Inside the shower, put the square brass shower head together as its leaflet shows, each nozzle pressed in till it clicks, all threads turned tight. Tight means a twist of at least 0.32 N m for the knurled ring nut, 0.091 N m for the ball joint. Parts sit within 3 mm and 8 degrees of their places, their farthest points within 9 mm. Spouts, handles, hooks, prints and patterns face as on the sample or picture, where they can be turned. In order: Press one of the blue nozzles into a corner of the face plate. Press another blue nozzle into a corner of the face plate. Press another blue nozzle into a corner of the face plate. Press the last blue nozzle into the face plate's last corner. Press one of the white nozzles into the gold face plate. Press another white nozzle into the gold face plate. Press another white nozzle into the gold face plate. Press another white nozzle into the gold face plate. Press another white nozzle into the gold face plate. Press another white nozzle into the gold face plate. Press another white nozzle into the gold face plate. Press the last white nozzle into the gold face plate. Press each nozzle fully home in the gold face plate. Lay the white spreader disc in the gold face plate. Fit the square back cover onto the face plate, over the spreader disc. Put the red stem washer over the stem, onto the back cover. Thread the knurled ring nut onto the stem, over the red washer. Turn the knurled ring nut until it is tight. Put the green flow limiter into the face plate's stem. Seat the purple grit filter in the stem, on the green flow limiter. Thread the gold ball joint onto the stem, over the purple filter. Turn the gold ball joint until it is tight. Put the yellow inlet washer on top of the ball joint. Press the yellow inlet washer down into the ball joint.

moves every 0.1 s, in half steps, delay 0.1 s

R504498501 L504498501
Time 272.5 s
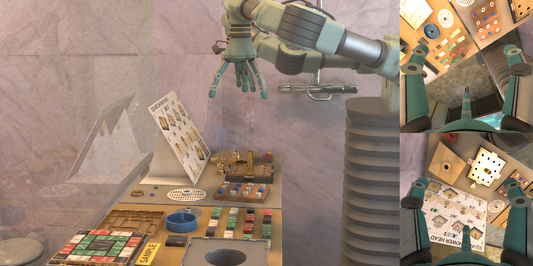C512 R528561725500600500476500403142t500418647i571541647m429541647e571532678 L524551615500600500524500597142t500582647i571459647m429459647e554505553

B501501503
B503504511
B505508523
B508513535
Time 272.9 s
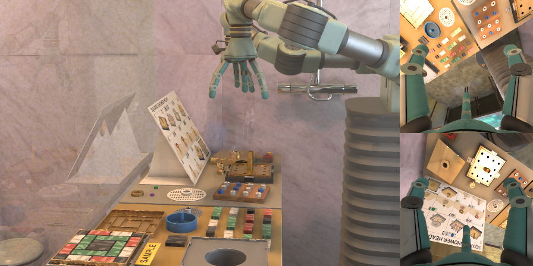C512 R525561722500600500478500402142t500418647i571541647m429541647e570532676 L524550612500600500522500598142t500582647i571459647m429459647e555505551

B510517546
B514521557
B517523566
B518525570
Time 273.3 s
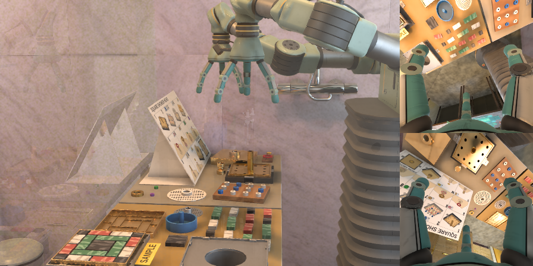C512 R511558691499600501492501400142t500418647i571541647m429541647e560532661 L526549583499600501507499600142t500582647i571459647m429459647e561505534

B517527573
L495500509 B516529576
B515529578
B514530580
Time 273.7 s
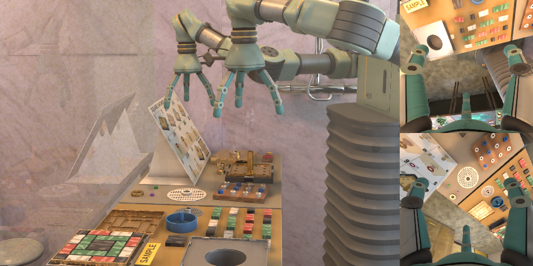C512 R485563653502600499514499401142t500418647i571541647m429541647e545533630 L523552550501600499486501599142t500582647i571459647m429459647e573505507

B514530579
B514529575
B514526569
B513522561
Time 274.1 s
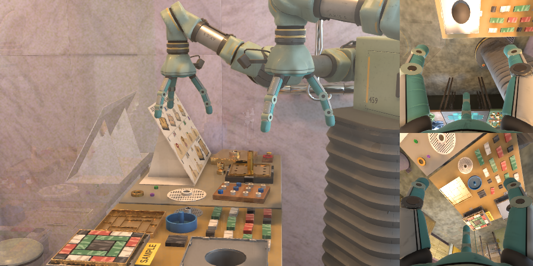C512 R481560598500600501537501407142t500418647i571541647m429541647e543531590 L542551507499600501463499593142t500582647i571459647m429459647e599505477

B512519553
B510515543
B508512533
B505508522
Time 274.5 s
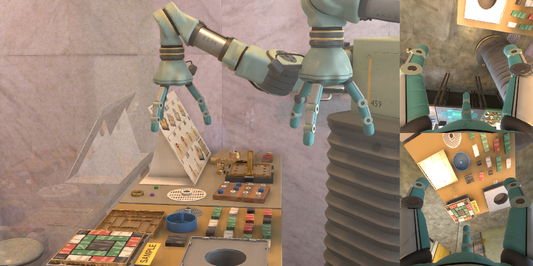C512 R480561567500600501550500413142t500418647i571541647m429541647e544532565 L554551486500600500450500587142t500582647i571459647m429459647e617505463

B502504511
hold
hold
hold
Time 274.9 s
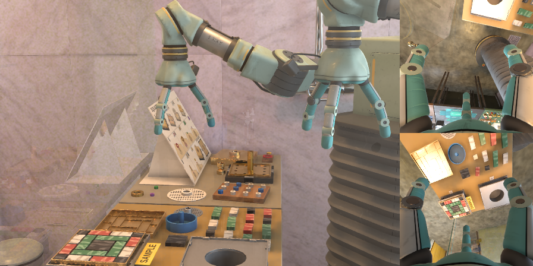C512 R482561561500600500553500415142t500418647i571541647m429541647e545532559 L558551481500600500447500585142t500582647i571459647m429459647e623505460

hold
hold
hold
hold
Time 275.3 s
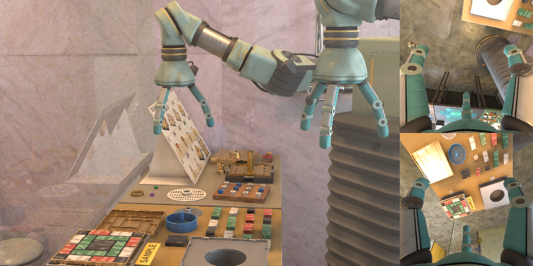C512 R481561561500600500553500415142t500418647i571541647m429541647e545532559 L557551481500600500447500585142t500582647i571459647m429459647e623505460

hold
hold
hold
hold
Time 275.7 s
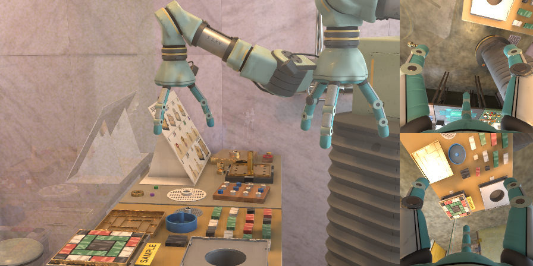C512 R481561561500600500552500415142t500418647i571541647m429541647e545532559 L557551481500600500447500585142t500582647i571459647m429459647e623505460

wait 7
R497508526498506499500t500507500i494497500m506497500
R492520557498512499500t500512500i490494500m510494500e483508513
R486538597497522497500t500511500i490494500m510494500e476506519
R486550627495528496500t500509499i491495499m509495499e471514528
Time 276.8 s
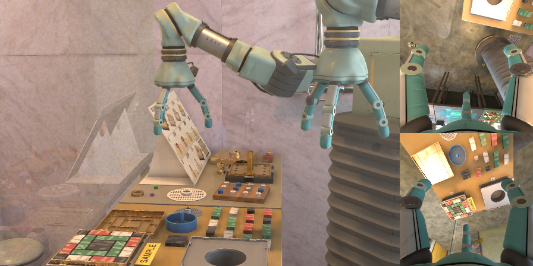C512 R481562564500600500550500414134t500425647i565538647m435538647e545532559 L557551481500600500447500585142t500582647i571459647m429459647e623505460

R492560646495534496500t500506500i491495500m509495500e462524533
R502566654496538494500t500505500i490494500m510494500e458540540
R515564654498540495500t500505500i490494500m510494500e457548544
R526564652498542495500t500507500i490494500m510494500
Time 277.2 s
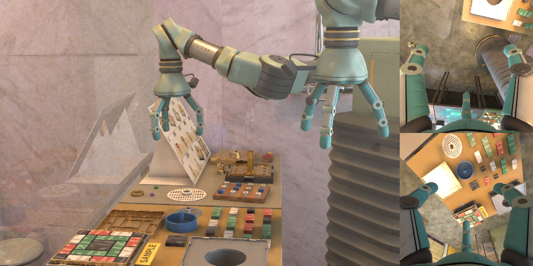C512 R479573588503600496531495405107t500435647i552530647m448530647e538537565 L557551482500600500447500585142t500582647i571459647m429459647e623505460

R537564650498542495500t500508500i490494500m510494500
R550564645497544497500t500508500i490494499m510494499
R562562641499544497500t500508500i490494495m510494495
R574560637501546498500t500509500i490494491m510494491
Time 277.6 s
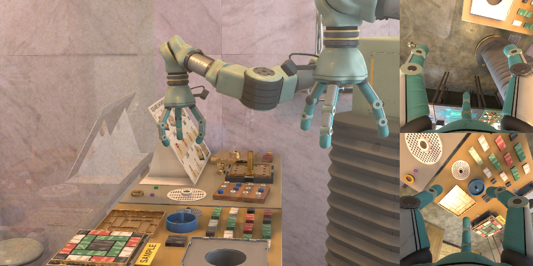C512 R484583610504600493510493401085t500444647i541524647m459524647e533543571 L557551482500600500447500585142t500582647i571459647m429459647e623505460

R584556632501548498500t500509500i489494487m511494487
R595554626503550499500t500511495i490494490m510494490
R604550618504552499500t500512491i491495495m509495495
R613546611506552500500t500512488i492496498m508496498
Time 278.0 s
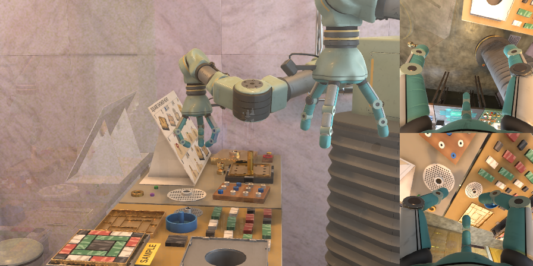C512 R496593632503600492483493402056t500455646i528516634m472516634e529551579 L557551482500600500447500585142t500582647i571459647m429459647e623505460

R622542604507554498500t500513490i495497499m505497499
R627536595509554499500i497498500m503498500
R617528576509548499500t500507498
R599518557508540501500t500505499
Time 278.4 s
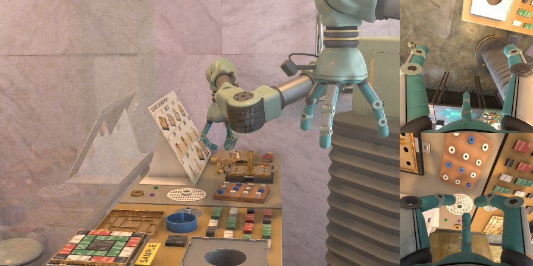C512 R515601650501600495454496411035t500471633i521512632m479512632e526560587 L557551482500600500447500585142t500582647i571459647m429459647e623505460

R568510535506526500500t500500502i499500500m501500500
R541504521506516500500t500499500i492496496m508496496
Rt500502500i500500499m501500500
R509500503i501501500m499501500
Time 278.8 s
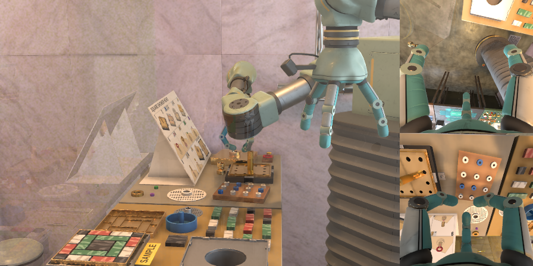C512 R529604658500600500438499422027t500474633i517510631m483510631e525566593 L557551482500600500447500585142t500582647i571459647m429459647e623505460

Ri504502502m496502502
R504498501
hold
hold
hold
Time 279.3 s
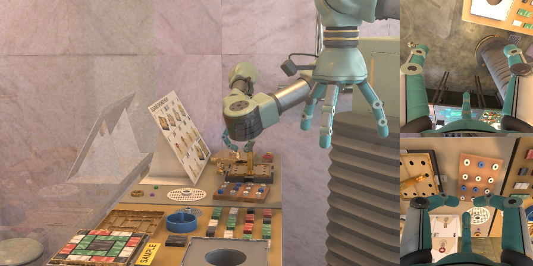C512 R529604658500600500437500422030t500477633i520511633m480511633e525566593 L557551482500600500447500585142t500582647i571459647m429459647e623505460

hold
R502496501
hold
R504496501
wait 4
Re498486493
Re493464485
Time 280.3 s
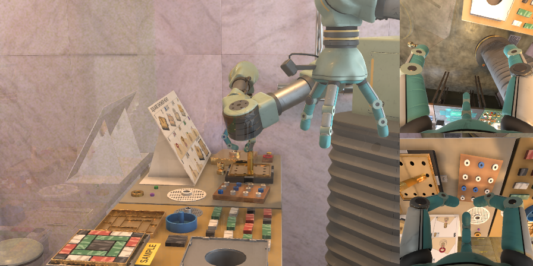C512 R530604658500600500437500422030t500477633i520511633m480511633e525566593 L557551482500600500447500585142t500582647i571459647m429459647e623505460

Re489444483
Re488432481
R502496501500500500500e488428485
Re488418485
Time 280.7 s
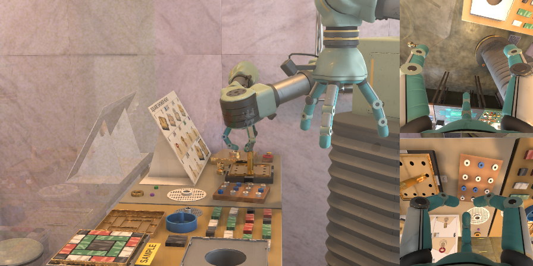C512 R530604658500600500437500422030t500477633i520511633m480511633e523558591 L557551482500600500447500585142t500582647i571459647m429459647e623505460

Re490414488
Re491412495
Re493410502
Re496418501
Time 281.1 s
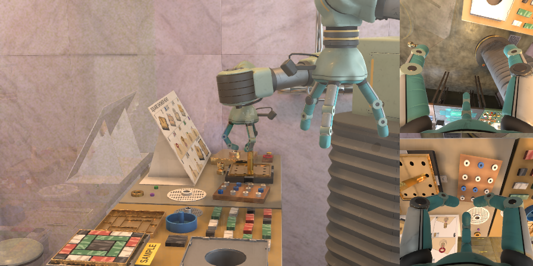C512 R530603658500600500437500422030t500477633i520511633m480511633e520543590 L557551482500600500447500585142t500582647i571459647m429459647e623505460

hold
hold
hold
hold
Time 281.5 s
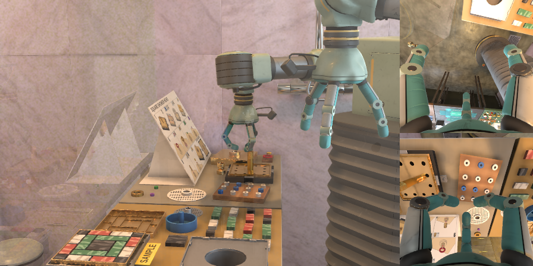C512 R530603658500600500437500422030t500477633i520511633m480511633e519533591 L557551482500600500447500585142t500582647i571459647m429459647e623505460

hold
R499504504
R495516507500498500500
R492548510500488500500
R490582511500474500500
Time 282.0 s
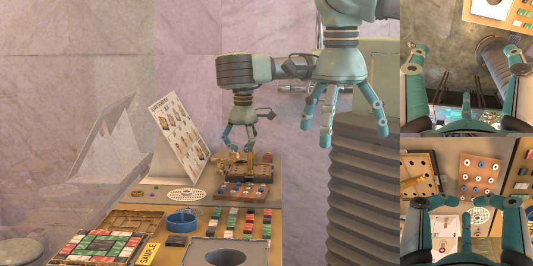C512 R529604659500600500437500422030t500477633i520511633m480511633e519534591 L557551482500600500447500585142t500582647i571459647m429459647e623505460

R489606513500464500500e505598508
R489612513500460500500e510598508
R492596510499460502500
R495574507499462502500
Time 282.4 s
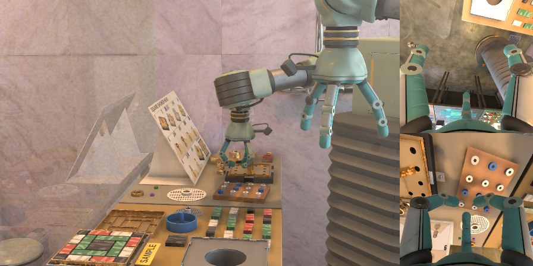C512 R527620661501600500452500413030t500477633i520511633m480511633e519547593 L557551482500600500447500585142t500582647i571459647m429459647e623505460

R499544504499474502500
R499524502
hold
R502502501
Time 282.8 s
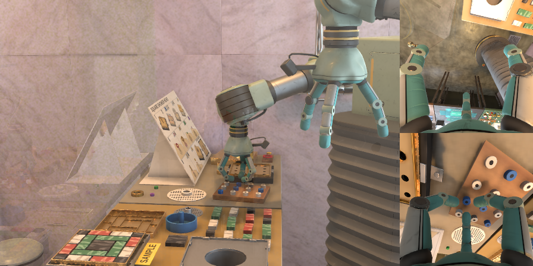C512 R526630661500600500467500406030t500477633i520511633m480511633e521556594 L557551482500600500447500585142t500582647i571459647m429459647e623505460

hold
hold
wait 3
R502512501
R502524501
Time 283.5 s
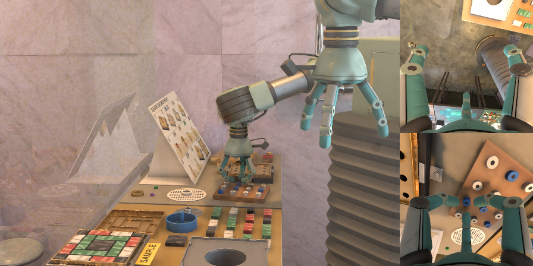C512 R526630661500600500467500406030t500477633i520511633m480511633e521556594 L557551482500600500447500585142t500582647i571459647m429459647e623505460

R504528501
R502520501
R502510501502500501500
hold
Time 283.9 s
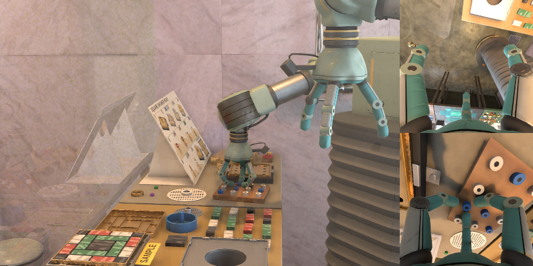C512 R526634661500600500467500406030t500477633i520511633m480511633e522560594 L557551482500600500447500585142t500582647i571459647m429459647e623505460

hold
R502502501
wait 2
R502498501t500501500
R502494501
hold
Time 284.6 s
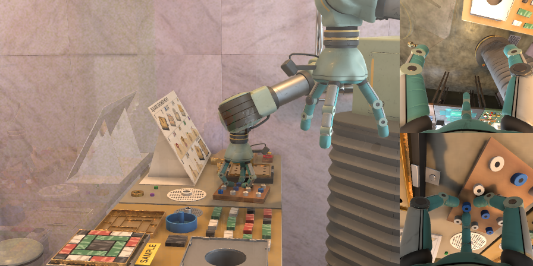C512 R526635661500600501467500405029t500477633i520511632m480511632e523561594 L557551482500600500447500585142t500582647i571459647m429459647e623505460

hold
Rt500499500
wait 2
R502496501t500508500i493496500m505497500
R501494498t500510500i491495500
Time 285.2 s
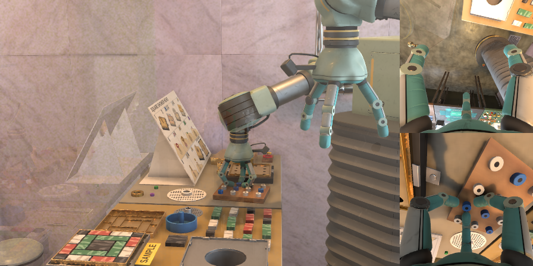C512 R526634661500600501467500405030t500477633i520511633m480511633e522560594 L557551482500600500447500585142t500582647i571459647m429459647e623505460

Rt500504500i495497500
Rt500503500i496498500m505497500
R502498501t500499499i499500499m501500499
Rt500502499i496498498m503498498
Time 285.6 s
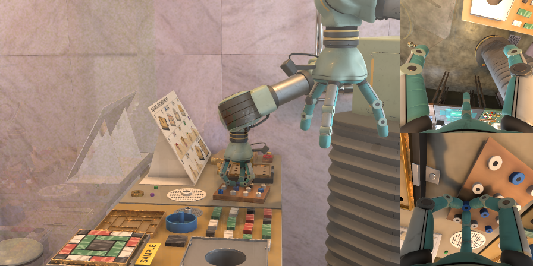C512 R526634661500600501467500405015t500484633i513507633m486508633e523560593 L557551482500600500447500585142t500582647i571459647m429459647e623505460

Rt500503498i494497496m505497496
Rt500503498
Rt500503498i495497497
hold
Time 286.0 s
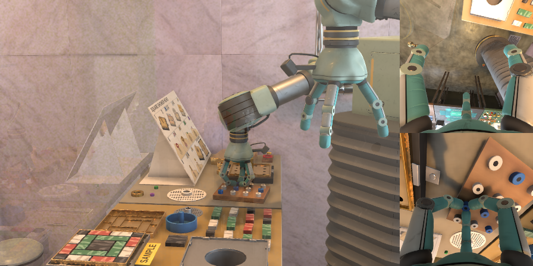C512 R526634661500600500467500405012t500485632i511507632m487507632e523560593 L557551482500600500447500585142t500582647i571459647m429459647e623505460

R502492501t500506496i491495494m509495494
R502482501t500511493i486492489m514492489
R504470506t500512492i484491487m516492488
R510460514t500511493i485491488
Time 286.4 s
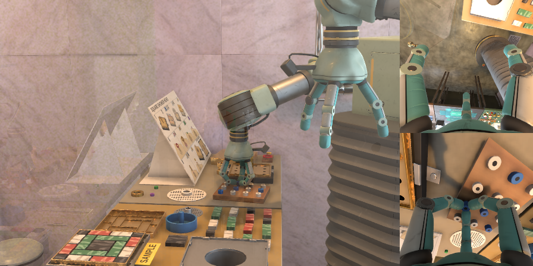C512 R526632661500600501467500405011t500486631i511506632m487507631e522559593 L557551482500600500447500585142t500582647i571459647m429459647e623505460

R521454535m515492489
R536450564500506500500
R550448590500510500500t500510494i486491489m514492490
R559448606498512499500e456456629
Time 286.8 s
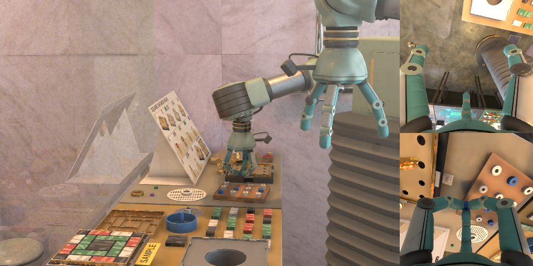C512 R530625668500600501466501406011t500486631i511507632m487507631e518554598 L557551482500600500447500585142t500582647i571459647m429459647e623505460

R565448615498512499500t500509494i487492489m513493490e462452646
R566448617500512500500i487492490m513493491e472450647
R568446618500512500500i488492490m512494491e486460646
R568448618500514500500t500508495i488493491m512494492e497464644
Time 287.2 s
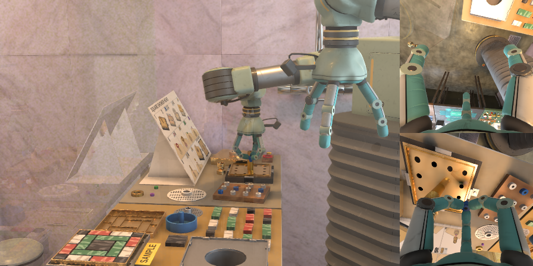C512 R540617687500600500459500409011t500486631i511506632m487507632e511546622 L557551482500600500447500585142t500582647i571459647m429459647e623505460

R569460616500514500500e509476641
R566488613500514500500e518496632
R556526592502512501500e522524604
R537566562503512499500
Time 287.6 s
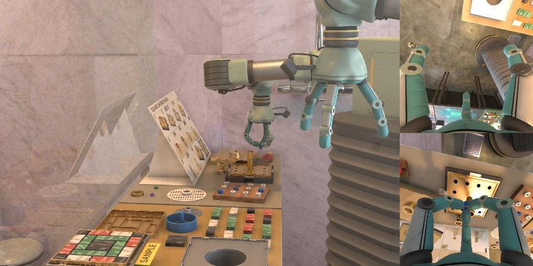C512 R550612706500600499452499412011t500486631i511506632m487507632e512541647 L557551482500600500447500585142t500582647i571459647m429459647e623505460

R519584530503512499500i489493491m511494492
R507580509500512500500
R504558501500512500500
R504534499
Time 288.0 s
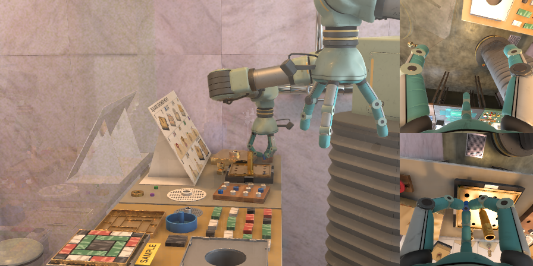C512 R553625712500600500446500416011t500486631i511506632m487507632e515550656 L557551482500600500447500585142t500582647i571459647m429459647e623505460

hold
R503504499
hold
hold
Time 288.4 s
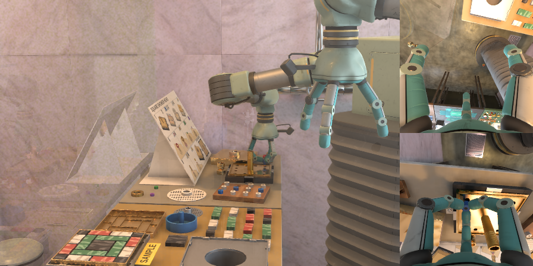C512 R554628712500600500444500417011t500486631i511506632m487507632e516554656 L557551482500600500447500585142t500582647i571459647m429459647e623505460

hold
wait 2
R504502499t500512492i483490486m516491488
R505506498502502501500t500515489i480488481m520489483
R506510496502518501500
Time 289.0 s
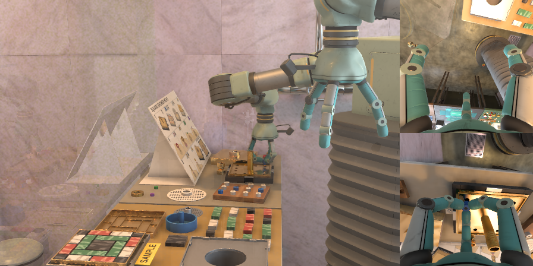C512 R554629712500600500444500417011t500486631i511507632m487507632e516554656 L557551482500600500447500585142t500582647i571459647m429459647e623505460

R503512497500534500500
R503514497499548502500
R503516499499554502500
R503520499499548502500
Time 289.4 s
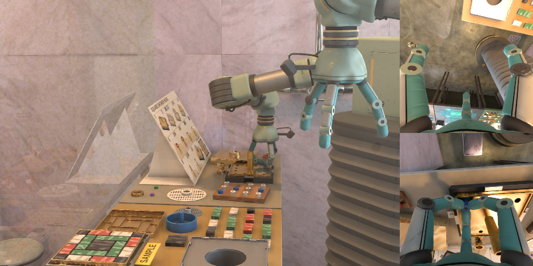C512 R554631711500600500430500429011t500487631i511507632m487507631e516556655 L557551482500600500447500585142t500582647i571459647m429459647e623505460

R503524499500538500500
R502522501500526500500
R501518498500516500500
R501508498498504499500t500516489i477487479m521487481
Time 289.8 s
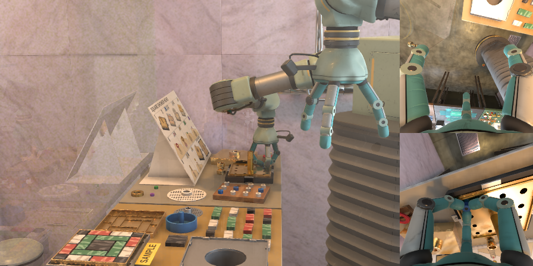C512 R554632711500600501416500446011t500487630i512507631m488508631e517559655 L557551481500600500447500585142t500582647i571459647m429459647e623505460

R503496499498494499500t500516488i476486478m522486480
R503494499t500517488i476486477m522486479
R503494499
Ri476487477
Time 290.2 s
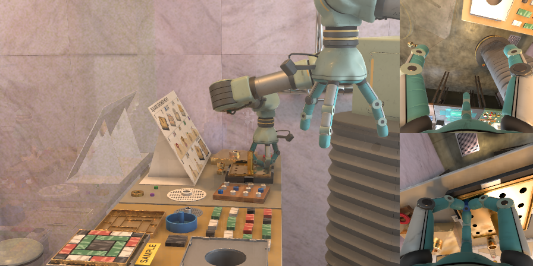C512 R554632711500600500417500445011t500487631i511507632m488508631e517558655 L557551482500600500447500585142t500582647i571459647m429459647e623505460

R503494499500498500500t500516488i477487478m522487480
hold
Rt500515488i478487479m521488481
Rt500508495i488493491m512493492
Rt500501500i499500500m501500500
Rt500498500i501501500m499501500
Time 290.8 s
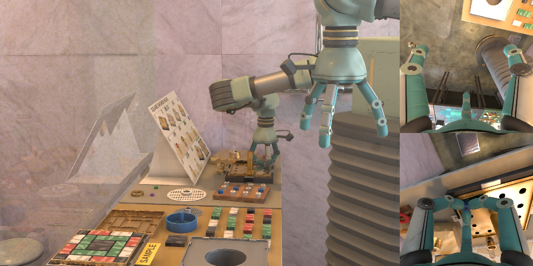C512 R554632711500600500417500444011t500487631i511506632m488508632e517558654 L557551482500600500447500585142t500582647i571459647m429459647e623505460

Rt500497500i503502500m498501500
Rt500496499i503502499m497502499
Rt500493500i507504500m494503500
hold
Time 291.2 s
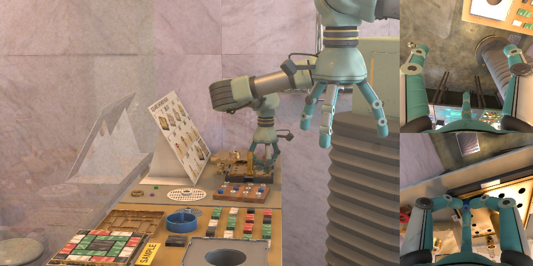C512 R554632711500600500417500444017t500484631i514508632m485509632e517558654 L557551482500600500447500585142t500582647i571459647m429459647e623505460

Rt500496501
Rt500498501
Rt500498501
R502488501t500498501
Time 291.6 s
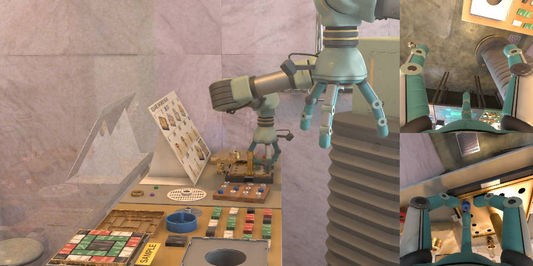C512 R554632711500600500417500444029t500478632i520511633m480512632e517558654 L557551482500600500447500585142t500582647i571459647m429459647e623505460

R502470501
R503440499500494500500
R501410496500484500500t500501500
R491400478500476500500
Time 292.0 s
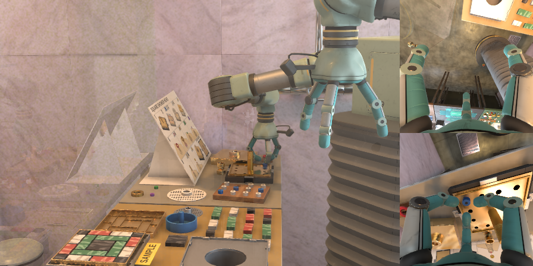C512 R554626711500600500418500442030t500476633i520511633m480512632e516555655 L557551482500600500447500585142t500582647i571459647m429459647e623505460

R477410447500472500500
R460444416500468500500
R448482396499468502500
R443512386500468500500
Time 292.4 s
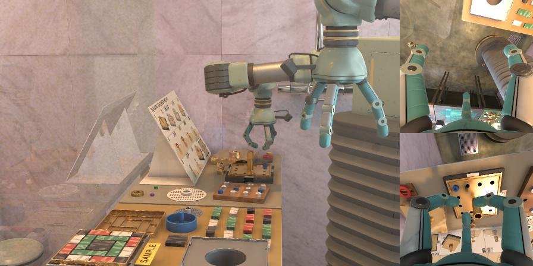C512 R549613702500600501429501430029t500477633i520511633m480512632e512544647 L557551482500600500447500585142t500582647i571459647m429459647e623505460

R440528383498468499500
R441534381498468499500
R443536382498468499500
R443536380500468500500e532520346
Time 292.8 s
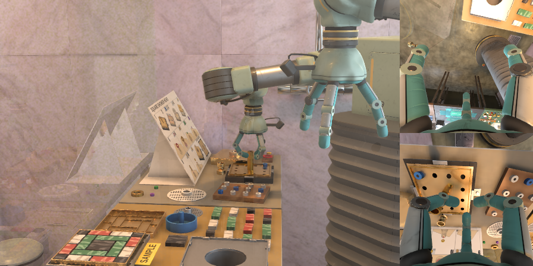C512 R539618683500600500443500418029t500477633i520511633m480512632e511546623 L557551482500600500447500585142t500582647i571459647m429459647e623505460

R443536380499468502500e542522347
R442534383499468502500
R446534391499468502500
R455534407500474500500
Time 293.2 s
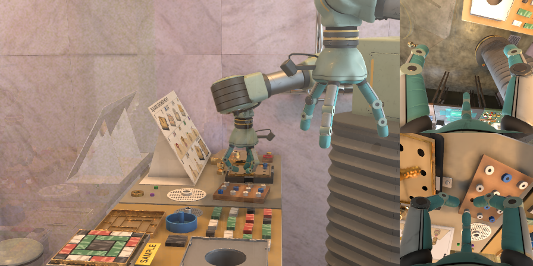C512 R529624663500600501459500409029t500477633i520511633m480512632e517550599 L557551482500600500447500585142t500582647i571459647m429459647e623505460

R468532431
R480528456
R488518479
R496512492
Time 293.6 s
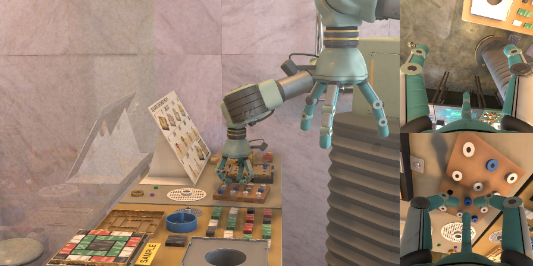C512 R524629652500600501468501405029t500477633i520511633m480512632e526554584 L557551482500600500447500585142t500582647i571459647m429459647e623505460

R500504500
hold
hold
R504508501t500504500i496498500m503498500
R504518501t500510500i496497500m509495500
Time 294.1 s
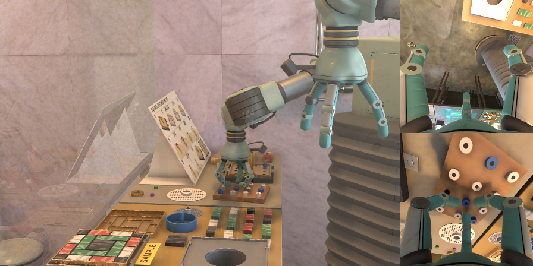C512 R523631651500600501468501405029t500477633i520511633m480512632e527556583 L557551482500600500447500585142t500582647i571459647m429459647e623505460

R504520501t500504500i496497500
Rt500503500i496497500m504497500
R502504501t500503500i495498500m503498500
Rt500503500i496498500m499500500
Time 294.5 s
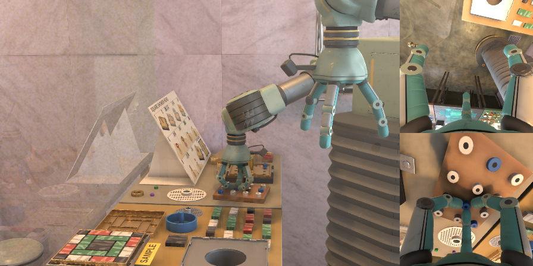C512 R523633651500600501467501405016t500484633i515508633m487508632e527558583 L557551482500600500447500585142t500582647i571459647m429459647e623505460

Rt500500499i499499499m502499499
Rt500501498i497498497m505497497
Rt500502497i496498496m506496496
Rt500501499i498499498m503498498
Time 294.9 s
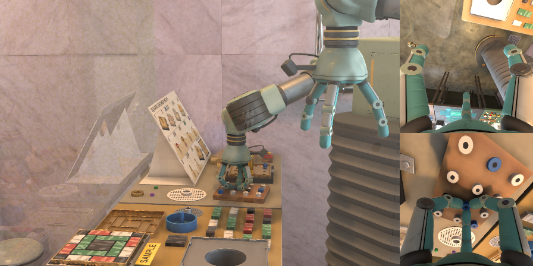C512 R523634651500600501467501405013t500485632i513507632m488507632e527559583 L557551482500600500447500585142t500582647i571459647m429459647e623505460

hold
R501492503t500503498i496498497m505497497
R501482503t500507496i491496494m509494494
R501468504t500508495i489495493m511493492
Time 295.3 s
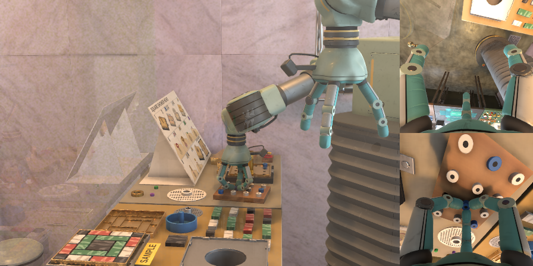C512 R524634651500600501468501405012t500485632i512507631m489507631e527558583 L557551482500600500447500585142t500582647i571459647m429459647e623505460

R502454507i490495493
R504446529500494500500e472446524
R507444564500484500500e455444560
R511450600498476499500t500507496i491495494
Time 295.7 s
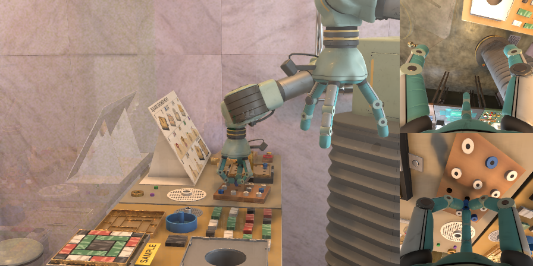C512 R523627652500600501468501405011t500485631i512506631m489507632e525553584 L557551482500600500447500585142t500582647i571459647m429459647e623505460

R514460626498472499500
R516468640498470499500
R516472644500470500500t500506496i491496494m510493492
R515472646502470501500i492496494
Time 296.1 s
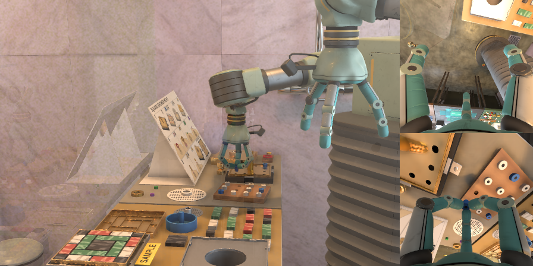C512 R525620671500600500482500402011t500485632i512506631m489507632e515545604 L557551482500600500447500585142t500582647i571459647m429459647e623505460

R516472644502470501500i492496495m509494493
R516474644502470501500
R516478644500470500500
R515502631500470500500
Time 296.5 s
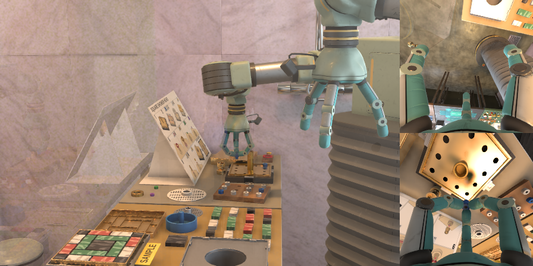C512 R527616695500600500500500400011t500485631i512506631m489507632e511541629 L557551482500600500447500585142t500582647i571459647m429459647e623505460

R511538604502470501500
R509564569502470501500i492496494m510493492
R504568536502470501500t500507495i490495493m511492491
R503552514501476503500t500508494i489495492m513492489
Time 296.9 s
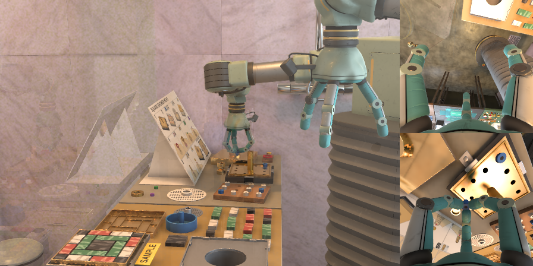C512 R529621714500600500517500401011t500485631i512506631m489506632e512544648 L557551482500600500447500585142t500582647i571459647m429459647e623505460

R503532503t500507495i490495493m511492491
R503514499t500506496i493497495m509494492
R503504499500498500500 L504498499
hold
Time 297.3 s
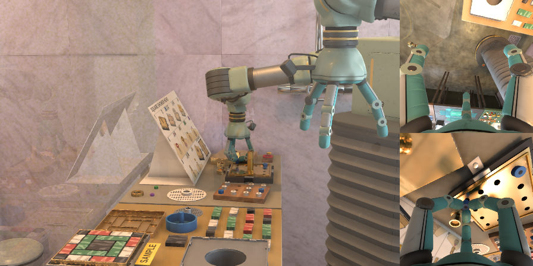C512 R529628716500600500527500404011t500485631i512506631m489506632e514549651 L557551482500600500447500585142t500582647i571459647m429459647e623505460

Rm510493492
R503498499
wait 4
R503496499
hold
hold
R503500497t500510493i488494491m514490487
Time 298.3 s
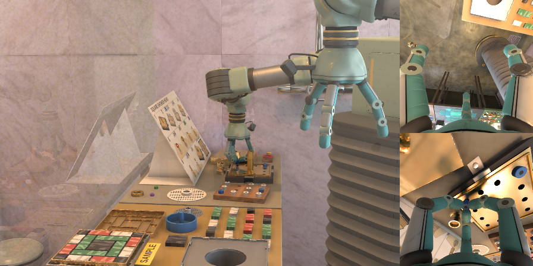C512 R529629715500600500528500404011t500485631i512506631m489506631e514549651 L557551482500600500447500585142t500582647i571459647m429459647e623505460

R504504495500496500500t500511492i485492489m516489485
R504508495500482500500
R503512497500466500500m517489485
R503514499500452500500
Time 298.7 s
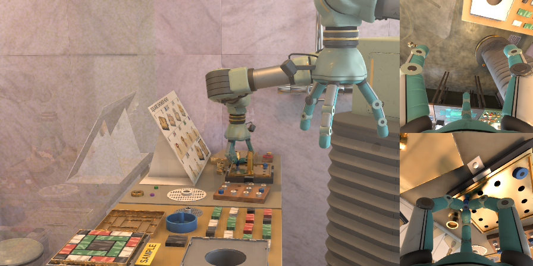C512 R529630715500600500533500406011t500485631i511506631m489506631e514549650 L557551482500600500447500585142t500582647i571459647m429459647e623505460

R504516499500446500500
R504520499500452500500t500513491i484491487m519488483
R503522499500462500500t500515489i481490484m521487480
R503520499500474500500t500517488i480489482m522486478
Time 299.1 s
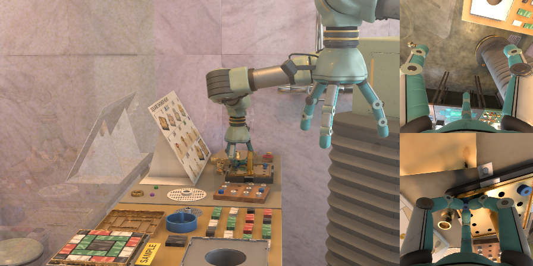C512 R529632715500600500557500418011t500485631i511507631m488506631e514550651 L557551482500600500447500585142t500582647i571459647m429459647e623505460

R503520499500482500500t500517487i479487478m524487478
R501510498498496499500t500518487i479487478
R501498498498504499500i479487479
R501494498498508499500
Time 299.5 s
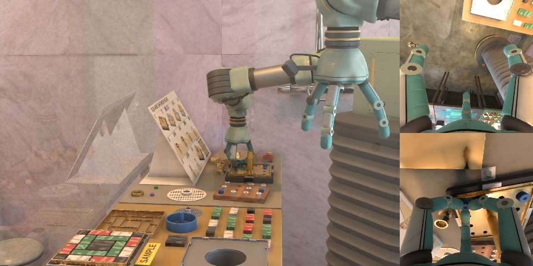C512 R529632715500600501564501423011t500485631i511507631m487505631e514550651 L557551481500600500447500585142t500582647i571459647m429459647e623505460

hold
hold
hold
Rt500514490i482489483m520489482
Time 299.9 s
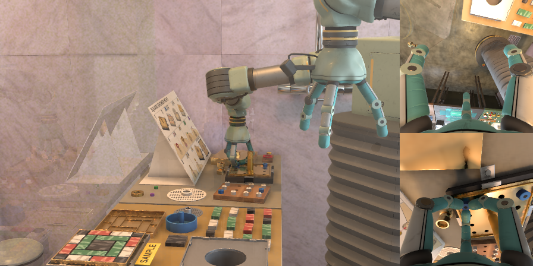C512 R529632715500600500562500421011t500485631i511507631m488506631e514549651 L557551482500600500447500585142t500582647i571459647m429459647e623505460

Rt500512491i484491485m518490485
Rt500506496i491495493m510495493
R503494499t500501500i499500500m501500500
R503482499t500499500i501501500m499501500
R503464499t500497500i502502500m497502500
R503436497500504500500t500496500i504502500m496502500
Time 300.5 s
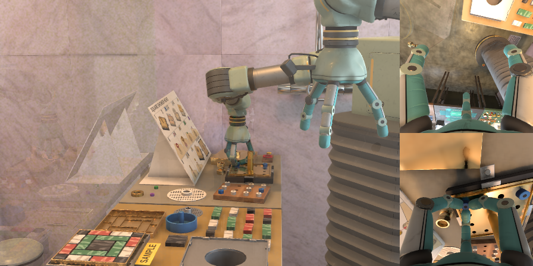C512 R529631715500600500562500421012t500484632i511507632m488506632e514549651 L557551482500600500447500585142t500582647i571459647m429459647e623505460

R504408495500510500500t500494500i507504500m493504500
R508400473500516500500t500495501i507503501m495504501
R514412437500518500500m496503501
R520446403500520500500
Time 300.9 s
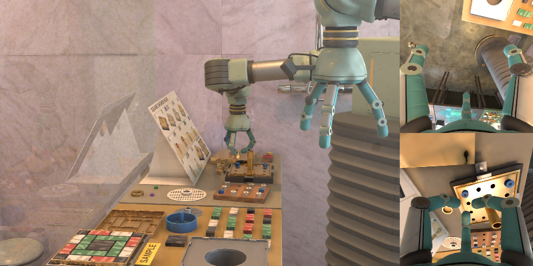C512 R529619714500600500558500419025t500479632i517510632m482510632e512540649 L557551482500600500447500585142t500582647i571459647m429459647e623505460

R525484377500520500500
R527514367500520500500e495508379
R528530363500520500500e501518373
R530536364500520500500
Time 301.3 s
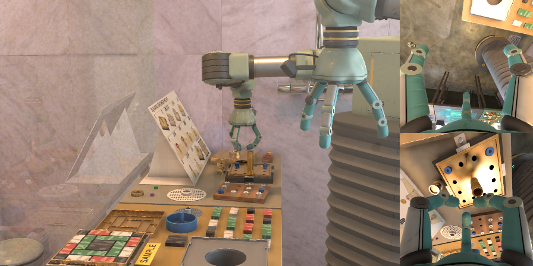C512 R532614696500600501549501413029t500477633i519511632m480511633e510536632 L557551482500600500447500585142t500582647i571459647m429459647e623505460

R530536364498522499500
R530536364498520499500
R531534362498520499500
R529536366500520500500
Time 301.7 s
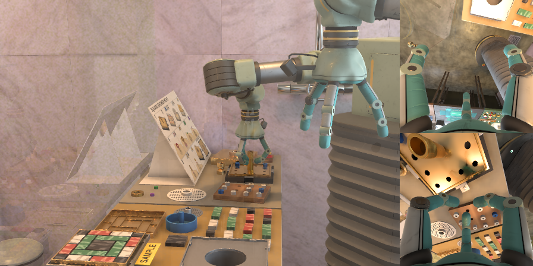C512 R537620673500600501538501407029t500477633i519511632m480511633e513540611 L557551482500600500447500585142t500582647i571459647m429459647e623506460

R526534373500520500500e562532357
R523534394500520500500
R518532421498520499500
R513528452497518501500
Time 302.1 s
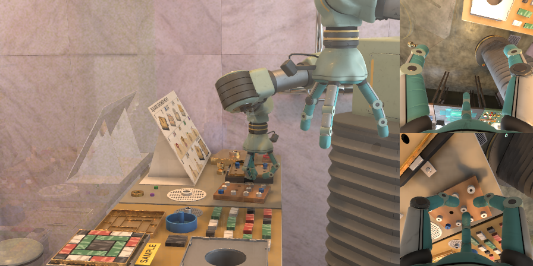C512 R541626652500600501527501404029t500477633i519511632m480511633e522547588 L557551482500600500447500585142t500582647i571459647m429459647e623505460

R506520477
R503512492
hold
hold
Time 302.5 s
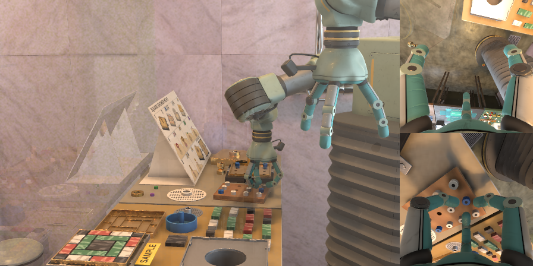C512 R543630645500600500519500402029t500477633i519511632m480511633e527550581 L557551482500600500447500585142t500582647i571459647m429459647e623505460

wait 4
R501500503
R501500504
hold
R501498503
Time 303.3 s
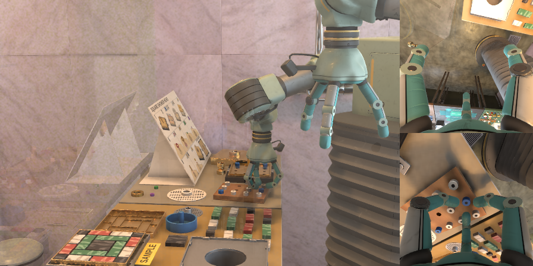C512 R542631645500600500519500402029t500477633i519511632m480511633e526551581 L557551482500600500447500585142t500582647i571459647m429459647e623505460

hold
hold
R504508501t500506500i496498500m504498500
R504518501
R504518501t500505500i496498500m504498500
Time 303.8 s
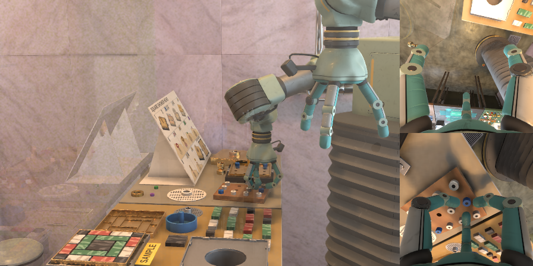C512 R542631646500600500519500402025t500480633i518510633m482510633e526551582 L557551482500600500447500585142t500582647i571459647m429459647e623505460

R503512503t500504500i496497500m504498500
Rt500503500i496497500m504498500
Rt500504500i496498500m504498500
Rt500501498i497499498m503498498
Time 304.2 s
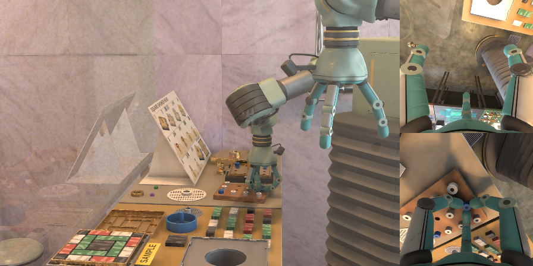C512 R543634646500600500519500402015t500485633i513507633m486508633e527554582 L557551482500600500447500585142t500582647i571459647m429459647e623505460

Rt500502497i495497496m505497496
hold
Rt500503498m505497497
R502492501t500507497i491495495m509495495
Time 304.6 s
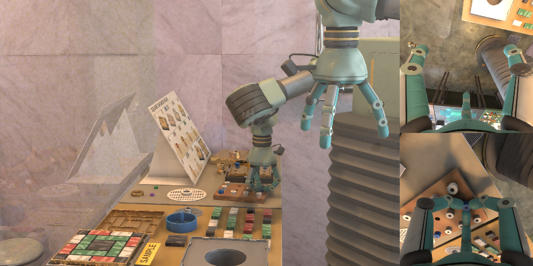C512 R543634646500600500519500402012t500486631i512507631m487507632e527554582 L557551482500600500447500585142t500582647i571459647m429459647e623505460

R502482501t500511493i485492489m515492489
R500472506t500513492i483491487m517490486
R499466515t500512492i484491487m516491487
R497466537501504498500t500510494i486492489m515492489
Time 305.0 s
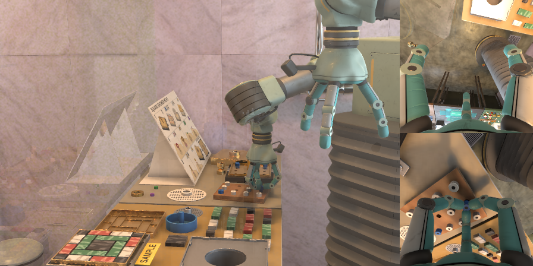C512 R543631646499600500519500402011t500487632i512507632m488507632e527552582 L557551482500600500447500585142t500582647i571459647m429459647e623505460

R493470566500508500500t500509494i487492490m514492490e457472567
R491476595500514500500t500508495i488493491m513493491e446480602
R491482614500516500500m512493491e446486625
R501486621500518500500t500507495i489494492
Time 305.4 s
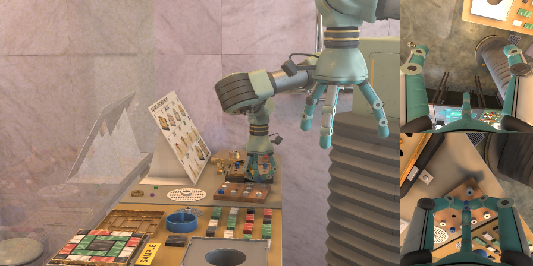C512 R541626659500600500513500401011t500487632i512506632m488507632e518547597 L557551482500600500447500585142t500582647i571459647m429459647e623505460

R516490621500518500500t500507496i490494493m511494492
R535494615500518500500m510494493
R548498602500518500500
R550504584502518501500t500506496i491495493
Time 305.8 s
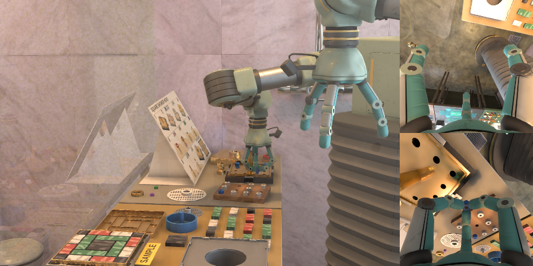C512 R543625676500600500504500400011t500486632i512506632m488507632e513547615 L557551482500600500447500585142t500582647i571459647m429459647e623505460

R542512560502518501500
R528516535502516501500m509495493
R515514516
R506508506500504500500
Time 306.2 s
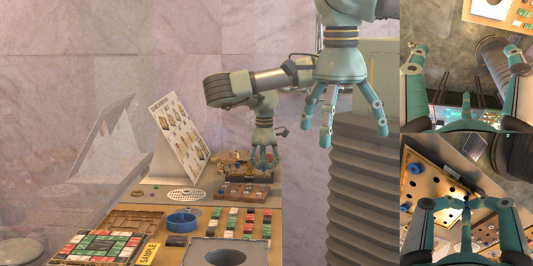C512 R550628686500600500494500400011t500486632i512506632m488507632e512551630 L557551482500600500447500585142t500582647i571459647m429459647e623505460

hold
hold
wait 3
R503498499
R503496497
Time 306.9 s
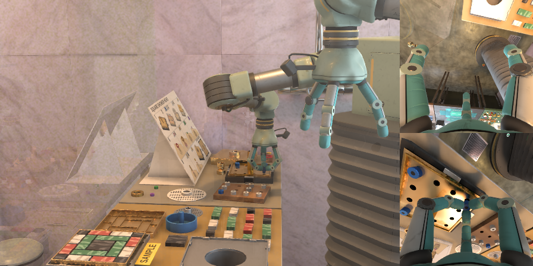C512 R550629687500600500493500400011t500486632i512506632m488507632e512552632 L557551482500600500447500585142t500582647i571459647m429459647e623505460

hold
hold
hold
R503502499t500508495i488493491m512493491
R503506499500504500500t500513491i482490485m518490484
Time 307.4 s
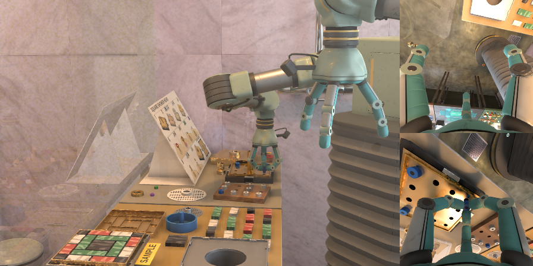C512 R550628686500600500493500400011t500486632i512506632m488507632e512552631 L557551482500600500447500585142t500582647i571459647m429459647e623505460

R503510499500518500500t500514490i481489483m519489483
R502512501500534500500e502510494
R502514501500548500500
R502516501500554500500i482489484
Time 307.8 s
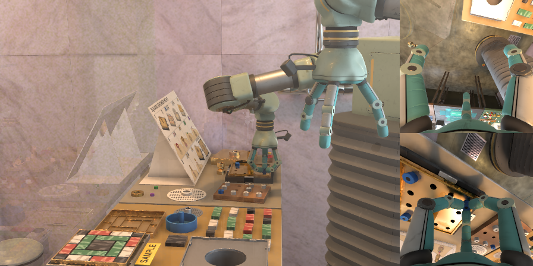C512 R550630686500600500482500402011t500487632i512506632m488507632e512554631 L557551482500600500447500585142t500582647i571459647m429459647e623505460

R503522499500548500500
R503524499500538500500
R503522499500526500500
R503520499498516499500t500515490i480489483m520488483
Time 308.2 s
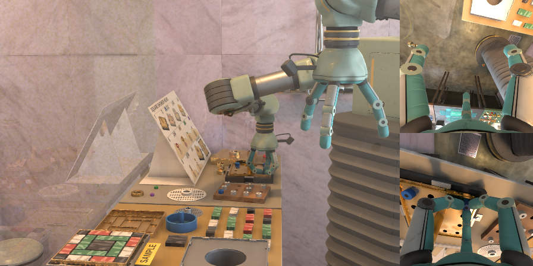C512 R550632687500600501457501410011t500487631i513506631m488508631e513556631 L557551481500600500447500585142t500582647i571459647m429459647e623505460

R503510499498504499500t500516488i478488481m521487481
R503498499498494499500t500518487i476488479m523486479
R503494499i476487478m523486478
hold
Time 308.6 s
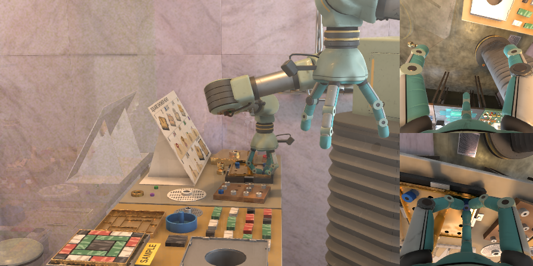C512 R550632687500600500455500411011t500487631i513506631m488508631e513556631 L557551482500600500447500585142t500582647i571459647m429459647e623506460

Ri476488478m523486478
Rt500517487i477488479m522487479
Rt500516487i478488480m521487480
Rt500515488i479489481m520488481
Rt500508495i488494492m511493492
Rt500501500i499500500m501500500
R503484499t500498500i501501500m499501500
R499468496t500497500i503501500m498501500
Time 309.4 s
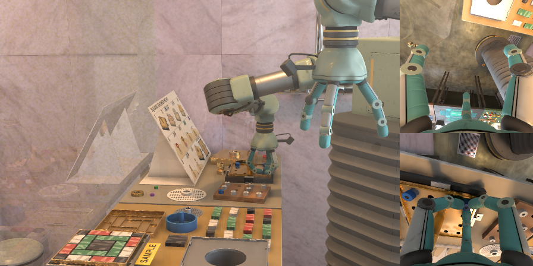C512 R550632686500600500456500410011t500486632i512506632m488507632e513555631 L557551482500600500447500585142t500582647i571459647m429459647e623505460

R486458480500502500500t500496499i503502499m497502499
R461458456500508500500t500493500i506504500m494503500
R438470431500514500500i505504501m494503501
R421486412499516502500t500496501i504503501e515478365
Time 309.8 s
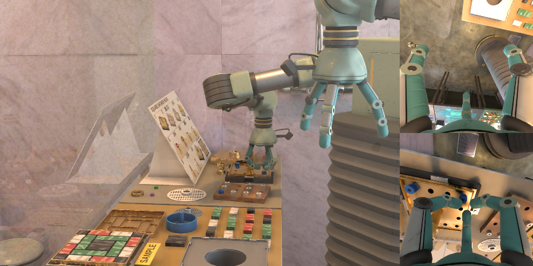C512 R548627684500600500455500411020t500481632i516508631m485509632e512551627 L557551482500600500447500585142t500582647i571459647m429459647e623505460

R413498405499518502500e526490356
R408504401499518502500e536494358
R410506402500518500500m499500500e545500363
R408506401500518500500e549498375
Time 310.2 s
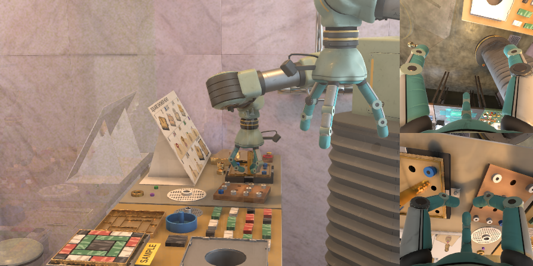C512 R534625669500600500446500416028t500477633i519511632m481511633e515548605 L557551482500600500447500585142t500582647i571459647m429459647e623505460

R412508402500518500500
R416510408499518502500
R430512422499518502500
R447516441499520502500
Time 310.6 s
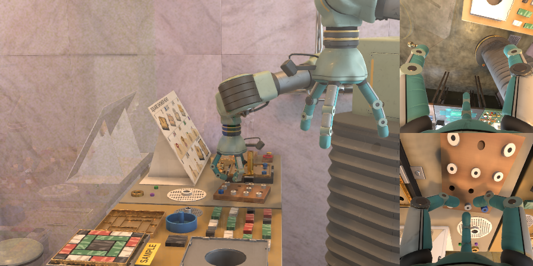C512 R518627652500600500438500421029t500477633i520511632m480511633e523548586 L557551482500600500447500585142t500582647i571459647m429459647e623505460

R467518462500516500500
R483514481
R494508494
R498504499
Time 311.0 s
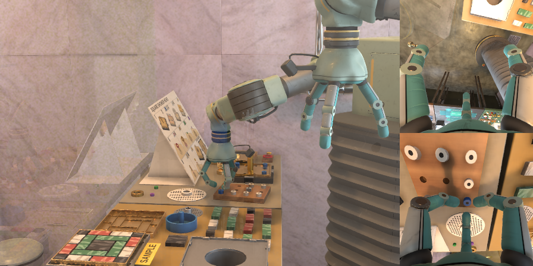C512 R511630644500600501431501427029t500477633i520511632m480511633e528551579 L557551482500600500447500585142t500582647i571459647m429459647e623505460

hold
hold
R503498503
hold
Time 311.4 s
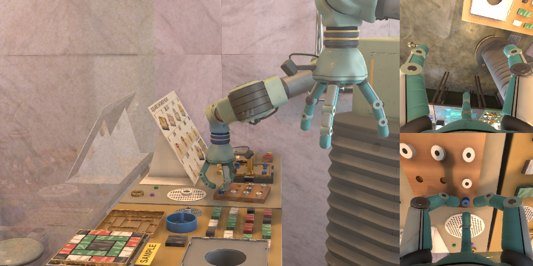C512 R511631644500600500431500428029t500477633i520511632m480511633e528551579 L557551482500600500447500585142t500582647i571459647m429459647e623505460

hold
hold
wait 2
R502508501t500505500i496498500m504498500
R502518501
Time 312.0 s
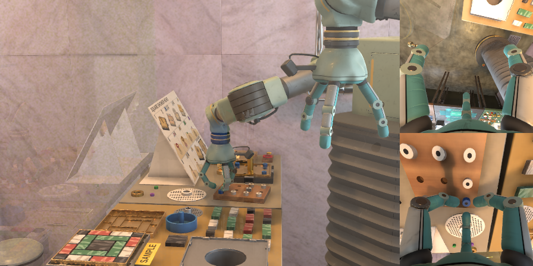C512 R511631644500600500431500428029t500478633i520511632m480511633e528551579 L557551482500600500447500585142t500582647i571459647m429459647e623505460

R502520501t500505500i496498500m504498500
R500512500t500504500i496498500m504497500
Rt500503500i496498500m504497500
R502500501t500504500i496498500m504497500
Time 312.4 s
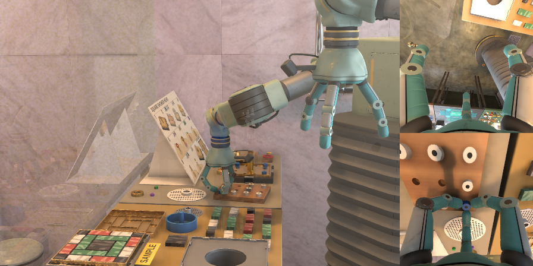C512 R511634644500600500431500428016t500484633i514508633m486508633e529554580 L557551482500600500447500585142t500582647i571459647m429459647e623505460

Rt500501499i498499499m502499499
Rt500502498i496498497m504498497
Rt500502497i495497496m505498496
Rt500504498i495497497m506497497
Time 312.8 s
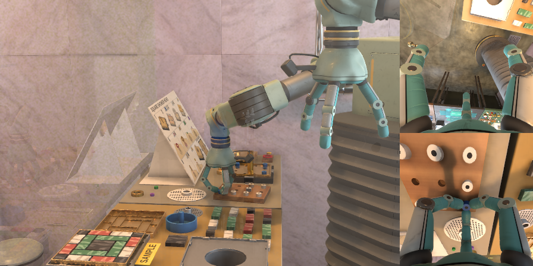C512 R511634644500600500431500428013t500485632i513507632m487507632e529554580 L557551482500600500447500585142t500582647i571459647m429459647e623505460

hold
R502496501t500504498i493497496m507497496
R502486501t500508495i488494492m511494492
R501476503t500510494i486492490m513492490
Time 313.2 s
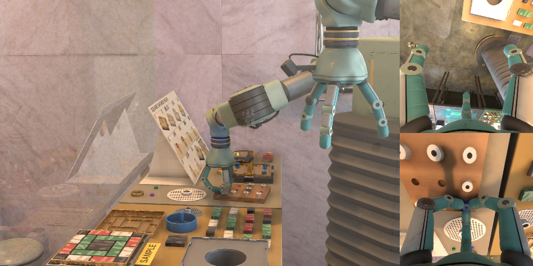C512 R511634644500600500431500428012t500486632i512507632m488507632e529554580 L557551482500600500447500585142t500582647i571459647m429459647e623505460

R504468512t500509494m513493490
R509466527500504500500i488493491e481466519
R519470558500520500500t500508495i489493492m512494491e467476543
R528476587500538500500i489494492m511494492
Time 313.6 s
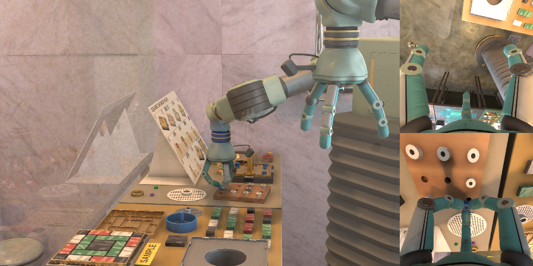C512 R512629646500600500430500428011t500486632i512507632m488506632e527551580 L557551482500600500447500585142t500582647i571459647m429459647e623505460

R535484610500554500500t500507495
R539486622500560500500t500507496i490494493
R543490628500560500500
R543490628499560502500m510495493
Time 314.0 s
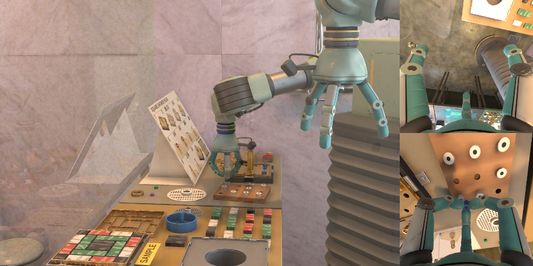C512 R517626664500600500412500452011t500486632i512507632m488506632e519550594 L557551482500600500447500585142t500582647i571459647m429459647e623506460

R543494624500560500500
R538496614500560500500
R529504589502560501500t500506496e490520586
R522510563502558501500
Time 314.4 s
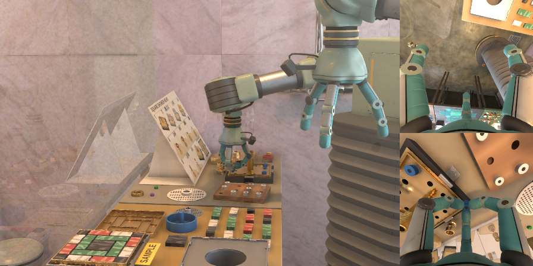C512 R523626684500600500401500484011t500486632i512507632m488506632e513552615 L557551482500600500447500585142t500582647i571459647m429459647e623505460

R513512534502542501500i491495493
R507510515
hold
R504502499
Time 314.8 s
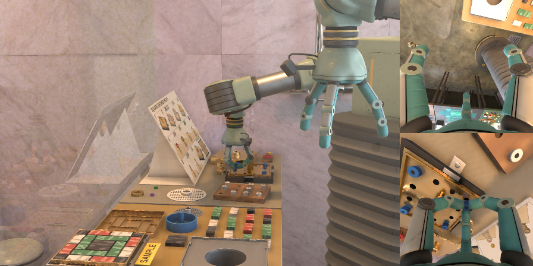C512 R525628690500600500400500507011t500486632i512507632m488506632e513555623 L557551482500600500447500585142t500582647i571459647m429459647e623505460

hold
R503498499
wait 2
R500500500t500511493i485491488m515492488
R502504501500502500500t500514490i481489483m519489483
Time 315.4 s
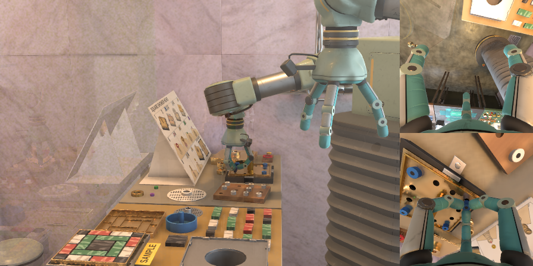C512 R525629690500600501400500507011t500486632i512507632m488506632e513556623 L557551482500600500447500585142t500582647i571459647m429459647e623505460

R502510501500518500500m520489483
R502512501499534502500
R503514499499548502500m519489483
R503516499500554500500
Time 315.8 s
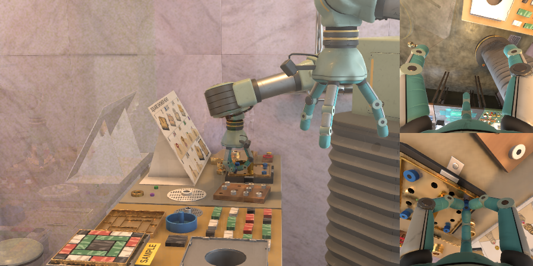C512 R525630690500600501401500515011t500487632i512507632m488506632e514557623 L557551482500600500447500585142t500582647i571459647m429459647e623505460

R502520501500548500500
R502524501498538499500
R502522501498526499500
R502522501498516499500t500515490i479489483m520488483
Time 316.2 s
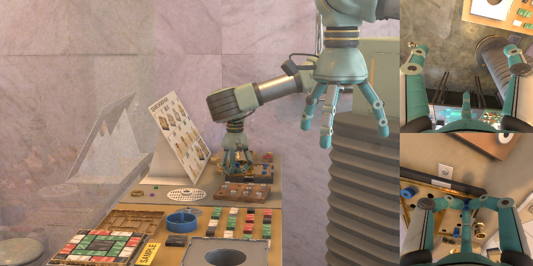C512 R525632690500600501409500541011t500487631i513507631m489507632e515561623 L557551482500600500447500585142t500582647i571459647m429459647e623505460

R500510500500504500500t500516489i477488481m521487481
R500498500500494500500t500517487i476487479m522486478
R500496500t500518487i475487478m523485478
Rm523486478
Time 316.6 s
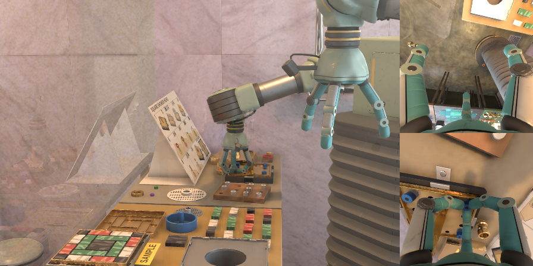C512 R525632690500600501411500546011t500487631i513507631m489508631e515561623 L557551481500600500447500585142t500582647i571459647m429459647e623506460

Rt500517487i476487479m522486478
R503496499
Rt500516488i478488481m521487480
hold
Rt500508495i488493492m512493492
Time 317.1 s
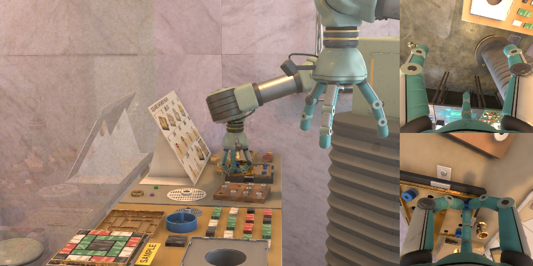C512 R525632690500600500410500544011t500487632i513506632m489507632e515561623 L557551482500600500447500585142t500582647i571459647m429459647e623505460

R503494499t500500499i499500500m501500500
R501484496t500498500i501501500m499501500
R499466491t500497500i502501500m498501500
R492458469500502500500t500496500i503502499m497502499
R479464433t500493500i506504500m493504499
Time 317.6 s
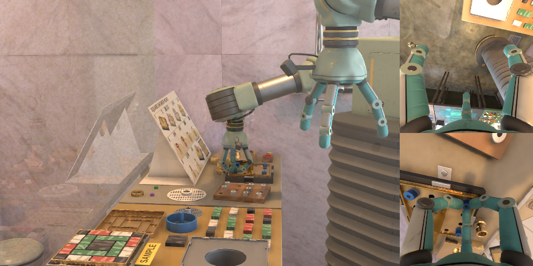C512 R525630690500600500410500544014t500485632i513507632m487508633e514559622 L557551482500600500447500585142t500582647i571459647m429459647e623505460

R470482400500504500500m494503500
R464500381t500496501i504503501e528496374
R468512389m498501501
R476520413500502500500
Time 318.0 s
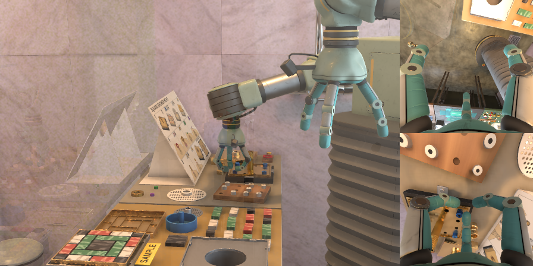C512 R520626676500600500411500545027t500478632i519511632m482511632e516556608 L557551482500600500447500585142t500582647i571459647m429459647e623505460

R486520446498504499500
R494516475
R497510490
R501506498500504500500
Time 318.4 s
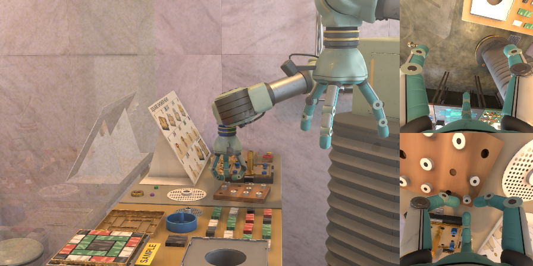C512 R517630665500600500412500547029t500477633i520511632m481512633e520558596 L557551482500600500447500585142t500582647i571459647m429459647e623505460

hold
hold
hold
hold
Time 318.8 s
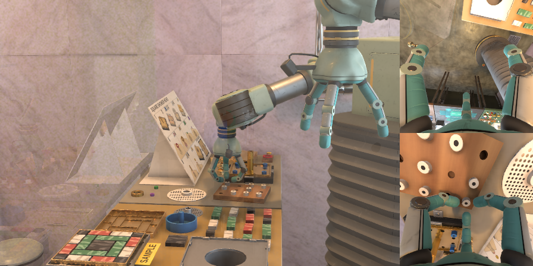C512 R517631664500600500413500548029t500477633i520511632m481512633e521559596 L557551482500600500447500585142t500582647i571459647m429459647e623505460

R502508501t500505500i497498500m503498500
R502518501t500506500i492495500m504497500
R503518499i496498500m504497500
R501512498t500504500i496498500m504497500
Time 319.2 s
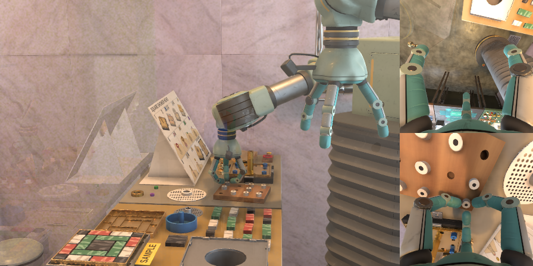C512 R517633664500600500413500548020t500482633i515509633m483510633e521560596 L557551482500600500447500585142t500582647i571459647m429459647e623505460

Rt500503500i497498500m504498500
R502500501t500504500m504498500
Rt500501499i498499499m503499499
Rt500502498i496498497m504497497
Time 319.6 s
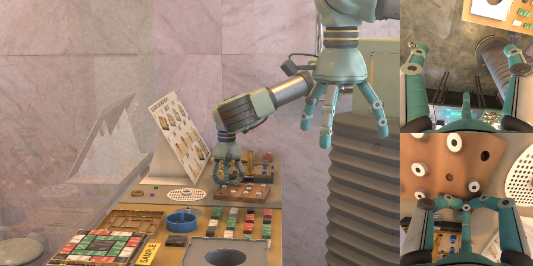C512 R517634664500600500413500548013t500486633i513507633m487508633e522562596 L557551482500600500447500585142t500582647i571459647m429459647e623505460

Rm504497496
Rt500504498i494497497m505497497
R502492501t500506497i492495495m508495495
R502482501t500509494i487493491m513493491
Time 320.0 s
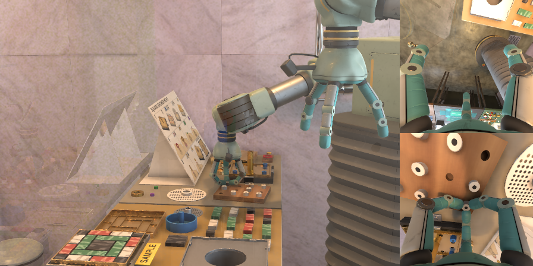C512 R517634664500600500413500548012t500486632i512507632m487507632e522562596 L557551482500600500447500585142t500582647i571459647m429459647e623505460

R504468501t500510494
R508454503t500509494
R529450513t500508495i489494492m512493492
R562454529499502502500t500507495m511493492
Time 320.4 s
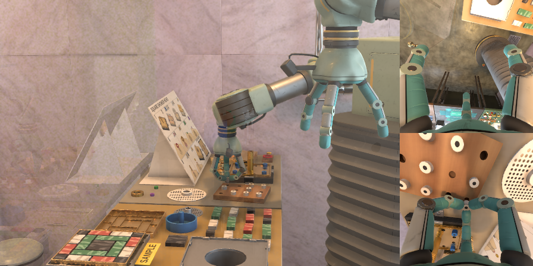C512 R517629664500600500413500548011t500487632i512507632m488507632e521559596 L557551482500600500447500585142t500582647i571459647m429459647e623505460

R595466543499504502500t500507496i490494493m510494493
R617480553500506500500t500506496e474486573
R624492564500506500500i491495494m509494494e472496596
R619498577499506497500e473502622
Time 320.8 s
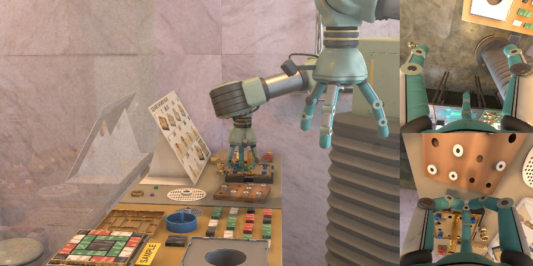C512 R532624671499600500414499550011t500486632i512506632m488507632e517554603 L557551482500600500447500585142t500582647i571459647m429459647e623505460

R603504590499506497500
R580506603500506500500m508495494
R555512596500506500500i492496494
R534518576500506500500t500505497i492496495
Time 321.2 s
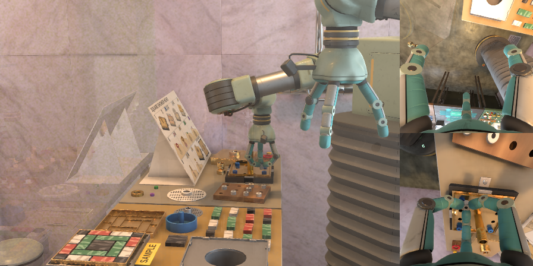C512 R548625686500600500415500553011t500486632i512507632m488507632e513555625 L557551482500600500447500585142t500582647i571459647m429459647e623505460

R518520549
R508516524
R505508508502502501500
R504502501
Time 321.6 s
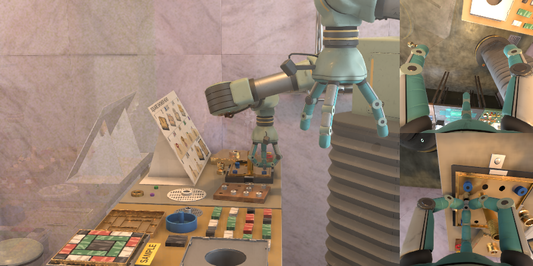C512 R551628695500600499417500555011t500486632i512507632m488507632e514558638 L557551482500600500447500585142t500582647i571459647m429459647e623505460

hold
hold
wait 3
R500502500t500509495i488493491m512492491
R500506500500502500500t500512492i483490486m517490486
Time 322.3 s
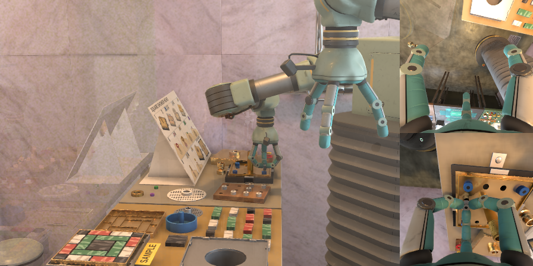C512 R551628695500600500417500556011t500486632i512507632m488507632e514559638 L557551482500600500447500585142t500582647i571459647m429459647e623505460

R502510501500518500500t500512491
R502512501500534500500
R503514499500550500500
R503518499500554500500i483490485m517489485
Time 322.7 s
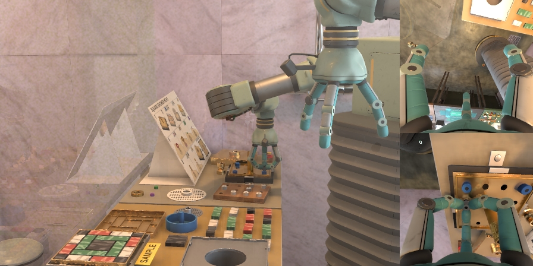C512 R551630695500600500422500562011t500487632i512506632m488507632e514561637 L557551482500600500447500585142t500582647i571459647m429459647e623505460

R502522501500548500500
R502526501498538499500
R502524501498526499500t500513491i482490485m518489485
R502522501497516501500t500515490i479489483m520488483
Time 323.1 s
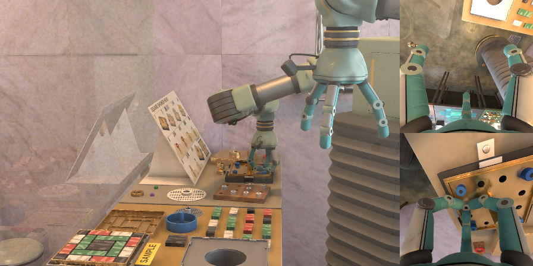C512 R551632695500600501442500581011t500486631i512506631m488507631e515564636 L557551481500600500447500585142t500582647i571459647m429459647e623505460

R502510501499504502500t500518488i476488479m523486480
R500498500500494500500t500518487i475487478m523485478
R500496500498492499500t500519487i474487477
Ri475487477
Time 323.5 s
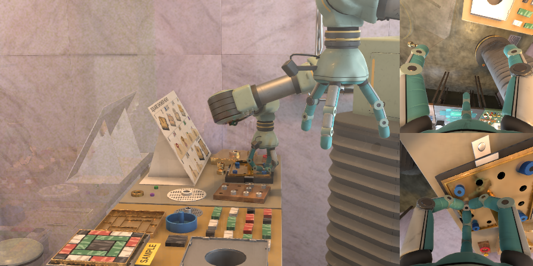C512 R551632695500600501446499584011t500486631i513506631m489508631e515564636 L557551481500600500447500585142t500582647i571459647m429459647e623506460

Rt500518487i476487478m523486478
Rt500517487i477488479m522487479
R502498501t500516488i478488480m521487481
Rt500515489i479489482m520488482
R502496501t500508495i488494492m511493492
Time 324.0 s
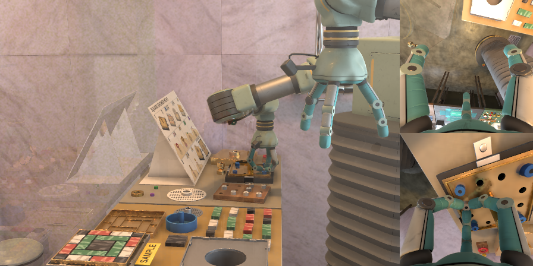C512 R551632695500600500444500583011t500486632i512506632m489507632e515564637 L557551482500600500447500585142t500582647i571459647m429459647e623505460

Rt500501500i499500500m501500500
R501484498t500498500i501501500m499501500
R500466494t500497500i503502500m498502500
R489458471502498501500t500496499i503502499m497502499
R474462435500494500500t500493500i507504500m493503500e487460419
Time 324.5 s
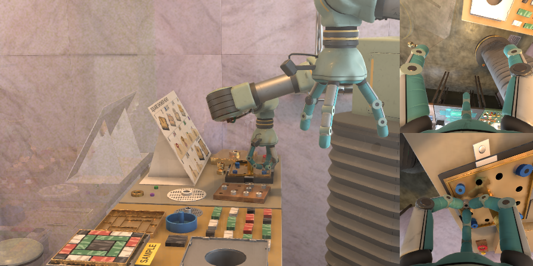C512 R551629694500600500444500583015t500484632i514507632m487508632e515562636 L557551482500600500447500585142t500582647i571459647m429459647e623505460

R460476398500492500500
R451492376500490500500
R448504368500490500500
R451512372500490500500
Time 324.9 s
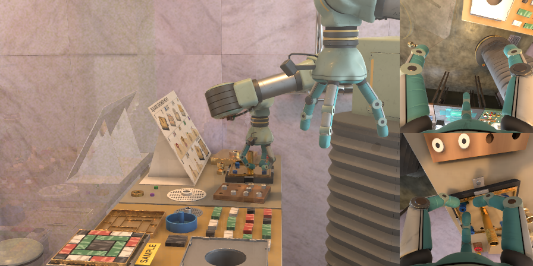C512 R544626678500600500440500580028t500478632i520511632m481511632e514557620 L557551482500600500447500585142t500582647i571459647m429459647e623505460

R456516391499490502500i500501500
R469518416499490502500
R480518448499492502500
R491516473
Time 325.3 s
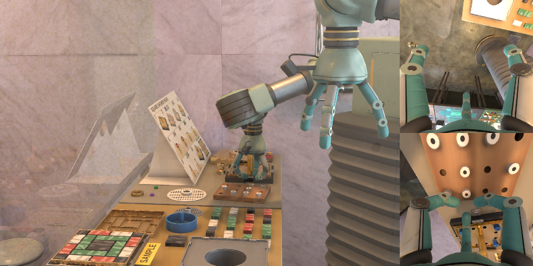C512 R537628661500600500436500577029t500478632i520511632m481511632e521559595 L557551482500600500447500585142t500582647i571459647m429459647e623505460

hold
R501506498498498499500
hold
hold
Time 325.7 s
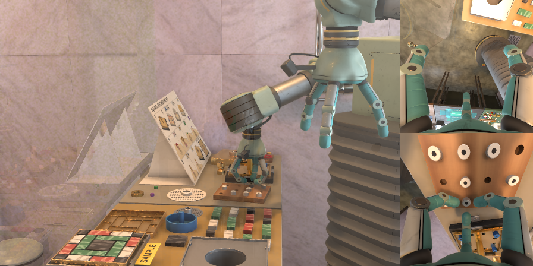C512 R536630658500600500434500575029t500478632i520511632m481511632e524561591 L557551482500600500447500585142t500582647i571459647m429459647e623505460

R502498501500500500500
hold
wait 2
R501508503t500505500i493496500m507496500
R501518503i491495500m508495500
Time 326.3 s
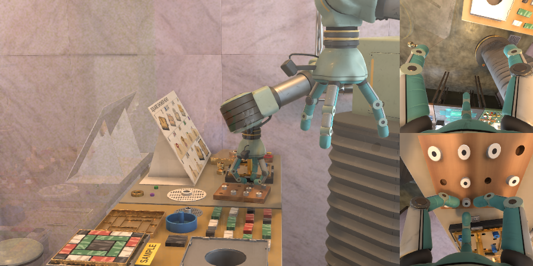C512 R536631658500600500434500575027t500479632i519511632m482511632e524561591 L557551482500600500447500585142t500582647i571459647m429459647e623505460

R501518503i496498500m504498500
R501512503t500503501i496498500m504498500e505510498
Rt500503501e501500496
Rt500504500
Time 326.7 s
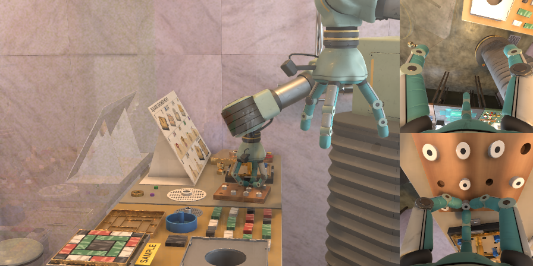C512 R536634658500600500434500575015t500483633i513508633m487508632e525563591 L557551482500600500447500585142t500582647i571459647m429459647e623505460

Rt500500499i499499499m501499499
Rt500501498i496497497m504498497
Rt500502497i494496496m505497496
Rt500503498i495497497
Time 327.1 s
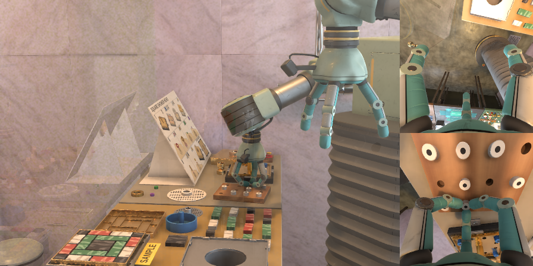C512 R536634658500600500434500575012t500484632i512507632m488507632e524563591 L557551482500600500447500585142t500582647i571459647m429459647e623505460

R502498501t500504498
R502496501i495497497m505497497
R502488501t500507497i491495494m509495495
R501476503t500507496i490495493m510494493
R500468511
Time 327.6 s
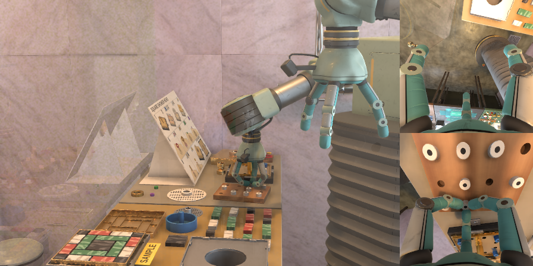C512 R536633658500600500434500575011t500485632i511506632m489507632e524563591 L557551482500600500447500585142t500582647i571459647m429459647e623505460

R496464522
R491466550500498500500m509494493
R485468577500496500500i491495494
R478472603500494500500
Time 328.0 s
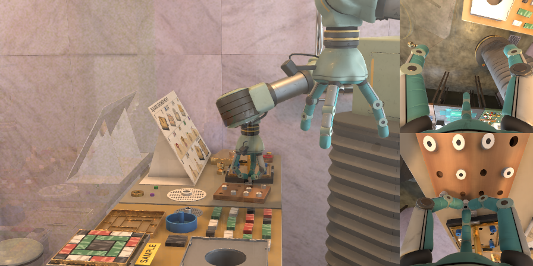C512 R535628663500600500434500575011t500485632i511506632m489506632e521558595 L557551481500600500447500585142t500582647i571459647m429459647e623505460

R476476615500494500500
R474480620500494500500t500506496e469482614
R474482618500494500500
R476490613502494501500
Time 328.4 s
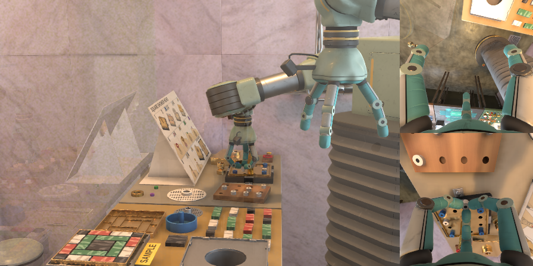C512 R530624682500600500431501573011t500485632i511506632m489506632e514555613 L557551482500600500447500585142t500582647i571459647m429459647e623505460

R480502601502494501500
R486518574502494501500
R493528544
R498526518499496502500
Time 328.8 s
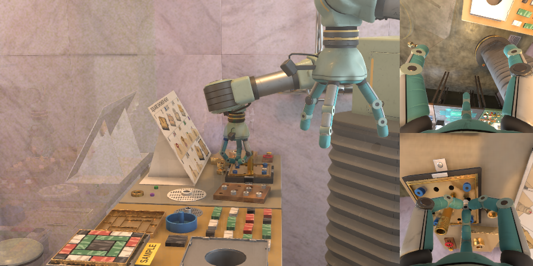C512 R527625697500600500429500570011t500485632i511506632m489506632e513555629 L557551482500600500447500585142t500582647i571459647m429459647e623505460

R501516504t500507496i490495493m510494493
R502506501
Rm511494492
hold
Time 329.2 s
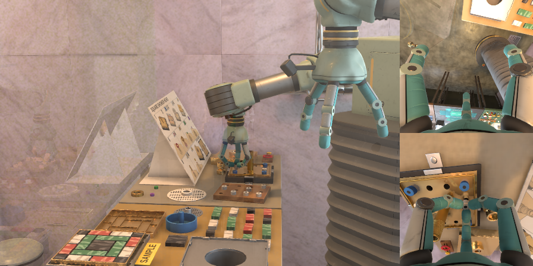C512 R526628699500600500428500569011t500485632i511506632m489506632e513558632 L557551482500600500447500585142t500582647i571459647m429459647e623505460

R503498499
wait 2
R502500501t500511493i485492488m515491487
R500502500500498500500t500514490i481490484m519489483
R500506500500482500500i481490483
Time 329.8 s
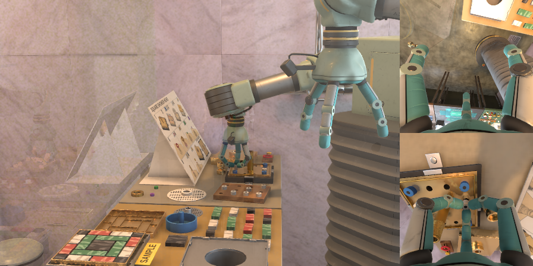C512 R526629699500600500428500569011t500485632i511506632m489507632e514559632 L557551482500600500447500585142t500582647i571459647m429459647e623505460

R500510500500466500500
R502514501500450500500
R503516499500446500500i481490484
R503522499500452500500
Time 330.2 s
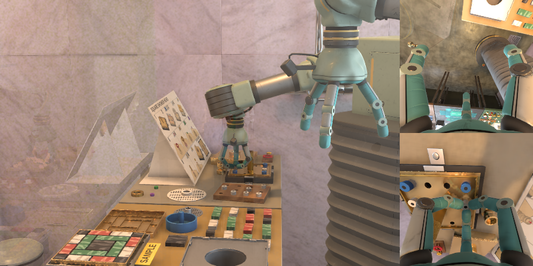C512 R526630699500600500418500558011t500485632i511507632m489507632e514559632 L557551482500600500447500585142t500582647i571459647m429459647e623505460

R503526499500462500500
R502528501500474500500i481489483m520488482
R502520501500482500500
R502510501500494500500t500516489i479487481m522488481
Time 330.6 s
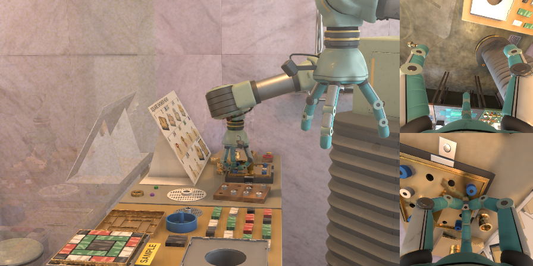C512 R526632699500600500407500537011t500485631i511507631m488506631e514560632 L557551481500600500447500585142t500582647i571459647m429459647e623505460

R502498501498504499500t500517488i478486479m523487479e497492497
R502496501498508499500t500518487i478486478m524487478e497490497
R502496501i478486478
Rt500517487i478487479m523487479
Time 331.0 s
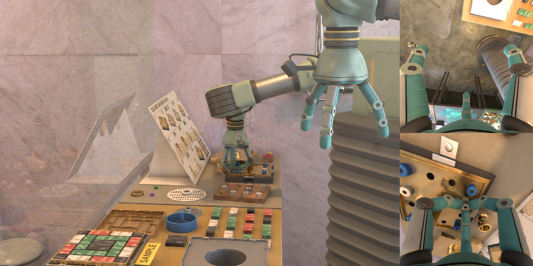C512 R526632699500600500407500536011t500485632i511507632m488506631e514559632 L557551482500600500447500585142t500582647i571459647m429459647e623506460

hold
Rt500516488i479488480m522488480
Ri480488481m521488481
R502496501t500508495i489493492m512493492
R502494501t500500499i499500500m501500500
R503484499t500498500i501501500m499501500
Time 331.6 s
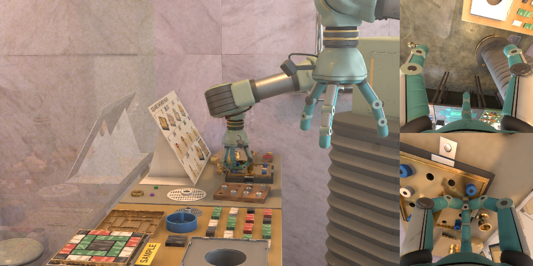C512 R526631699500600500407500537011t500485632i511506632m488506632e514558632 L557551482500600500447500585142t500582647i571459647m429459647e623505460

R504468495t500497500i502502500m497502500
R513458475500492500500t500496500i503502500m496502500
R527460442500480500500t500494500i508504500m493504500
R543472411500470500500
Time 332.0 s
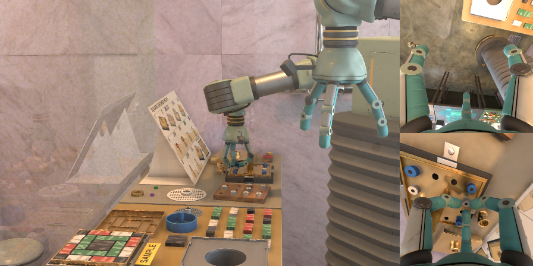C512 R527626695500600500406500534020t500480632i514509632m484509632e512554629 L557551482500600500447500585142t500582647i571459647m429459647e623505460

R553488387500464500500m496503500
R557500376500462500500t500499501
R559506372500460500500e520494386
R559510377500460500500
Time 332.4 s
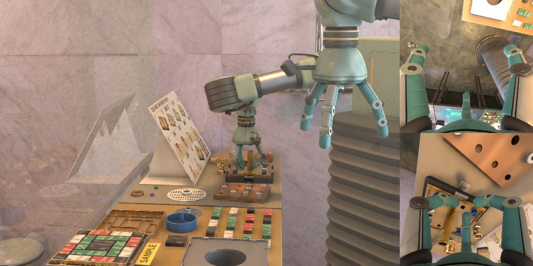C512 R535625679499600500401499516029t500477632i519511632m481511632e513552617 L557551482500600500447500585142t500582647i571459647m429459647e623505460

R557512384498460499500
R548514402499460497500
R537518426499460497500
R524518451500466500500
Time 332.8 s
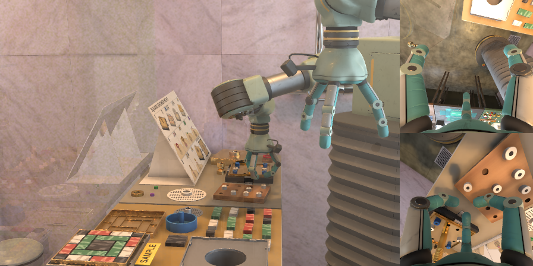C512 R543628660500600500400500493029t500477633i519511632m481511632e518553599 L557551482500600500447500585142t500582647i571459647m429459647e623505460

R513514475
R507508492
R502504501498498499500
hold
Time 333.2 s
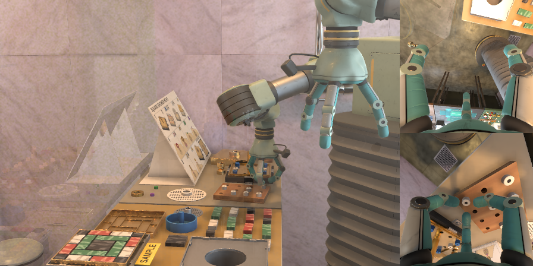C512 R546630655500600501402500481029t500477633i519511632m481511632e522556592 L557551482500600500447500585142t500582647i571459647m429459647e623505460

hold
R502498501500500500500
hold
hold
hold
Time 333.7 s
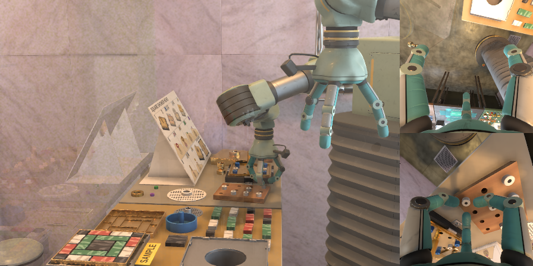C512 R545631655500600500402500481029t500477633i519511632m481511632e522556593 L557551482500600500447500585142t500582647i571459647m429459647e623505460

R502510501t500506500i496498501m507496501
R502518501m508495501
R502520501t500505500i496497500m504497500
R502512501t500504500i495497500m504498500
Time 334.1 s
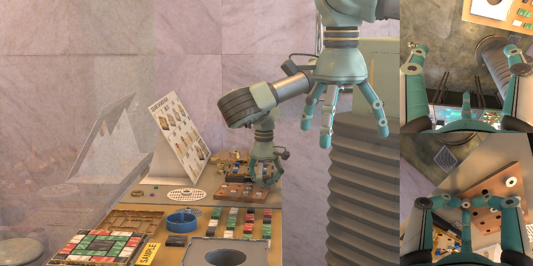C512 R546632655500600500402500481019t500482633i516510633m486508633e522558592 L557551482500600500447500585142t500582647i571459647m429459647e623505460

Rt500504500i495497500
Rt500501500i498499500m501500500
Rt500501498i498499497m503498497
Rt500502497i496498496m505497496
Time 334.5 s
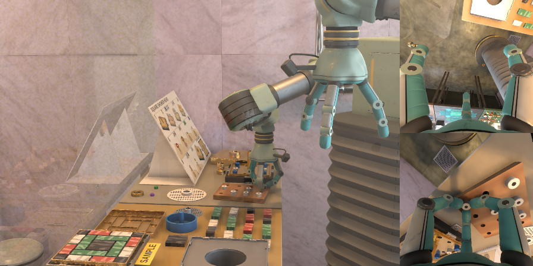C512 R546634655500600500402500481014t500485633i513508633m487507633e523559592 L557551482500600500447500585142t500582647i571459647m429459647e623505460

hold
Rt500503499i496497498m505497498
R502498501t500503499
R502496501t500504498i494497497m506496496
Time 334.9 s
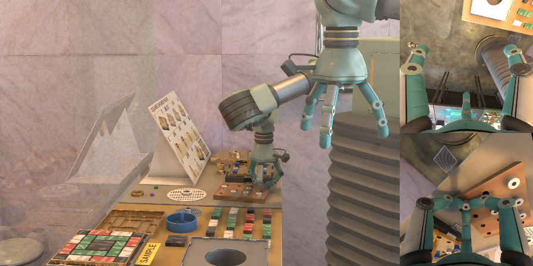C512 R545634655500600500402500481012t500485632i513507632m489506632e523559592 L557551482500600500447500585142t500582647i571459647m429459647e623505460

R502488501t500508495i489494493m511493492
R501476503t500509494i488493491m513492490
R503466510m512493491
R506460524i489494492
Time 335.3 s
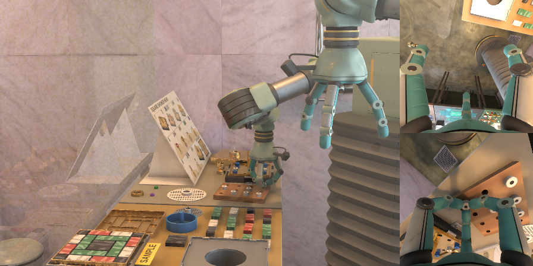C512 R545632655500600500402500481011t500485632i512506632m489506632e522558592 L557551482500600500447500585142t500582647i571459647m429459647e623505460

R511456553t500508495e464460566
R515454582e454458603
R519456607e453458632
R520458620m511493492
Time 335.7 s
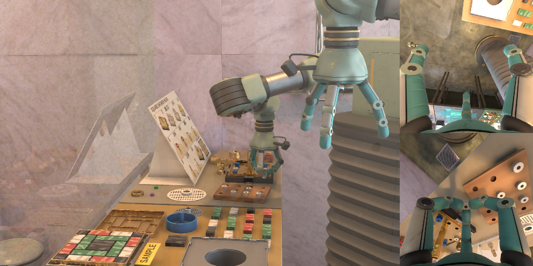C512 R547625664500600500402500481011t500485632i512506632m489506632e517552602 L557551481500600500447500585142t500582647i571459647m429459647e623505460

R522460627i490495493
R522460627
R522464629
R521476625
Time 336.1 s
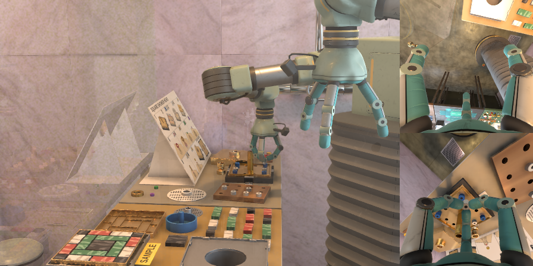C512 R550618688500600500402500481011t500485632i512506632m489506632e511545633 L557551482500600500447500585142t500582647i571459647m429459647e623505460

R518512602
R515548576
R510564542
R506558519
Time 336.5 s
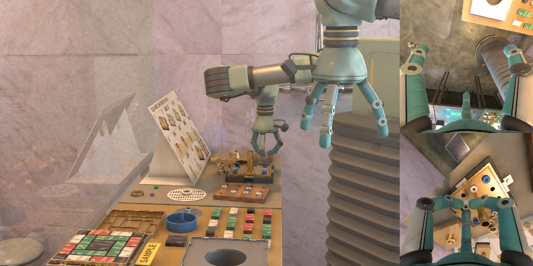C512 R552621702500600499402500481011t500485632i512506632m489506632e512547646 L557551482500600500447500585142t500582647i571459647m429459647e623505460

R502538505t500507496m510494493
R502520501
R503508499
R503502499i491495494
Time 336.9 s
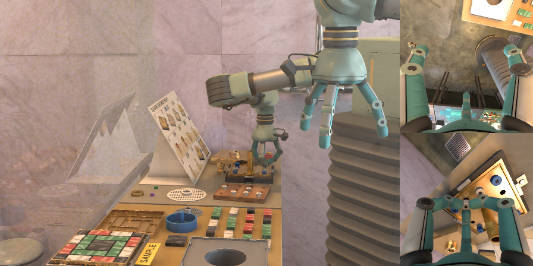C512 R552628703500600500402500481011t500485632i512506632m489506632e514554648 L557551482500600500447500585142t500582647i571459647m429459647e623506460

hold
hold
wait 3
R502500501t500510493i486492489m514491488
R500504500500502500500t500514490i482490485m518489483
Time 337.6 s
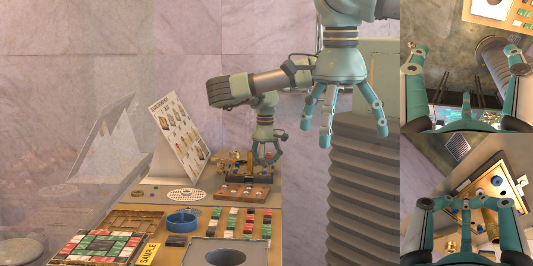C512 R552629703500600500402500481011t500485632i512506632m489506632e514554648 L557551482500600500447500585142t500582647i571459647m429459647e623505460

R500508500500518500500m518488483
R502512501500534500500
R502514501500550500500
R502516501500554500500e503516492
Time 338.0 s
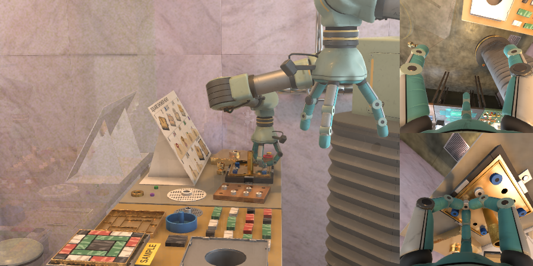C512 R552630703500600500400500496011t500485632i512506632m489506632e514556647 L557551482500600500447500585142t500582647i571459647m429459647e623505460

R502520501500548500500
R502524501500538500500
R502522501500526500500
R501522498499516502500t500515490i480489483m520488482
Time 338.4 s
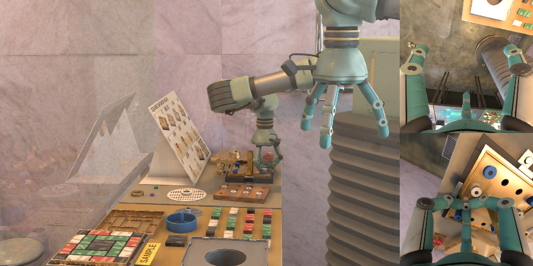C512 R552632703500600501402500520011t500486631i513507631m490507631e515558647 L557551481500600500447500585142t500582647i571459647m429459647e623505460

R501510498499504502500t500516489i478488481m521487480
R501496498497494501500t500517488i476487478m523485478
R501494498498492499500t500518487i475486477m523485477
hold
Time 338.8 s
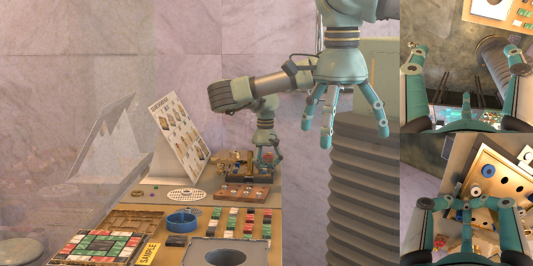C512 R552632703500600500402500521011t500486631i513507632m490507631e515558647 L557551482500600500447500585142t500582647i571459647m429459647e623506460

Rt500517487i476487477m523486477
Rt500517488i477488479m522487479
Rt500516488i478488480m521487480
Rt500515489i479488481m520488481
Rt500508495i488493492m511493492
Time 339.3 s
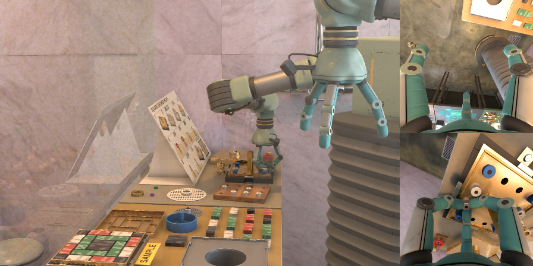C512 R552632703500600500402500519011t500486632i513506632m490507632e515558647 L557551482500600500447500585142t500582647i571459647m429459647e623505460

Rt500500499i499500500m501500500
R501496498t500498500i501501500m499501500
Rt500497500i503502500m498502500
Rt500496500i504502500m497502500
Rt500493501i506504500m492504500
Rt500495500
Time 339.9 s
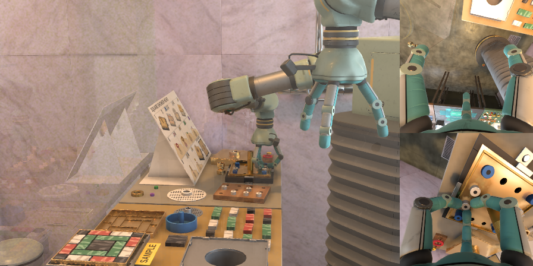C512 R552632703500600500402500519018t500482632i516508632m487509632e515557647 L557551482500600500447500585142t500582647i571459647m429459647e623505460

Rt500497500
Rt500499500
hold
R504486501
R504466501
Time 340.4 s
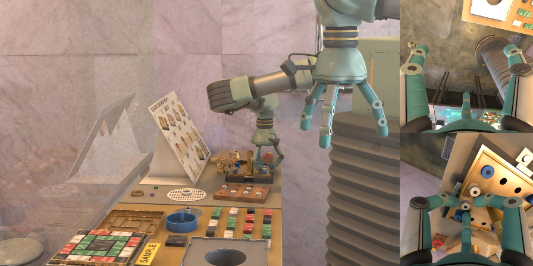C512 R552632703500600500402500519029t500477632i520511632m480512633e515557647 L557551482500600500447500585142t500582647i571459647m429459647e623505460

R503438499500492500500
R500408494500476500500
R493402472500462500500
R481416440500454500500
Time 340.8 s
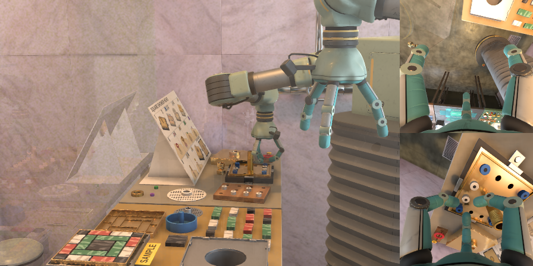C512 R552621703500600500401500512029t500477632i520511632m480512633e513547646 L557551482500600500447500585142t500582647i571459647m429459647e623505460

R470452406500452500500
R461490384500450500500
R458520374500450500500
R457536372499450502500
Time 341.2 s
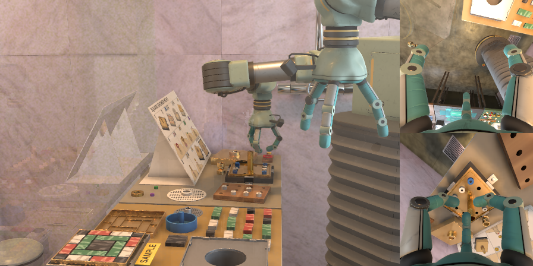C512 R548614691500600500401500488029t500477632i520511632m480512633e511542633 L557551482500600500447500585142t500582647i571459647m429459647e623505460

R457542372500452500500e528522334
R459542371498452499500e541524332
R460542375498452499500e555530337
R462542382500450500500e565530349
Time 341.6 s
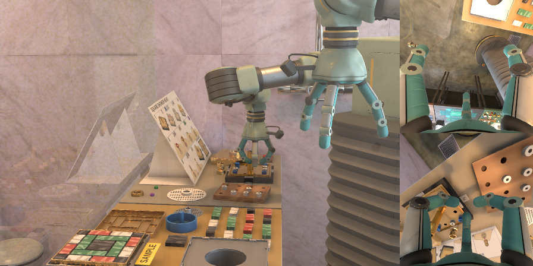C512 R540620669500600501408500461029t500477632i520511632m480512633e514545607 L557551482500600500447500585142t500582647i571459647m429459647e623505460

R466540399499450502500e564528376
R475538423499450502500
R485530452497460501500
R493522478498476499500
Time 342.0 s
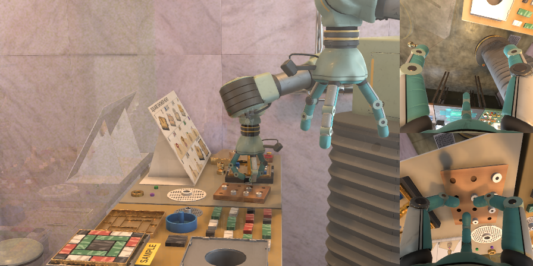C512 R534627651500600501423500436029t500477632i520511632m480512633e524550585 L557551481500600500447500585142t500582647i571459647m429459647e623505460

hold
R500506500500496500500
hold
hold
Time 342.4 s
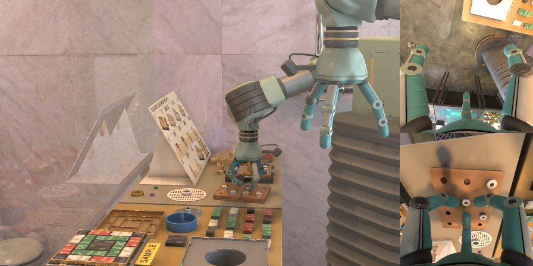C512 R533630648500600500430500428029t500477632i520511632m480512633e527552582 L557551482500600500447500585142t500582647i571459647m429459647e623505460

hold
R504508501t500505500i496498500m503498500
R504516501i491495500m509495500
R504518501t500505500i496498500m504497500
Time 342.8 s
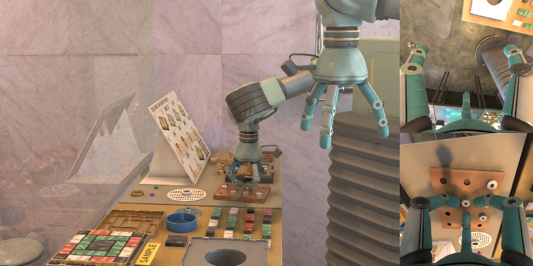C512 R533631648500600500431500428026t500480632i518510633m481511633e527553582 L557551482500600500447500585142t500582647i571459647m429459647e623505460

R502512501t500503501i495498500m504497500
Rt500503501i497498500m503498500
Rt500503500
Rt500500499i499499499m501499499
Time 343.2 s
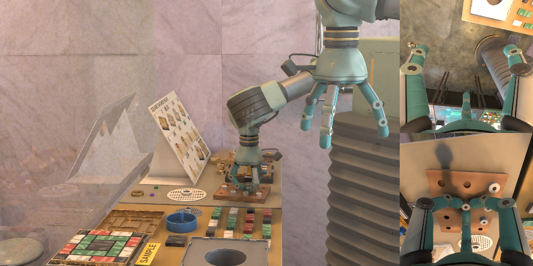C512 R533634648500600500431500428014t500484633i512507633m487507633e528556582 L557551482500600500447500585142t500582647i571459647m429459647e623505460

Rt500501498i497498497m503498497
Rt500503498i495497496m505497496
Rt500503498
Rt500504498
hold
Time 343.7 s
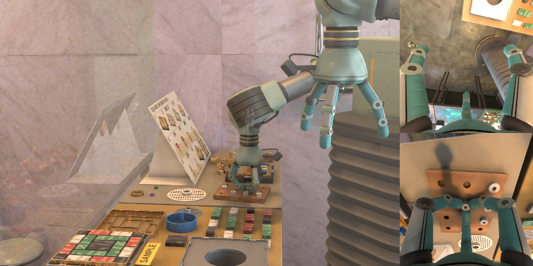C512 R533634648500600500431500428012t500484632i512506632m488507632e528556582 L557551482500600500447500585142t500582647i571459647m429459647e623505460

R501498503
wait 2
R501488503t500506497i491495495m509495495
R503476503t500510494i486492490m514492490
R504464512t500511493i485492489m515492489
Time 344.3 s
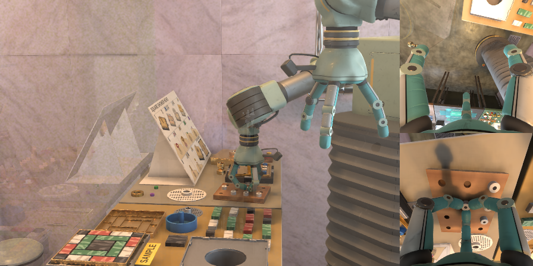C512 R533633648500600500431500428011t500485632i511506632m488506632e528556582 L557551482500600500447500585142t500582647i571459647m429459647e623505460

R508458524t500510493i486492489m514492489
R513456553500498500500t500509494i487493490m513493490
R517454583500496500500i488493491m512493491e446460591
R523454608500494500500t500508495
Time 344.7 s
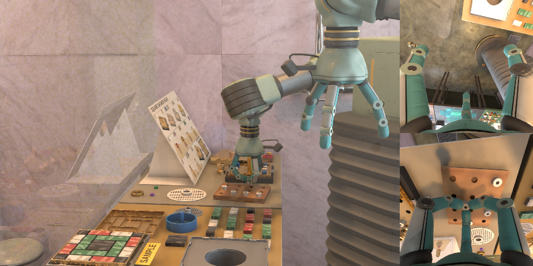C512 R534627653500600500431500427011t500485632i511506632m488506632e524551585 L557551481500600500447500585142t500582647i571459647m429459647e623505460

R524454621500492500500i489494492m511494492
R526456628500492500500t500507495
R528456629500492500500
R528456629500494500500i490494492
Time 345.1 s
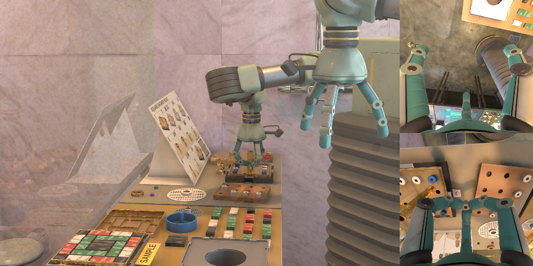C512 R538619673500600500434500425011t500485632i511506632m488506632e514544608 L557551482500600500447500585142t500582647i571459647m429459647e623505460

R528454629500492500500m510494493
R528456629500492500500
R529460627500492500500
R529486621502492501500
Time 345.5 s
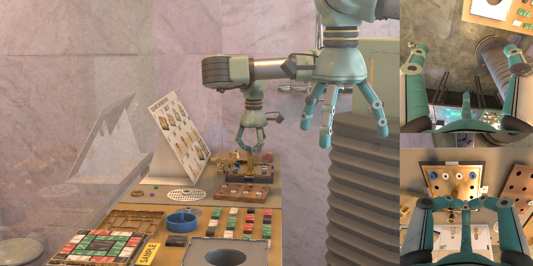C512 R542612695500600499438500422011t500485632i511506632m488506632e510538633 L557551482500600500447500585142t500582647i571459647m429459647e623505460

R526518609502494501500
R518556579502494501500e518544574
R512582545500492500500e514558543
R505582517502492501500e509554516
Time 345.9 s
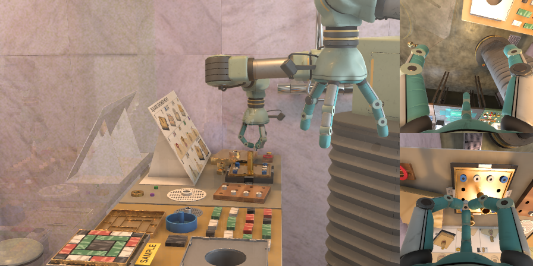C512 R545617712500600499441499419011t500485632i511506632m488506632e513539652 L557551482500600500447500585142t500582647i571459647m429459647e623505460

R503568503502492501500
R502542501
R504522499
hold
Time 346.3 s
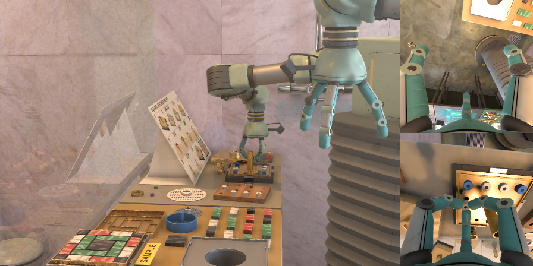C512 R545628713500600500444500417011t500485632i511506632m488506632e514547655 L557551482500600500447500585142t500582647i571459647m429459647e623506460

R503502499
hold
hold
hold
hold
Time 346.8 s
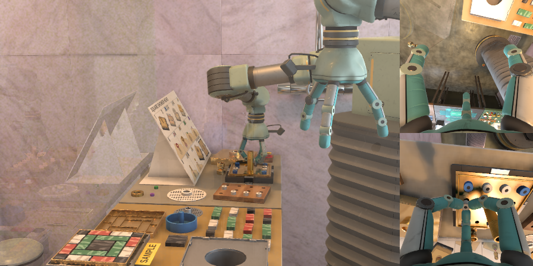C512 R545629713500600500444500417011t500485632i511506632m488506632e514548655 L557551482500600500447500585142t500582647i571459647m429459647e623505460

hold
hold
R503496499
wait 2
R503500497t500511492i484491487m515491487
R504504495500504500500t500514490i481489483m519489483
R504508495500518500500
R501512496500534500500
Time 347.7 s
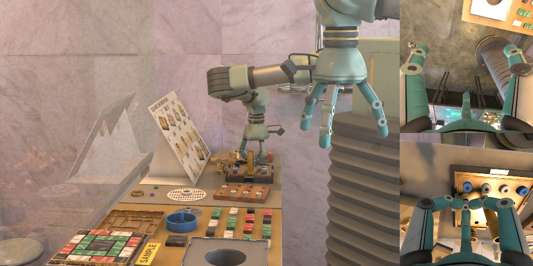C512 R545629712500600500443500418011t500485632i511506632m488506632e514548654 L557551482500600500447500585142t500582647i571459647m429459647e623505460

R501514498500548500500
R500516500500554500500
R501520498500548500500
R503524499500538500500
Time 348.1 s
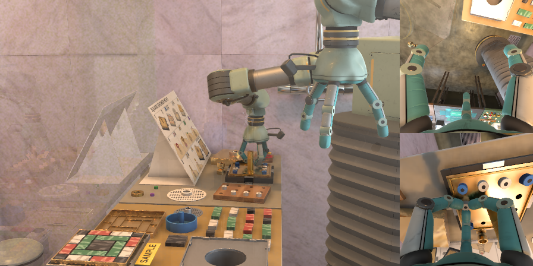C512 R545631712500600500424500435011t500485632i511506632m488506632e515551654 L557551482500600500447500585142t500582647i571459647m429459647e623505460

R503522499500526500500
R503520499497516501500t500515490i480488482m520488482
R501508496497504501500t500516489i478488481m521487481
R503496497497496501500t500517488i476487479m523486479
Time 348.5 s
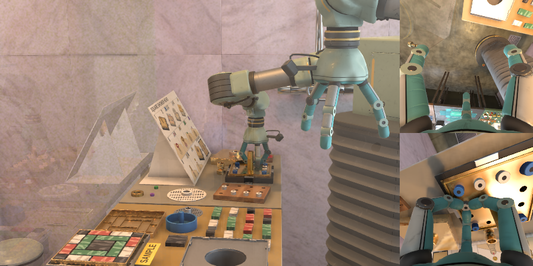C512 R545632713500600501415500447011t500486631i512506631m489507631e515553653 L557551481500600500447500585142t500582647i571459647m429459647e623505460

R503494497498492499500t500518487i476487478m523486478
hold
Rt500517487i477487478m522487478
Ri478488479m522487479
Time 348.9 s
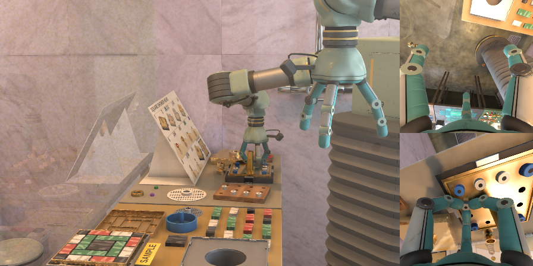C512 R545632712500600500417500444011t500486632i512506632m489507632e515552653 L557551482500600500447500585142t500582647i571459647m429459647e623505460

Rt500516488i479488480m521488480
Rt500515489i479488481m521488481
R503494499t500508495i488494492m512493492
Rt500501500i499500500m501500500
R503482499t500498500i501501500m499501500
R503464499t500497500i503501500m498502500
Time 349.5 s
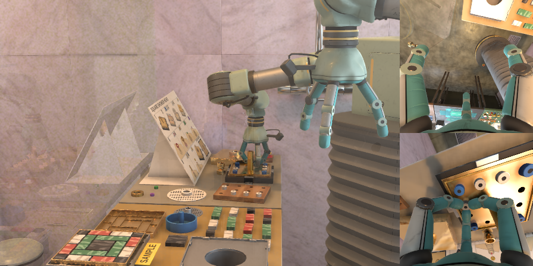C512 R545631712500600500417500444012t500485632i512506632m488507632e515552653 L557551482500600500447500585142t500582647i571459647m429459647e623505460

R501436496500496500500t500496499i503502499m497502499
R499408496500488500500t500494500i507504500m493504500
R490398475500482500500
R473408446500478500500t500497501i505503501
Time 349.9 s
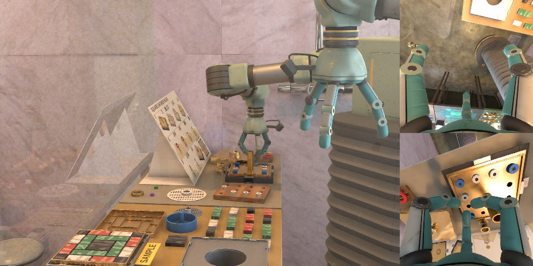C512 R545621712500600500419500441023t500479632i516509632m484510632e514546653 L557551482500600500447500585142t500582647i571459647m429459647e623505460

R457438414500476500500
R444472390500476500500
R437500380499476502500
R435516374499476502500
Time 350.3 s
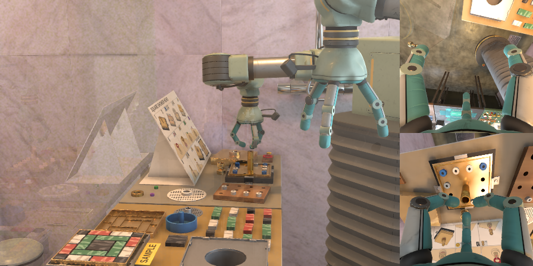C512 R537612698500600500428501431029t500477633i520511632m481511632e511537639 L557551482500600500447500585142t500582647i571459647m429459647e623505460

R437522375500476500500
R437522375500476500500e523512349
R437524375500476500500e533516355
R437524375498476499500
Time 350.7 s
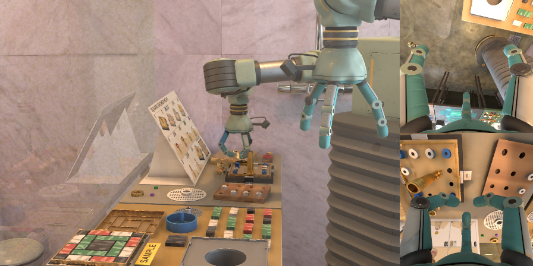C512 R526615677500600501438501421029t500477633i520511633m481511632e512539614 L557551482500600500447500585142t500582647i571459647m429459647e623505460

R440534383498476499500
R446548396499476502500
R460560422499476502500
R478560454499476502500
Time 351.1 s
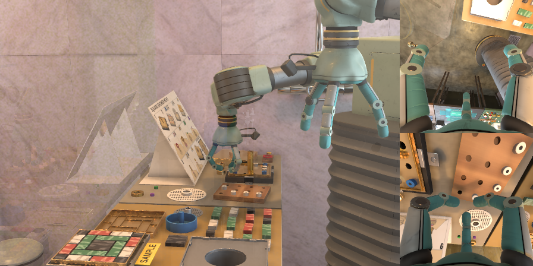C512 R516622658500600501450501414029t500477633i520511633m481512632e519543593 L557551482500600500447500585142t500582647i571459647m429459647e623505460

R490548481498480499500
R498532495
R500516500
hold
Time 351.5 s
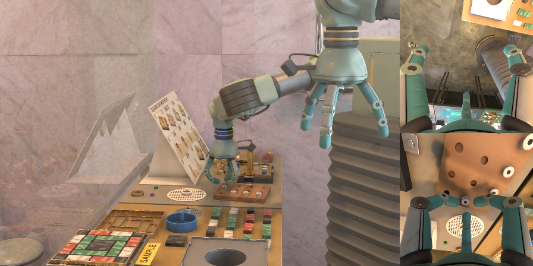C512 R514630654500600500459500409029t500477633i520511633m481512632e523551588 L557551482500600500447500585142t500582647i571459647m429459647e623505460

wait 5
R501498503
hold
R501500503
hold
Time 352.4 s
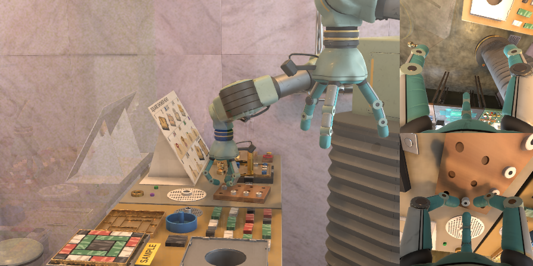C512 R514630654500600500459500409029t500477633i520511633m481512632e523551588 L557551482500600500447500585142t500582647i571459647m429459647e623505460

hold
hold
R503508503t500505500i496498500m503498500
R503516503t500506500m508495500
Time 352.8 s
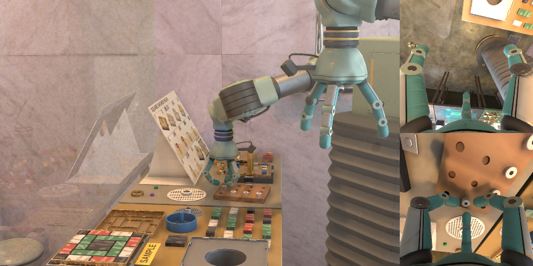C512 R514631654500600500459500409029t500478633i520511633m481511632e523552588 L557551482500600500447500585142t500582647i571459647m429459647e623505460

R503518503i496498500m504497500
Rt500504500i496498500m504497500
R502504501t500503500i496498500m503498500
Rt500504500i496498500
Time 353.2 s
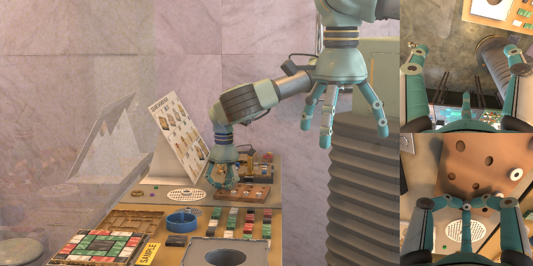C512 R514633654500600500459500409016t500484633i515509633m486508632e523554588 L557551482500600500447500585142t500582647i571459647m429459647e623505460

Rt500501498i497499498m503499498
Rt500502497i495497496m505497496
hold
Rt500503498i495497497m505497497
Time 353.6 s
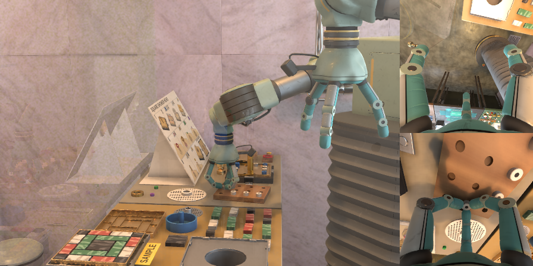C512 R514634654500600500459500409012t500485631i513507632m488506632e523554588 L557551482500600500447500585142t500582647i571459647m429459647e623505460

R502492501t500507497i491495495m509495495
R502482501t500511493i486492489m515492489
R504470506t500512492i484491487m517491487
R508460518t500511493i485491488m516491488
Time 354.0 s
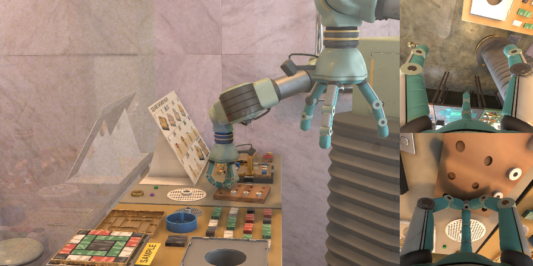C512 R514632654500600500459500409011t500486632i512507632m489506632e523553588 L557551482500600500447500585142t500582647i571459647m429459647e623505460

R519452543499494502500t500510494i486492489m514492489e474460535
R530448575500484500500t500509494i487493490m513493490e462454565
R541448604500476500500i488493491m512493490e453454600
R551450625500472500500t500508495i489494492m511494491e451450623
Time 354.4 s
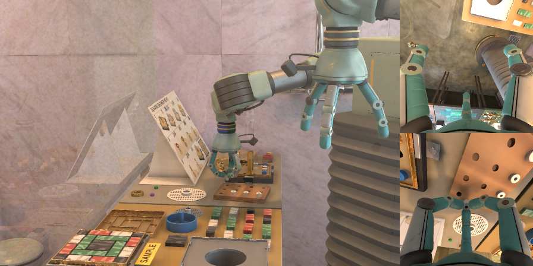C512 R517625662500600500464500407011t500486632i512507632m489506632e519548593 L557551481500600500447500585142t500582647i571459647m429459647e623505460

R554450634500470500500t500507496m511494492
R557450637500470500500i490494493m510494492
R557448637500470500500i490495493
R557448637500470500500m510495493
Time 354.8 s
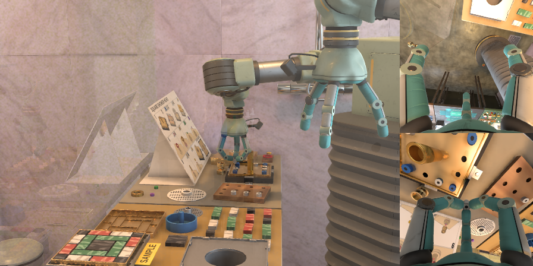C512 R525617684500600500480500402011t500486632i512507632m489506632e512539616 L557551482500600500447500585142t500582647i571459647m429459647e623505460

R557460636502470501500
R556480633502470501500
R548518613502470501500t500506496i491495494m509495493
R532562575500470500500
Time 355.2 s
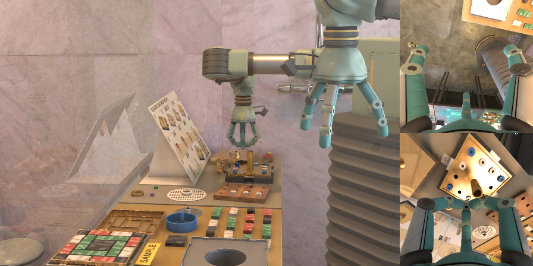C512 R534612707500600500497500400011t500486632i512507632m489506632e511533641 L557551482500600500447500585142t500582647i571459647m429459647e623506460

R517588540500470500500
R508584513502470501500
R505562504502476501500
R503536499502484501500
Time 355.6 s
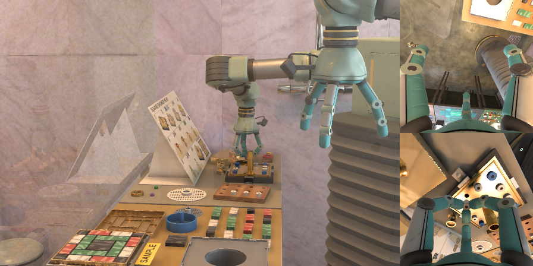C512 R537625714500600499515499401011t500486632i512507632m489506632e513540654 L557551482500600500447500585142t500582647i571459647m429459647e623506460

R504516499
hold
R503500499
hold
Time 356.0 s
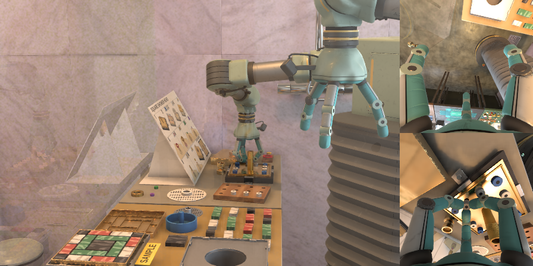C512 R537628714500600500519500402011t500486632i512507632m489506632e514543654 L557551482500600500447500585142t500582647i571459647m429459647e623506460

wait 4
R503496499
hold
hold
R503500497t500510494i486492489m514492488
R501502496500504500500t500513491i482490485m518489483
R501508496500518500500
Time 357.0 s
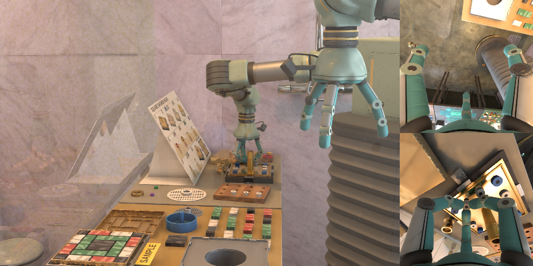C512 R537629714500600500519500402011t500486632i512507632m489506632e514543654 L557551482500600500447500585142t500582647i571459647m429459647e623506460

R501512498500534500500
R502514501500548500500
R502516501500554500500
R503522499500548500500
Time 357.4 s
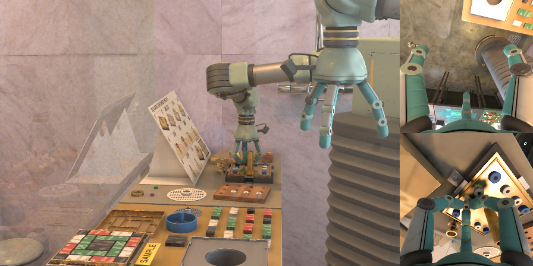C512 R537630714500600500500500400011t500486632i512507632m489506632e514546653 L557551482500600500447500585142t500582647i571459647m429459647e623506460

R503524499500538500500
R503524499500526500500
R503522499497516501500t500515490i480489483m520489483
R503508499497504501500t500516489i478489482m521488482
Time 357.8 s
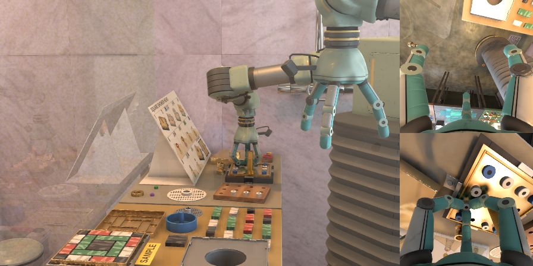C512 R537632714500600501479501402011t500486631i513506631m489507631e514549653 L557551481500600500447500585142t500582647i571459647m429459647e623505460

R503496499498496499500t500518487i476488479m522487479
R503494499498492499500m523486478
hold
Rt500517487i477487479m522487479
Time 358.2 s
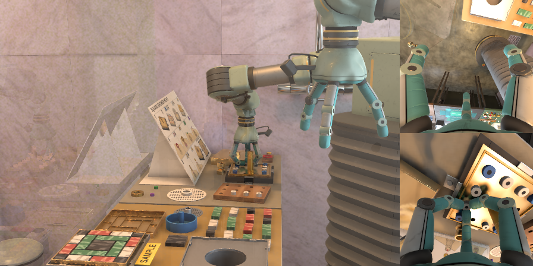C512 R537632714500600500480500402011t500487632i513507631m489507631e514548653 L557551482500600500447500585142t500582647i571459647m429459647e623506460

Rt500515489i479488482m520488482
Rt500513491i482490485m518489485
Rm517490485
Rt500507495i490495493m510495493
R503494499t500500499i499500500m501500500
R503482499t500498500i501501500m499501500e497482497
R503464497t500497500i502501500m497501500
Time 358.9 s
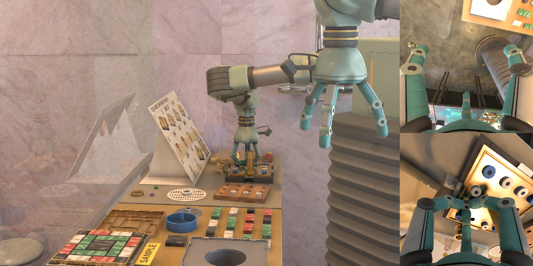C512 R537632714500600500481500402011t500486632i513506632m489507632e514548653 L557551482500600500447500585142t500582647i571459647m429459647e623506460

R501434496500502500500t500496500i503502500m497502500
R500404494502506501500t500493500i506504500m493504500
R494398470500508500500m494504500
R488414432500510500500i504503500
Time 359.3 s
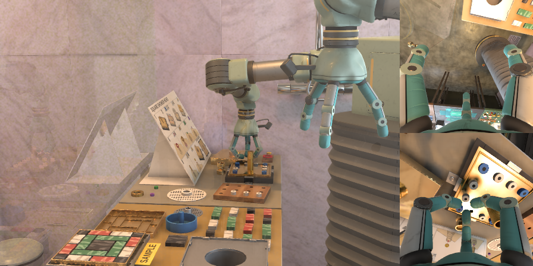C512 R537623713500600500480500402020t500481632i516509632m485509632e513541652 L557551482500600500447500585142t500582647i571459647m429459647e623505460

R478450396500510500500
R474488372500510500500t500499501
R471514362500510500500m499500501
R471530358500510500500
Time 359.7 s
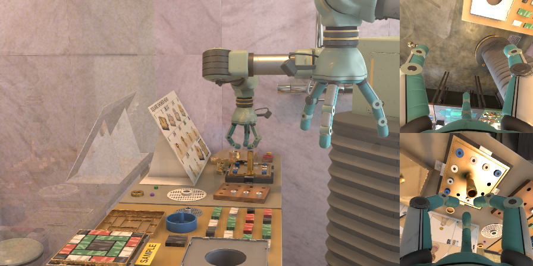C512 R533613699500600500475500403029t500477632i520511632m481511632e510534637 L557551482500600500447500585142t500582647i571459647m429459647e623505460

R470534359498510499500
R470536359498510499500
R472536358497508501500
R471536358499508502500e554528343
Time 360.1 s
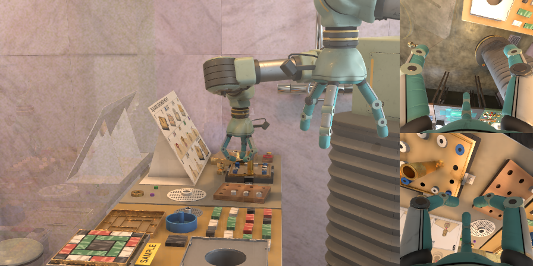C512 R528618676500600500469500405030t500477633i520511632m480511633e513539611 L557551482500600500447500585142t500582647i571459647m429459647e623505460

R473536363500510500500
R473534369500510500500
R478534390500510500500
R484532415497510501500
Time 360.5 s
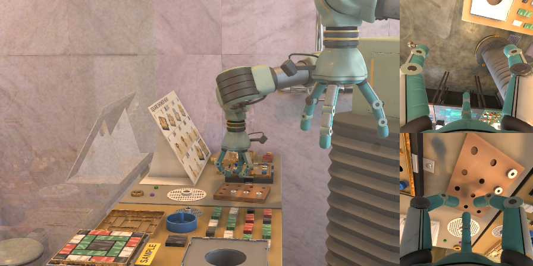C512 R523624653500600501464501407030t500477633i520511632m480511633e522544586 L557551482500600500447500585142t500582647i571459647m429459647e623505460

R489528447497508501500
R494520475
hold
R500504500
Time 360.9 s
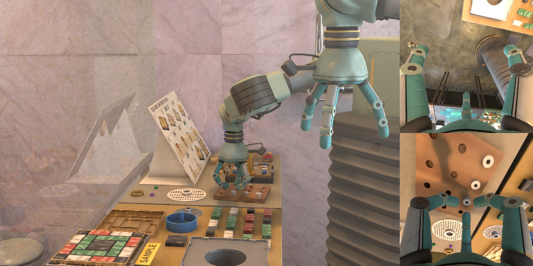C512 R521630641500600500460500409030t500477633i520511632m480511633e530548576 L557551481500600500447500585142t500582647i571459647m429459647e623505460

R501502503500500500500
hold
hold
hold
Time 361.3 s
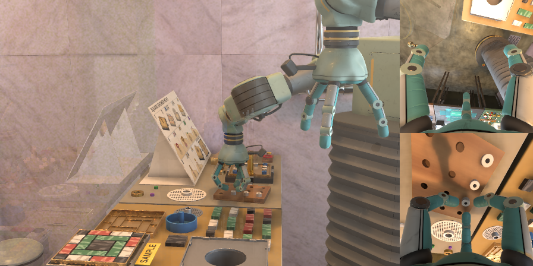C512 R521631641500600500459500409030t500477633i520511632m480511633e530549576 L557551482500600500447500585142t500582647i571459647m429459647e623505460

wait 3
R501498503
hold
hold
R501510503t500506500i493496501m505497500
R501518503i491495501
R501520503i496498500
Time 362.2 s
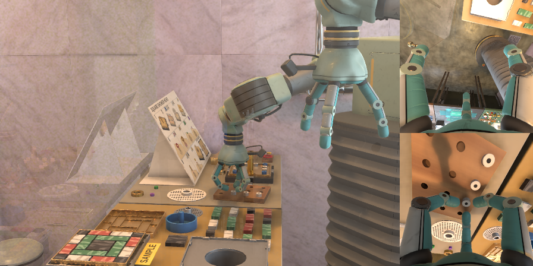C512 R521631641500600500460500409024t500480633i517510633m482510633e530549576 L557551482500600500447500585142t500582647i571459647m429459647e623505460

R499512502t500504499i496498499m505497499
Rt500504500m504498500
hold
Rt500500499i498499499m501499499
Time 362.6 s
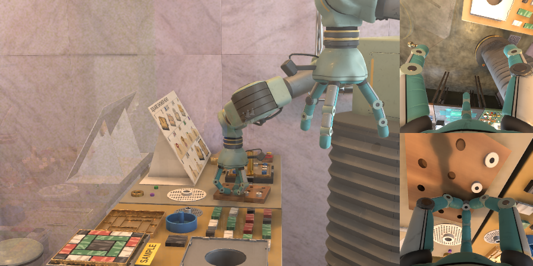C512 R520634641500600500459500409014t500485633i513508633m487507633e530552576 L557551482500600500447500585142t500582647i571459647m429459647e623505460

Rt500501498i495497497m504498497
Ri496498497m503498497
Rt500503499i496497498m504498498
R502492501t500505497i493496496m507496496
R504482501t500508496i489494493m511494493
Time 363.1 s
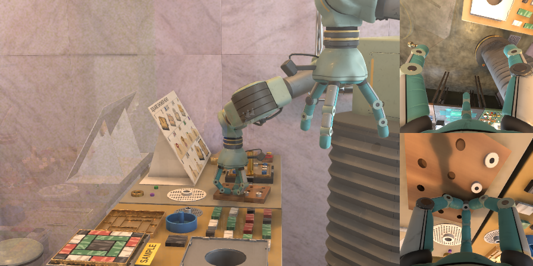C512 R520634641500600500460500409012t500485632i512507632m488507632e530552576 L557551482500600500447500585142t500582647i571459647m429459647e623505460

R506472506t500508495
R510466519t500507496m510495493
R519466543500504500500t500506496i491494493m509495493
R533472574500512500500i491495494m508496494e455484565
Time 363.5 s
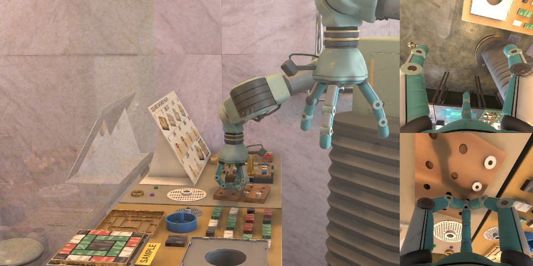C512 R521630643500600500460500409011t500486632i511507632m488506632e529549577 L557551482500600500447500585142t500582647i571459647m429459647e623505460

R547480600500518500500t500505497i492495495m508496495e443492592
R555486618500522500500e438500618
R561490626500524500500m507496495e441504634
R561492631500524500500i492496495
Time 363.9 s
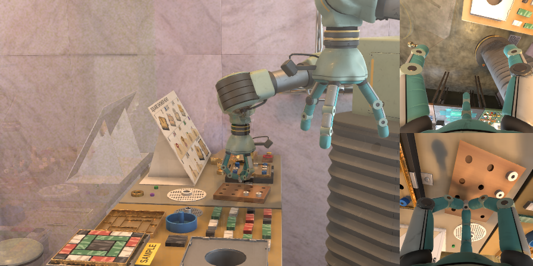C512 R528627659500600500451500413011t500486632i511506632m488506632e521547590 L557551482500600500447500585142t500582647i571459647m429459647e623505460

R562492629500524500500t500504497i493496495
R558494621500524500500
R550500603500524500500
R538508577502524501500
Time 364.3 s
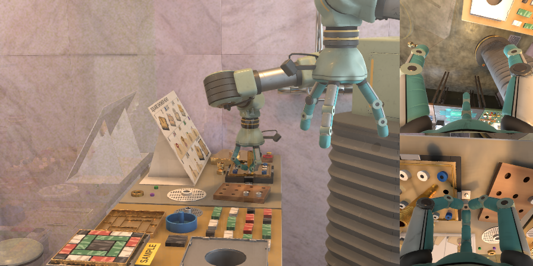C512 R539626682500600500437499422011t500485632i511506632m488506632e512549621 L557551482500600500447500585142t500582647i571459647m429459647e623505460

R525512547503520499500
R515512524
R507508509500506500500
hold
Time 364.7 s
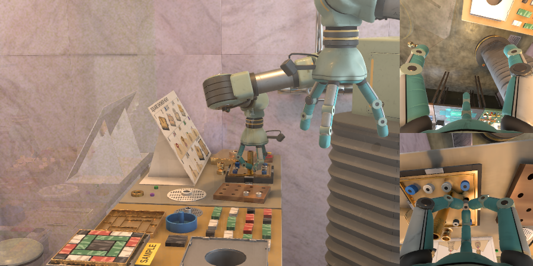C512 R542628688500600500431500428011t500485632i511506632m488506632e512552628 L557551482500600500447500585142t500582647i571459647m429459647e623505460

hold
hold
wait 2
R501498496
hold
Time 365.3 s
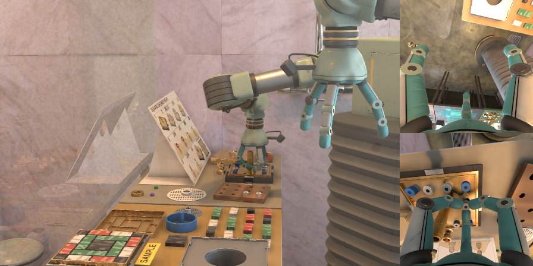C512 R542629688500600500431500428011t500485632i511506632m488506632e512552628 L557551482500600500447500585142t500582647i571459647m429459647e623505460

hold
R503496499
hold
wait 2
R503500499t500506496i491494493m509496494
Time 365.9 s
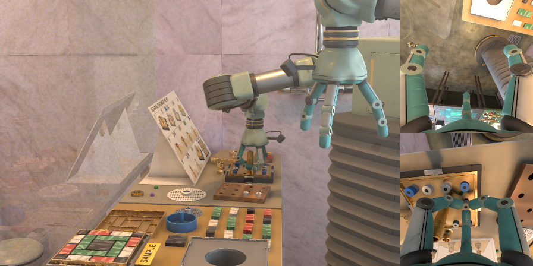C512 R542629688500600500431500428011t500485632i511506632m488506632e512552628 L557551482500600500447500585142t500582647i571459647m429459647e623505460

R501504498500498500500t500510494i486492489m513493490
R501510498500484500500t500510493i485491488m514492489
R503512499500466500500
R503514499500450500500
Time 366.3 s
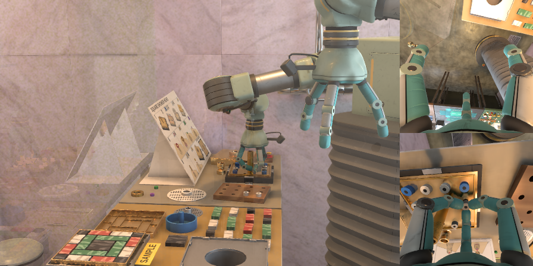C512 R541630688500600500436500423011t500485632i511506632m488506632e512553627 L557551482500600500447500585142t500582647i571459647m429459647e623505460

R503516499500444500500
R502520501500452500500t500512492i484490486m516491487
R502524501500462500500t500513491i482489484m518490485e503514497
R502522501500474500500t500515490i480488482m520489483
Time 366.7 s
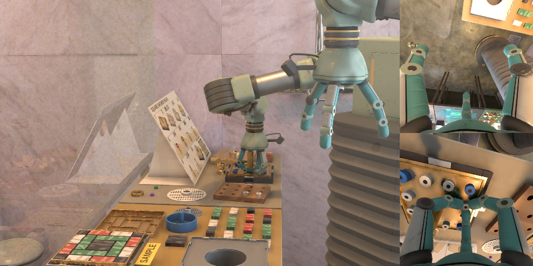C512 R542632687500600500458500409011t500486631i511507631m488506632e513554627 L557551482500600500447500585142t500582647i571459647m429459647e623505460

R502520501500484500500t500516489i479488481m522489481
R500510500498496499500t500517488i478487480m523488480
R500498500498504499500m524488479
R500496500498508499500t500518487i478486479
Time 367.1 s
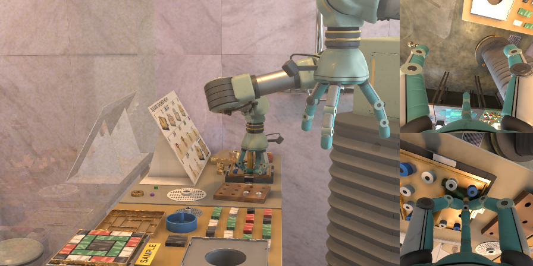C512 R542632687500600501465501406011t500486631i510507631m487506631e512554627 L558551481500600500447500585142t500582647i571459647m429459647e623506460

hold
Rt500517487
Rt500516488i478487480m522488480
Ri479487481m522488481
Rt500515489i480488482m521489482
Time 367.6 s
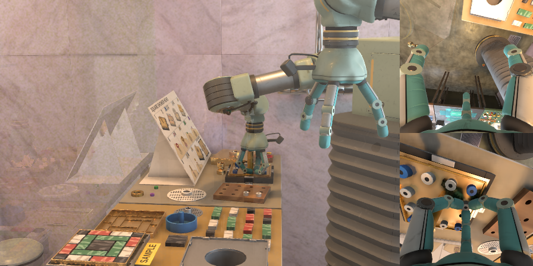C512 R542632687500600500462500407011t500486632i511507632m488506632e512554627 L557551482500600500447500585142t500582647i571459647m429459647e623506460

R502496501t500508495i489493492m512494492
Rt500500499i499500500m501500500
R501484498t500498500i501501500m499501500
R500466494500498500500t500497500i502502500m497502500
R496456471t500496500i503502500m497502500
R487460436t500494500i507504500m494504500
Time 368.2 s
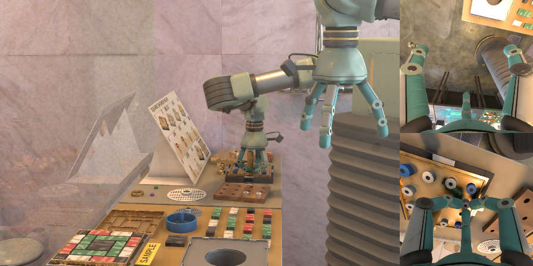C512 R541630687500600500463500407014t500484632i512508632m487507632e512552627 L557551482500600500447500585142t500582647i571459647m429459647e623506460

R479474399500498500500i507503500
R471488373m496503500
R469500361500496500500
R469506357e559494332
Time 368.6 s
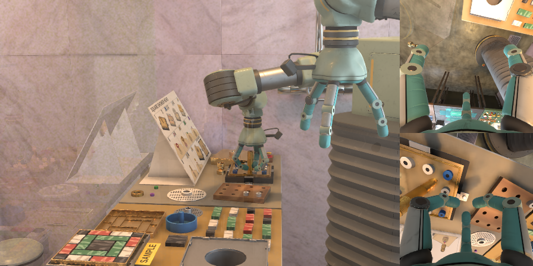C512 R538625674500600500464500407027t500478632i518511632m481510632e513547611 L557551482500600500447500585142t500582647i571459647m429459647e623505460

R469510361e570494342
R473512369e577492351
R476514389499498502500
R482518415
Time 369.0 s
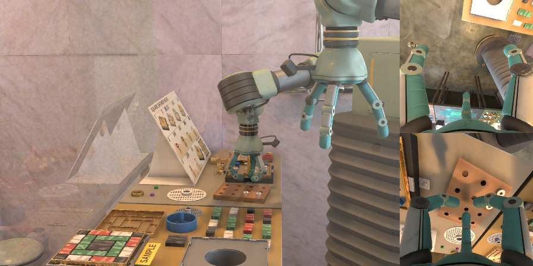C512 R533627650500600501465501406029t500478632i519511632m480511632e524546585 L557551482500600500447500585142t500582647i571459647m429459647e623505460

R487518447
R495516473498496499500
R499510491
hold
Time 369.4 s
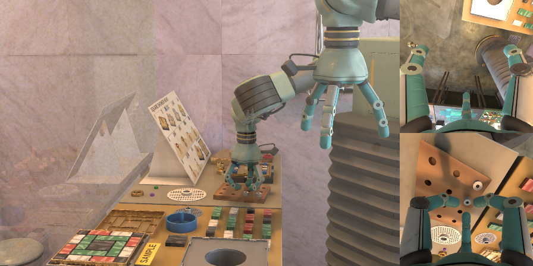C512 R530630639500600501466500406029t500478632i519511632m480511632e532548573 L557551481500600500447500585142t500582647i571459647m429459647e623505460

hold
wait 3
R501500503
R501500504
hold
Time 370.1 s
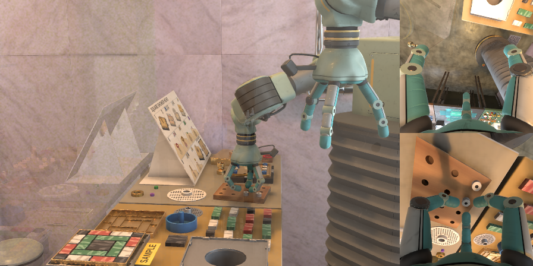C512 R530630638500600500467500406029t500478632i519511632m480511632e532548573 L557551482500600500447500585142t500582647i571459647m429459647e623505460

hold
hold
R501508503t500504500i497498500m504498500
R501518503t500505500i492495500m509495500
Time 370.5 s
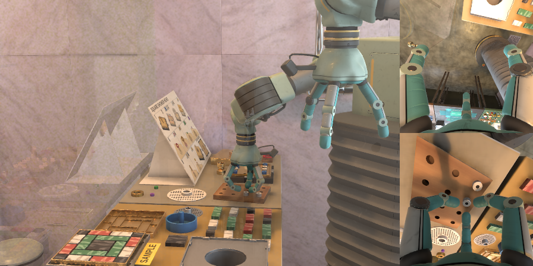C512 R530631639500600500467500406029t500478632i519511632m480511632e532549573 L557551482500600500447500585142t500582647i571459647m429459647e623505460

R502518501i496498500m504498500
R502512501t500503501i496498500m505498500
Rt500503501i497498500m503498500
Rt500503500
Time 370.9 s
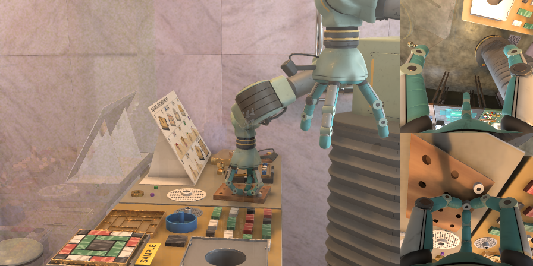C512 R530634639500600500467500406016t500483632i514508632m487508633e533551573 L557551482500600500447500585142t500582647i571459647m429459647e623505460

Rt500499500i499500500m501499500
Rt500501498i497499497m503498497
Rt500503497i495497496m506497495
Rt500503498m505497496
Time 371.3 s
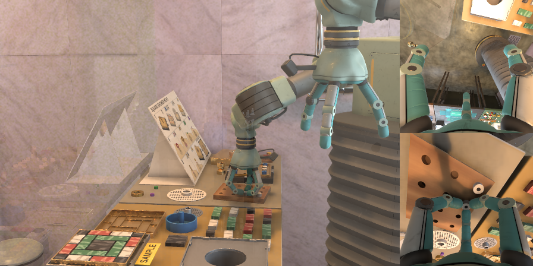C512 R530634639500600500467500406013t500484632i513507632m488506632e533551573 L557551482500600500447500585142t500582647i571459647m429459647e623505460

R501492503t500506496i492495494m509496494
R501482503t500510493i486492489m514493489
R502468505t500512492i483491487m517491487
R501454509t500511493
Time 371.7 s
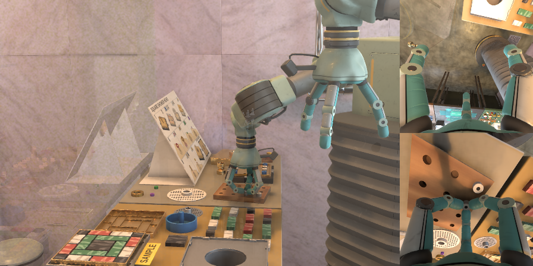C512 R530632639500600500467500406011t500485631i512506631m489506631e533551573 L557551482500600500447500585142t500582647i571459647m429459647e623505460

R501446532500480500500m516491487
R499444568500448500500i484492487m516492487e447448564
R498450606500418500500t500510494i485492488m515492488e426452610
R496460635500402500500t500509494i486493489m514493489e418454638
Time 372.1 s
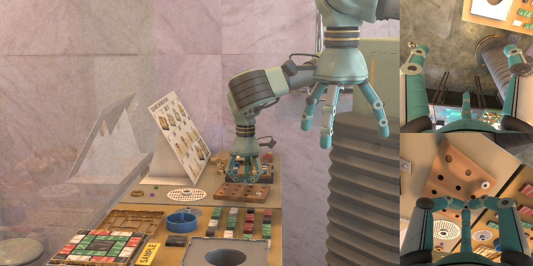C512 R530623647500600500489500401011t500486631i512506632m489506632e525542582 L557551481500600500447500585142t500582647i571459647m429459647e623505460

R498468648500396500500
R499472655500394500500t500508495i487493490m513493490
R500472653500394500500i487494490m513494490
R500472653500392500500
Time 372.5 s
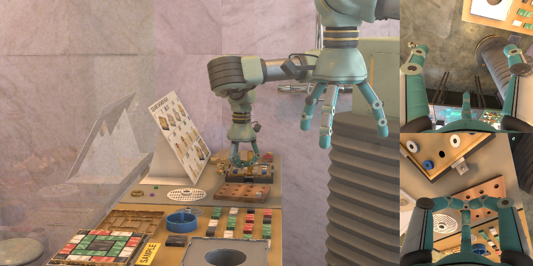C512 R529619669500600500540500408011t500485631i512506632m489506632e515537602 L557551482500600500447500585142t500582647i571459647m429459647e623505460

R498474652502410501500
R498480652502444501500
R499502638
R502538613
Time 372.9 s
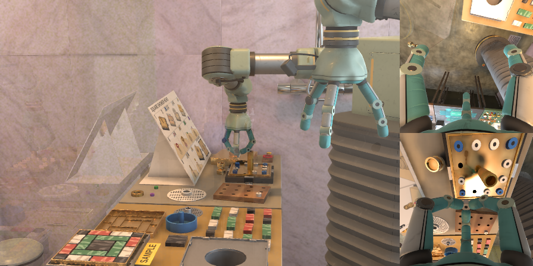C512 R528615694500600500577500436011t500485631i512506632m489506632e510532629 L557551482500600500447500585142t500582647i571459647m429459647e623505460

R502562577
R502568541
R501554515
R501534503
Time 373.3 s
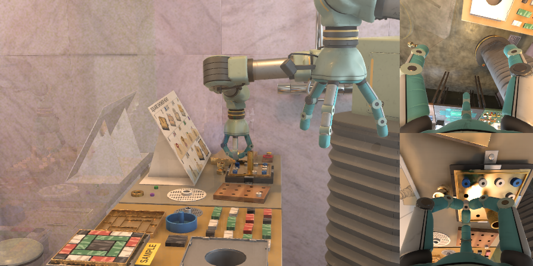C512 R528625707500600500578499437011t500485631i512507632m489506632e511539644 L557551482500600500447500585142t500582647i571459647m429459647e623505460

R503516499
hold
R503500499
R503498499500498500500
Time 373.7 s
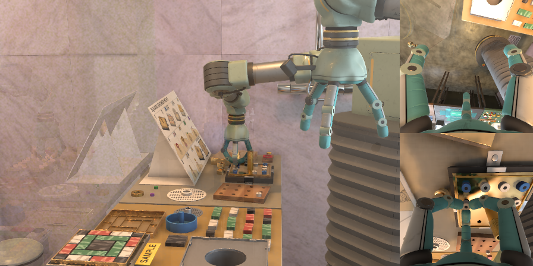C512 R528629707500600500577500437011t500485631i512507632m489506632e512543645 L557551482500600500447500585142t500582647i571459647m429459647e623505460

hold
Rt500507496m512495491
hold
hold
hold
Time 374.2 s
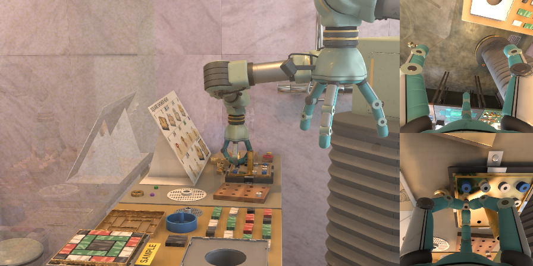C512 R528629707500600500578500437011t500485631i512506632m489506632e512543645 L557551482500600500447500585142t500582647i571459647m429459647e623505460

hold
R503496497
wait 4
R503500499t500512492i482492484m518492485
R503504497500504500500t500514490i479490480m521490481
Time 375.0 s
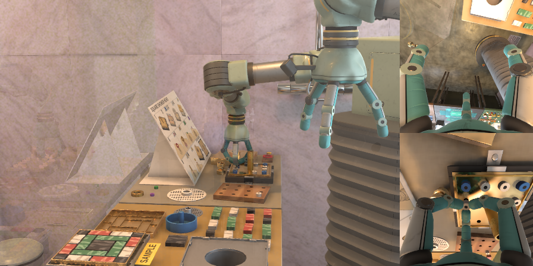C512 R528628707500600500578500437011t500485631i512506632m489506632e512543644 L557551482500600500447500585142t500582647i571459647m429459647e623505460

R503508497500518500500i478489480e499504496
R503512499500536500500t500514490m521489480e500512494
R503514499499548502500
R503516499499554502500
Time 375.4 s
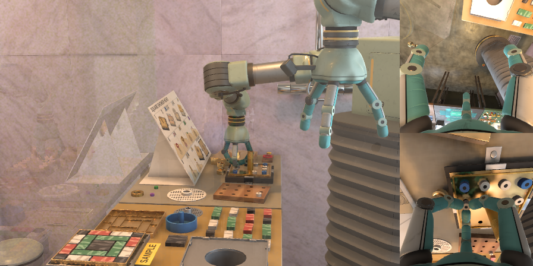C512 R528630706500600500572500431011t500486631i512507632m489506632e512544644 L557551482500600500447500585142t500582647i571459647m429459647e623506460

R503520499500548500500
R503524497500538500500
R503526497500526500500
R503524497500516500500t500515488i479488480m521488480
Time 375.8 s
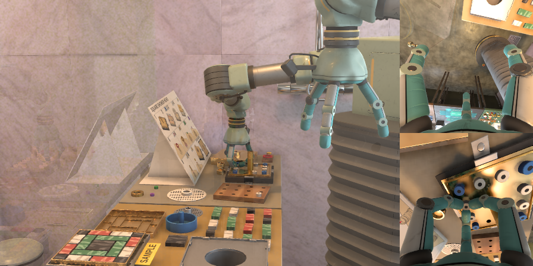C512 R528632707499600500551500414011t500486631i512507632m489506631e512547644 L557551482500600500447500585142t500582647i571459647m429459647e623505460

R503512499501504498500t500516488i478488479m522488479
R503498499499494497500t500517488i477488479m523487478
R503496499i477488478
R503496499t500518487m523488477
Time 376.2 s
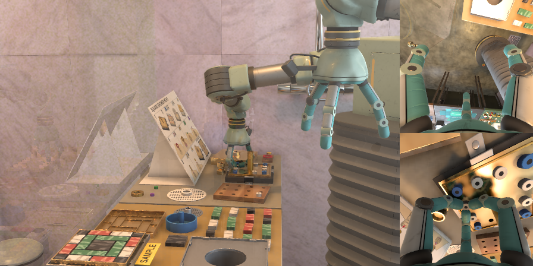C512 R528632707500600500547500412011t500485631i512506631m489505631e512547644 L557551482500600500447500585142t500582647i571459647m429459647e623506460

hold
hold
R503496499502498501500t500513491i482490485m519490484
R503490499t500505497i493496495m507496495
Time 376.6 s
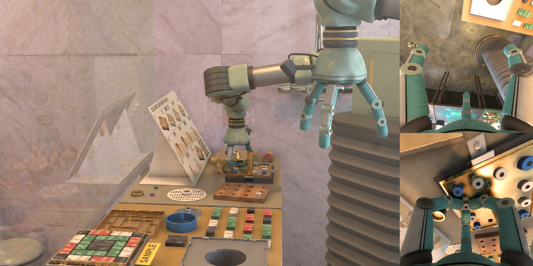C512 R528632707500600500548500412011t500485631i512507631m488506632e512547644 L557551482500600500447500585142t500582647i571459647m429459647e623505460

R503474499t500499500i501500500m499500500
R503452499t500498500i502501500m498501500
R504418495t500496500i503502500m497502500
R505398485500502500500t500493501i507504501m492505501
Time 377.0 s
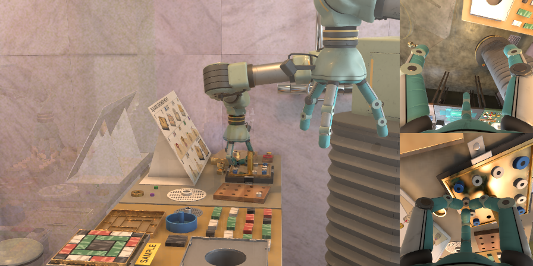C512 R527627706500600500548500412013t500484631i513507631m488506632e512545643 L557551482500600500447500585142t500582647i571459647m429459647e623505460

R510404455500518500500i506504501
R515426418500536500500m495504501
R521468384500552500500i503503501
R524500368500558500500i501501500
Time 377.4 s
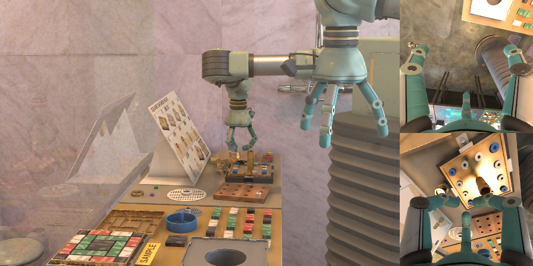C512 R529613698500600500538501407027t500478632i519511632m481510633e510534637 L557551482500600500447500585142t500582647i571459647m429459647e623505460

R526524363498558499500t500499501
R527534361498558499500
R527536361498558499500
R525536360500558500500e547540347
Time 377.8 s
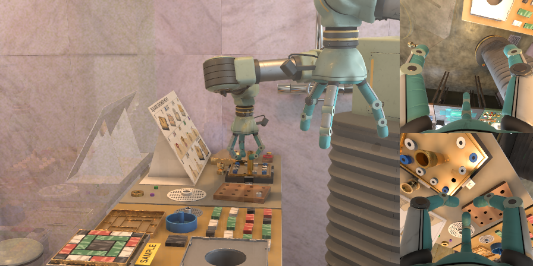C512 R533617675500600500505500400029t500477633i520511632m481511633e512538615 L557551482500600500447500585142t500582647i571459647m429459647e623505460

R527536361500558500500
R524534362499558502500
R526534369497560501500
R522534380497560501500
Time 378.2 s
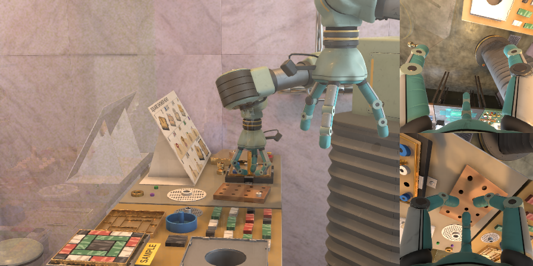C512 R537623652500600501472501404029t500477633i520511632m481511633e521545590 L557551482500600500447500585142t500582647i571459647m429459647e623505460

R519534407498560499500
R513532435498556499500e563522427
R509524463500540500500
R504516484
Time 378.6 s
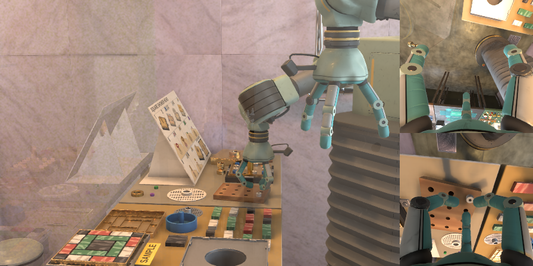C512 R539629637500600500442500419029t500477633i520511632m481511633e534550571 L557551481500600500447500585142t500582647i571459647m429459647e623505460

hold
hold
hold
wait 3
R501500504
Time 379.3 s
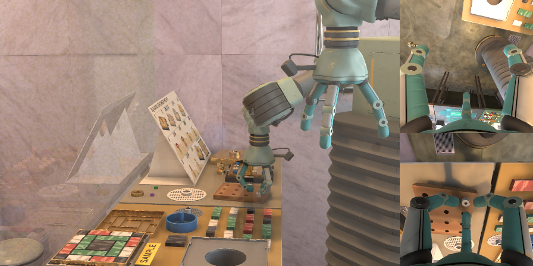C512 R540630635500600500437500422029t500477633i520511632m481511633e537552569 L557551482500600500447500585142t500582647i571459647m429459647e623505460

hold
hold
hold
R501508503t500505500i497498500m504498500
R501518503t500506500i492495500
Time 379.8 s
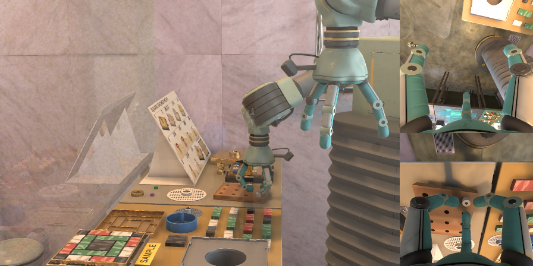C512 R539631636500600500437500422029t500477633i519511632m481511633e537552569 L557551482500600500447500585142t500582647i571459647m429459647e623505460

R501518503i496498501m505497500
R501512503t500504500i496498500m505497500
Rt500504500i497498500m505497500
Rt500504500
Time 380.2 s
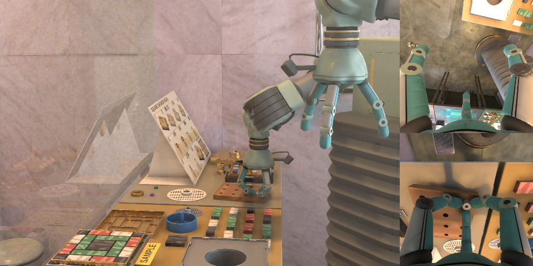C512 R539634636500600500437500422016t500484633i514508633m486508633e537555569 L557551482500600500447500585142t500582647i571459647m429459647e623505460

Rt500500498i498499498m502499498
Rt500502497i495497496m504497496
Rm505497496
hold
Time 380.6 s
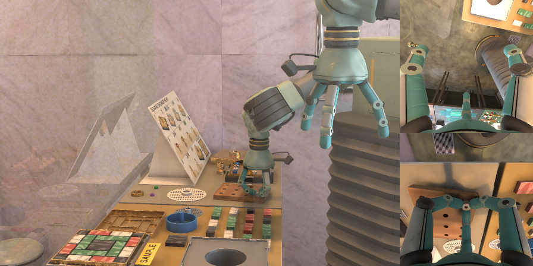C512 R539634636500600500437500422013t500485632i512507632m488507632e537555569 L557551482500600500447500585142t500582647i571459647m429459647e623505460

Rt500503498i495497497m506498497
R502488501t500508496i489494493m510495493
R501478503t500511493i484491488m515492488
R500468513i485492488
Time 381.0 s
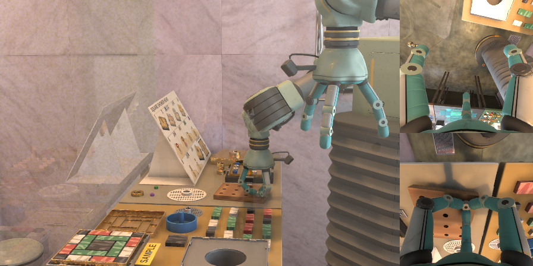C512 R540633636500600500437500422011t500485631i512506632m489506632e537555569 L557551482500600500447500585142t500582647i571459647m429459647e623505460

R497464531498502499500
R494470564498518499500t500509494i486492489m514492489
R491476597498538499500m513493490e422484599
R489484626500552500500i487493490e415494631
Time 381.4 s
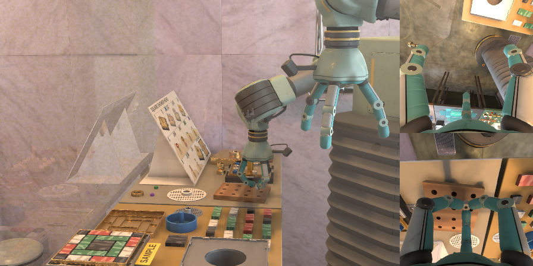C512 R539628642500600500433500425011t500486631i512507632m489506632e532551574 L557551481500600500447500585142t500582647i571459647m429459647e623505460

R485488641500558500500e419498647
R487492648500560500500t500508495m512493491e432502654
R487492648500560500500
R489492643502560501500
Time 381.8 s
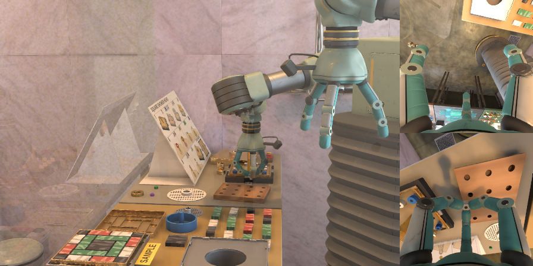C512 R536626664500600499413500451011t500486632i512507632m488506632e518550597 L557551482500600500447500585142t500582647i571459647m429459647e623506460

R489496632502560501500
R491502607502560501500i488493491
R493510578502558501500
R499512544500542500500
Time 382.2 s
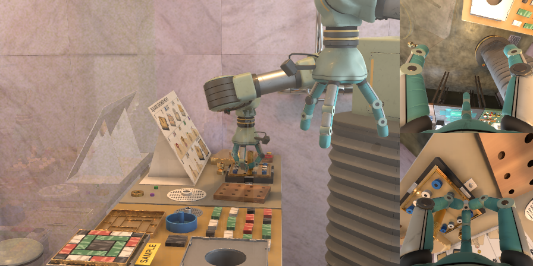C512 R534626685500600500401500484011t500486632i512507632m488506632e513552620 L557551482500600500447500585142t500582647i571459647m429459647e623505460

R501512520500524500500
hold
R502502501
hold
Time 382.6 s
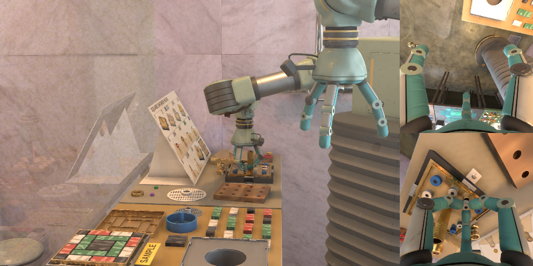C512 R533629689500600500400500498011t500486632i512507632m488506632e513555625 L557551482500600500447500585142t500582647i571459647m429459647e623505460

hold
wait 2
R503496497
hold
hold
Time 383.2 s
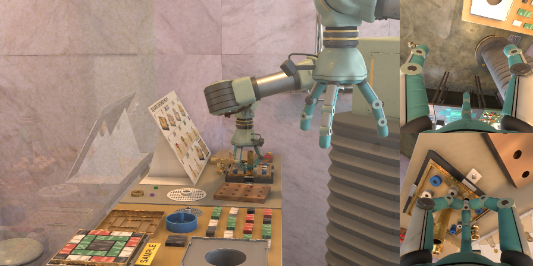C512 R533629689500600500400500498011t500486632i512507632m488506632e513555625 L557551482500600500447500585142t500582647i571459647m429459647e623505460

hold
R502500501
R500504500500498500500t500512492i483490485m517490486
R500508500500482500500t500515490i480488481m520489482
R503512499500466500500t500515489i480488480m520488481
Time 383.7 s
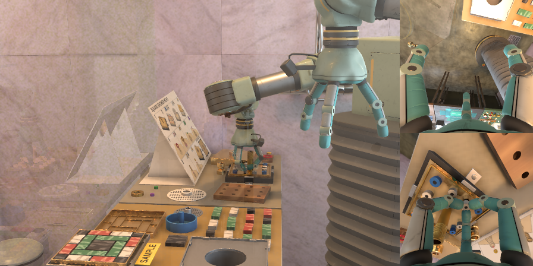C512 R533629689500600500400500498011t500486632i512507632m488506632e513556624 L557551482500600500447500585142t500582647i571459647m429459647e623505460

R503514499500450500500
R503516499499446502500i480488481m520488482
R503520499499452502500t500514490
R503524499500462500500e503512497
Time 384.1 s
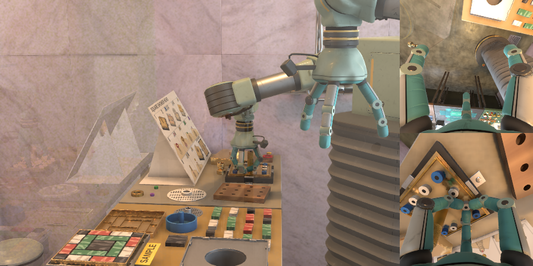C512 R533631689500600500403500475011t500486631i512507632m488506632e513557624 L557551482500600500447500585142t500582647i571459647m429459647e623505460

R503522499500474500500
R503522499500484500500t500515489i480488481m521488481
R502510501500496500500t500516488i479487480m523488479
R502498501498504499500t500517488i478486479m524488478
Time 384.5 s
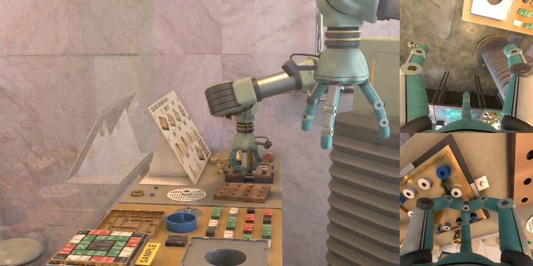C512 R533632689499600500409500459011t500486631i511508630m487506631e513557625 L558551481500600500447500585142t500582647i571459647m429459647e623506460

R502494501498506499500
Rt500517487i478486478m524487477
hold
Ri478487478m523488478
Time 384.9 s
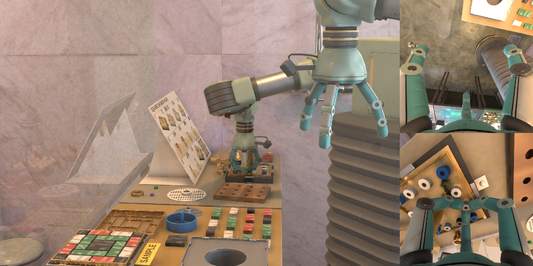C512 R533632689500600499408500460011t500486631i511507631m488506631e513556625 L557551482500600500447500585142t500582647i571459647m429459647e623506460

hold
Rt500516488i479487480m522488480
Rt500508494i488493491m513493491
Rt500499500i499500500m501500500
Rt500498500i501501500m499501500
Rt500497500i502501500m497501500
R503496499
Ri501501500m499501500
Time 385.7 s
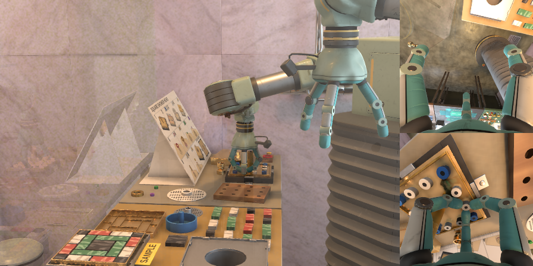C512 R533632689500600500408500461016t500483631i513508632m485507632e513556625 L557551482500600500447500585142t500582647i571459647m429459647e623505460

R503490499
R502476501i502501500m499501500
R502472501t500499501m499501500
R502476501i502500500
R503488499t500499501i502500501m499501501
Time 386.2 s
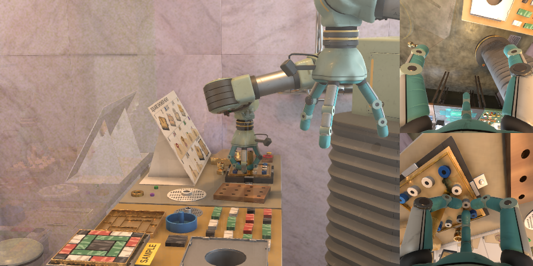C512 R533629689500600500408500461018t500483631i514509632m485508632e512554625 L557551482500600500447500585142t500582647i571459647m429459647e623505460

hold
hold
hold
R502486501t500505500i496498500m505498500
R502474501500508500500
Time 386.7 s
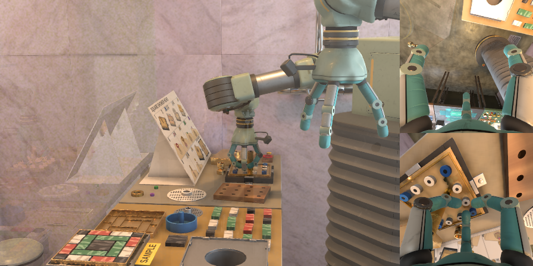C512 R533628689500600500408500461020t500482632i516509632m484509633e512553625 L557551482500600500447500585142t500582647i571459647m429459647e623505460

R506456502500542500500t500505500i496497500m505498500
R509442505500582500500t500504500i496497500m504498500
R519436511500612500500t500501499i498498498m503498498
R531436520500626500500t500507495i490494492m511494492
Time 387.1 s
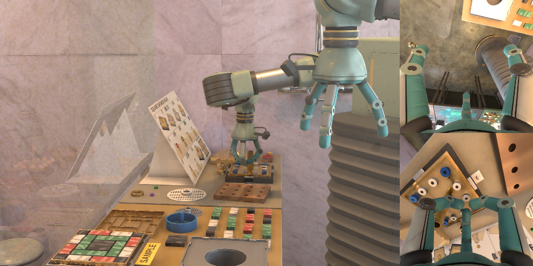C512 R534622689500600500402500479009t500488632i512506633m489506633e512549625 L557551482500600500447500585142t500582647i571459647m429459647e623505460

R545446529500630500500t500501499i497499498m503498498e497484537
R553454536500630500500t500506497i492496495m508495494e499494549
R559468543500630500500t500499503i502502504m497502503
R563480544500630500500t500499501i501501502m500500501
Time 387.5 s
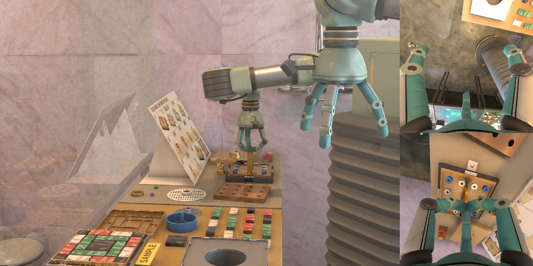C512 R539613693500600500413500549000t500491630i507503629m494503630e511546631 L557551482500600500447500585142t500582647i571459647m429459647e623505460

R561500543500630500500t500498502i503502503m498502502
R556518539500624500500t500500501i501501501m499501501
R542542530500588500500t500500501
R529558519500548500500
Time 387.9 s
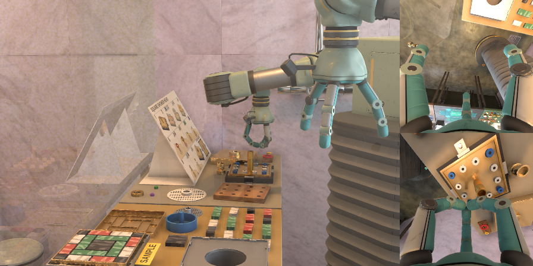C512 R549612700500600500469500595003t500490632i509505632m492505632e513552642 L557551482500600500447500585142t500582647i571459647m429459647e623505460

R516566508
R509564503
R504552499e514544490
R504538499e509530488
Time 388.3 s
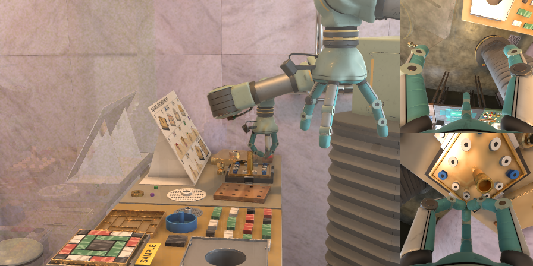C512 R552623703500600500490500599004t500490633i509505632m492505632e516563644 L557551482500600500447500585142t500582647i571459647m429459647e623505460

R503522499
R502512501
hold
hold
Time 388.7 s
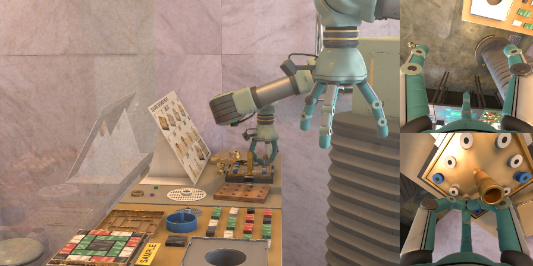C512 R553628703500600500490500599004t500490633i509505632m492505632e517567644 L557551482500600500447500585142t500582647i571459647m429459647e623505460

hold
hold
R503514499
R503526499
R503512499500494500500
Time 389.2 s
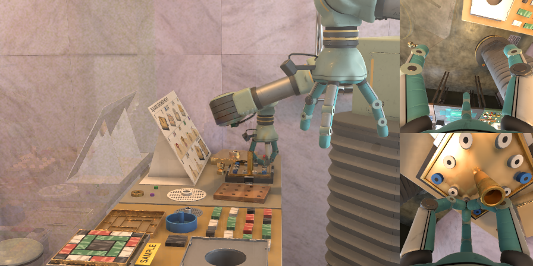C512 R552629703500600500490500599004t500490633i509505632m492505632e517568644 L557551482500600500447500585142t500582647i571459647m429459647e623505460

R503488503500486500500i500500501
R507484528500472500500t500500501i499499500m501499500
R510484550500460500500t500503498i496497497m504497497
R511492553500454500500t500499500i500500501m499500500
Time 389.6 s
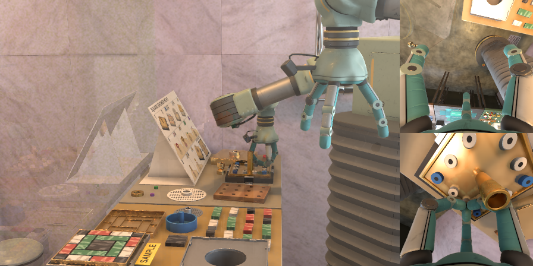C512 R553629704500600500483500599003t500490632i509505632m492505632e518568644 L557551482500600500447500585142t500582647i571459647m429459647e623505460

R508502537500456500500t500499500i501501501
R507516517500466500500t500499501
R504524506500474500500
R502506501500480500500m500500501
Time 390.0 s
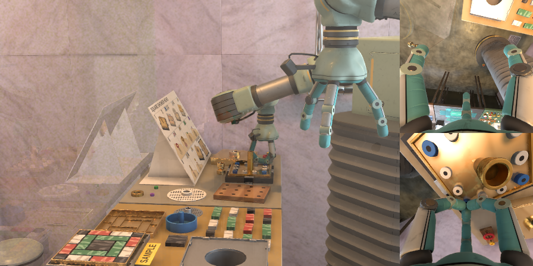C512 R554630711500600500460500591003t500490632i508505632m491505632e519567651 L557551482500600500447500585142t500582647i571459647m429459647e623505460

R498488499500478500500
R475482504499470502500t500500501i499499500m502499500
R452484508499458502500t500503498i495497497m505497497
R450492510500454500500t500499500i500500501m500501500
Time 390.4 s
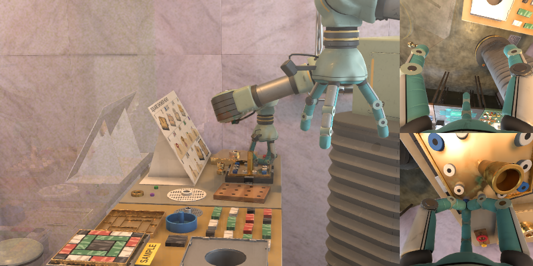C512 R552629712500600500445500584003t500491632i508505632m492504632e518565651 L557551482500600500447500585142t500582647i571459647m429459647e623505460

R463502504500456500500t500499501m499501501
R482516502500466500500
R496524501500474500500i501500500
R502508501500480500500
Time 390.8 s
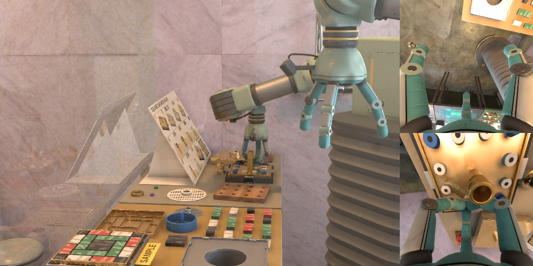C512 R545630712500600500427500568003t500490632i508505632m492505632e518565650 L557551482500600500447500585142t500582647i571459647m429459647e623505460

R497488501500478500500m499501501
R475484506499456502500
R450484510499434502500t500499501i500500501
R450492508500424500500
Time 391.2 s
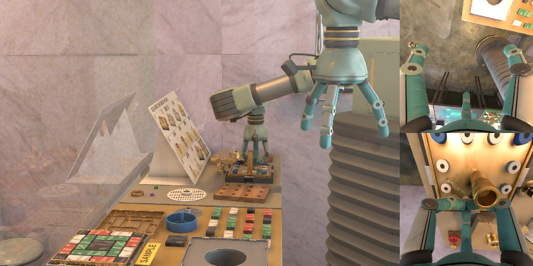C512 R544629713500600500419500558003t500490633i509505632m491505632e517564649 L557551482500600500447500585142t500582647i571459647m429459647e623505460

R465500502500432500500
R485516501502450501500
R496524501501466503500
R502508501500476500500
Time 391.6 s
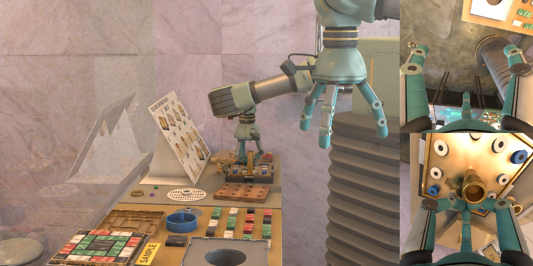C512 R537629714500600500403500522004t500490633i509505633m491505633e516562648 L557551482500600500447500585142t500582647i571459647m429459647e623505460

R497488501500478500500
R473484505498470499500
R450484508500460500500
R450492508500456500500
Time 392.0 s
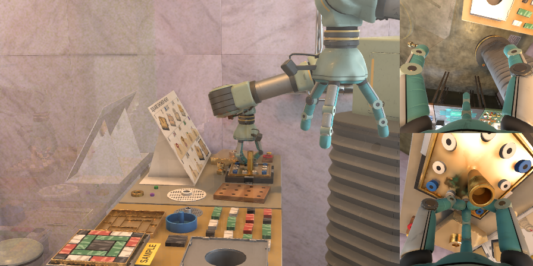C512 R536629714500600500400500507004t500490633i509505633m491505633e516561648 L557551482500600500447500585142t500582647i571459647m429459647e623505460

R466502505500458500500
R484516503500466500500
R496524501499474502500
R500506500501478503500
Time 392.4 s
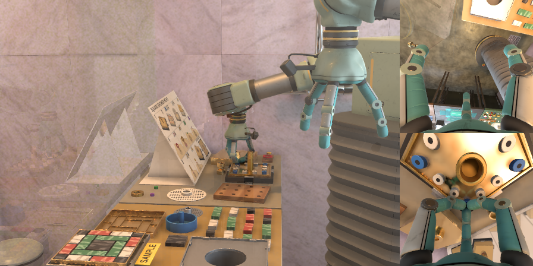C512 R529630715501600500402500482004t500490632i509505632m491505632e516561648 L557551482500600500447500585142t500582647i571459647m429459647e623505460

R500488494499478502500
R498484471500470500500
R494484451500460500500e484474450
R494492447500456500500e486478446
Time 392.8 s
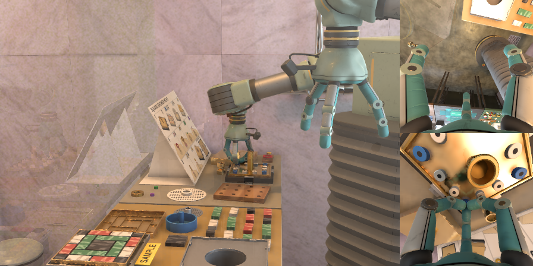C512 R529629714500600500405500470004t500490633i509505633m491505633e515559647 L557551482500600500447500585142t500582647i571459647m429459647e623505460

R497500461500458500500
R501516479500466500500
R503524492500472500500
R503508499500478500500
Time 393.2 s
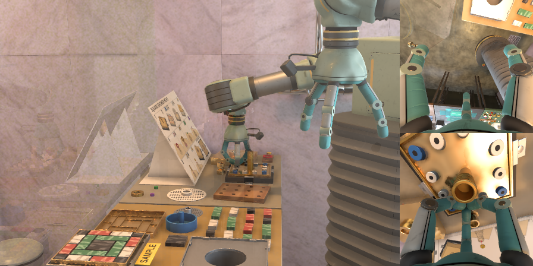C512 R528629707500600500415500448004t500490633i509505633m491505633e514557640 L557551482500600500447500585142t500582647i571459647m429459647e623505460

R499490496500476500500
R497484473498456499500
R492484450500434500500
R496490447500426500500
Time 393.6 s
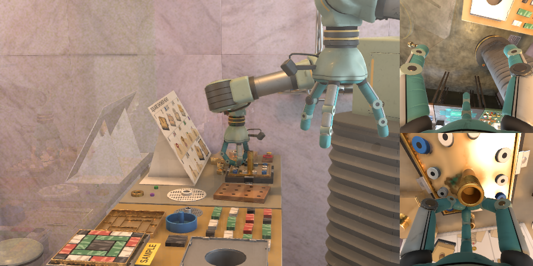C512 R527629706500600500424500435004t500490633i508505633m491505633e513556639 L557551482500600500447500585142t500582647i571459647m429459647e623505460

R497500461500432500500
R500516481500450500500
R501526492500466500500
R503508499500476500500
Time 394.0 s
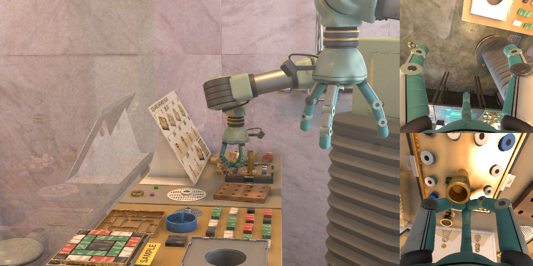C512 R526629699500600500454500411004t500490633i508505633m491505633e512553633 L557551482500600500447500585142t500582647i571459647m429459647e623505460

R502488494500478500500
R497484473498470499500
R494484451500460500500
R494492447500454500500
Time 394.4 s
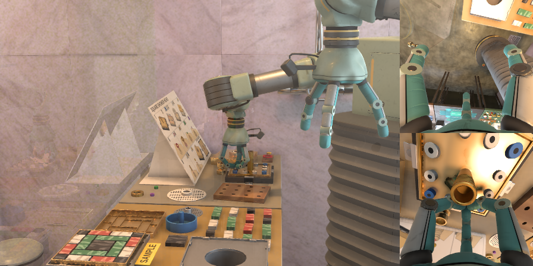C512 R526629697500600500468500405004t500490633i508505633m491505633e512553632 L557551482500600500447500585142t500582647i571459647m429459647e623505460

R497500461500456500500
R500516481500466500500
R500524494500474500500
R503508499500480500500
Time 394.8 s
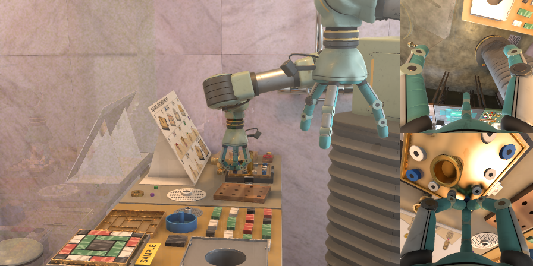C512 R525629690500600500492500400004t500490633i508505633m491505633e512551625 L557551482500600500447500585142t500582647i571459647m429459647e623505460

R503490499498482499500
R503486499498488499500i501500501
R502486501
hold
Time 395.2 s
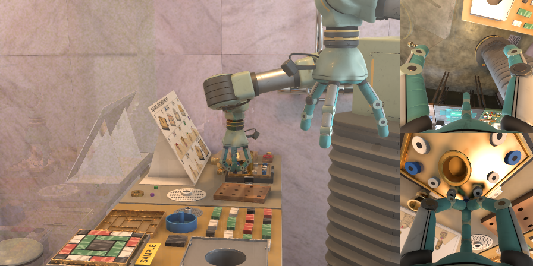C512 R525629690500600500503500400004t500490633i508505633m491505633e512551625 L557551482500600500447500585142t500582647i571459647m429459647e623505460

hold
hold
hold
R529496496500482500500
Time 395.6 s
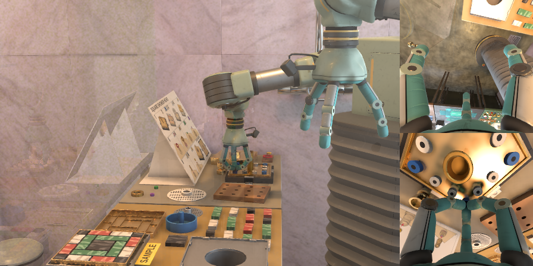C512 R525629690500600500504500400004t500490633i509505633m491505633e512550625 L557551482500600500447500585142t500582647i571459647m429459647e623505460

R552496491500464500500
R556498493499456502500
R541504493499456502500e498494506
R520518497500466500500e501506503
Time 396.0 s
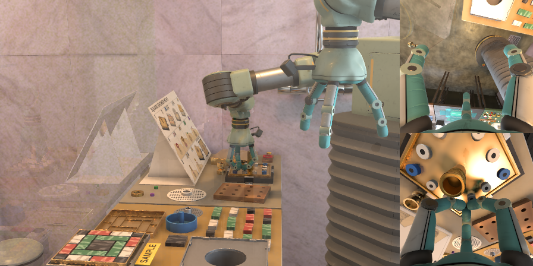C512 R531628689500600500519500402004t500490633i509505633m491505633e512549626 L557551482500600500447500585142t500582647i571459647m429459647e623505460

R509526499500474500500e503516499
R504508499500480500500
R507488498500476500500
R529484496500456500500
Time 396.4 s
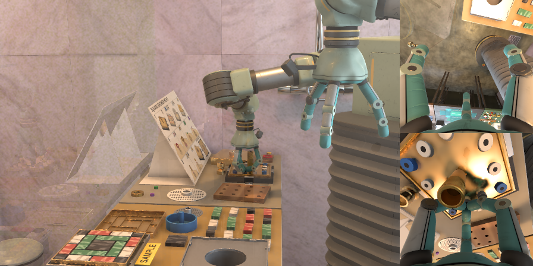C512 R533630689500600500536500407003t500490632i508505632m491505632e512549627 L557551481500600500447500585142t500582647i571459647m429459647e623505460

R551484493500432500500
R554492492500426500500
R541502493500432500500
R523516495500448500500
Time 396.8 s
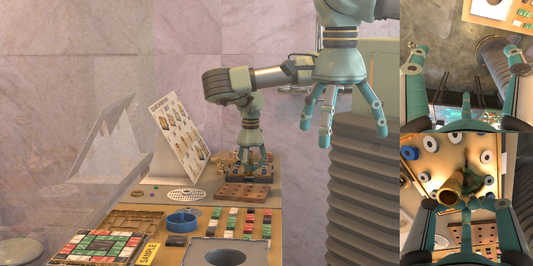C512 R539629688500600500563500422004t500490633i509505633m491505633e511547629 L557551482500600500447500585142t500582647i571459647m429459647e623505460

R511524500500464500500
R504508499500476500500
R507488498500478500500
R529484496498470499500
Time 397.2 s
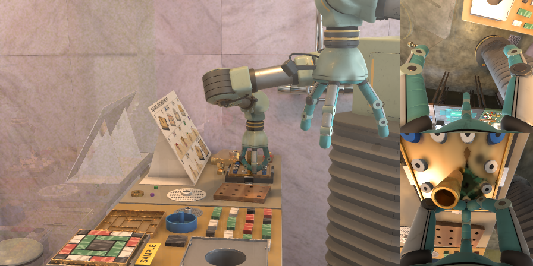C512 R542630688499600500580501440003t500490632i508505632m491505632e511548630 L557551481500600500447500585142t500582647i571459647m429459647e623505460

R551484493500458500500
R554492492500454500500
R539502493500456500500
R520516497500466500500e502514505
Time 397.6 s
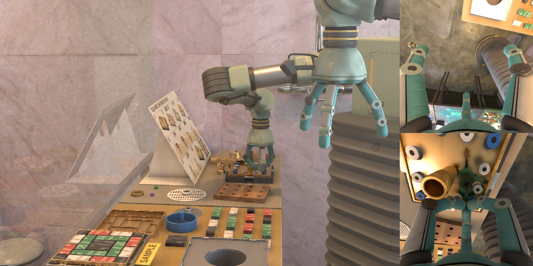C512 R548629687500600500591500458004t500490633i509505633m491505633e511547633 L557551482500600500447500585142t500582647i571459647m429459647e623505460

R509526499500474500500e503520499
R504508499500480500500e501504498
R503488503500480500500t500500501
R507484528498470499500t500499501i500500501
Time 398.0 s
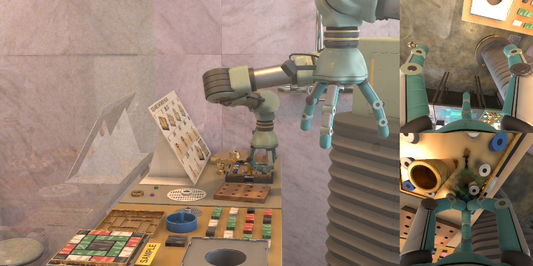C512 R550630686500600500597501475003t500490632i508505632m491505632e511547634 L557551481500600500447500585142t500582647i571459647m429459647e623506460

R509484552500458500500t500502499i497498498m503498498
R511492553500454500500t500500499i499500500m501500500
R508502537500456500500t500500501i501500500m500500501
R507516517500466500500t500499501i501501501m499501501
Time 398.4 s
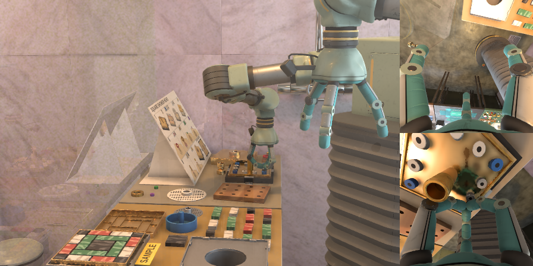C512 R551629692500600500600500494001t500491632i507504632m492504632e512546641 L557551482500600500447500585142t500582647i571459647m429459647e623505460

R502524505500474500500
R504508501500480500500
R502490501500482500500
R502486501i501500501
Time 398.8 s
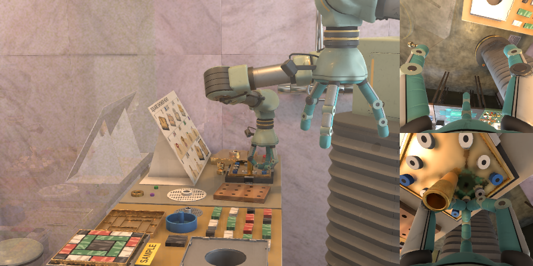C512 R551630695500600500599500512003t500490632i508505632m492504632e512548643 L557551481500600500447500585142t500582647i571459647m429459647e623505460

R502486501
R503490499500498500500
hold
R503496499
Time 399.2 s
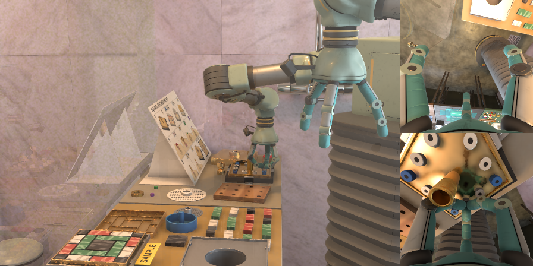C512 R551629695500600500599500517004t500490633i509505633m492505633e512546643 L557551482500600500447500585142t500582647i571459647m429459647e623505460

hold
R496496494t500492500i507504500m493504500
R483492481t500483500i514509500m485508500
R466490460500508500500t500481500i517510500m483510500
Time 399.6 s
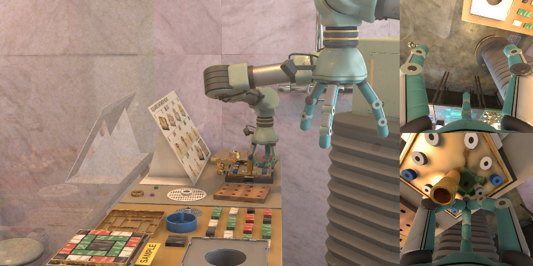C512 R551629695500600500598500517007t500488633i510505633m490506633e512546643 L557551482500600500447500585142t500582647i571459647m429459647e623505460

R446488438500522500500
R429486421500536500500e497480380
R416486410500546500500
R407486409502548501500
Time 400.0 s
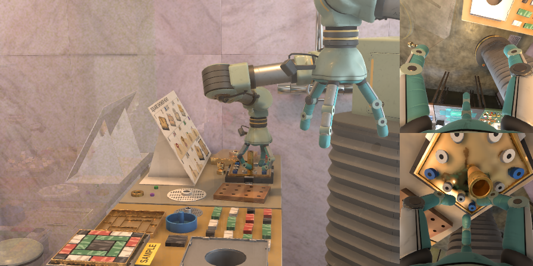C512 R543627686500600500600500508043t500470633i526515633m474515633e511544630 L557551482500600500447500585142t500582647i571459647m429459647e623506460

R400488413502548501500
R394490422499548502500
R387494431499550502500
R381496440499550502500e523498423
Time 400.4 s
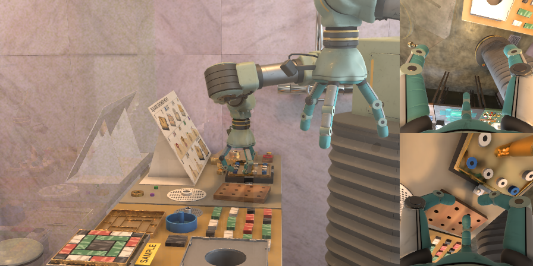C512 R527625672500600501598500480045t500469633i527515633m474516633e514542608 L557551482500600500447500585142t500582647i571459647m429459647e623505460

R377498445500550500500
R377498447500550500500
R377498447499550502500
R382502449499550502500
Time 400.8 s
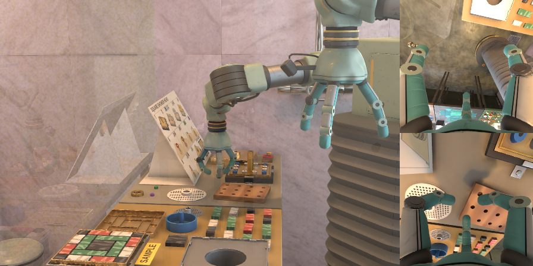C512 R504625661500600500587500451045t500469633i527515633m473516633e518543596 L557551482500600500447500585142t500582647i571459647m429459647e623506460

R389512454499548502500
R412522462500548500500
R443534475500548500500
R471534487499542502500
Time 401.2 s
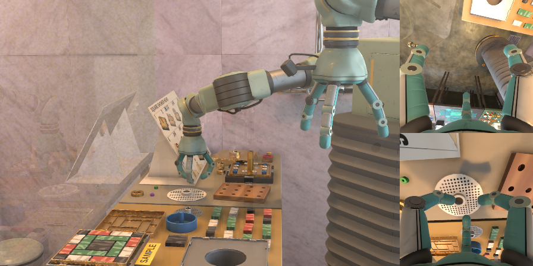C512 R488627654500600500573500431045t500469633i527515633m473516633e519547594 L557551482500600500447500585142t500582647i571459647m429459647e623506460

R491526497
hold
R502504501
hold
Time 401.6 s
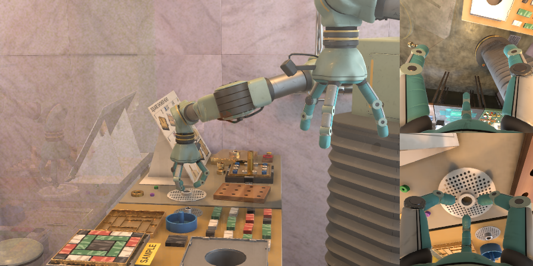C512 R484632652500600500559500419045t500469633i527515633m473516633e520553595 L557551482500600500447500585142t500582647i571459647m429459647e623506460

hold
hold
R504502501
R504508501
R504518501
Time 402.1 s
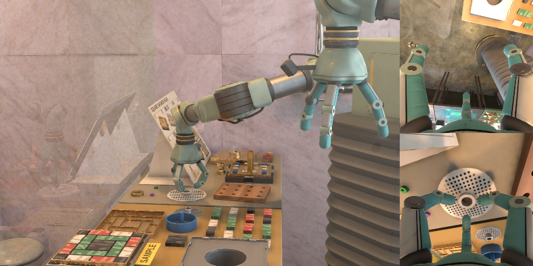C512 R484633652500600500559500419045t500469633i527515633m473516633e520553595 L557551482500600500447500585142t500582647i571459647m429459647e623506460

R504526501
R504524501
R504516499
R503508499
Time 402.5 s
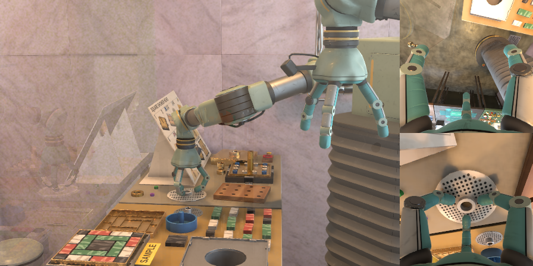C512 R484637652500600500559500419045t500469633i527515633m473516633e520556596 L557551482500600500447500585142t500582647i571459647m429459647e623506460

hold
hold
hold
Rm499500500
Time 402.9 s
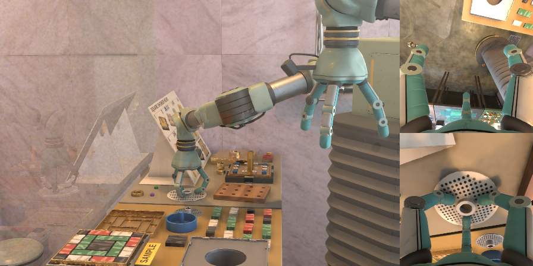C512 R484638652500600500559500419045t500469633i527515632m474516632e520557596 L557551482500600500447500585142t500582647i571459647m429459647e623506460

hold
Rt500507500i496498500m504497500
Rt500508500m504498500
Rt500506500m504498500
Rt500503500i496498500m504498500
Ri496498500m504498500
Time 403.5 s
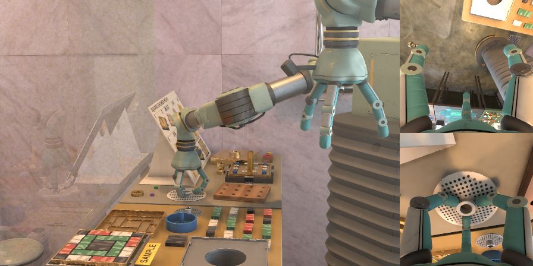C512 R484638652500600500559500419035t500476632i523513632m477514632e520557596 L557551482500600500447500585142t500582647i571459647m429459647e623506460

Rt500505497i491495495m509494495
Rt500512492i483490488m518489488
Rt500516489i480488483m521487483
Rt500513492i483490488m518489487
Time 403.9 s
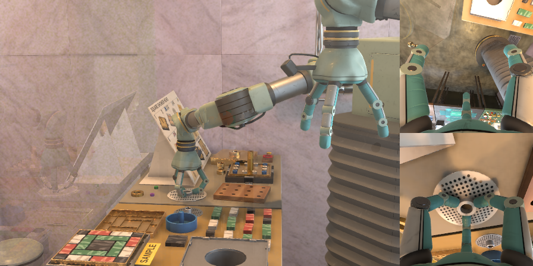C512 R484638652500600500559500419029t500478631i519512631m480512631e520558596 L557551482500600500447500585142t500582647i571459647m429459647e623506460

Rt500511493i485490489m517490488
Rt500509494i488491491m515491490
Rt500508495i490492493m513493492
Rt500507496i491493494m512494493
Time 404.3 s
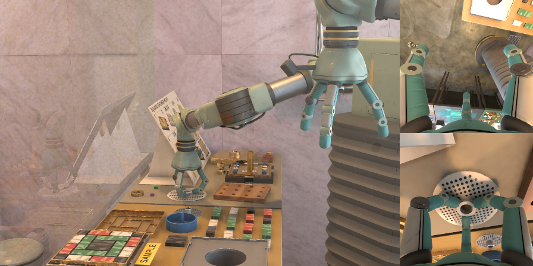C512 R484638652500600500559500419029t500478631i519512631m479512631e520558596 L557551482500600500447500585142t500582647i571459647m429459647e623506460

Ri492494495m511494494
R502496501t500506496i493495495m510495494
R502488501t500506497i493495496
R506476502m509495495
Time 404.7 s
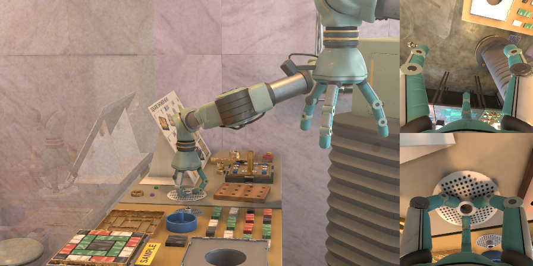C512 R484638652500600500559500419029t500478631i519511631m479512631e520558596 L557551482500600500447500585142t500582647i571459647m429459647e623506460

R516456502
R532436501e499450478
R555416501e500428470
R574402501
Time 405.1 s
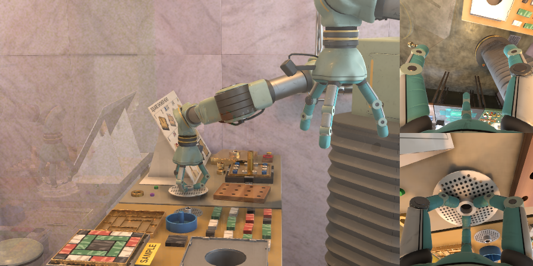C512 R486633652500600500559500419029t500477631i519511631m480512631e520553594 L557551482500600500447500585142t500582647i571459647m429459647e623505460

R590400509
R597406520
R599424544
R599446568
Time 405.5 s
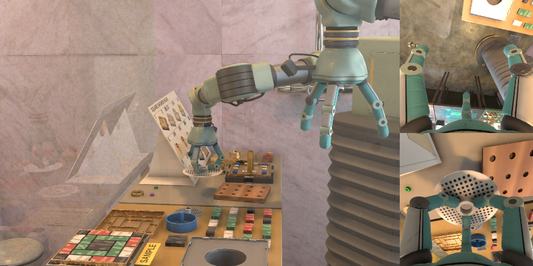C512 R499617653499600500559501419029t500477631i520511631m480512631e520539590 L557551482500600500447500585142t500582647i571459647m429459647e623505460

R595470590
R590486603e465480598
R586494610e465488609
R583496611i494495496m508494495e469488621
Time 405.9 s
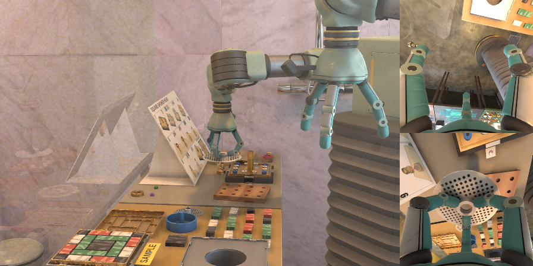C512 R515610666499600500559500419029t500477631i520511631m480512631e516531600 L557551482500600500447500585142t500582647i571459647m429459647e623505460

R583496611e476494625
R584498609e483494630
R583500605
R575500597
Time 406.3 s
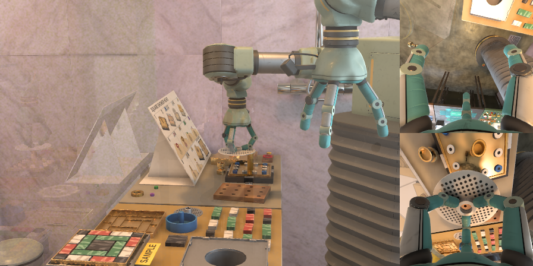C512 R530610687500600499559500419029t500477631i520510631m480512631e510529627 L557551482500600500447500585142t500582647i571459647m429459647e623505460

R559506577
R544512554
R525512530
R512508513
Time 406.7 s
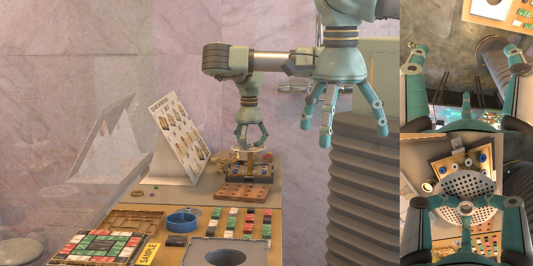C512 R538612699500600499559500419029t500477631i520510631m480512631e511530640 L557551482500600500447500585142t500582647i571459647m429459647e623505460

R505504504
hold
hold
hold
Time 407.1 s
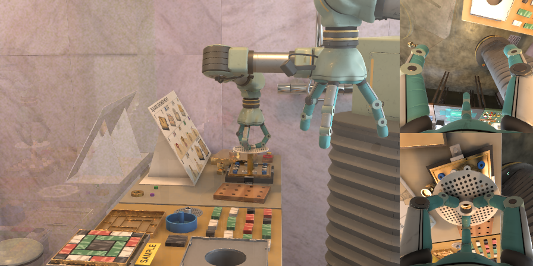C512 R540613701500600500559500419029t500477631i520510631m480512631e511531642 L557551482500600500447500585142t500582647i571459647m429459647e623505460

R503502497511500506500
R506506496519500513500
R506508494
R505506498510500508500
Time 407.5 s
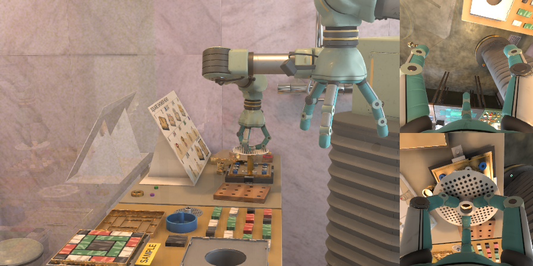C512 R540614701496600506559507420029t500477631i520510631m480512631e511533640 L557551482500600500447500585142t500582647i571459647m429459647e623505460

R502504501
R501502504
R498500506
R498500506498500499500
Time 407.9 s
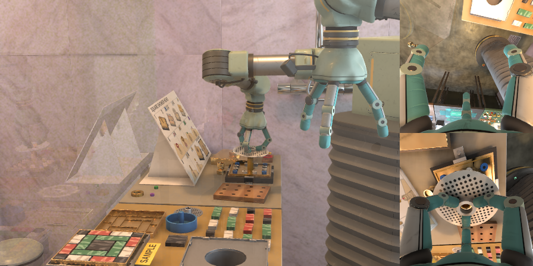C512 R540615701494599508559511420029t500477631i520510631m480512631e511534639 L557551482500600500447500585142t500582647i571459647m429459647e623505460

R499500504490500492500i493496496m508493495
R502500501483500488500
R502500501485500488500
R504500499
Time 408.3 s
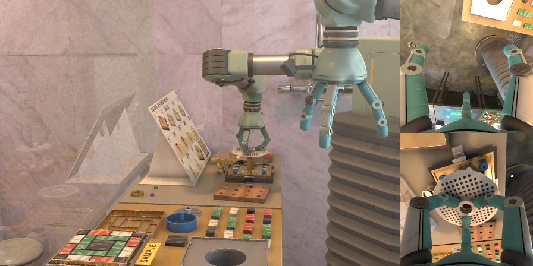C512 R539616701498600503559503419029t500477631i519511631m479511631e511534641 L557551482500600500447500585142t500582647i571459647m429459647e623505460

hold
hold
hold
R503506497
R503518499
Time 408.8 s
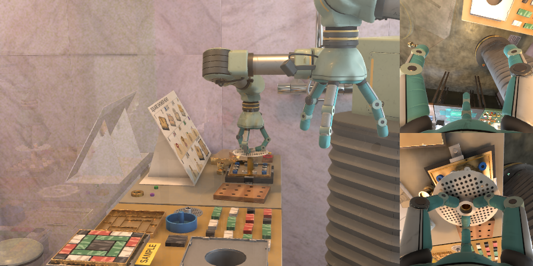C512 R540616701500600500559500419029t500477631i519511631m479511631e511534642 L557551482500600500447500585142t500582647i571459647m429459647e623505460

R503538499
R502554501
R503558499
R503550499
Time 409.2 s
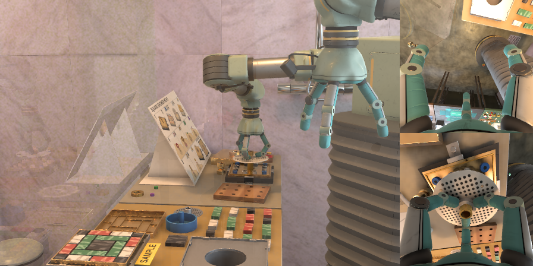C512 R540623701500600500559500419029t500477631i519511631m479511631e511538642 L557551482500600500447500585142t500582647i571459647m429459647e623505460

R504532499
R504518499
Ri494495496m508494495
hold
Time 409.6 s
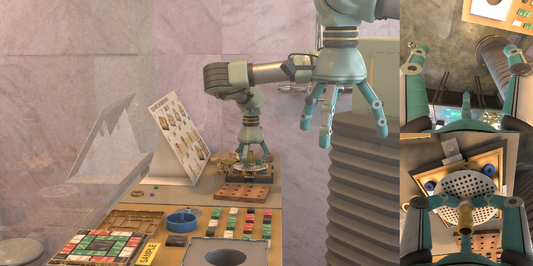C512 R540629701500600500559500419029t500477631i519511631m479511631e512544643 L557551482500600500447500585142t500582647i571459647m429459647e623505460

hold
Rt500505497i495496497m506495496
Rt500502499i498499499m502498499
Rt500499500i501500500m499500500
Rt500498500i502501500m498501500
Rt500497500i503502500m497502500
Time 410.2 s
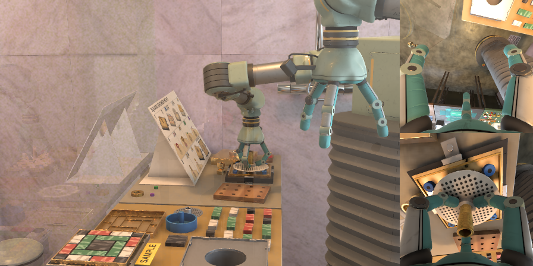C512 R540629701500600500559500419032t500476632i520511631m478511631e512544643 L557551482500600500447500585142t500582647i571459647m429459647e623505460

Rt500496500i504502500m497502500
hold
hold
hold
hold
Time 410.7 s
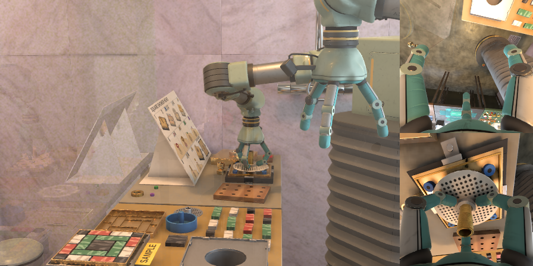C512 R540629701500600500559500419040t500472632i525513631m475513631e512544643 L557551482500600500447500585142t500582647i571459647m429459647e623505460

R502496501
R502486501
R502474501t500499500
R503452499i501501501
R503432499t500499501m500501501
R503428499m499501501
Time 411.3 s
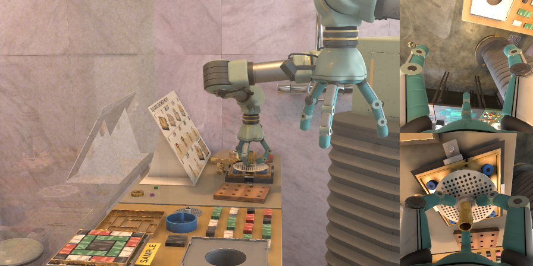C512 R540626701500600500559500419041t500471632i525513631m475513631e511542643 L557551482500600500447500585142t500582647i571459647m429459647e623505460

R503436499i501501501
R503454499
R503470499
R502482501m500501500
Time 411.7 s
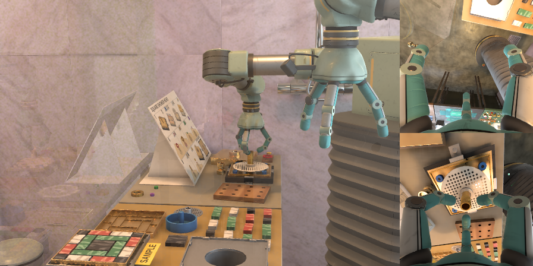C512 R540616701500600500559500419043t500470633i526514633m474514632e511534642 L557551482500600500447500585142t500582647i571459647m429459647e623505460

hold
hold
hold
R500486511t500497501i503502501m497502502
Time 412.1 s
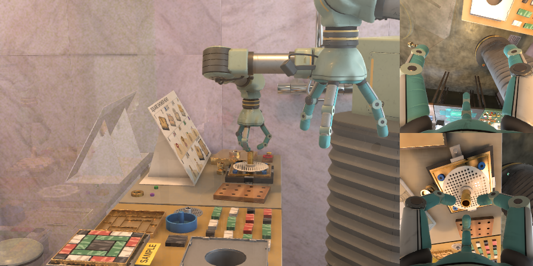C512 R540614701500600500559500419043t500470633i526515633m474515632e511532642 L557551482500600500447500585142t500582647i571459647m429459647e623505460

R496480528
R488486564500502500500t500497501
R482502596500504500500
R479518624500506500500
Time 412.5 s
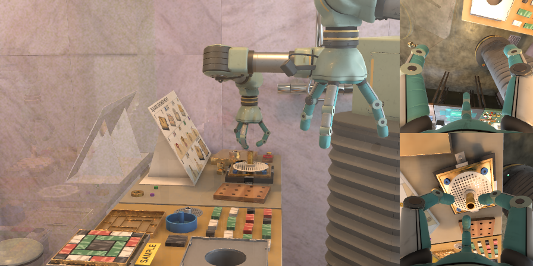C512 R538612707500600500559500419049t500467634i528516634m472517634e511531645 L557551482500600500447500585142t500582647i571459647m429459647e623505460

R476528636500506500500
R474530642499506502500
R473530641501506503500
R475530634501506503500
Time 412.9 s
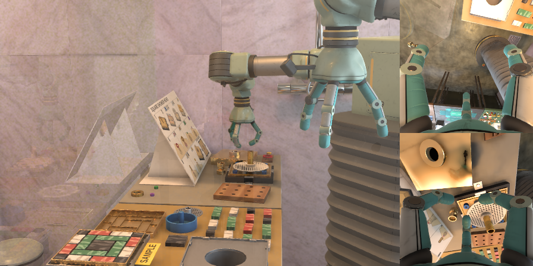C512 R534617729501600499556499417050t500467634i529516634m472517634e516537663 L557551482500600500447500585142t500582647i571459647m429459647e623505460

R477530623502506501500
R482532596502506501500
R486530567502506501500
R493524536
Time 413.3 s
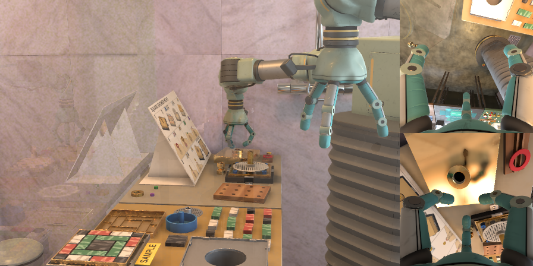C512 R530623749501600499553499415050t500467634i529516634m472517634e526543681 L557551482500600500447500585142t500582647i571459647m429459647e623505460

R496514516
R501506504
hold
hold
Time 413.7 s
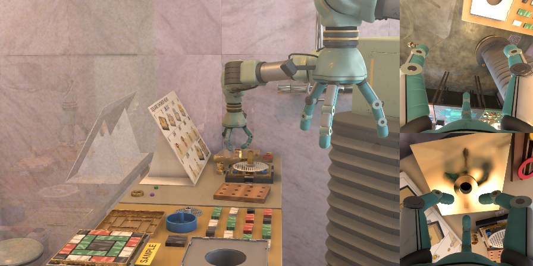C512 R529626752500600500552499414050t500467634i529516634m472517634e529546685 L557551482500600500447500585142t500582647i571459647m429459647e623506460

hold
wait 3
R503480499
R503460499
R503434499
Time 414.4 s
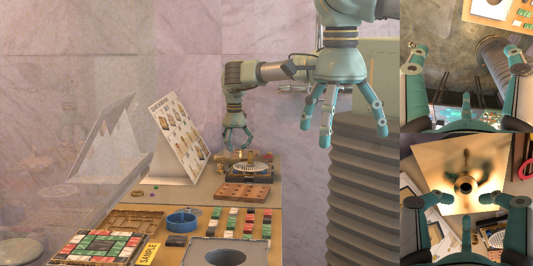C512 R529625752500600500552500415050t500467634i529516634m472517634e529545685 L557551482500600500447500585142t500582647i571459647m429459647e623505460

R503416499
R503418499
R503432499
R503456499
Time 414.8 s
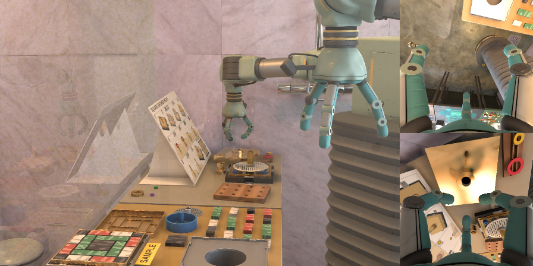C512 R529614752500600500552500415050t500467634i529516634m472517634e527541683 L557551482500600500447500585142t500582647i571459647m429459647e623505460

R503474499
hold
hold
hold
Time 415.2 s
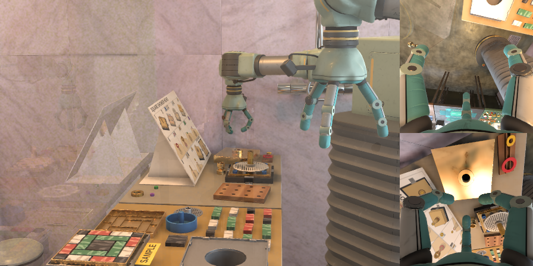C512 R529608752500600500552500415050t500467634i529516634m472517634e527538683 L557551482500600500447500585142t500582647i571459647m429459647e623505460

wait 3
R505494504
R507498509500504500500
R513520517500524500500
R515550523499546502500
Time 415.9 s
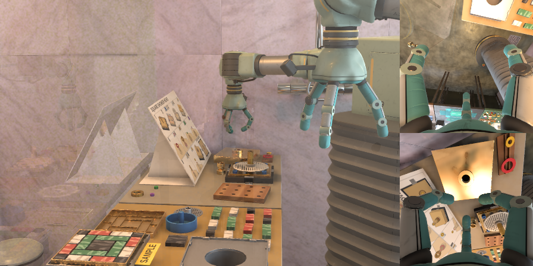C512 R529608753500600500551500414050t500467634i529516634m472517634e527538684 L557551482500600500447500585142t500582647i571459647m429459647e623505460

R516570525501562503500
R516576525502568501500
R514564520502570501500
R512548515500566500500
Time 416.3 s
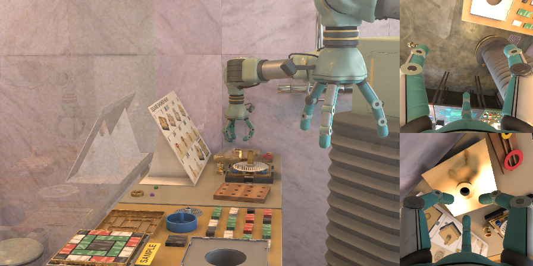C512 R531620757500600500519500402050t500467634i529516634m472517634e531544688 L557551482500600500447500585142t500582647i571459647m429459647e623505460

R507530509500548500500
hold
R502506501
hold
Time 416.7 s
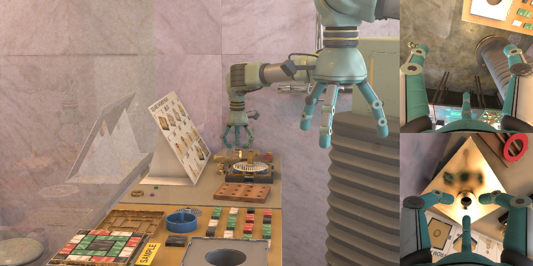C512 R532625759500600500494500400050t500467634i529516634m472517634e534548691 L557551482500600500447500585142t500582647i571459647m429459647e623506460

hold
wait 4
R503500499
R503508499
R503520499
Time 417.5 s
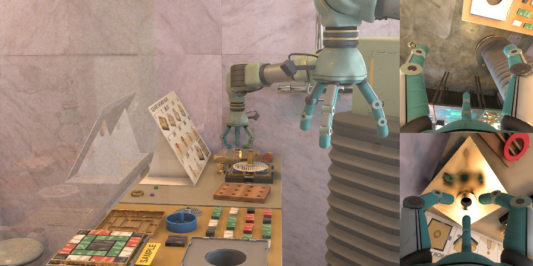C512 R532626758500600500493500400050t500467634i529516634m472517634e534548691 L557551482500600500447500585142t500582647i571459647m429459647e623505460

R503528499
R503524499
R503516499
hold
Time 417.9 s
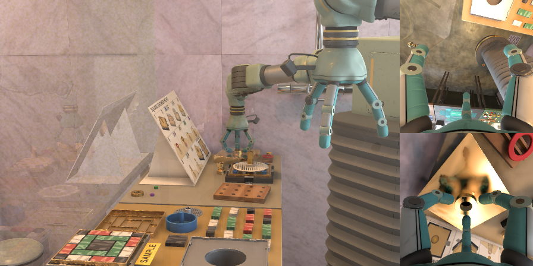C512 R532630758500600500494500400050t500467634i529516634m472517634e535550692 L557551482500600500447500585142t500582647i571459647m429459647e623505460

R503502499
R503500499
hold
hold
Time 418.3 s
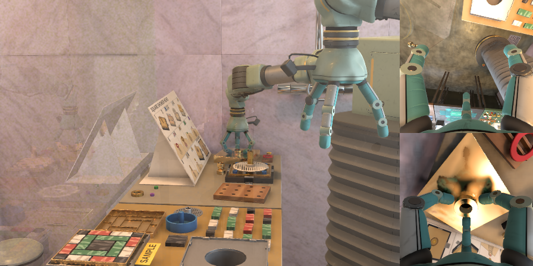C512 R532631758500600500493500400050t500467634i529516634m472517634e536551692 L557551482500600500447500585142t500582647i571459647m429459647e623505460

Rt500505499i495498499m504497499
hold
Ri496498499
Ri495497500m505497500
Rt500496501
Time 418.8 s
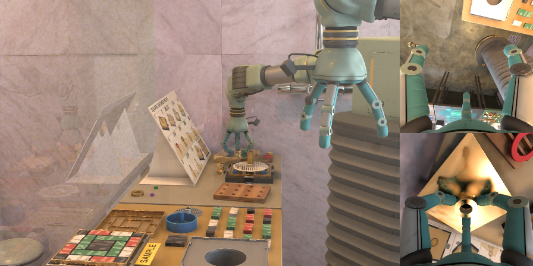C512 R532631758500600500493500400041t500471633i524514633m475514633e536551692 L557551482500600500447500585142t500582647i571459647m429459647e623505460

Rt500504498i491494495m510495495
Rt500513494i482489487m519490487
Rt500518490i476487481m524487481
Rt500516492i478488484m522488484
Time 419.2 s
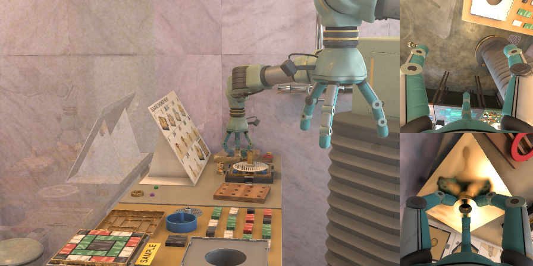C512 R532632758500600500493500400037t500472632i522512632m478513632e536551692 L557551482500600500447500585142t500582647i571459647m429459647e623505460

Rt500514493i479490486m519489487
Rt500509496i484493490m514491491
Ri485493491m513492492
Rt500508496i485494491
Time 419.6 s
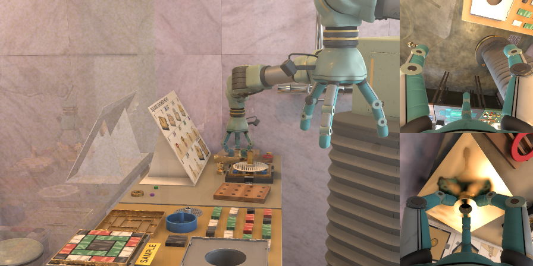C512 R532631758500600500494500400037t500472632i523512632m478513632e535551692 L557551482500600500447500585142t500582647i571459647m429459647e623505460

hold
R503494499i486494492m513493492
R503486499
R506474496
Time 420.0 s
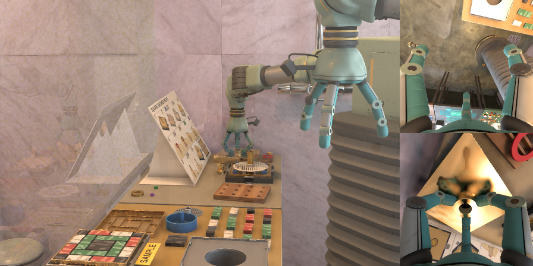C512 R532631758500600500494500400037t500472632i522512632m478512632e535551692 L557551482500600500447500585142t500582647i571459647m429459647e623505460

R514456478500498500500
R524438456500494500500
R537420428499492502500
R548410407499490502500t500511495i483493490m515491490
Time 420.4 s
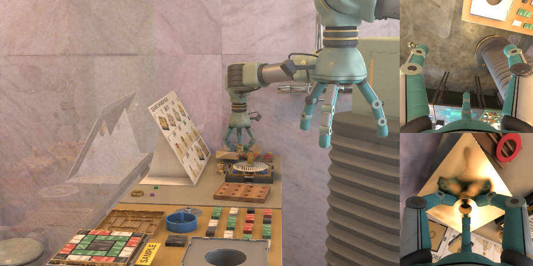C512 R535623753500600500496500400037t500472632i522512632m478512632e529546685 L557551482500600500447500585142t500582647i571459647m429459647e623506460

R556406393500490500500t500512494i481492488m517490489
R557408384500490500500t500513493i481491487m518490488
R545418374500490500500
R530432364498490499500i481491488
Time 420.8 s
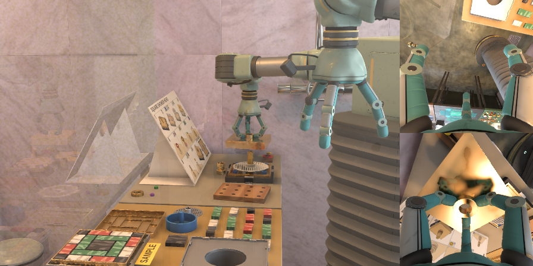C512 R543610737500600501501501400037t500472632i522512632m478512632e521539674 L557551482500600500447500585142t500582647i571459647m429459647e623505460

R504452355498490499500t500512494
R483474353498490499500
R470504364498490499500
R468530382498490499500
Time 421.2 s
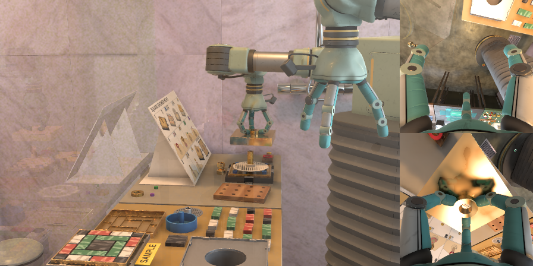C512 R543603714499600501506501400036t500472632i522512632m478513632e514531655 L557551482500600500447500585142t500582647i571459647m429459647e623505460

R480548419498490499500
R490552456498492499500i481492488m517490489
R500540483
R501524496
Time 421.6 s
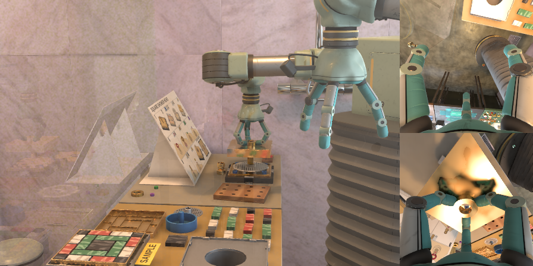C512 R539611701500600500512500401036t500472632i522512632m478512632e511535640 L557551482500600500447500585142t500582647i571459647m429459647e623505460

R501510498500498500500
hold
hold
hold
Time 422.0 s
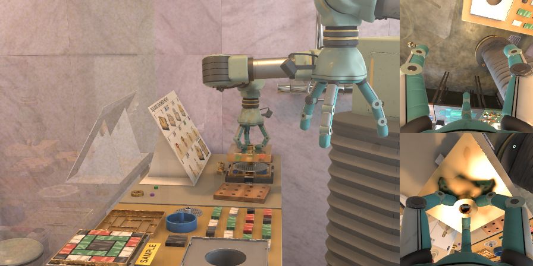C512 R539613700500600500513500401037t500472632i522512632m478512632e511538639 L557551482500600500447500585142t500582647i571459647m429459647e623505460

hold
R504496501
hold
hold
hold
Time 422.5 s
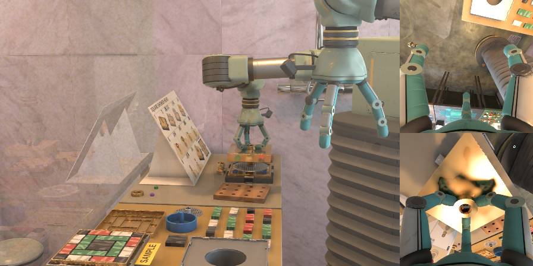C512 R539613700500600500513500401037t500472632i522512632m478512632e511538639 L557551482500600500447500585142t500582647i571459647m429459647e623505460

R504500495512500502500
R505506493522498504500
R505510493522498504500
R503508497
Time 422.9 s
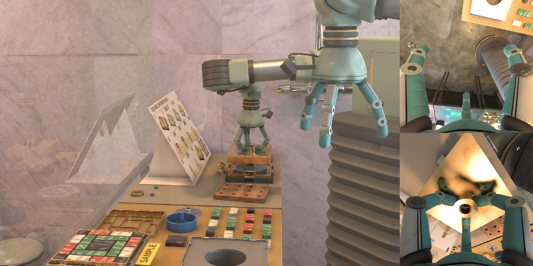C512 R539614700499600507513507401037t500472632i522512632m478512632e511540636 L557551482500600500447500585142t500582647i571459647m429459647e623505460

R502504501
R502502505
hold
R502500507498500499500
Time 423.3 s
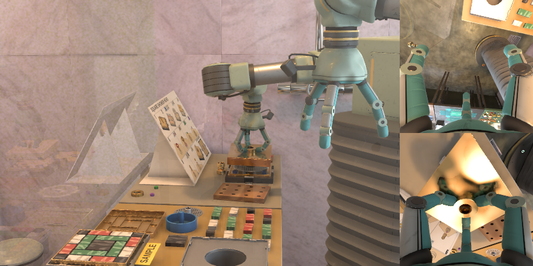C512 R539616700498599511513511402037t500472632i522512632m478512632e511544633 L557551482500600500447500585142t500582647i571459647m429459647e623505460

R502498505488500498500
R501498503480500497500
R502500501482500498500
R503500499487500500500i481493489
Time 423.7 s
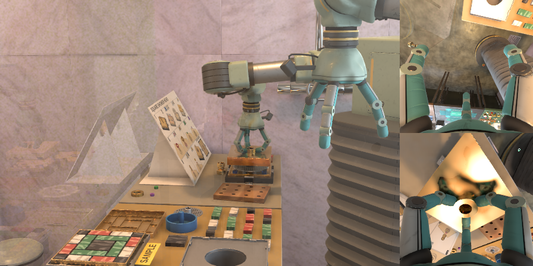C512 R539616701499600504513504401037t500472632i522512632m478513632e511542636 L557551482500600500447500585142t500582647i571459647m429459647e623505460

hold
hold
hold
hold
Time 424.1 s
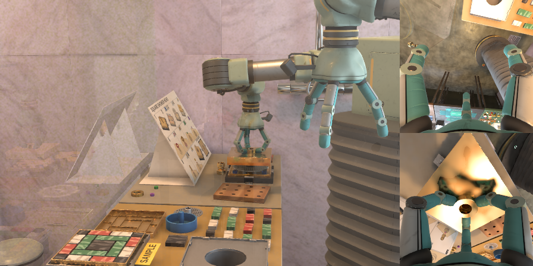C512 R539616700499600500513500401037t500472632i522513632m477513632e511540639 L557551482500600500447500585142t500582647i571459647m429459647e623505460

hold
hold
R503506499
R503518499
R503530499
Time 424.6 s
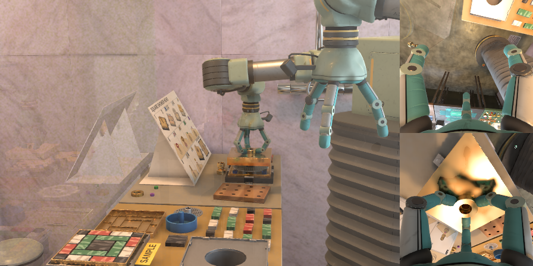C512 R539617700499600500513500401037t500472632i522513632m477513632e511541640 L557551482500600500447500585142t500582647i571459647m429459647e623505460

R503534499
R503526499
R503516499
hold
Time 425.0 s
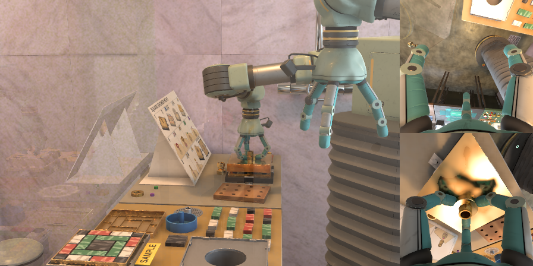C512 R539623700500600500514500401037t500472632i522513632m477513632e511545639 L557551482500600500447500585142t500582647i571459647m429459647e623505460

hold
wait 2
R502498501500498500500
R502500501
R503504499m517491489
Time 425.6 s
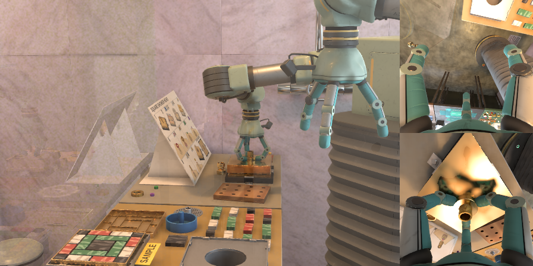C512 R539623700500600500514500401037t500472632i522513632m477513632e511546639 L557551482500600500447500585142t500582647i571459647m429459647e623505460

R503508499500498500500
R503508499
hold
R503500499
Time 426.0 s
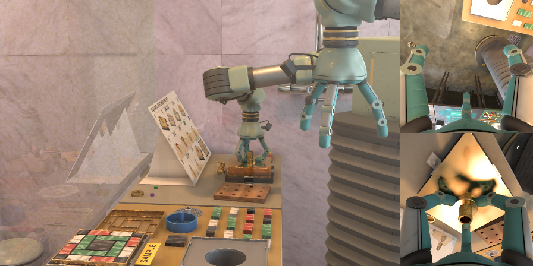C512 R539625700500600500515500401037t500472632i522513632m477513632e512548639 L557551482500600500447500585142t500582647i571459647m429459647e623505460

R503498499
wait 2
R503498499t500506497i490496495m510495495
Rt500501500i499500500m501500500
Rt500498500i501501500m499501500
Rt500497500i502501500m498501500
Rt500496500i503502500m497502500
Rt500496501i505503502m496503502
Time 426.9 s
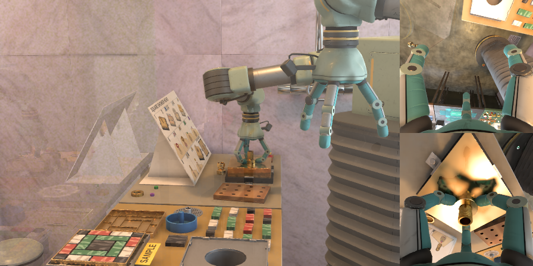C512 R539625700500600500515500401041t500470632i524513632m476514632e512548639 L557551482500600500447500585142t500582647i571459647m429459647e623505460

Ri505503502m495503502
Rt500498502i505503503m495503503
R502496501i505503502m495503502
R502488501m496503502
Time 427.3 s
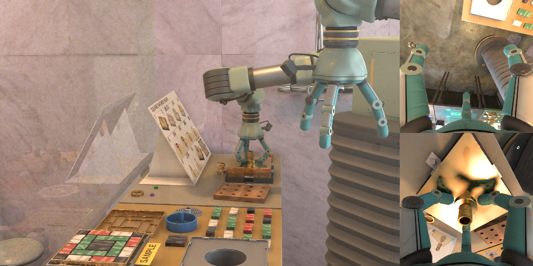C512 R539625700500600500515500401048t500466633i527515633m473515633e512548639 L557551482500600500447500585142t500582647i571459647m429459647e623505460

R502474501i504503502
R502454501t500501500i501501501
R502444501i499499500m501499500
R504446499i498499499m502498499
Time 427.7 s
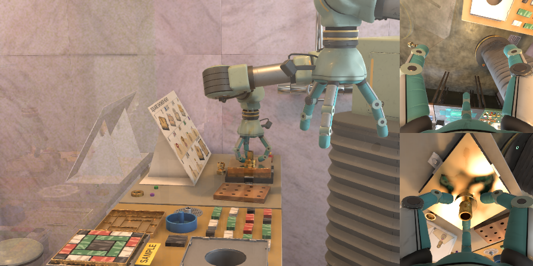C512 R539621700500600500515500401054t500466634i531518635m469518635e511543639 L557551482500600500447500585142t500582647i571459647m429459647e623505460

R504456499i498499499
R503470499
R502480501
hold
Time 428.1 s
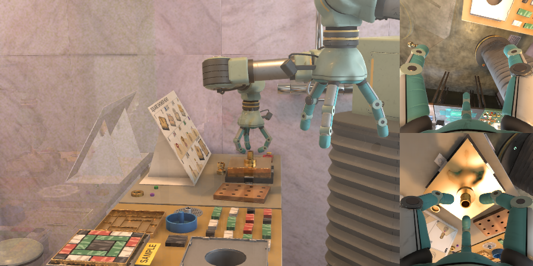C512 R539615700500600500515500401051t500467634i529517634m471516634e511539639 L557551482500600500447500585142t500582647i571459647m429459647e623505460

hold
hold
hold
R507488509i498499499m502499499
R513482524t500503500i494496498m506497498
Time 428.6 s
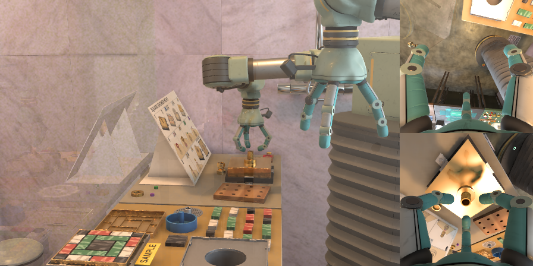C512 R539614700500600500515500401050t500467634i529517634m471516634e511538639 L557551482500600500447500585142t500582647i571459647m429459647e623505460

R524488551501498498500t500501500i499499500m501500500
R536506577501496498500t500504499i495497498m505498498
R545522599501494496500t500499499i502501500m498501500
R549534611501492496500t500499499
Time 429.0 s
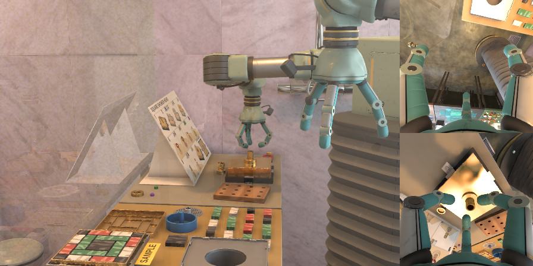C512 R542612707501600501516500401044t500469634i526515633m474515633e512538647 L557551482500600500447500585142t500582647i571459647m429459647e623505460

R552538616502492494500
R552538615504492495500
R552538615503492497500
R552536615503492497500
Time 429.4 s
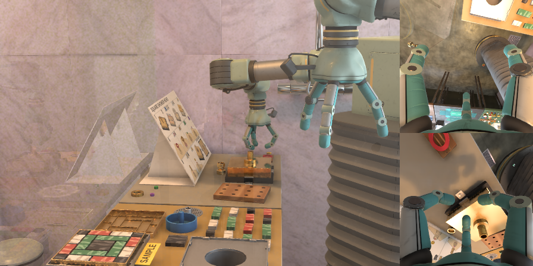C512 R550619726504600501520500402047t500468633i527516633m473516632e517543665 L557551482500600500447500585142t500582647i571459647m429459647e623505460

R550538609503494497500
R545538599504494495500
R534536576506494496500
R524532551505492498500
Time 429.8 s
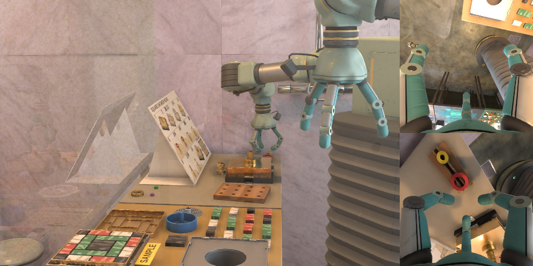C512 R558626744506600502524501403047t500468633i527516633m473516632e527548682 L557551482500600500447500585142t500582647i571459647m429459647e623505460

R514522526
R507514511
hold
hold
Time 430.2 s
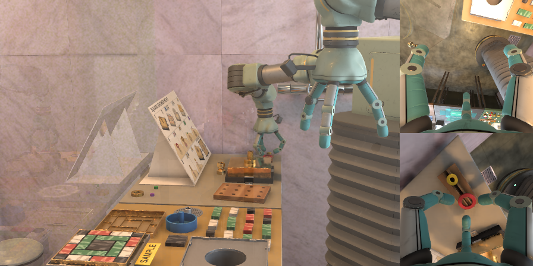C512 R561631751507600504528502404047t500468633i527516633m473516632e532549688 L557551482500600500447500585142t500582647i571459647m429459647e623506460

hold
hold
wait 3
R505510498
R508520496
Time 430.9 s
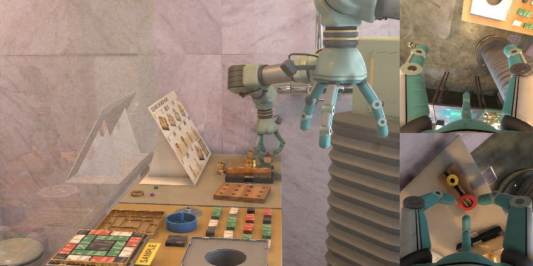C512 R561631751507600505528502404047t500468633i527516633m473516632e532550688 L557551482500600500447500585142t500582647i571459647m429459647e623505460

R508520496
R505512498500500500500
hold
hold
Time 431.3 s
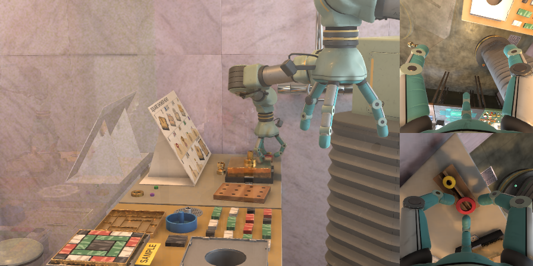C512 R561634751507600504528502404047t500468633i527516633m473516632e532550688 L557551482500600500447500585142t500582647i571459647m429459647e623505460

hold
Rt500504500i496498500m504498500
hold
Ri496498500m504498500
Rt500506500i496498500m504498500
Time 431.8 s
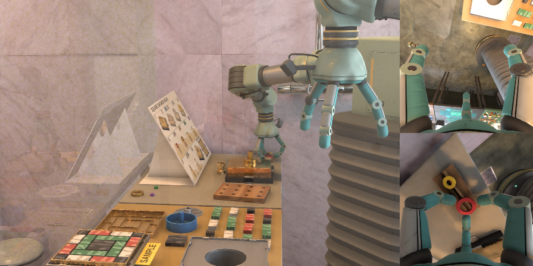C512 R561635751507600505528502404042t500471633i525514633m475514632e532551688 L557551482500600500447500585142t500582647i571459647m429459647e623505460

Rt500506500i496497500m504498500
Ri496497500m504498500
Rt500500499i499500500m502499500
Ri497499498m502498498
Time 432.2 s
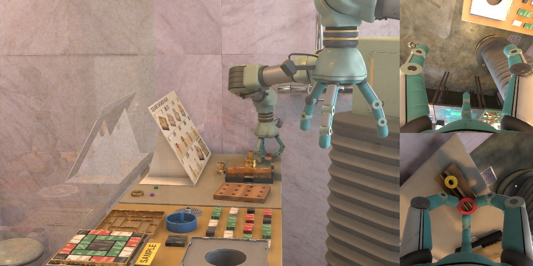C512 R561635751507600505528502404033t500476633i522512633m479513633e532551688 L557551482500600500447500585142t500582647i571459647m429459647e623505460

Rt500500499
Rt500502499i496498498m503498498
Ri497498499m502499499
Rm502499500
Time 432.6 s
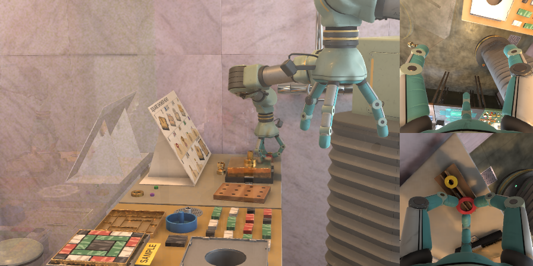C512 R561635751507600505528502404032t500475632i521512632m479512632e532551688 L557551482500600500447500585142t500582647i571459647m429459647e623505460

hold
hold
R503488499
R499478496
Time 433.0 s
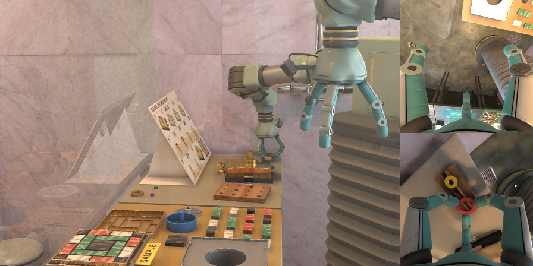C512 R561635751507600505528502404032t500476632i520512632m479512632e532551688 L557551482500600500447500585142t500582647i571459647m429459647e623505460

R492462476501500498500
R480448450
R464440417
R454436392
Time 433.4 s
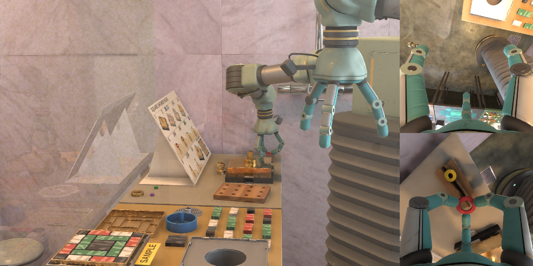C512 R560630748508600505528502404031t500476632i520511632m479512633e529549684 L557551482500600500447500585142t500582647i571459647m429459647e623505460

R447436377
R446438372501500498500
R445438370
R446440372
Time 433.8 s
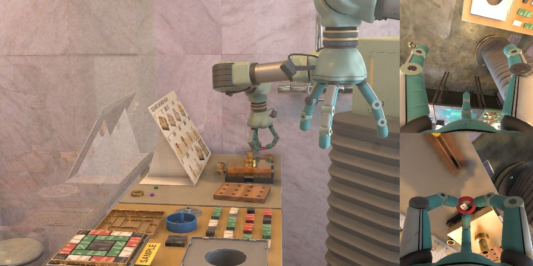C512 R552620729508599506528503404031t500476632i520511632m479512633e517545665 L557551482500600500447500585142t500582647i571459647m429459647e623505460

R447446375
R452460385
R464486411t500501500i498499499m503498498
R478510443501500498500
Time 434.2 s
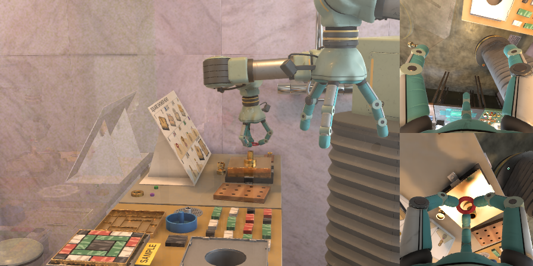C512 R543611708509599506528503404031t500476632i520511632m479512633e511539642 L557551482500600500447500585142t500582647i571459647m429459647e623505460

R491520471
R498518489t500502499i497499499m503499499
Rt500502499
Rt500503501i498499501m501500502
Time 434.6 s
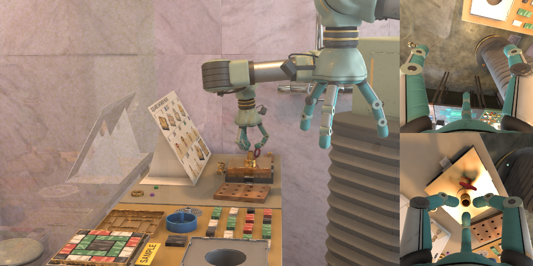C512 R540613701510599506528503404027t500477632i519510632m482510631e511541633 L557551482500600500447500585142t500582647i571459647m429459647e623505460

Rt500504501i497498501m502499502
R502498501t500504501i497498501m503498501
Rt500504500i496498500m504497500
Rt500504500i496498500m504497500
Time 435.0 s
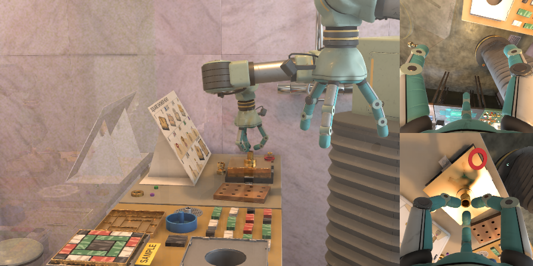C512 R539614700510599506528503404021t500481633i516509633m484510633e511542633 L557551482500600500447500585142t500582647i571459647m429459647e623505460

Rt500504500i496498500m504498500
Rt500504500i496498500m504498500
Rt500504500i496497500m504498500
Rt500504500i496497500m504498500
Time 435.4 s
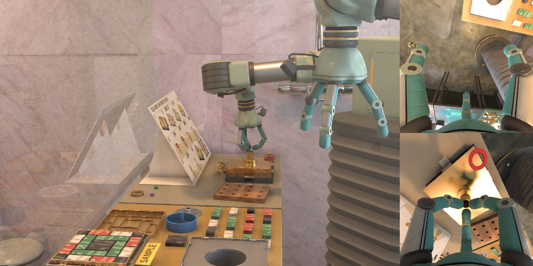C512 R539614701510599506528503404011t500486633i511507633m488507633e511542633 L557551482500600500447500585142t500582647i571459647m429459647e623505460

Rt500505500i496497500m504497500
Rt500505500i495498500m504497500
Rt500505500i496498500m504497500
R506490502t500491500i509505500m492505500
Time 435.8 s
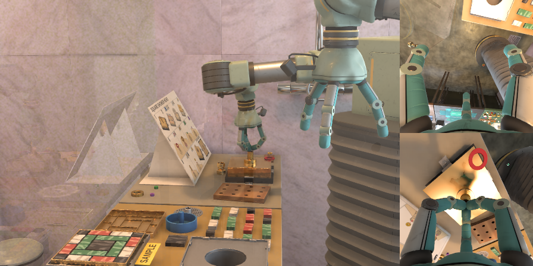C512 R539614701510599506528503404000t500492633i507504633m493504633e511542633 L557551482500600500447500585142t500582647i571459647m429459647e623505460

R514480507t500482499i516509499m484509499
R534478519499494502500t500477499i520512499m480512499
R561492537496486505500
R582510551495478509500m492505500
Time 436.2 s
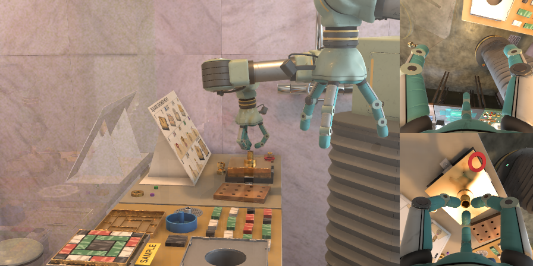C512 R541612702510599506528503404030t500476633i519511633m480511633e511540635 L557551482500600500447500585142t500582647i571459647m429459647e623505460

R588530557492472510500
R576542549491470512500
R552546532492470510500
R528538516493474508500
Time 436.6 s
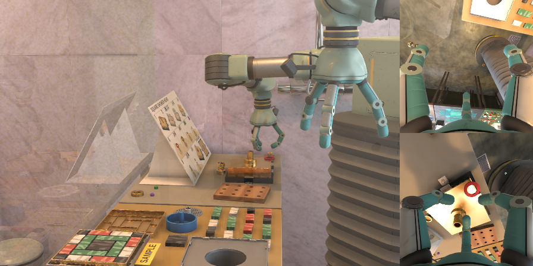C512 R554616710504600503542501409048t500468632i527516633m473516633e513538654 L557551482500600500447500585142t500582647i571459647m429459647e623505460

R513524505
R506510500
hold
R502500501
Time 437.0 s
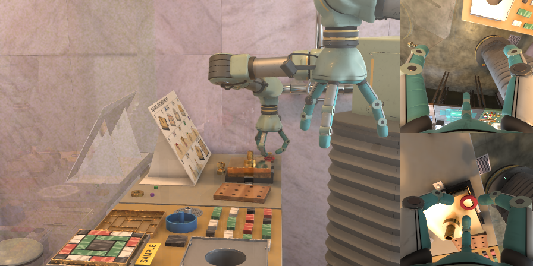C512 R557621712500600500552500414048t500468632i528516633m472516633e516539662 L557551482500600500447500585142t500582647i571459647m429459647e623505460

hold
hold
hold
hold
R505500493
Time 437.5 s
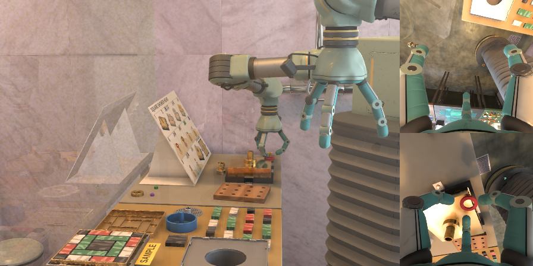C512 R557622712500600500552500414048t500468632i528516633m472516633e516539662 L557551482500600500447500585142t500582647i571459647m429459647e623505460

R507504488
R507512488
R505516493
R503516497
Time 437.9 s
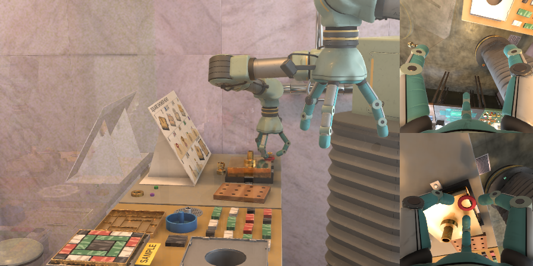C512 R558623711500600500552500414048t500468632i528516633m472516633e516540661 L557551482500600500447500585142t500582647i571459647m429459647e623505460

hold
hold
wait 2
Rt500505500i496497500m504497500
hold
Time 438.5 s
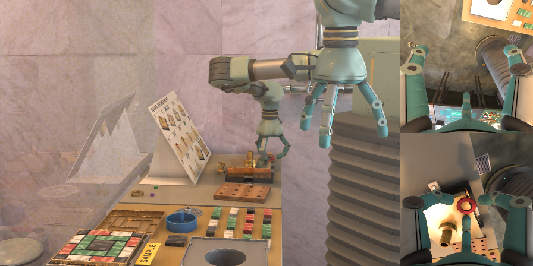C512 R558625711500600500552500414048t500468632i528516633m472516633e516541661 L557551482500600500447500585142t500582647i571459647m429459647e623505460

Ri496497500m505498500
Rt500505500i495498500m505498500
Rt500506500i495498500m505498500
Ri495498500m504497500
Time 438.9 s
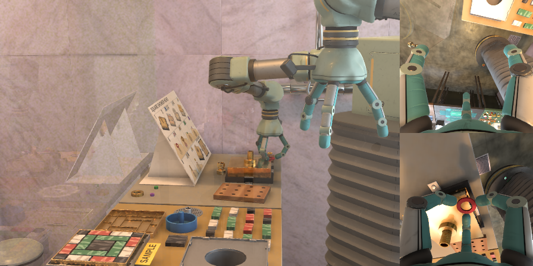C512 R558625711500600500552500414037t500473632i523513633m477513633e516541661 L557551482500600500447500585142t500582647i571459647m429459647e623505460

Rt500503500i496497500m504497500
Rt500499500i499499499m501499499
Rt500500499i497498498m503498498
hold
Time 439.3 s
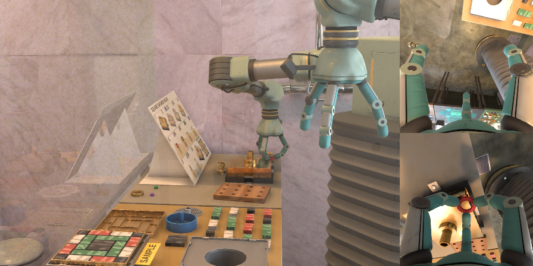C512 R558625711500600500552500414030t500476633i520512633m480511633e516541661 L557551482500600500447500585142t500582647i571459647m429459647e623505460

Ri498499498
Rt500501499m502500499
hold
hold
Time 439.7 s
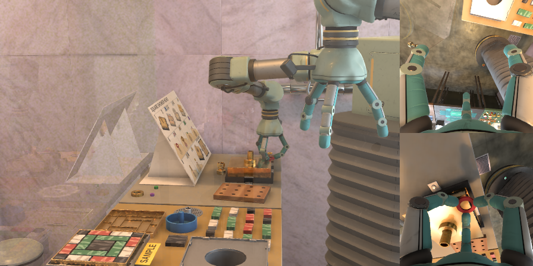C512 R558625711500600500552500414030t500476632i520511632m480511633e516541661 L557551482500600500447500585142t500582647i571459647m429459647e623505460

R504494499
R503490499
R500484500
R497482501
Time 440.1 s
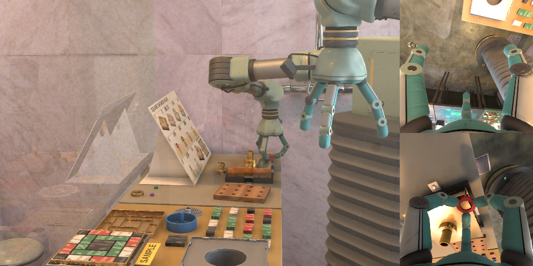C512 R558625711500600500552500414030t500476632i520512632m480511633e516541661 L557551482500600500447500585142t500582647i571459647m429459647e623505460

R497486501i498498500m502499499
hold
hold
hold
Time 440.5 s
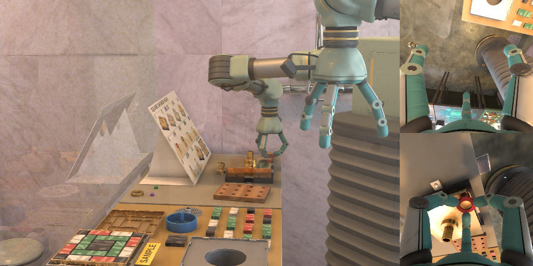C512 R557623711500600500552500414030t500476632i520511633m480511633e516540661 L557551482500600500447500585142t500582647i571459647m429459647e623505460

R503488499
R497478497
R481462487
R458452474
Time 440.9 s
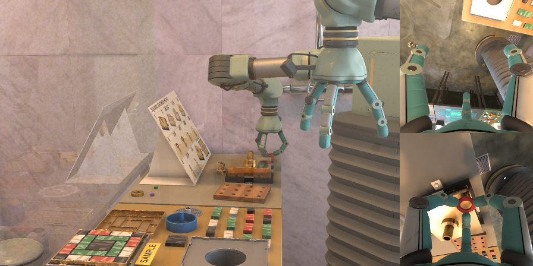C512 R557622711500600500552500414030t500476632i520511633m480511633e515539661 L557551482500600500447500585142t500582647i571459647m429459647e623505460

R434448459499500502500
R418452449
R426468452
R441484462
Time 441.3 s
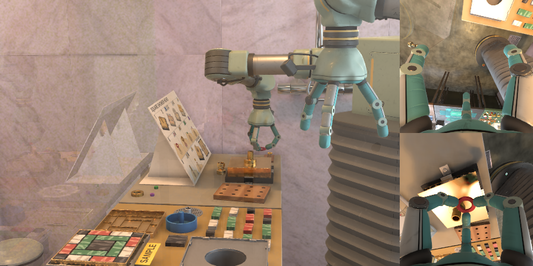C512 R547614705500600500552500414030t500476632i520511633m480511633e512534650 L557551482500600500447500585142t500582647i571459647m429459647e623505460

R465498479
hold
R496504499
hold
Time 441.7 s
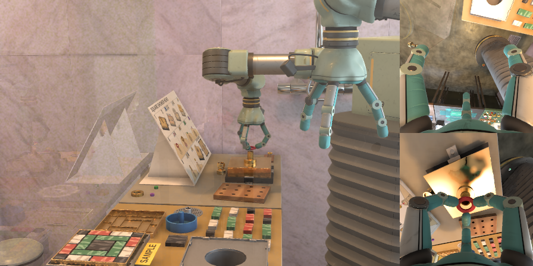C512 R540613701500600500552500414030t500476632i520511633m480511633e511533641 L557551482500600500447500585142t500582647i571459647m429459647e623505460

hold
hold
hold
hold
R505502498511500506500
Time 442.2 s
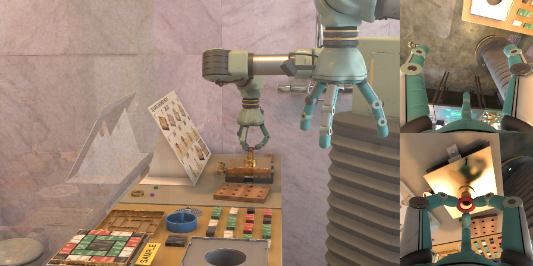C512 R539613701500600500552500414030t500476632i520511633m480511633e511534641 L557551482500600500447500585142t500582647i571459647m429459647e623505460

R506506494519500511500
R506508494517500511500
R504506495
R502502501
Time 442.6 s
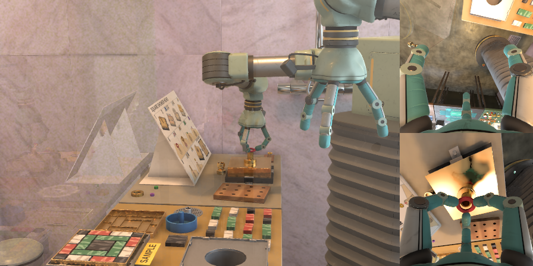C512 R539615700495600507551508415030t500476632i520511633m480511633e511536638 L557551482500600500447500585142t500582647i571459647m429459647e623505460

R501502504502500501500
R500500506
R500498506500500500500
R501498503489500494500
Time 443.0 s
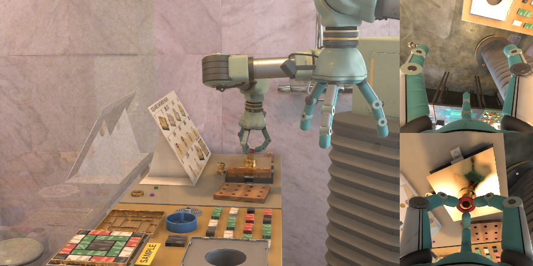C512 R539615701494599509551510415030t500476632i520511633m480511633e511538637 L557551482500600500447500585142t500582647i571459647m429459647e623505460

R501498503483500489500i499498498m501498499
R502500501483500489500
R503502499
hold
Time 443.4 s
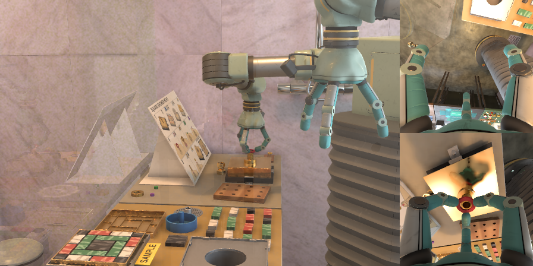C512 R539616701499600502552502414030t500476632i520511632m480511632e511536641 L557551482500600500447500585142t500582647i571459647m429459647e623505460

hold
Rm502499499
hold
hold
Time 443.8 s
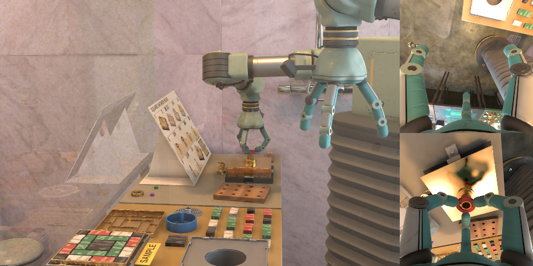C512 R539616701500600500552500414030t500475632i520511632m480510632e511536641 L557551482500600500447500585142t500582647i571459647m429459647e623505460

R503504499
R503514499
R503524499
R503528499
R504522499
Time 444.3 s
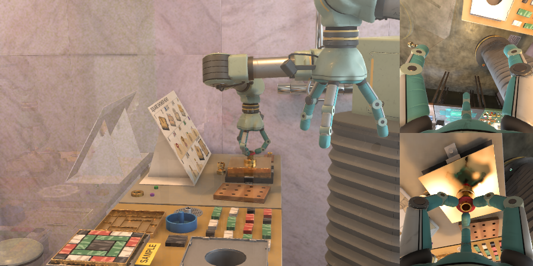C512 R539618700500600500552500414030t500475632i520510632m480511632e511538641 L557551482500600500447500585142t500582647i571459647m429459647e623505460

R504514501
R502504501
hold
hold
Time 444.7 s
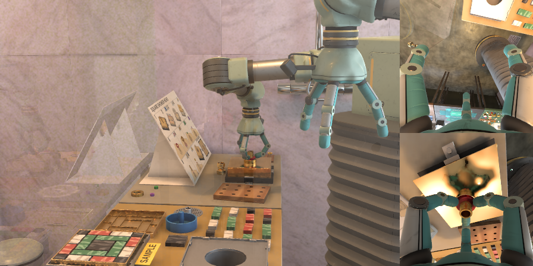C512 R539622701500600500552500414030t500475632i520510632m480510632e511541641 L557551482500600500447500585142t500582647i571459647m429459647e623505460

Ri499499500
Rt500501500m501500500
Rt500499500i501500500m499500500
Rt500497500i502501500m498501500
Rt500496500i503502500m496502500
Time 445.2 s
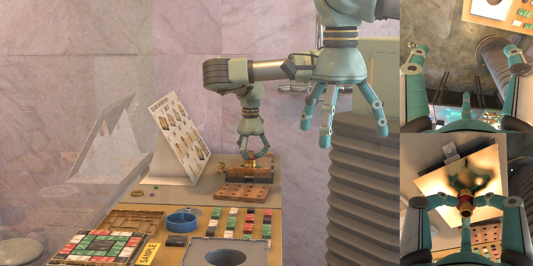C512 R539622701500600500552500414031t500475632i520510632m480511633e511541641 L557551482500600500447500585142t500582647i571459647m429459647e623505460

Rt500493500i507505500m493505500
Rt500495500
hold
R503496499
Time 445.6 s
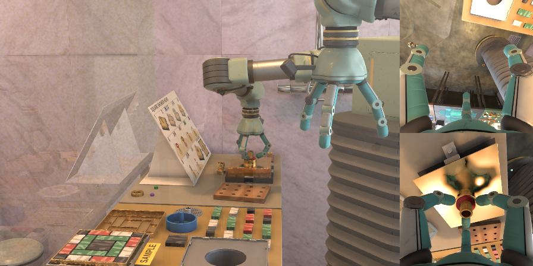C512 R539622701500600500552500414044t500469632i526514632m474514633e511541641 L557551482500600500447500585142t500582647i571459647m429459647e623505460

R503488499
R503476499
R503462499
R504456501
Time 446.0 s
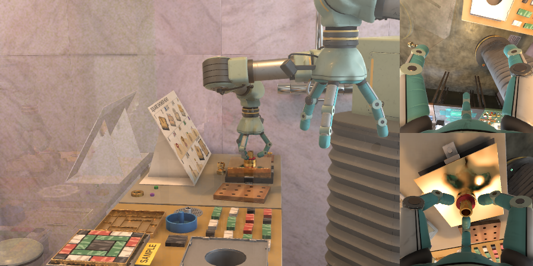C512 R539620700500600500552500414047t500468632i528515632m472516633e511540641 L557551482500600500447500585142t500582647i571459647m429459647e623505460

R504462501
R504472501
R503484499
hold
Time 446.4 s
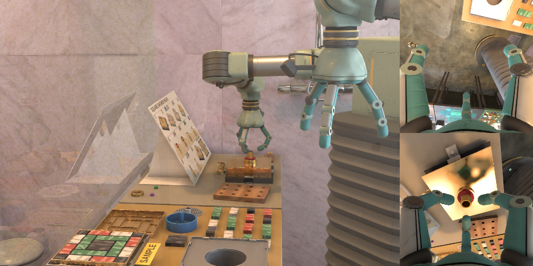C512 R539615701500600500552500414047t500468632i528515632m472516633e511535641 L557551482500600500447500585142t500582647i571459647m429459647e623505460

hold
hold
R493494485
R479494465
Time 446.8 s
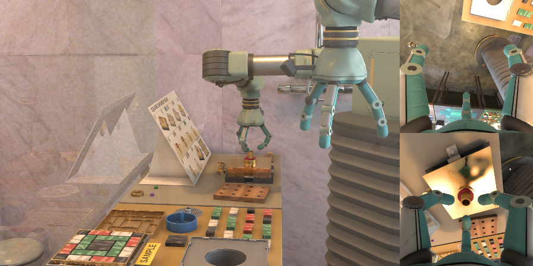C512 R539614700500600500552500414047t500468632i528515632m472516633e511534641 L557551482500600500447500585142t500582647i571459647m429459647e623505460

R459494436
R445494412501498503500
R434496395
R429496385501498504500e515498359
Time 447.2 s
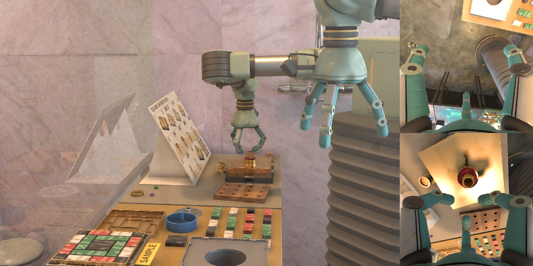C512 R531613688499600501552501415047t500468632i528515632m472516633e510534624 L557551482500600500447500585142t500582647i571459647m429459647e623505460

R426498382501498504500e524498351
R423496379
R422496380501496503500
R422496380
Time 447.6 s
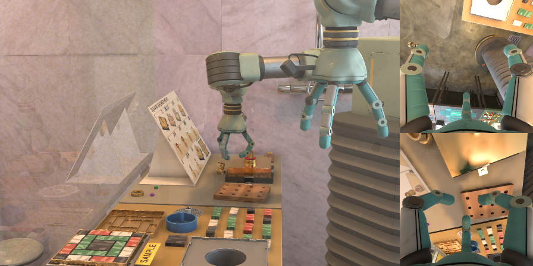C512 R519613670497600501553502415047t500468632i528515632m472516633e514534606 L557551482500600500447500585142t500582647i571459647m429459647e623505460

R422498380501496504500
R420498380
R414502386
R405506398499498504500e543520433
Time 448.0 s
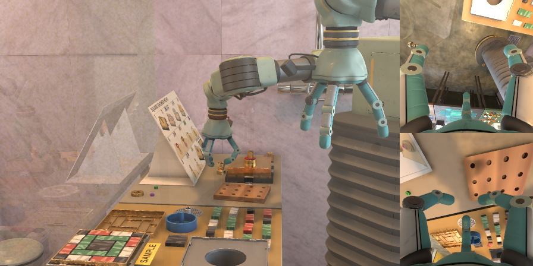C512 R506613650496600502555504416047t500468632i528515632m472516633e522536586 L557551482500600500447500585142t500582647i571459647m429459647e623505460

R392516427501498504500e518524474
R379526458e497534508
R370536489501498504500
R364536511501496504500
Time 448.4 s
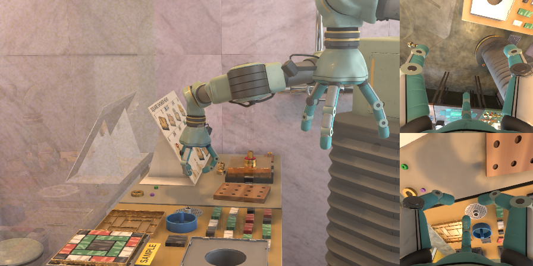C512 R488616638495600502555505417047t500468632i528515632m472516633e527539579 L557551481500600500447500585142t500582647i571459647m429459647e623506460

R364540519
R366542524
R372538526501498504500
R379536529500498506500
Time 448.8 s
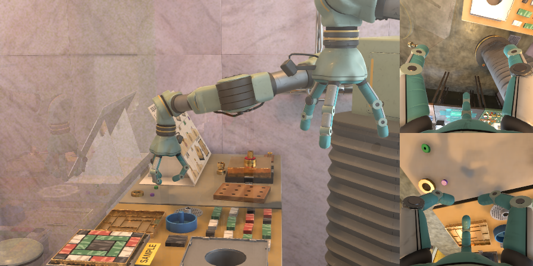C512 R462624641494600502557506418047t500468632i528515632m472516633e519550596 L557551482500600500447500585142t500582647i571459647m429459647e623505460

R395530543500498506500
R412524562500498506500
R439522569
R467522562501496504500
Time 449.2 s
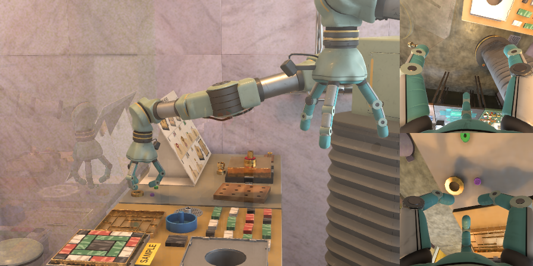C512 R447629647492600503558507419047t500468632i528515632m472516633e514555613 L557551482500600500447500585142t500582647i571459647m429459647e623505460

R489518543
R499512521501498504500
R504506508
hold
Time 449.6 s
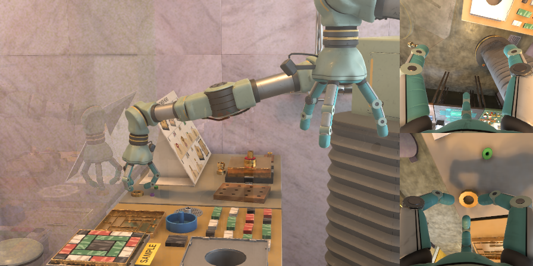C512 R443633654490599503559508419047t500468632i528515632m472516633e513557627 L557551482500600500447500585142t500582647i571459647m429459647e623505460

hold
hold
hold
hold
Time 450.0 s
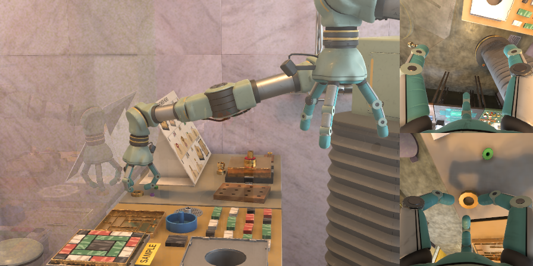C512 R443633654490599503559508419047t500468632i528515632m472516633e513558627 L557551482500600500447500585142t500582647i571459647m429459647e623505460

hold
R506494500
hold
hold
hold
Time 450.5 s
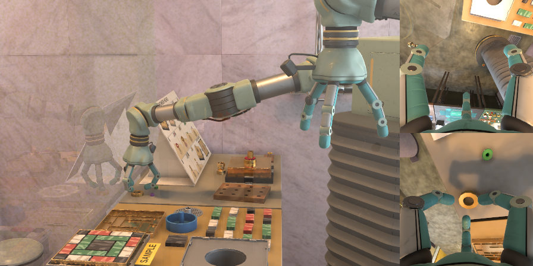C512 R444633654490599503559508419047t500468632i528515632m472516633e513558626 L557551482500600500447500585142t500582647i571459647m429459647e623505460

R509498499
R511504498
R511516498
R509526499
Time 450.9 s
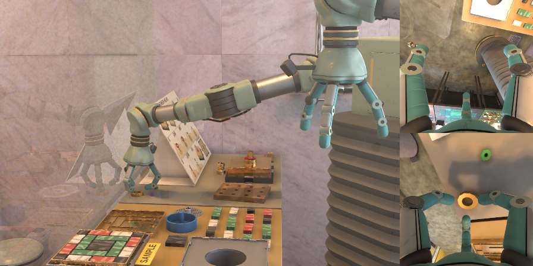C512 R444634654490599503559508419047t500468632i528515632m472516633e514558625 L557551482500600500447500585142t500582647i571459647m429459647e623505460

R506524500
R506516500
hold
R505500498
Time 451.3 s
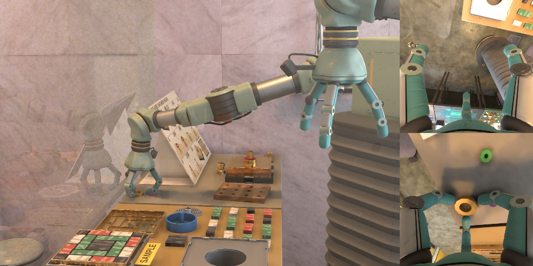C512 R445638654490599503559508419047t500468632i527515632m472516633e514560627 L557551482500600500447500585142t500582647i571459647m429459647e623505460

Ri501501501
hold
Ri501502502
hold
R504498499t500505500i496499501m504498500
hold
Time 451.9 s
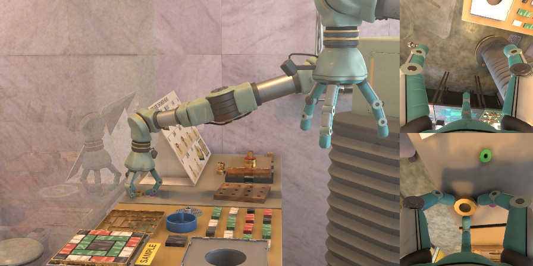C512 R445638654490599503559508419047t500468632i527515632m472516633e514561627 L557551482500600500447500585142t500582647i571459647m429459647e623505460

Rm504498500
Rt500501500i500500501m501500500
Rt500507497i493496496m509495495
Rt500514493i484491490m517490489
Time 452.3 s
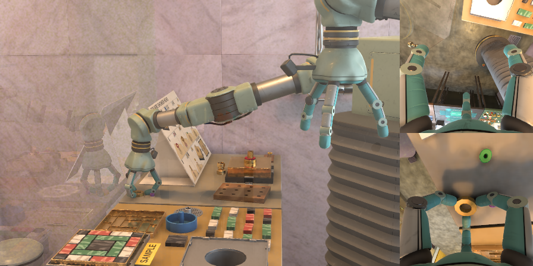C512 R445638654490599503559508419039t500472633i524514632m476514633e514561627 L557551482500600500447500585142t500582647i571459647m429459647e623505460

Rt500517490i480488486m521487484
Rt500515492i482490488m519488487
Rt500511495i487492492m515491491
Rt500509496i491493495m512493494
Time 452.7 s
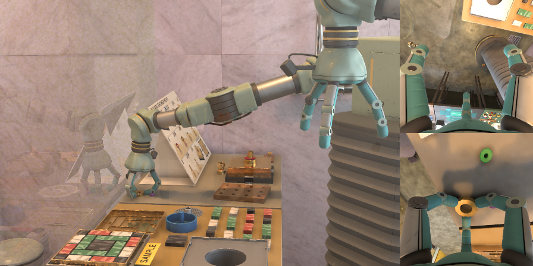C512 R445638654490599503559508419035t500475631i521513630m477513631e514561627 L557551482500600500447500585142t500582647i571459647m429459647e623505460

Rt500508496i492493495m511493494
Rt500507497i492494496m510493495
Ri493494496m509494495
Rt500506497i493495496
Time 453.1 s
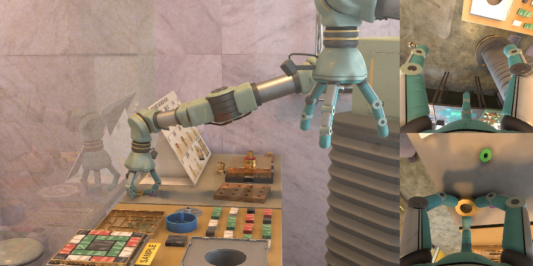C512 R445638654490599503559508419035t500475632i521513631m477513632e514561627 L557551482500600500447500585142t500582647i571459647m429459647e623505460

Ri494495496m508494495
R504488499i494495497m508495496
R506478494500498500500
R510468472498488499500
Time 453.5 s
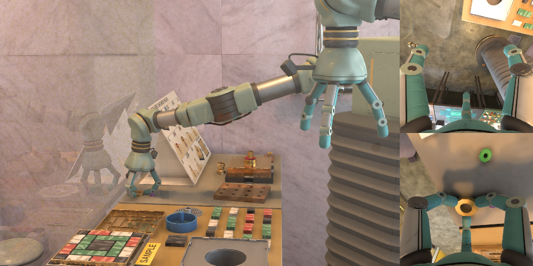C512 R445637654490599503559508420035t500474632i522513631m477514632e514560626 L557551482500600500447500585142t500582647i571459647m429459647e623505460

R519462447499478497500
R541458438499472497500
R566456445501472498500
R590454456501472498500t500508496i492495495m509493495e522458374
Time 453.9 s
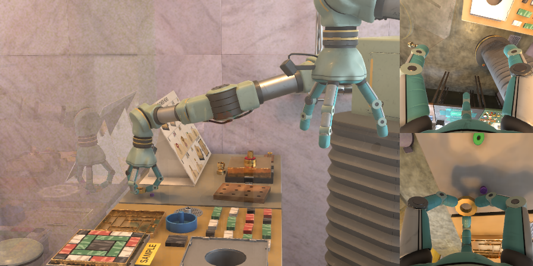C512 R448632646490600501568507427035t500474632i522513631m478514632e514557616 L557551482500600500447500585142t500582647i571459647m429459647e623505460

R610448465501470498500i491494494m510492494e527444378
R629442472501468496500
R640436476501466496500
R645434480502464494500i491494495
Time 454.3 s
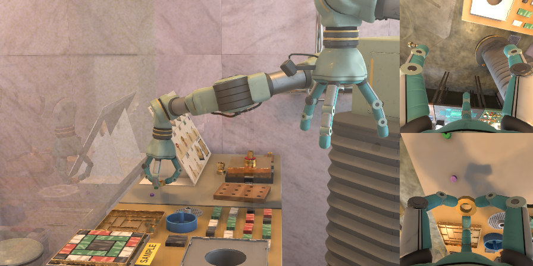C512 R466624641491600500579507439035t500474632i522513631m477513631e519549595 L557551482500600500447500585142t500582647i571459647m429459647e623505460

R646434485500462494500
R644438495500462494500
R638450524499464496500
R630462558501464496500e492438516
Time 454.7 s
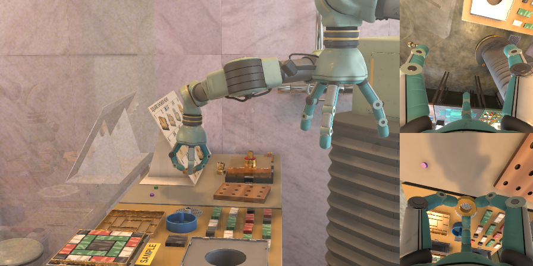C512 R492613639493600498591506460035t500474632i522513631m477513631e526533580 L557551482500600500447500585142t500582647i571459647m429459647e623505460

R615478593502464494500i492495495m509494495
R601488615502462494500
R592494627502462494500
R589496630501462496500
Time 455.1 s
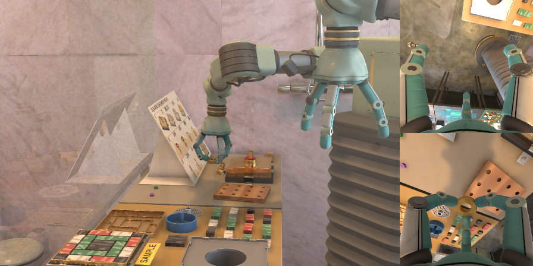C512 R510611656496600498598504480035t500474632i521513631m477513631e519526592 L557551482500600500447500585142t500582647i571459647m429459647e623505460

R589498630501464496500
R591498631501464496500
R589498630501464496500
R587496629503462499500
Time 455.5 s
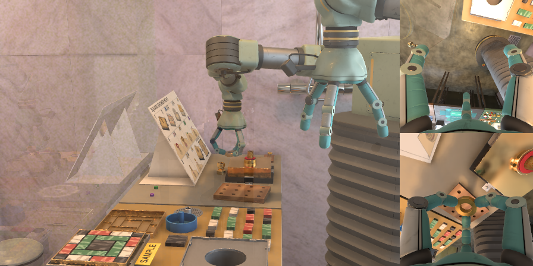C512 R524611677498600498600502500035t500474632i521513631m477513631e512523617 L557551482500600500447500585142t500582647i571459647m429459647e623505460

R584498622503462499500
R577500611503462499500
R562506586503464497500
R546510561503466497500
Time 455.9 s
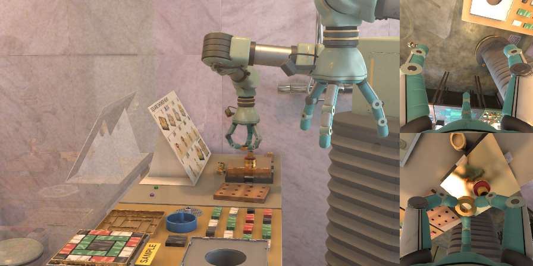C512 R536611695499600498598501519035t500474632i521513631m477513631e511522636 L557551482500600500447500585142t500582647i571459647m429459647e623505460

R526512535503476499500
R514510516
R505504504502496501500
hold
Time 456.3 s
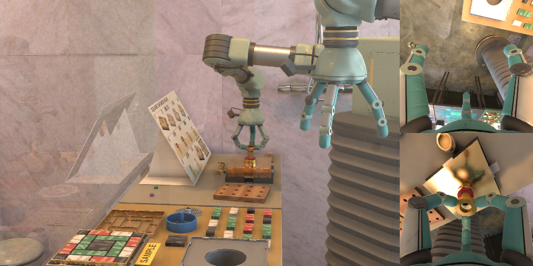C512 R540613701500600500595500532035t500474632i521513631m477513631e512524645 L557551482500600500447500585142t500582647i571459647m429459647e623505460

hold
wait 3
R501498498
hold
hold
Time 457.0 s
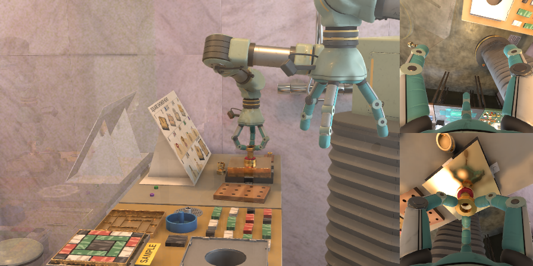C512 R540614701500600500595500532035t500474632i521513631m477513631e512524645 L557551482500600500447500585142t500582647i571459647m429459647e623505460

R502498501
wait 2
R503498499499500504500
R504500499490500516500e513472545
R506502502482500527500i493494496e532442594
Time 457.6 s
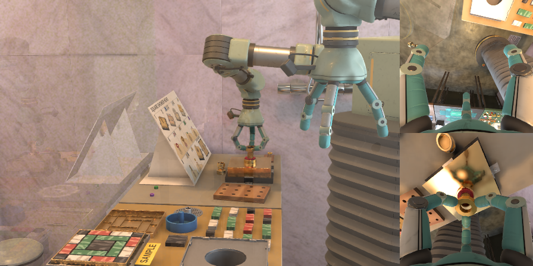C512 R540614701500600500595500532035t500474632i521513631m477513631e512524645 L557551482500600500447500585142t500582647i571459647m429459647e623505460

R506506502482500526500
R506508502488500517500e524466562
R501506498
R497502497
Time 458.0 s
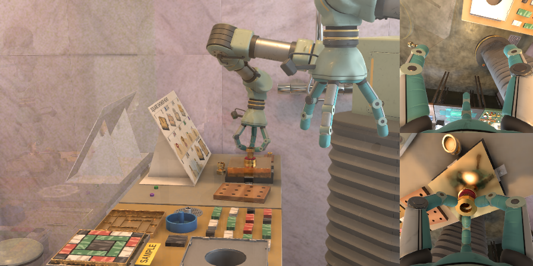C512 R540615701487599491594515531035t500474632i522512631m477513631e516517659 L557550482500600500447500585142t500582647i571459647m429459647e623505460

R495500496i491494495m509493496
R495502496501500498500
R498500499504500489500
R501500498507500481500
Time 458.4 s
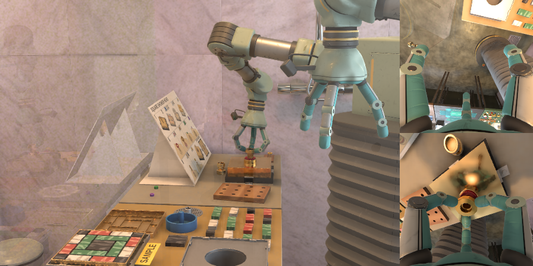C512 R539616701486599490594516531035t500475632i522513631m477513632e517516660 L557551482500600500447500585142t500582647i571459647m429459647e623506460

R501500498507500481500
R503500499t500507496i493494496m508494496
Ri494494496
Rt500506496m507495496
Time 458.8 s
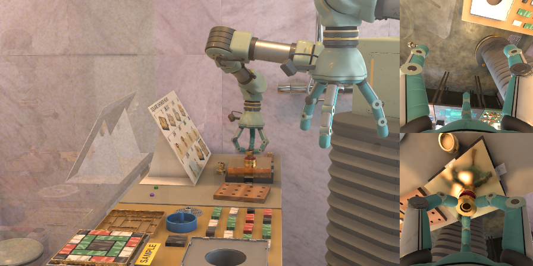C512 R539616701495600493595506531035t500475632i522513631m477512632e514519654 L557551482500600500447500585142t500582647i571459647m429459647e623505460

hold
Rm507496497
Ri495495496m506496497
hold
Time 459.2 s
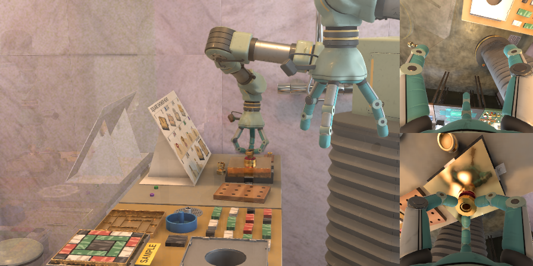C512 R539617701496600494595506531035t500474632i522512631m477512632e514520653 L557551482500600500447500585142t500582647i571459647m429459647e623505460

R503502499
R503512499
R503518499t500507496i493494496m507495496
R502518501
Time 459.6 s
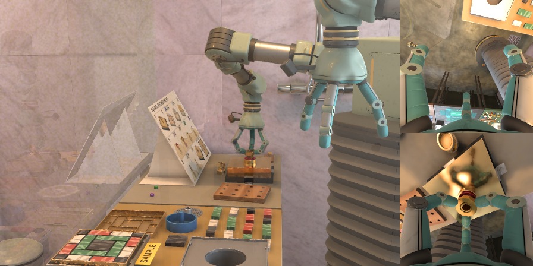C512 R539618701496600494595506531035t500474631i522513631m477512632e514520654 L557551482500600500447500585142t500582647i571459647m429459647e623505460

Rt500509497i490493495m510493495
Rt500510496i489491493m512492494
Ri488491493m513492493
Rt500511496m514492493
Ri488491492
hold
R503506499501506498500
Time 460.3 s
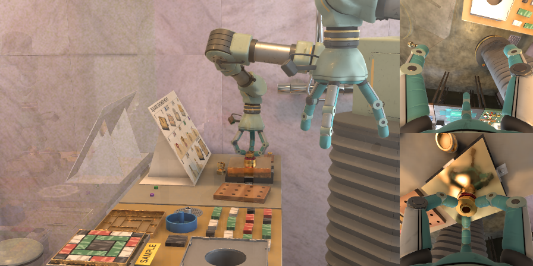C512 R539619701495600494595506531035t500475630i522513631m477513631e514521654 L557551482500600500447500585142t500582647i571459647m429459647e623506460

R503504499506544494500
R503500499510588489500
R503500499509622488500
R503500499505636491500
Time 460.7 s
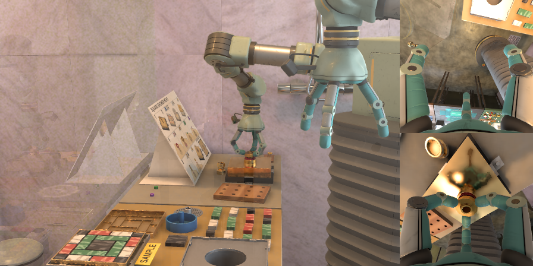C512 R539619701497600498600503504035t500475630i522513631m477513631e513523651 L557551482500600500447500585142t500582647i571459647m429459647e623506460

R504502499501640496500
R504502499499642497500t500509497i488491492m512492493
R505502498499642497500
R503502497499642497500m511492494e495534477
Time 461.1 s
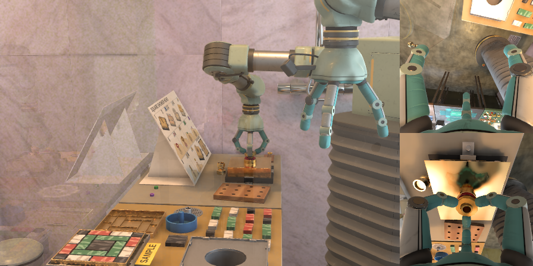C512 R539619701499600500573501432035t500475631i522513631m478513631e512530645 L557551482500600500447500585142t500582647i571459647m429459647e623505460

R503502497499642497500t500508497
R503502497498644499500i489492492
R503502497498644499500
R501502498498642499500
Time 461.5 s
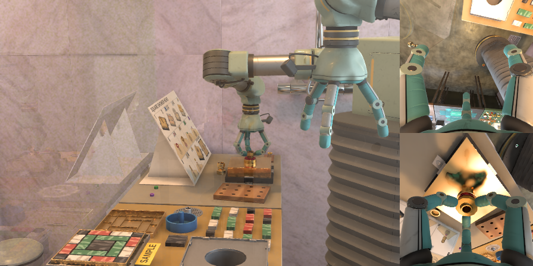C512 R539619701499600501501501400035t500475631i522513631m478513631e511535643 L557551482500600500447500585142t500582647i571459647m429459647e623505460

R501502498498642499500
R501502498498642499500e501536485
R501502498497642501500
R501502498497642501500
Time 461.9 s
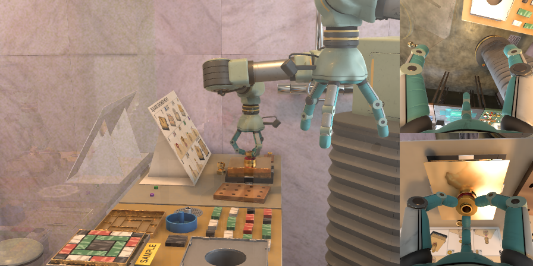C512 R539619701500600501429501430035t500474631i522512631m478513631e511541640 L557551482500600500447500585142t500582647i571459647m429459647e623505460

R501502498497642501500
R500502500499642502500
R500502500499642502500
R500502500499644502500t500509497i488492492e506538489
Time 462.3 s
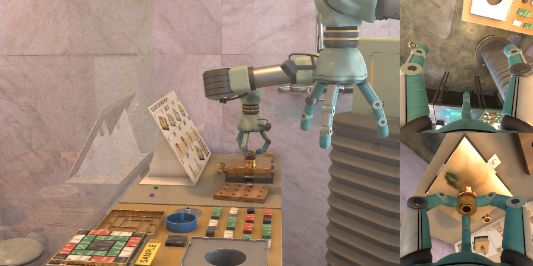C512 R539619701500600501400500502035t500474631i522512631m477513631e511547638 L557551482500600500447500585142t500582647i571459647m429459647e623505460

R500502500499644502500
R500502500499642502500
R500502500499642502500
R500502500499642502500
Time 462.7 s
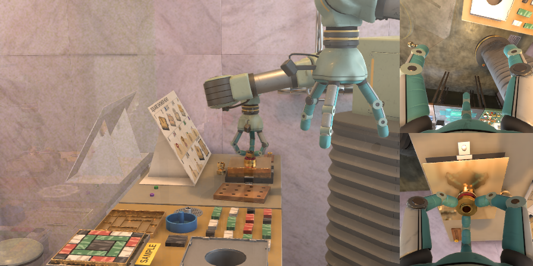C512 R539619701501600500433500574035t500475631i522513631m477513632e512553637 L557551482500600500447500585142t500582647i571459647m429459647e623505460

R501502503499642502500
R501502503501642503500e512544491
R502502501502642501500
R502502501502642501500
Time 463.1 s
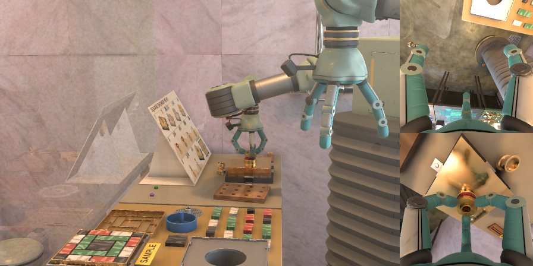C512 R539619701500600500506500600035t500475631i522513631m477513632e514560637 L557551482500600500447500585142t500582647i571459647m429459647e623505460

R502498501502642501500
R502496501502636501500
R504496501502598501500
R504496501502554501500
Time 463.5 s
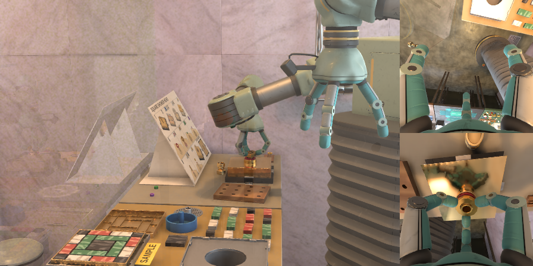C512 R539618701500600500575500566035t500475631i522513631m477513632e516566636 L557551482500600500447500585142t500582647i571459647m429459647e623505460

Rt500508498i489492492m511493494
R504496501500506500500
Rt500507498m511494494
Ri490493492m510494494
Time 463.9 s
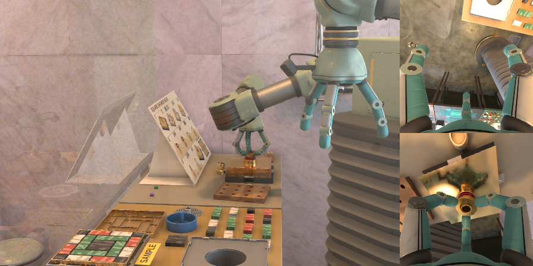C512 R539618701499600500584501554035t500474631i522512631m477513632e517569636 L557551482500600500447500585142t500582647i571459647m429459647e623505460

R503498499i490493493
R502496501m510495495
R502492501
R504490501
R502490501503500499500
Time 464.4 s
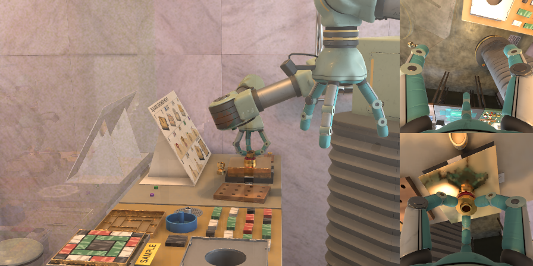C512 R539618701499600499584501554035t500474632i522512631m478513632e517568637 L557551482500600500447500585142t500582647i571459647m429459647e623505460

R502492501t500506497i491494493m508495495
Ri492495494
Rt500505498m507495496
Ri493495495m507496496
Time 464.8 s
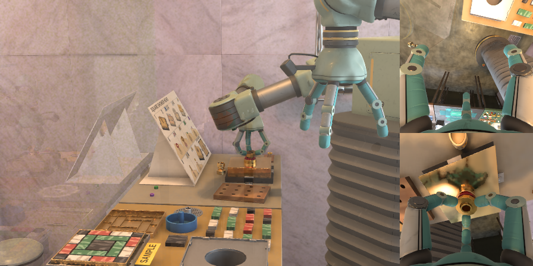C512 R539618701500600500584500554035t500474632i522512631m478513632e517568636 L557551482500600500447500585142t500582647i571459647m429459647e623505460

R502494501500500500500t500504498i495496496m505497497
Rt500501499i498499499m502499499
R502498501500492500500t500499500i501501501m500501500
R503498499500454500500t500498500i502502501m499501500e493482495
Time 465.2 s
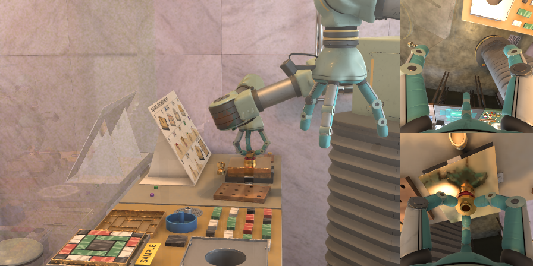C512 R539618701500600500584500554035t500474632i522512631m477513633e517568636 L557551482500600500447500585142t500582647i571459647m429459647e623505460

R503500499500410500500t500496500i503502500m498502500
R503500499500378500500t500495500i504502500m496502499
R503500499500364500500m497502500
R501498498500360500500i502501500
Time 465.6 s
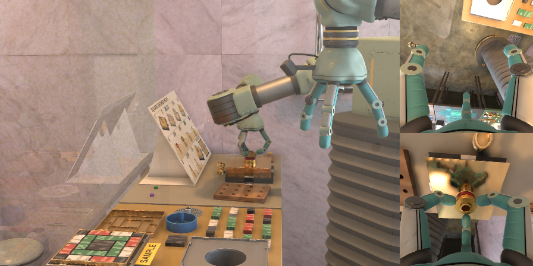C512 R539618701500600500549500587043t500470632i525514631m474515632e516564636 L557551482500600500447500585142t500582647i571459647m429459647e623505460

R501498498500358500500i501501500e486454497
R503498499500356500500i501501501
R503498499500356500500i501501501
R503498499500356500500i501501501
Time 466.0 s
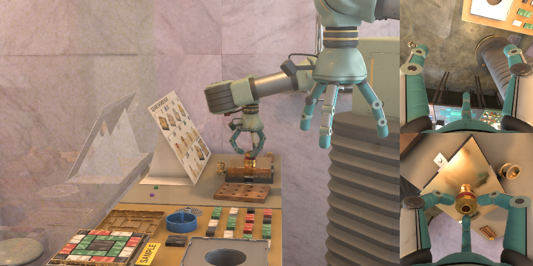C512 R539618701500600500470500595046t500468632i527515632m473515632e513557637 L557551482500600500447500585142t500582647i571459647m429459647e623505460

R503498499500358500500
R503500499500358500500
R503500499500356500500
R502498501500356500500
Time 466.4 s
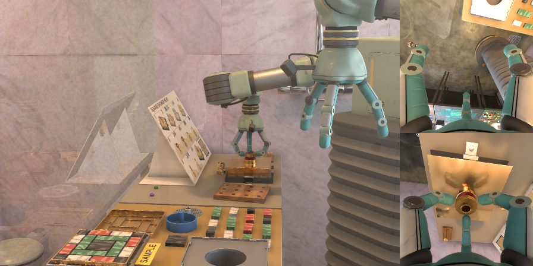C512 R539619701500600500410500543047t500468632i527516632m473515632e512551638 L557551482500600500447500585142t500582647i571459647m429459647e623505460

R502498501500356500500e494458504
R503498499500358500500
R503498499500358500500
R503498499500358500500
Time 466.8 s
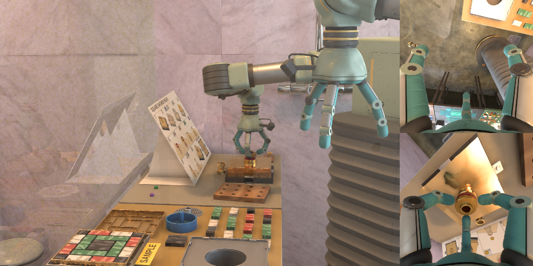C512 R539619701500600500407500464047t500468632i527516632m473515632e511544640 L557551482500600500447500585142t500582647i571459647m429459647e623505460

R503498499500356500500
R503498499500356500500
R503498499500356500500
R504498499500358500500
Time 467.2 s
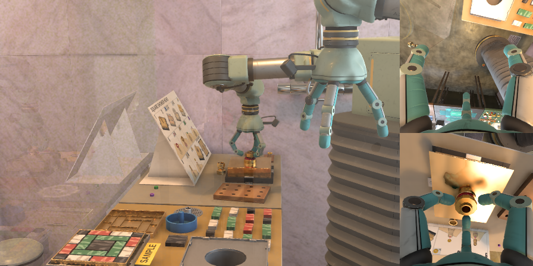C512 R539619701500600500463500407047t500468632i527516632m473515632e511538641 L557551482500600500447500585142t500582647i571459647m429459647e623505460

R503498499499358502500
R502498501499356502500
R502498501500356500500e503466514
R502500501502356501500
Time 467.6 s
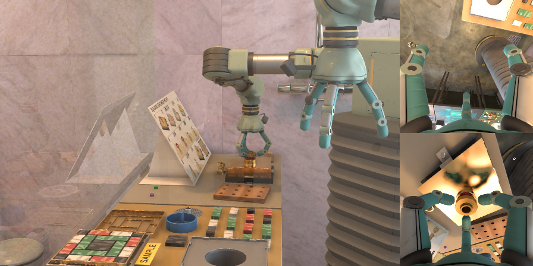C512 R539619701500600500543500410047t500468632i527516632m473515632e511533644 L557551482500600500447500585142t500582647i571459647m429459647e623505460

R503500499502358501500
R503500499500358500500
R504498501500356500500
R502498501500356500500
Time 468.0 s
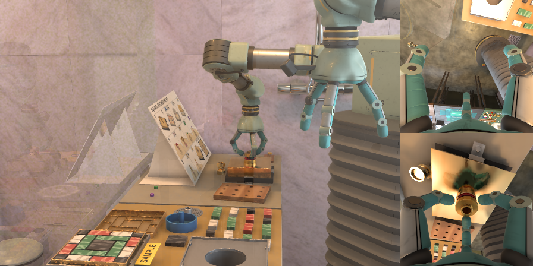C512 R539620701500600500595500469047t500468632i527516632m473515632e512528646 L557551482500600500447500585142t500582647i571459647m429459647e623505459

R502498501500364500500
R503498499500402500500e504478506
R503496499500446500500
hold
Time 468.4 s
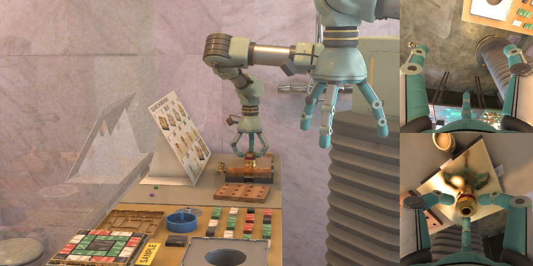C512 R539620701500600500593500537047t500468632i527516632m473515632e512524648 L557551482500600500447500585142t500582647i571459647m429459647e623505459

hold
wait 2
R502500501t500504500i496498500m504498500
R503502499500508500500
R503502499500546500500i496498500m504498500
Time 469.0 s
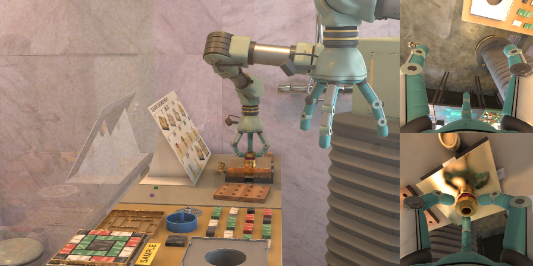C512 R539620701500600500591500542045t500469632i527515633m473515632e513523649 L557551482500600500447500585142t500582647i571459647m429459647e623505460

R503500499499590502500i499500500m501500500
R503500499499622502500t500505498i494497497m506496497
R503498499500636500500t500510495i487493492m513492492
R503498499500642500500t500515492i481489487m519488487
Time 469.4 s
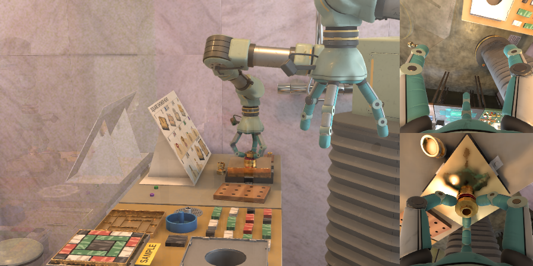C512 R539620701500600500600500494037t500474632i523513632m478514632e512527647 L557551482500600500447500585142t500582647i571459647m429459647e623506460

R502496501500644500500t500513493i482490488m517489488e494526481
R502496501500644500500t500511495i484491490m515490490
R503496499500644500500i485492491m514490491
R503496499500642500500t500509496i487494493m512492493
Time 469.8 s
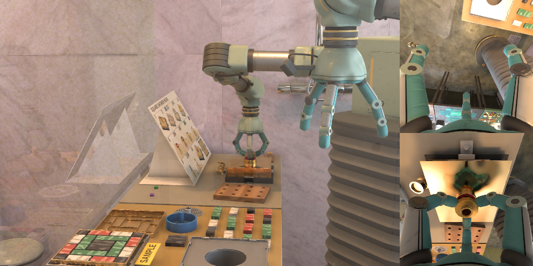C512 R539621701500600500571500430034t500475631i522512631m479513631e511531646 L557551482500600500448500585142t500582647i571459647m429459647e623505460

R503496499500642500500t500508496i489494494m510493494
R503496499500644500500t500507497i490495495m509493495
R503496499500644500500t500504498i493497497m506495497
R503496499500644500500m505496497
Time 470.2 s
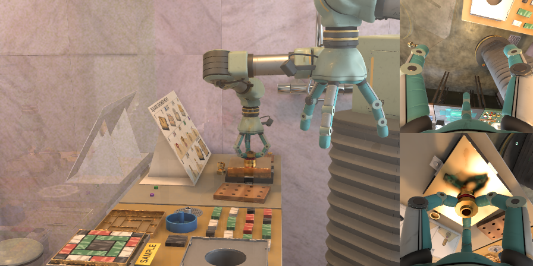C512 R539621701500600500498500400035t500475632i523512631m479513631e511536643 L557551482500600500447500585142t500582647i571459647m429459647e623505459

R503496499500644500500
R502498501500644500500m506495496
R502498501500644500500e500528487
R502498501499644502500t500506497i492497496m507495496
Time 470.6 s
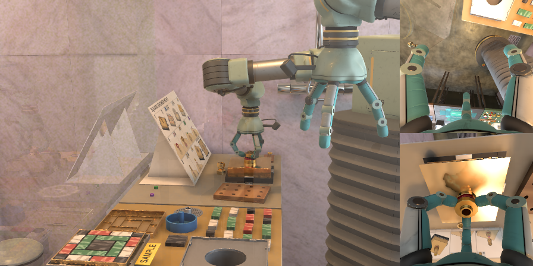C512 R539621701500600500425500433035t500474632i523512632m478513632e511542640 L557551482500600500447500585142t500582647i571459647m429459647e623505459

R502496501499644502500i493497496m506496496
R502496501499644502500t500505498m506496497
R502496501500642500500t500506498i491496496m508495496
R502498501500642500500t500507497i490496495m509494495
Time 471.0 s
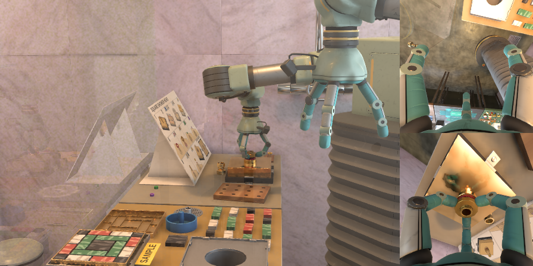C512 R539621701500600500400500509035t500474632i523513632m478513632e511547639 L557551482500600500447500585142t500582647i571459647m429459647e623505460

R502498501500642500500t500508496i489495494m510493494
R502496501499644502500
R502496501499644502500i490496495m509494495e507534488
R503496499500644500500
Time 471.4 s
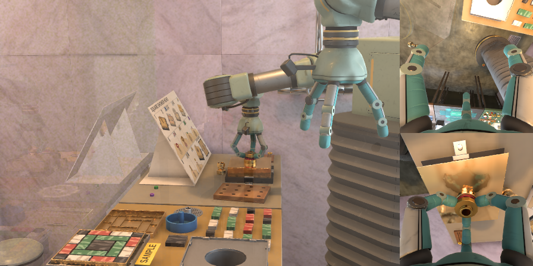C512 R539621701500600500438500579035t500474632i522512631m478513632e513554638 L557551482500600500447500585142t500582647i571459647m429459647e623505460

R503496499500644500500
R502498501500644500500
R502496501500644500500
R502496501500644500500e512538491
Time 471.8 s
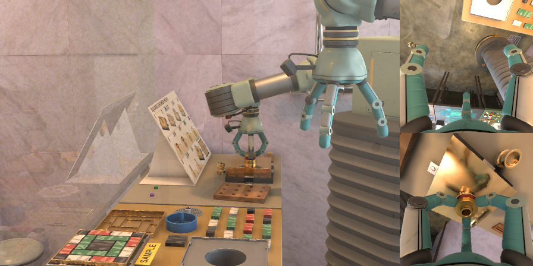C512 R539621701500600500516500599035t500474631i522513631m478513632e514560636 L557551482500600500447500585142t500582647i571459647m429459647e623505460

R502496501500636500500
R502496501500598500500t500507497i491496496
hold
Rm509495495
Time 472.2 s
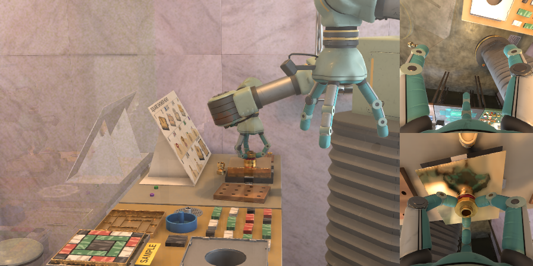C512 R539621701500600500579500561035t500474631i522513632m478513632e516566636 L557551482500600500447500585142t500582647i571459647m429459647e623505460

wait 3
Rt500503499i496498498m505497498
Rt500499500i499500500m501500500
Rt500498500i501501500m499501500
Rt500497500i502501500m498501500
R503498499t500497500i503502500m497502500
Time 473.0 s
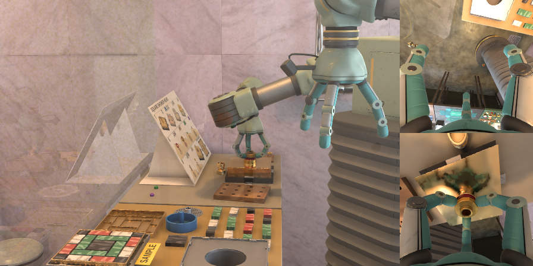C512 R539621701500600500584500554039t500472632i523514632m476514632e516566636 L557551482500600500447500585142t500582647i571459647m429459647e623505460

Rt500497500i503502500m497502500
hold
Rt500498500i502501500
R503498499502476501500m499500500
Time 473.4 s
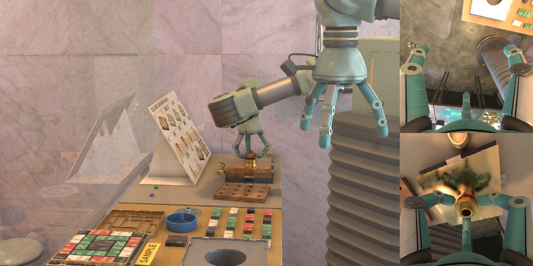C512 R539621701500600500584500554045t500469632i526516632m473516633e516566636 L557551482500600500447500585142t500582647i571459647m429459647e623505460

R502496501499434502500
R502496501499392502500t500499501i501500500
R502496501500368500500e485456501
R502496501500360500500
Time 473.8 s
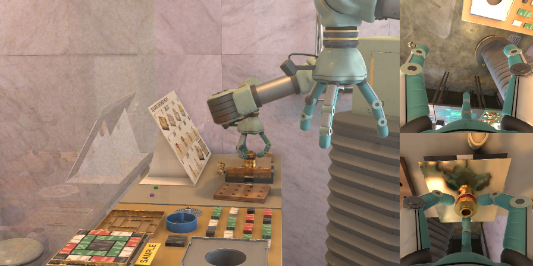C512 R539621701500600500557500582047t500468632i527516632m473516633e516564636 L557551482500600500447500585142t500582647i571459647m429459647e623505460

R503496499500358500500
R503496499500358500500
R503496499500358500500
R503496499500356500500
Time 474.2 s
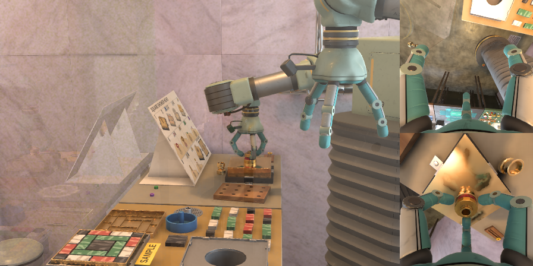C512 R539621701500600500480500598048t500468633i528516632m473516633e513557637 L557551482500600500447500585142t500582647i571459647m429459647e623505460

R503498499500356500500
R501498498500356500500
R501498498500358500500e494462504
R500496500500358500500
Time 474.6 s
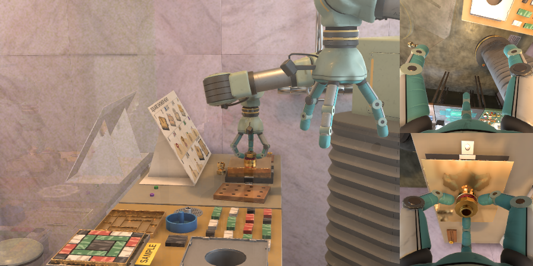C512 R539621701500600500415500552048t500468633i528516632m473516633e512551638 L557551482500600500447500585142t500582647i571459647m429459647e623505460

R502496501500358500500
R504496499500356500500
R503498499500356500500
R503498499500356500500
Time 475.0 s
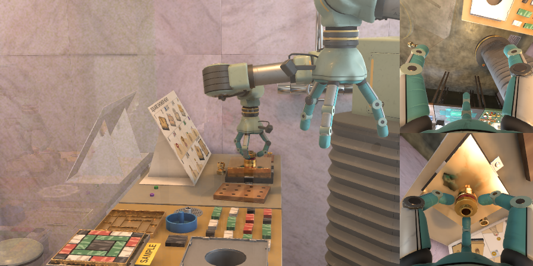C512 R539621701500600500404500473048t500468633i528516632m473516633e511545640 L557551482500600500447500585142t500582647i571459647m429459647e623505460

R503498499500358500500
R503496499500358500500e499464508
R504496499500356500500
R504496501500356500500
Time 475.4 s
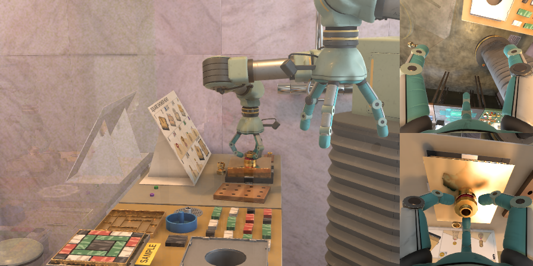C512 R539621701500600500453500411048t500468633i528516632m473516633e511540641 L557551482500600500447500585142t500582647i571459647m429459647e623505460

R503496499500356500500
R503498499500358500500
R503498499500358500500
R502498501500358500500
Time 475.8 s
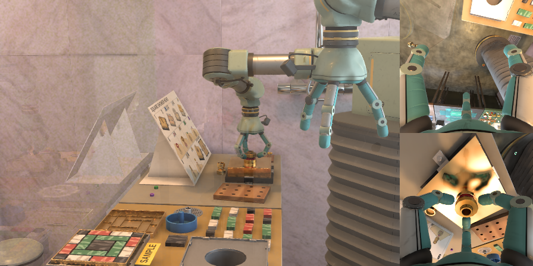C512 R539621701500600500533500406048t500468633i528516632m473516633e511534644 L557551482500600500447500585142t500582647i571459647m429459647e623505460

R502496501500356500500
R502496501499356502500e503468514
R502496501499356502500
R502496501499356502500
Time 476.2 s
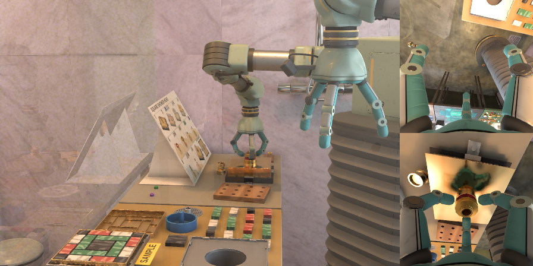C512 R539621701500600500592500460048t500468633i528516632m473516633e512529646 L557551482500600500447500585142t500582647i571459647m429459647e623505460

R503498499500356500500
R503498499500382500500
R503498499502426501500
R503496499500466500500
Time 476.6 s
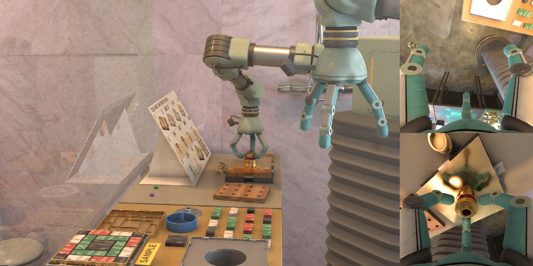C512 R539621701500600500594500533048t500468633i528516632m473516633e512525649 L557551482500600500447500585142t500582647i571459647m429459647e623505460

hold
hold
hold
Rt500504500i496498500m503498500
Rt500505500m504497500
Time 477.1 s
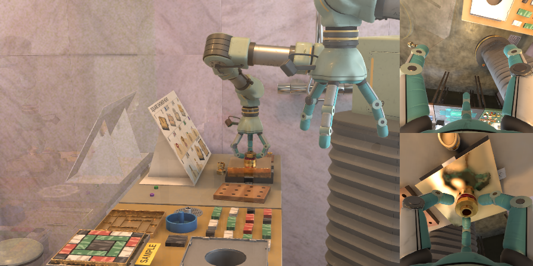C512 R539621701500600500591500542048t500468633i528516632m473516633e513524649 L557551482500600500447500585142t500582647i571459647m429459647e623505460

Ri496498500m504497500
Rt500504500i496498500m504498500
Rt500503499i498499499m503499499
Rt500507496i492495495m508495495
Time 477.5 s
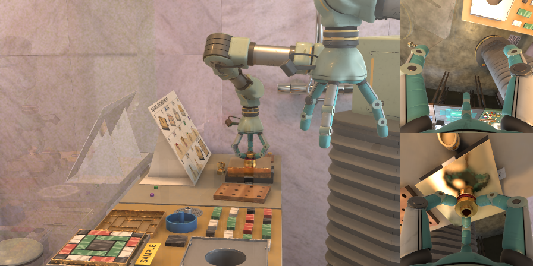C512 R539620701500600500591500542038t500473633i524514633m476514633e513524649 L557551482500600500447500585142t500582647i571459647m429459647e623505460

Rt500511494i487492491m514492491
Ri486492491
R504496501502508501500t500508496i489494494m511493493
R504496501502546501500t500509496i488493494m512492493e499502496
R504496501502588501500t500508496i490494495m511493494
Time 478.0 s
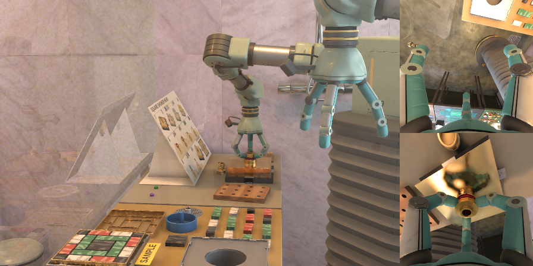C512 R539621701500600500591500541035t500475632i522513631m477513632e513524649 L557551482500600500447500585142t500582647i571459647m429459647e623505460

R502496501500622500500t500507497i491495496m509495495
R503496499500636500500t500506497
R503496499500640500500t500507496i490495495m510494495
R503496499500642500500
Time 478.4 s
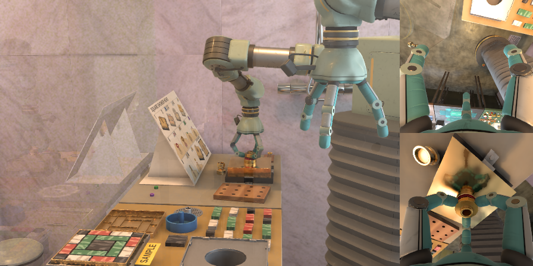C512 R539621701500600500599500484036t500475632i523513632m477513632e512527647 L557551482500600500447500585142t500582647i571459647m429459647e623505460

R503496499499642502500t500506497i492496496m508495496
R503496499499644502500
R503496499500644500500t500505497m507495496
R503496499500642500500i493496496
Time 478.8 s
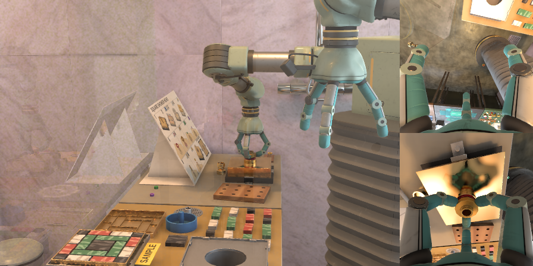C512 R539621701500600500557500418036t500475632i523513632m477513632e511532645 L557551482500600500447500585142t500582647i571459647m429459647e623505460

R503496499500642500500
R503496499500642500500e499530485
R503496499500644500500
R503496499500642500500
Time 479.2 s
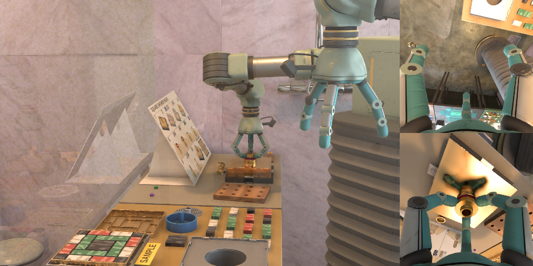C512 R539621701500600500479500402036t500474632i523513632m477513632e511537642 L557551482500600500447500585142t500582647i571459647m429459647e623505460

R502496501500642500500t500507497i491496496m508495496
R502496501500642500500t500506497i492497496m508496496e501530485
R502496501500644500500
R500496500502644501500
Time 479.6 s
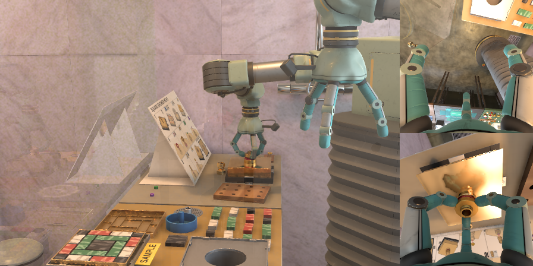C512 R539621701500600500415500448036t500474632i523513632m477513632e511543640 L557551482500600500447500585142t500582647i571459647m429459647e623505460

R500496500502642501500t500507497i490496495m509495495
R500496500499642502500i491496496m508495496
R502496501499642502500i490496495m509494495e503528491
R502496501499644502500t500509496i489495494m511494494
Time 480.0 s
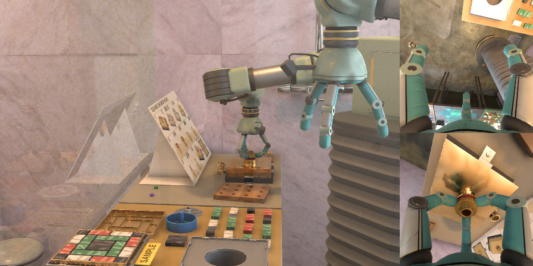C512 R539621701500600500407500536036t500474632i523513632m477513632e512550638 L557551482500600500447500585142t500582647i571459647m429459647e623505460

R502496501500644500500
R502496501500642500500
R502496501500642500500
R502496501500642500500
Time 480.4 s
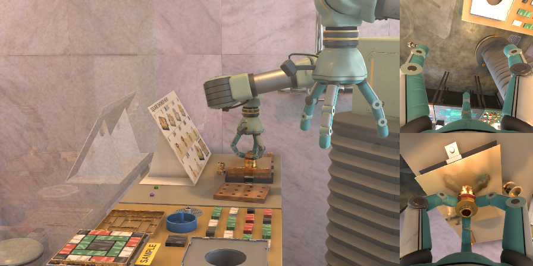C512 R539621701500600500454500589035t500474632i522513632m477513632e513554637 L557551482500600500447500585142t500582647i571459647m429459647e623505460

R502496501500642500500e510536491
R502496501500642500500
R502496501500642500500t500508496i490495495m510494495
R504496501500636500500
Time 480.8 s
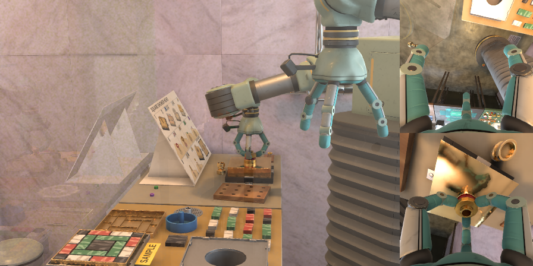C512 R539621701500600500532500595035t500475632i522513632m477513632e514561636 L557551482500600500447500585142t500582647i571459647m429459647e623505460

R504496501500598500500
R504496501502554501500t500507496m510495495
hold
Ri491496495
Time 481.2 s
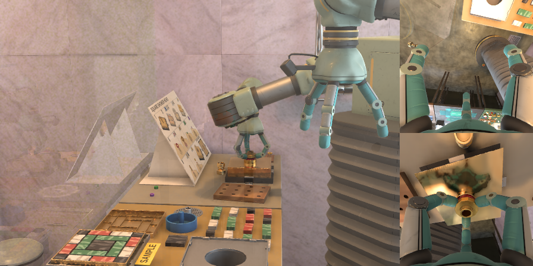C512 R539621701500600500581500559036t500474632i522513632m477513632e516566636 L557551482500600500447500585142t500582647i571459647m429459647e623505460

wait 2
Rt500504499i495498498m505497498
Rt500500501i500499500m501500500
Rt500498500i501501500m499501500
Rt500497500i502501500m498501500
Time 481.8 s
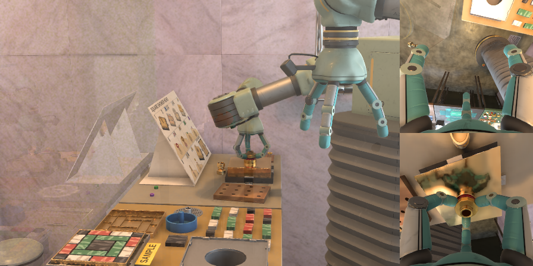C512 R539621701500600501582500557037t500474633i523513632m476513632e516566636 L557551482500600500447500585142t500582647i571459647m429459647e623505460

Rt500497499i503502499m497502499
Rt500497500i503502500m497502500
Rt500498499
Rt500498500
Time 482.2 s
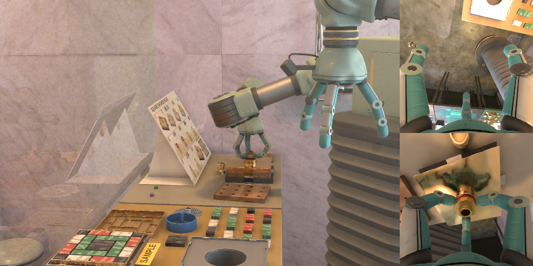C512 R539621701500600501582500557044t500470632i526515632m474515632e516566636 L557551482500600500447500585142t500582647i571459647m429459647e623505460

R501498498500476500500
R501498498500434500500i501500500e492476499
R501498498500392500500
R502496501500370500500
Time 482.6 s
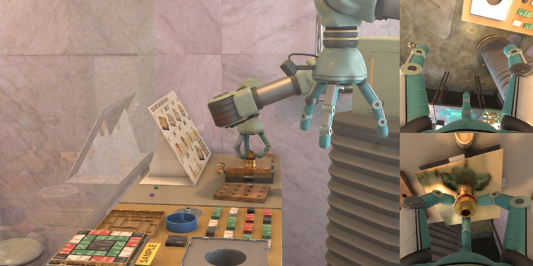C512 R539621701500600500574500567047t500468632i527516632m473516632e516565636 L557551482500600500447500585142t500582647i571459647m429459647e623505460

R503496499500362500500
R503496499500358500500
R503498499500358500500
R502498501500358500500e490458505
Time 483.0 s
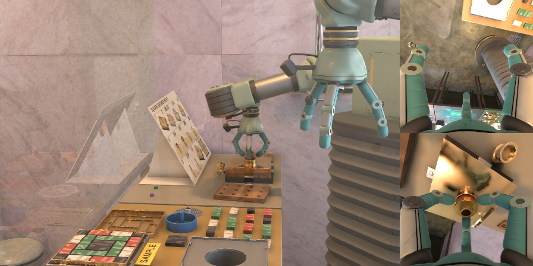C512 R539621701500600500507500600047t500468632i527516632m473516632e514559636 L557551482500600500447500585142t500582647i571459647m429459647e623505460

R502498501500358500500
R503496499500358500500
R503496499500358500500
R503496499500358500500
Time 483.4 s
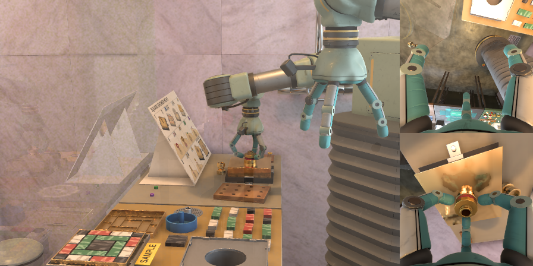C512 R539621701499600500433500574047t500468632i527516632m473516632e512552638 L557551482500600500447500585142t500582647i571459647m429459647e623505460

R503496499500358500500
R503498499500356500500
R503498499500356500500e496464505
R503498499500358500500
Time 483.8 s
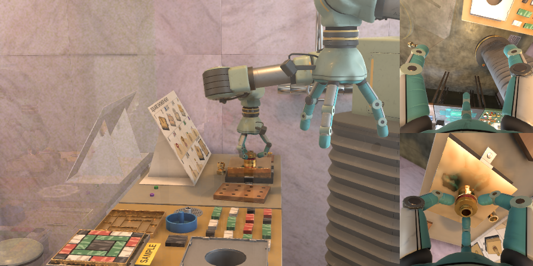C512 R539621701500600500400500491047t500468632i527516632m473516632e511545640 L557551482500600500447500585142t500582647i571459647m429459647e623505460

R503496499502358501500
R502496501502358501500
R502496501502358501500
R503496499500358500500
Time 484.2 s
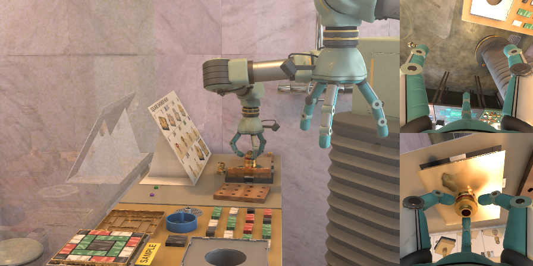C512 R539621701500600500430500428047t500468632i527516632m473516632e511541641 L557551482500600500447500585142t500582647i571459647m429459647e623505460

R503498499500358500500e499464508
R503498499500358500500
R504498499500358500500
R504496501500358500500
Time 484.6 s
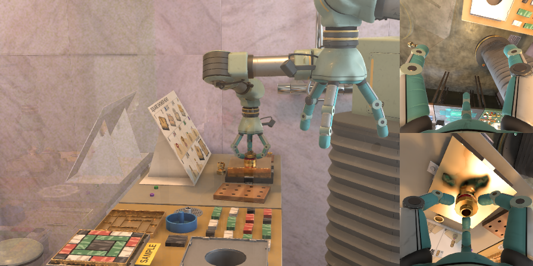C512 R539621701500600500504500400047t500468632i527516632m473516632e511535644 L557551482500600500447500585142t500582647i571459647m429459647e623506460

R502496501502358501500
R502496501502358501500
R503496499502358501500
R504496499500356500500
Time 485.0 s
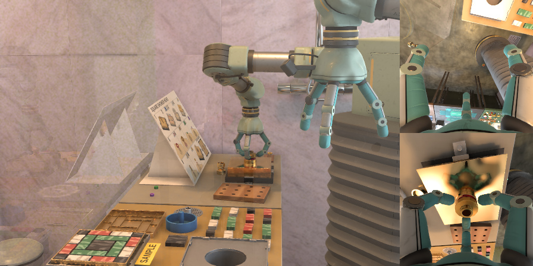C512 R539621701500600500575500434047t500468632i527516632m473516632e512530646 L557551482500600500447500585142t500582647i571459647m429459647e623505460

R503498499500356500500
R502498501500358500500e505470515
R502498501500382500500
R503496499500426500500
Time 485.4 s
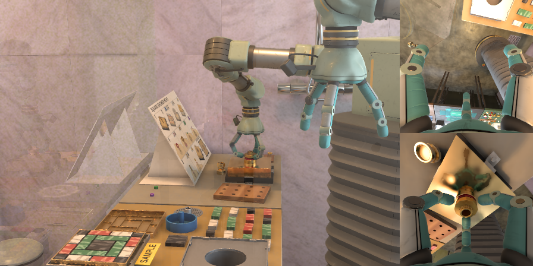C512 R539621701500600500599500510047t500468632i527516632m473516632e512526648 L557551482500600500447500585142t500582647i571459647m429459647e623505460

hold
hold
hold
hold
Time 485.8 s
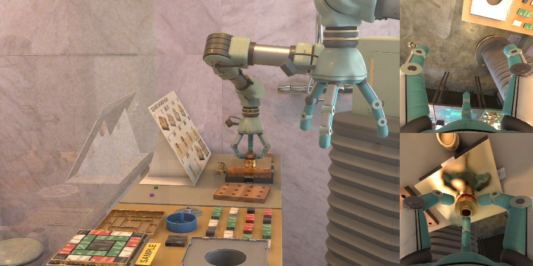C512 R539621701500600500591500541047t500468632i527516632m473516632e513524649 L557551482500600500447500585142t500582647i571459647m429459647e623505460

R502498501t500504500i497498500m504498500
Ri496498500
Rt500504500m504498500
Rt500504500i496498500m504498500
Rt500506498i495497497m506496497
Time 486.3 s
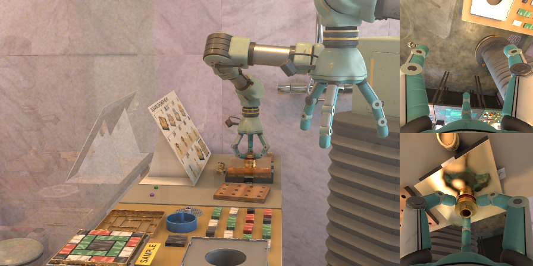C512 R539621701500600500591500541040t500472632i524514632m476514633e513524649 L557551482500600500447500585142t500582647i571459647m429459647e623505460

Rt500511494i487493492m514492491
R503496499500506500500t500511494i486492491m515492490
R502496501500544500500t500509495i488493493m513493492
R503494499500588500500t500510495i488492493m514492492
R502494501500622500500t500508497i490494495m511493494
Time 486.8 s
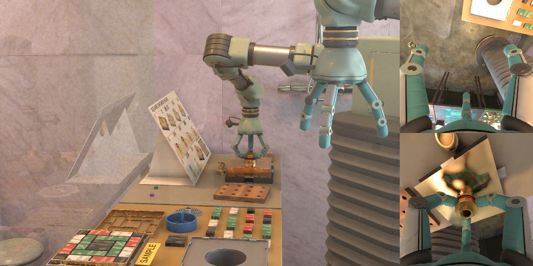C512 R539621701500600500593500536035t500475631i522513631m478514631e513524649 L557551482500600500447500585142t500582647i571459647m429459647e623505460

R503494499500636500500t500507497i490495495m510493494
R502496501500640500500i490496495m509493495
R503496499500642500500
R503496499500642500500t500506497i492496496m508494496e496524482
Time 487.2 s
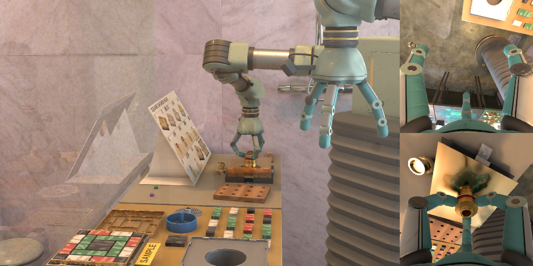C512 R539621701500600500590500456036t500475632i523513631m478514632e512530646 L557551482500600500447500585142t500582647i571459647m429459647e623505460

R503496499500644500500t500505497i492496496
R503496499500644500500m507494496
R503496499500642500500i492497496
R503496499500642500500m507495496
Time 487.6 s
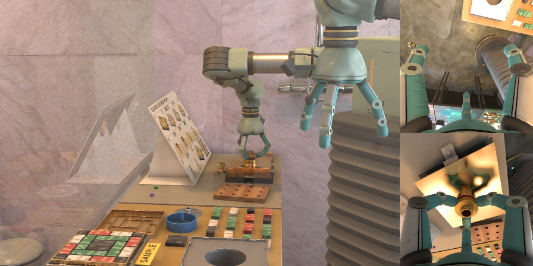C512 R539621701500600500538500408036t500474632i523513631m478514632e511533644 L557551482500600500447500585142t500582647i571459647m429459647e623505460

R502496501500642500500
R502496501500644500500m507495496
R502496501500642500500e499526485
R503496499500642500500t500506497i491497496m508494495
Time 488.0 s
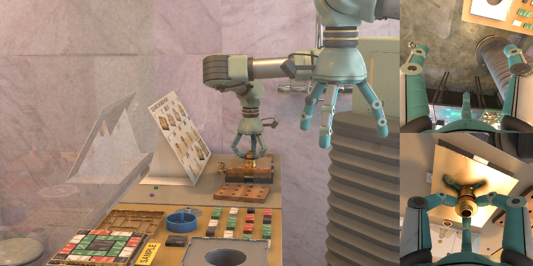C512 R539621701500600500459500409036t500474632i523513631m478514632e511539642 L557551482500600500447500585142t500582647i571459647m429459647e623505460

R502496501500642500500t500507497i490496495m509493495
R502496501500644500500t500508496i489495494m510492494
R500496500500644500500t500507497i490496495m509493495
R502496501502642501500t500508496i489495494m510493494
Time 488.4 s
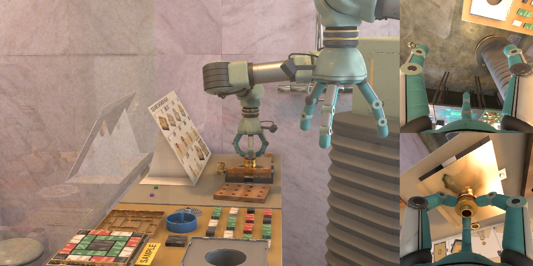C512 R539621701500600500406500467036t500474632i523513631m478513632e511544640 L557551482500600500447500585142t500582647i571459647m429459647e623505460

R502496501502642501500i488495494
R502496501499642502500e504532489
R502496501499644502500
R502496501499644502500i489496495
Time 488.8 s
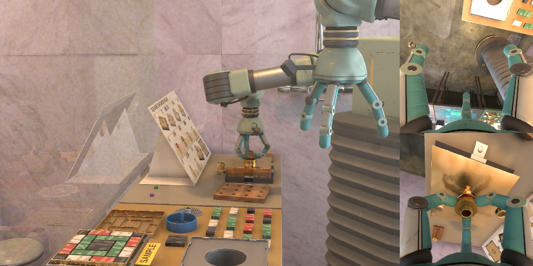C512 R539621701500600500411500546035t500474632i523512631m478513632e512550638 L557551482500600500447500585142t500582647i571459647m429459647e623505460

R502496501500642500500
R502496501500642500500e507534488
R502496501500642500500
R502496501500642500500
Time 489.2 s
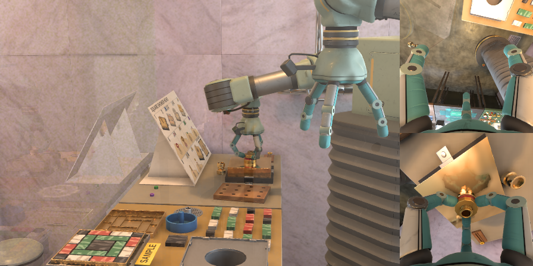C512 R539621701500600500472500596035t500474632i523512631m478513632e513556637 L557551482500600500447500585142t500582647i571459647m429459647e623505460

R502496501500642500500
R502496501500642500500i490497495m509494494
R502496501500636500500e512536491
R502496501500598500500
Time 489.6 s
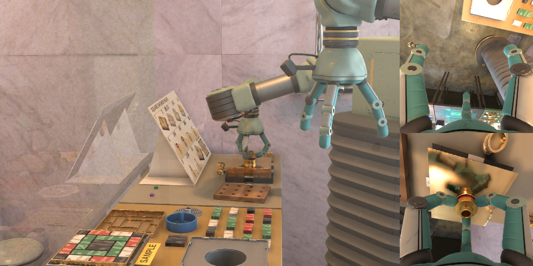C512 R539621701500600500559500581036t500474632i522513631m477513632e515564636 L557551482500600500447500585142t500582647i571459647m429459647e623505460

R504496501500554500500
Rt500505497i494497497m507495496
Rt500506497i493497496m508494495
Rt500507497i492496496m510494495
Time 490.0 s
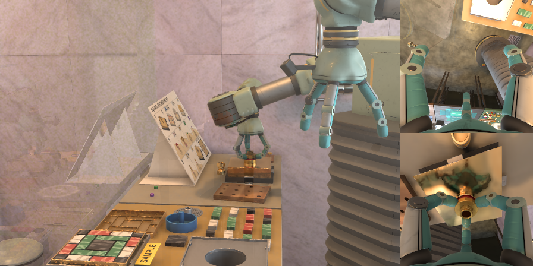C512 R539621701500600500582500557036t500474632i522513631m477513632e516566636 L557551482500600500447500585142t500582647i571459647m429459647e623505460

Rt500506497m509495495
R503496499t500503498i496498498m505497498
Rt500500499i499500500m500499500
Rt500499500i501501500m499501500
Rt500498500i502502500m498501500
Rt500497500i503502500m497502500
Rt500497500
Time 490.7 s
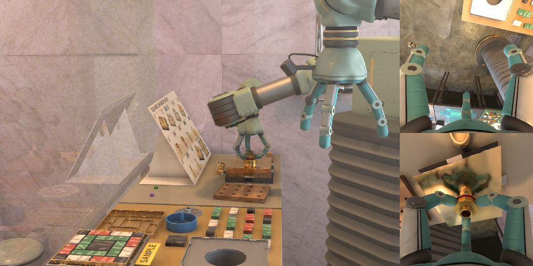C512 R539621701500600500582500557041t500472632i524514632m475514632e516566636 L557551482500600500447500585142t500582647i571459647m429459647e623505460

Rt500497500
Ri502501500
R502496501500476500500
R502496501500434500500
R502496501499392502500i501500501
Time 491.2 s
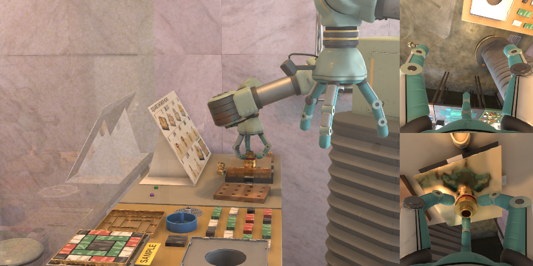C512 R539621701500600500581500559046t500468632i527516632m473515633e516565636 L557551482500600500447500585142t500582647i571459647m429459647e623505460

R503498499499370502500m500501500
R503498499500362500500t500500501e487460500
R503498499502358501500
R502496501502358501500
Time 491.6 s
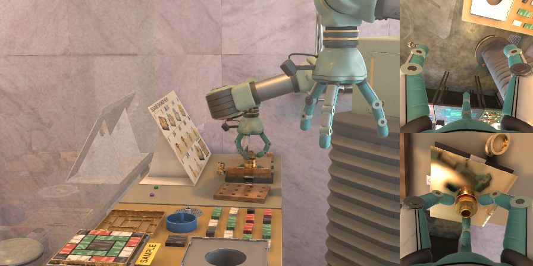C512 R539621701500600500527500596047t500468632i528516633m473516633e514560637 L557551482500600500447500585142t500582647i571459647m429459647e623505460

R502496501500358500500
R503496499500358500500
R503498499500358500500
R503498499500358500500e493462502
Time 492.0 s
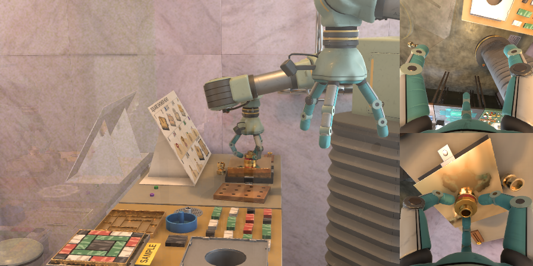C512 R539621701500600500440500580047t500468633i528516633m473516633e512552638 L557551482500600500447500585142t500582647i571459647m429459647e623505460

R503498499500358500500
R503496499500356500500
R503496499500356500500
R503496499500358500500
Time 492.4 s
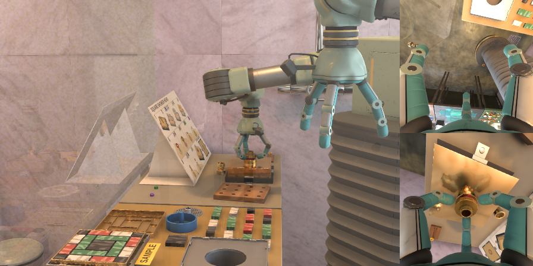C512 R539621701500600500402500522047t500468633i528516633m473516633e512547639 L557551482500600500447500585142t500582647i571459647m429459647e623505460

R503496499500358500500
R502498501502358501500e498468506
R502498501502358501500
R503496499500358500500
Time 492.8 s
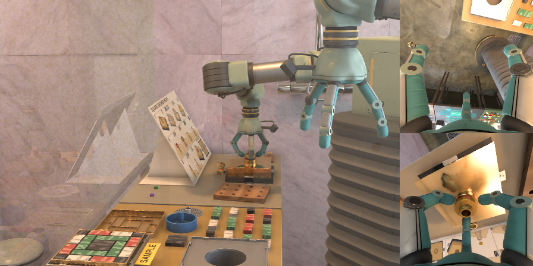C512 R539621701500600500417500444047t500468633i528516633m473516633e511542641 L557551482500600500447500585142t500582647i571459647m429459647e623505460

R503496499500358500500
R503496499500358500500
R504498499500358500500e500470511
R504498499500358500500
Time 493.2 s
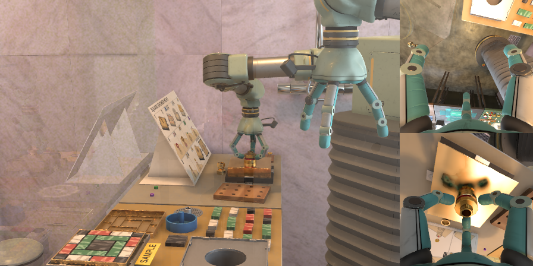C512 R539621701500600500484500401047t500468633i528516633m473516633e511537643 L557551482500600500447500585142t500582647i571459647m429459647e623505460

R502498501500358500500
R502496501502358501500
R502496501502356501500
R503496499500358500500
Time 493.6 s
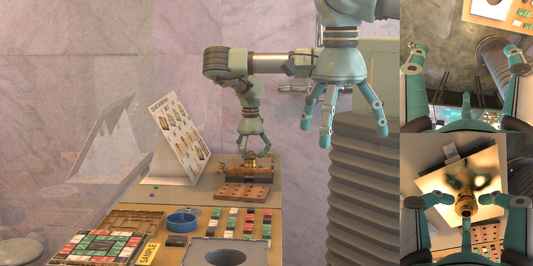C512 R539621701500600500561500420047t500468633i528516633m473516633e511532645 L557551482500600500447500585142t500582647i571459647m429459647e623505460

R503496499500358500500e504468512
R503498499500358500500
R502498501500358500500
R503498499500382500500
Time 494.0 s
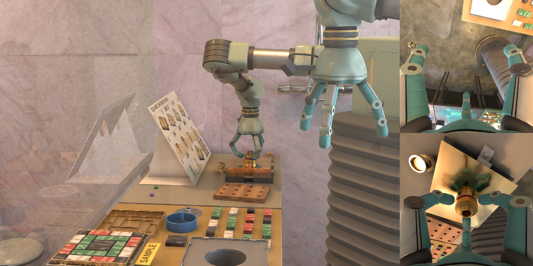C512 R539621701500600500599500489047t500468633i528516633m473516633e512527647 L557551482500600500447500585142t500582647i571459647m429459647e623505460

R502496501500424500500
hold
hold
hold
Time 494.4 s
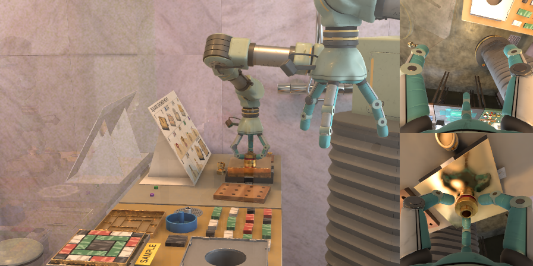C512 R539621701500600500591500541047t500468633i528516633m473516633e513524649 L557551482500600500447500585142t500582647i571459647m429459647e623505460

hold
Rt500503500i497498500m503498500
Rt500504500i496497500m504497500
Ri495497500m504497500
Rt500504500i496498500m504498500
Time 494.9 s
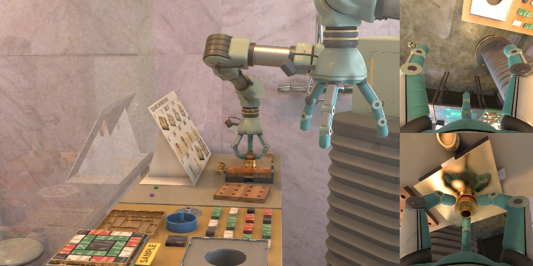C512 R539621701500600500591500542041t500471633i525514633m475514633e513524649 L557551482500600500447500585142t500582647i571459647m429459647e623505460

Rt500503499i498499499m502499499
Rt500507497i493496496m507496496
R503498499500508500500t500508496i490495494m510494494
R503498499500544500500
R503496499500588500500t500508497i491495495m510494495
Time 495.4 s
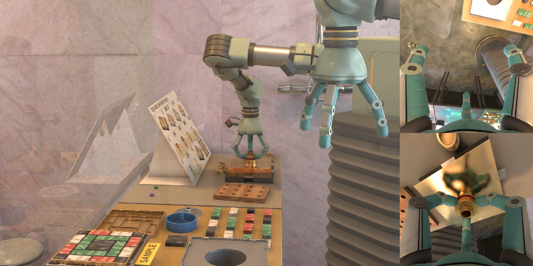C512 R539621701500600500591500541036t500474632i522513632m477514632e513525649 L557551482500600500447500585142t500582647i571459647m429459647e623505460

R503496499500622500500t500507497
R503496499500636500500i492496496m509494496
R503496499500642500500t500506497m508494496e495522483
R503496499500642500500i493496496m507495496
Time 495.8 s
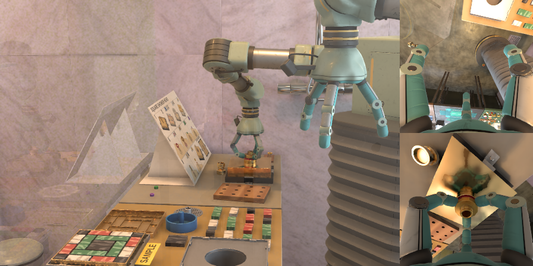C512 R539621701500600500599500484035t500475632i522513632m478514632e512528647 L557551482500600500447500585142t500582647i571459647m429459647e623505460

R503496499500642500500t500505497
R503496499500642500500t500505498i493497497m506495497
R503496499500644500500
R503496499502644501500i493498497
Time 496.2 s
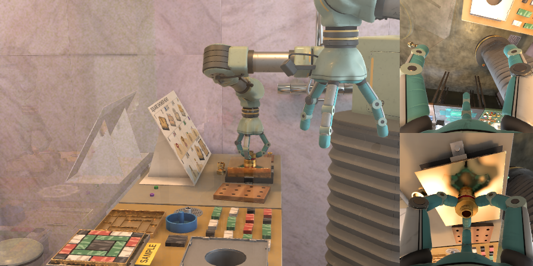C512 R539621701500600500557500418035t500475632i523513632m478514632e511532645 L557551482500600500447500585142t500582647i571459647m429459647e623505459

R503496499500644500500t500505498i494498497m505495497
R503498499500642500500
R501498498500642500500m505496497e499526485
R500496500500642500500
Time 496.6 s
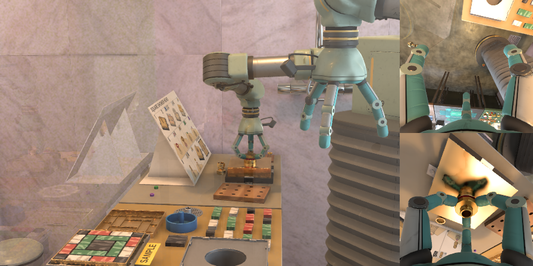C512 R539621701500600500479500402036t500474633i523513632m477514632e511538643 L557551482500600500447500585142t500582647i571459647m429459647e623505459

R500496500500642500500
R500496500500642500500t500505497i493498497m506496497
R500498500500642500500t500506497i492497496m507495496
R502498501500644500500i491497496
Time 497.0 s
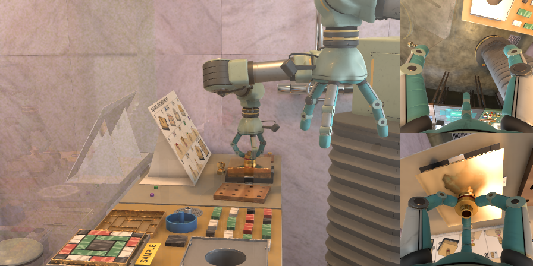C512 R539621701500600500414500448036t500474633i523513632m478514632e511542641 L557551482500600500447500585142t500582647i571459647m429459647e623505460

R502496501502644501500t500507497m508494496e504534484
R502496501502642501500
R502496501500642500500
R502498501499642502500
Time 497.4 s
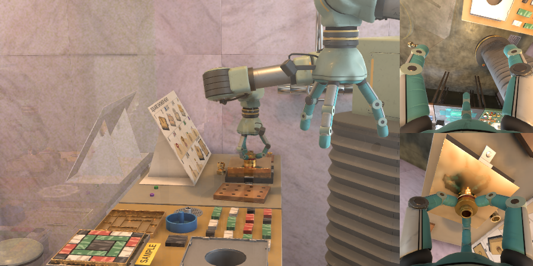C512 R539621701500600500404500527035t500474633i522513632m478513632e512548639 L557551482500600500447500585142t500582647i571459647m429459647e623505460

R502498501499644502500
R502496501500644500500e506534489
R502496501500642500500t500506497i493497497m507495496
R502498501500642500500
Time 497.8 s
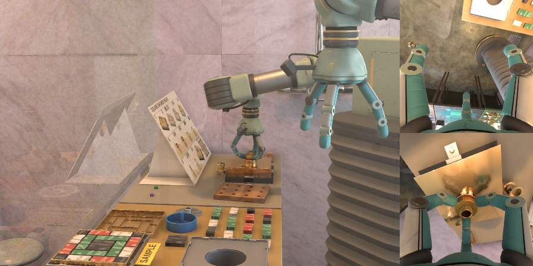C512 R539622701500600500454500589035t500474633i522513632m477513632e513554637 L557551482500600500447500585142t500582647i571459647m429459647e623505460

R504498501500642500500t500505497i495498497m506496497
R504496501500644500500i495499498m505497497e512540491
R504496501500642500500i494498498m506496497
R504498501502636501500t500506497i493497497m507495496
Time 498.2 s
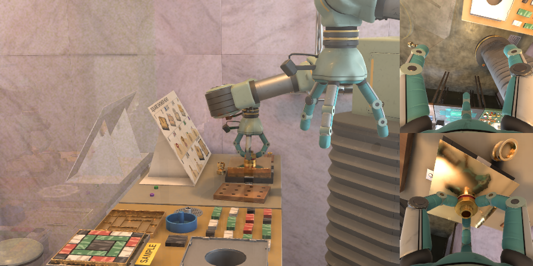C512 R539622701500600500532500595036t500474632i522513632m477513632e514561636 L557551482500600500447500585142t500582647i571459647m429459647e623505460

R504498501502598501500t500507496i492496496m508495495e507522492
Ri492497496
R503496499t500507497
Rt500506498i493497497m507496497
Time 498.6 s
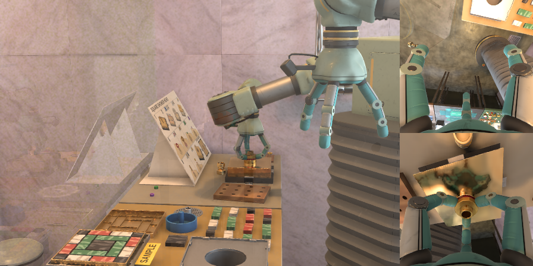C512 R539622701500600500581500559035t500474632i522513632m477513632e516565636 L557551482500600500447500585142t500582647i571459647m429459647e623505460

Rt500507497i492497496m508495496
Rt500505498i495498498m506496498
Rt500502499i497499499m503498499
Rt500500499i499500500m501500500
Rt500499500i501501500m499501500
Rt500497500i502501500m498501500
Rt500496500i503502500m497502500
Rt500496500i503502499m497502500
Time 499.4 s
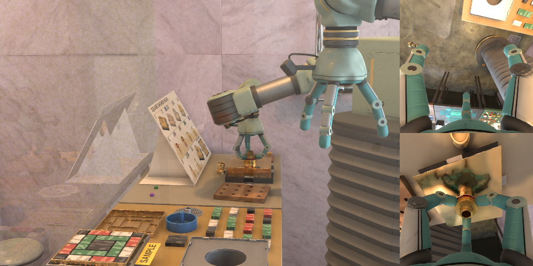C512 R539622701500600501582500557039t500472633i524514633m476515633e516565636 L557551482500600500447500585142t500582647i571459647m429459647e623505460

Ri503502500
Ri502501500
R502498501499476502500t500499500m499500500
R502498501500432500500
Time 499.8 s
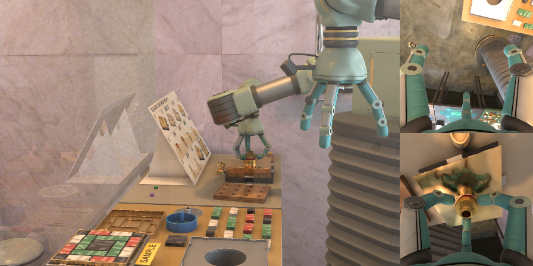C512 R539622701500600500582500557046t500469633i527516632m473516633e516565636 L557551482500600500447500585142t500582647i571459647m429459647e623505460

R502498501500392500500
R503496499500368500500
R503496499500360500500
R503496499500358500500
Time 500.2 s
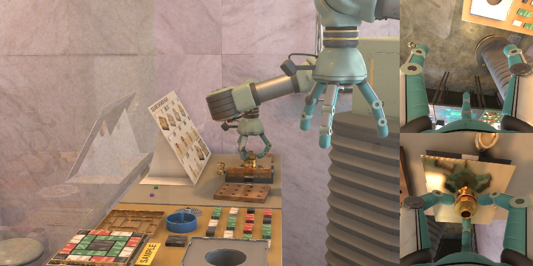C512 R539622701500600500546500589047t500468633i527516632m473516633e514561636 L557551482500600500447500585142t500582647i571459647m429459647e623505460

R502498501500358500500
R502498501500358500500
R502498501500356500500e492460505
R501496498500356500500
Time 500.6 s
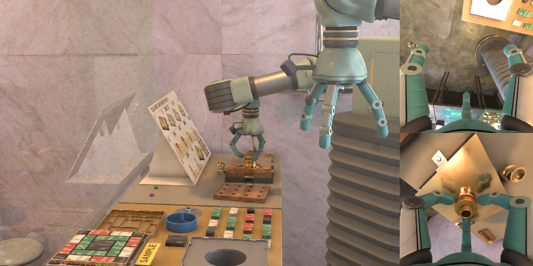C512 R539622701500600500467500594047t500468633i527516632m473516633e513555637 L557551482500600500447500585142t500582647i571459647m429459647e623505460

R501496498500356500500
R503496499500356500500
R503496499500356500500
R503498499500358500500
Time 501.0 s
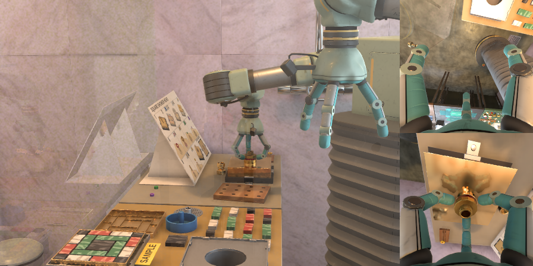C512 R539622701500600500408500540047t500468633i527516632m473516633e512549639 L557551482500600500447500585142t500582647i571459647m429459647e623505460

R503498499500358500500e496466505
R503498499500358500500
R503496499502356501500
R504496499502356501500
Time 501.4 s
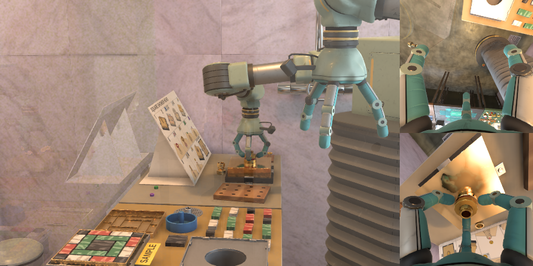C512 R539622701500600500408500460047t500468633i527516632m473516633e511543641 L557551482500600500447500585142t500582647i571459647m429459647e623505460

R504496499500356500500
R504496499500356500500
R502498501500356500500e499466508
R502498501500356500500
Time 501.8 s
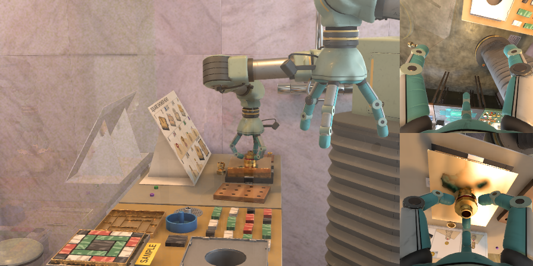C512 R539622701500600500467500406047t500468633i527516632m473516633e511538642 L557551482500600500447500585142t500582647i571459647m429459647e623505460

R502498501500358500500
R502496501500358500500
R503496499502358501500
R503496499502356501500
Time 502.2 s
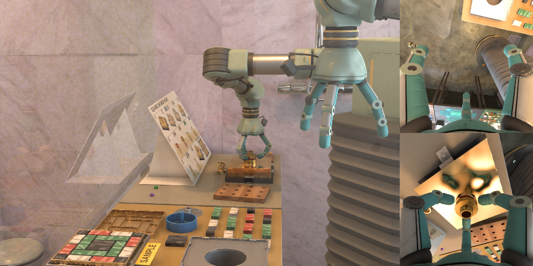C512 R539622701500600500546500411047t500468633i527516632m473516633e511533645 L557551482500600500447500585142t500582647i571459647m429459647e623506460

R503496499500356500500
R503496499500356500500
R502498501500382500500
R502498501500424500500
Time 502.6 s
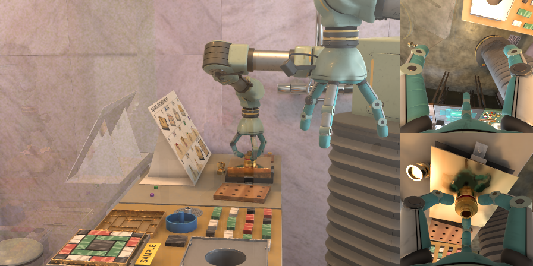C512 R539622701500600500596500473047t500468633i527516632m473516633e512529647 L557551482500600500447500585142t500582647i571459647m429459647e623506460

hold
R503496499
hold
hold
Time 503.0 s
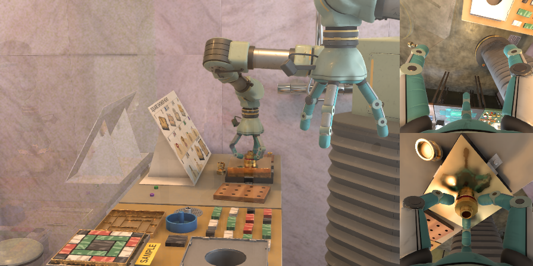C512 R539622701500600500600500506047t500468633i527516632m473516633e512527648 L557551482500600500447500585142t500582647i571459647m429459647e623506460

Rt500504500i497498500m503498500
Ri496497500m504498500
Rt500504500m504497500
Ri499499500m502499500
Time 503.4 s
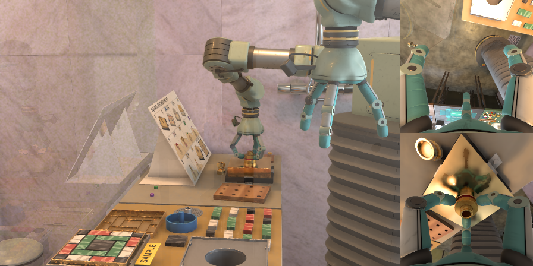C512 R539622701500600500600500506039t500472633i524513633m476514633e512527648 L557551482500600500447500585142t500582647i571459647m429459647e623506460

Rt500506498i495497497m506496497
Rt500510496i488494494m512493493
R503498499499508502500t500510495i488493493m513493492
R503496499499544502500m512493493
R503496499500584500500t500508496i490494494m511493494e497508490
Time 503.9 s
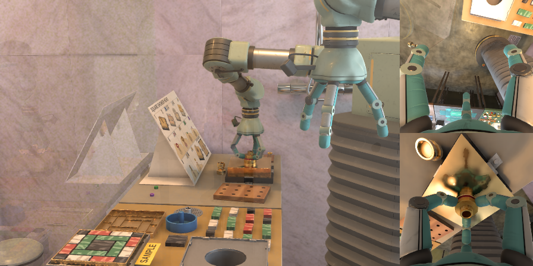C512 R539622701500600500600500506035t500475632i522513632m478513632e512527648 L557551482500600500447500585142t500582647i571459647m429459647e623506460

R503496499500616500500t500507497i490495495m509493495
R503496499500628500500i491496496
R503496499500634500500t500506497m508494496
R503496499500634500500i492496496m507495496
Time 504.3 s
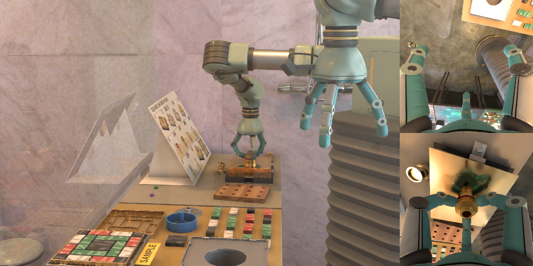C512 R539622701500600500588500452035t500475632i523512632m478513632e512529647 L557551482500600500448500585142t500582647i571459647m429459647e623505459

R503496499500636500500
R503498499500636500500t500505498i493497497m506495497
R503498499500636500500m506496497
R503498499500634500500
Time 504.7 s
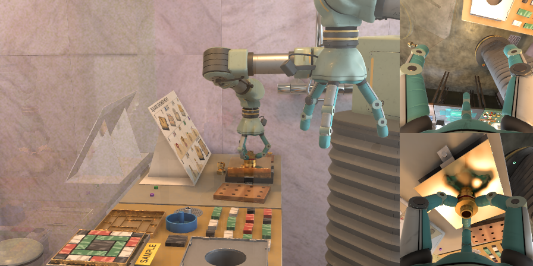C512 R539622701500600500530500405035t500475632i523513632m478513632e511534644 L557551482500600500447500585142t500582647i571459647m429459647e623505459

R503496499500634500500
R503496499500634500500i494498497m505496497
R503498499499636502500e499528485
R502498501499636502500
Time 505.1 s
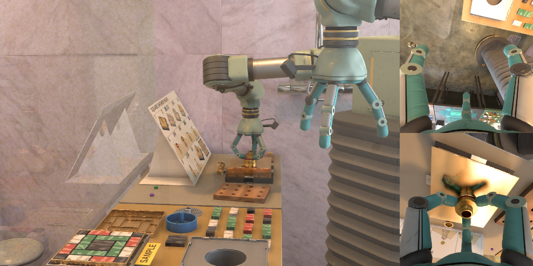C512 R539622701500600500447500415036t500474632i523513632m477513632e511541641 L557551482500600500447500585142t500582647i571459647m429459647e623505460

R500498500500636500500
R500496500500634500500
R500498500500634500500e502530484
R502498501500628500500t500506497i492496497m507495496
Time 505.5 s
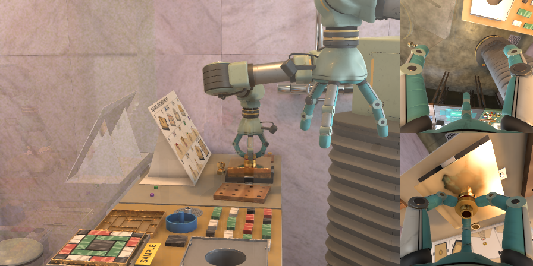C512 R539622701500600500405500467036t500474632i523513632m477513632e511545640 L557551482500600500447500585142t500582647i571459647m429459647e623505460

R502498501500592500500t500507496i491496496m508495495
R500496500500552500500t500508496i489497495m508493495
R501496498
Rm506491496
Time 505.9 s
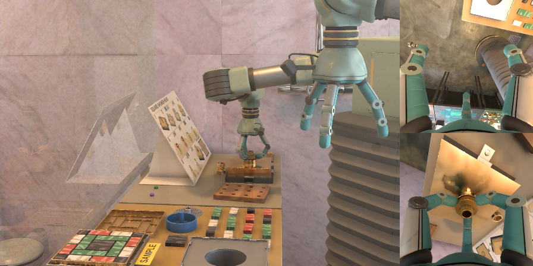C512 R539622701500600500403500524035t500474632i524511632m479515632e512548639 L557551482500600500447500585142t500582647i571459647m429459647e623505460

Ri488499495
hold
R502496501499510502500t500512494i484495492m512489492
R502498501499530502500t500516491i479492487m517486487
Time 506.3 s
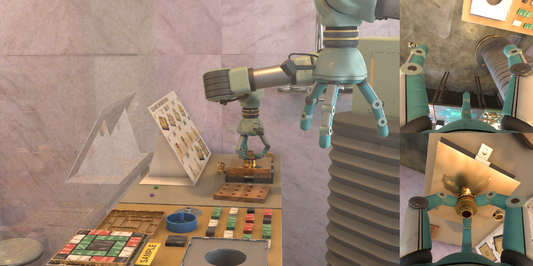C512 R539622701500600500404500526035t500474632i523512632m478514632e512548639 L557551482500600500447500585142t500582647i571459647m429459647e623505460

R502498501500548500500
R502496501500558500500t500515491i480493488m516486488
R500496500502550501500
R500496500502534501500i479495488m514486489
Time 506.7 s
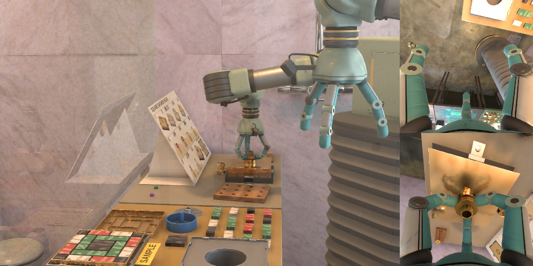C512 R539622701500600500411500545034t500475632i523511631m480515632e512550639 L557551482500600500447500585142t500582647i571459647m429459647e623505460

hold
Rt500514492i479496489m513485490
hold
hold
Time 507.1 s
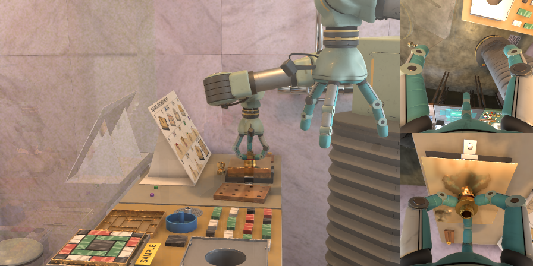C512 R539622701500600500418500557034t500475632i524510631m480515632e512551638 L557551482500600500447500585142t500582647i571459647m429459647e623505460

Rt500507496i489497495m507493495
Rt500501500i499500500m501500500
Rt500499500i501501500m499501500
Rt500498500i501502500m498501500
Rt500497500i502502500m497501500
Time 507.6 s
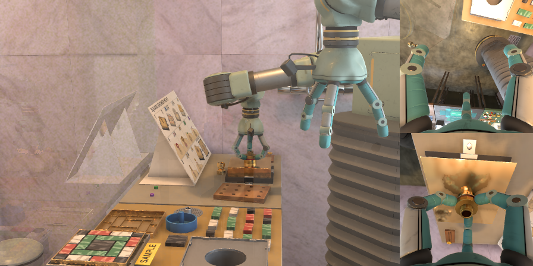C512 R539622701500600500418500558038t500473633i526510632m479517632e512551638 L557551482500600500447500585142t500582647i571459647m429459647e623505460

Rt500496500i503504501m495501500
Rt500496500i502504500m495500500
Ri501503500
R504492499t500499500i500502500m498499500
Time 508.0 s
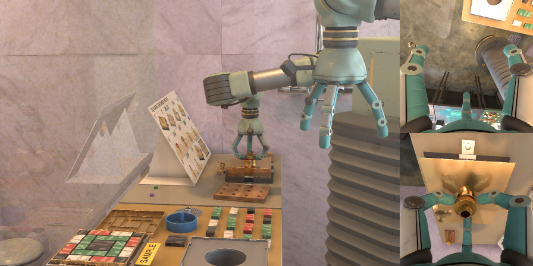C512 R539622701500600500419500558046t500468633i528514632m474517632e512551638 L557551482500600500447500585142t500582647i571459647m429459647e623505460

R504482499m499499500
R504470499
R504458499m499500500
R503458499
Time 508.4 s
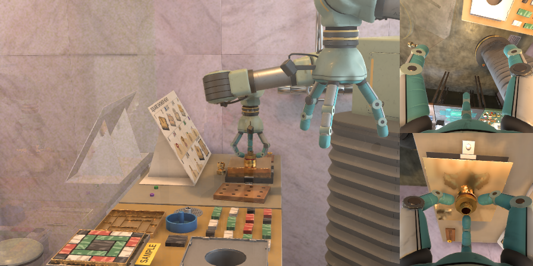C512 R539619701500600500419500558047t500468633i528515632m473516632e512550638 L557551482500600500447500585142t500582647i571459647m429459647e623505460

R503464499
R502478501
hold
R502494501
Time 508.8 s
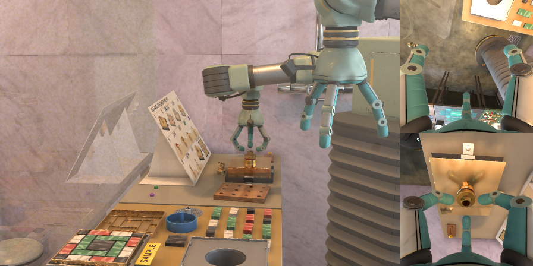C512 R539614701500600500419500558048t500468633i528516632m472516632e511545638 L557551482500600500447500585142t500582647i571459647m429459647e623505460

hold
hold
R491496484t500508500i493496500m507495500e499492480
R476494466t500502500i497499499m503498499e496490452
R453494436t500508496i489494494m511493494e498498412
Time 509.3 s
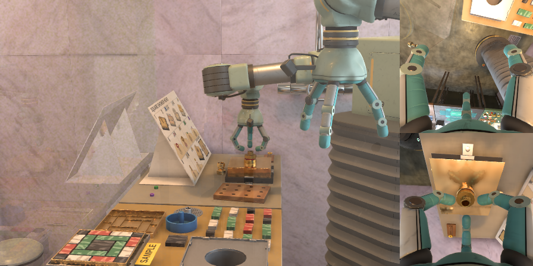C512 R538614700500600500419500558041t500471633i525514632m475514633e511544638 L557551482500600500447500585142t500582647i571459647m429459647e623505460

R436494413503498497500t500503500i496498500m504498500e505514374
R421496395506498496500t500505501e514518348
R414496386508498496500i499500503m501500503e527522337
R409496382508498496500t500503500i498499501
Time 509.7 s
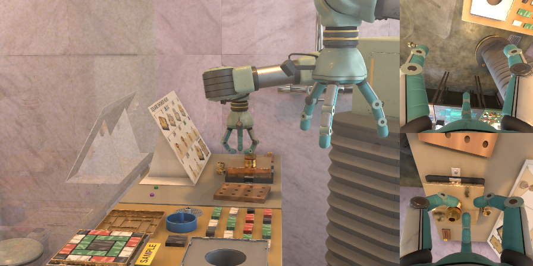C512 R527613686502600502418500558030t500476633i520511632m480512632e511545621 L557551482500600500447500585142t500582647i571459647m429459647e623505460

R409498380t500505497i492495496m508495496
R409498380505498498500t500512492i483490488m517490488
R408500384505498498500t500502499i497498499m503498499
R398506393508498496500t500497503i506504504m494503504e550526409
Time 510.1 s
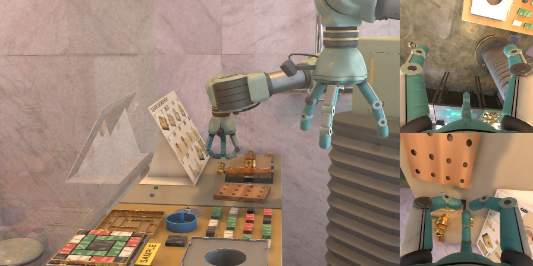C512 R512613666504600506418499557008t500485628i509505626m491505626e518548596 L557551482500600500447500585142t500582647i571459647m429459647e623505460

R388514409i510506507e535526445
R377528439506500496500e516536486
R370542470505500498500e495546530
R367554499507500498500e481552563
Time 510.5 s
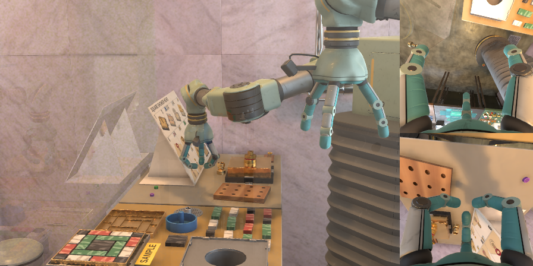C512 R493616652506599510417499556024t500480632i517510632m482510632e525553585 L557551481500600500447500585142t500582647i571459647m429459647e623505460

R365556515507498498500
R373556527
R382550534
R404542553
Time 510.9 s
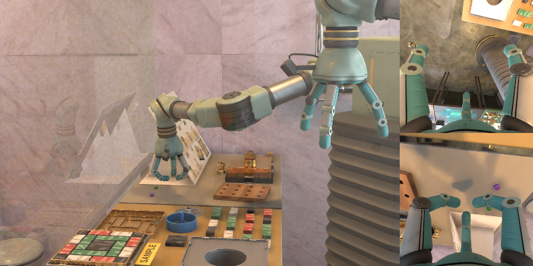C512 R471626653508599514417499555025t500479633i518510632m482510632e521560598 L557551482500600500447500585142t500582647i571459647m429459647e623505460

R431530579
R459522589
R482520581
R494518553
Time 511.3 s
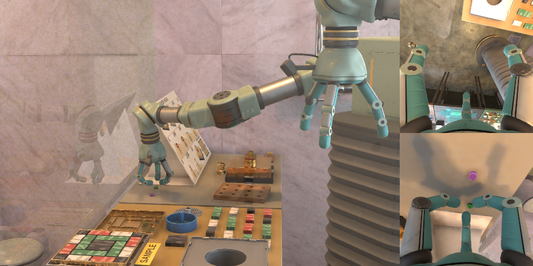C512 R459632665508599514417499555025t500479633i518510632m482510632e516563620 L557551482500600500447500585142t500582647i571459647m429459647e623505460

R501514528
hold
R503502503
hold
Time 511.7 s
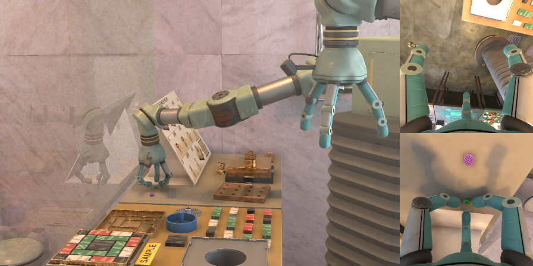C512 R458635670508599514417499555025t500479633i518510632m482510632e515564629 L557551482500600500447500585142t500582647i571459647m429459647e623505460

hold
hold
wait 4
R505494498
hold
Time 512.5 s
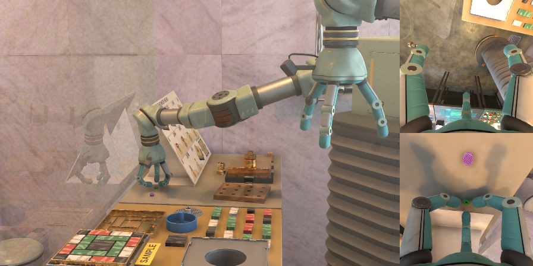C512 R458635670507599514417498555025t500479633i518510632m482510632e515564629 L557551482500600500447500585142t500582647i571459647m429459647e623505460

hold
hold
R503504499
R502514501
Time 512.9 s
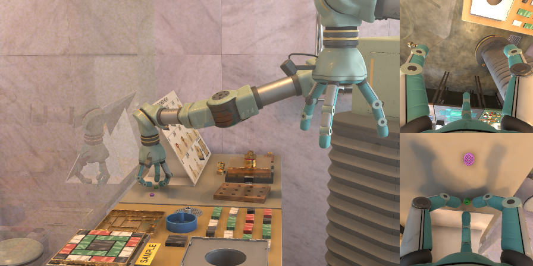C512 R458635670507599514417498555025t500479633i518510632m482510632e515564629 L557551482500600500447500585142t500582647i571459647m429459647e623505460

R502514501
R502510501
hold
R504498499
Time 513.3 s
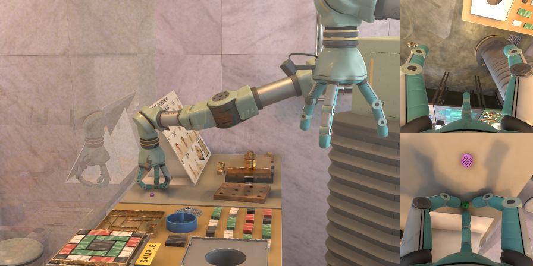C512 R458637670507599514417498555025t500479633i518510632m482510632e516565630 L557551482500600500447500585142t500582647i571459647m429459647e623505460

hold
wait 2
Rt500506500i496498500m504498500
hold
Ri496498500m504498500
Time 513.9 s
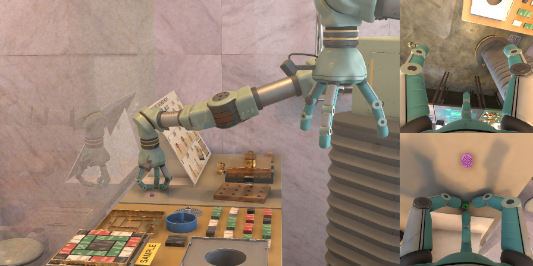C512 R458637670507599514417498555021t500482633i516510632m483509632e516565631 L557551482500600500447500585142t500582647i571459647m429459647e623505460

Rt500504500i496497500m504498500
Rt500504500i496497500m504498500
Rt500501500i498499500m502499500
Rt500501499i497498498m503498498
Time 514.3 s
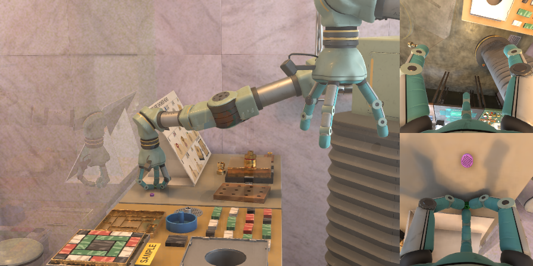C512 R458637670507599514417498555010t500488633i512507633m488507632e516565631 L557551482500600500447500585142t500582647i571459647m429459647e623505460

Rt500502498i496498497m504497497
hold
Rt500503499i496498498m504498498
Rt500503498m505498497
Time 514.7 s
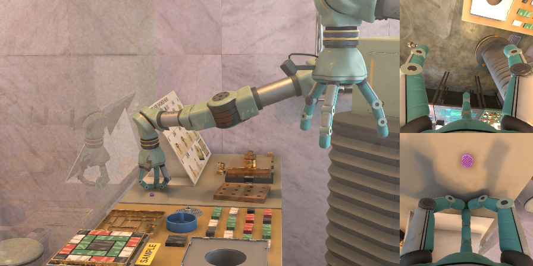C512 R458637670507599514417498555009t500488632i511506632m489506632e516565631 L557551482500600500447500585142t500582647i571459647m429459647e623505460

hold
Ri496497497
Rt500502499
Rt500503498i494497496m506497496
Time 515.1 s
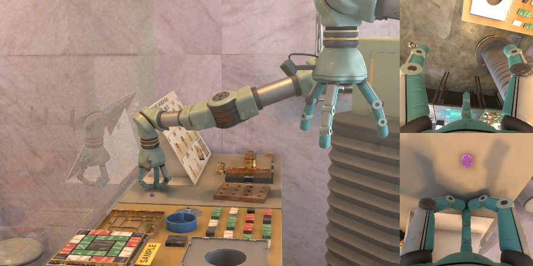C512 R458637670507599514417498555008t500488631i511506632m489506632e516565631 L557551482500600500447500585142t500582647i571459647m429459647e623505460

R504494499t500505497i492495494m509495494
R504492499t500506497i491495494
R505484498t500506496i490494493m510495493
R505474493t500507496i490494492m511494492
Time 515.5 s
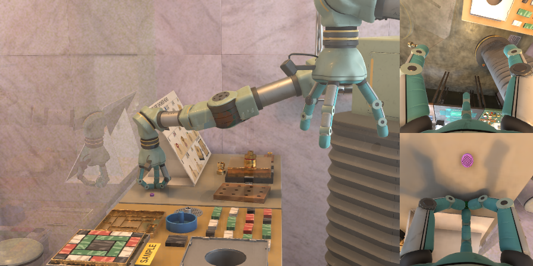C512 R458637670507599514417498555008t500489632i511506632m489506632e516565631 L557551482500600500447500585142t500582647i571459647m429459647e623505460

R503468467497500501500
R503466437t500506496m511495492
R513468400497500503500i491494493m510495493
R528468382497500501500
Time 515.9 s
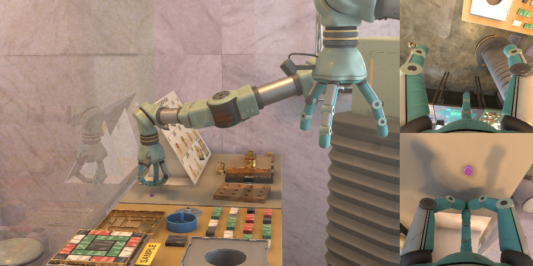C512 R458633664507599513417499555008t500489632i510506632m488506632e515564625 L557551482500600500447500585142t500582647i571459647m429459647e623505460

R555456394497500501500i492495493m510496493
R580442420497502501500t500505497e531472362
R605428451496502501500i492495494
R620420469495500502500
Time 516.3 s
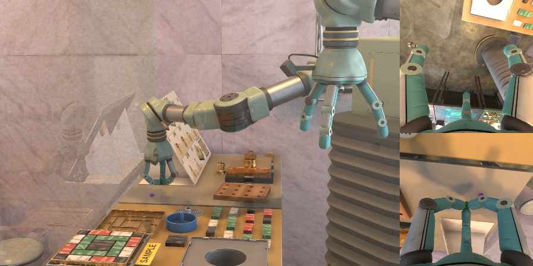C512 R467626647505599511417498556008t500489632i510506632m489506632e519562602 L557551482500600500447500585142t500582647i571459647m429459647e623505460

R628416480496500501500
R633416486496500501500
R632424505
R631436532496500501500e506434470
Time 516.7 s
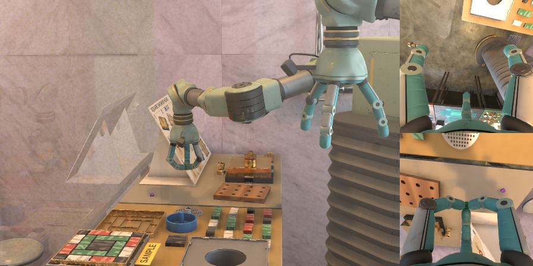C512 R487612644503600509417498556008t500489632i510506632m489506632e526552584 L557551482500600500447500585142t500582647i571459647m429459647e623505460

R622454568
R610474597496500501500
R600488617
R595496626496500501500
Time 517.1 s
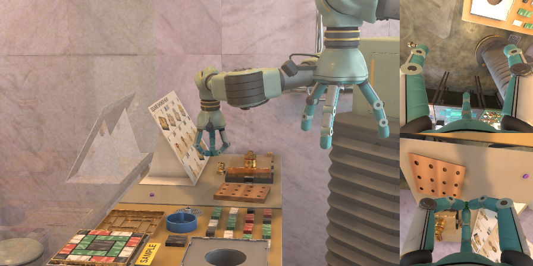C512 R507605654502600506417498555008t500489632i510506632m489506632e525543582 L557551481500600500447500585142t500582647i571459647m429459647e623505460

R592498629496500501500e444478625
R592498627496500501500e449478635
R592498627496500501500e457480644
R593498625497500501500e467482650
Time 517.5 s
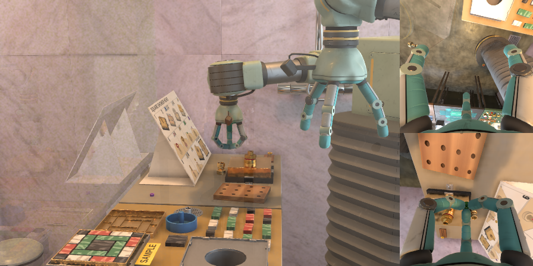C512 R521605676502600504417499555008t500489632i510506632m489506632e515539602 L557551482500600500447500585142t500582647i571459647m429459647e623505460

R588502621497500501500
R583510613497500503500
R566522588
R545532559497500503500
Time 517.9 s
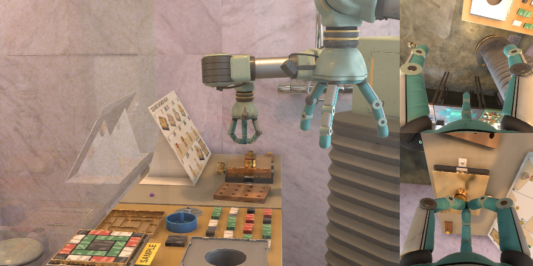C512 R535607695501600501417500556008t500489632i510506632m489506632e510536628 L557551482500600500447500585142t500582647i571459647m429459647e623505459

R523532530
R511522510
R506510502
hold
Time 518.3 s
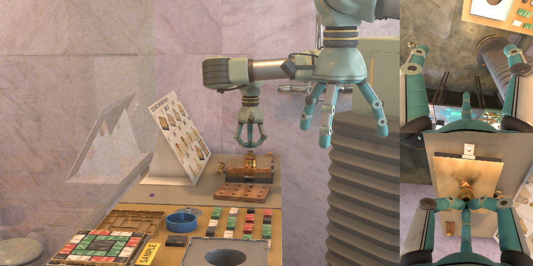C512 R539612701500600500417500555008t500489632i510506632m489506632e511539639 L557551482500600500447500585142t500582647i571459647m429459647e623505460

hold
R502498501
hold
Rt500504498i492494493m510497493
hold
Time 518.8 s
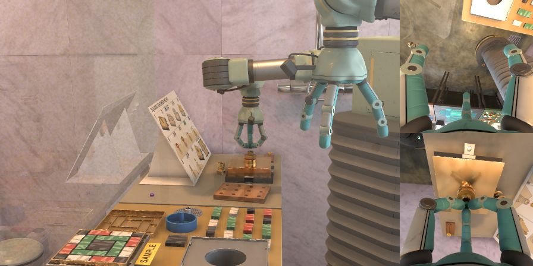C512 R539612701500600500417500555008t500489632i510506632m489506632e511540639 L557551482500600500447500585142t500582647i571459647m429459647e623505460

hold
Rt500503499i494496495m508497495
Rt500502499i494497496m506498496
R503498499t500503498i495498497
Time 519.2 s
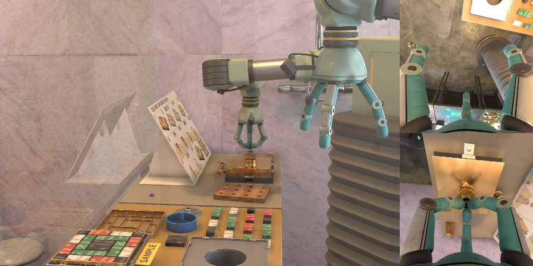C512 R539612701500600500417500555008t500488633i510505631m490507631e511540639 L557551482500600500447500585142t500582647i571459647m429459647e623505460

Ri496498497m504498497
hold
R502498501m503498498
Ri496499498
Rm503497498
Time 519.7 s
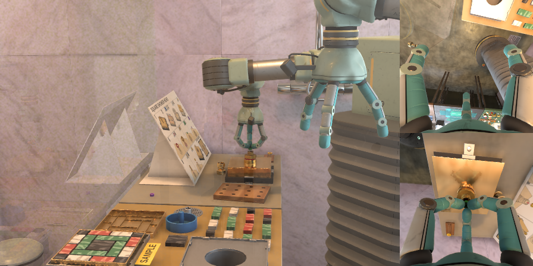C512 R539612701500600500417500555008t500487633i510505631m490507631e511540639 L557551482500600500447500585142t500582647i571459647m429459647e623505460

hold
R503498499503500503500
R503502497509500516500
R505504498515500524500
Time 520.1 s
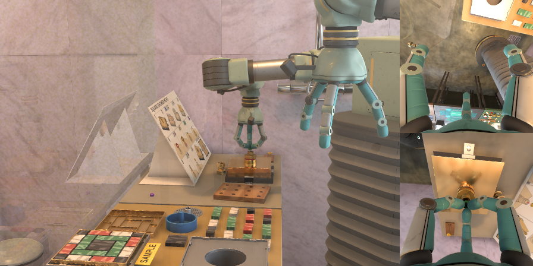C512 R539612701499600500417499555008t500488633i510505631m490507632e511540639 L557551482500600500447500585142t500582647i571459647m429459647e623505460

R505506498514500520500
R504504499
R504504499
R505502498t500504496m503496497
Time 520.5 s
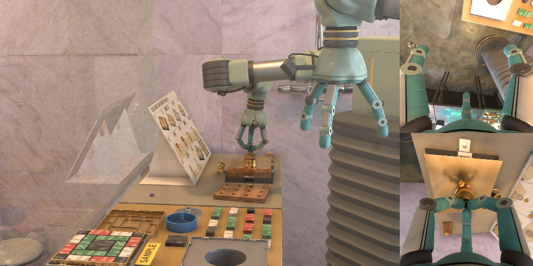C512 R539614701489599507417487555008t500488633i510505631m490507632e511541638 L557551482500600500447500585142t500582647i571459647m429459647e623505460

R507500498
R505498498498502499500
R504496499493502491500t500505497i495497497m505496497
R499496502488500485500t500506496i494496495m506496495
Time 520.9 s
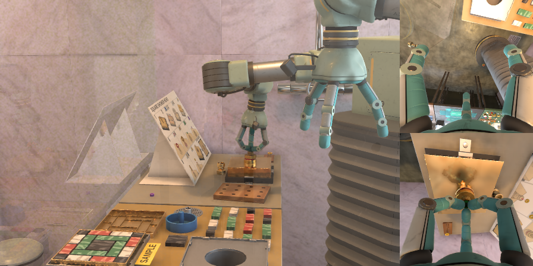C512 R539614701489599508418487555008t500488632i510506632m489506632e511542638 L557551482500600500447500585142t500582647i571459647m429459647e623505460

R499498504487500483500m507495495
R497500503489500483500
hold
Rm506495495
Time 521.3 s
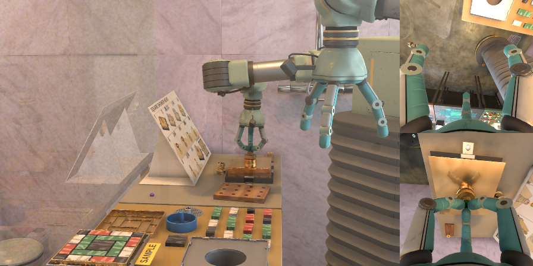C512 R539614701498600501417497556008t500488632i510506632m489506632e511542639 L557551482500600500447500585142t500582647i571459647m429459647e623505460

hold
hold
R503502499t500508494i492494493m509494493
R503506499t500514490i484490486m516490486
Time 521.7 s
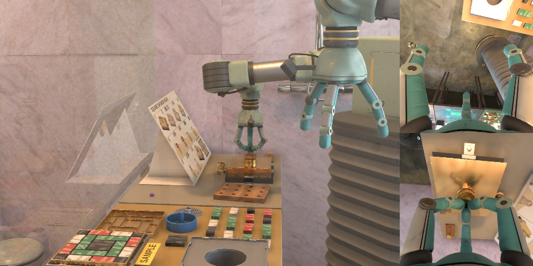C512 R539614701500600500417500556008t500488632i510506632m489506632e511542639 L557551482500600500447500585142t500582647i571459647m429459647e623505460

R503508499t500519484i478487477m522487477
R502506501m523486477
Rt500519483i477486477e499496497
hold
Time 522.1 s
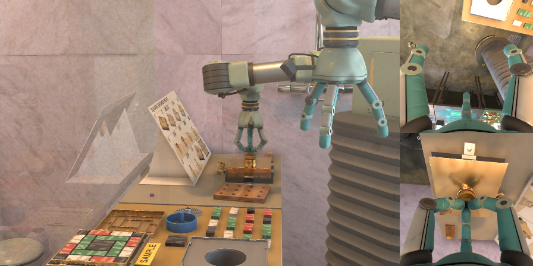C512 R539616701500600500417500556008t500488632i510506632m489506632e511543639 L557551482500600500447500585142t500582647i571459647m429459647e623505460

hold
hold
hold
hold
Rt500510493i487492490m513492490
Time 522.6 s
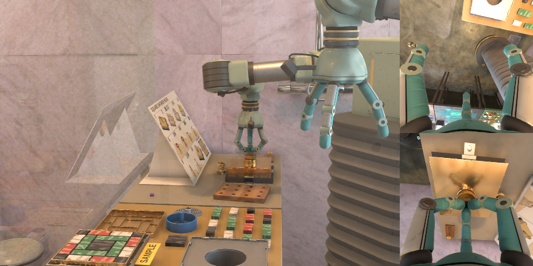C512 R539616701500600500417500556008t500488632i510506632m489506632e511542639 L557551482500600500447500585142t500582647i571459647m429459647e623506460

Rt500499500i499500500m501500500
Rt500498500i501501500m499501500
Rt500497500i503501500m497501500
Rt500496500i504502500m496502500
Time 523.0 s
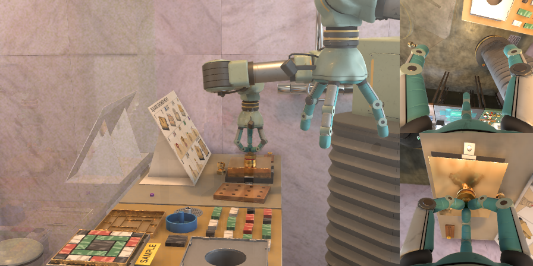C512 R539616701500600500417500556009t500487631i511506631m489506631e511542639 L557551482500600500447500585142t500582647i571459647m429459647e623506460

Rt500491501i508505501m492504501
Rt500491501i508505501m492505501
Rt500492501i507505501m493505501
Rt500497501i502502501m498502501
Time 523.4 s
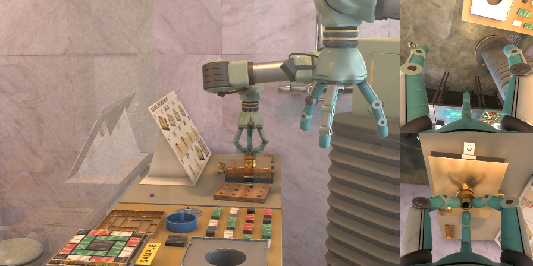C512 R539616701500600500417500556027t500478632i519511632m481511632e511542639 L557551482500600500447500585142t500582647i571459647m429459647e623506460

Rt500501500i500500501
R504492499t500502500i499499500m501499500
R504482499m501499500
R503476499
R503476499
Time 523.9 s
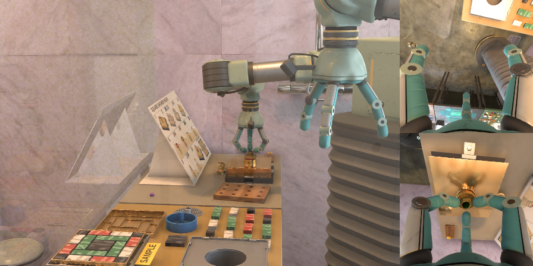C512 R539615701500600500417500556027t500479632i519511633m481511633e511541640 L557551482500600500447500585142t500582647i571459647m429459647e623506460

R503482499
hold
hold
R502496501
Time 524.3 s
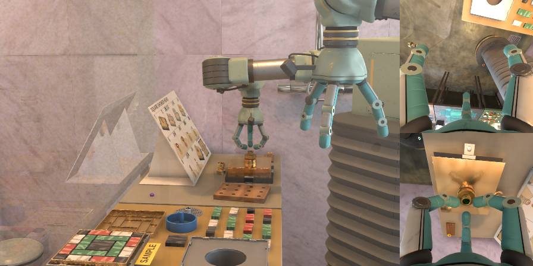C512 R539613701500600500417500556026t500479632i518511633m481510633e511539639 L557551482500600500447500585142t500582647i571459647m429459647e623506460

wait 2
R491494484
R478494467
R458494440500498500500
R444494418
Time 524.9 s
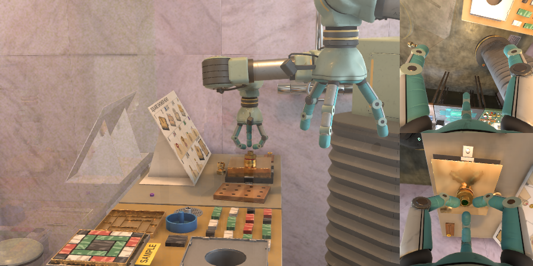C512 R538612699500600500417500556026t500479632i518511633m481510633e511539637 L557551482500600500447500585142t500582647i571459647m429459647e623506460

R433496402500498500500
R426496393500496500500
R423498389
R422498387e532504365
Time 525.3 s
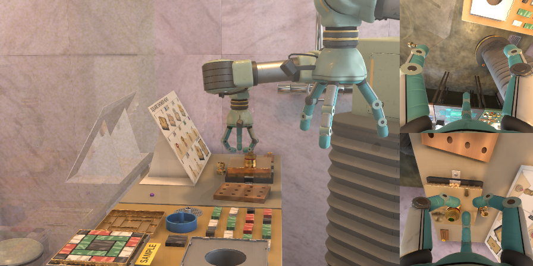C512 R527612684500600500416500555026t500479632i518511633m481510633e511540618 L557551482500600500447500585142t500582647i571459647m429459647e623506460

R420498386499498502500
R417498387499496502500
R411504398
R402512412500496500500
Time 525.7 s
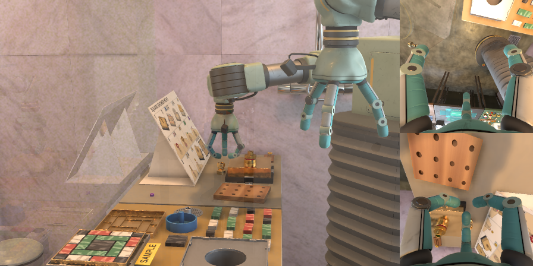C512 R513612665500600500415500553026t500479632i518511633m481510633e517541597 L557551482500600500448500585142t500582647i571459647m429459647e623505460

R389526437e521536465
R379536458e507544498
R373544480499498502500e494548528
R373548492499496502500e487552548
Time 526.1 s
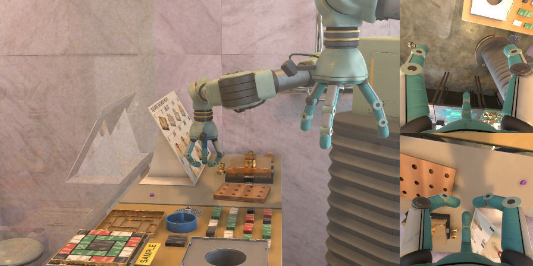C512 R496615653501600501415500552026t500479632i518511633m481510633e521546589 L557551481500600500447500585142t500582647i571459647m429459647e623505460

R373550499e480550567
R374550501499496502500
R380550502
R391548501499496502500
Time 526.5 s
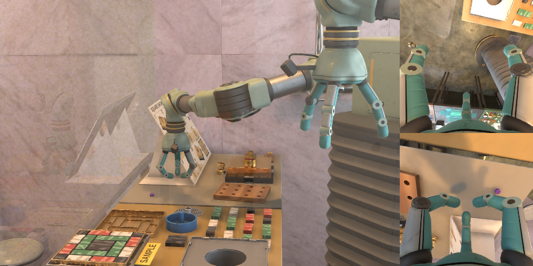C512 R474624651501600500414501550026t500479632i518511633m481510633e519554598 L557551482500600500447500585142t500582647i571459647m429459647e623505460

R416544502
R444538501
R471526502499498504500
R489514502
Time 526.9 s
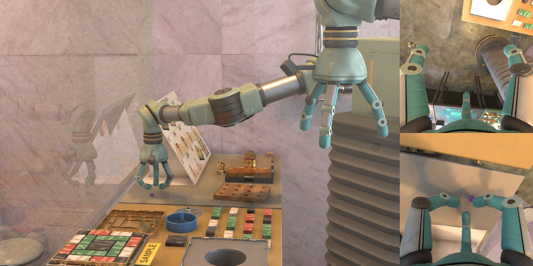C512 R458632651501600500413501549026t500479632i518511633m481510633e516560613 L557551482500600500447500585142t500582647i571459647m429459647e623505460

hold
R502500501
hold
R504498501
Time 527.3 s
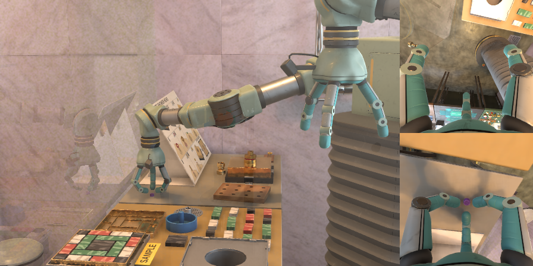C512 R457635651500600500412500548026t500479632i518511633m481510633e516562615 L557551482500600500447500585142t500582647i571459647m429459647e623505460

hold
hold
hold
R500506500
R500514500
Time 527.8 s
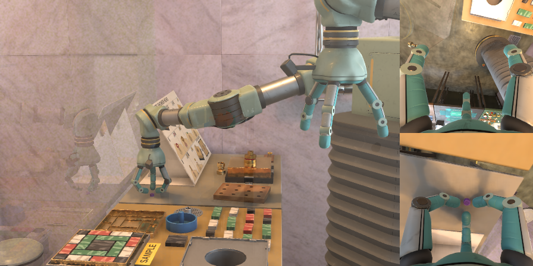C512 R457635651500600500412500548026t500479632i518511633m481510633e516562615 L557551482500600500447500585142t500582647i571459647m429459647e623505460

R499514502
R500508500
hold
hold
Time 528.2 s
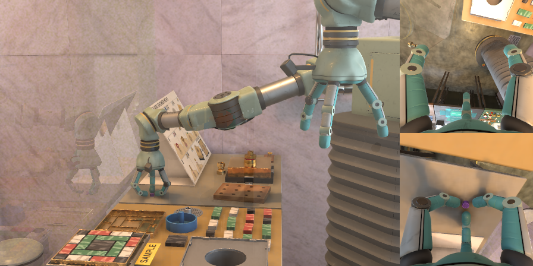C512 R456637651500600500412500548026t500479632i518511633m481510633e516563617 L557551482500600500447500585142t500582647i571459647m429459647e623505460

hold
Rt500503500i496498500m504498500
Rt500510500m505498500
Ri496498500m505498500
Rt500504500i496497500m505497500
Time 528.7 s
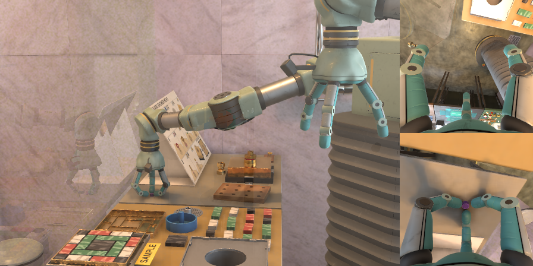C512 R456637651500600500412500548018t500485632i515509633m485509633e516563617 L557551482500600500447500585142t500582647i571459647m429459647e623505460

Rt500502500i496497500m504497500
Ri496498500
Rt500502499i498499498m503498498
Rt500503498i496498497m504498497
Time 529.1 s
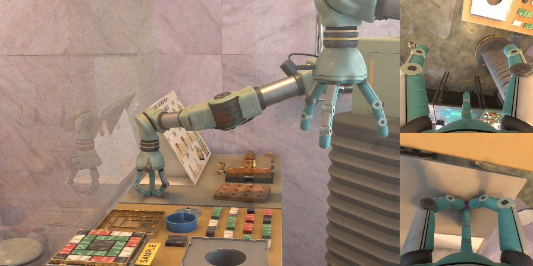C512 R456637651500600500412500548010t500488633i512507633m489506633e516563617 L557551482500600500447500585142t500582647i571459647m429459647e623505460

hold
Rt500503499m504498498
Rt500503498i496497497m505497497
hold
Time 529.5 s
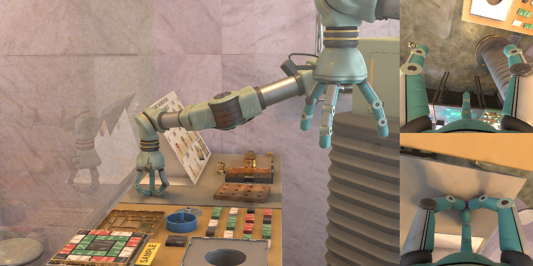C512 R456637651500600500412500548008t500489632i511506632m489506632e516563617 L557551482500600500447500585142t500582647i571459647m429459647e623505460

hold
R504496499t500505497i493496496m507496495
R504492499t500506497
R504484499i492496495m508495494
R508474501
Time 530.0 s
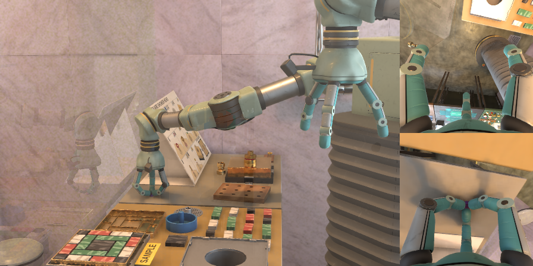C512 R456637651500600500412500548008t500489632i511506632m490506632e516563617 L557551482500600500447500585142t500582647i571459647m429459647e623505460

R527458501i493496495m507496495
R552444502t500504497i494496496m506496496
R587436501i495497496m506497496
R613432500i496497497m505497497
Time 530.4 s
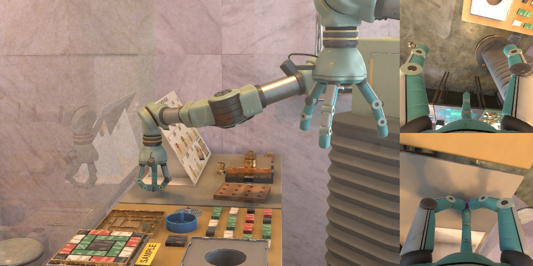C512 R459632652500600500412500548008t500489632i511506632m490506632e516560611 L557551482500600500447500585142t500582647i571459647m429459647e623505460

R632432501t500503498e519448405
R638432501501500498500m504497497e520440414
R642432502
R642434507i496498497
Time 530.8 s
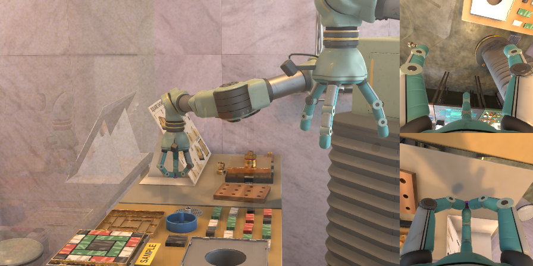C512 R478621652499600500412499548008t500489632i511506632m490506632e519552595 L557551482500600500447500585142t500582647i571459647m429459647e623505460

R641440523
R637450545
R624466575i497498498m504498497e477460541
R613480598e464468576
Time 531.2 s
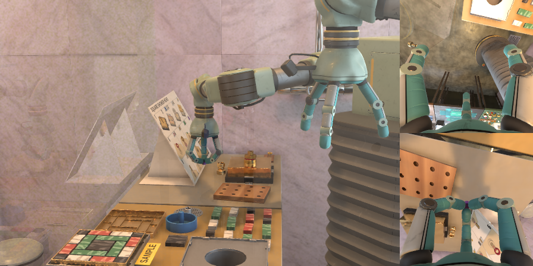C512 R501611655499600500412499548008t500489632i511506632m490506632e521542589 L557551482500600500447500585142t500582647i571459647m429459647e623505460

R601492615e458478606
R594496621e460488624
R593498625e464490634
R592498622
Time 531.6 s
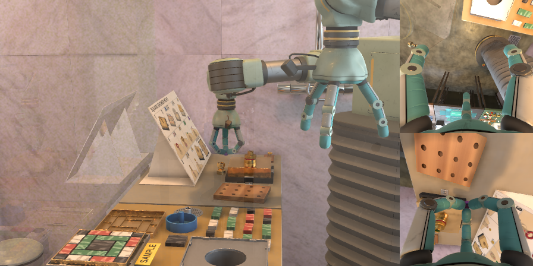C512 R518609672499600500412500548008t500489632i511506632m490506632e514537605 L557551482500600500447500585142t500582647i571459647m429459647e623505460

R589498619
R584500609
R568506588
R551512565
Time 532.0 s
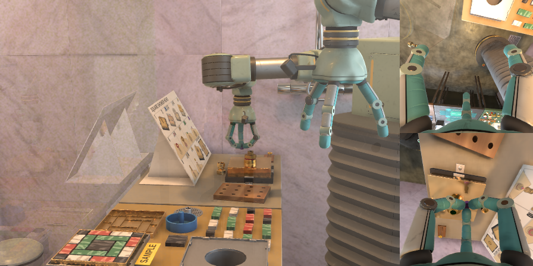C512 R533609692500600499412500548008t500489632i511506632m490506632e510536629 L557551482500600500447500585142t500582647i571459647m429459647e623506460

R529512538
R515510518
hold
hold
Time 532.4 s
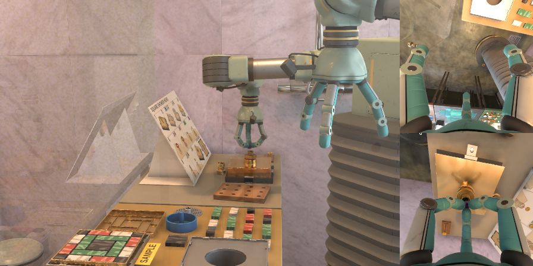C512 R539612701500600499412500548008t500489632i511506632m490506632e511538640 L557551482500600500447500585142t500582647i571459647m429459647e623506460

R503498499
hold
hold
R505502498508500513500
R508506496514500526500
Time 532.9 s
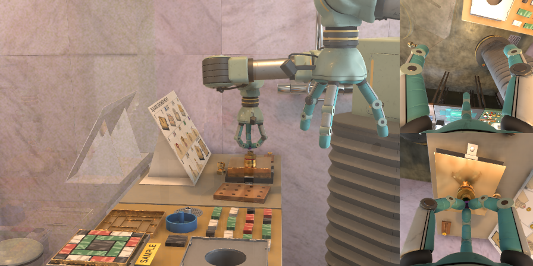C512 R539612701500600500412500548008t500489632i511506632m490506632e511539640 L557551482500600500447500585142t500582647i571459647m429459647e623506460

R508508496515500524500
R505506498
R504504499
R505502498
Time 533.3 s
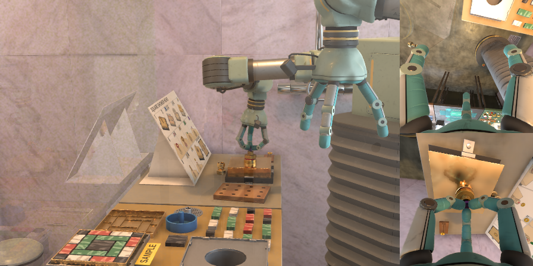C512 R539614701488599507413486548008t500489632i511506632m490506632e511539640 L557551482500600500447500585142t500582647i571459647m429459647e623506460

hold
R507498498498500499500
R504498499495500492500
R502498501491500484500
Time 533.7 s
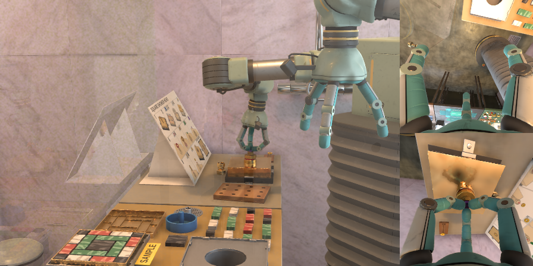C512 R540614701488599507413486548008t500489632i511506632m490506632e511540640 L557551482500600500447500585142t500582647i571459647m429459647e623506460

R499498502490500481500e499500491
R497498501492500482500
R497498501493500489500
hold
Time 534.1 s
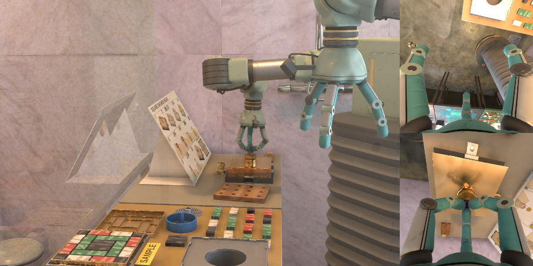C512 R540614701497600501412497548008t500489632i512506632m490506632e511540640 L557551482500600500447500585142t500582647i571459647m429459647e623505460

hold
hold
hold
R503500499t500508494i490495493m509494493
R503504499t500514488i482490484m518489484
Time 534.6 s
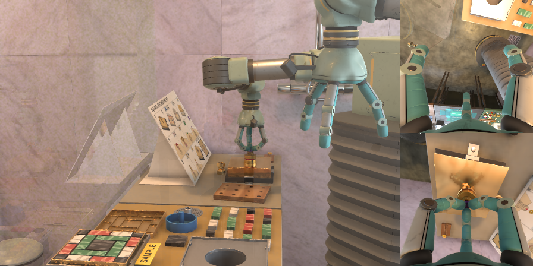C512 R539615701500600500412500548008t500489632i512506632m490506632e511540640 L557551482500600500447500585142t500582647i571459647m429459647e623505460

R502506501t500519483i476486476m524486476
R502506501
Rt500519483
hold
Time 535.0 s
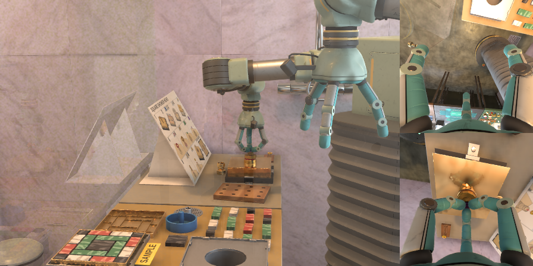C512 R539616701500600500412500548008t500489632i511506632m490506632e511540640 L557551482500600500447500585142t500582647i571459647m429459647e623505460

hold
R503494499t500515488i480489483m519488483
R500486500t500505496i492496495m507496495
R492478505t500499500i501500500m499500500
R481476510t500498500i502501500m498501500
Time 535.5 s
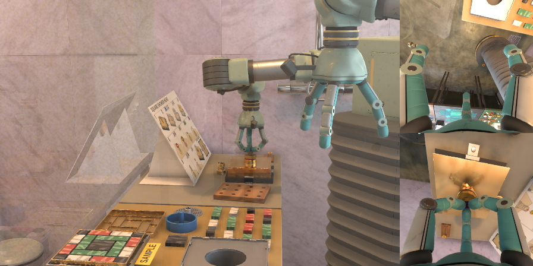C512 R539615701500600500412500548008t500489632i511506632m490506632e511540640 L557551482500600500447500585142t500582647i571459647m429459647e623505460

R465480521t500496500i504502500m497502500
R452490527t500496500i505503500m495503500
R461502524t500486501i510506500m490506500
R478508513t500478502i516510504m484509503
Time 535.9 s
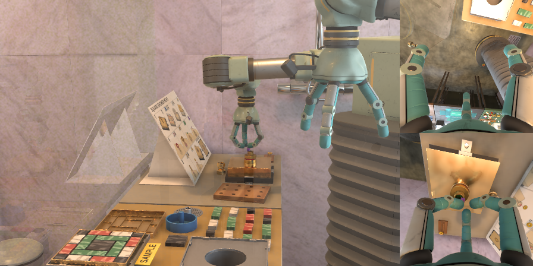C512 R534612703500600500412500548014t500485632i514508632m487508632e511539640 L557551482500600500447500585142t500582647i571459647m429459647e623505460

R494512504t500473505i515509505m484509505
R502516501t500476506i510506504
Rt500480507
Rt500497503
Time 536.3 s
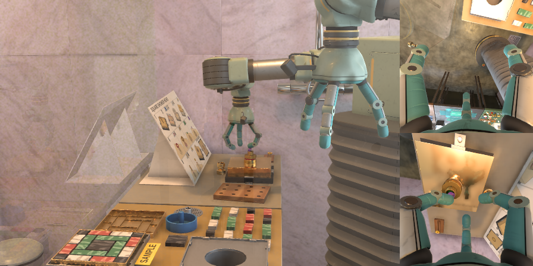C512 R531613705500600499412500548055t500461635i530517637m471517636e511540641 L557551482500600500447500585142t500582647i571459647m429459647e623505460

Rt500502503
R502502501t500508501
Rt500509500
Rt500508500
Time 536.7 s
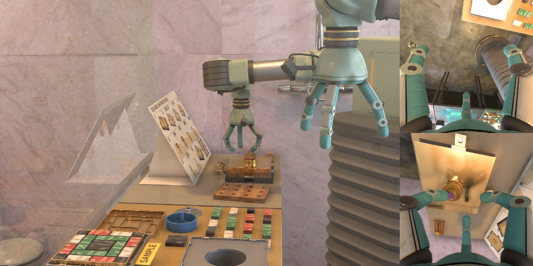C512 R532614705501600500412501548060t500458637i531518637m469518637e511541641 L557551482500600500447500585142t500582647i571459647m429459647e623505460

R497502501t500508500
R497490503t500508500
R497480503
R497480503t500508499
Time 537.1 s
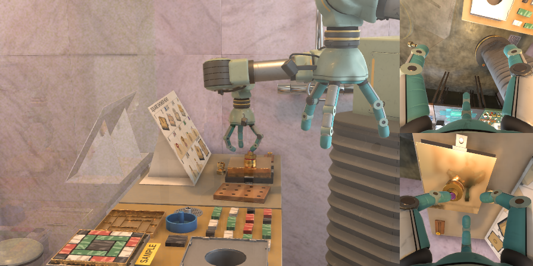C512 R532614705501600499412501548058t500461638i531518637m469518637e511541641 L557551481500600500447500585142t500582647i571459647m429459647e623505460

Rt500508498
Rt500501499
Rt500497500
Rt500495501
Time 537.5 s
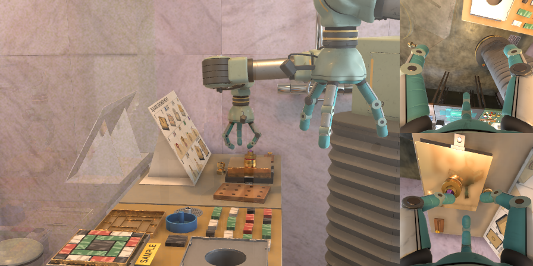C512 R531612705500600500412500548052t500469636i531518637m469518637e511539641 L557551482500600500447500585142t500582647i571459647m429459647e623505460

hold
R503492499
R502484501
R503474499
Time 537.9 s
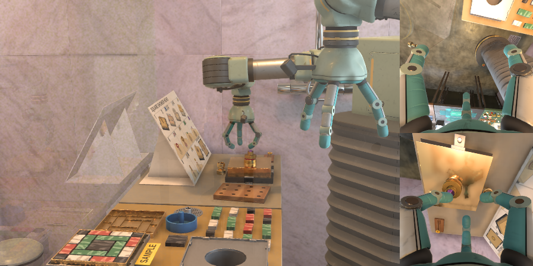C512 R531612705500600500412500548055t500464637i531518637m469518637e511539641 L557551482500600500447500585142t500582647i571459647m429459647e623505460

R503466499
R503466499
R503472499
hold
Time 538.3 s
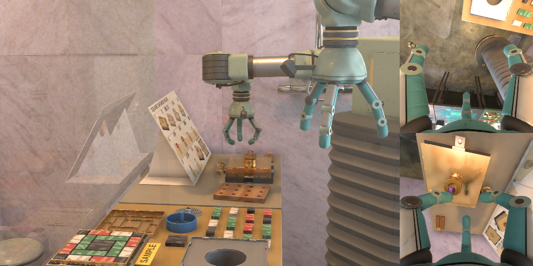C512 R531607705500600500412500548056t500464637i531518637m469518637e511535640 L557551482500600500447500585142t500582647i571459647m429459647e623505460

R502490501
hold
hold
hold
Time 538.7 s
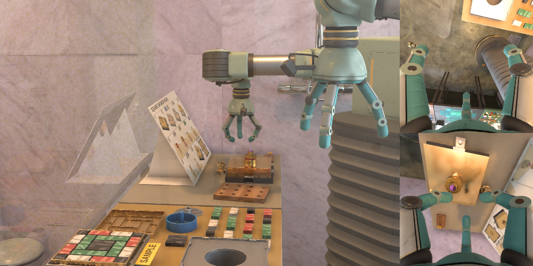C512 R531605705500600500412500548056t500464637i531518637m469518637e511534640 L557551482500600500447500585142t500582647i571459647m429459647e623505460

R496502501t500498503i504502506m496502506
R489506502t500493509i508504510m492504510
R481512506e499508496
R476514506t500496505i503502504m497502504e499512496
R478520507
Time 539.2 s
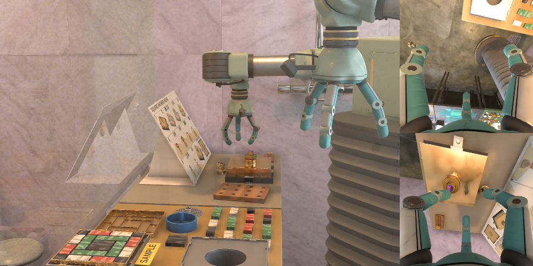C512 R529607706500600500412500548070t500458645i538522646m462522646e511535640 L557551482500600500447500585142t500582647i571459647m429459647e623505460

R485522505
R492520504t500498500
R497512501
hold
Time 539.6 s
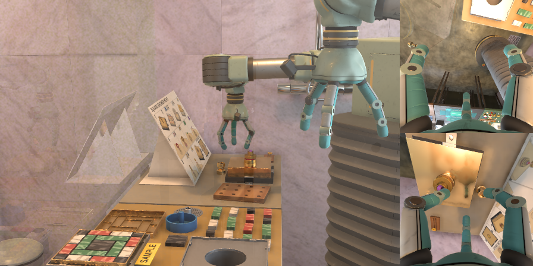C512 R526610707500600500412500548072t500457646i539522646m461522647e511538640 L557551482500600500447500585142t500582647i571459647m429459647e623506460

R503500499
hold
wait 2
R506498500
R509498499
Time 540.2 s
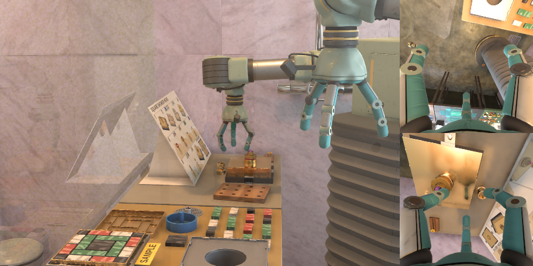C512 R526611706500600500412500548073t500455646i539522646m461522647e511539640 L557551482500600500447500585142t500582647i571459647m429459647e623506460

R511496500
R511496500
R511496500
hold
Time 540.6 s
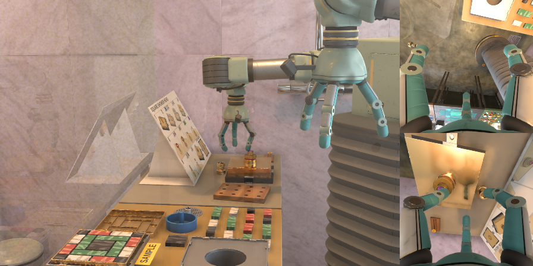C512 R527611707500600500412500548073t500455646i539522646m461522647e511539641 L557551482500600500447500585142t500582647i571459647m429459647e623506460

R509498499
hold
R507496498
hold
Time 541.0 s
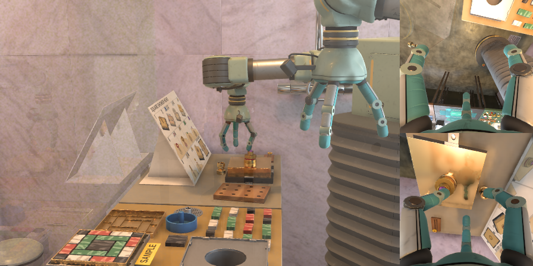C512 R528612706500600500412500548072t500456646i539522646m461522647e511539641 L557551482500600500447500585142t500582647i571459647m429459647e623506460

Rt500499501
R504498499
Rt500498501
hold
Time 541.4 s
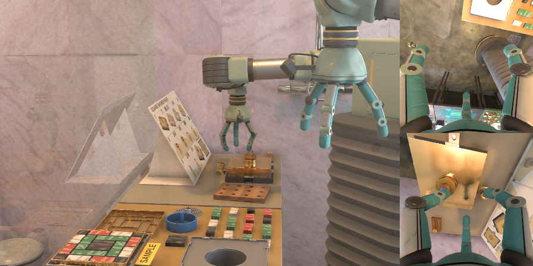C512 R528611706500600500412500548072t500457647i539522646m461522647e511538641 L557551482500600500447500585142t500582647i571459647m429459647e623506460

R504498499t500497500
R506498500t500496500
R509498499
hold
R509498499t500495501
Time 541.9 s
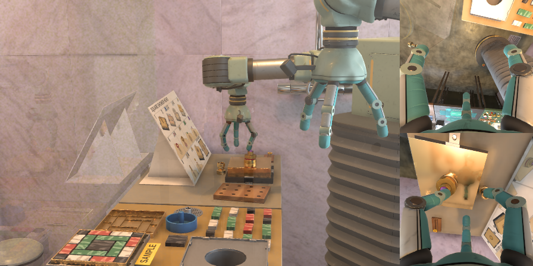C512 R529611706500600500412500548071t500458646i539522646m461522647e511538641 L557551482500600500447500585142t500582647i571459647m429459647e623506460

R509498499t500494501
R509498499t500493501
Rt500492501
Rt500491501
Rt500490501
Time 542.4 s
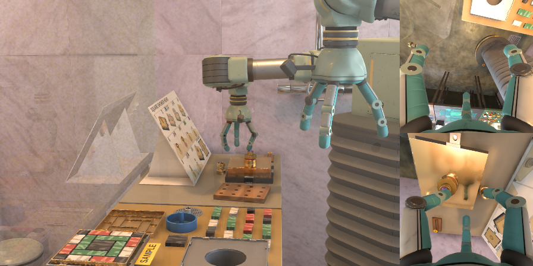C512 R529611706500600500413500548071t500459646i539522646m461522647e511538641 L557551482500600500447500585142t500582647i571459647m429459647e623506460

hold
Rt500489501
Rt500488501
R504498499
R497498501t500487501
R491496501t500487501
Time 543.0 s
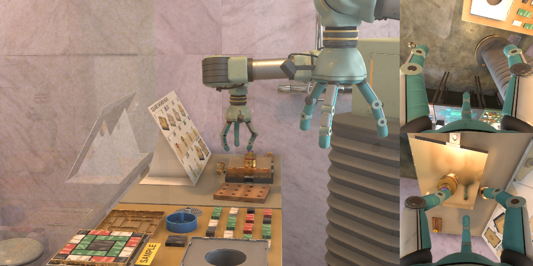C512 R529611706499600500413500548071t500458646i539522646m461522647e511538641 L557551482500600500447500585142t500582647i571459647m429459647e623506460

R485490501
R487490500t500490501
R492492499
Rt500498500
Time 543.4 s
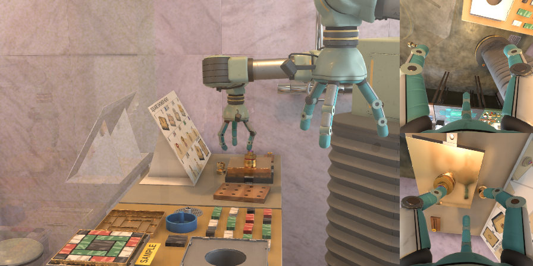C512 R527611707500600500412500548078t500448647i539522646m461522647e511538641 L557551482500600500447500585142t500582647i571459647m429459647e623506460

Rt500501500
Rt500504500
Rt500507500
Rt500507499
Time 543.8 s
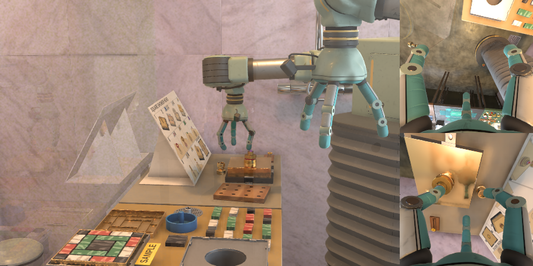C512 R526610707500600500412500548078t500448647i539522646m461522647e511538640 L557551482500600500447500585142t500582647i571459647m429459647e623506460

R503496499t500505499
R503494499t500506496i493496491m507496491
R503488499t500510492i490494487m510494487
R510486491t500512489i490494488m510494488
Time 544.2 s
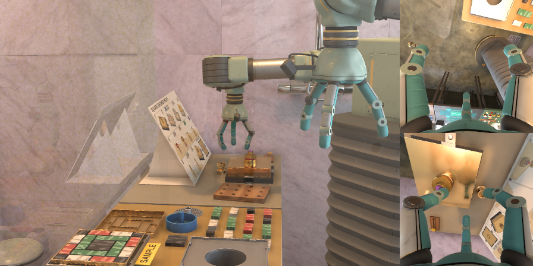C512 R526610707500600500412500548070t500456646i537521645m463521645e511538640 L557551482500600500447500585142t500582647i571459647m429459647e623506460

R522486474t500511489i497498494m503498494
R531492460t500502496i497498497m503498497
R537496452
R539502450t500498499
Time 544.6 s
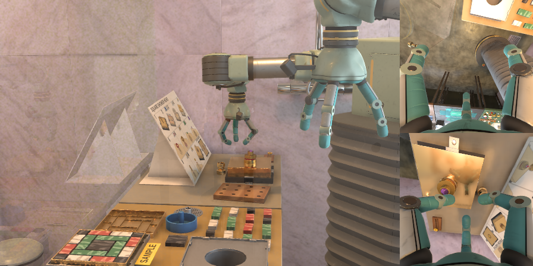C512 R528609704500600500412500548047t500469634i528516633m472516633e511536638 L557551482500600500447500585142t500582647i571459647m429459647e623506460

R539506450t500503498m501500500
R535516457t500502500i498499499m502499499
R526528469t500505500i493496497m507496497
R517530483t500499500i499499500m501499500
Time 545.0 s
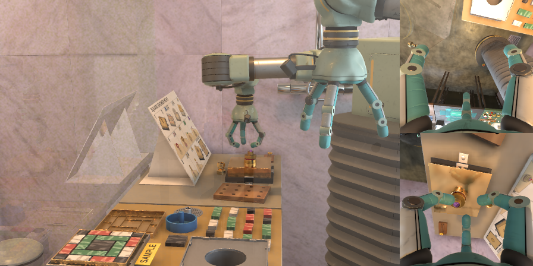C512 R534610695499600500412500548044t500469633i526515632m474515632e510537632 L557551482500600500447500585142t500582647i571459647m429459647e623506460

R509524493t500504497i495497498m505497498
R505514498t500500499i504502502m496502502
hold
Ri504503502
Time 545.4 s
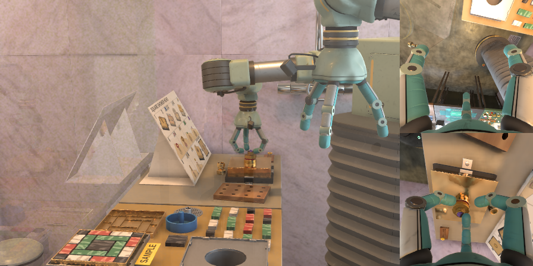C512 R536615693500600500412500548036t500471632i522512631m478512631e510541631 L557551482500600500447500585142t500582647i571459647m429459647e623506460

hold
hold
R508498501
R513498500
R515498499
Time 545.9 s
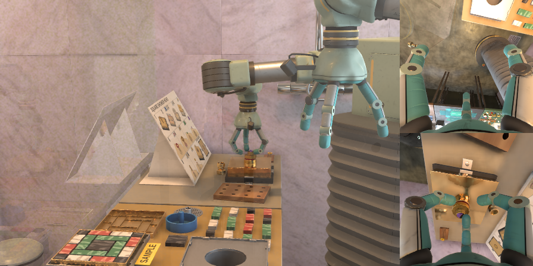C512 R536615693500600500412500548043t500470633i525515633m474515633e510541631 L557551482500600500447500585142t500582647i571459647m429459647e623506460

R513498498
R511496500
R511496500e500492500
hold
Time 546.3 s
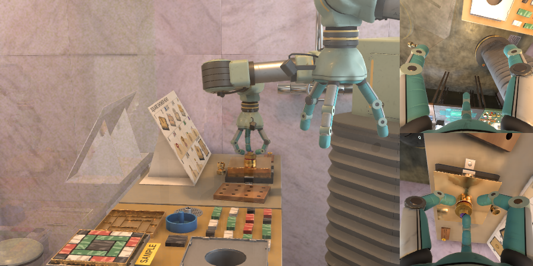C512 R538615693500600500412500548043t500470633i526515633m475515633e510541632 L557551482500600500447500585142t500582647i571459647m429459647e623506460

hold
hold
Rm498499500
Rm498498500
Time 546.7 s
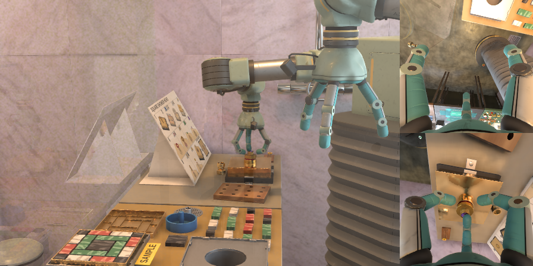C512 R539615693500600500412500548043t500470633i526515633m475516632e510540632 L557551482500600500447500585142t500582647i571459647m429459647e623505460

Rm497498500
hold
hold
Rm498499501
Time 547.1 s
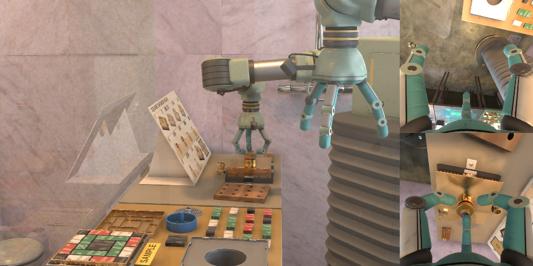C512 R539615693500600500412500548043t500470633i526515633m475515632e510540632 L557551482500600500447500585142t500582647i571459647m429459647e623505460

hold
Rm498499502
hold
hold
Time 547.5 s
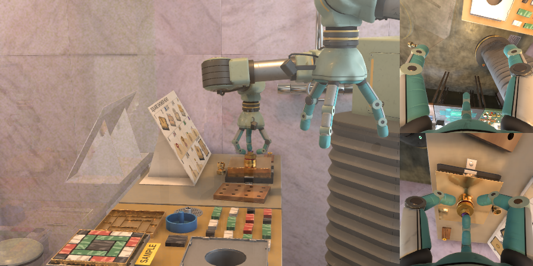C512 R539615693500600500412500548043t500470633i526515633m474515632e510540632 L557551482500600500447500585142t500582647i571459647m429459647e623505460

R504500499
R504500499m500501500
R506500500m501501499
R506500500
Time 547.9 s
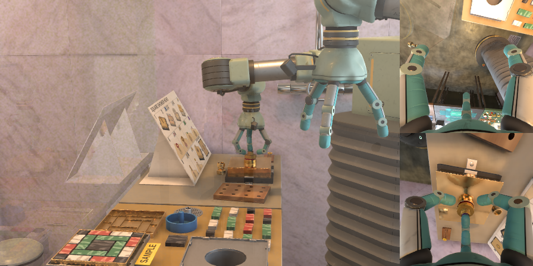C512 R539615693500600500412500548044t500470633i526515633m473514634e510540633 L557551482500600500447500585142t500582647i571459647m429459647e623505460

R506500500
R506500500
hold
R504498499
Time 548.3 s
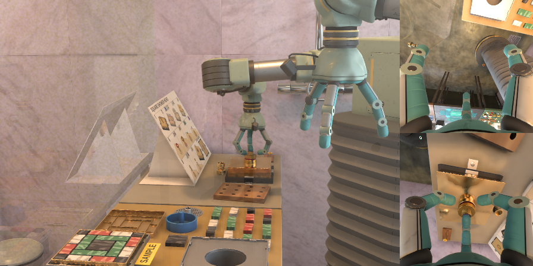C512 R540616693500600500412500548043t500470633i526515633m474515632e510540633 L557551482500600500447500585142t500582647i571459647m429459647e623505460

hold
hold
R503500499
R503502499
R503504499m500500501
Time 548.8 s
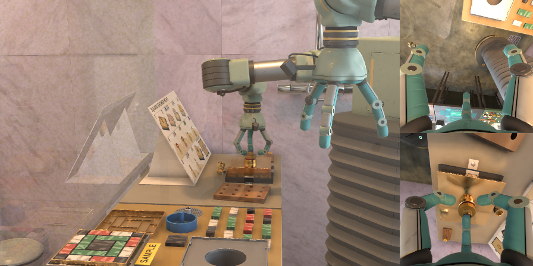C512 R540616693500600500412500548043t500470633i526515633m474515632e510540633 L557551482500600500447500585142t500582647i571459647m429459647e623505460

R503504499
hold
hold
R501494498
R500484500m499500502
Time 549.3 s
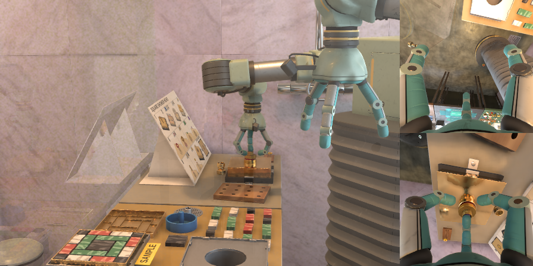C512 R540616693500600501412499548043t500470633i526515633m475515632e511541633 L557551482500600500447500585142t500582647i571459647m429459647e623505460

R500470500
R499460502
R502464501m500500499
R502476501
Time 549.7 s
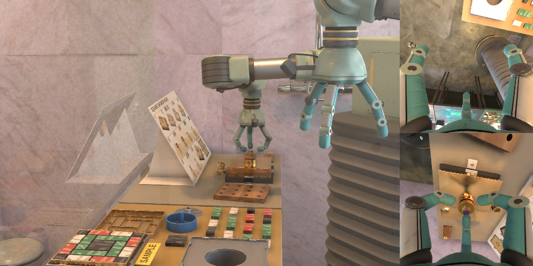C512 R539612693500600500412500548044t500470633i526515633m473515633e510538633 L557551482500600500447500585142t500582647i571459647m429459647e623505460

R503488499
hold
hold
hold
R490500509m501500500
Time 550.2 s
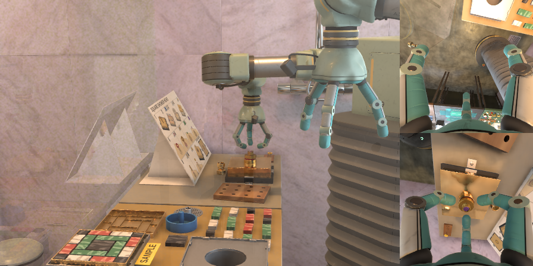C512 R539610693500600500412500548044t500470633i526515633m474515632e510535633 L557551482500600500447500585142t500582647i571459647m429459647e623505460

R474504520500494500500
R451512536500462500500
R432520548500424500500
R416528557500394500500
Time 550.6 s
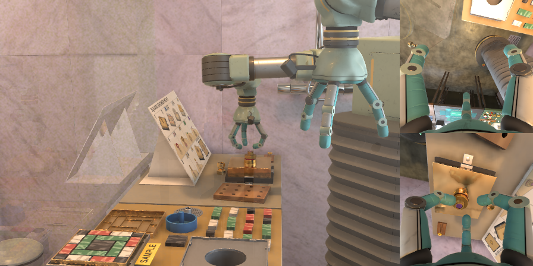C512 R533612698500600500405500532043t500470633i526515633m474515632e510537635 L557551482500600500447500585142t500582647i571459647m429459647e623505460

R408532560500382500500e502504535
R411540557502380501500e504506542
R422546551501380503500e506514543
R447548536501380503500e505510538
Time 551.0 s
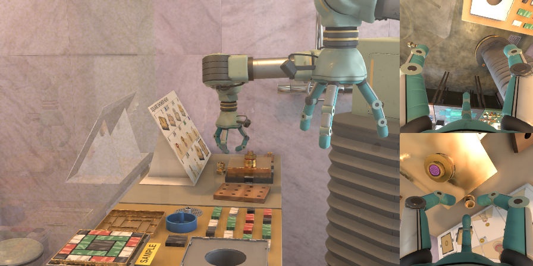C512 R519618707501600500404501473043t500470633i526515633m475515632e511537640 L557551482500600500447500585142t500582647i571459647m429459647e623506460

R472544520501386503500e504508529
R491532507501418503500e502506511
R497516501
R502504501500484500500
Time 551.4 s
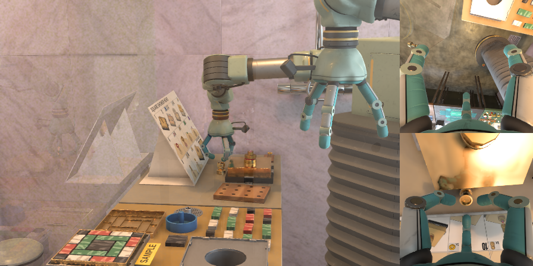C512 R514625710500600500434500425043t500470633i526515633m475515632e512539646 L557551482500600500447500585142t500582647i571459647m429459647e623506460

R502502501
hold
R503498499
hold
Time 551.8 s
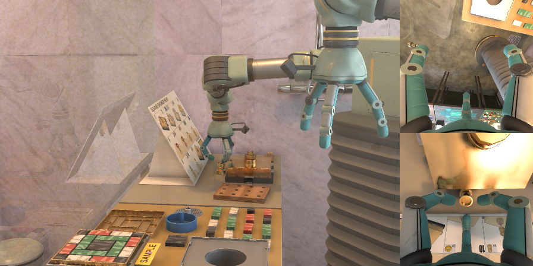C512 R514626710500600500437500422043t500470633i526515633m475515632e512539646 L557551482500600500447500585142t500582647i571459647m429459647e623505460

hold
R504502499
R504510499
R506530500
R504548499
R504556499
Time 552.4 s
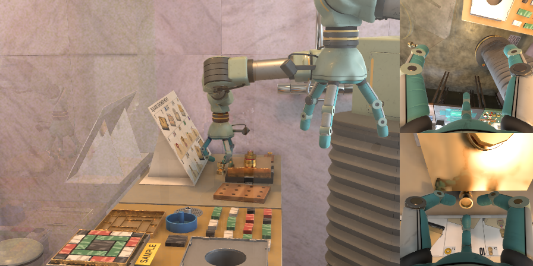C512 R514628710500600500437500422043t500470632i526515633m475515632e512541646 L557551482500600500447500585142t500582647i571459647m429459647e623505460

R509554499
R511540500i500499500
R515526499t500498501
R515514499i502497500
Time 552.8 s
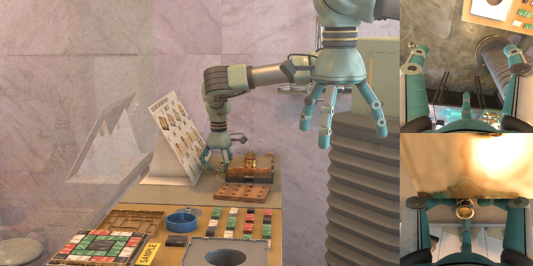C512 R512636710501600500438501421042t500471632i524517633m475515632e513547647 L557551482500600500447500585142t500582647i571459647m429459647e623505460

hold
Rt500497502
Ri503496500
hold
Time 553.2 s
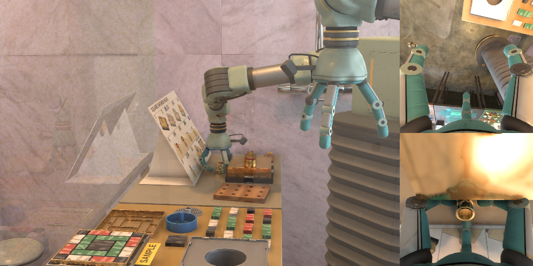C512 R512636710502600500438502422042t500472632i524516633m475515632e513548647 L557551482500600500447500585142t500582647i571459647m429459647e623505460

Rt500496502
R517512500t500505501i494494500m507496500
Ri492494500m509494500
Ri496496500m504497500
Rt500498501i501499500m504497500
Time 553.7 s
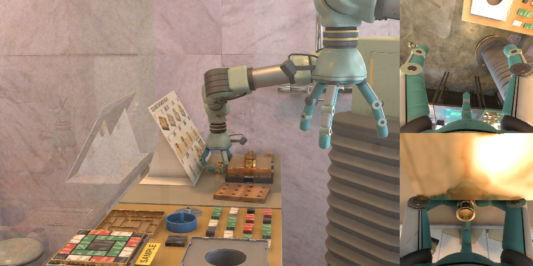C512 R512637710502600501438502422030t500477632i520514633m481511633e513549647 L557551482500600500447500585142t500582647i571459647m429459647e623505460

Rt500501499i495494496m504497497
Rt500509495i485488489m515492490
Rt500516490i477483480m522488481
Rt500518489i476482478m522488480
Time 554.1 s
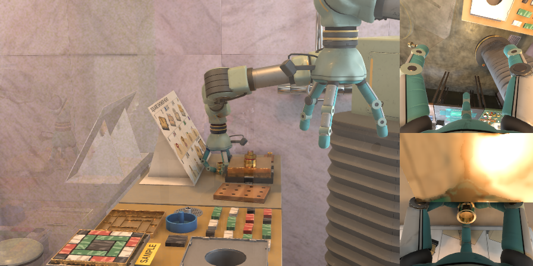C512 R513637710502600500438501421026t500477631i518514632m484509631e513549647 L557551482500600500447500585142t500582647i571459647m429459647e623505460

Ri476482479m521488481
Rt500517490i477483480m521488482
Rt500516490
Rt500515491i478483482m520489484
Rm519489484
Ri479484483m518489485
Rt500514492
Ri480484484m518490486e503528486
Re507556479
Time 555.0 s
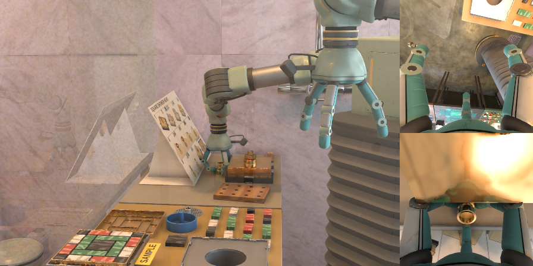C512 R513637710502600500438501421026t500478631i518514632m484509631e513549647 L557551482500600500447500585142t500582647i571459647m429459647e623505459

Re513576471
Rm517490486e518586473
Re522586474
Rt500513492e527588478
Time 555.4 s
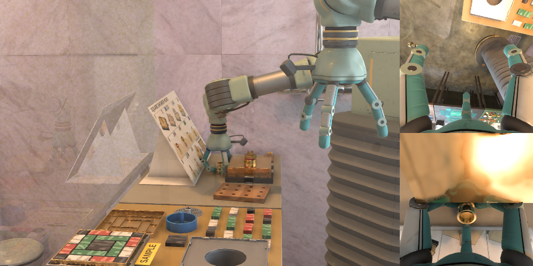C512 R513637710502600500438501421026t500478631i518514632m484509631e514558644 L557551482500600500447500585142t500582647i571459647m429459647e623505459

Re533590484
Re529574489
hold
hold
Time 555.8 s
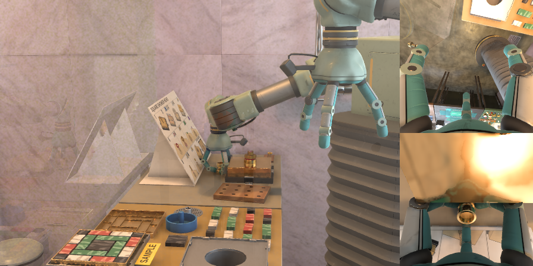C512 R513637710502600500438501421026t500478631i518514632m484509631e519571641 L557551482500600500447500585142t500582647i571459647m429459647e623505459

hold
hold
R520500497500504506500
R525490496499498508500
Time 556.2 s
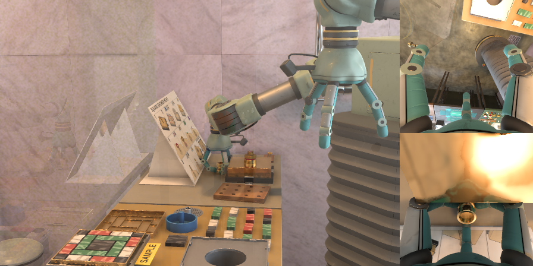C512 R513637710502600500438501421026t500478631i518514632m484509631e519573641 L557551482500600500447500585142t500582647i571459647m429459647e623505460

R527462497499466508500
R529428498500426506500
R537384498502394505500t500513493i485484485m519492487
R546358495502376505500t500509495i492485490m517495490
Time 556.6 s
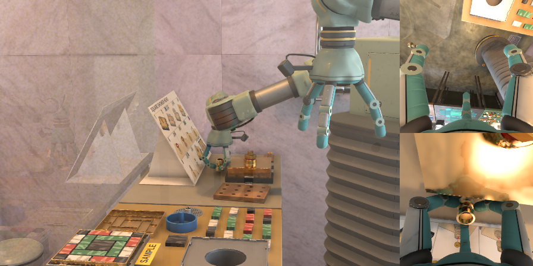C512 R513631710500600500457500410027t500477631i511517632m480506632e518569640 L556551482500600500447500585142t500582647i571459647m429459647e623505459

R561356490502372505500i494485491m516496491
R567360484501372503500i490488490m512496492
R580370478502372501500i487490489m510495493
R590376473503372499500
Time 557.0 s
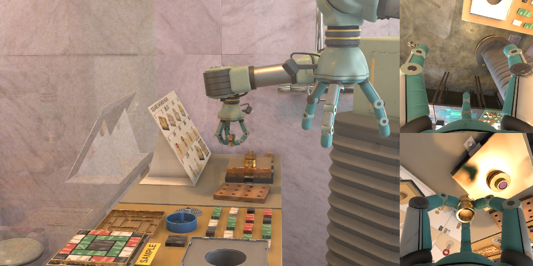C512 R524608708498600500526501404026t500476632i516514633m484508631e512546640 L558551482500600500447500585142t500582647i571459647m429459647e623505460

R599378468503372499500
R600394464501374498500
R574466467501374498500i486490489m510494493
R541548474501374498500
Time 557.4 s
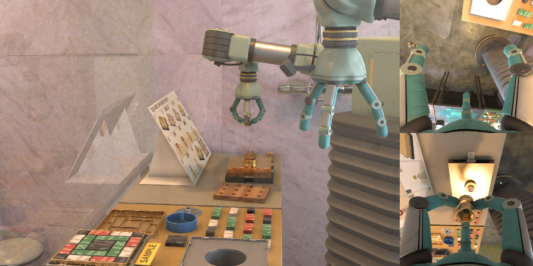C512 R539589703498600500584502445026t500476632i516515632m483507631e512519641 L557551482500600500447500585142t500582647i571459647m429459647e623505460

R514608486503374499500
R501624492503378499500
R499594497502404501500
R501554498502432501500t500511493i485491489m510493492
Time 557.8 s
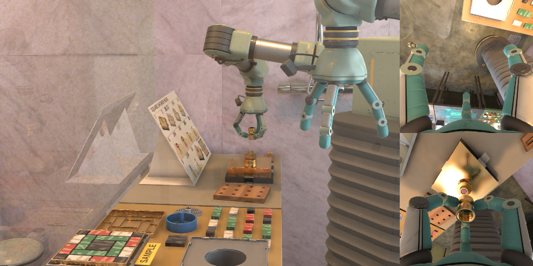C512 R541606701498600500599502513026t500476632i515515632m483507631e513517644 L557551482500600500447500585142t500582647i571459647m429459647e623505460

R504524499502456501500
R505512498502466501500e504494508
R504512499500468500500e518446534
R500512500500468500500e544392571
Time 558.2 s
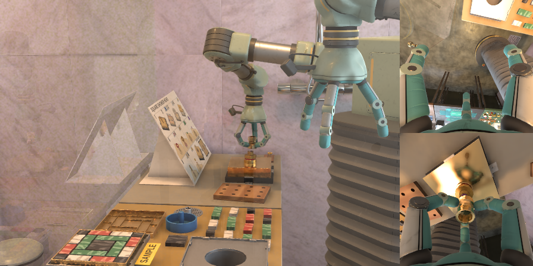C512 R542611701498600500592501540026t500477632i514516632m481507631e513520647 L557551482500600500447500585142t500582647i571459647m429459647e623505460

R500512500500468500500e575358606
R500510500502472501500e590368615
R503508499502480501500e573416588
R503506499e542462549
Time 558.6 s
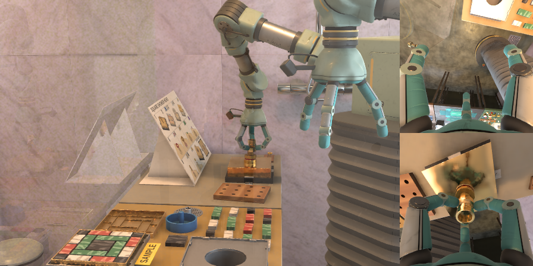C512 R541614701498600500583502555027t500477632i513516632m481507631e523500662 L557551482500600500447500585142t500582647i571459647m429459647e623505460

Rt500511493m513492491
R501504498t500512493i486489489m514492490
Rt500513492i486488488m516491489
Ri485488488
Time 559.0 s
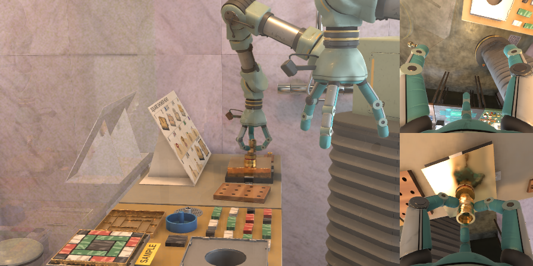C512 R541614701498600501582501558027t500477631i513517631m480507631e528495668 L557551482500600500447500585142t500582647i571459647m429459647e623506460

hold
Rm517490488
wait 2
R503502499
R503498499
R498494499498508499500
R491494501499518502500
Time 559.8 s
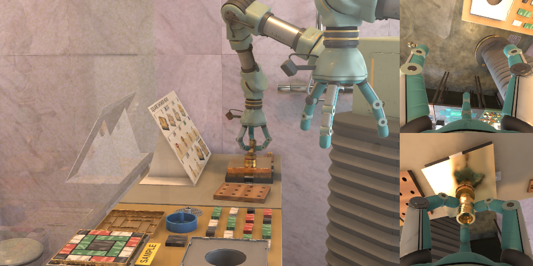C512 R541614701498600500582501558027t500477631i513517631m480507631e528495668 L557551482500600500447500585142t500582647i571459647m429459647e623505460

R490494503499522502500
Ri486489489m516491489
hold
Rt500512493i487489490m515491490
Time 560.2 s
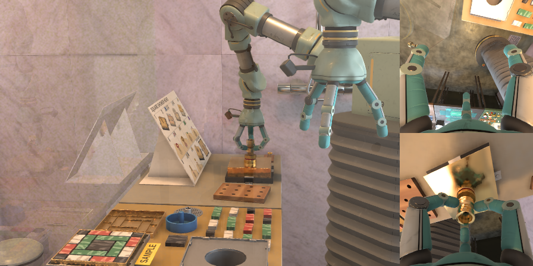C512 R539614701497600500587502550027t500477631i512517631m480507631e527495667 L557551482500600500447500585142t500582647i571459647m429459647e623505460

hold
Rt500511493i488490490
Rm514492490
hold
R503496499i489491491m514492491
R503496499502500501500
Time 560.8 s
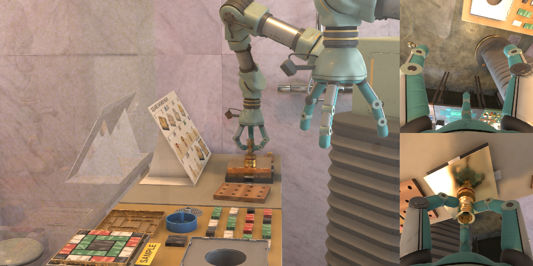C512 R539614701497600500587502549027t500477631i512517632m480506632e527495667 L557551482500600500447500585142t500582647i571459647m429459647e623505460

R503496499503500503500
R503498499
R503502499
R503504499
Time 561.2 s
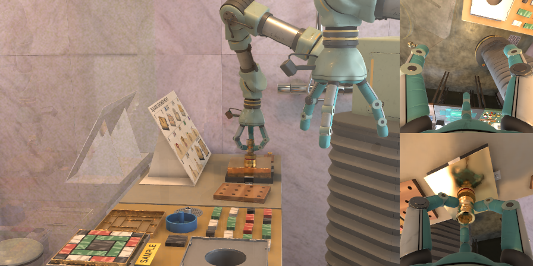C512 R539614701496600501587503549027t500477631i512517632m480506632e528495667 L557551482500600500447500585142t500582647i571459647m429459647e623505460

R503504499
hold
hold
R504498499500516500500
R504494499499536502500
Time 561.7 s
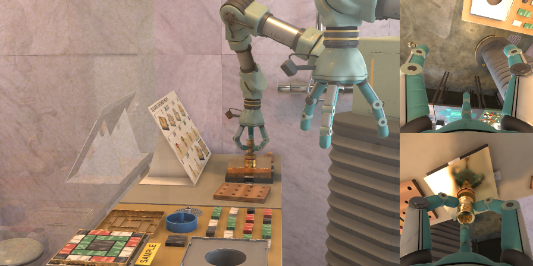C512 R539614701496600502587503549027t500477631i512516631m480506631e527495667 L557551482500600500447500585142t500582647i571459647m429459647e623505460

R506494496502570511500
R508494495507594522500
R508496495508578520500
R507498498506546513500
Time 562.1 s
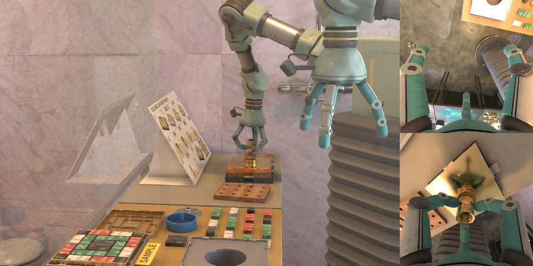C512 R540614700492600504598507519027t500477631i512517631m480506632e527495666 L557551482500600500447500585142t500582647i571459647m429459647e623505460

R502500501
R499500504e502500505
R497500503e502498505
R497498503498500499500e503496503
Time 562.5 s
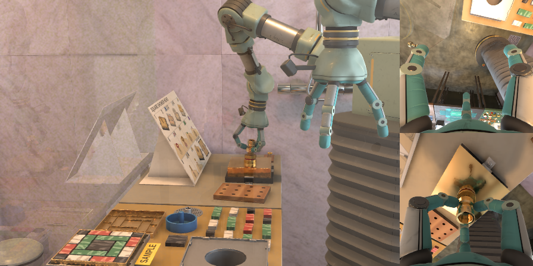C512 R540614701488599509599512499027t500477631i512517631m480506632e526496665 L557551482500600500447500585142t500582647i571459647m429459647e623505460

R497498501493500491500e507492505
R497498501489500483500
R499500502491500484500e508492507
hold
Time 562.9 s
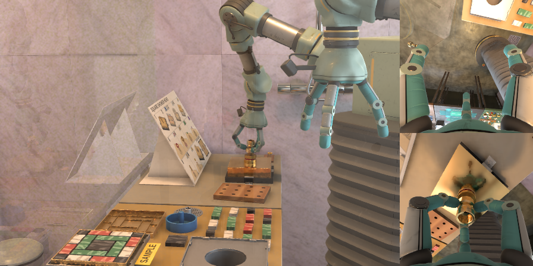C512 R540614701492600505600508499027t500478631i512518631m480506632e527495667 L557551482500600500447500585142t500582647i571459647m429459647e623505460

hold
hold
hold
hold
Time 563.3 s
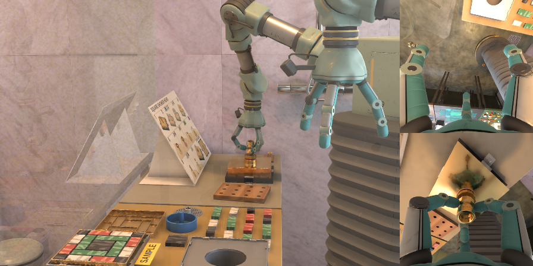C512 R540615701497600503600503498027t500478631i512518632m480506632e528495668 L557551482500600500447500585142t500582647i571459647m429459647e623505460

R502500501t500510494i491489492m514493491
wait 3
R500500500497540497500e473526469
R500500500493582495500
R500500500493618495500i490489491m515493490
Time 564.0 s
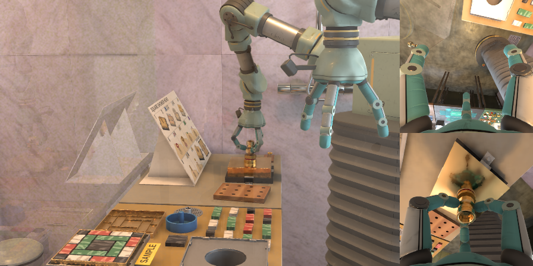C512 R540615701497600503599503488027t500478631i512518632m480506632e527495667 L557551482500600500447500585142t500582647i571459647m429459647e623505460

R500500500494632498500
R500500500498638499500i489488491m515493489
R502500501498640499500
R502500501500640500500t500511494i488487490m516492488
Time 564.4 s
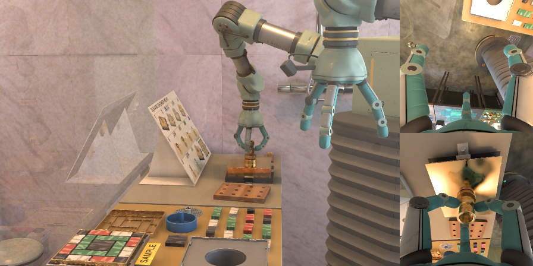C512 R539615701500600501565501424027t500478630i512518631m480507632e521502660 L557551482500600500447500585142t500582647i571459647m429459647e623505460

R502500501499640502500e479534471
R502498501499638502500
R500498500499638502500
R502498501499638502500e482534472
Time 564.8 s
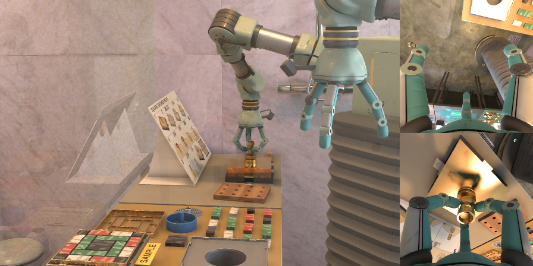C512 R539615701500600501492501400027t500478630i512518631m480506632e518507655 L557551482500600500447500585142t500582647i571459647m429459647e623505460

R502498501500638500500
R502498501499640502500e487530478
R502498501499640502500
R502498501499640502500
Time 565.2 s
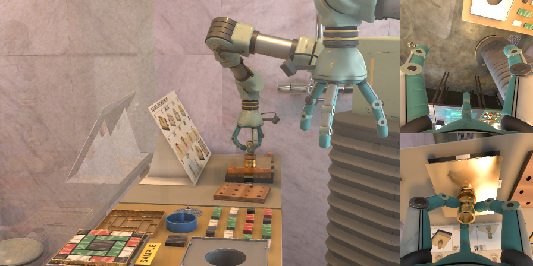C512 R539615701500600501423501436027t500478630i512518632m480506632e515513651 L557551482500600500447500585142t500582647i571459647m429459647e623505460

R502498501500638500500e489532477
R502498501500638500500
R502498501502638501500
R502498501501638503500e490534480
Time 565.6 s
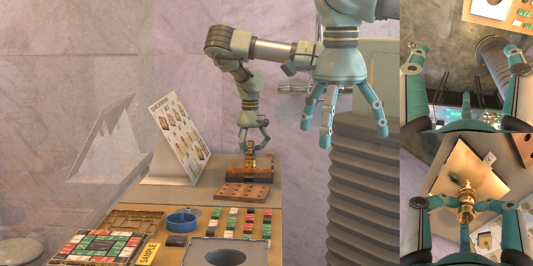C512 R539615701501600500400501510027t500478630i512518632m480506632e514518649 L557551482500600500447500585142t500582647i571459647m429459647e623506460

R502498501501638503500t500510494i489486490m517493487
R502498501501638503500
R503498499500638500500e493536478
R503498499500640500500
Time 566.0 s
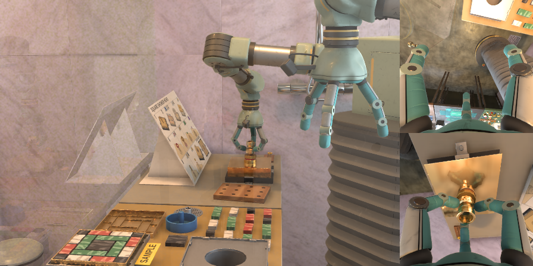C512 R539615701500600500445500583027t500478630i512518632m480506632e512525645 L557551482500600500447500585142t500582647i571459647m429459647e623505460

R501498498500640500500e494532481
R501498498502640501500
R501498498502638501500
R501494498502638501500
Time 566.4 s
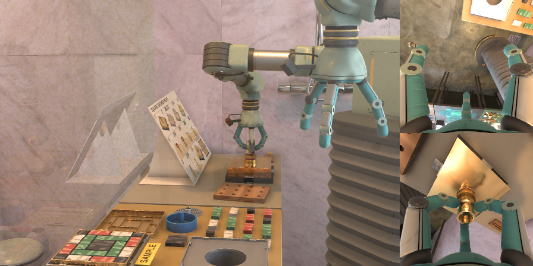C512 R540615701500600500512500599027t500478630i512518632m480506632e511529644 L557550482500600500448500585142t500582647i571459647m429459647e623505460

R501492498502634501500e497532480
R500492500500598500500e498518487
R500492500500556500500e499508491
Re499506491
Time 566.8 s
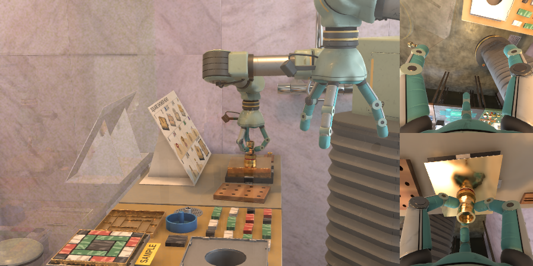C512 R540615701500600500573500568027t500478630i512518632m481506632e511535641 L557551482500600500447500585142t500582647i571459647m429459647e623505460

hold
hold
hold
Rt500506498i493492495m510496494
Rt500501500i499499500m501500500
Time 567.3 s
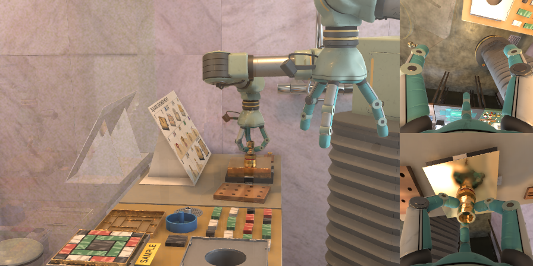C512 R540615701500600500575500566027t500478630i512518632m481506632e511536641 L557551482500600500447500585142t500582647i571459647m429459647e623505460

Rt500498500i501501500m499501500
Rt500497500i503501500m497501500
Rt500495500i504502500m497502500
Rt500497500i504502500m497502500
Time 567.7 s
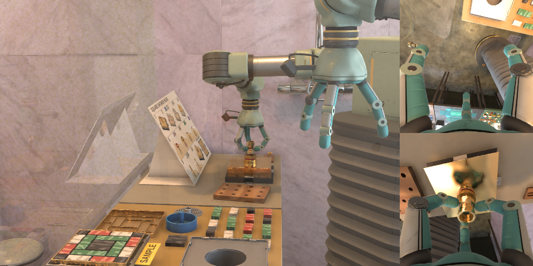C512 R539614701500600500575500566031t500476631i514519632m478508632e511535641 L557551482500600500447500585142t500582647i571459647m429459647e623505460

Ri505501500m497502500
Rt500499501i506497500m499503500
Ri505495500m500503500
Ri504495500m500503500
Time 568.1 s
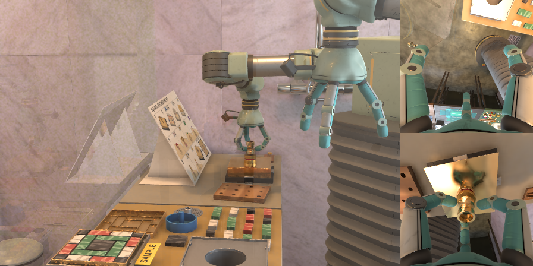C512 R539614701500600500575500566037t500473631i520518632m476510632e511535641 L557551482500600500447500585142t500582647i571459647m429459647e623505460

R503502499502480501500t500500501m500502500
R503510499500440500500i502498500
R503514499500398500500m500501500e502488507
R502510501500374500500e501474509
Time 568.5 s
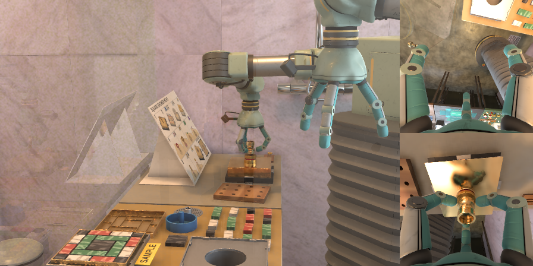C512 R539616701500600500562499579038t500473632i523514632m476513633e511535641 L557551482500600500447500585142t500582647i571459647m429459647e623505460

R502504501500366500500e502466511
R502500501500362500500
R503498499500362500500
R501498498500362500500
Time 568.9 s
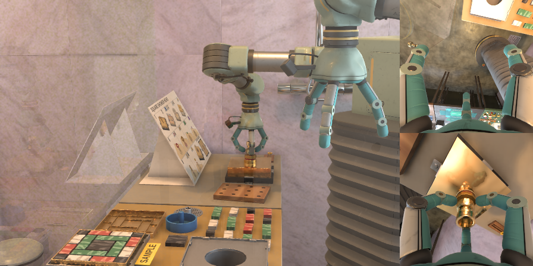C512 R539617701500600501490499600038t500473632i524514632m476513633e511531643 L557551482500600500447500585142t500582647i571459647m429459647e623505460

R503496499500362500500e504466508
R503496499500362500500
R503496499500362500500
R503496499500362500500e506466513
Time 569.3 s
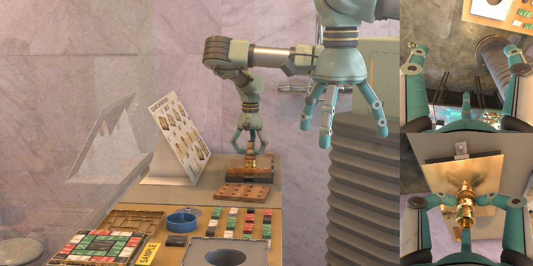C512 R539617701500600501417499555038t500473632i524514632m476513633e512524646 L557551482500600500447500585142t500582647i571459647m429459647e623506460

R503498499501362498500
R503498499501362498500
R503498499501362498500e509468512
R503496499500362500500
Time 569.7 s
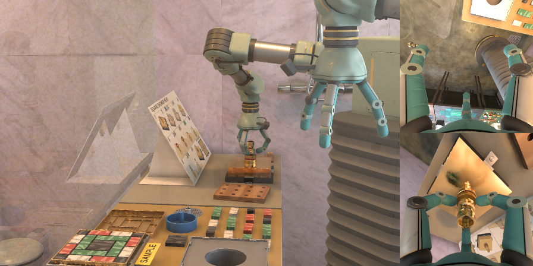C512 R539617701500600501401500489038t500473632i524514632m476513633e513520648 L557551482500600500447500585142t500582647i571459647m429459647e623505460

R503496499500362500500
R504496499500362500500
R503496499500362500500
R503498499500360500500e511470517
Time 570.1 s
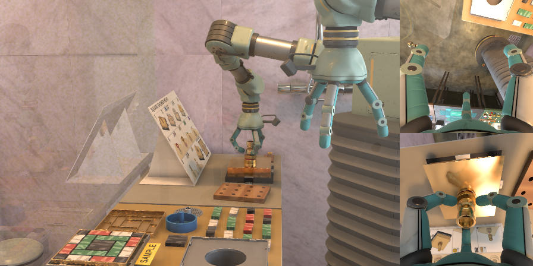C512 R539617701500600500438500422038t500473632i524514632m476513633e515515652 L557551482500600500447500585142t500582647i571459647m429459647e623506460

R503498499500360500500
R502498501500362500500
R502496501500362500500e513472517
R502496501500362500500
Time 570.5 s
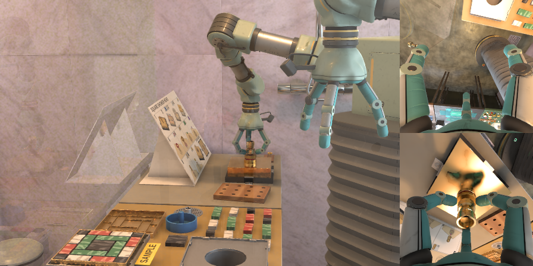C512 R539617701500600500512500401038t500473632i524514632m476513633e517510655 L557551482500600500447500585142t500582647i571459647m429459647e623505460

R503496499500362500500
R504498499500362500500e516472521
R504498499500362500500
R504496501502362501500
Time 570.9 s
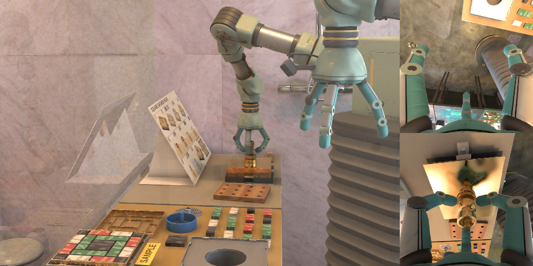C512 R539617701500600500579500439038t500473632i524514632m476513633e520506659 L557551482500600500447500585142t500582647i571459647m429459647e623505460

R502496501502362501500e520472522
R503496499500362500500
R503498499500382500500
R503498499500422500500
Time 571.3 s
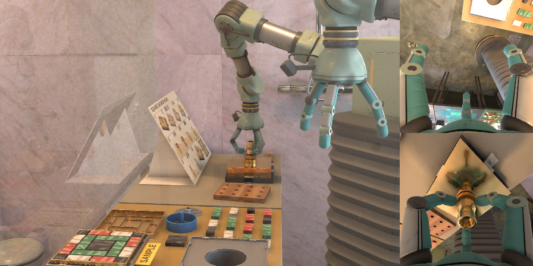C512 R539617701500600500599500513038t500473632i524514632m476513633e523501664 L557551482500600500447500585142t500582647i571459647m429459647e623505460

hold
hold
R503496499
hold
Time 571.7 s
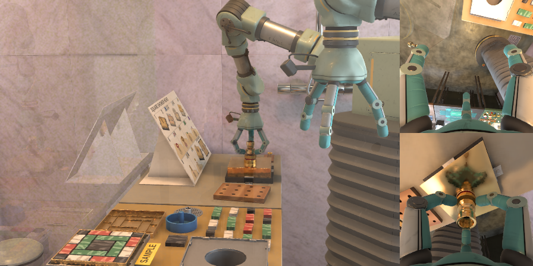C512 R539617701500600500593500537038t500473632i524514632m476513633e525499666 L557551482500600500447500585142t500582647i571459647m429459647e623505460

Rt500504500i497498500m503499500
Rt500505500i496498500m504498500
Ri496498500m504498500
Rt500503500i496498500m504498500
Rt500502498i495497497m506497497
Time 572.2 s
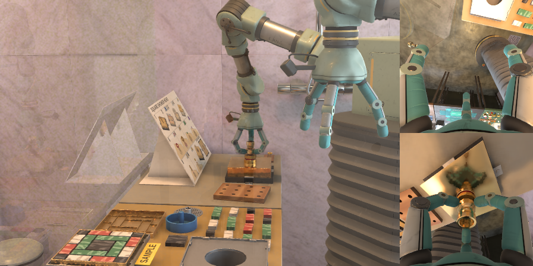C512 R539617701500600500593500536031t500477632i520512633m479512633e525499666 L557551482500600500447500585142t500582647i571459647m429459647e623505460

Rt500507495i488493492m512493492
R502498501500504500500t500510493i484491488m516491488
R502496501500540500500t500508495i486492491m514492490
R503496499500584500500t500507497i488494493m513493492e484514479
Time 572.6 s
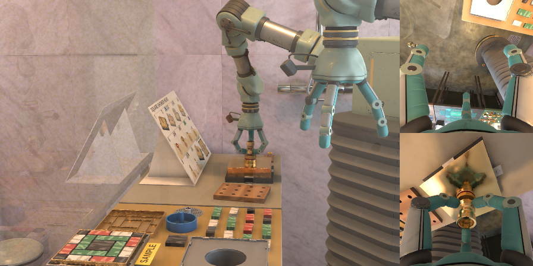C512 R539617701500600500594500535026t500479631i518510631m481510631e525499666 L557551482500600500447500585142t500582647i571459647m429459647e623505460

R503496499500618500500t500506497i490494494m512494493
R503496499500634500500
R503496499500638500500i489494492
R503496499500640500500t500507496i488494492m513493492e478528467
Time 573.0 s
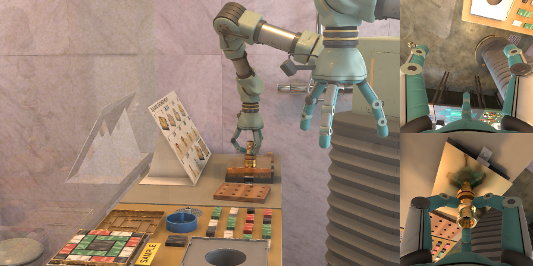C512 R539617701500600500596500472026t500479631i519510631m481511632e522502663 L557551482500600500447500585142t500582647i571459647m429459647e623505460

R503496499500640500500
R503496499500640500500
R503496499500640500500t500506497i488494493m511494493e481528470
R503496499500640500500
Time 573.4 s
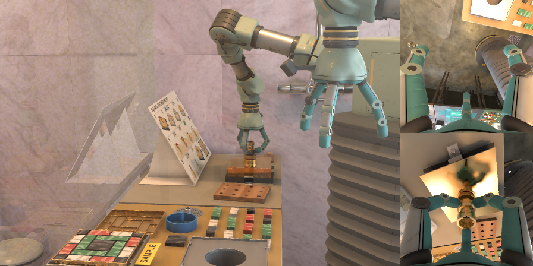C512 R539617701500600500547500412026t500479631i519510631m481511631e519507658 L557551482500600500447500585142t500582647i571459647m429459647e623506460

R503496499500640500500e485524476
R502496501500640500500i489495494
R502496501500640500500
R502496501502640501500t500506497m510494494
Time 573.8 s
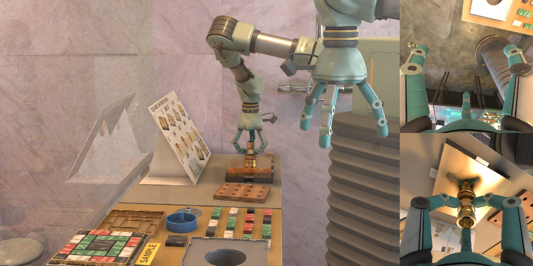C512 R539617701500600500460500409026t500479631i519510632m481511631e516513653 L557551482500600500447500585142t500582647i571459647m429459647e623505460

R502496501502640501500e487532476
R500496500500640500500t500505497
R500496500499640502500i489496494
R502496501499640502500e490528480
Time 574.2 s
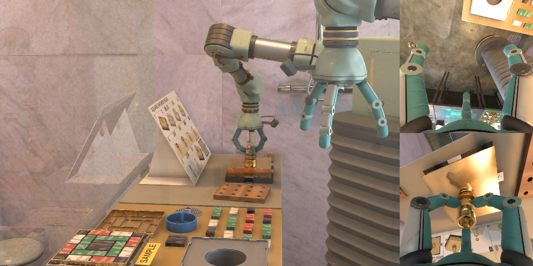C512 R539617701500600500410501456027t500478631i519510632m481510632e514517650 L557551482500600500447500585142t500582647i571459647m429459647e623505460

R502496501500640500500
R502496501500642500500
R502496501500640500500e492530476
R502496501502640501500
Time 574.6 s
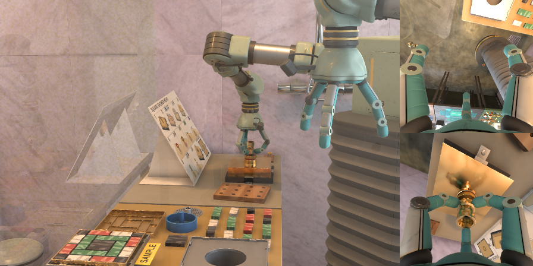C512 R539617701500600500410500543027t500478631i519510632m481510632e512524647 L557551482500600500447500585142t500582647i571459647m429459647e623505460

R502496501502640501500e495530483
R502496501501640503500
R502496501499640502500
R503498499499640502500
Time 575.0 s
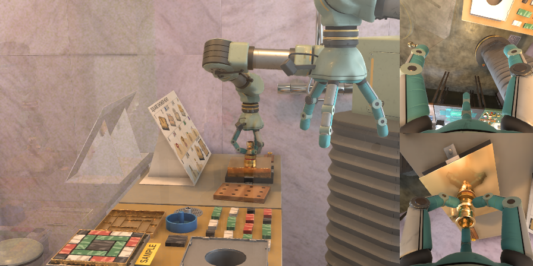C512 R539617701500600500459500591027t500478631i518510632m481510632e512528645 L557551482500600500447500585142t500582647i571459647m429459647e623505460

R503496499500640500500e498534482
R503496499500636500500
R503496499500602500500
hold
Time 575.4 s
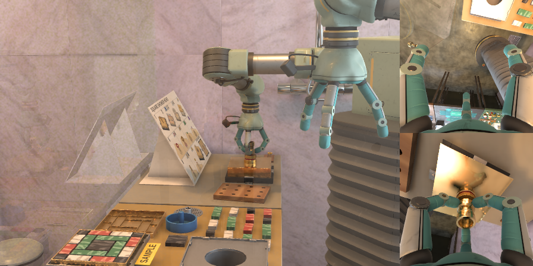C512 R539617701500600500536500593027t500478631i518510632m481510632e511533643 L557551482500600500447500585142t500582647i571459647m429459647e623505460

hold
hold
hold
Rt500505498i492496495m509496495
R502496501500506500500t500507497i489494493m512495493
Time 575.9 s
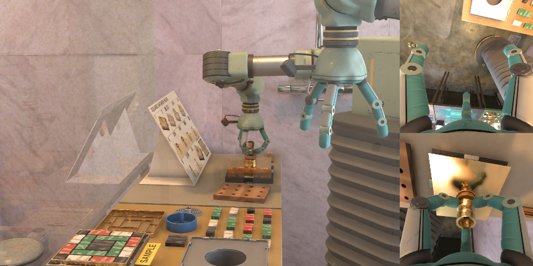C512 R539617701500600500550500586027t500478631i518510632m481510632e511535642 L557551482500600500447500585142t500582647i571459647m429459647e623505460

R502496501500520500500t500509495i486493490m515493490
R502496501500532500500
R502496501502540501500
R502496501502536501500
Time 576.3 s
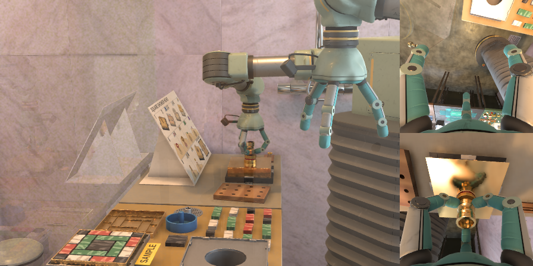C512 R539617701500600500560500580026t500479631i518510631m481510632e511536642 L557551482500600500447500585142t500582647i571459647m429459647e623505460

Rt500509495i486492490m516492489
Rt500511494i484491488m518491487
Rt500513493i482490486m520490485
Rt500514492i481489485m521489484
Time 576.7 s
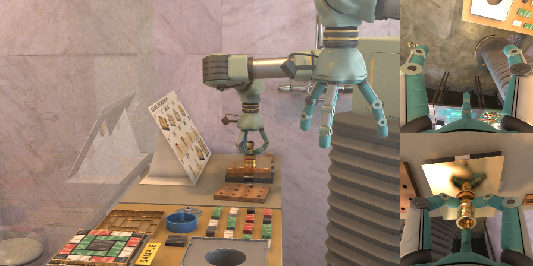C512 R539617701500600501570500572026t500479631i518510631m481510632e511538641 L557551482500600500447500585142t500582647i571459647m429459647e623505460

Rt500513492
Rt500511494i484491489m517491488
Rt500504498i494496496m507496496
Rt500499500i501500500m500500501
Rt500498500i502501500m499501500
Rt500497500i503502500m498502500
Rt500497500m498502499
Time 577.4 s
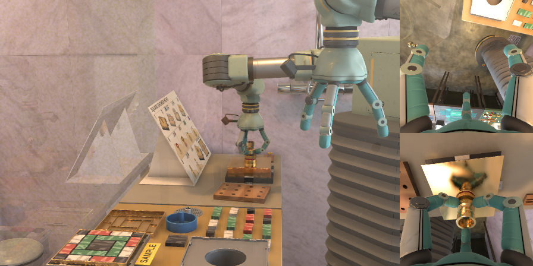C512 R539617701500600501570500572029t500477631i519511632m479510633e511538641 L557551482500600500447500585142t500582647i571459647m429459647e623505460

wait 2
Ri501501500m499501500
Rt500499501i502501501
Ri502501501m499501501
Rt500499501
hold
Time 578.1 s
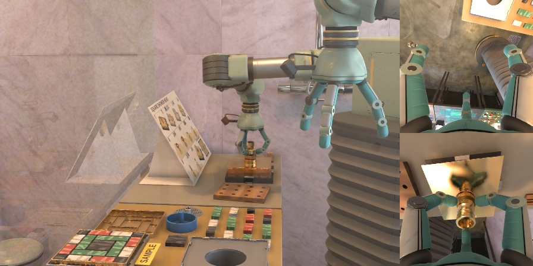C512 R539617701500600501570500572037t500473632i523513632m476513633e511538641 L557551482500600500447500585142t500582647i571459647m429459647e623505460

hold
R503496499500456500500e499480502
R503496499500412500500
R503496499500378500500
R503496499500366500500
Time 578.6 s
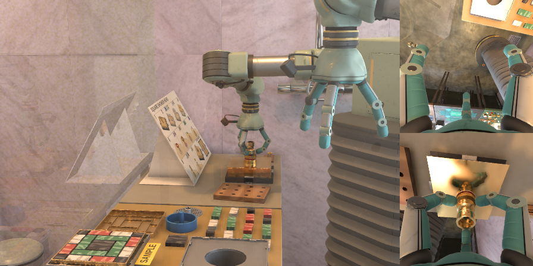C512 R539617701500600501547500588038t500473633i523513632m476513633e511535642 L557551482500600500447500585142t500582647i571459647m429459647e623506460

R503498499500362500500e502466507
R503498499500360500500
R503498499500360500500
R502496501501360498500e504464512
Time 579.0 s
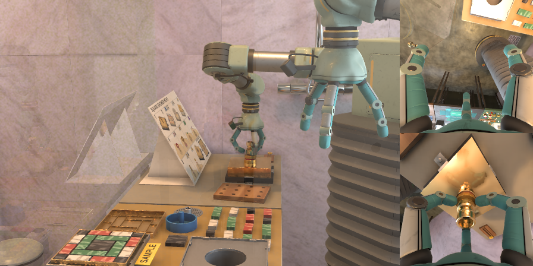C512 R539617701500600500470499595038t500473633i523513632m476513633e511530644 L557551482500600500447500585142t500582647i571459647m429459647e623506460

R502496501501360498500
R503496499500360500500
R503498499500360500500
R503498499500362500500e507470511
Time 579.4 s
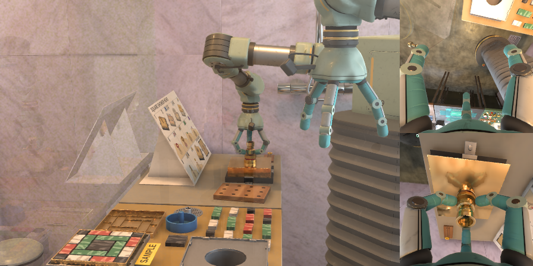C512 R539617701500600500411500545038t500473633i523513632m476513633e512524647 L557551482500600500448500585142t500582647i571459647m429459647e623505460

R503498499500362500500
R503498499500368500500
R503496499500404500500
hold
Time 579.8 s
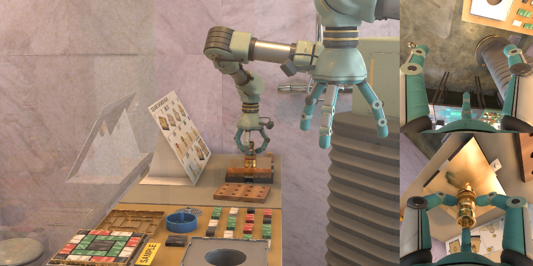C512 R539617701500600500405500470038t500473633i523513632m476513633e513519650 L557551482500600500447500585142t500582647i571459647m429459647e623505460

hold
hold
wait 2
Rt500506500i496498500m505498500
hold
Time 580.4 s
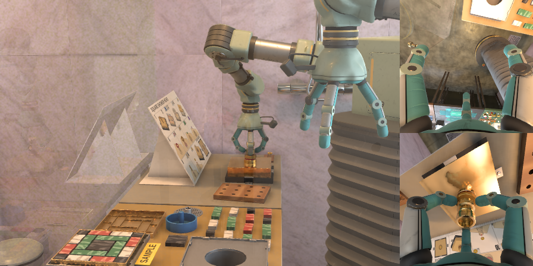C512 R539617701500600500410500457038t500473633i523513632m476513633e514518650 L557551482500600500447500585142t500582647i571459647m429459647e623505460

Ri496498500m505498500
Rt500500499i498499499m502499499
Rt500506496i491495494m509495494
Rt500512492i484491488m516491488
R503496499500520500500t500513492i483490487m517490487
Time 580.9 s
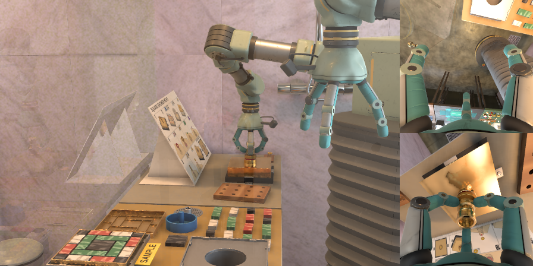C512 R539617701500600500410500457028t500477632i519511632m481511632e514518650 L557551482500600500447500585142t500582647i571459647m429459647e623505460

R504496499500556500500t500512493i485491490m514491490e496508488
R504494499500592500500t500510494i486492491m513492491
R503494499500612500500i487493492m511492492
R503496499500620500500i488493492e492526480
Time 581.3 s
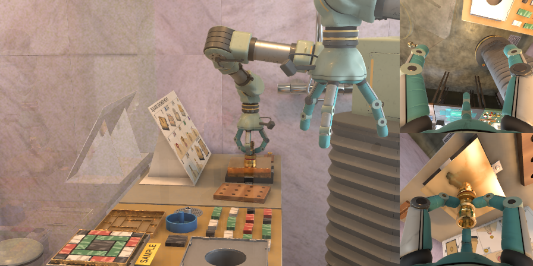C512 R539618701500600500402500480026t500478632i519511631m482511631e513519649 L557551482500600500447500585142t500582647i571459647m429459647e623506460

R503496499500622500500t500509495
R503494499502600501500i489493493m510493493
R503494499502564501500t500508495
Ri490494493m509493493
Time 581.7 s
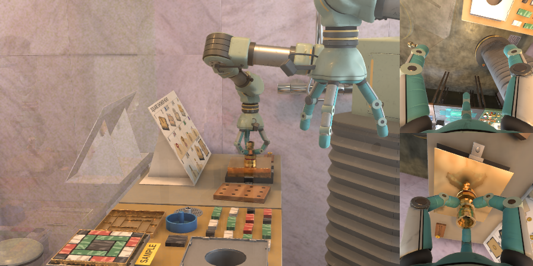C512 R539618701500600500411500545026t500478632i518511631m482511631e512524647 L557551482500600500447500585142t500582647i571459647m429459647e623506460

Ri490494494m509494494
Rt500504498i495496497m505496497
hold
hold
Rt500504497
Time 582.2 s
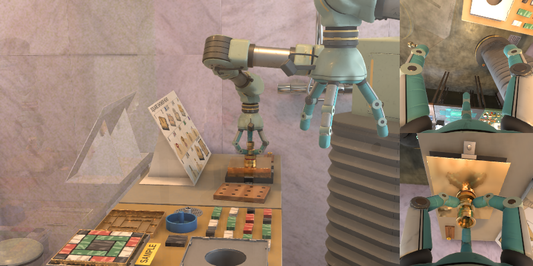C512 R539617701500600501417500556027t500477632i519510631m481510632e512525646 L557551482500600500447500585142t500582647i571459647m429459647e623506460

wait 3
R503494499500538500500t500505497i494496496m506496495
R503494499499578502500e496514488
R503494499499608502500
R503494499500618500500t500506497m507495496
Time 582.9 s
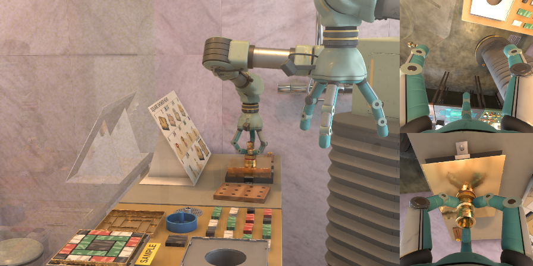C512 R539617701500600500434500575027t500477632i519510631m481510631e512526645 L557551482500600500447500585142t500582647i571459647m429459647e623506460

R503494499500620500500t500507496i492495495m508494495e496528482
R503494499500616500500t500508496i490494494m510493494
R503494499500584500500t500509495i489493493m511492492
R503494499500546500500i490493493m511493492
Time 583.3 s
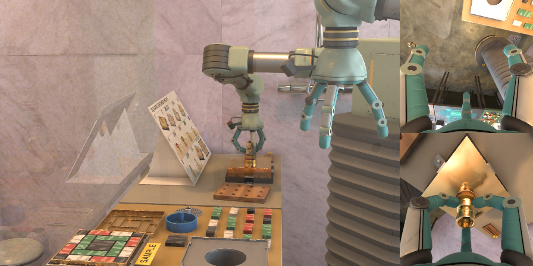C512 R539617701500600500495500600027t500478632i518510631m481510631e511531644 L557551482500600500447500585142t500582647i571459647m429459647e623506460

Rt500508495m511493493
Ri491493493m510493493
Rt500507496i491494494
Rt500506496i493494495m508494494
R503494499502508501500t500511493i487491490m515491489
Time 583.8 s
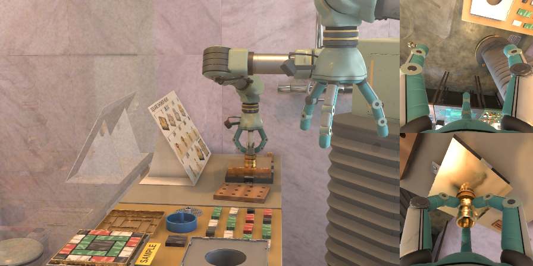C512 R539617701500600500507500600027t500478632i518510631m481510631e511532643 L557551482500600500447500585142t500582647i571459647m429459647e623506460

R503494499502520501500t500515490i482488485m519488484
R503494499500532500500e498500493
R503494499500540500500
R503492499500534500500m519488485
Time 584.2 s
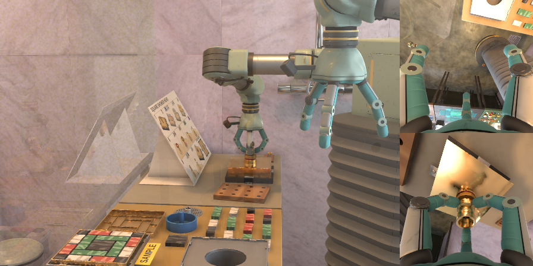C512 R539618701500600500519500598026t500478632i518510631m482511631e511533643 L557551482500600500447500585142t500582647i571459647m429459647e623506460

R503494499500522500500m518488485
hold
hold
hold
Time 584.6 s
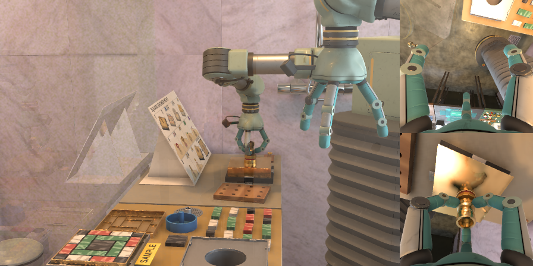C512 R539618701500600500531500595026t500478632i519510631m482511631e511533643 L557551482500600500447500585142t500582647i571459647m429459647e623505460

hold
R501492498502514501500
R501492498502528501500
R501492498500538500500
R501492498500538500500
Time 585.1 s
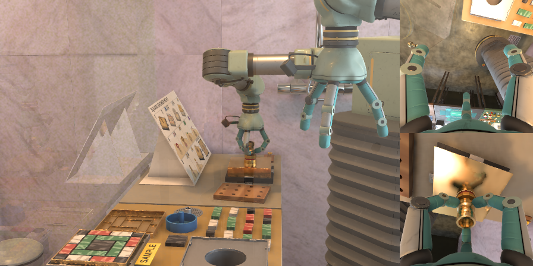C512 R539618701500600500540500592026t500478632i518510631m482511631e511534642 L557551482500600500447500585142t500582647i571459647m429459647e623505460

R501492498500528500500t500514491i482489486m517488486
hold
hold
hold
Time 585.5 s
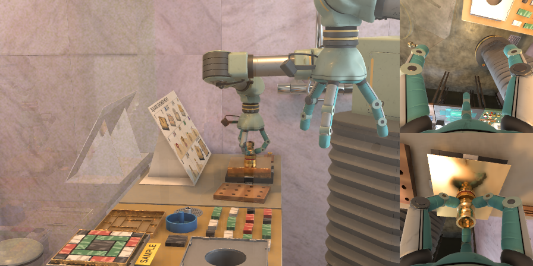C512 R539618701500600500553500585026t500478632i518510631m482511631e511536642 L557551482500600500447500585142t500582647i571459647m429459647e623505460

hold
R503492499500528500500t500512493i485491489m514489489
R503492499500550500500t500510494i487492491m512490491
R501494498500550500500t500509495i489493492m510491492
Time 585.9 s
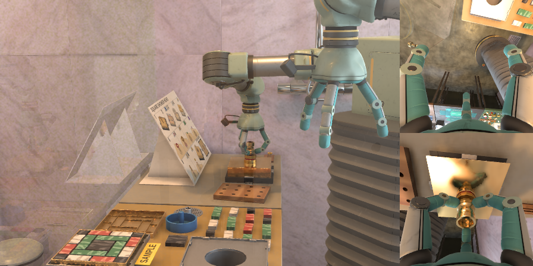C512 R539618701500600500559500581026t500478632i518510631m482510631e511536642 L557551482500600500447500585142t500582647i571459647m429459647e623505460

Rt500508495i490494493m509492493
Rt500507496i491494494m508492494
Ri492494494m508493494
Rt500506496
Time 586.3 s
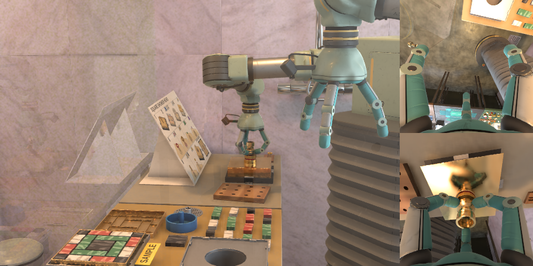C512 R539618701500600500572500569027t500478632i518510631m481510631e511538641 L557551482500600500447500585142t500582647i571459647m429459647e623505460

Ri493494495m508494495
Rt500503498i496497497m504497497
Rt500500501i499500500m501500500
Rt500499500i501501500m499500500
R503494499t500497500i502501500m498501500
Rt500496499i503501499m497501499
hold
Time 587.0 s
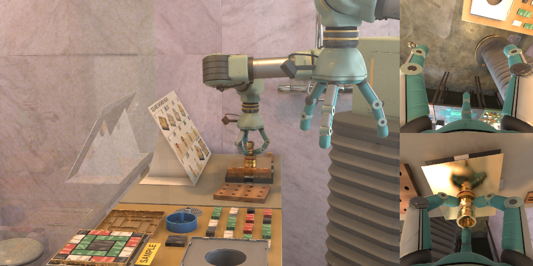C512 R539617701500600500572500569032t500476632i520512632m479512632e511538641 L557551482500600500447500585142t500582647i571459647m429459647e623505460

hold
Ri501501501m499501501
Rt500500501i501501501m499501501
Ri501501501
Rt500500501
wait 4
R502498501
hold
hold
hold
R503498499502454501500e500482500
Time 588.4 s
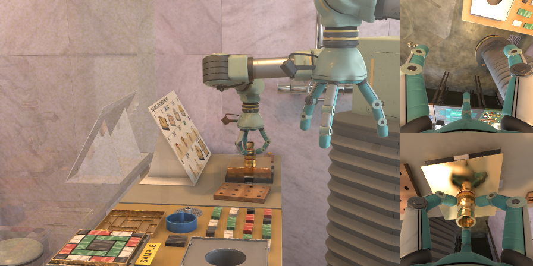C512 R539617701500600500572500569037t500473633i523513632m477513632e511538641 L557551482500600500447500585142t500582647i571459647m429459647e623505460

R503498499500408500500
R503498499500374500500
R502496501500362500500
R502496501500358500500e502468507
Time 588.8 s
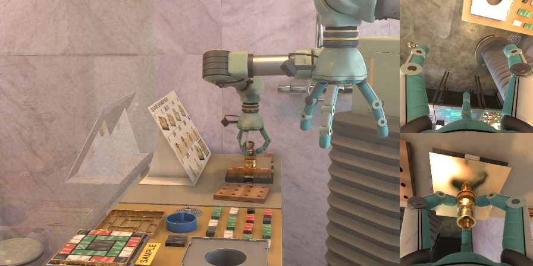C512 R539617701500600500540500592037t500473633i523513632m477513632e511534642 L557551482500600500447500585142t500582647i571459647m429459647e623505460

R503496499500356500500
R503498499500356500500e504464512
R503498499500356500500
R503498499500356500500
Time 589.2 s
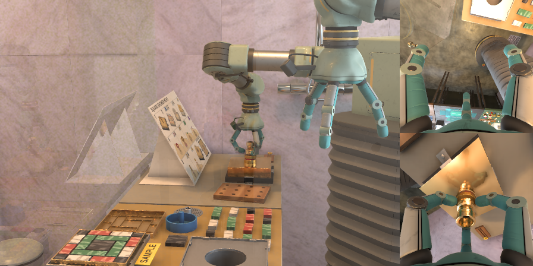C512 R539617701500600500461500592037t500473633i523513632m477513632e511529644 L557551482500600500447500585142t500582647i571459647m429459647e623505460

R503496499500356500500e505466510
R503496499500356500500
R503496499500358500500e508464513
R503498499500356500500
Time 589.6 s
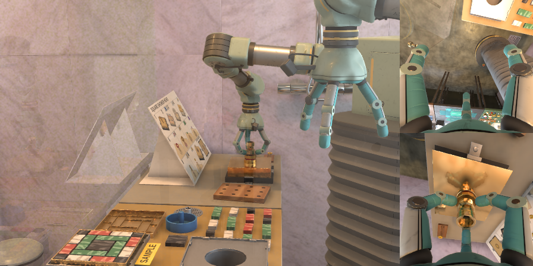C512 R539617701500600500406500534037t500473633i523513632m477513632e512523647 L557551482500600500447500585142t500582647i571459647m429459647e623505460

R503498499501356498500
R503496499501356498500e509466512
R503496499500356500500
R503496499500358500500
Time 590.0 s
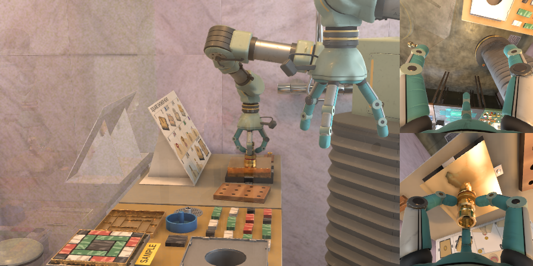C512 R539617701500600500411500454037t500473633i523513632m477513632e514518650 L557551482500600500447500585142t500582647i571459647m429459647e623506460

R503498499500358500500
R503496499500356500500
R502496501500356500500e512470519
R504496501500356500500
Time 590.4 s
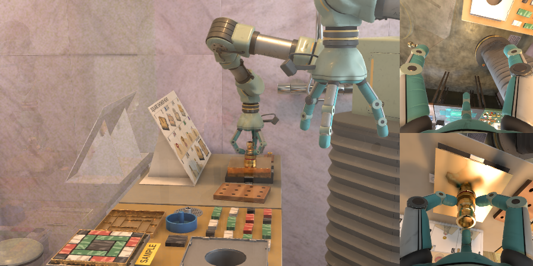C512 R539617701500600500473500404037t500473633i523513632m477513632e516513653 L557551482500600500447500585142t500582647i571459647m429459647e623505460

R504498501500356500500
R504498499500356500500e516472521
R503498499500356500500
R503496499500356500500
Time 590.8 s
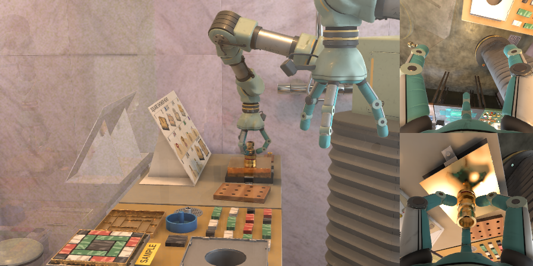C512 R539617701500600500552500415037t500473633i523513632m477513632e518508658 L557551482500600500447500585142t500582647i571459647m429459647e623505460

R502496501500364500500
R502496501500402500500
hold
hold
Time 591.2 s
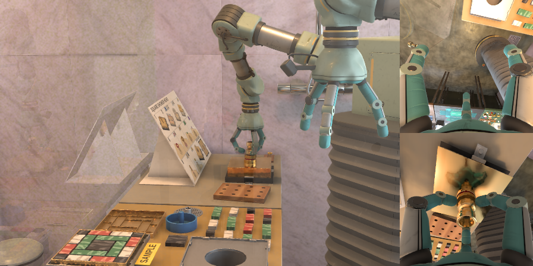C512 R539617701500600500597500474037t500473633i523513632m477513632e521504661 L557551482500600500447500585142t500582647i571459647m429459647e623505460

hold
hold
hold
Rt500505500i496498500m504498500
hold
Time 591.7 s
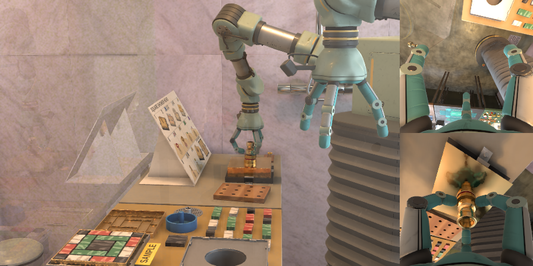C512 R539617701500600500598500482037t500473633i523513632m477513632e521503662 L557551482500600500447500585142t500582647i571459647m429459647e623505460

Rt500505500i496498500m504498500
Rt500503500i496498500m500501500
Rt500502498i496497498m505497497
Rt500510493i486491490m516491489
Rt500513491i481489485m520488485
Ri482490487m519490487
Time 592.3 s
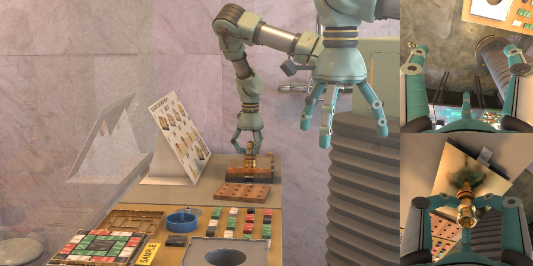C512 R539617701500600500598500482027t500479632i519510632m481511631e521503662 L557551482500600500447500585142t500582647i571459647m429459647e623505460

R503496499500506500500t500511493i483491488m518490488
R503496499500520500500m517490488e498500495
R503496499502532501500m517490489
R503496499502540501500t500510494i484492489m516491490
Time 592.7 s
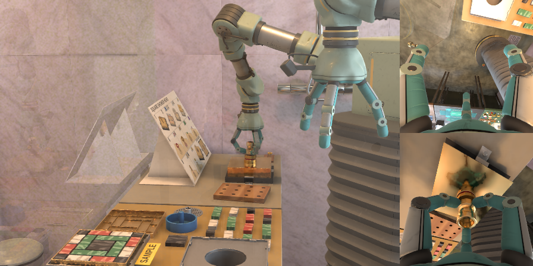C512 R539617701500600500597500476027t500479632i519510632m481511631e521504662 L557551482500600500447500585142t500582647i571459647m429459647e623505460

R503496499500534500500
R503496499500522500500m515491490
hold
Rt500509494
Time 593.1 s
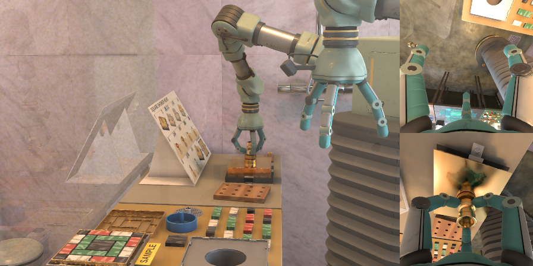C512 R539617701500600500591500459027t500479632i519510632m481511631e521504661 L557551482500600500447500585142t500582647i571459647m429459647e623505460

hold
Ri485493490m514491491
R503496499500506500500t500508495i486494491m513492492
R503496499500542500500t500507496i488495492m511493493
R503496499500582500500t500506497i489496494m509494495
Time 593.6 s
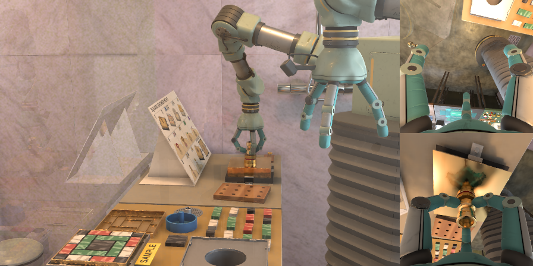C512 R539617701500600500591500458027t500479632i519510632m481511631e521504661 L557551482500600500447500585142t500582647i571459647m429459647e623505460

R503496499500614500500t500505497i490497494e485522477
R503496499502626501500i491497495m508495496
R503496499502630501500i490496494m509495495
R503496499502632501500i489495493m510495494
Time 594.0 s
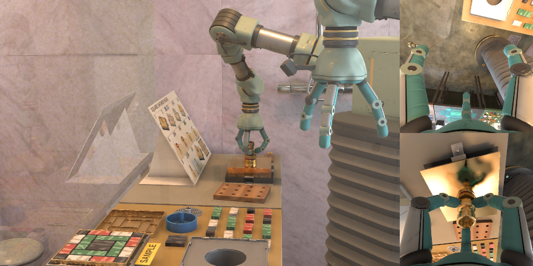C512 R539617701500600500557500418027t500478632i518511632m481510632e519507658 L557551482500600500447500585142t500582647i571459647m429459647e623505460

R503496499499632502500t500507496m511494493e485526476
R503496499499634502500t500505497i490496494m508495495
R502496501499634502500t500504498i492498496m506496497
R502496501500634500500i491498495m506495497e487526476
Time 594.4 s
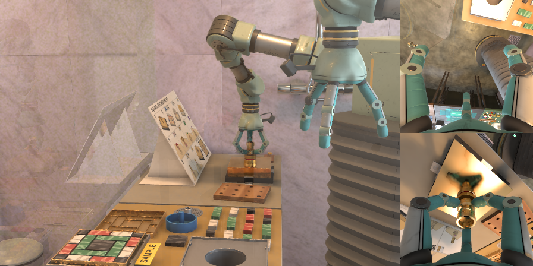C512 R539617701500600500485500401027t500478632i519510632m482511631e516512654 L557551482500600500447500585142t500582647i571459647m429459647e623505460

R502496501500632500500t500505497i489499494m506492495
R502496501500632500500t500506497i487500494m505488495
R502496501500634500500m505487494
R502498501500628500500e490526480
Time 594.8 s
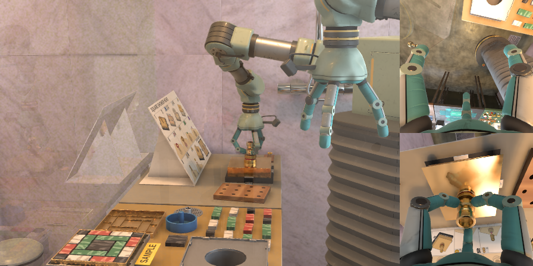C512 R539617701500600500421500438027t500478632i519507631m484514631e514517651 L557551482500600500447500585142t500582647i571459647m429459647e623505460

R502498501500592500500i486502494m505486494
R504498501500552500500i487502494
hold
hold
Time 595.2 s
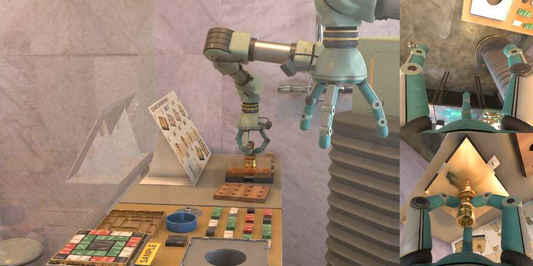C512 R539617701500600500400500490026t500478632i519508631m483513632e513520649 L557551482500600500447500585142t500582647i571459647m429459647e623505460

Ri488502495m504486494
R504498501
Rt500503499i494500498m503495498
Rt500501500i499500500m501501500
Rt500498500i501501500m499501500
Rt500497500i502502500m497501500
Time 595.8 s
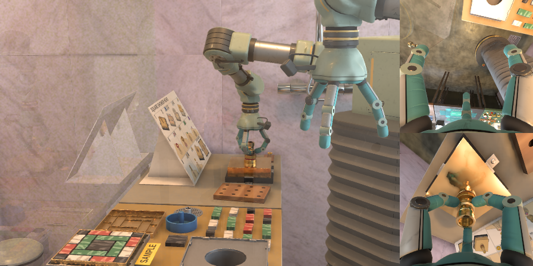C512 R539617701500600500400500493028t500477632i520508631m483514632e513520649 L557551482500600500447500585142t500582647i571459647m429459647e623505460

Rt500496500i502502500m496501500
Rt500496500i504504500m495501500
Rt500497500i504505500m495500500
Ri503504501
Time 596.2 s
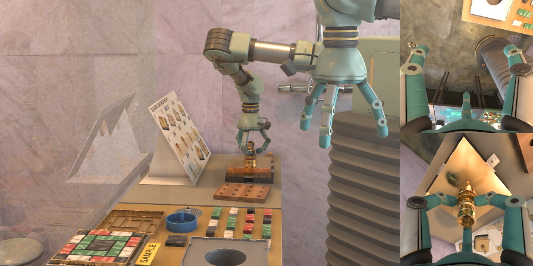C512 R539617701500600500400500493037t500473632i523511631m478515632e513520649 L557551482500600500447500585142t500582647i571459647m429459647e623505460

Ri501502501
hold
R503492499
R503484499
R503470499
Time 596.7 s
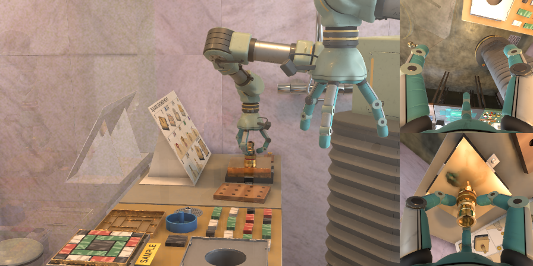C512 R539617701500600500400500493041t500472632i525514632m476515632e513520649 L557551482500600500447500585142t500582647i571459647m429459647e623505460

R503454499
R502444501
R503446499
R502456501
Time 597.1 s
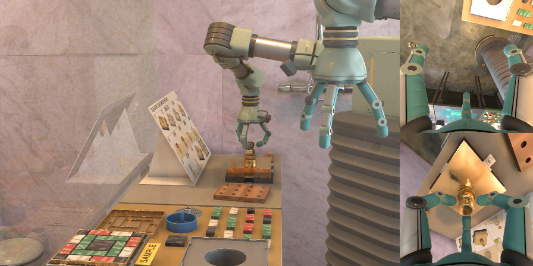C512 R539610701500600500400500493041t500472632i525514632m476515632e514516647 L557551482500600500447500585142t500582647i571459647m429459647e623505460

R503470499
R502482501
hold
hold
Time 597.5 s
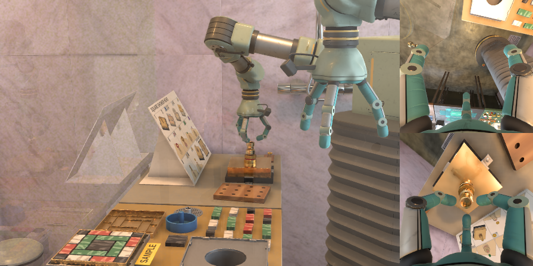C512 R539606701500600500400500493041t500472632i525514632m476515632e514512646 L557551482500600500447500585142t500582647i571459647m429459647e623505460

hold
R507486511t500505500i496498500m503498500
R514480526m503497500
R526486558499496497500i496498500m503497500
R539504586499492496500t500501499i497499499m502498499
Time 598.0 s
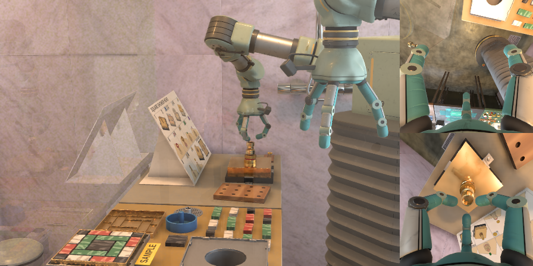C512 R540604702500600500400500493035t500475632i523513632m477513632e515511647 L557551482500600500447500585142t500582647i571459647m429459647e623505460

R547522611498490493500t500506497i490495495m509495495
R553532623498488493500t500500499i497498499m503499499e534536617
R553534630499488491500t500505498i492495496m509495496
R555536630501488492500t500498502i504502503m497502503
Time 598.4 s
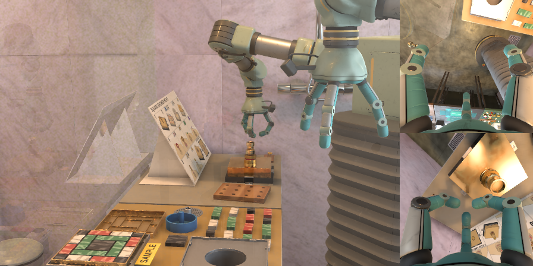C512 R546607719504600499401504488022t500479630i516509630m483509629e518515663 L557551482500600500447500585142t500582647i571459647m429459647e623505460

R555534630501488492500
R556536629501488492500
R554536628501486492500
R553542625501486492500
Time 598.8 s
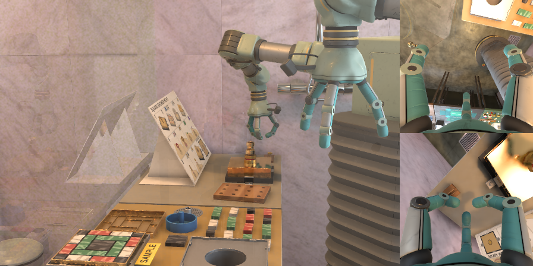C512 R555613740509600499402509481027t500478632i519511632m481511632e527524683 L557551482500600500447500585142t500582647i571459647m429459647e623505460

R547554612501488492500
R539566593503488492500
R525566560
R512556532
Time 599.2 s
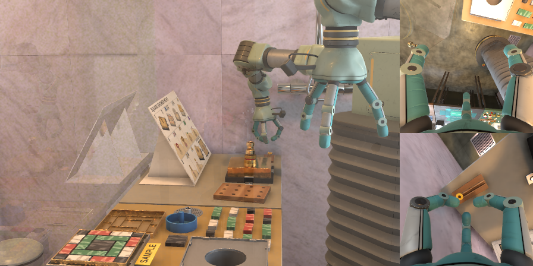C512 R563622760515599499404514474029t500477632i519511633m481511632e541533699 L557551482500600500447500585142t500582647i571459647m429459647e623506460

R505538510
R502522501
hold
R503502499500500500500
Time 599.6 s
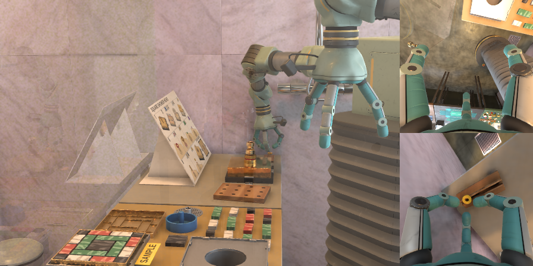C512 R564630764515599501405515472029t500477632i519511633m481511632e547536704 L557551482500600500447500585142t500582647i571459647m429459647e623506460

hold
hold
hold
hold
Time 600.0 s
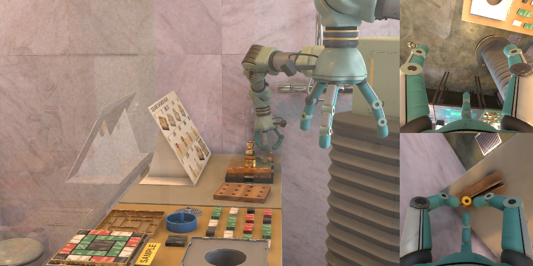C512 R564631764516599501405515472029t500477632i519511633m481511632e547536704 L557551482500600500447500585142t500582647i571459647m429459647e623506460

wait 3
R506500496
R506504494
R506510494
R504512495
R503512497
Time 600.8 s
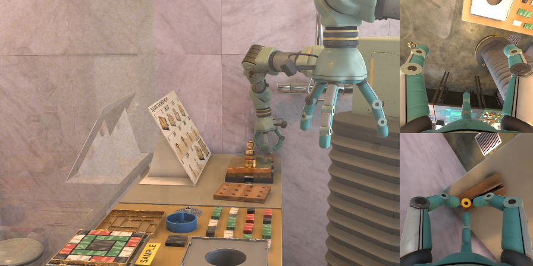C512 R565632763516599500405515472029t500477632i519511633m481511632e547536704 L557551482500600500447500585142t500582647i571459647m429459647e623506460

hold
R503502499
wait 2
Rt500506500i496498500m504498500
hold
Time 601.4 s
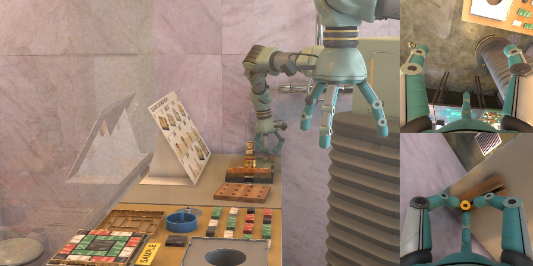C512 R565634763516599500405515472029t500477632i519511632m481511632e548537705 L557551482500600500447500585142t500582647i571459647m429459647e623506460

Ri496498500m504498500
Rt500504500i496497500m504498500
Ri496497500m504498500
Rt500503500i496497500m504497500
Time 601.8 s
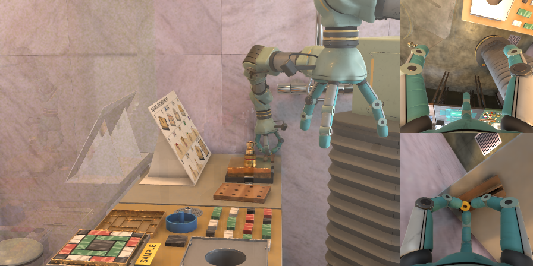C512 R565634763516599500405515472018t500484632i515509632m485509632e548537705 L557551482500600500447500585142t500582647i571459647m429459647e623506460

Rt500501500i496498500m504497500
Rt500501498i498499498m502499498
hold
Rt500502498
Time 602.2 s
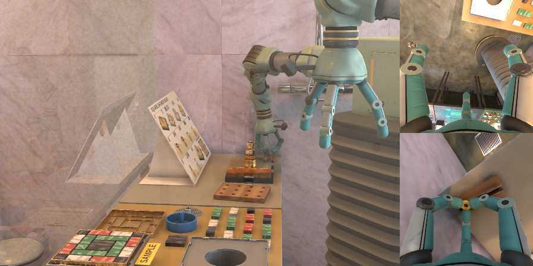C512 R565634763516599501405515472014t500484633i513507633m487507633e548537705 L557551482500600500447500585142t500582647i571459647m429459647e623506460

hold
hold
R503488499
R500478494
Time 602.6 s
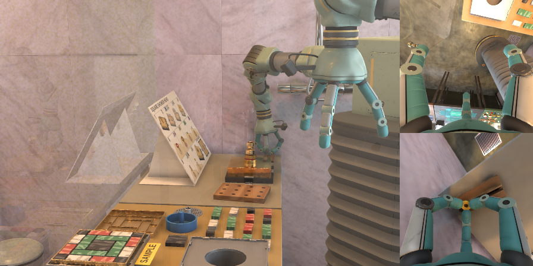C512 R565634763516599500405515472014t500484632i513507632m487508632e548537705 L557551482500600500447500585142t500582647i571459647m429459647e623506460

R492460476
R482446451499500502500m501499500
R468436418501500504500
R458432393
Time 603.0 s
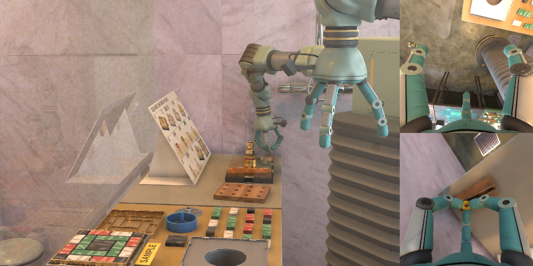C512 R564629760515599500405515472014t500485632i513507632m487508632e543534701 L557551482500600500447500585142t500582647i571459647m429459647e623506460

R450430378501500504500
R450432374499500504500i499498500m502499499
R451432372499500504500
R451434372499500504500
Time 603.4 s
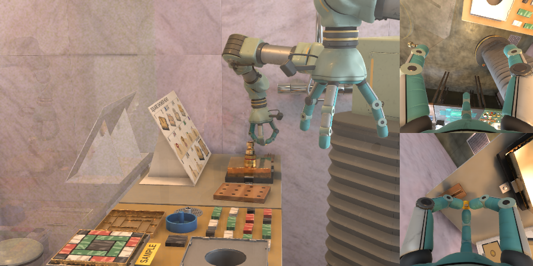C512 R556618741513599501405513472013t500485632i513507632m487508632e528525684 L557551482500600500447500585142t500582647i571459647m429459647e623506460

R451434372499500504500i498499499e451430376
R451436372499500504500
R453438377499500504500
R456444386m502498499
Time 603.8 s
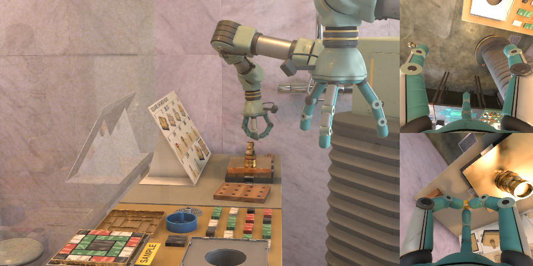C512 R547608720510599501405510472013t500485632i513506632m487508632e519513664 L557551482500600500447500585142t500582647i571459647m429459647e623505460

R464460406499500504500
R474478431
R487494459
R496502482
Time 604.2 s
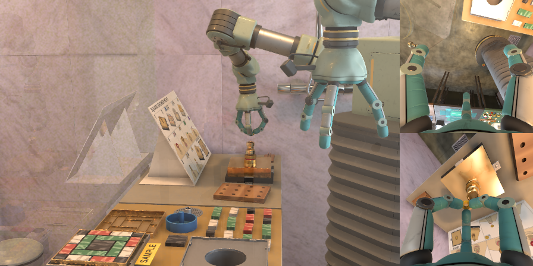C512 R540601703508600501404508472013t500485632i513507632m487507632e516506646 L557551482500600500447500585142t500582647i571459647m429459647e623505460

R500504494
hold
hold
R502498501499500502500
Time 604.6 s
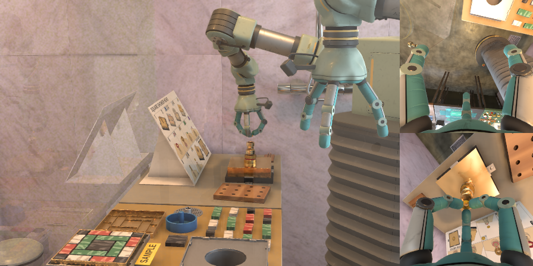C512 R539602701508600501404508472013t500485632i513507632m487507632e516507644 L557551482500600500447500585142t500582647i571459647m429459647e623505460

hold
hold
hold
R504508499501500509500
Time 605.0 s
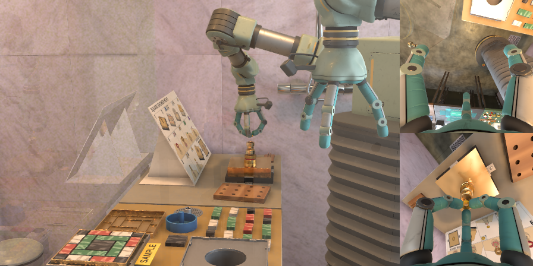C512 R539602701508600500404507472013t500485632i513507632m487507632e516506644 L557551482500600500447500585142t500582647i571459647m429459647e623505460

R506518500501500515500
R508524501501500515500
R506520502e503500520
R504514501
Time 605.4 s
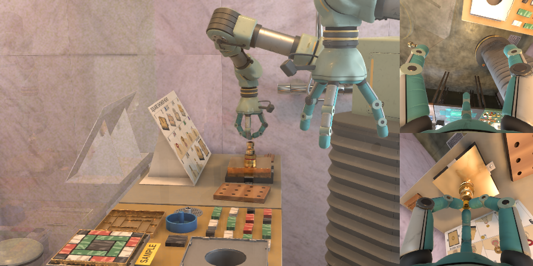C512 R539604701502600500404502472013t500485632i513507632m487507632e516506647 L557551482500600500447500585142t500582647i571459647m429459647e623505460

R503506499499500502500
R503504499
R503502499
hold
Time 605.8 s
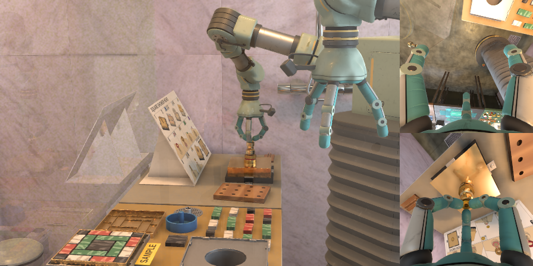C512 R539606701500600500404500472013t500485632i513507632m487507632e517506650 L557551482500600500447500585142t500582647i571459647m429459647e623505460

hold
R503498499
hold
hold
Rt500501500i499499499m501499499
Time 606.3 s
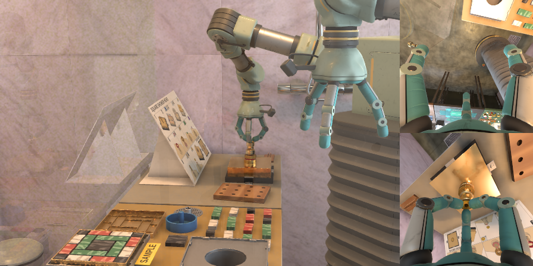C512 R539607701500600500404500472013t500485632i513507632m487507632e517506650 L557551482500600500447500585142t500582647i571459647m429459647e623505460

Rt500501500i500500501m501500500
Rt500498500i501501500m499501500
Rt500497500i503502500m497502500
Rt500495500i504502500m496502500
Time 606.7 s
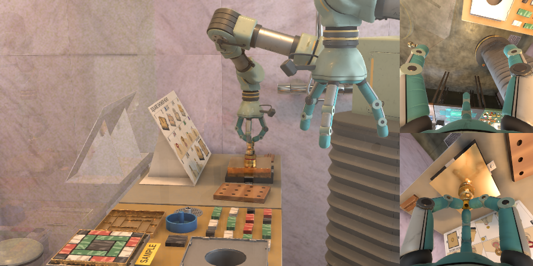C512 R539607701500600500404500472014t500485632i513507633m487507632e517506650 L557551482500600500447500585142t500582647i571459647m429459647e623505460

Rt500488500i511506500m489506500
Rt500484503i516510505m483510505
Rt500482511i518511513m482511513
Rt500484513
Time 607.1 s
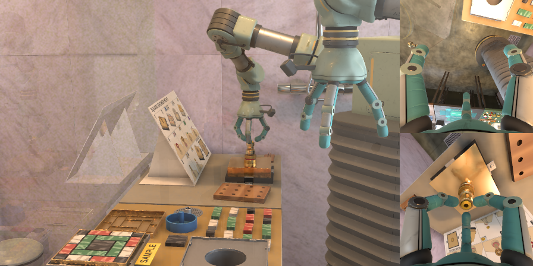C512 R539607701500600500404500472036t500473633i523512634m477513633e517506650 L557551482500600500447500585142t500582647i571459647m429459647e623505460

Ri510506508m491505508
hold
hold
Rm499501501
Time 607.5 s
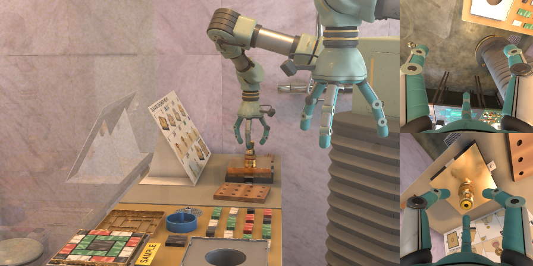C512 R539607701500600500404500472070t500457647i538522646m463522646e517506650 L557551482500600500447500585142t500582647i571459647m429459647e623505460

Rt500498500
hold
R502494501
R502488501
R503482499
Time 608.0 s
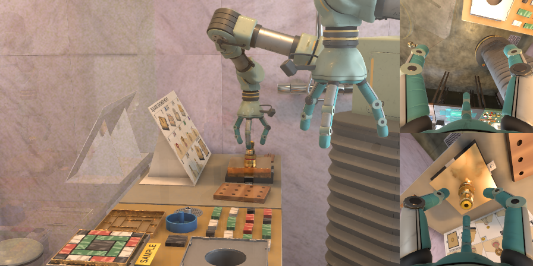C512 R539607701500600500404500472073t500456646i539522646m462522647e517506650 L557551482500600500447500585142t500582647i571459647m429459647e623505460

R501474498
R495470496
R487470495
R477474492
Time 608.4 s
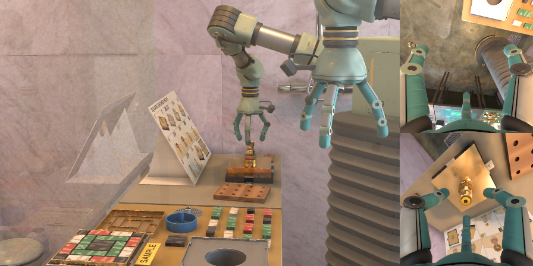C512 R539603701500600500404500472073t500456646i539522646m462522647e517504648 L557551482500600500447500585142t500582647i571459647m429459647e623505460

R472482490
R467490490
R465496490
R465500490
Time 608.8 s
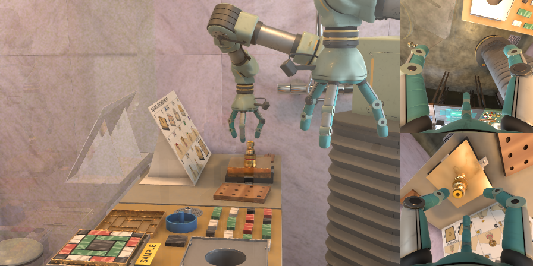C512 R534601699500600500404500472073t500456646i539522646m462522647e517503644 L557551482500600500447500585142t500582647i571459647m429459647e623505460

R472502490
R481506493
hold
hold
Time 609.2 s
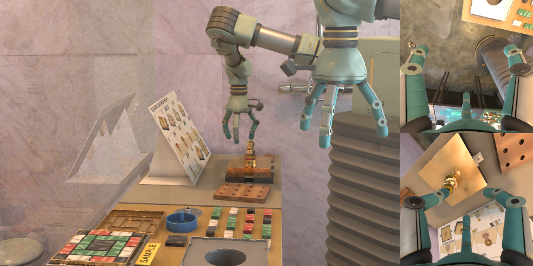C512 R529602698500600500404500472073t500456646i539522646m462522647e516505641 L557551482500600500447500585142t500582647i571459647m429459647e623505460

hold
R503498499
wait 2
R503502499
R503508499
R503512499
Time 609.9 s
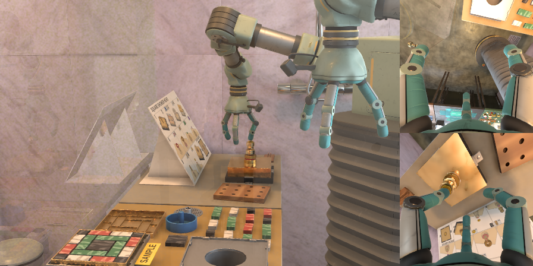C512 R528602698500600500404500472073t500456646i539522646m462522647e515505640 L557551482500600500447500585142t500582647i571459647m429459647e623505460

R502512501
R502512501
R502512501
R500502500
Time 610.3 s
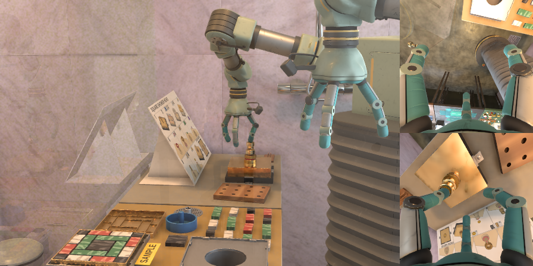C512 R528604698500600500404500472072t500456646i539522646m462522647e515507641 L557551482500600500447500585142t500582647i571459647m429459647e623505460

R497496501
R497504501e500500500
R500514500t500500501e499506504
hold
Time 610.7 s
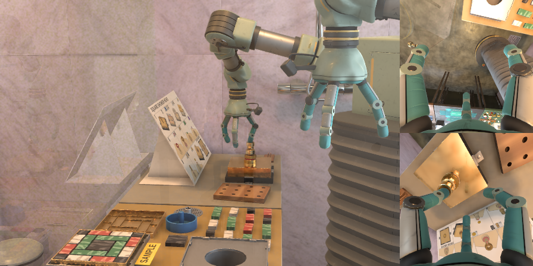C512 R528605698500600500404500472073t500455646i539522646m462522647e515508641 L557551482500600500447500585142t500582647i571459647m429459647e623505460

Rt500500501
R503502497
R504494495
R506502496
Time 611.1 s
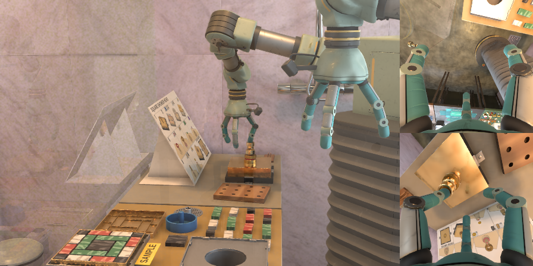C512 R528605698502600501404502472072t500456646i539522646m462522647e515508640 L557551481500600500447500585142t500582647i571459647m429459647e623505460

R506512496t500499501
R506514496
hold
R503502499t500497501
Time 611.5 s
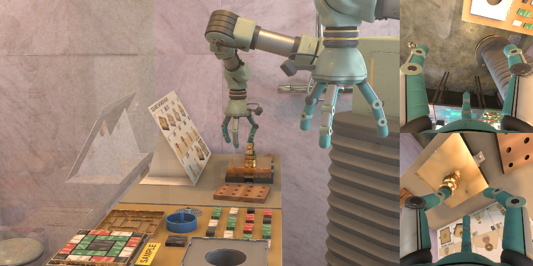C512 R529605698501600502404502471071t500457646i539522646m462522647e515508640 L557551482500600500447500585142t500582647i571459647m429459647e623505460

R504494501
R505502504t500496501
R506512502
R506516502
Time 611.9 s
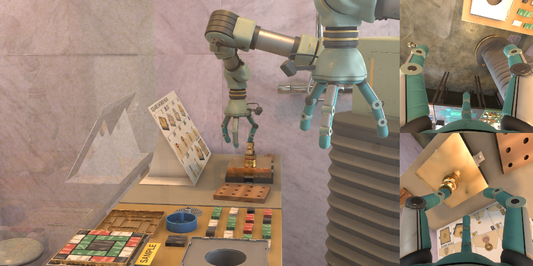C512 R528605698501600501404501471072t500457647i539522646m462522647e515507641 L557551482500600500447500585142t500582647i571459647m429459647e623505460

Rt500495501
hold
hold
R502500501t500493502
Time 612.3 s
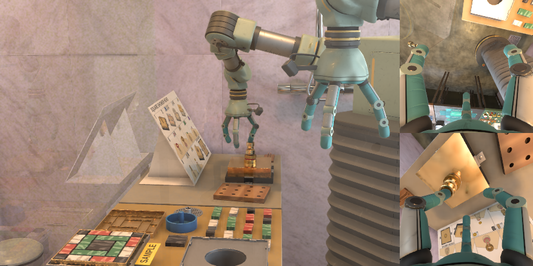C512 R529605698501600502404502472071t500458646i539522646m462522647e514508641 L557551481500600500447500585142t500582647i571459647m429459647e623505460

R503482499t500493502
R507454498t500493501
R512428496t500497500e519442483
R516410491t500502499e523432477
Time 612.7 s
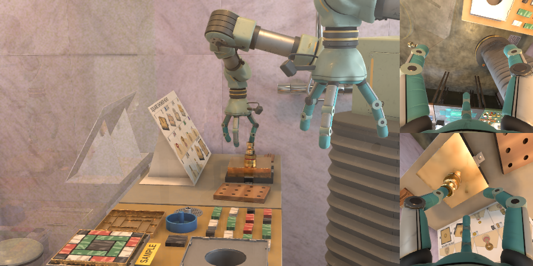C512 R529603698501600500404501472075t500452648i539522646m462522647e515506641 L557551482500600500447500585142t500582647i571459647m429459647e623505460

R520410486t500504499e524434470
R517424487e521448471
R514442490
R510464495
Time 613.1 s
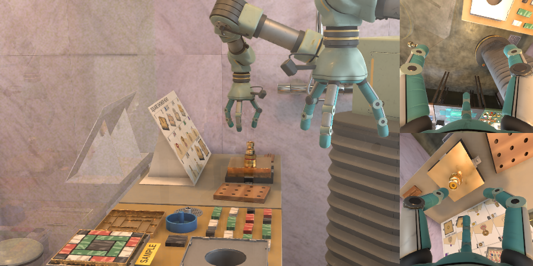C512 R531589696500600500404500472073t500455647i539522646m462522647e519495637 L557551482500600500447500585142t500582647i571459647m429459647e623505460

R505478498
hold
hold
hold
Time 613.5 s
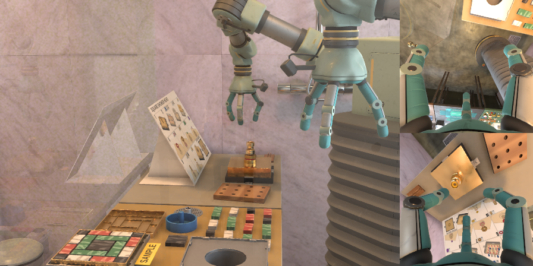C512 R532585696500600500404500472073t500455646i539522646m462522647e521492636 L557551482500600500447500585142t500582647i571459647m429459647e623505460

hold
hold
hold
hold
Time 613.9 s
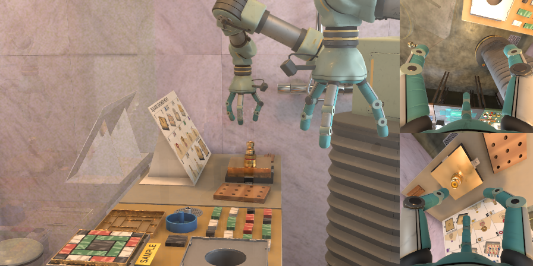C512 R532585695500600500404500472073t500455646i539522646m462522647e521492636 L557551482500600500447500585142t500582647i571459647m429459647e623505460

hold
hold
hold
hold
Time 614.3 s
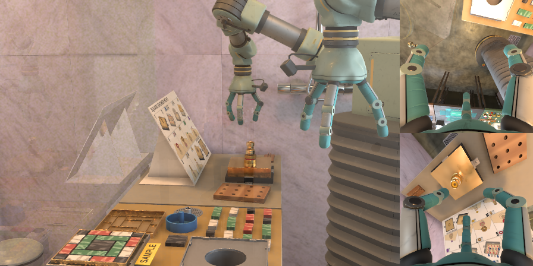C512 R532585696500600500404500472073t500455646i539522646m462522647e521492636 L557551482500600500447500585142t500582647i571459647m429459647e623505460

done
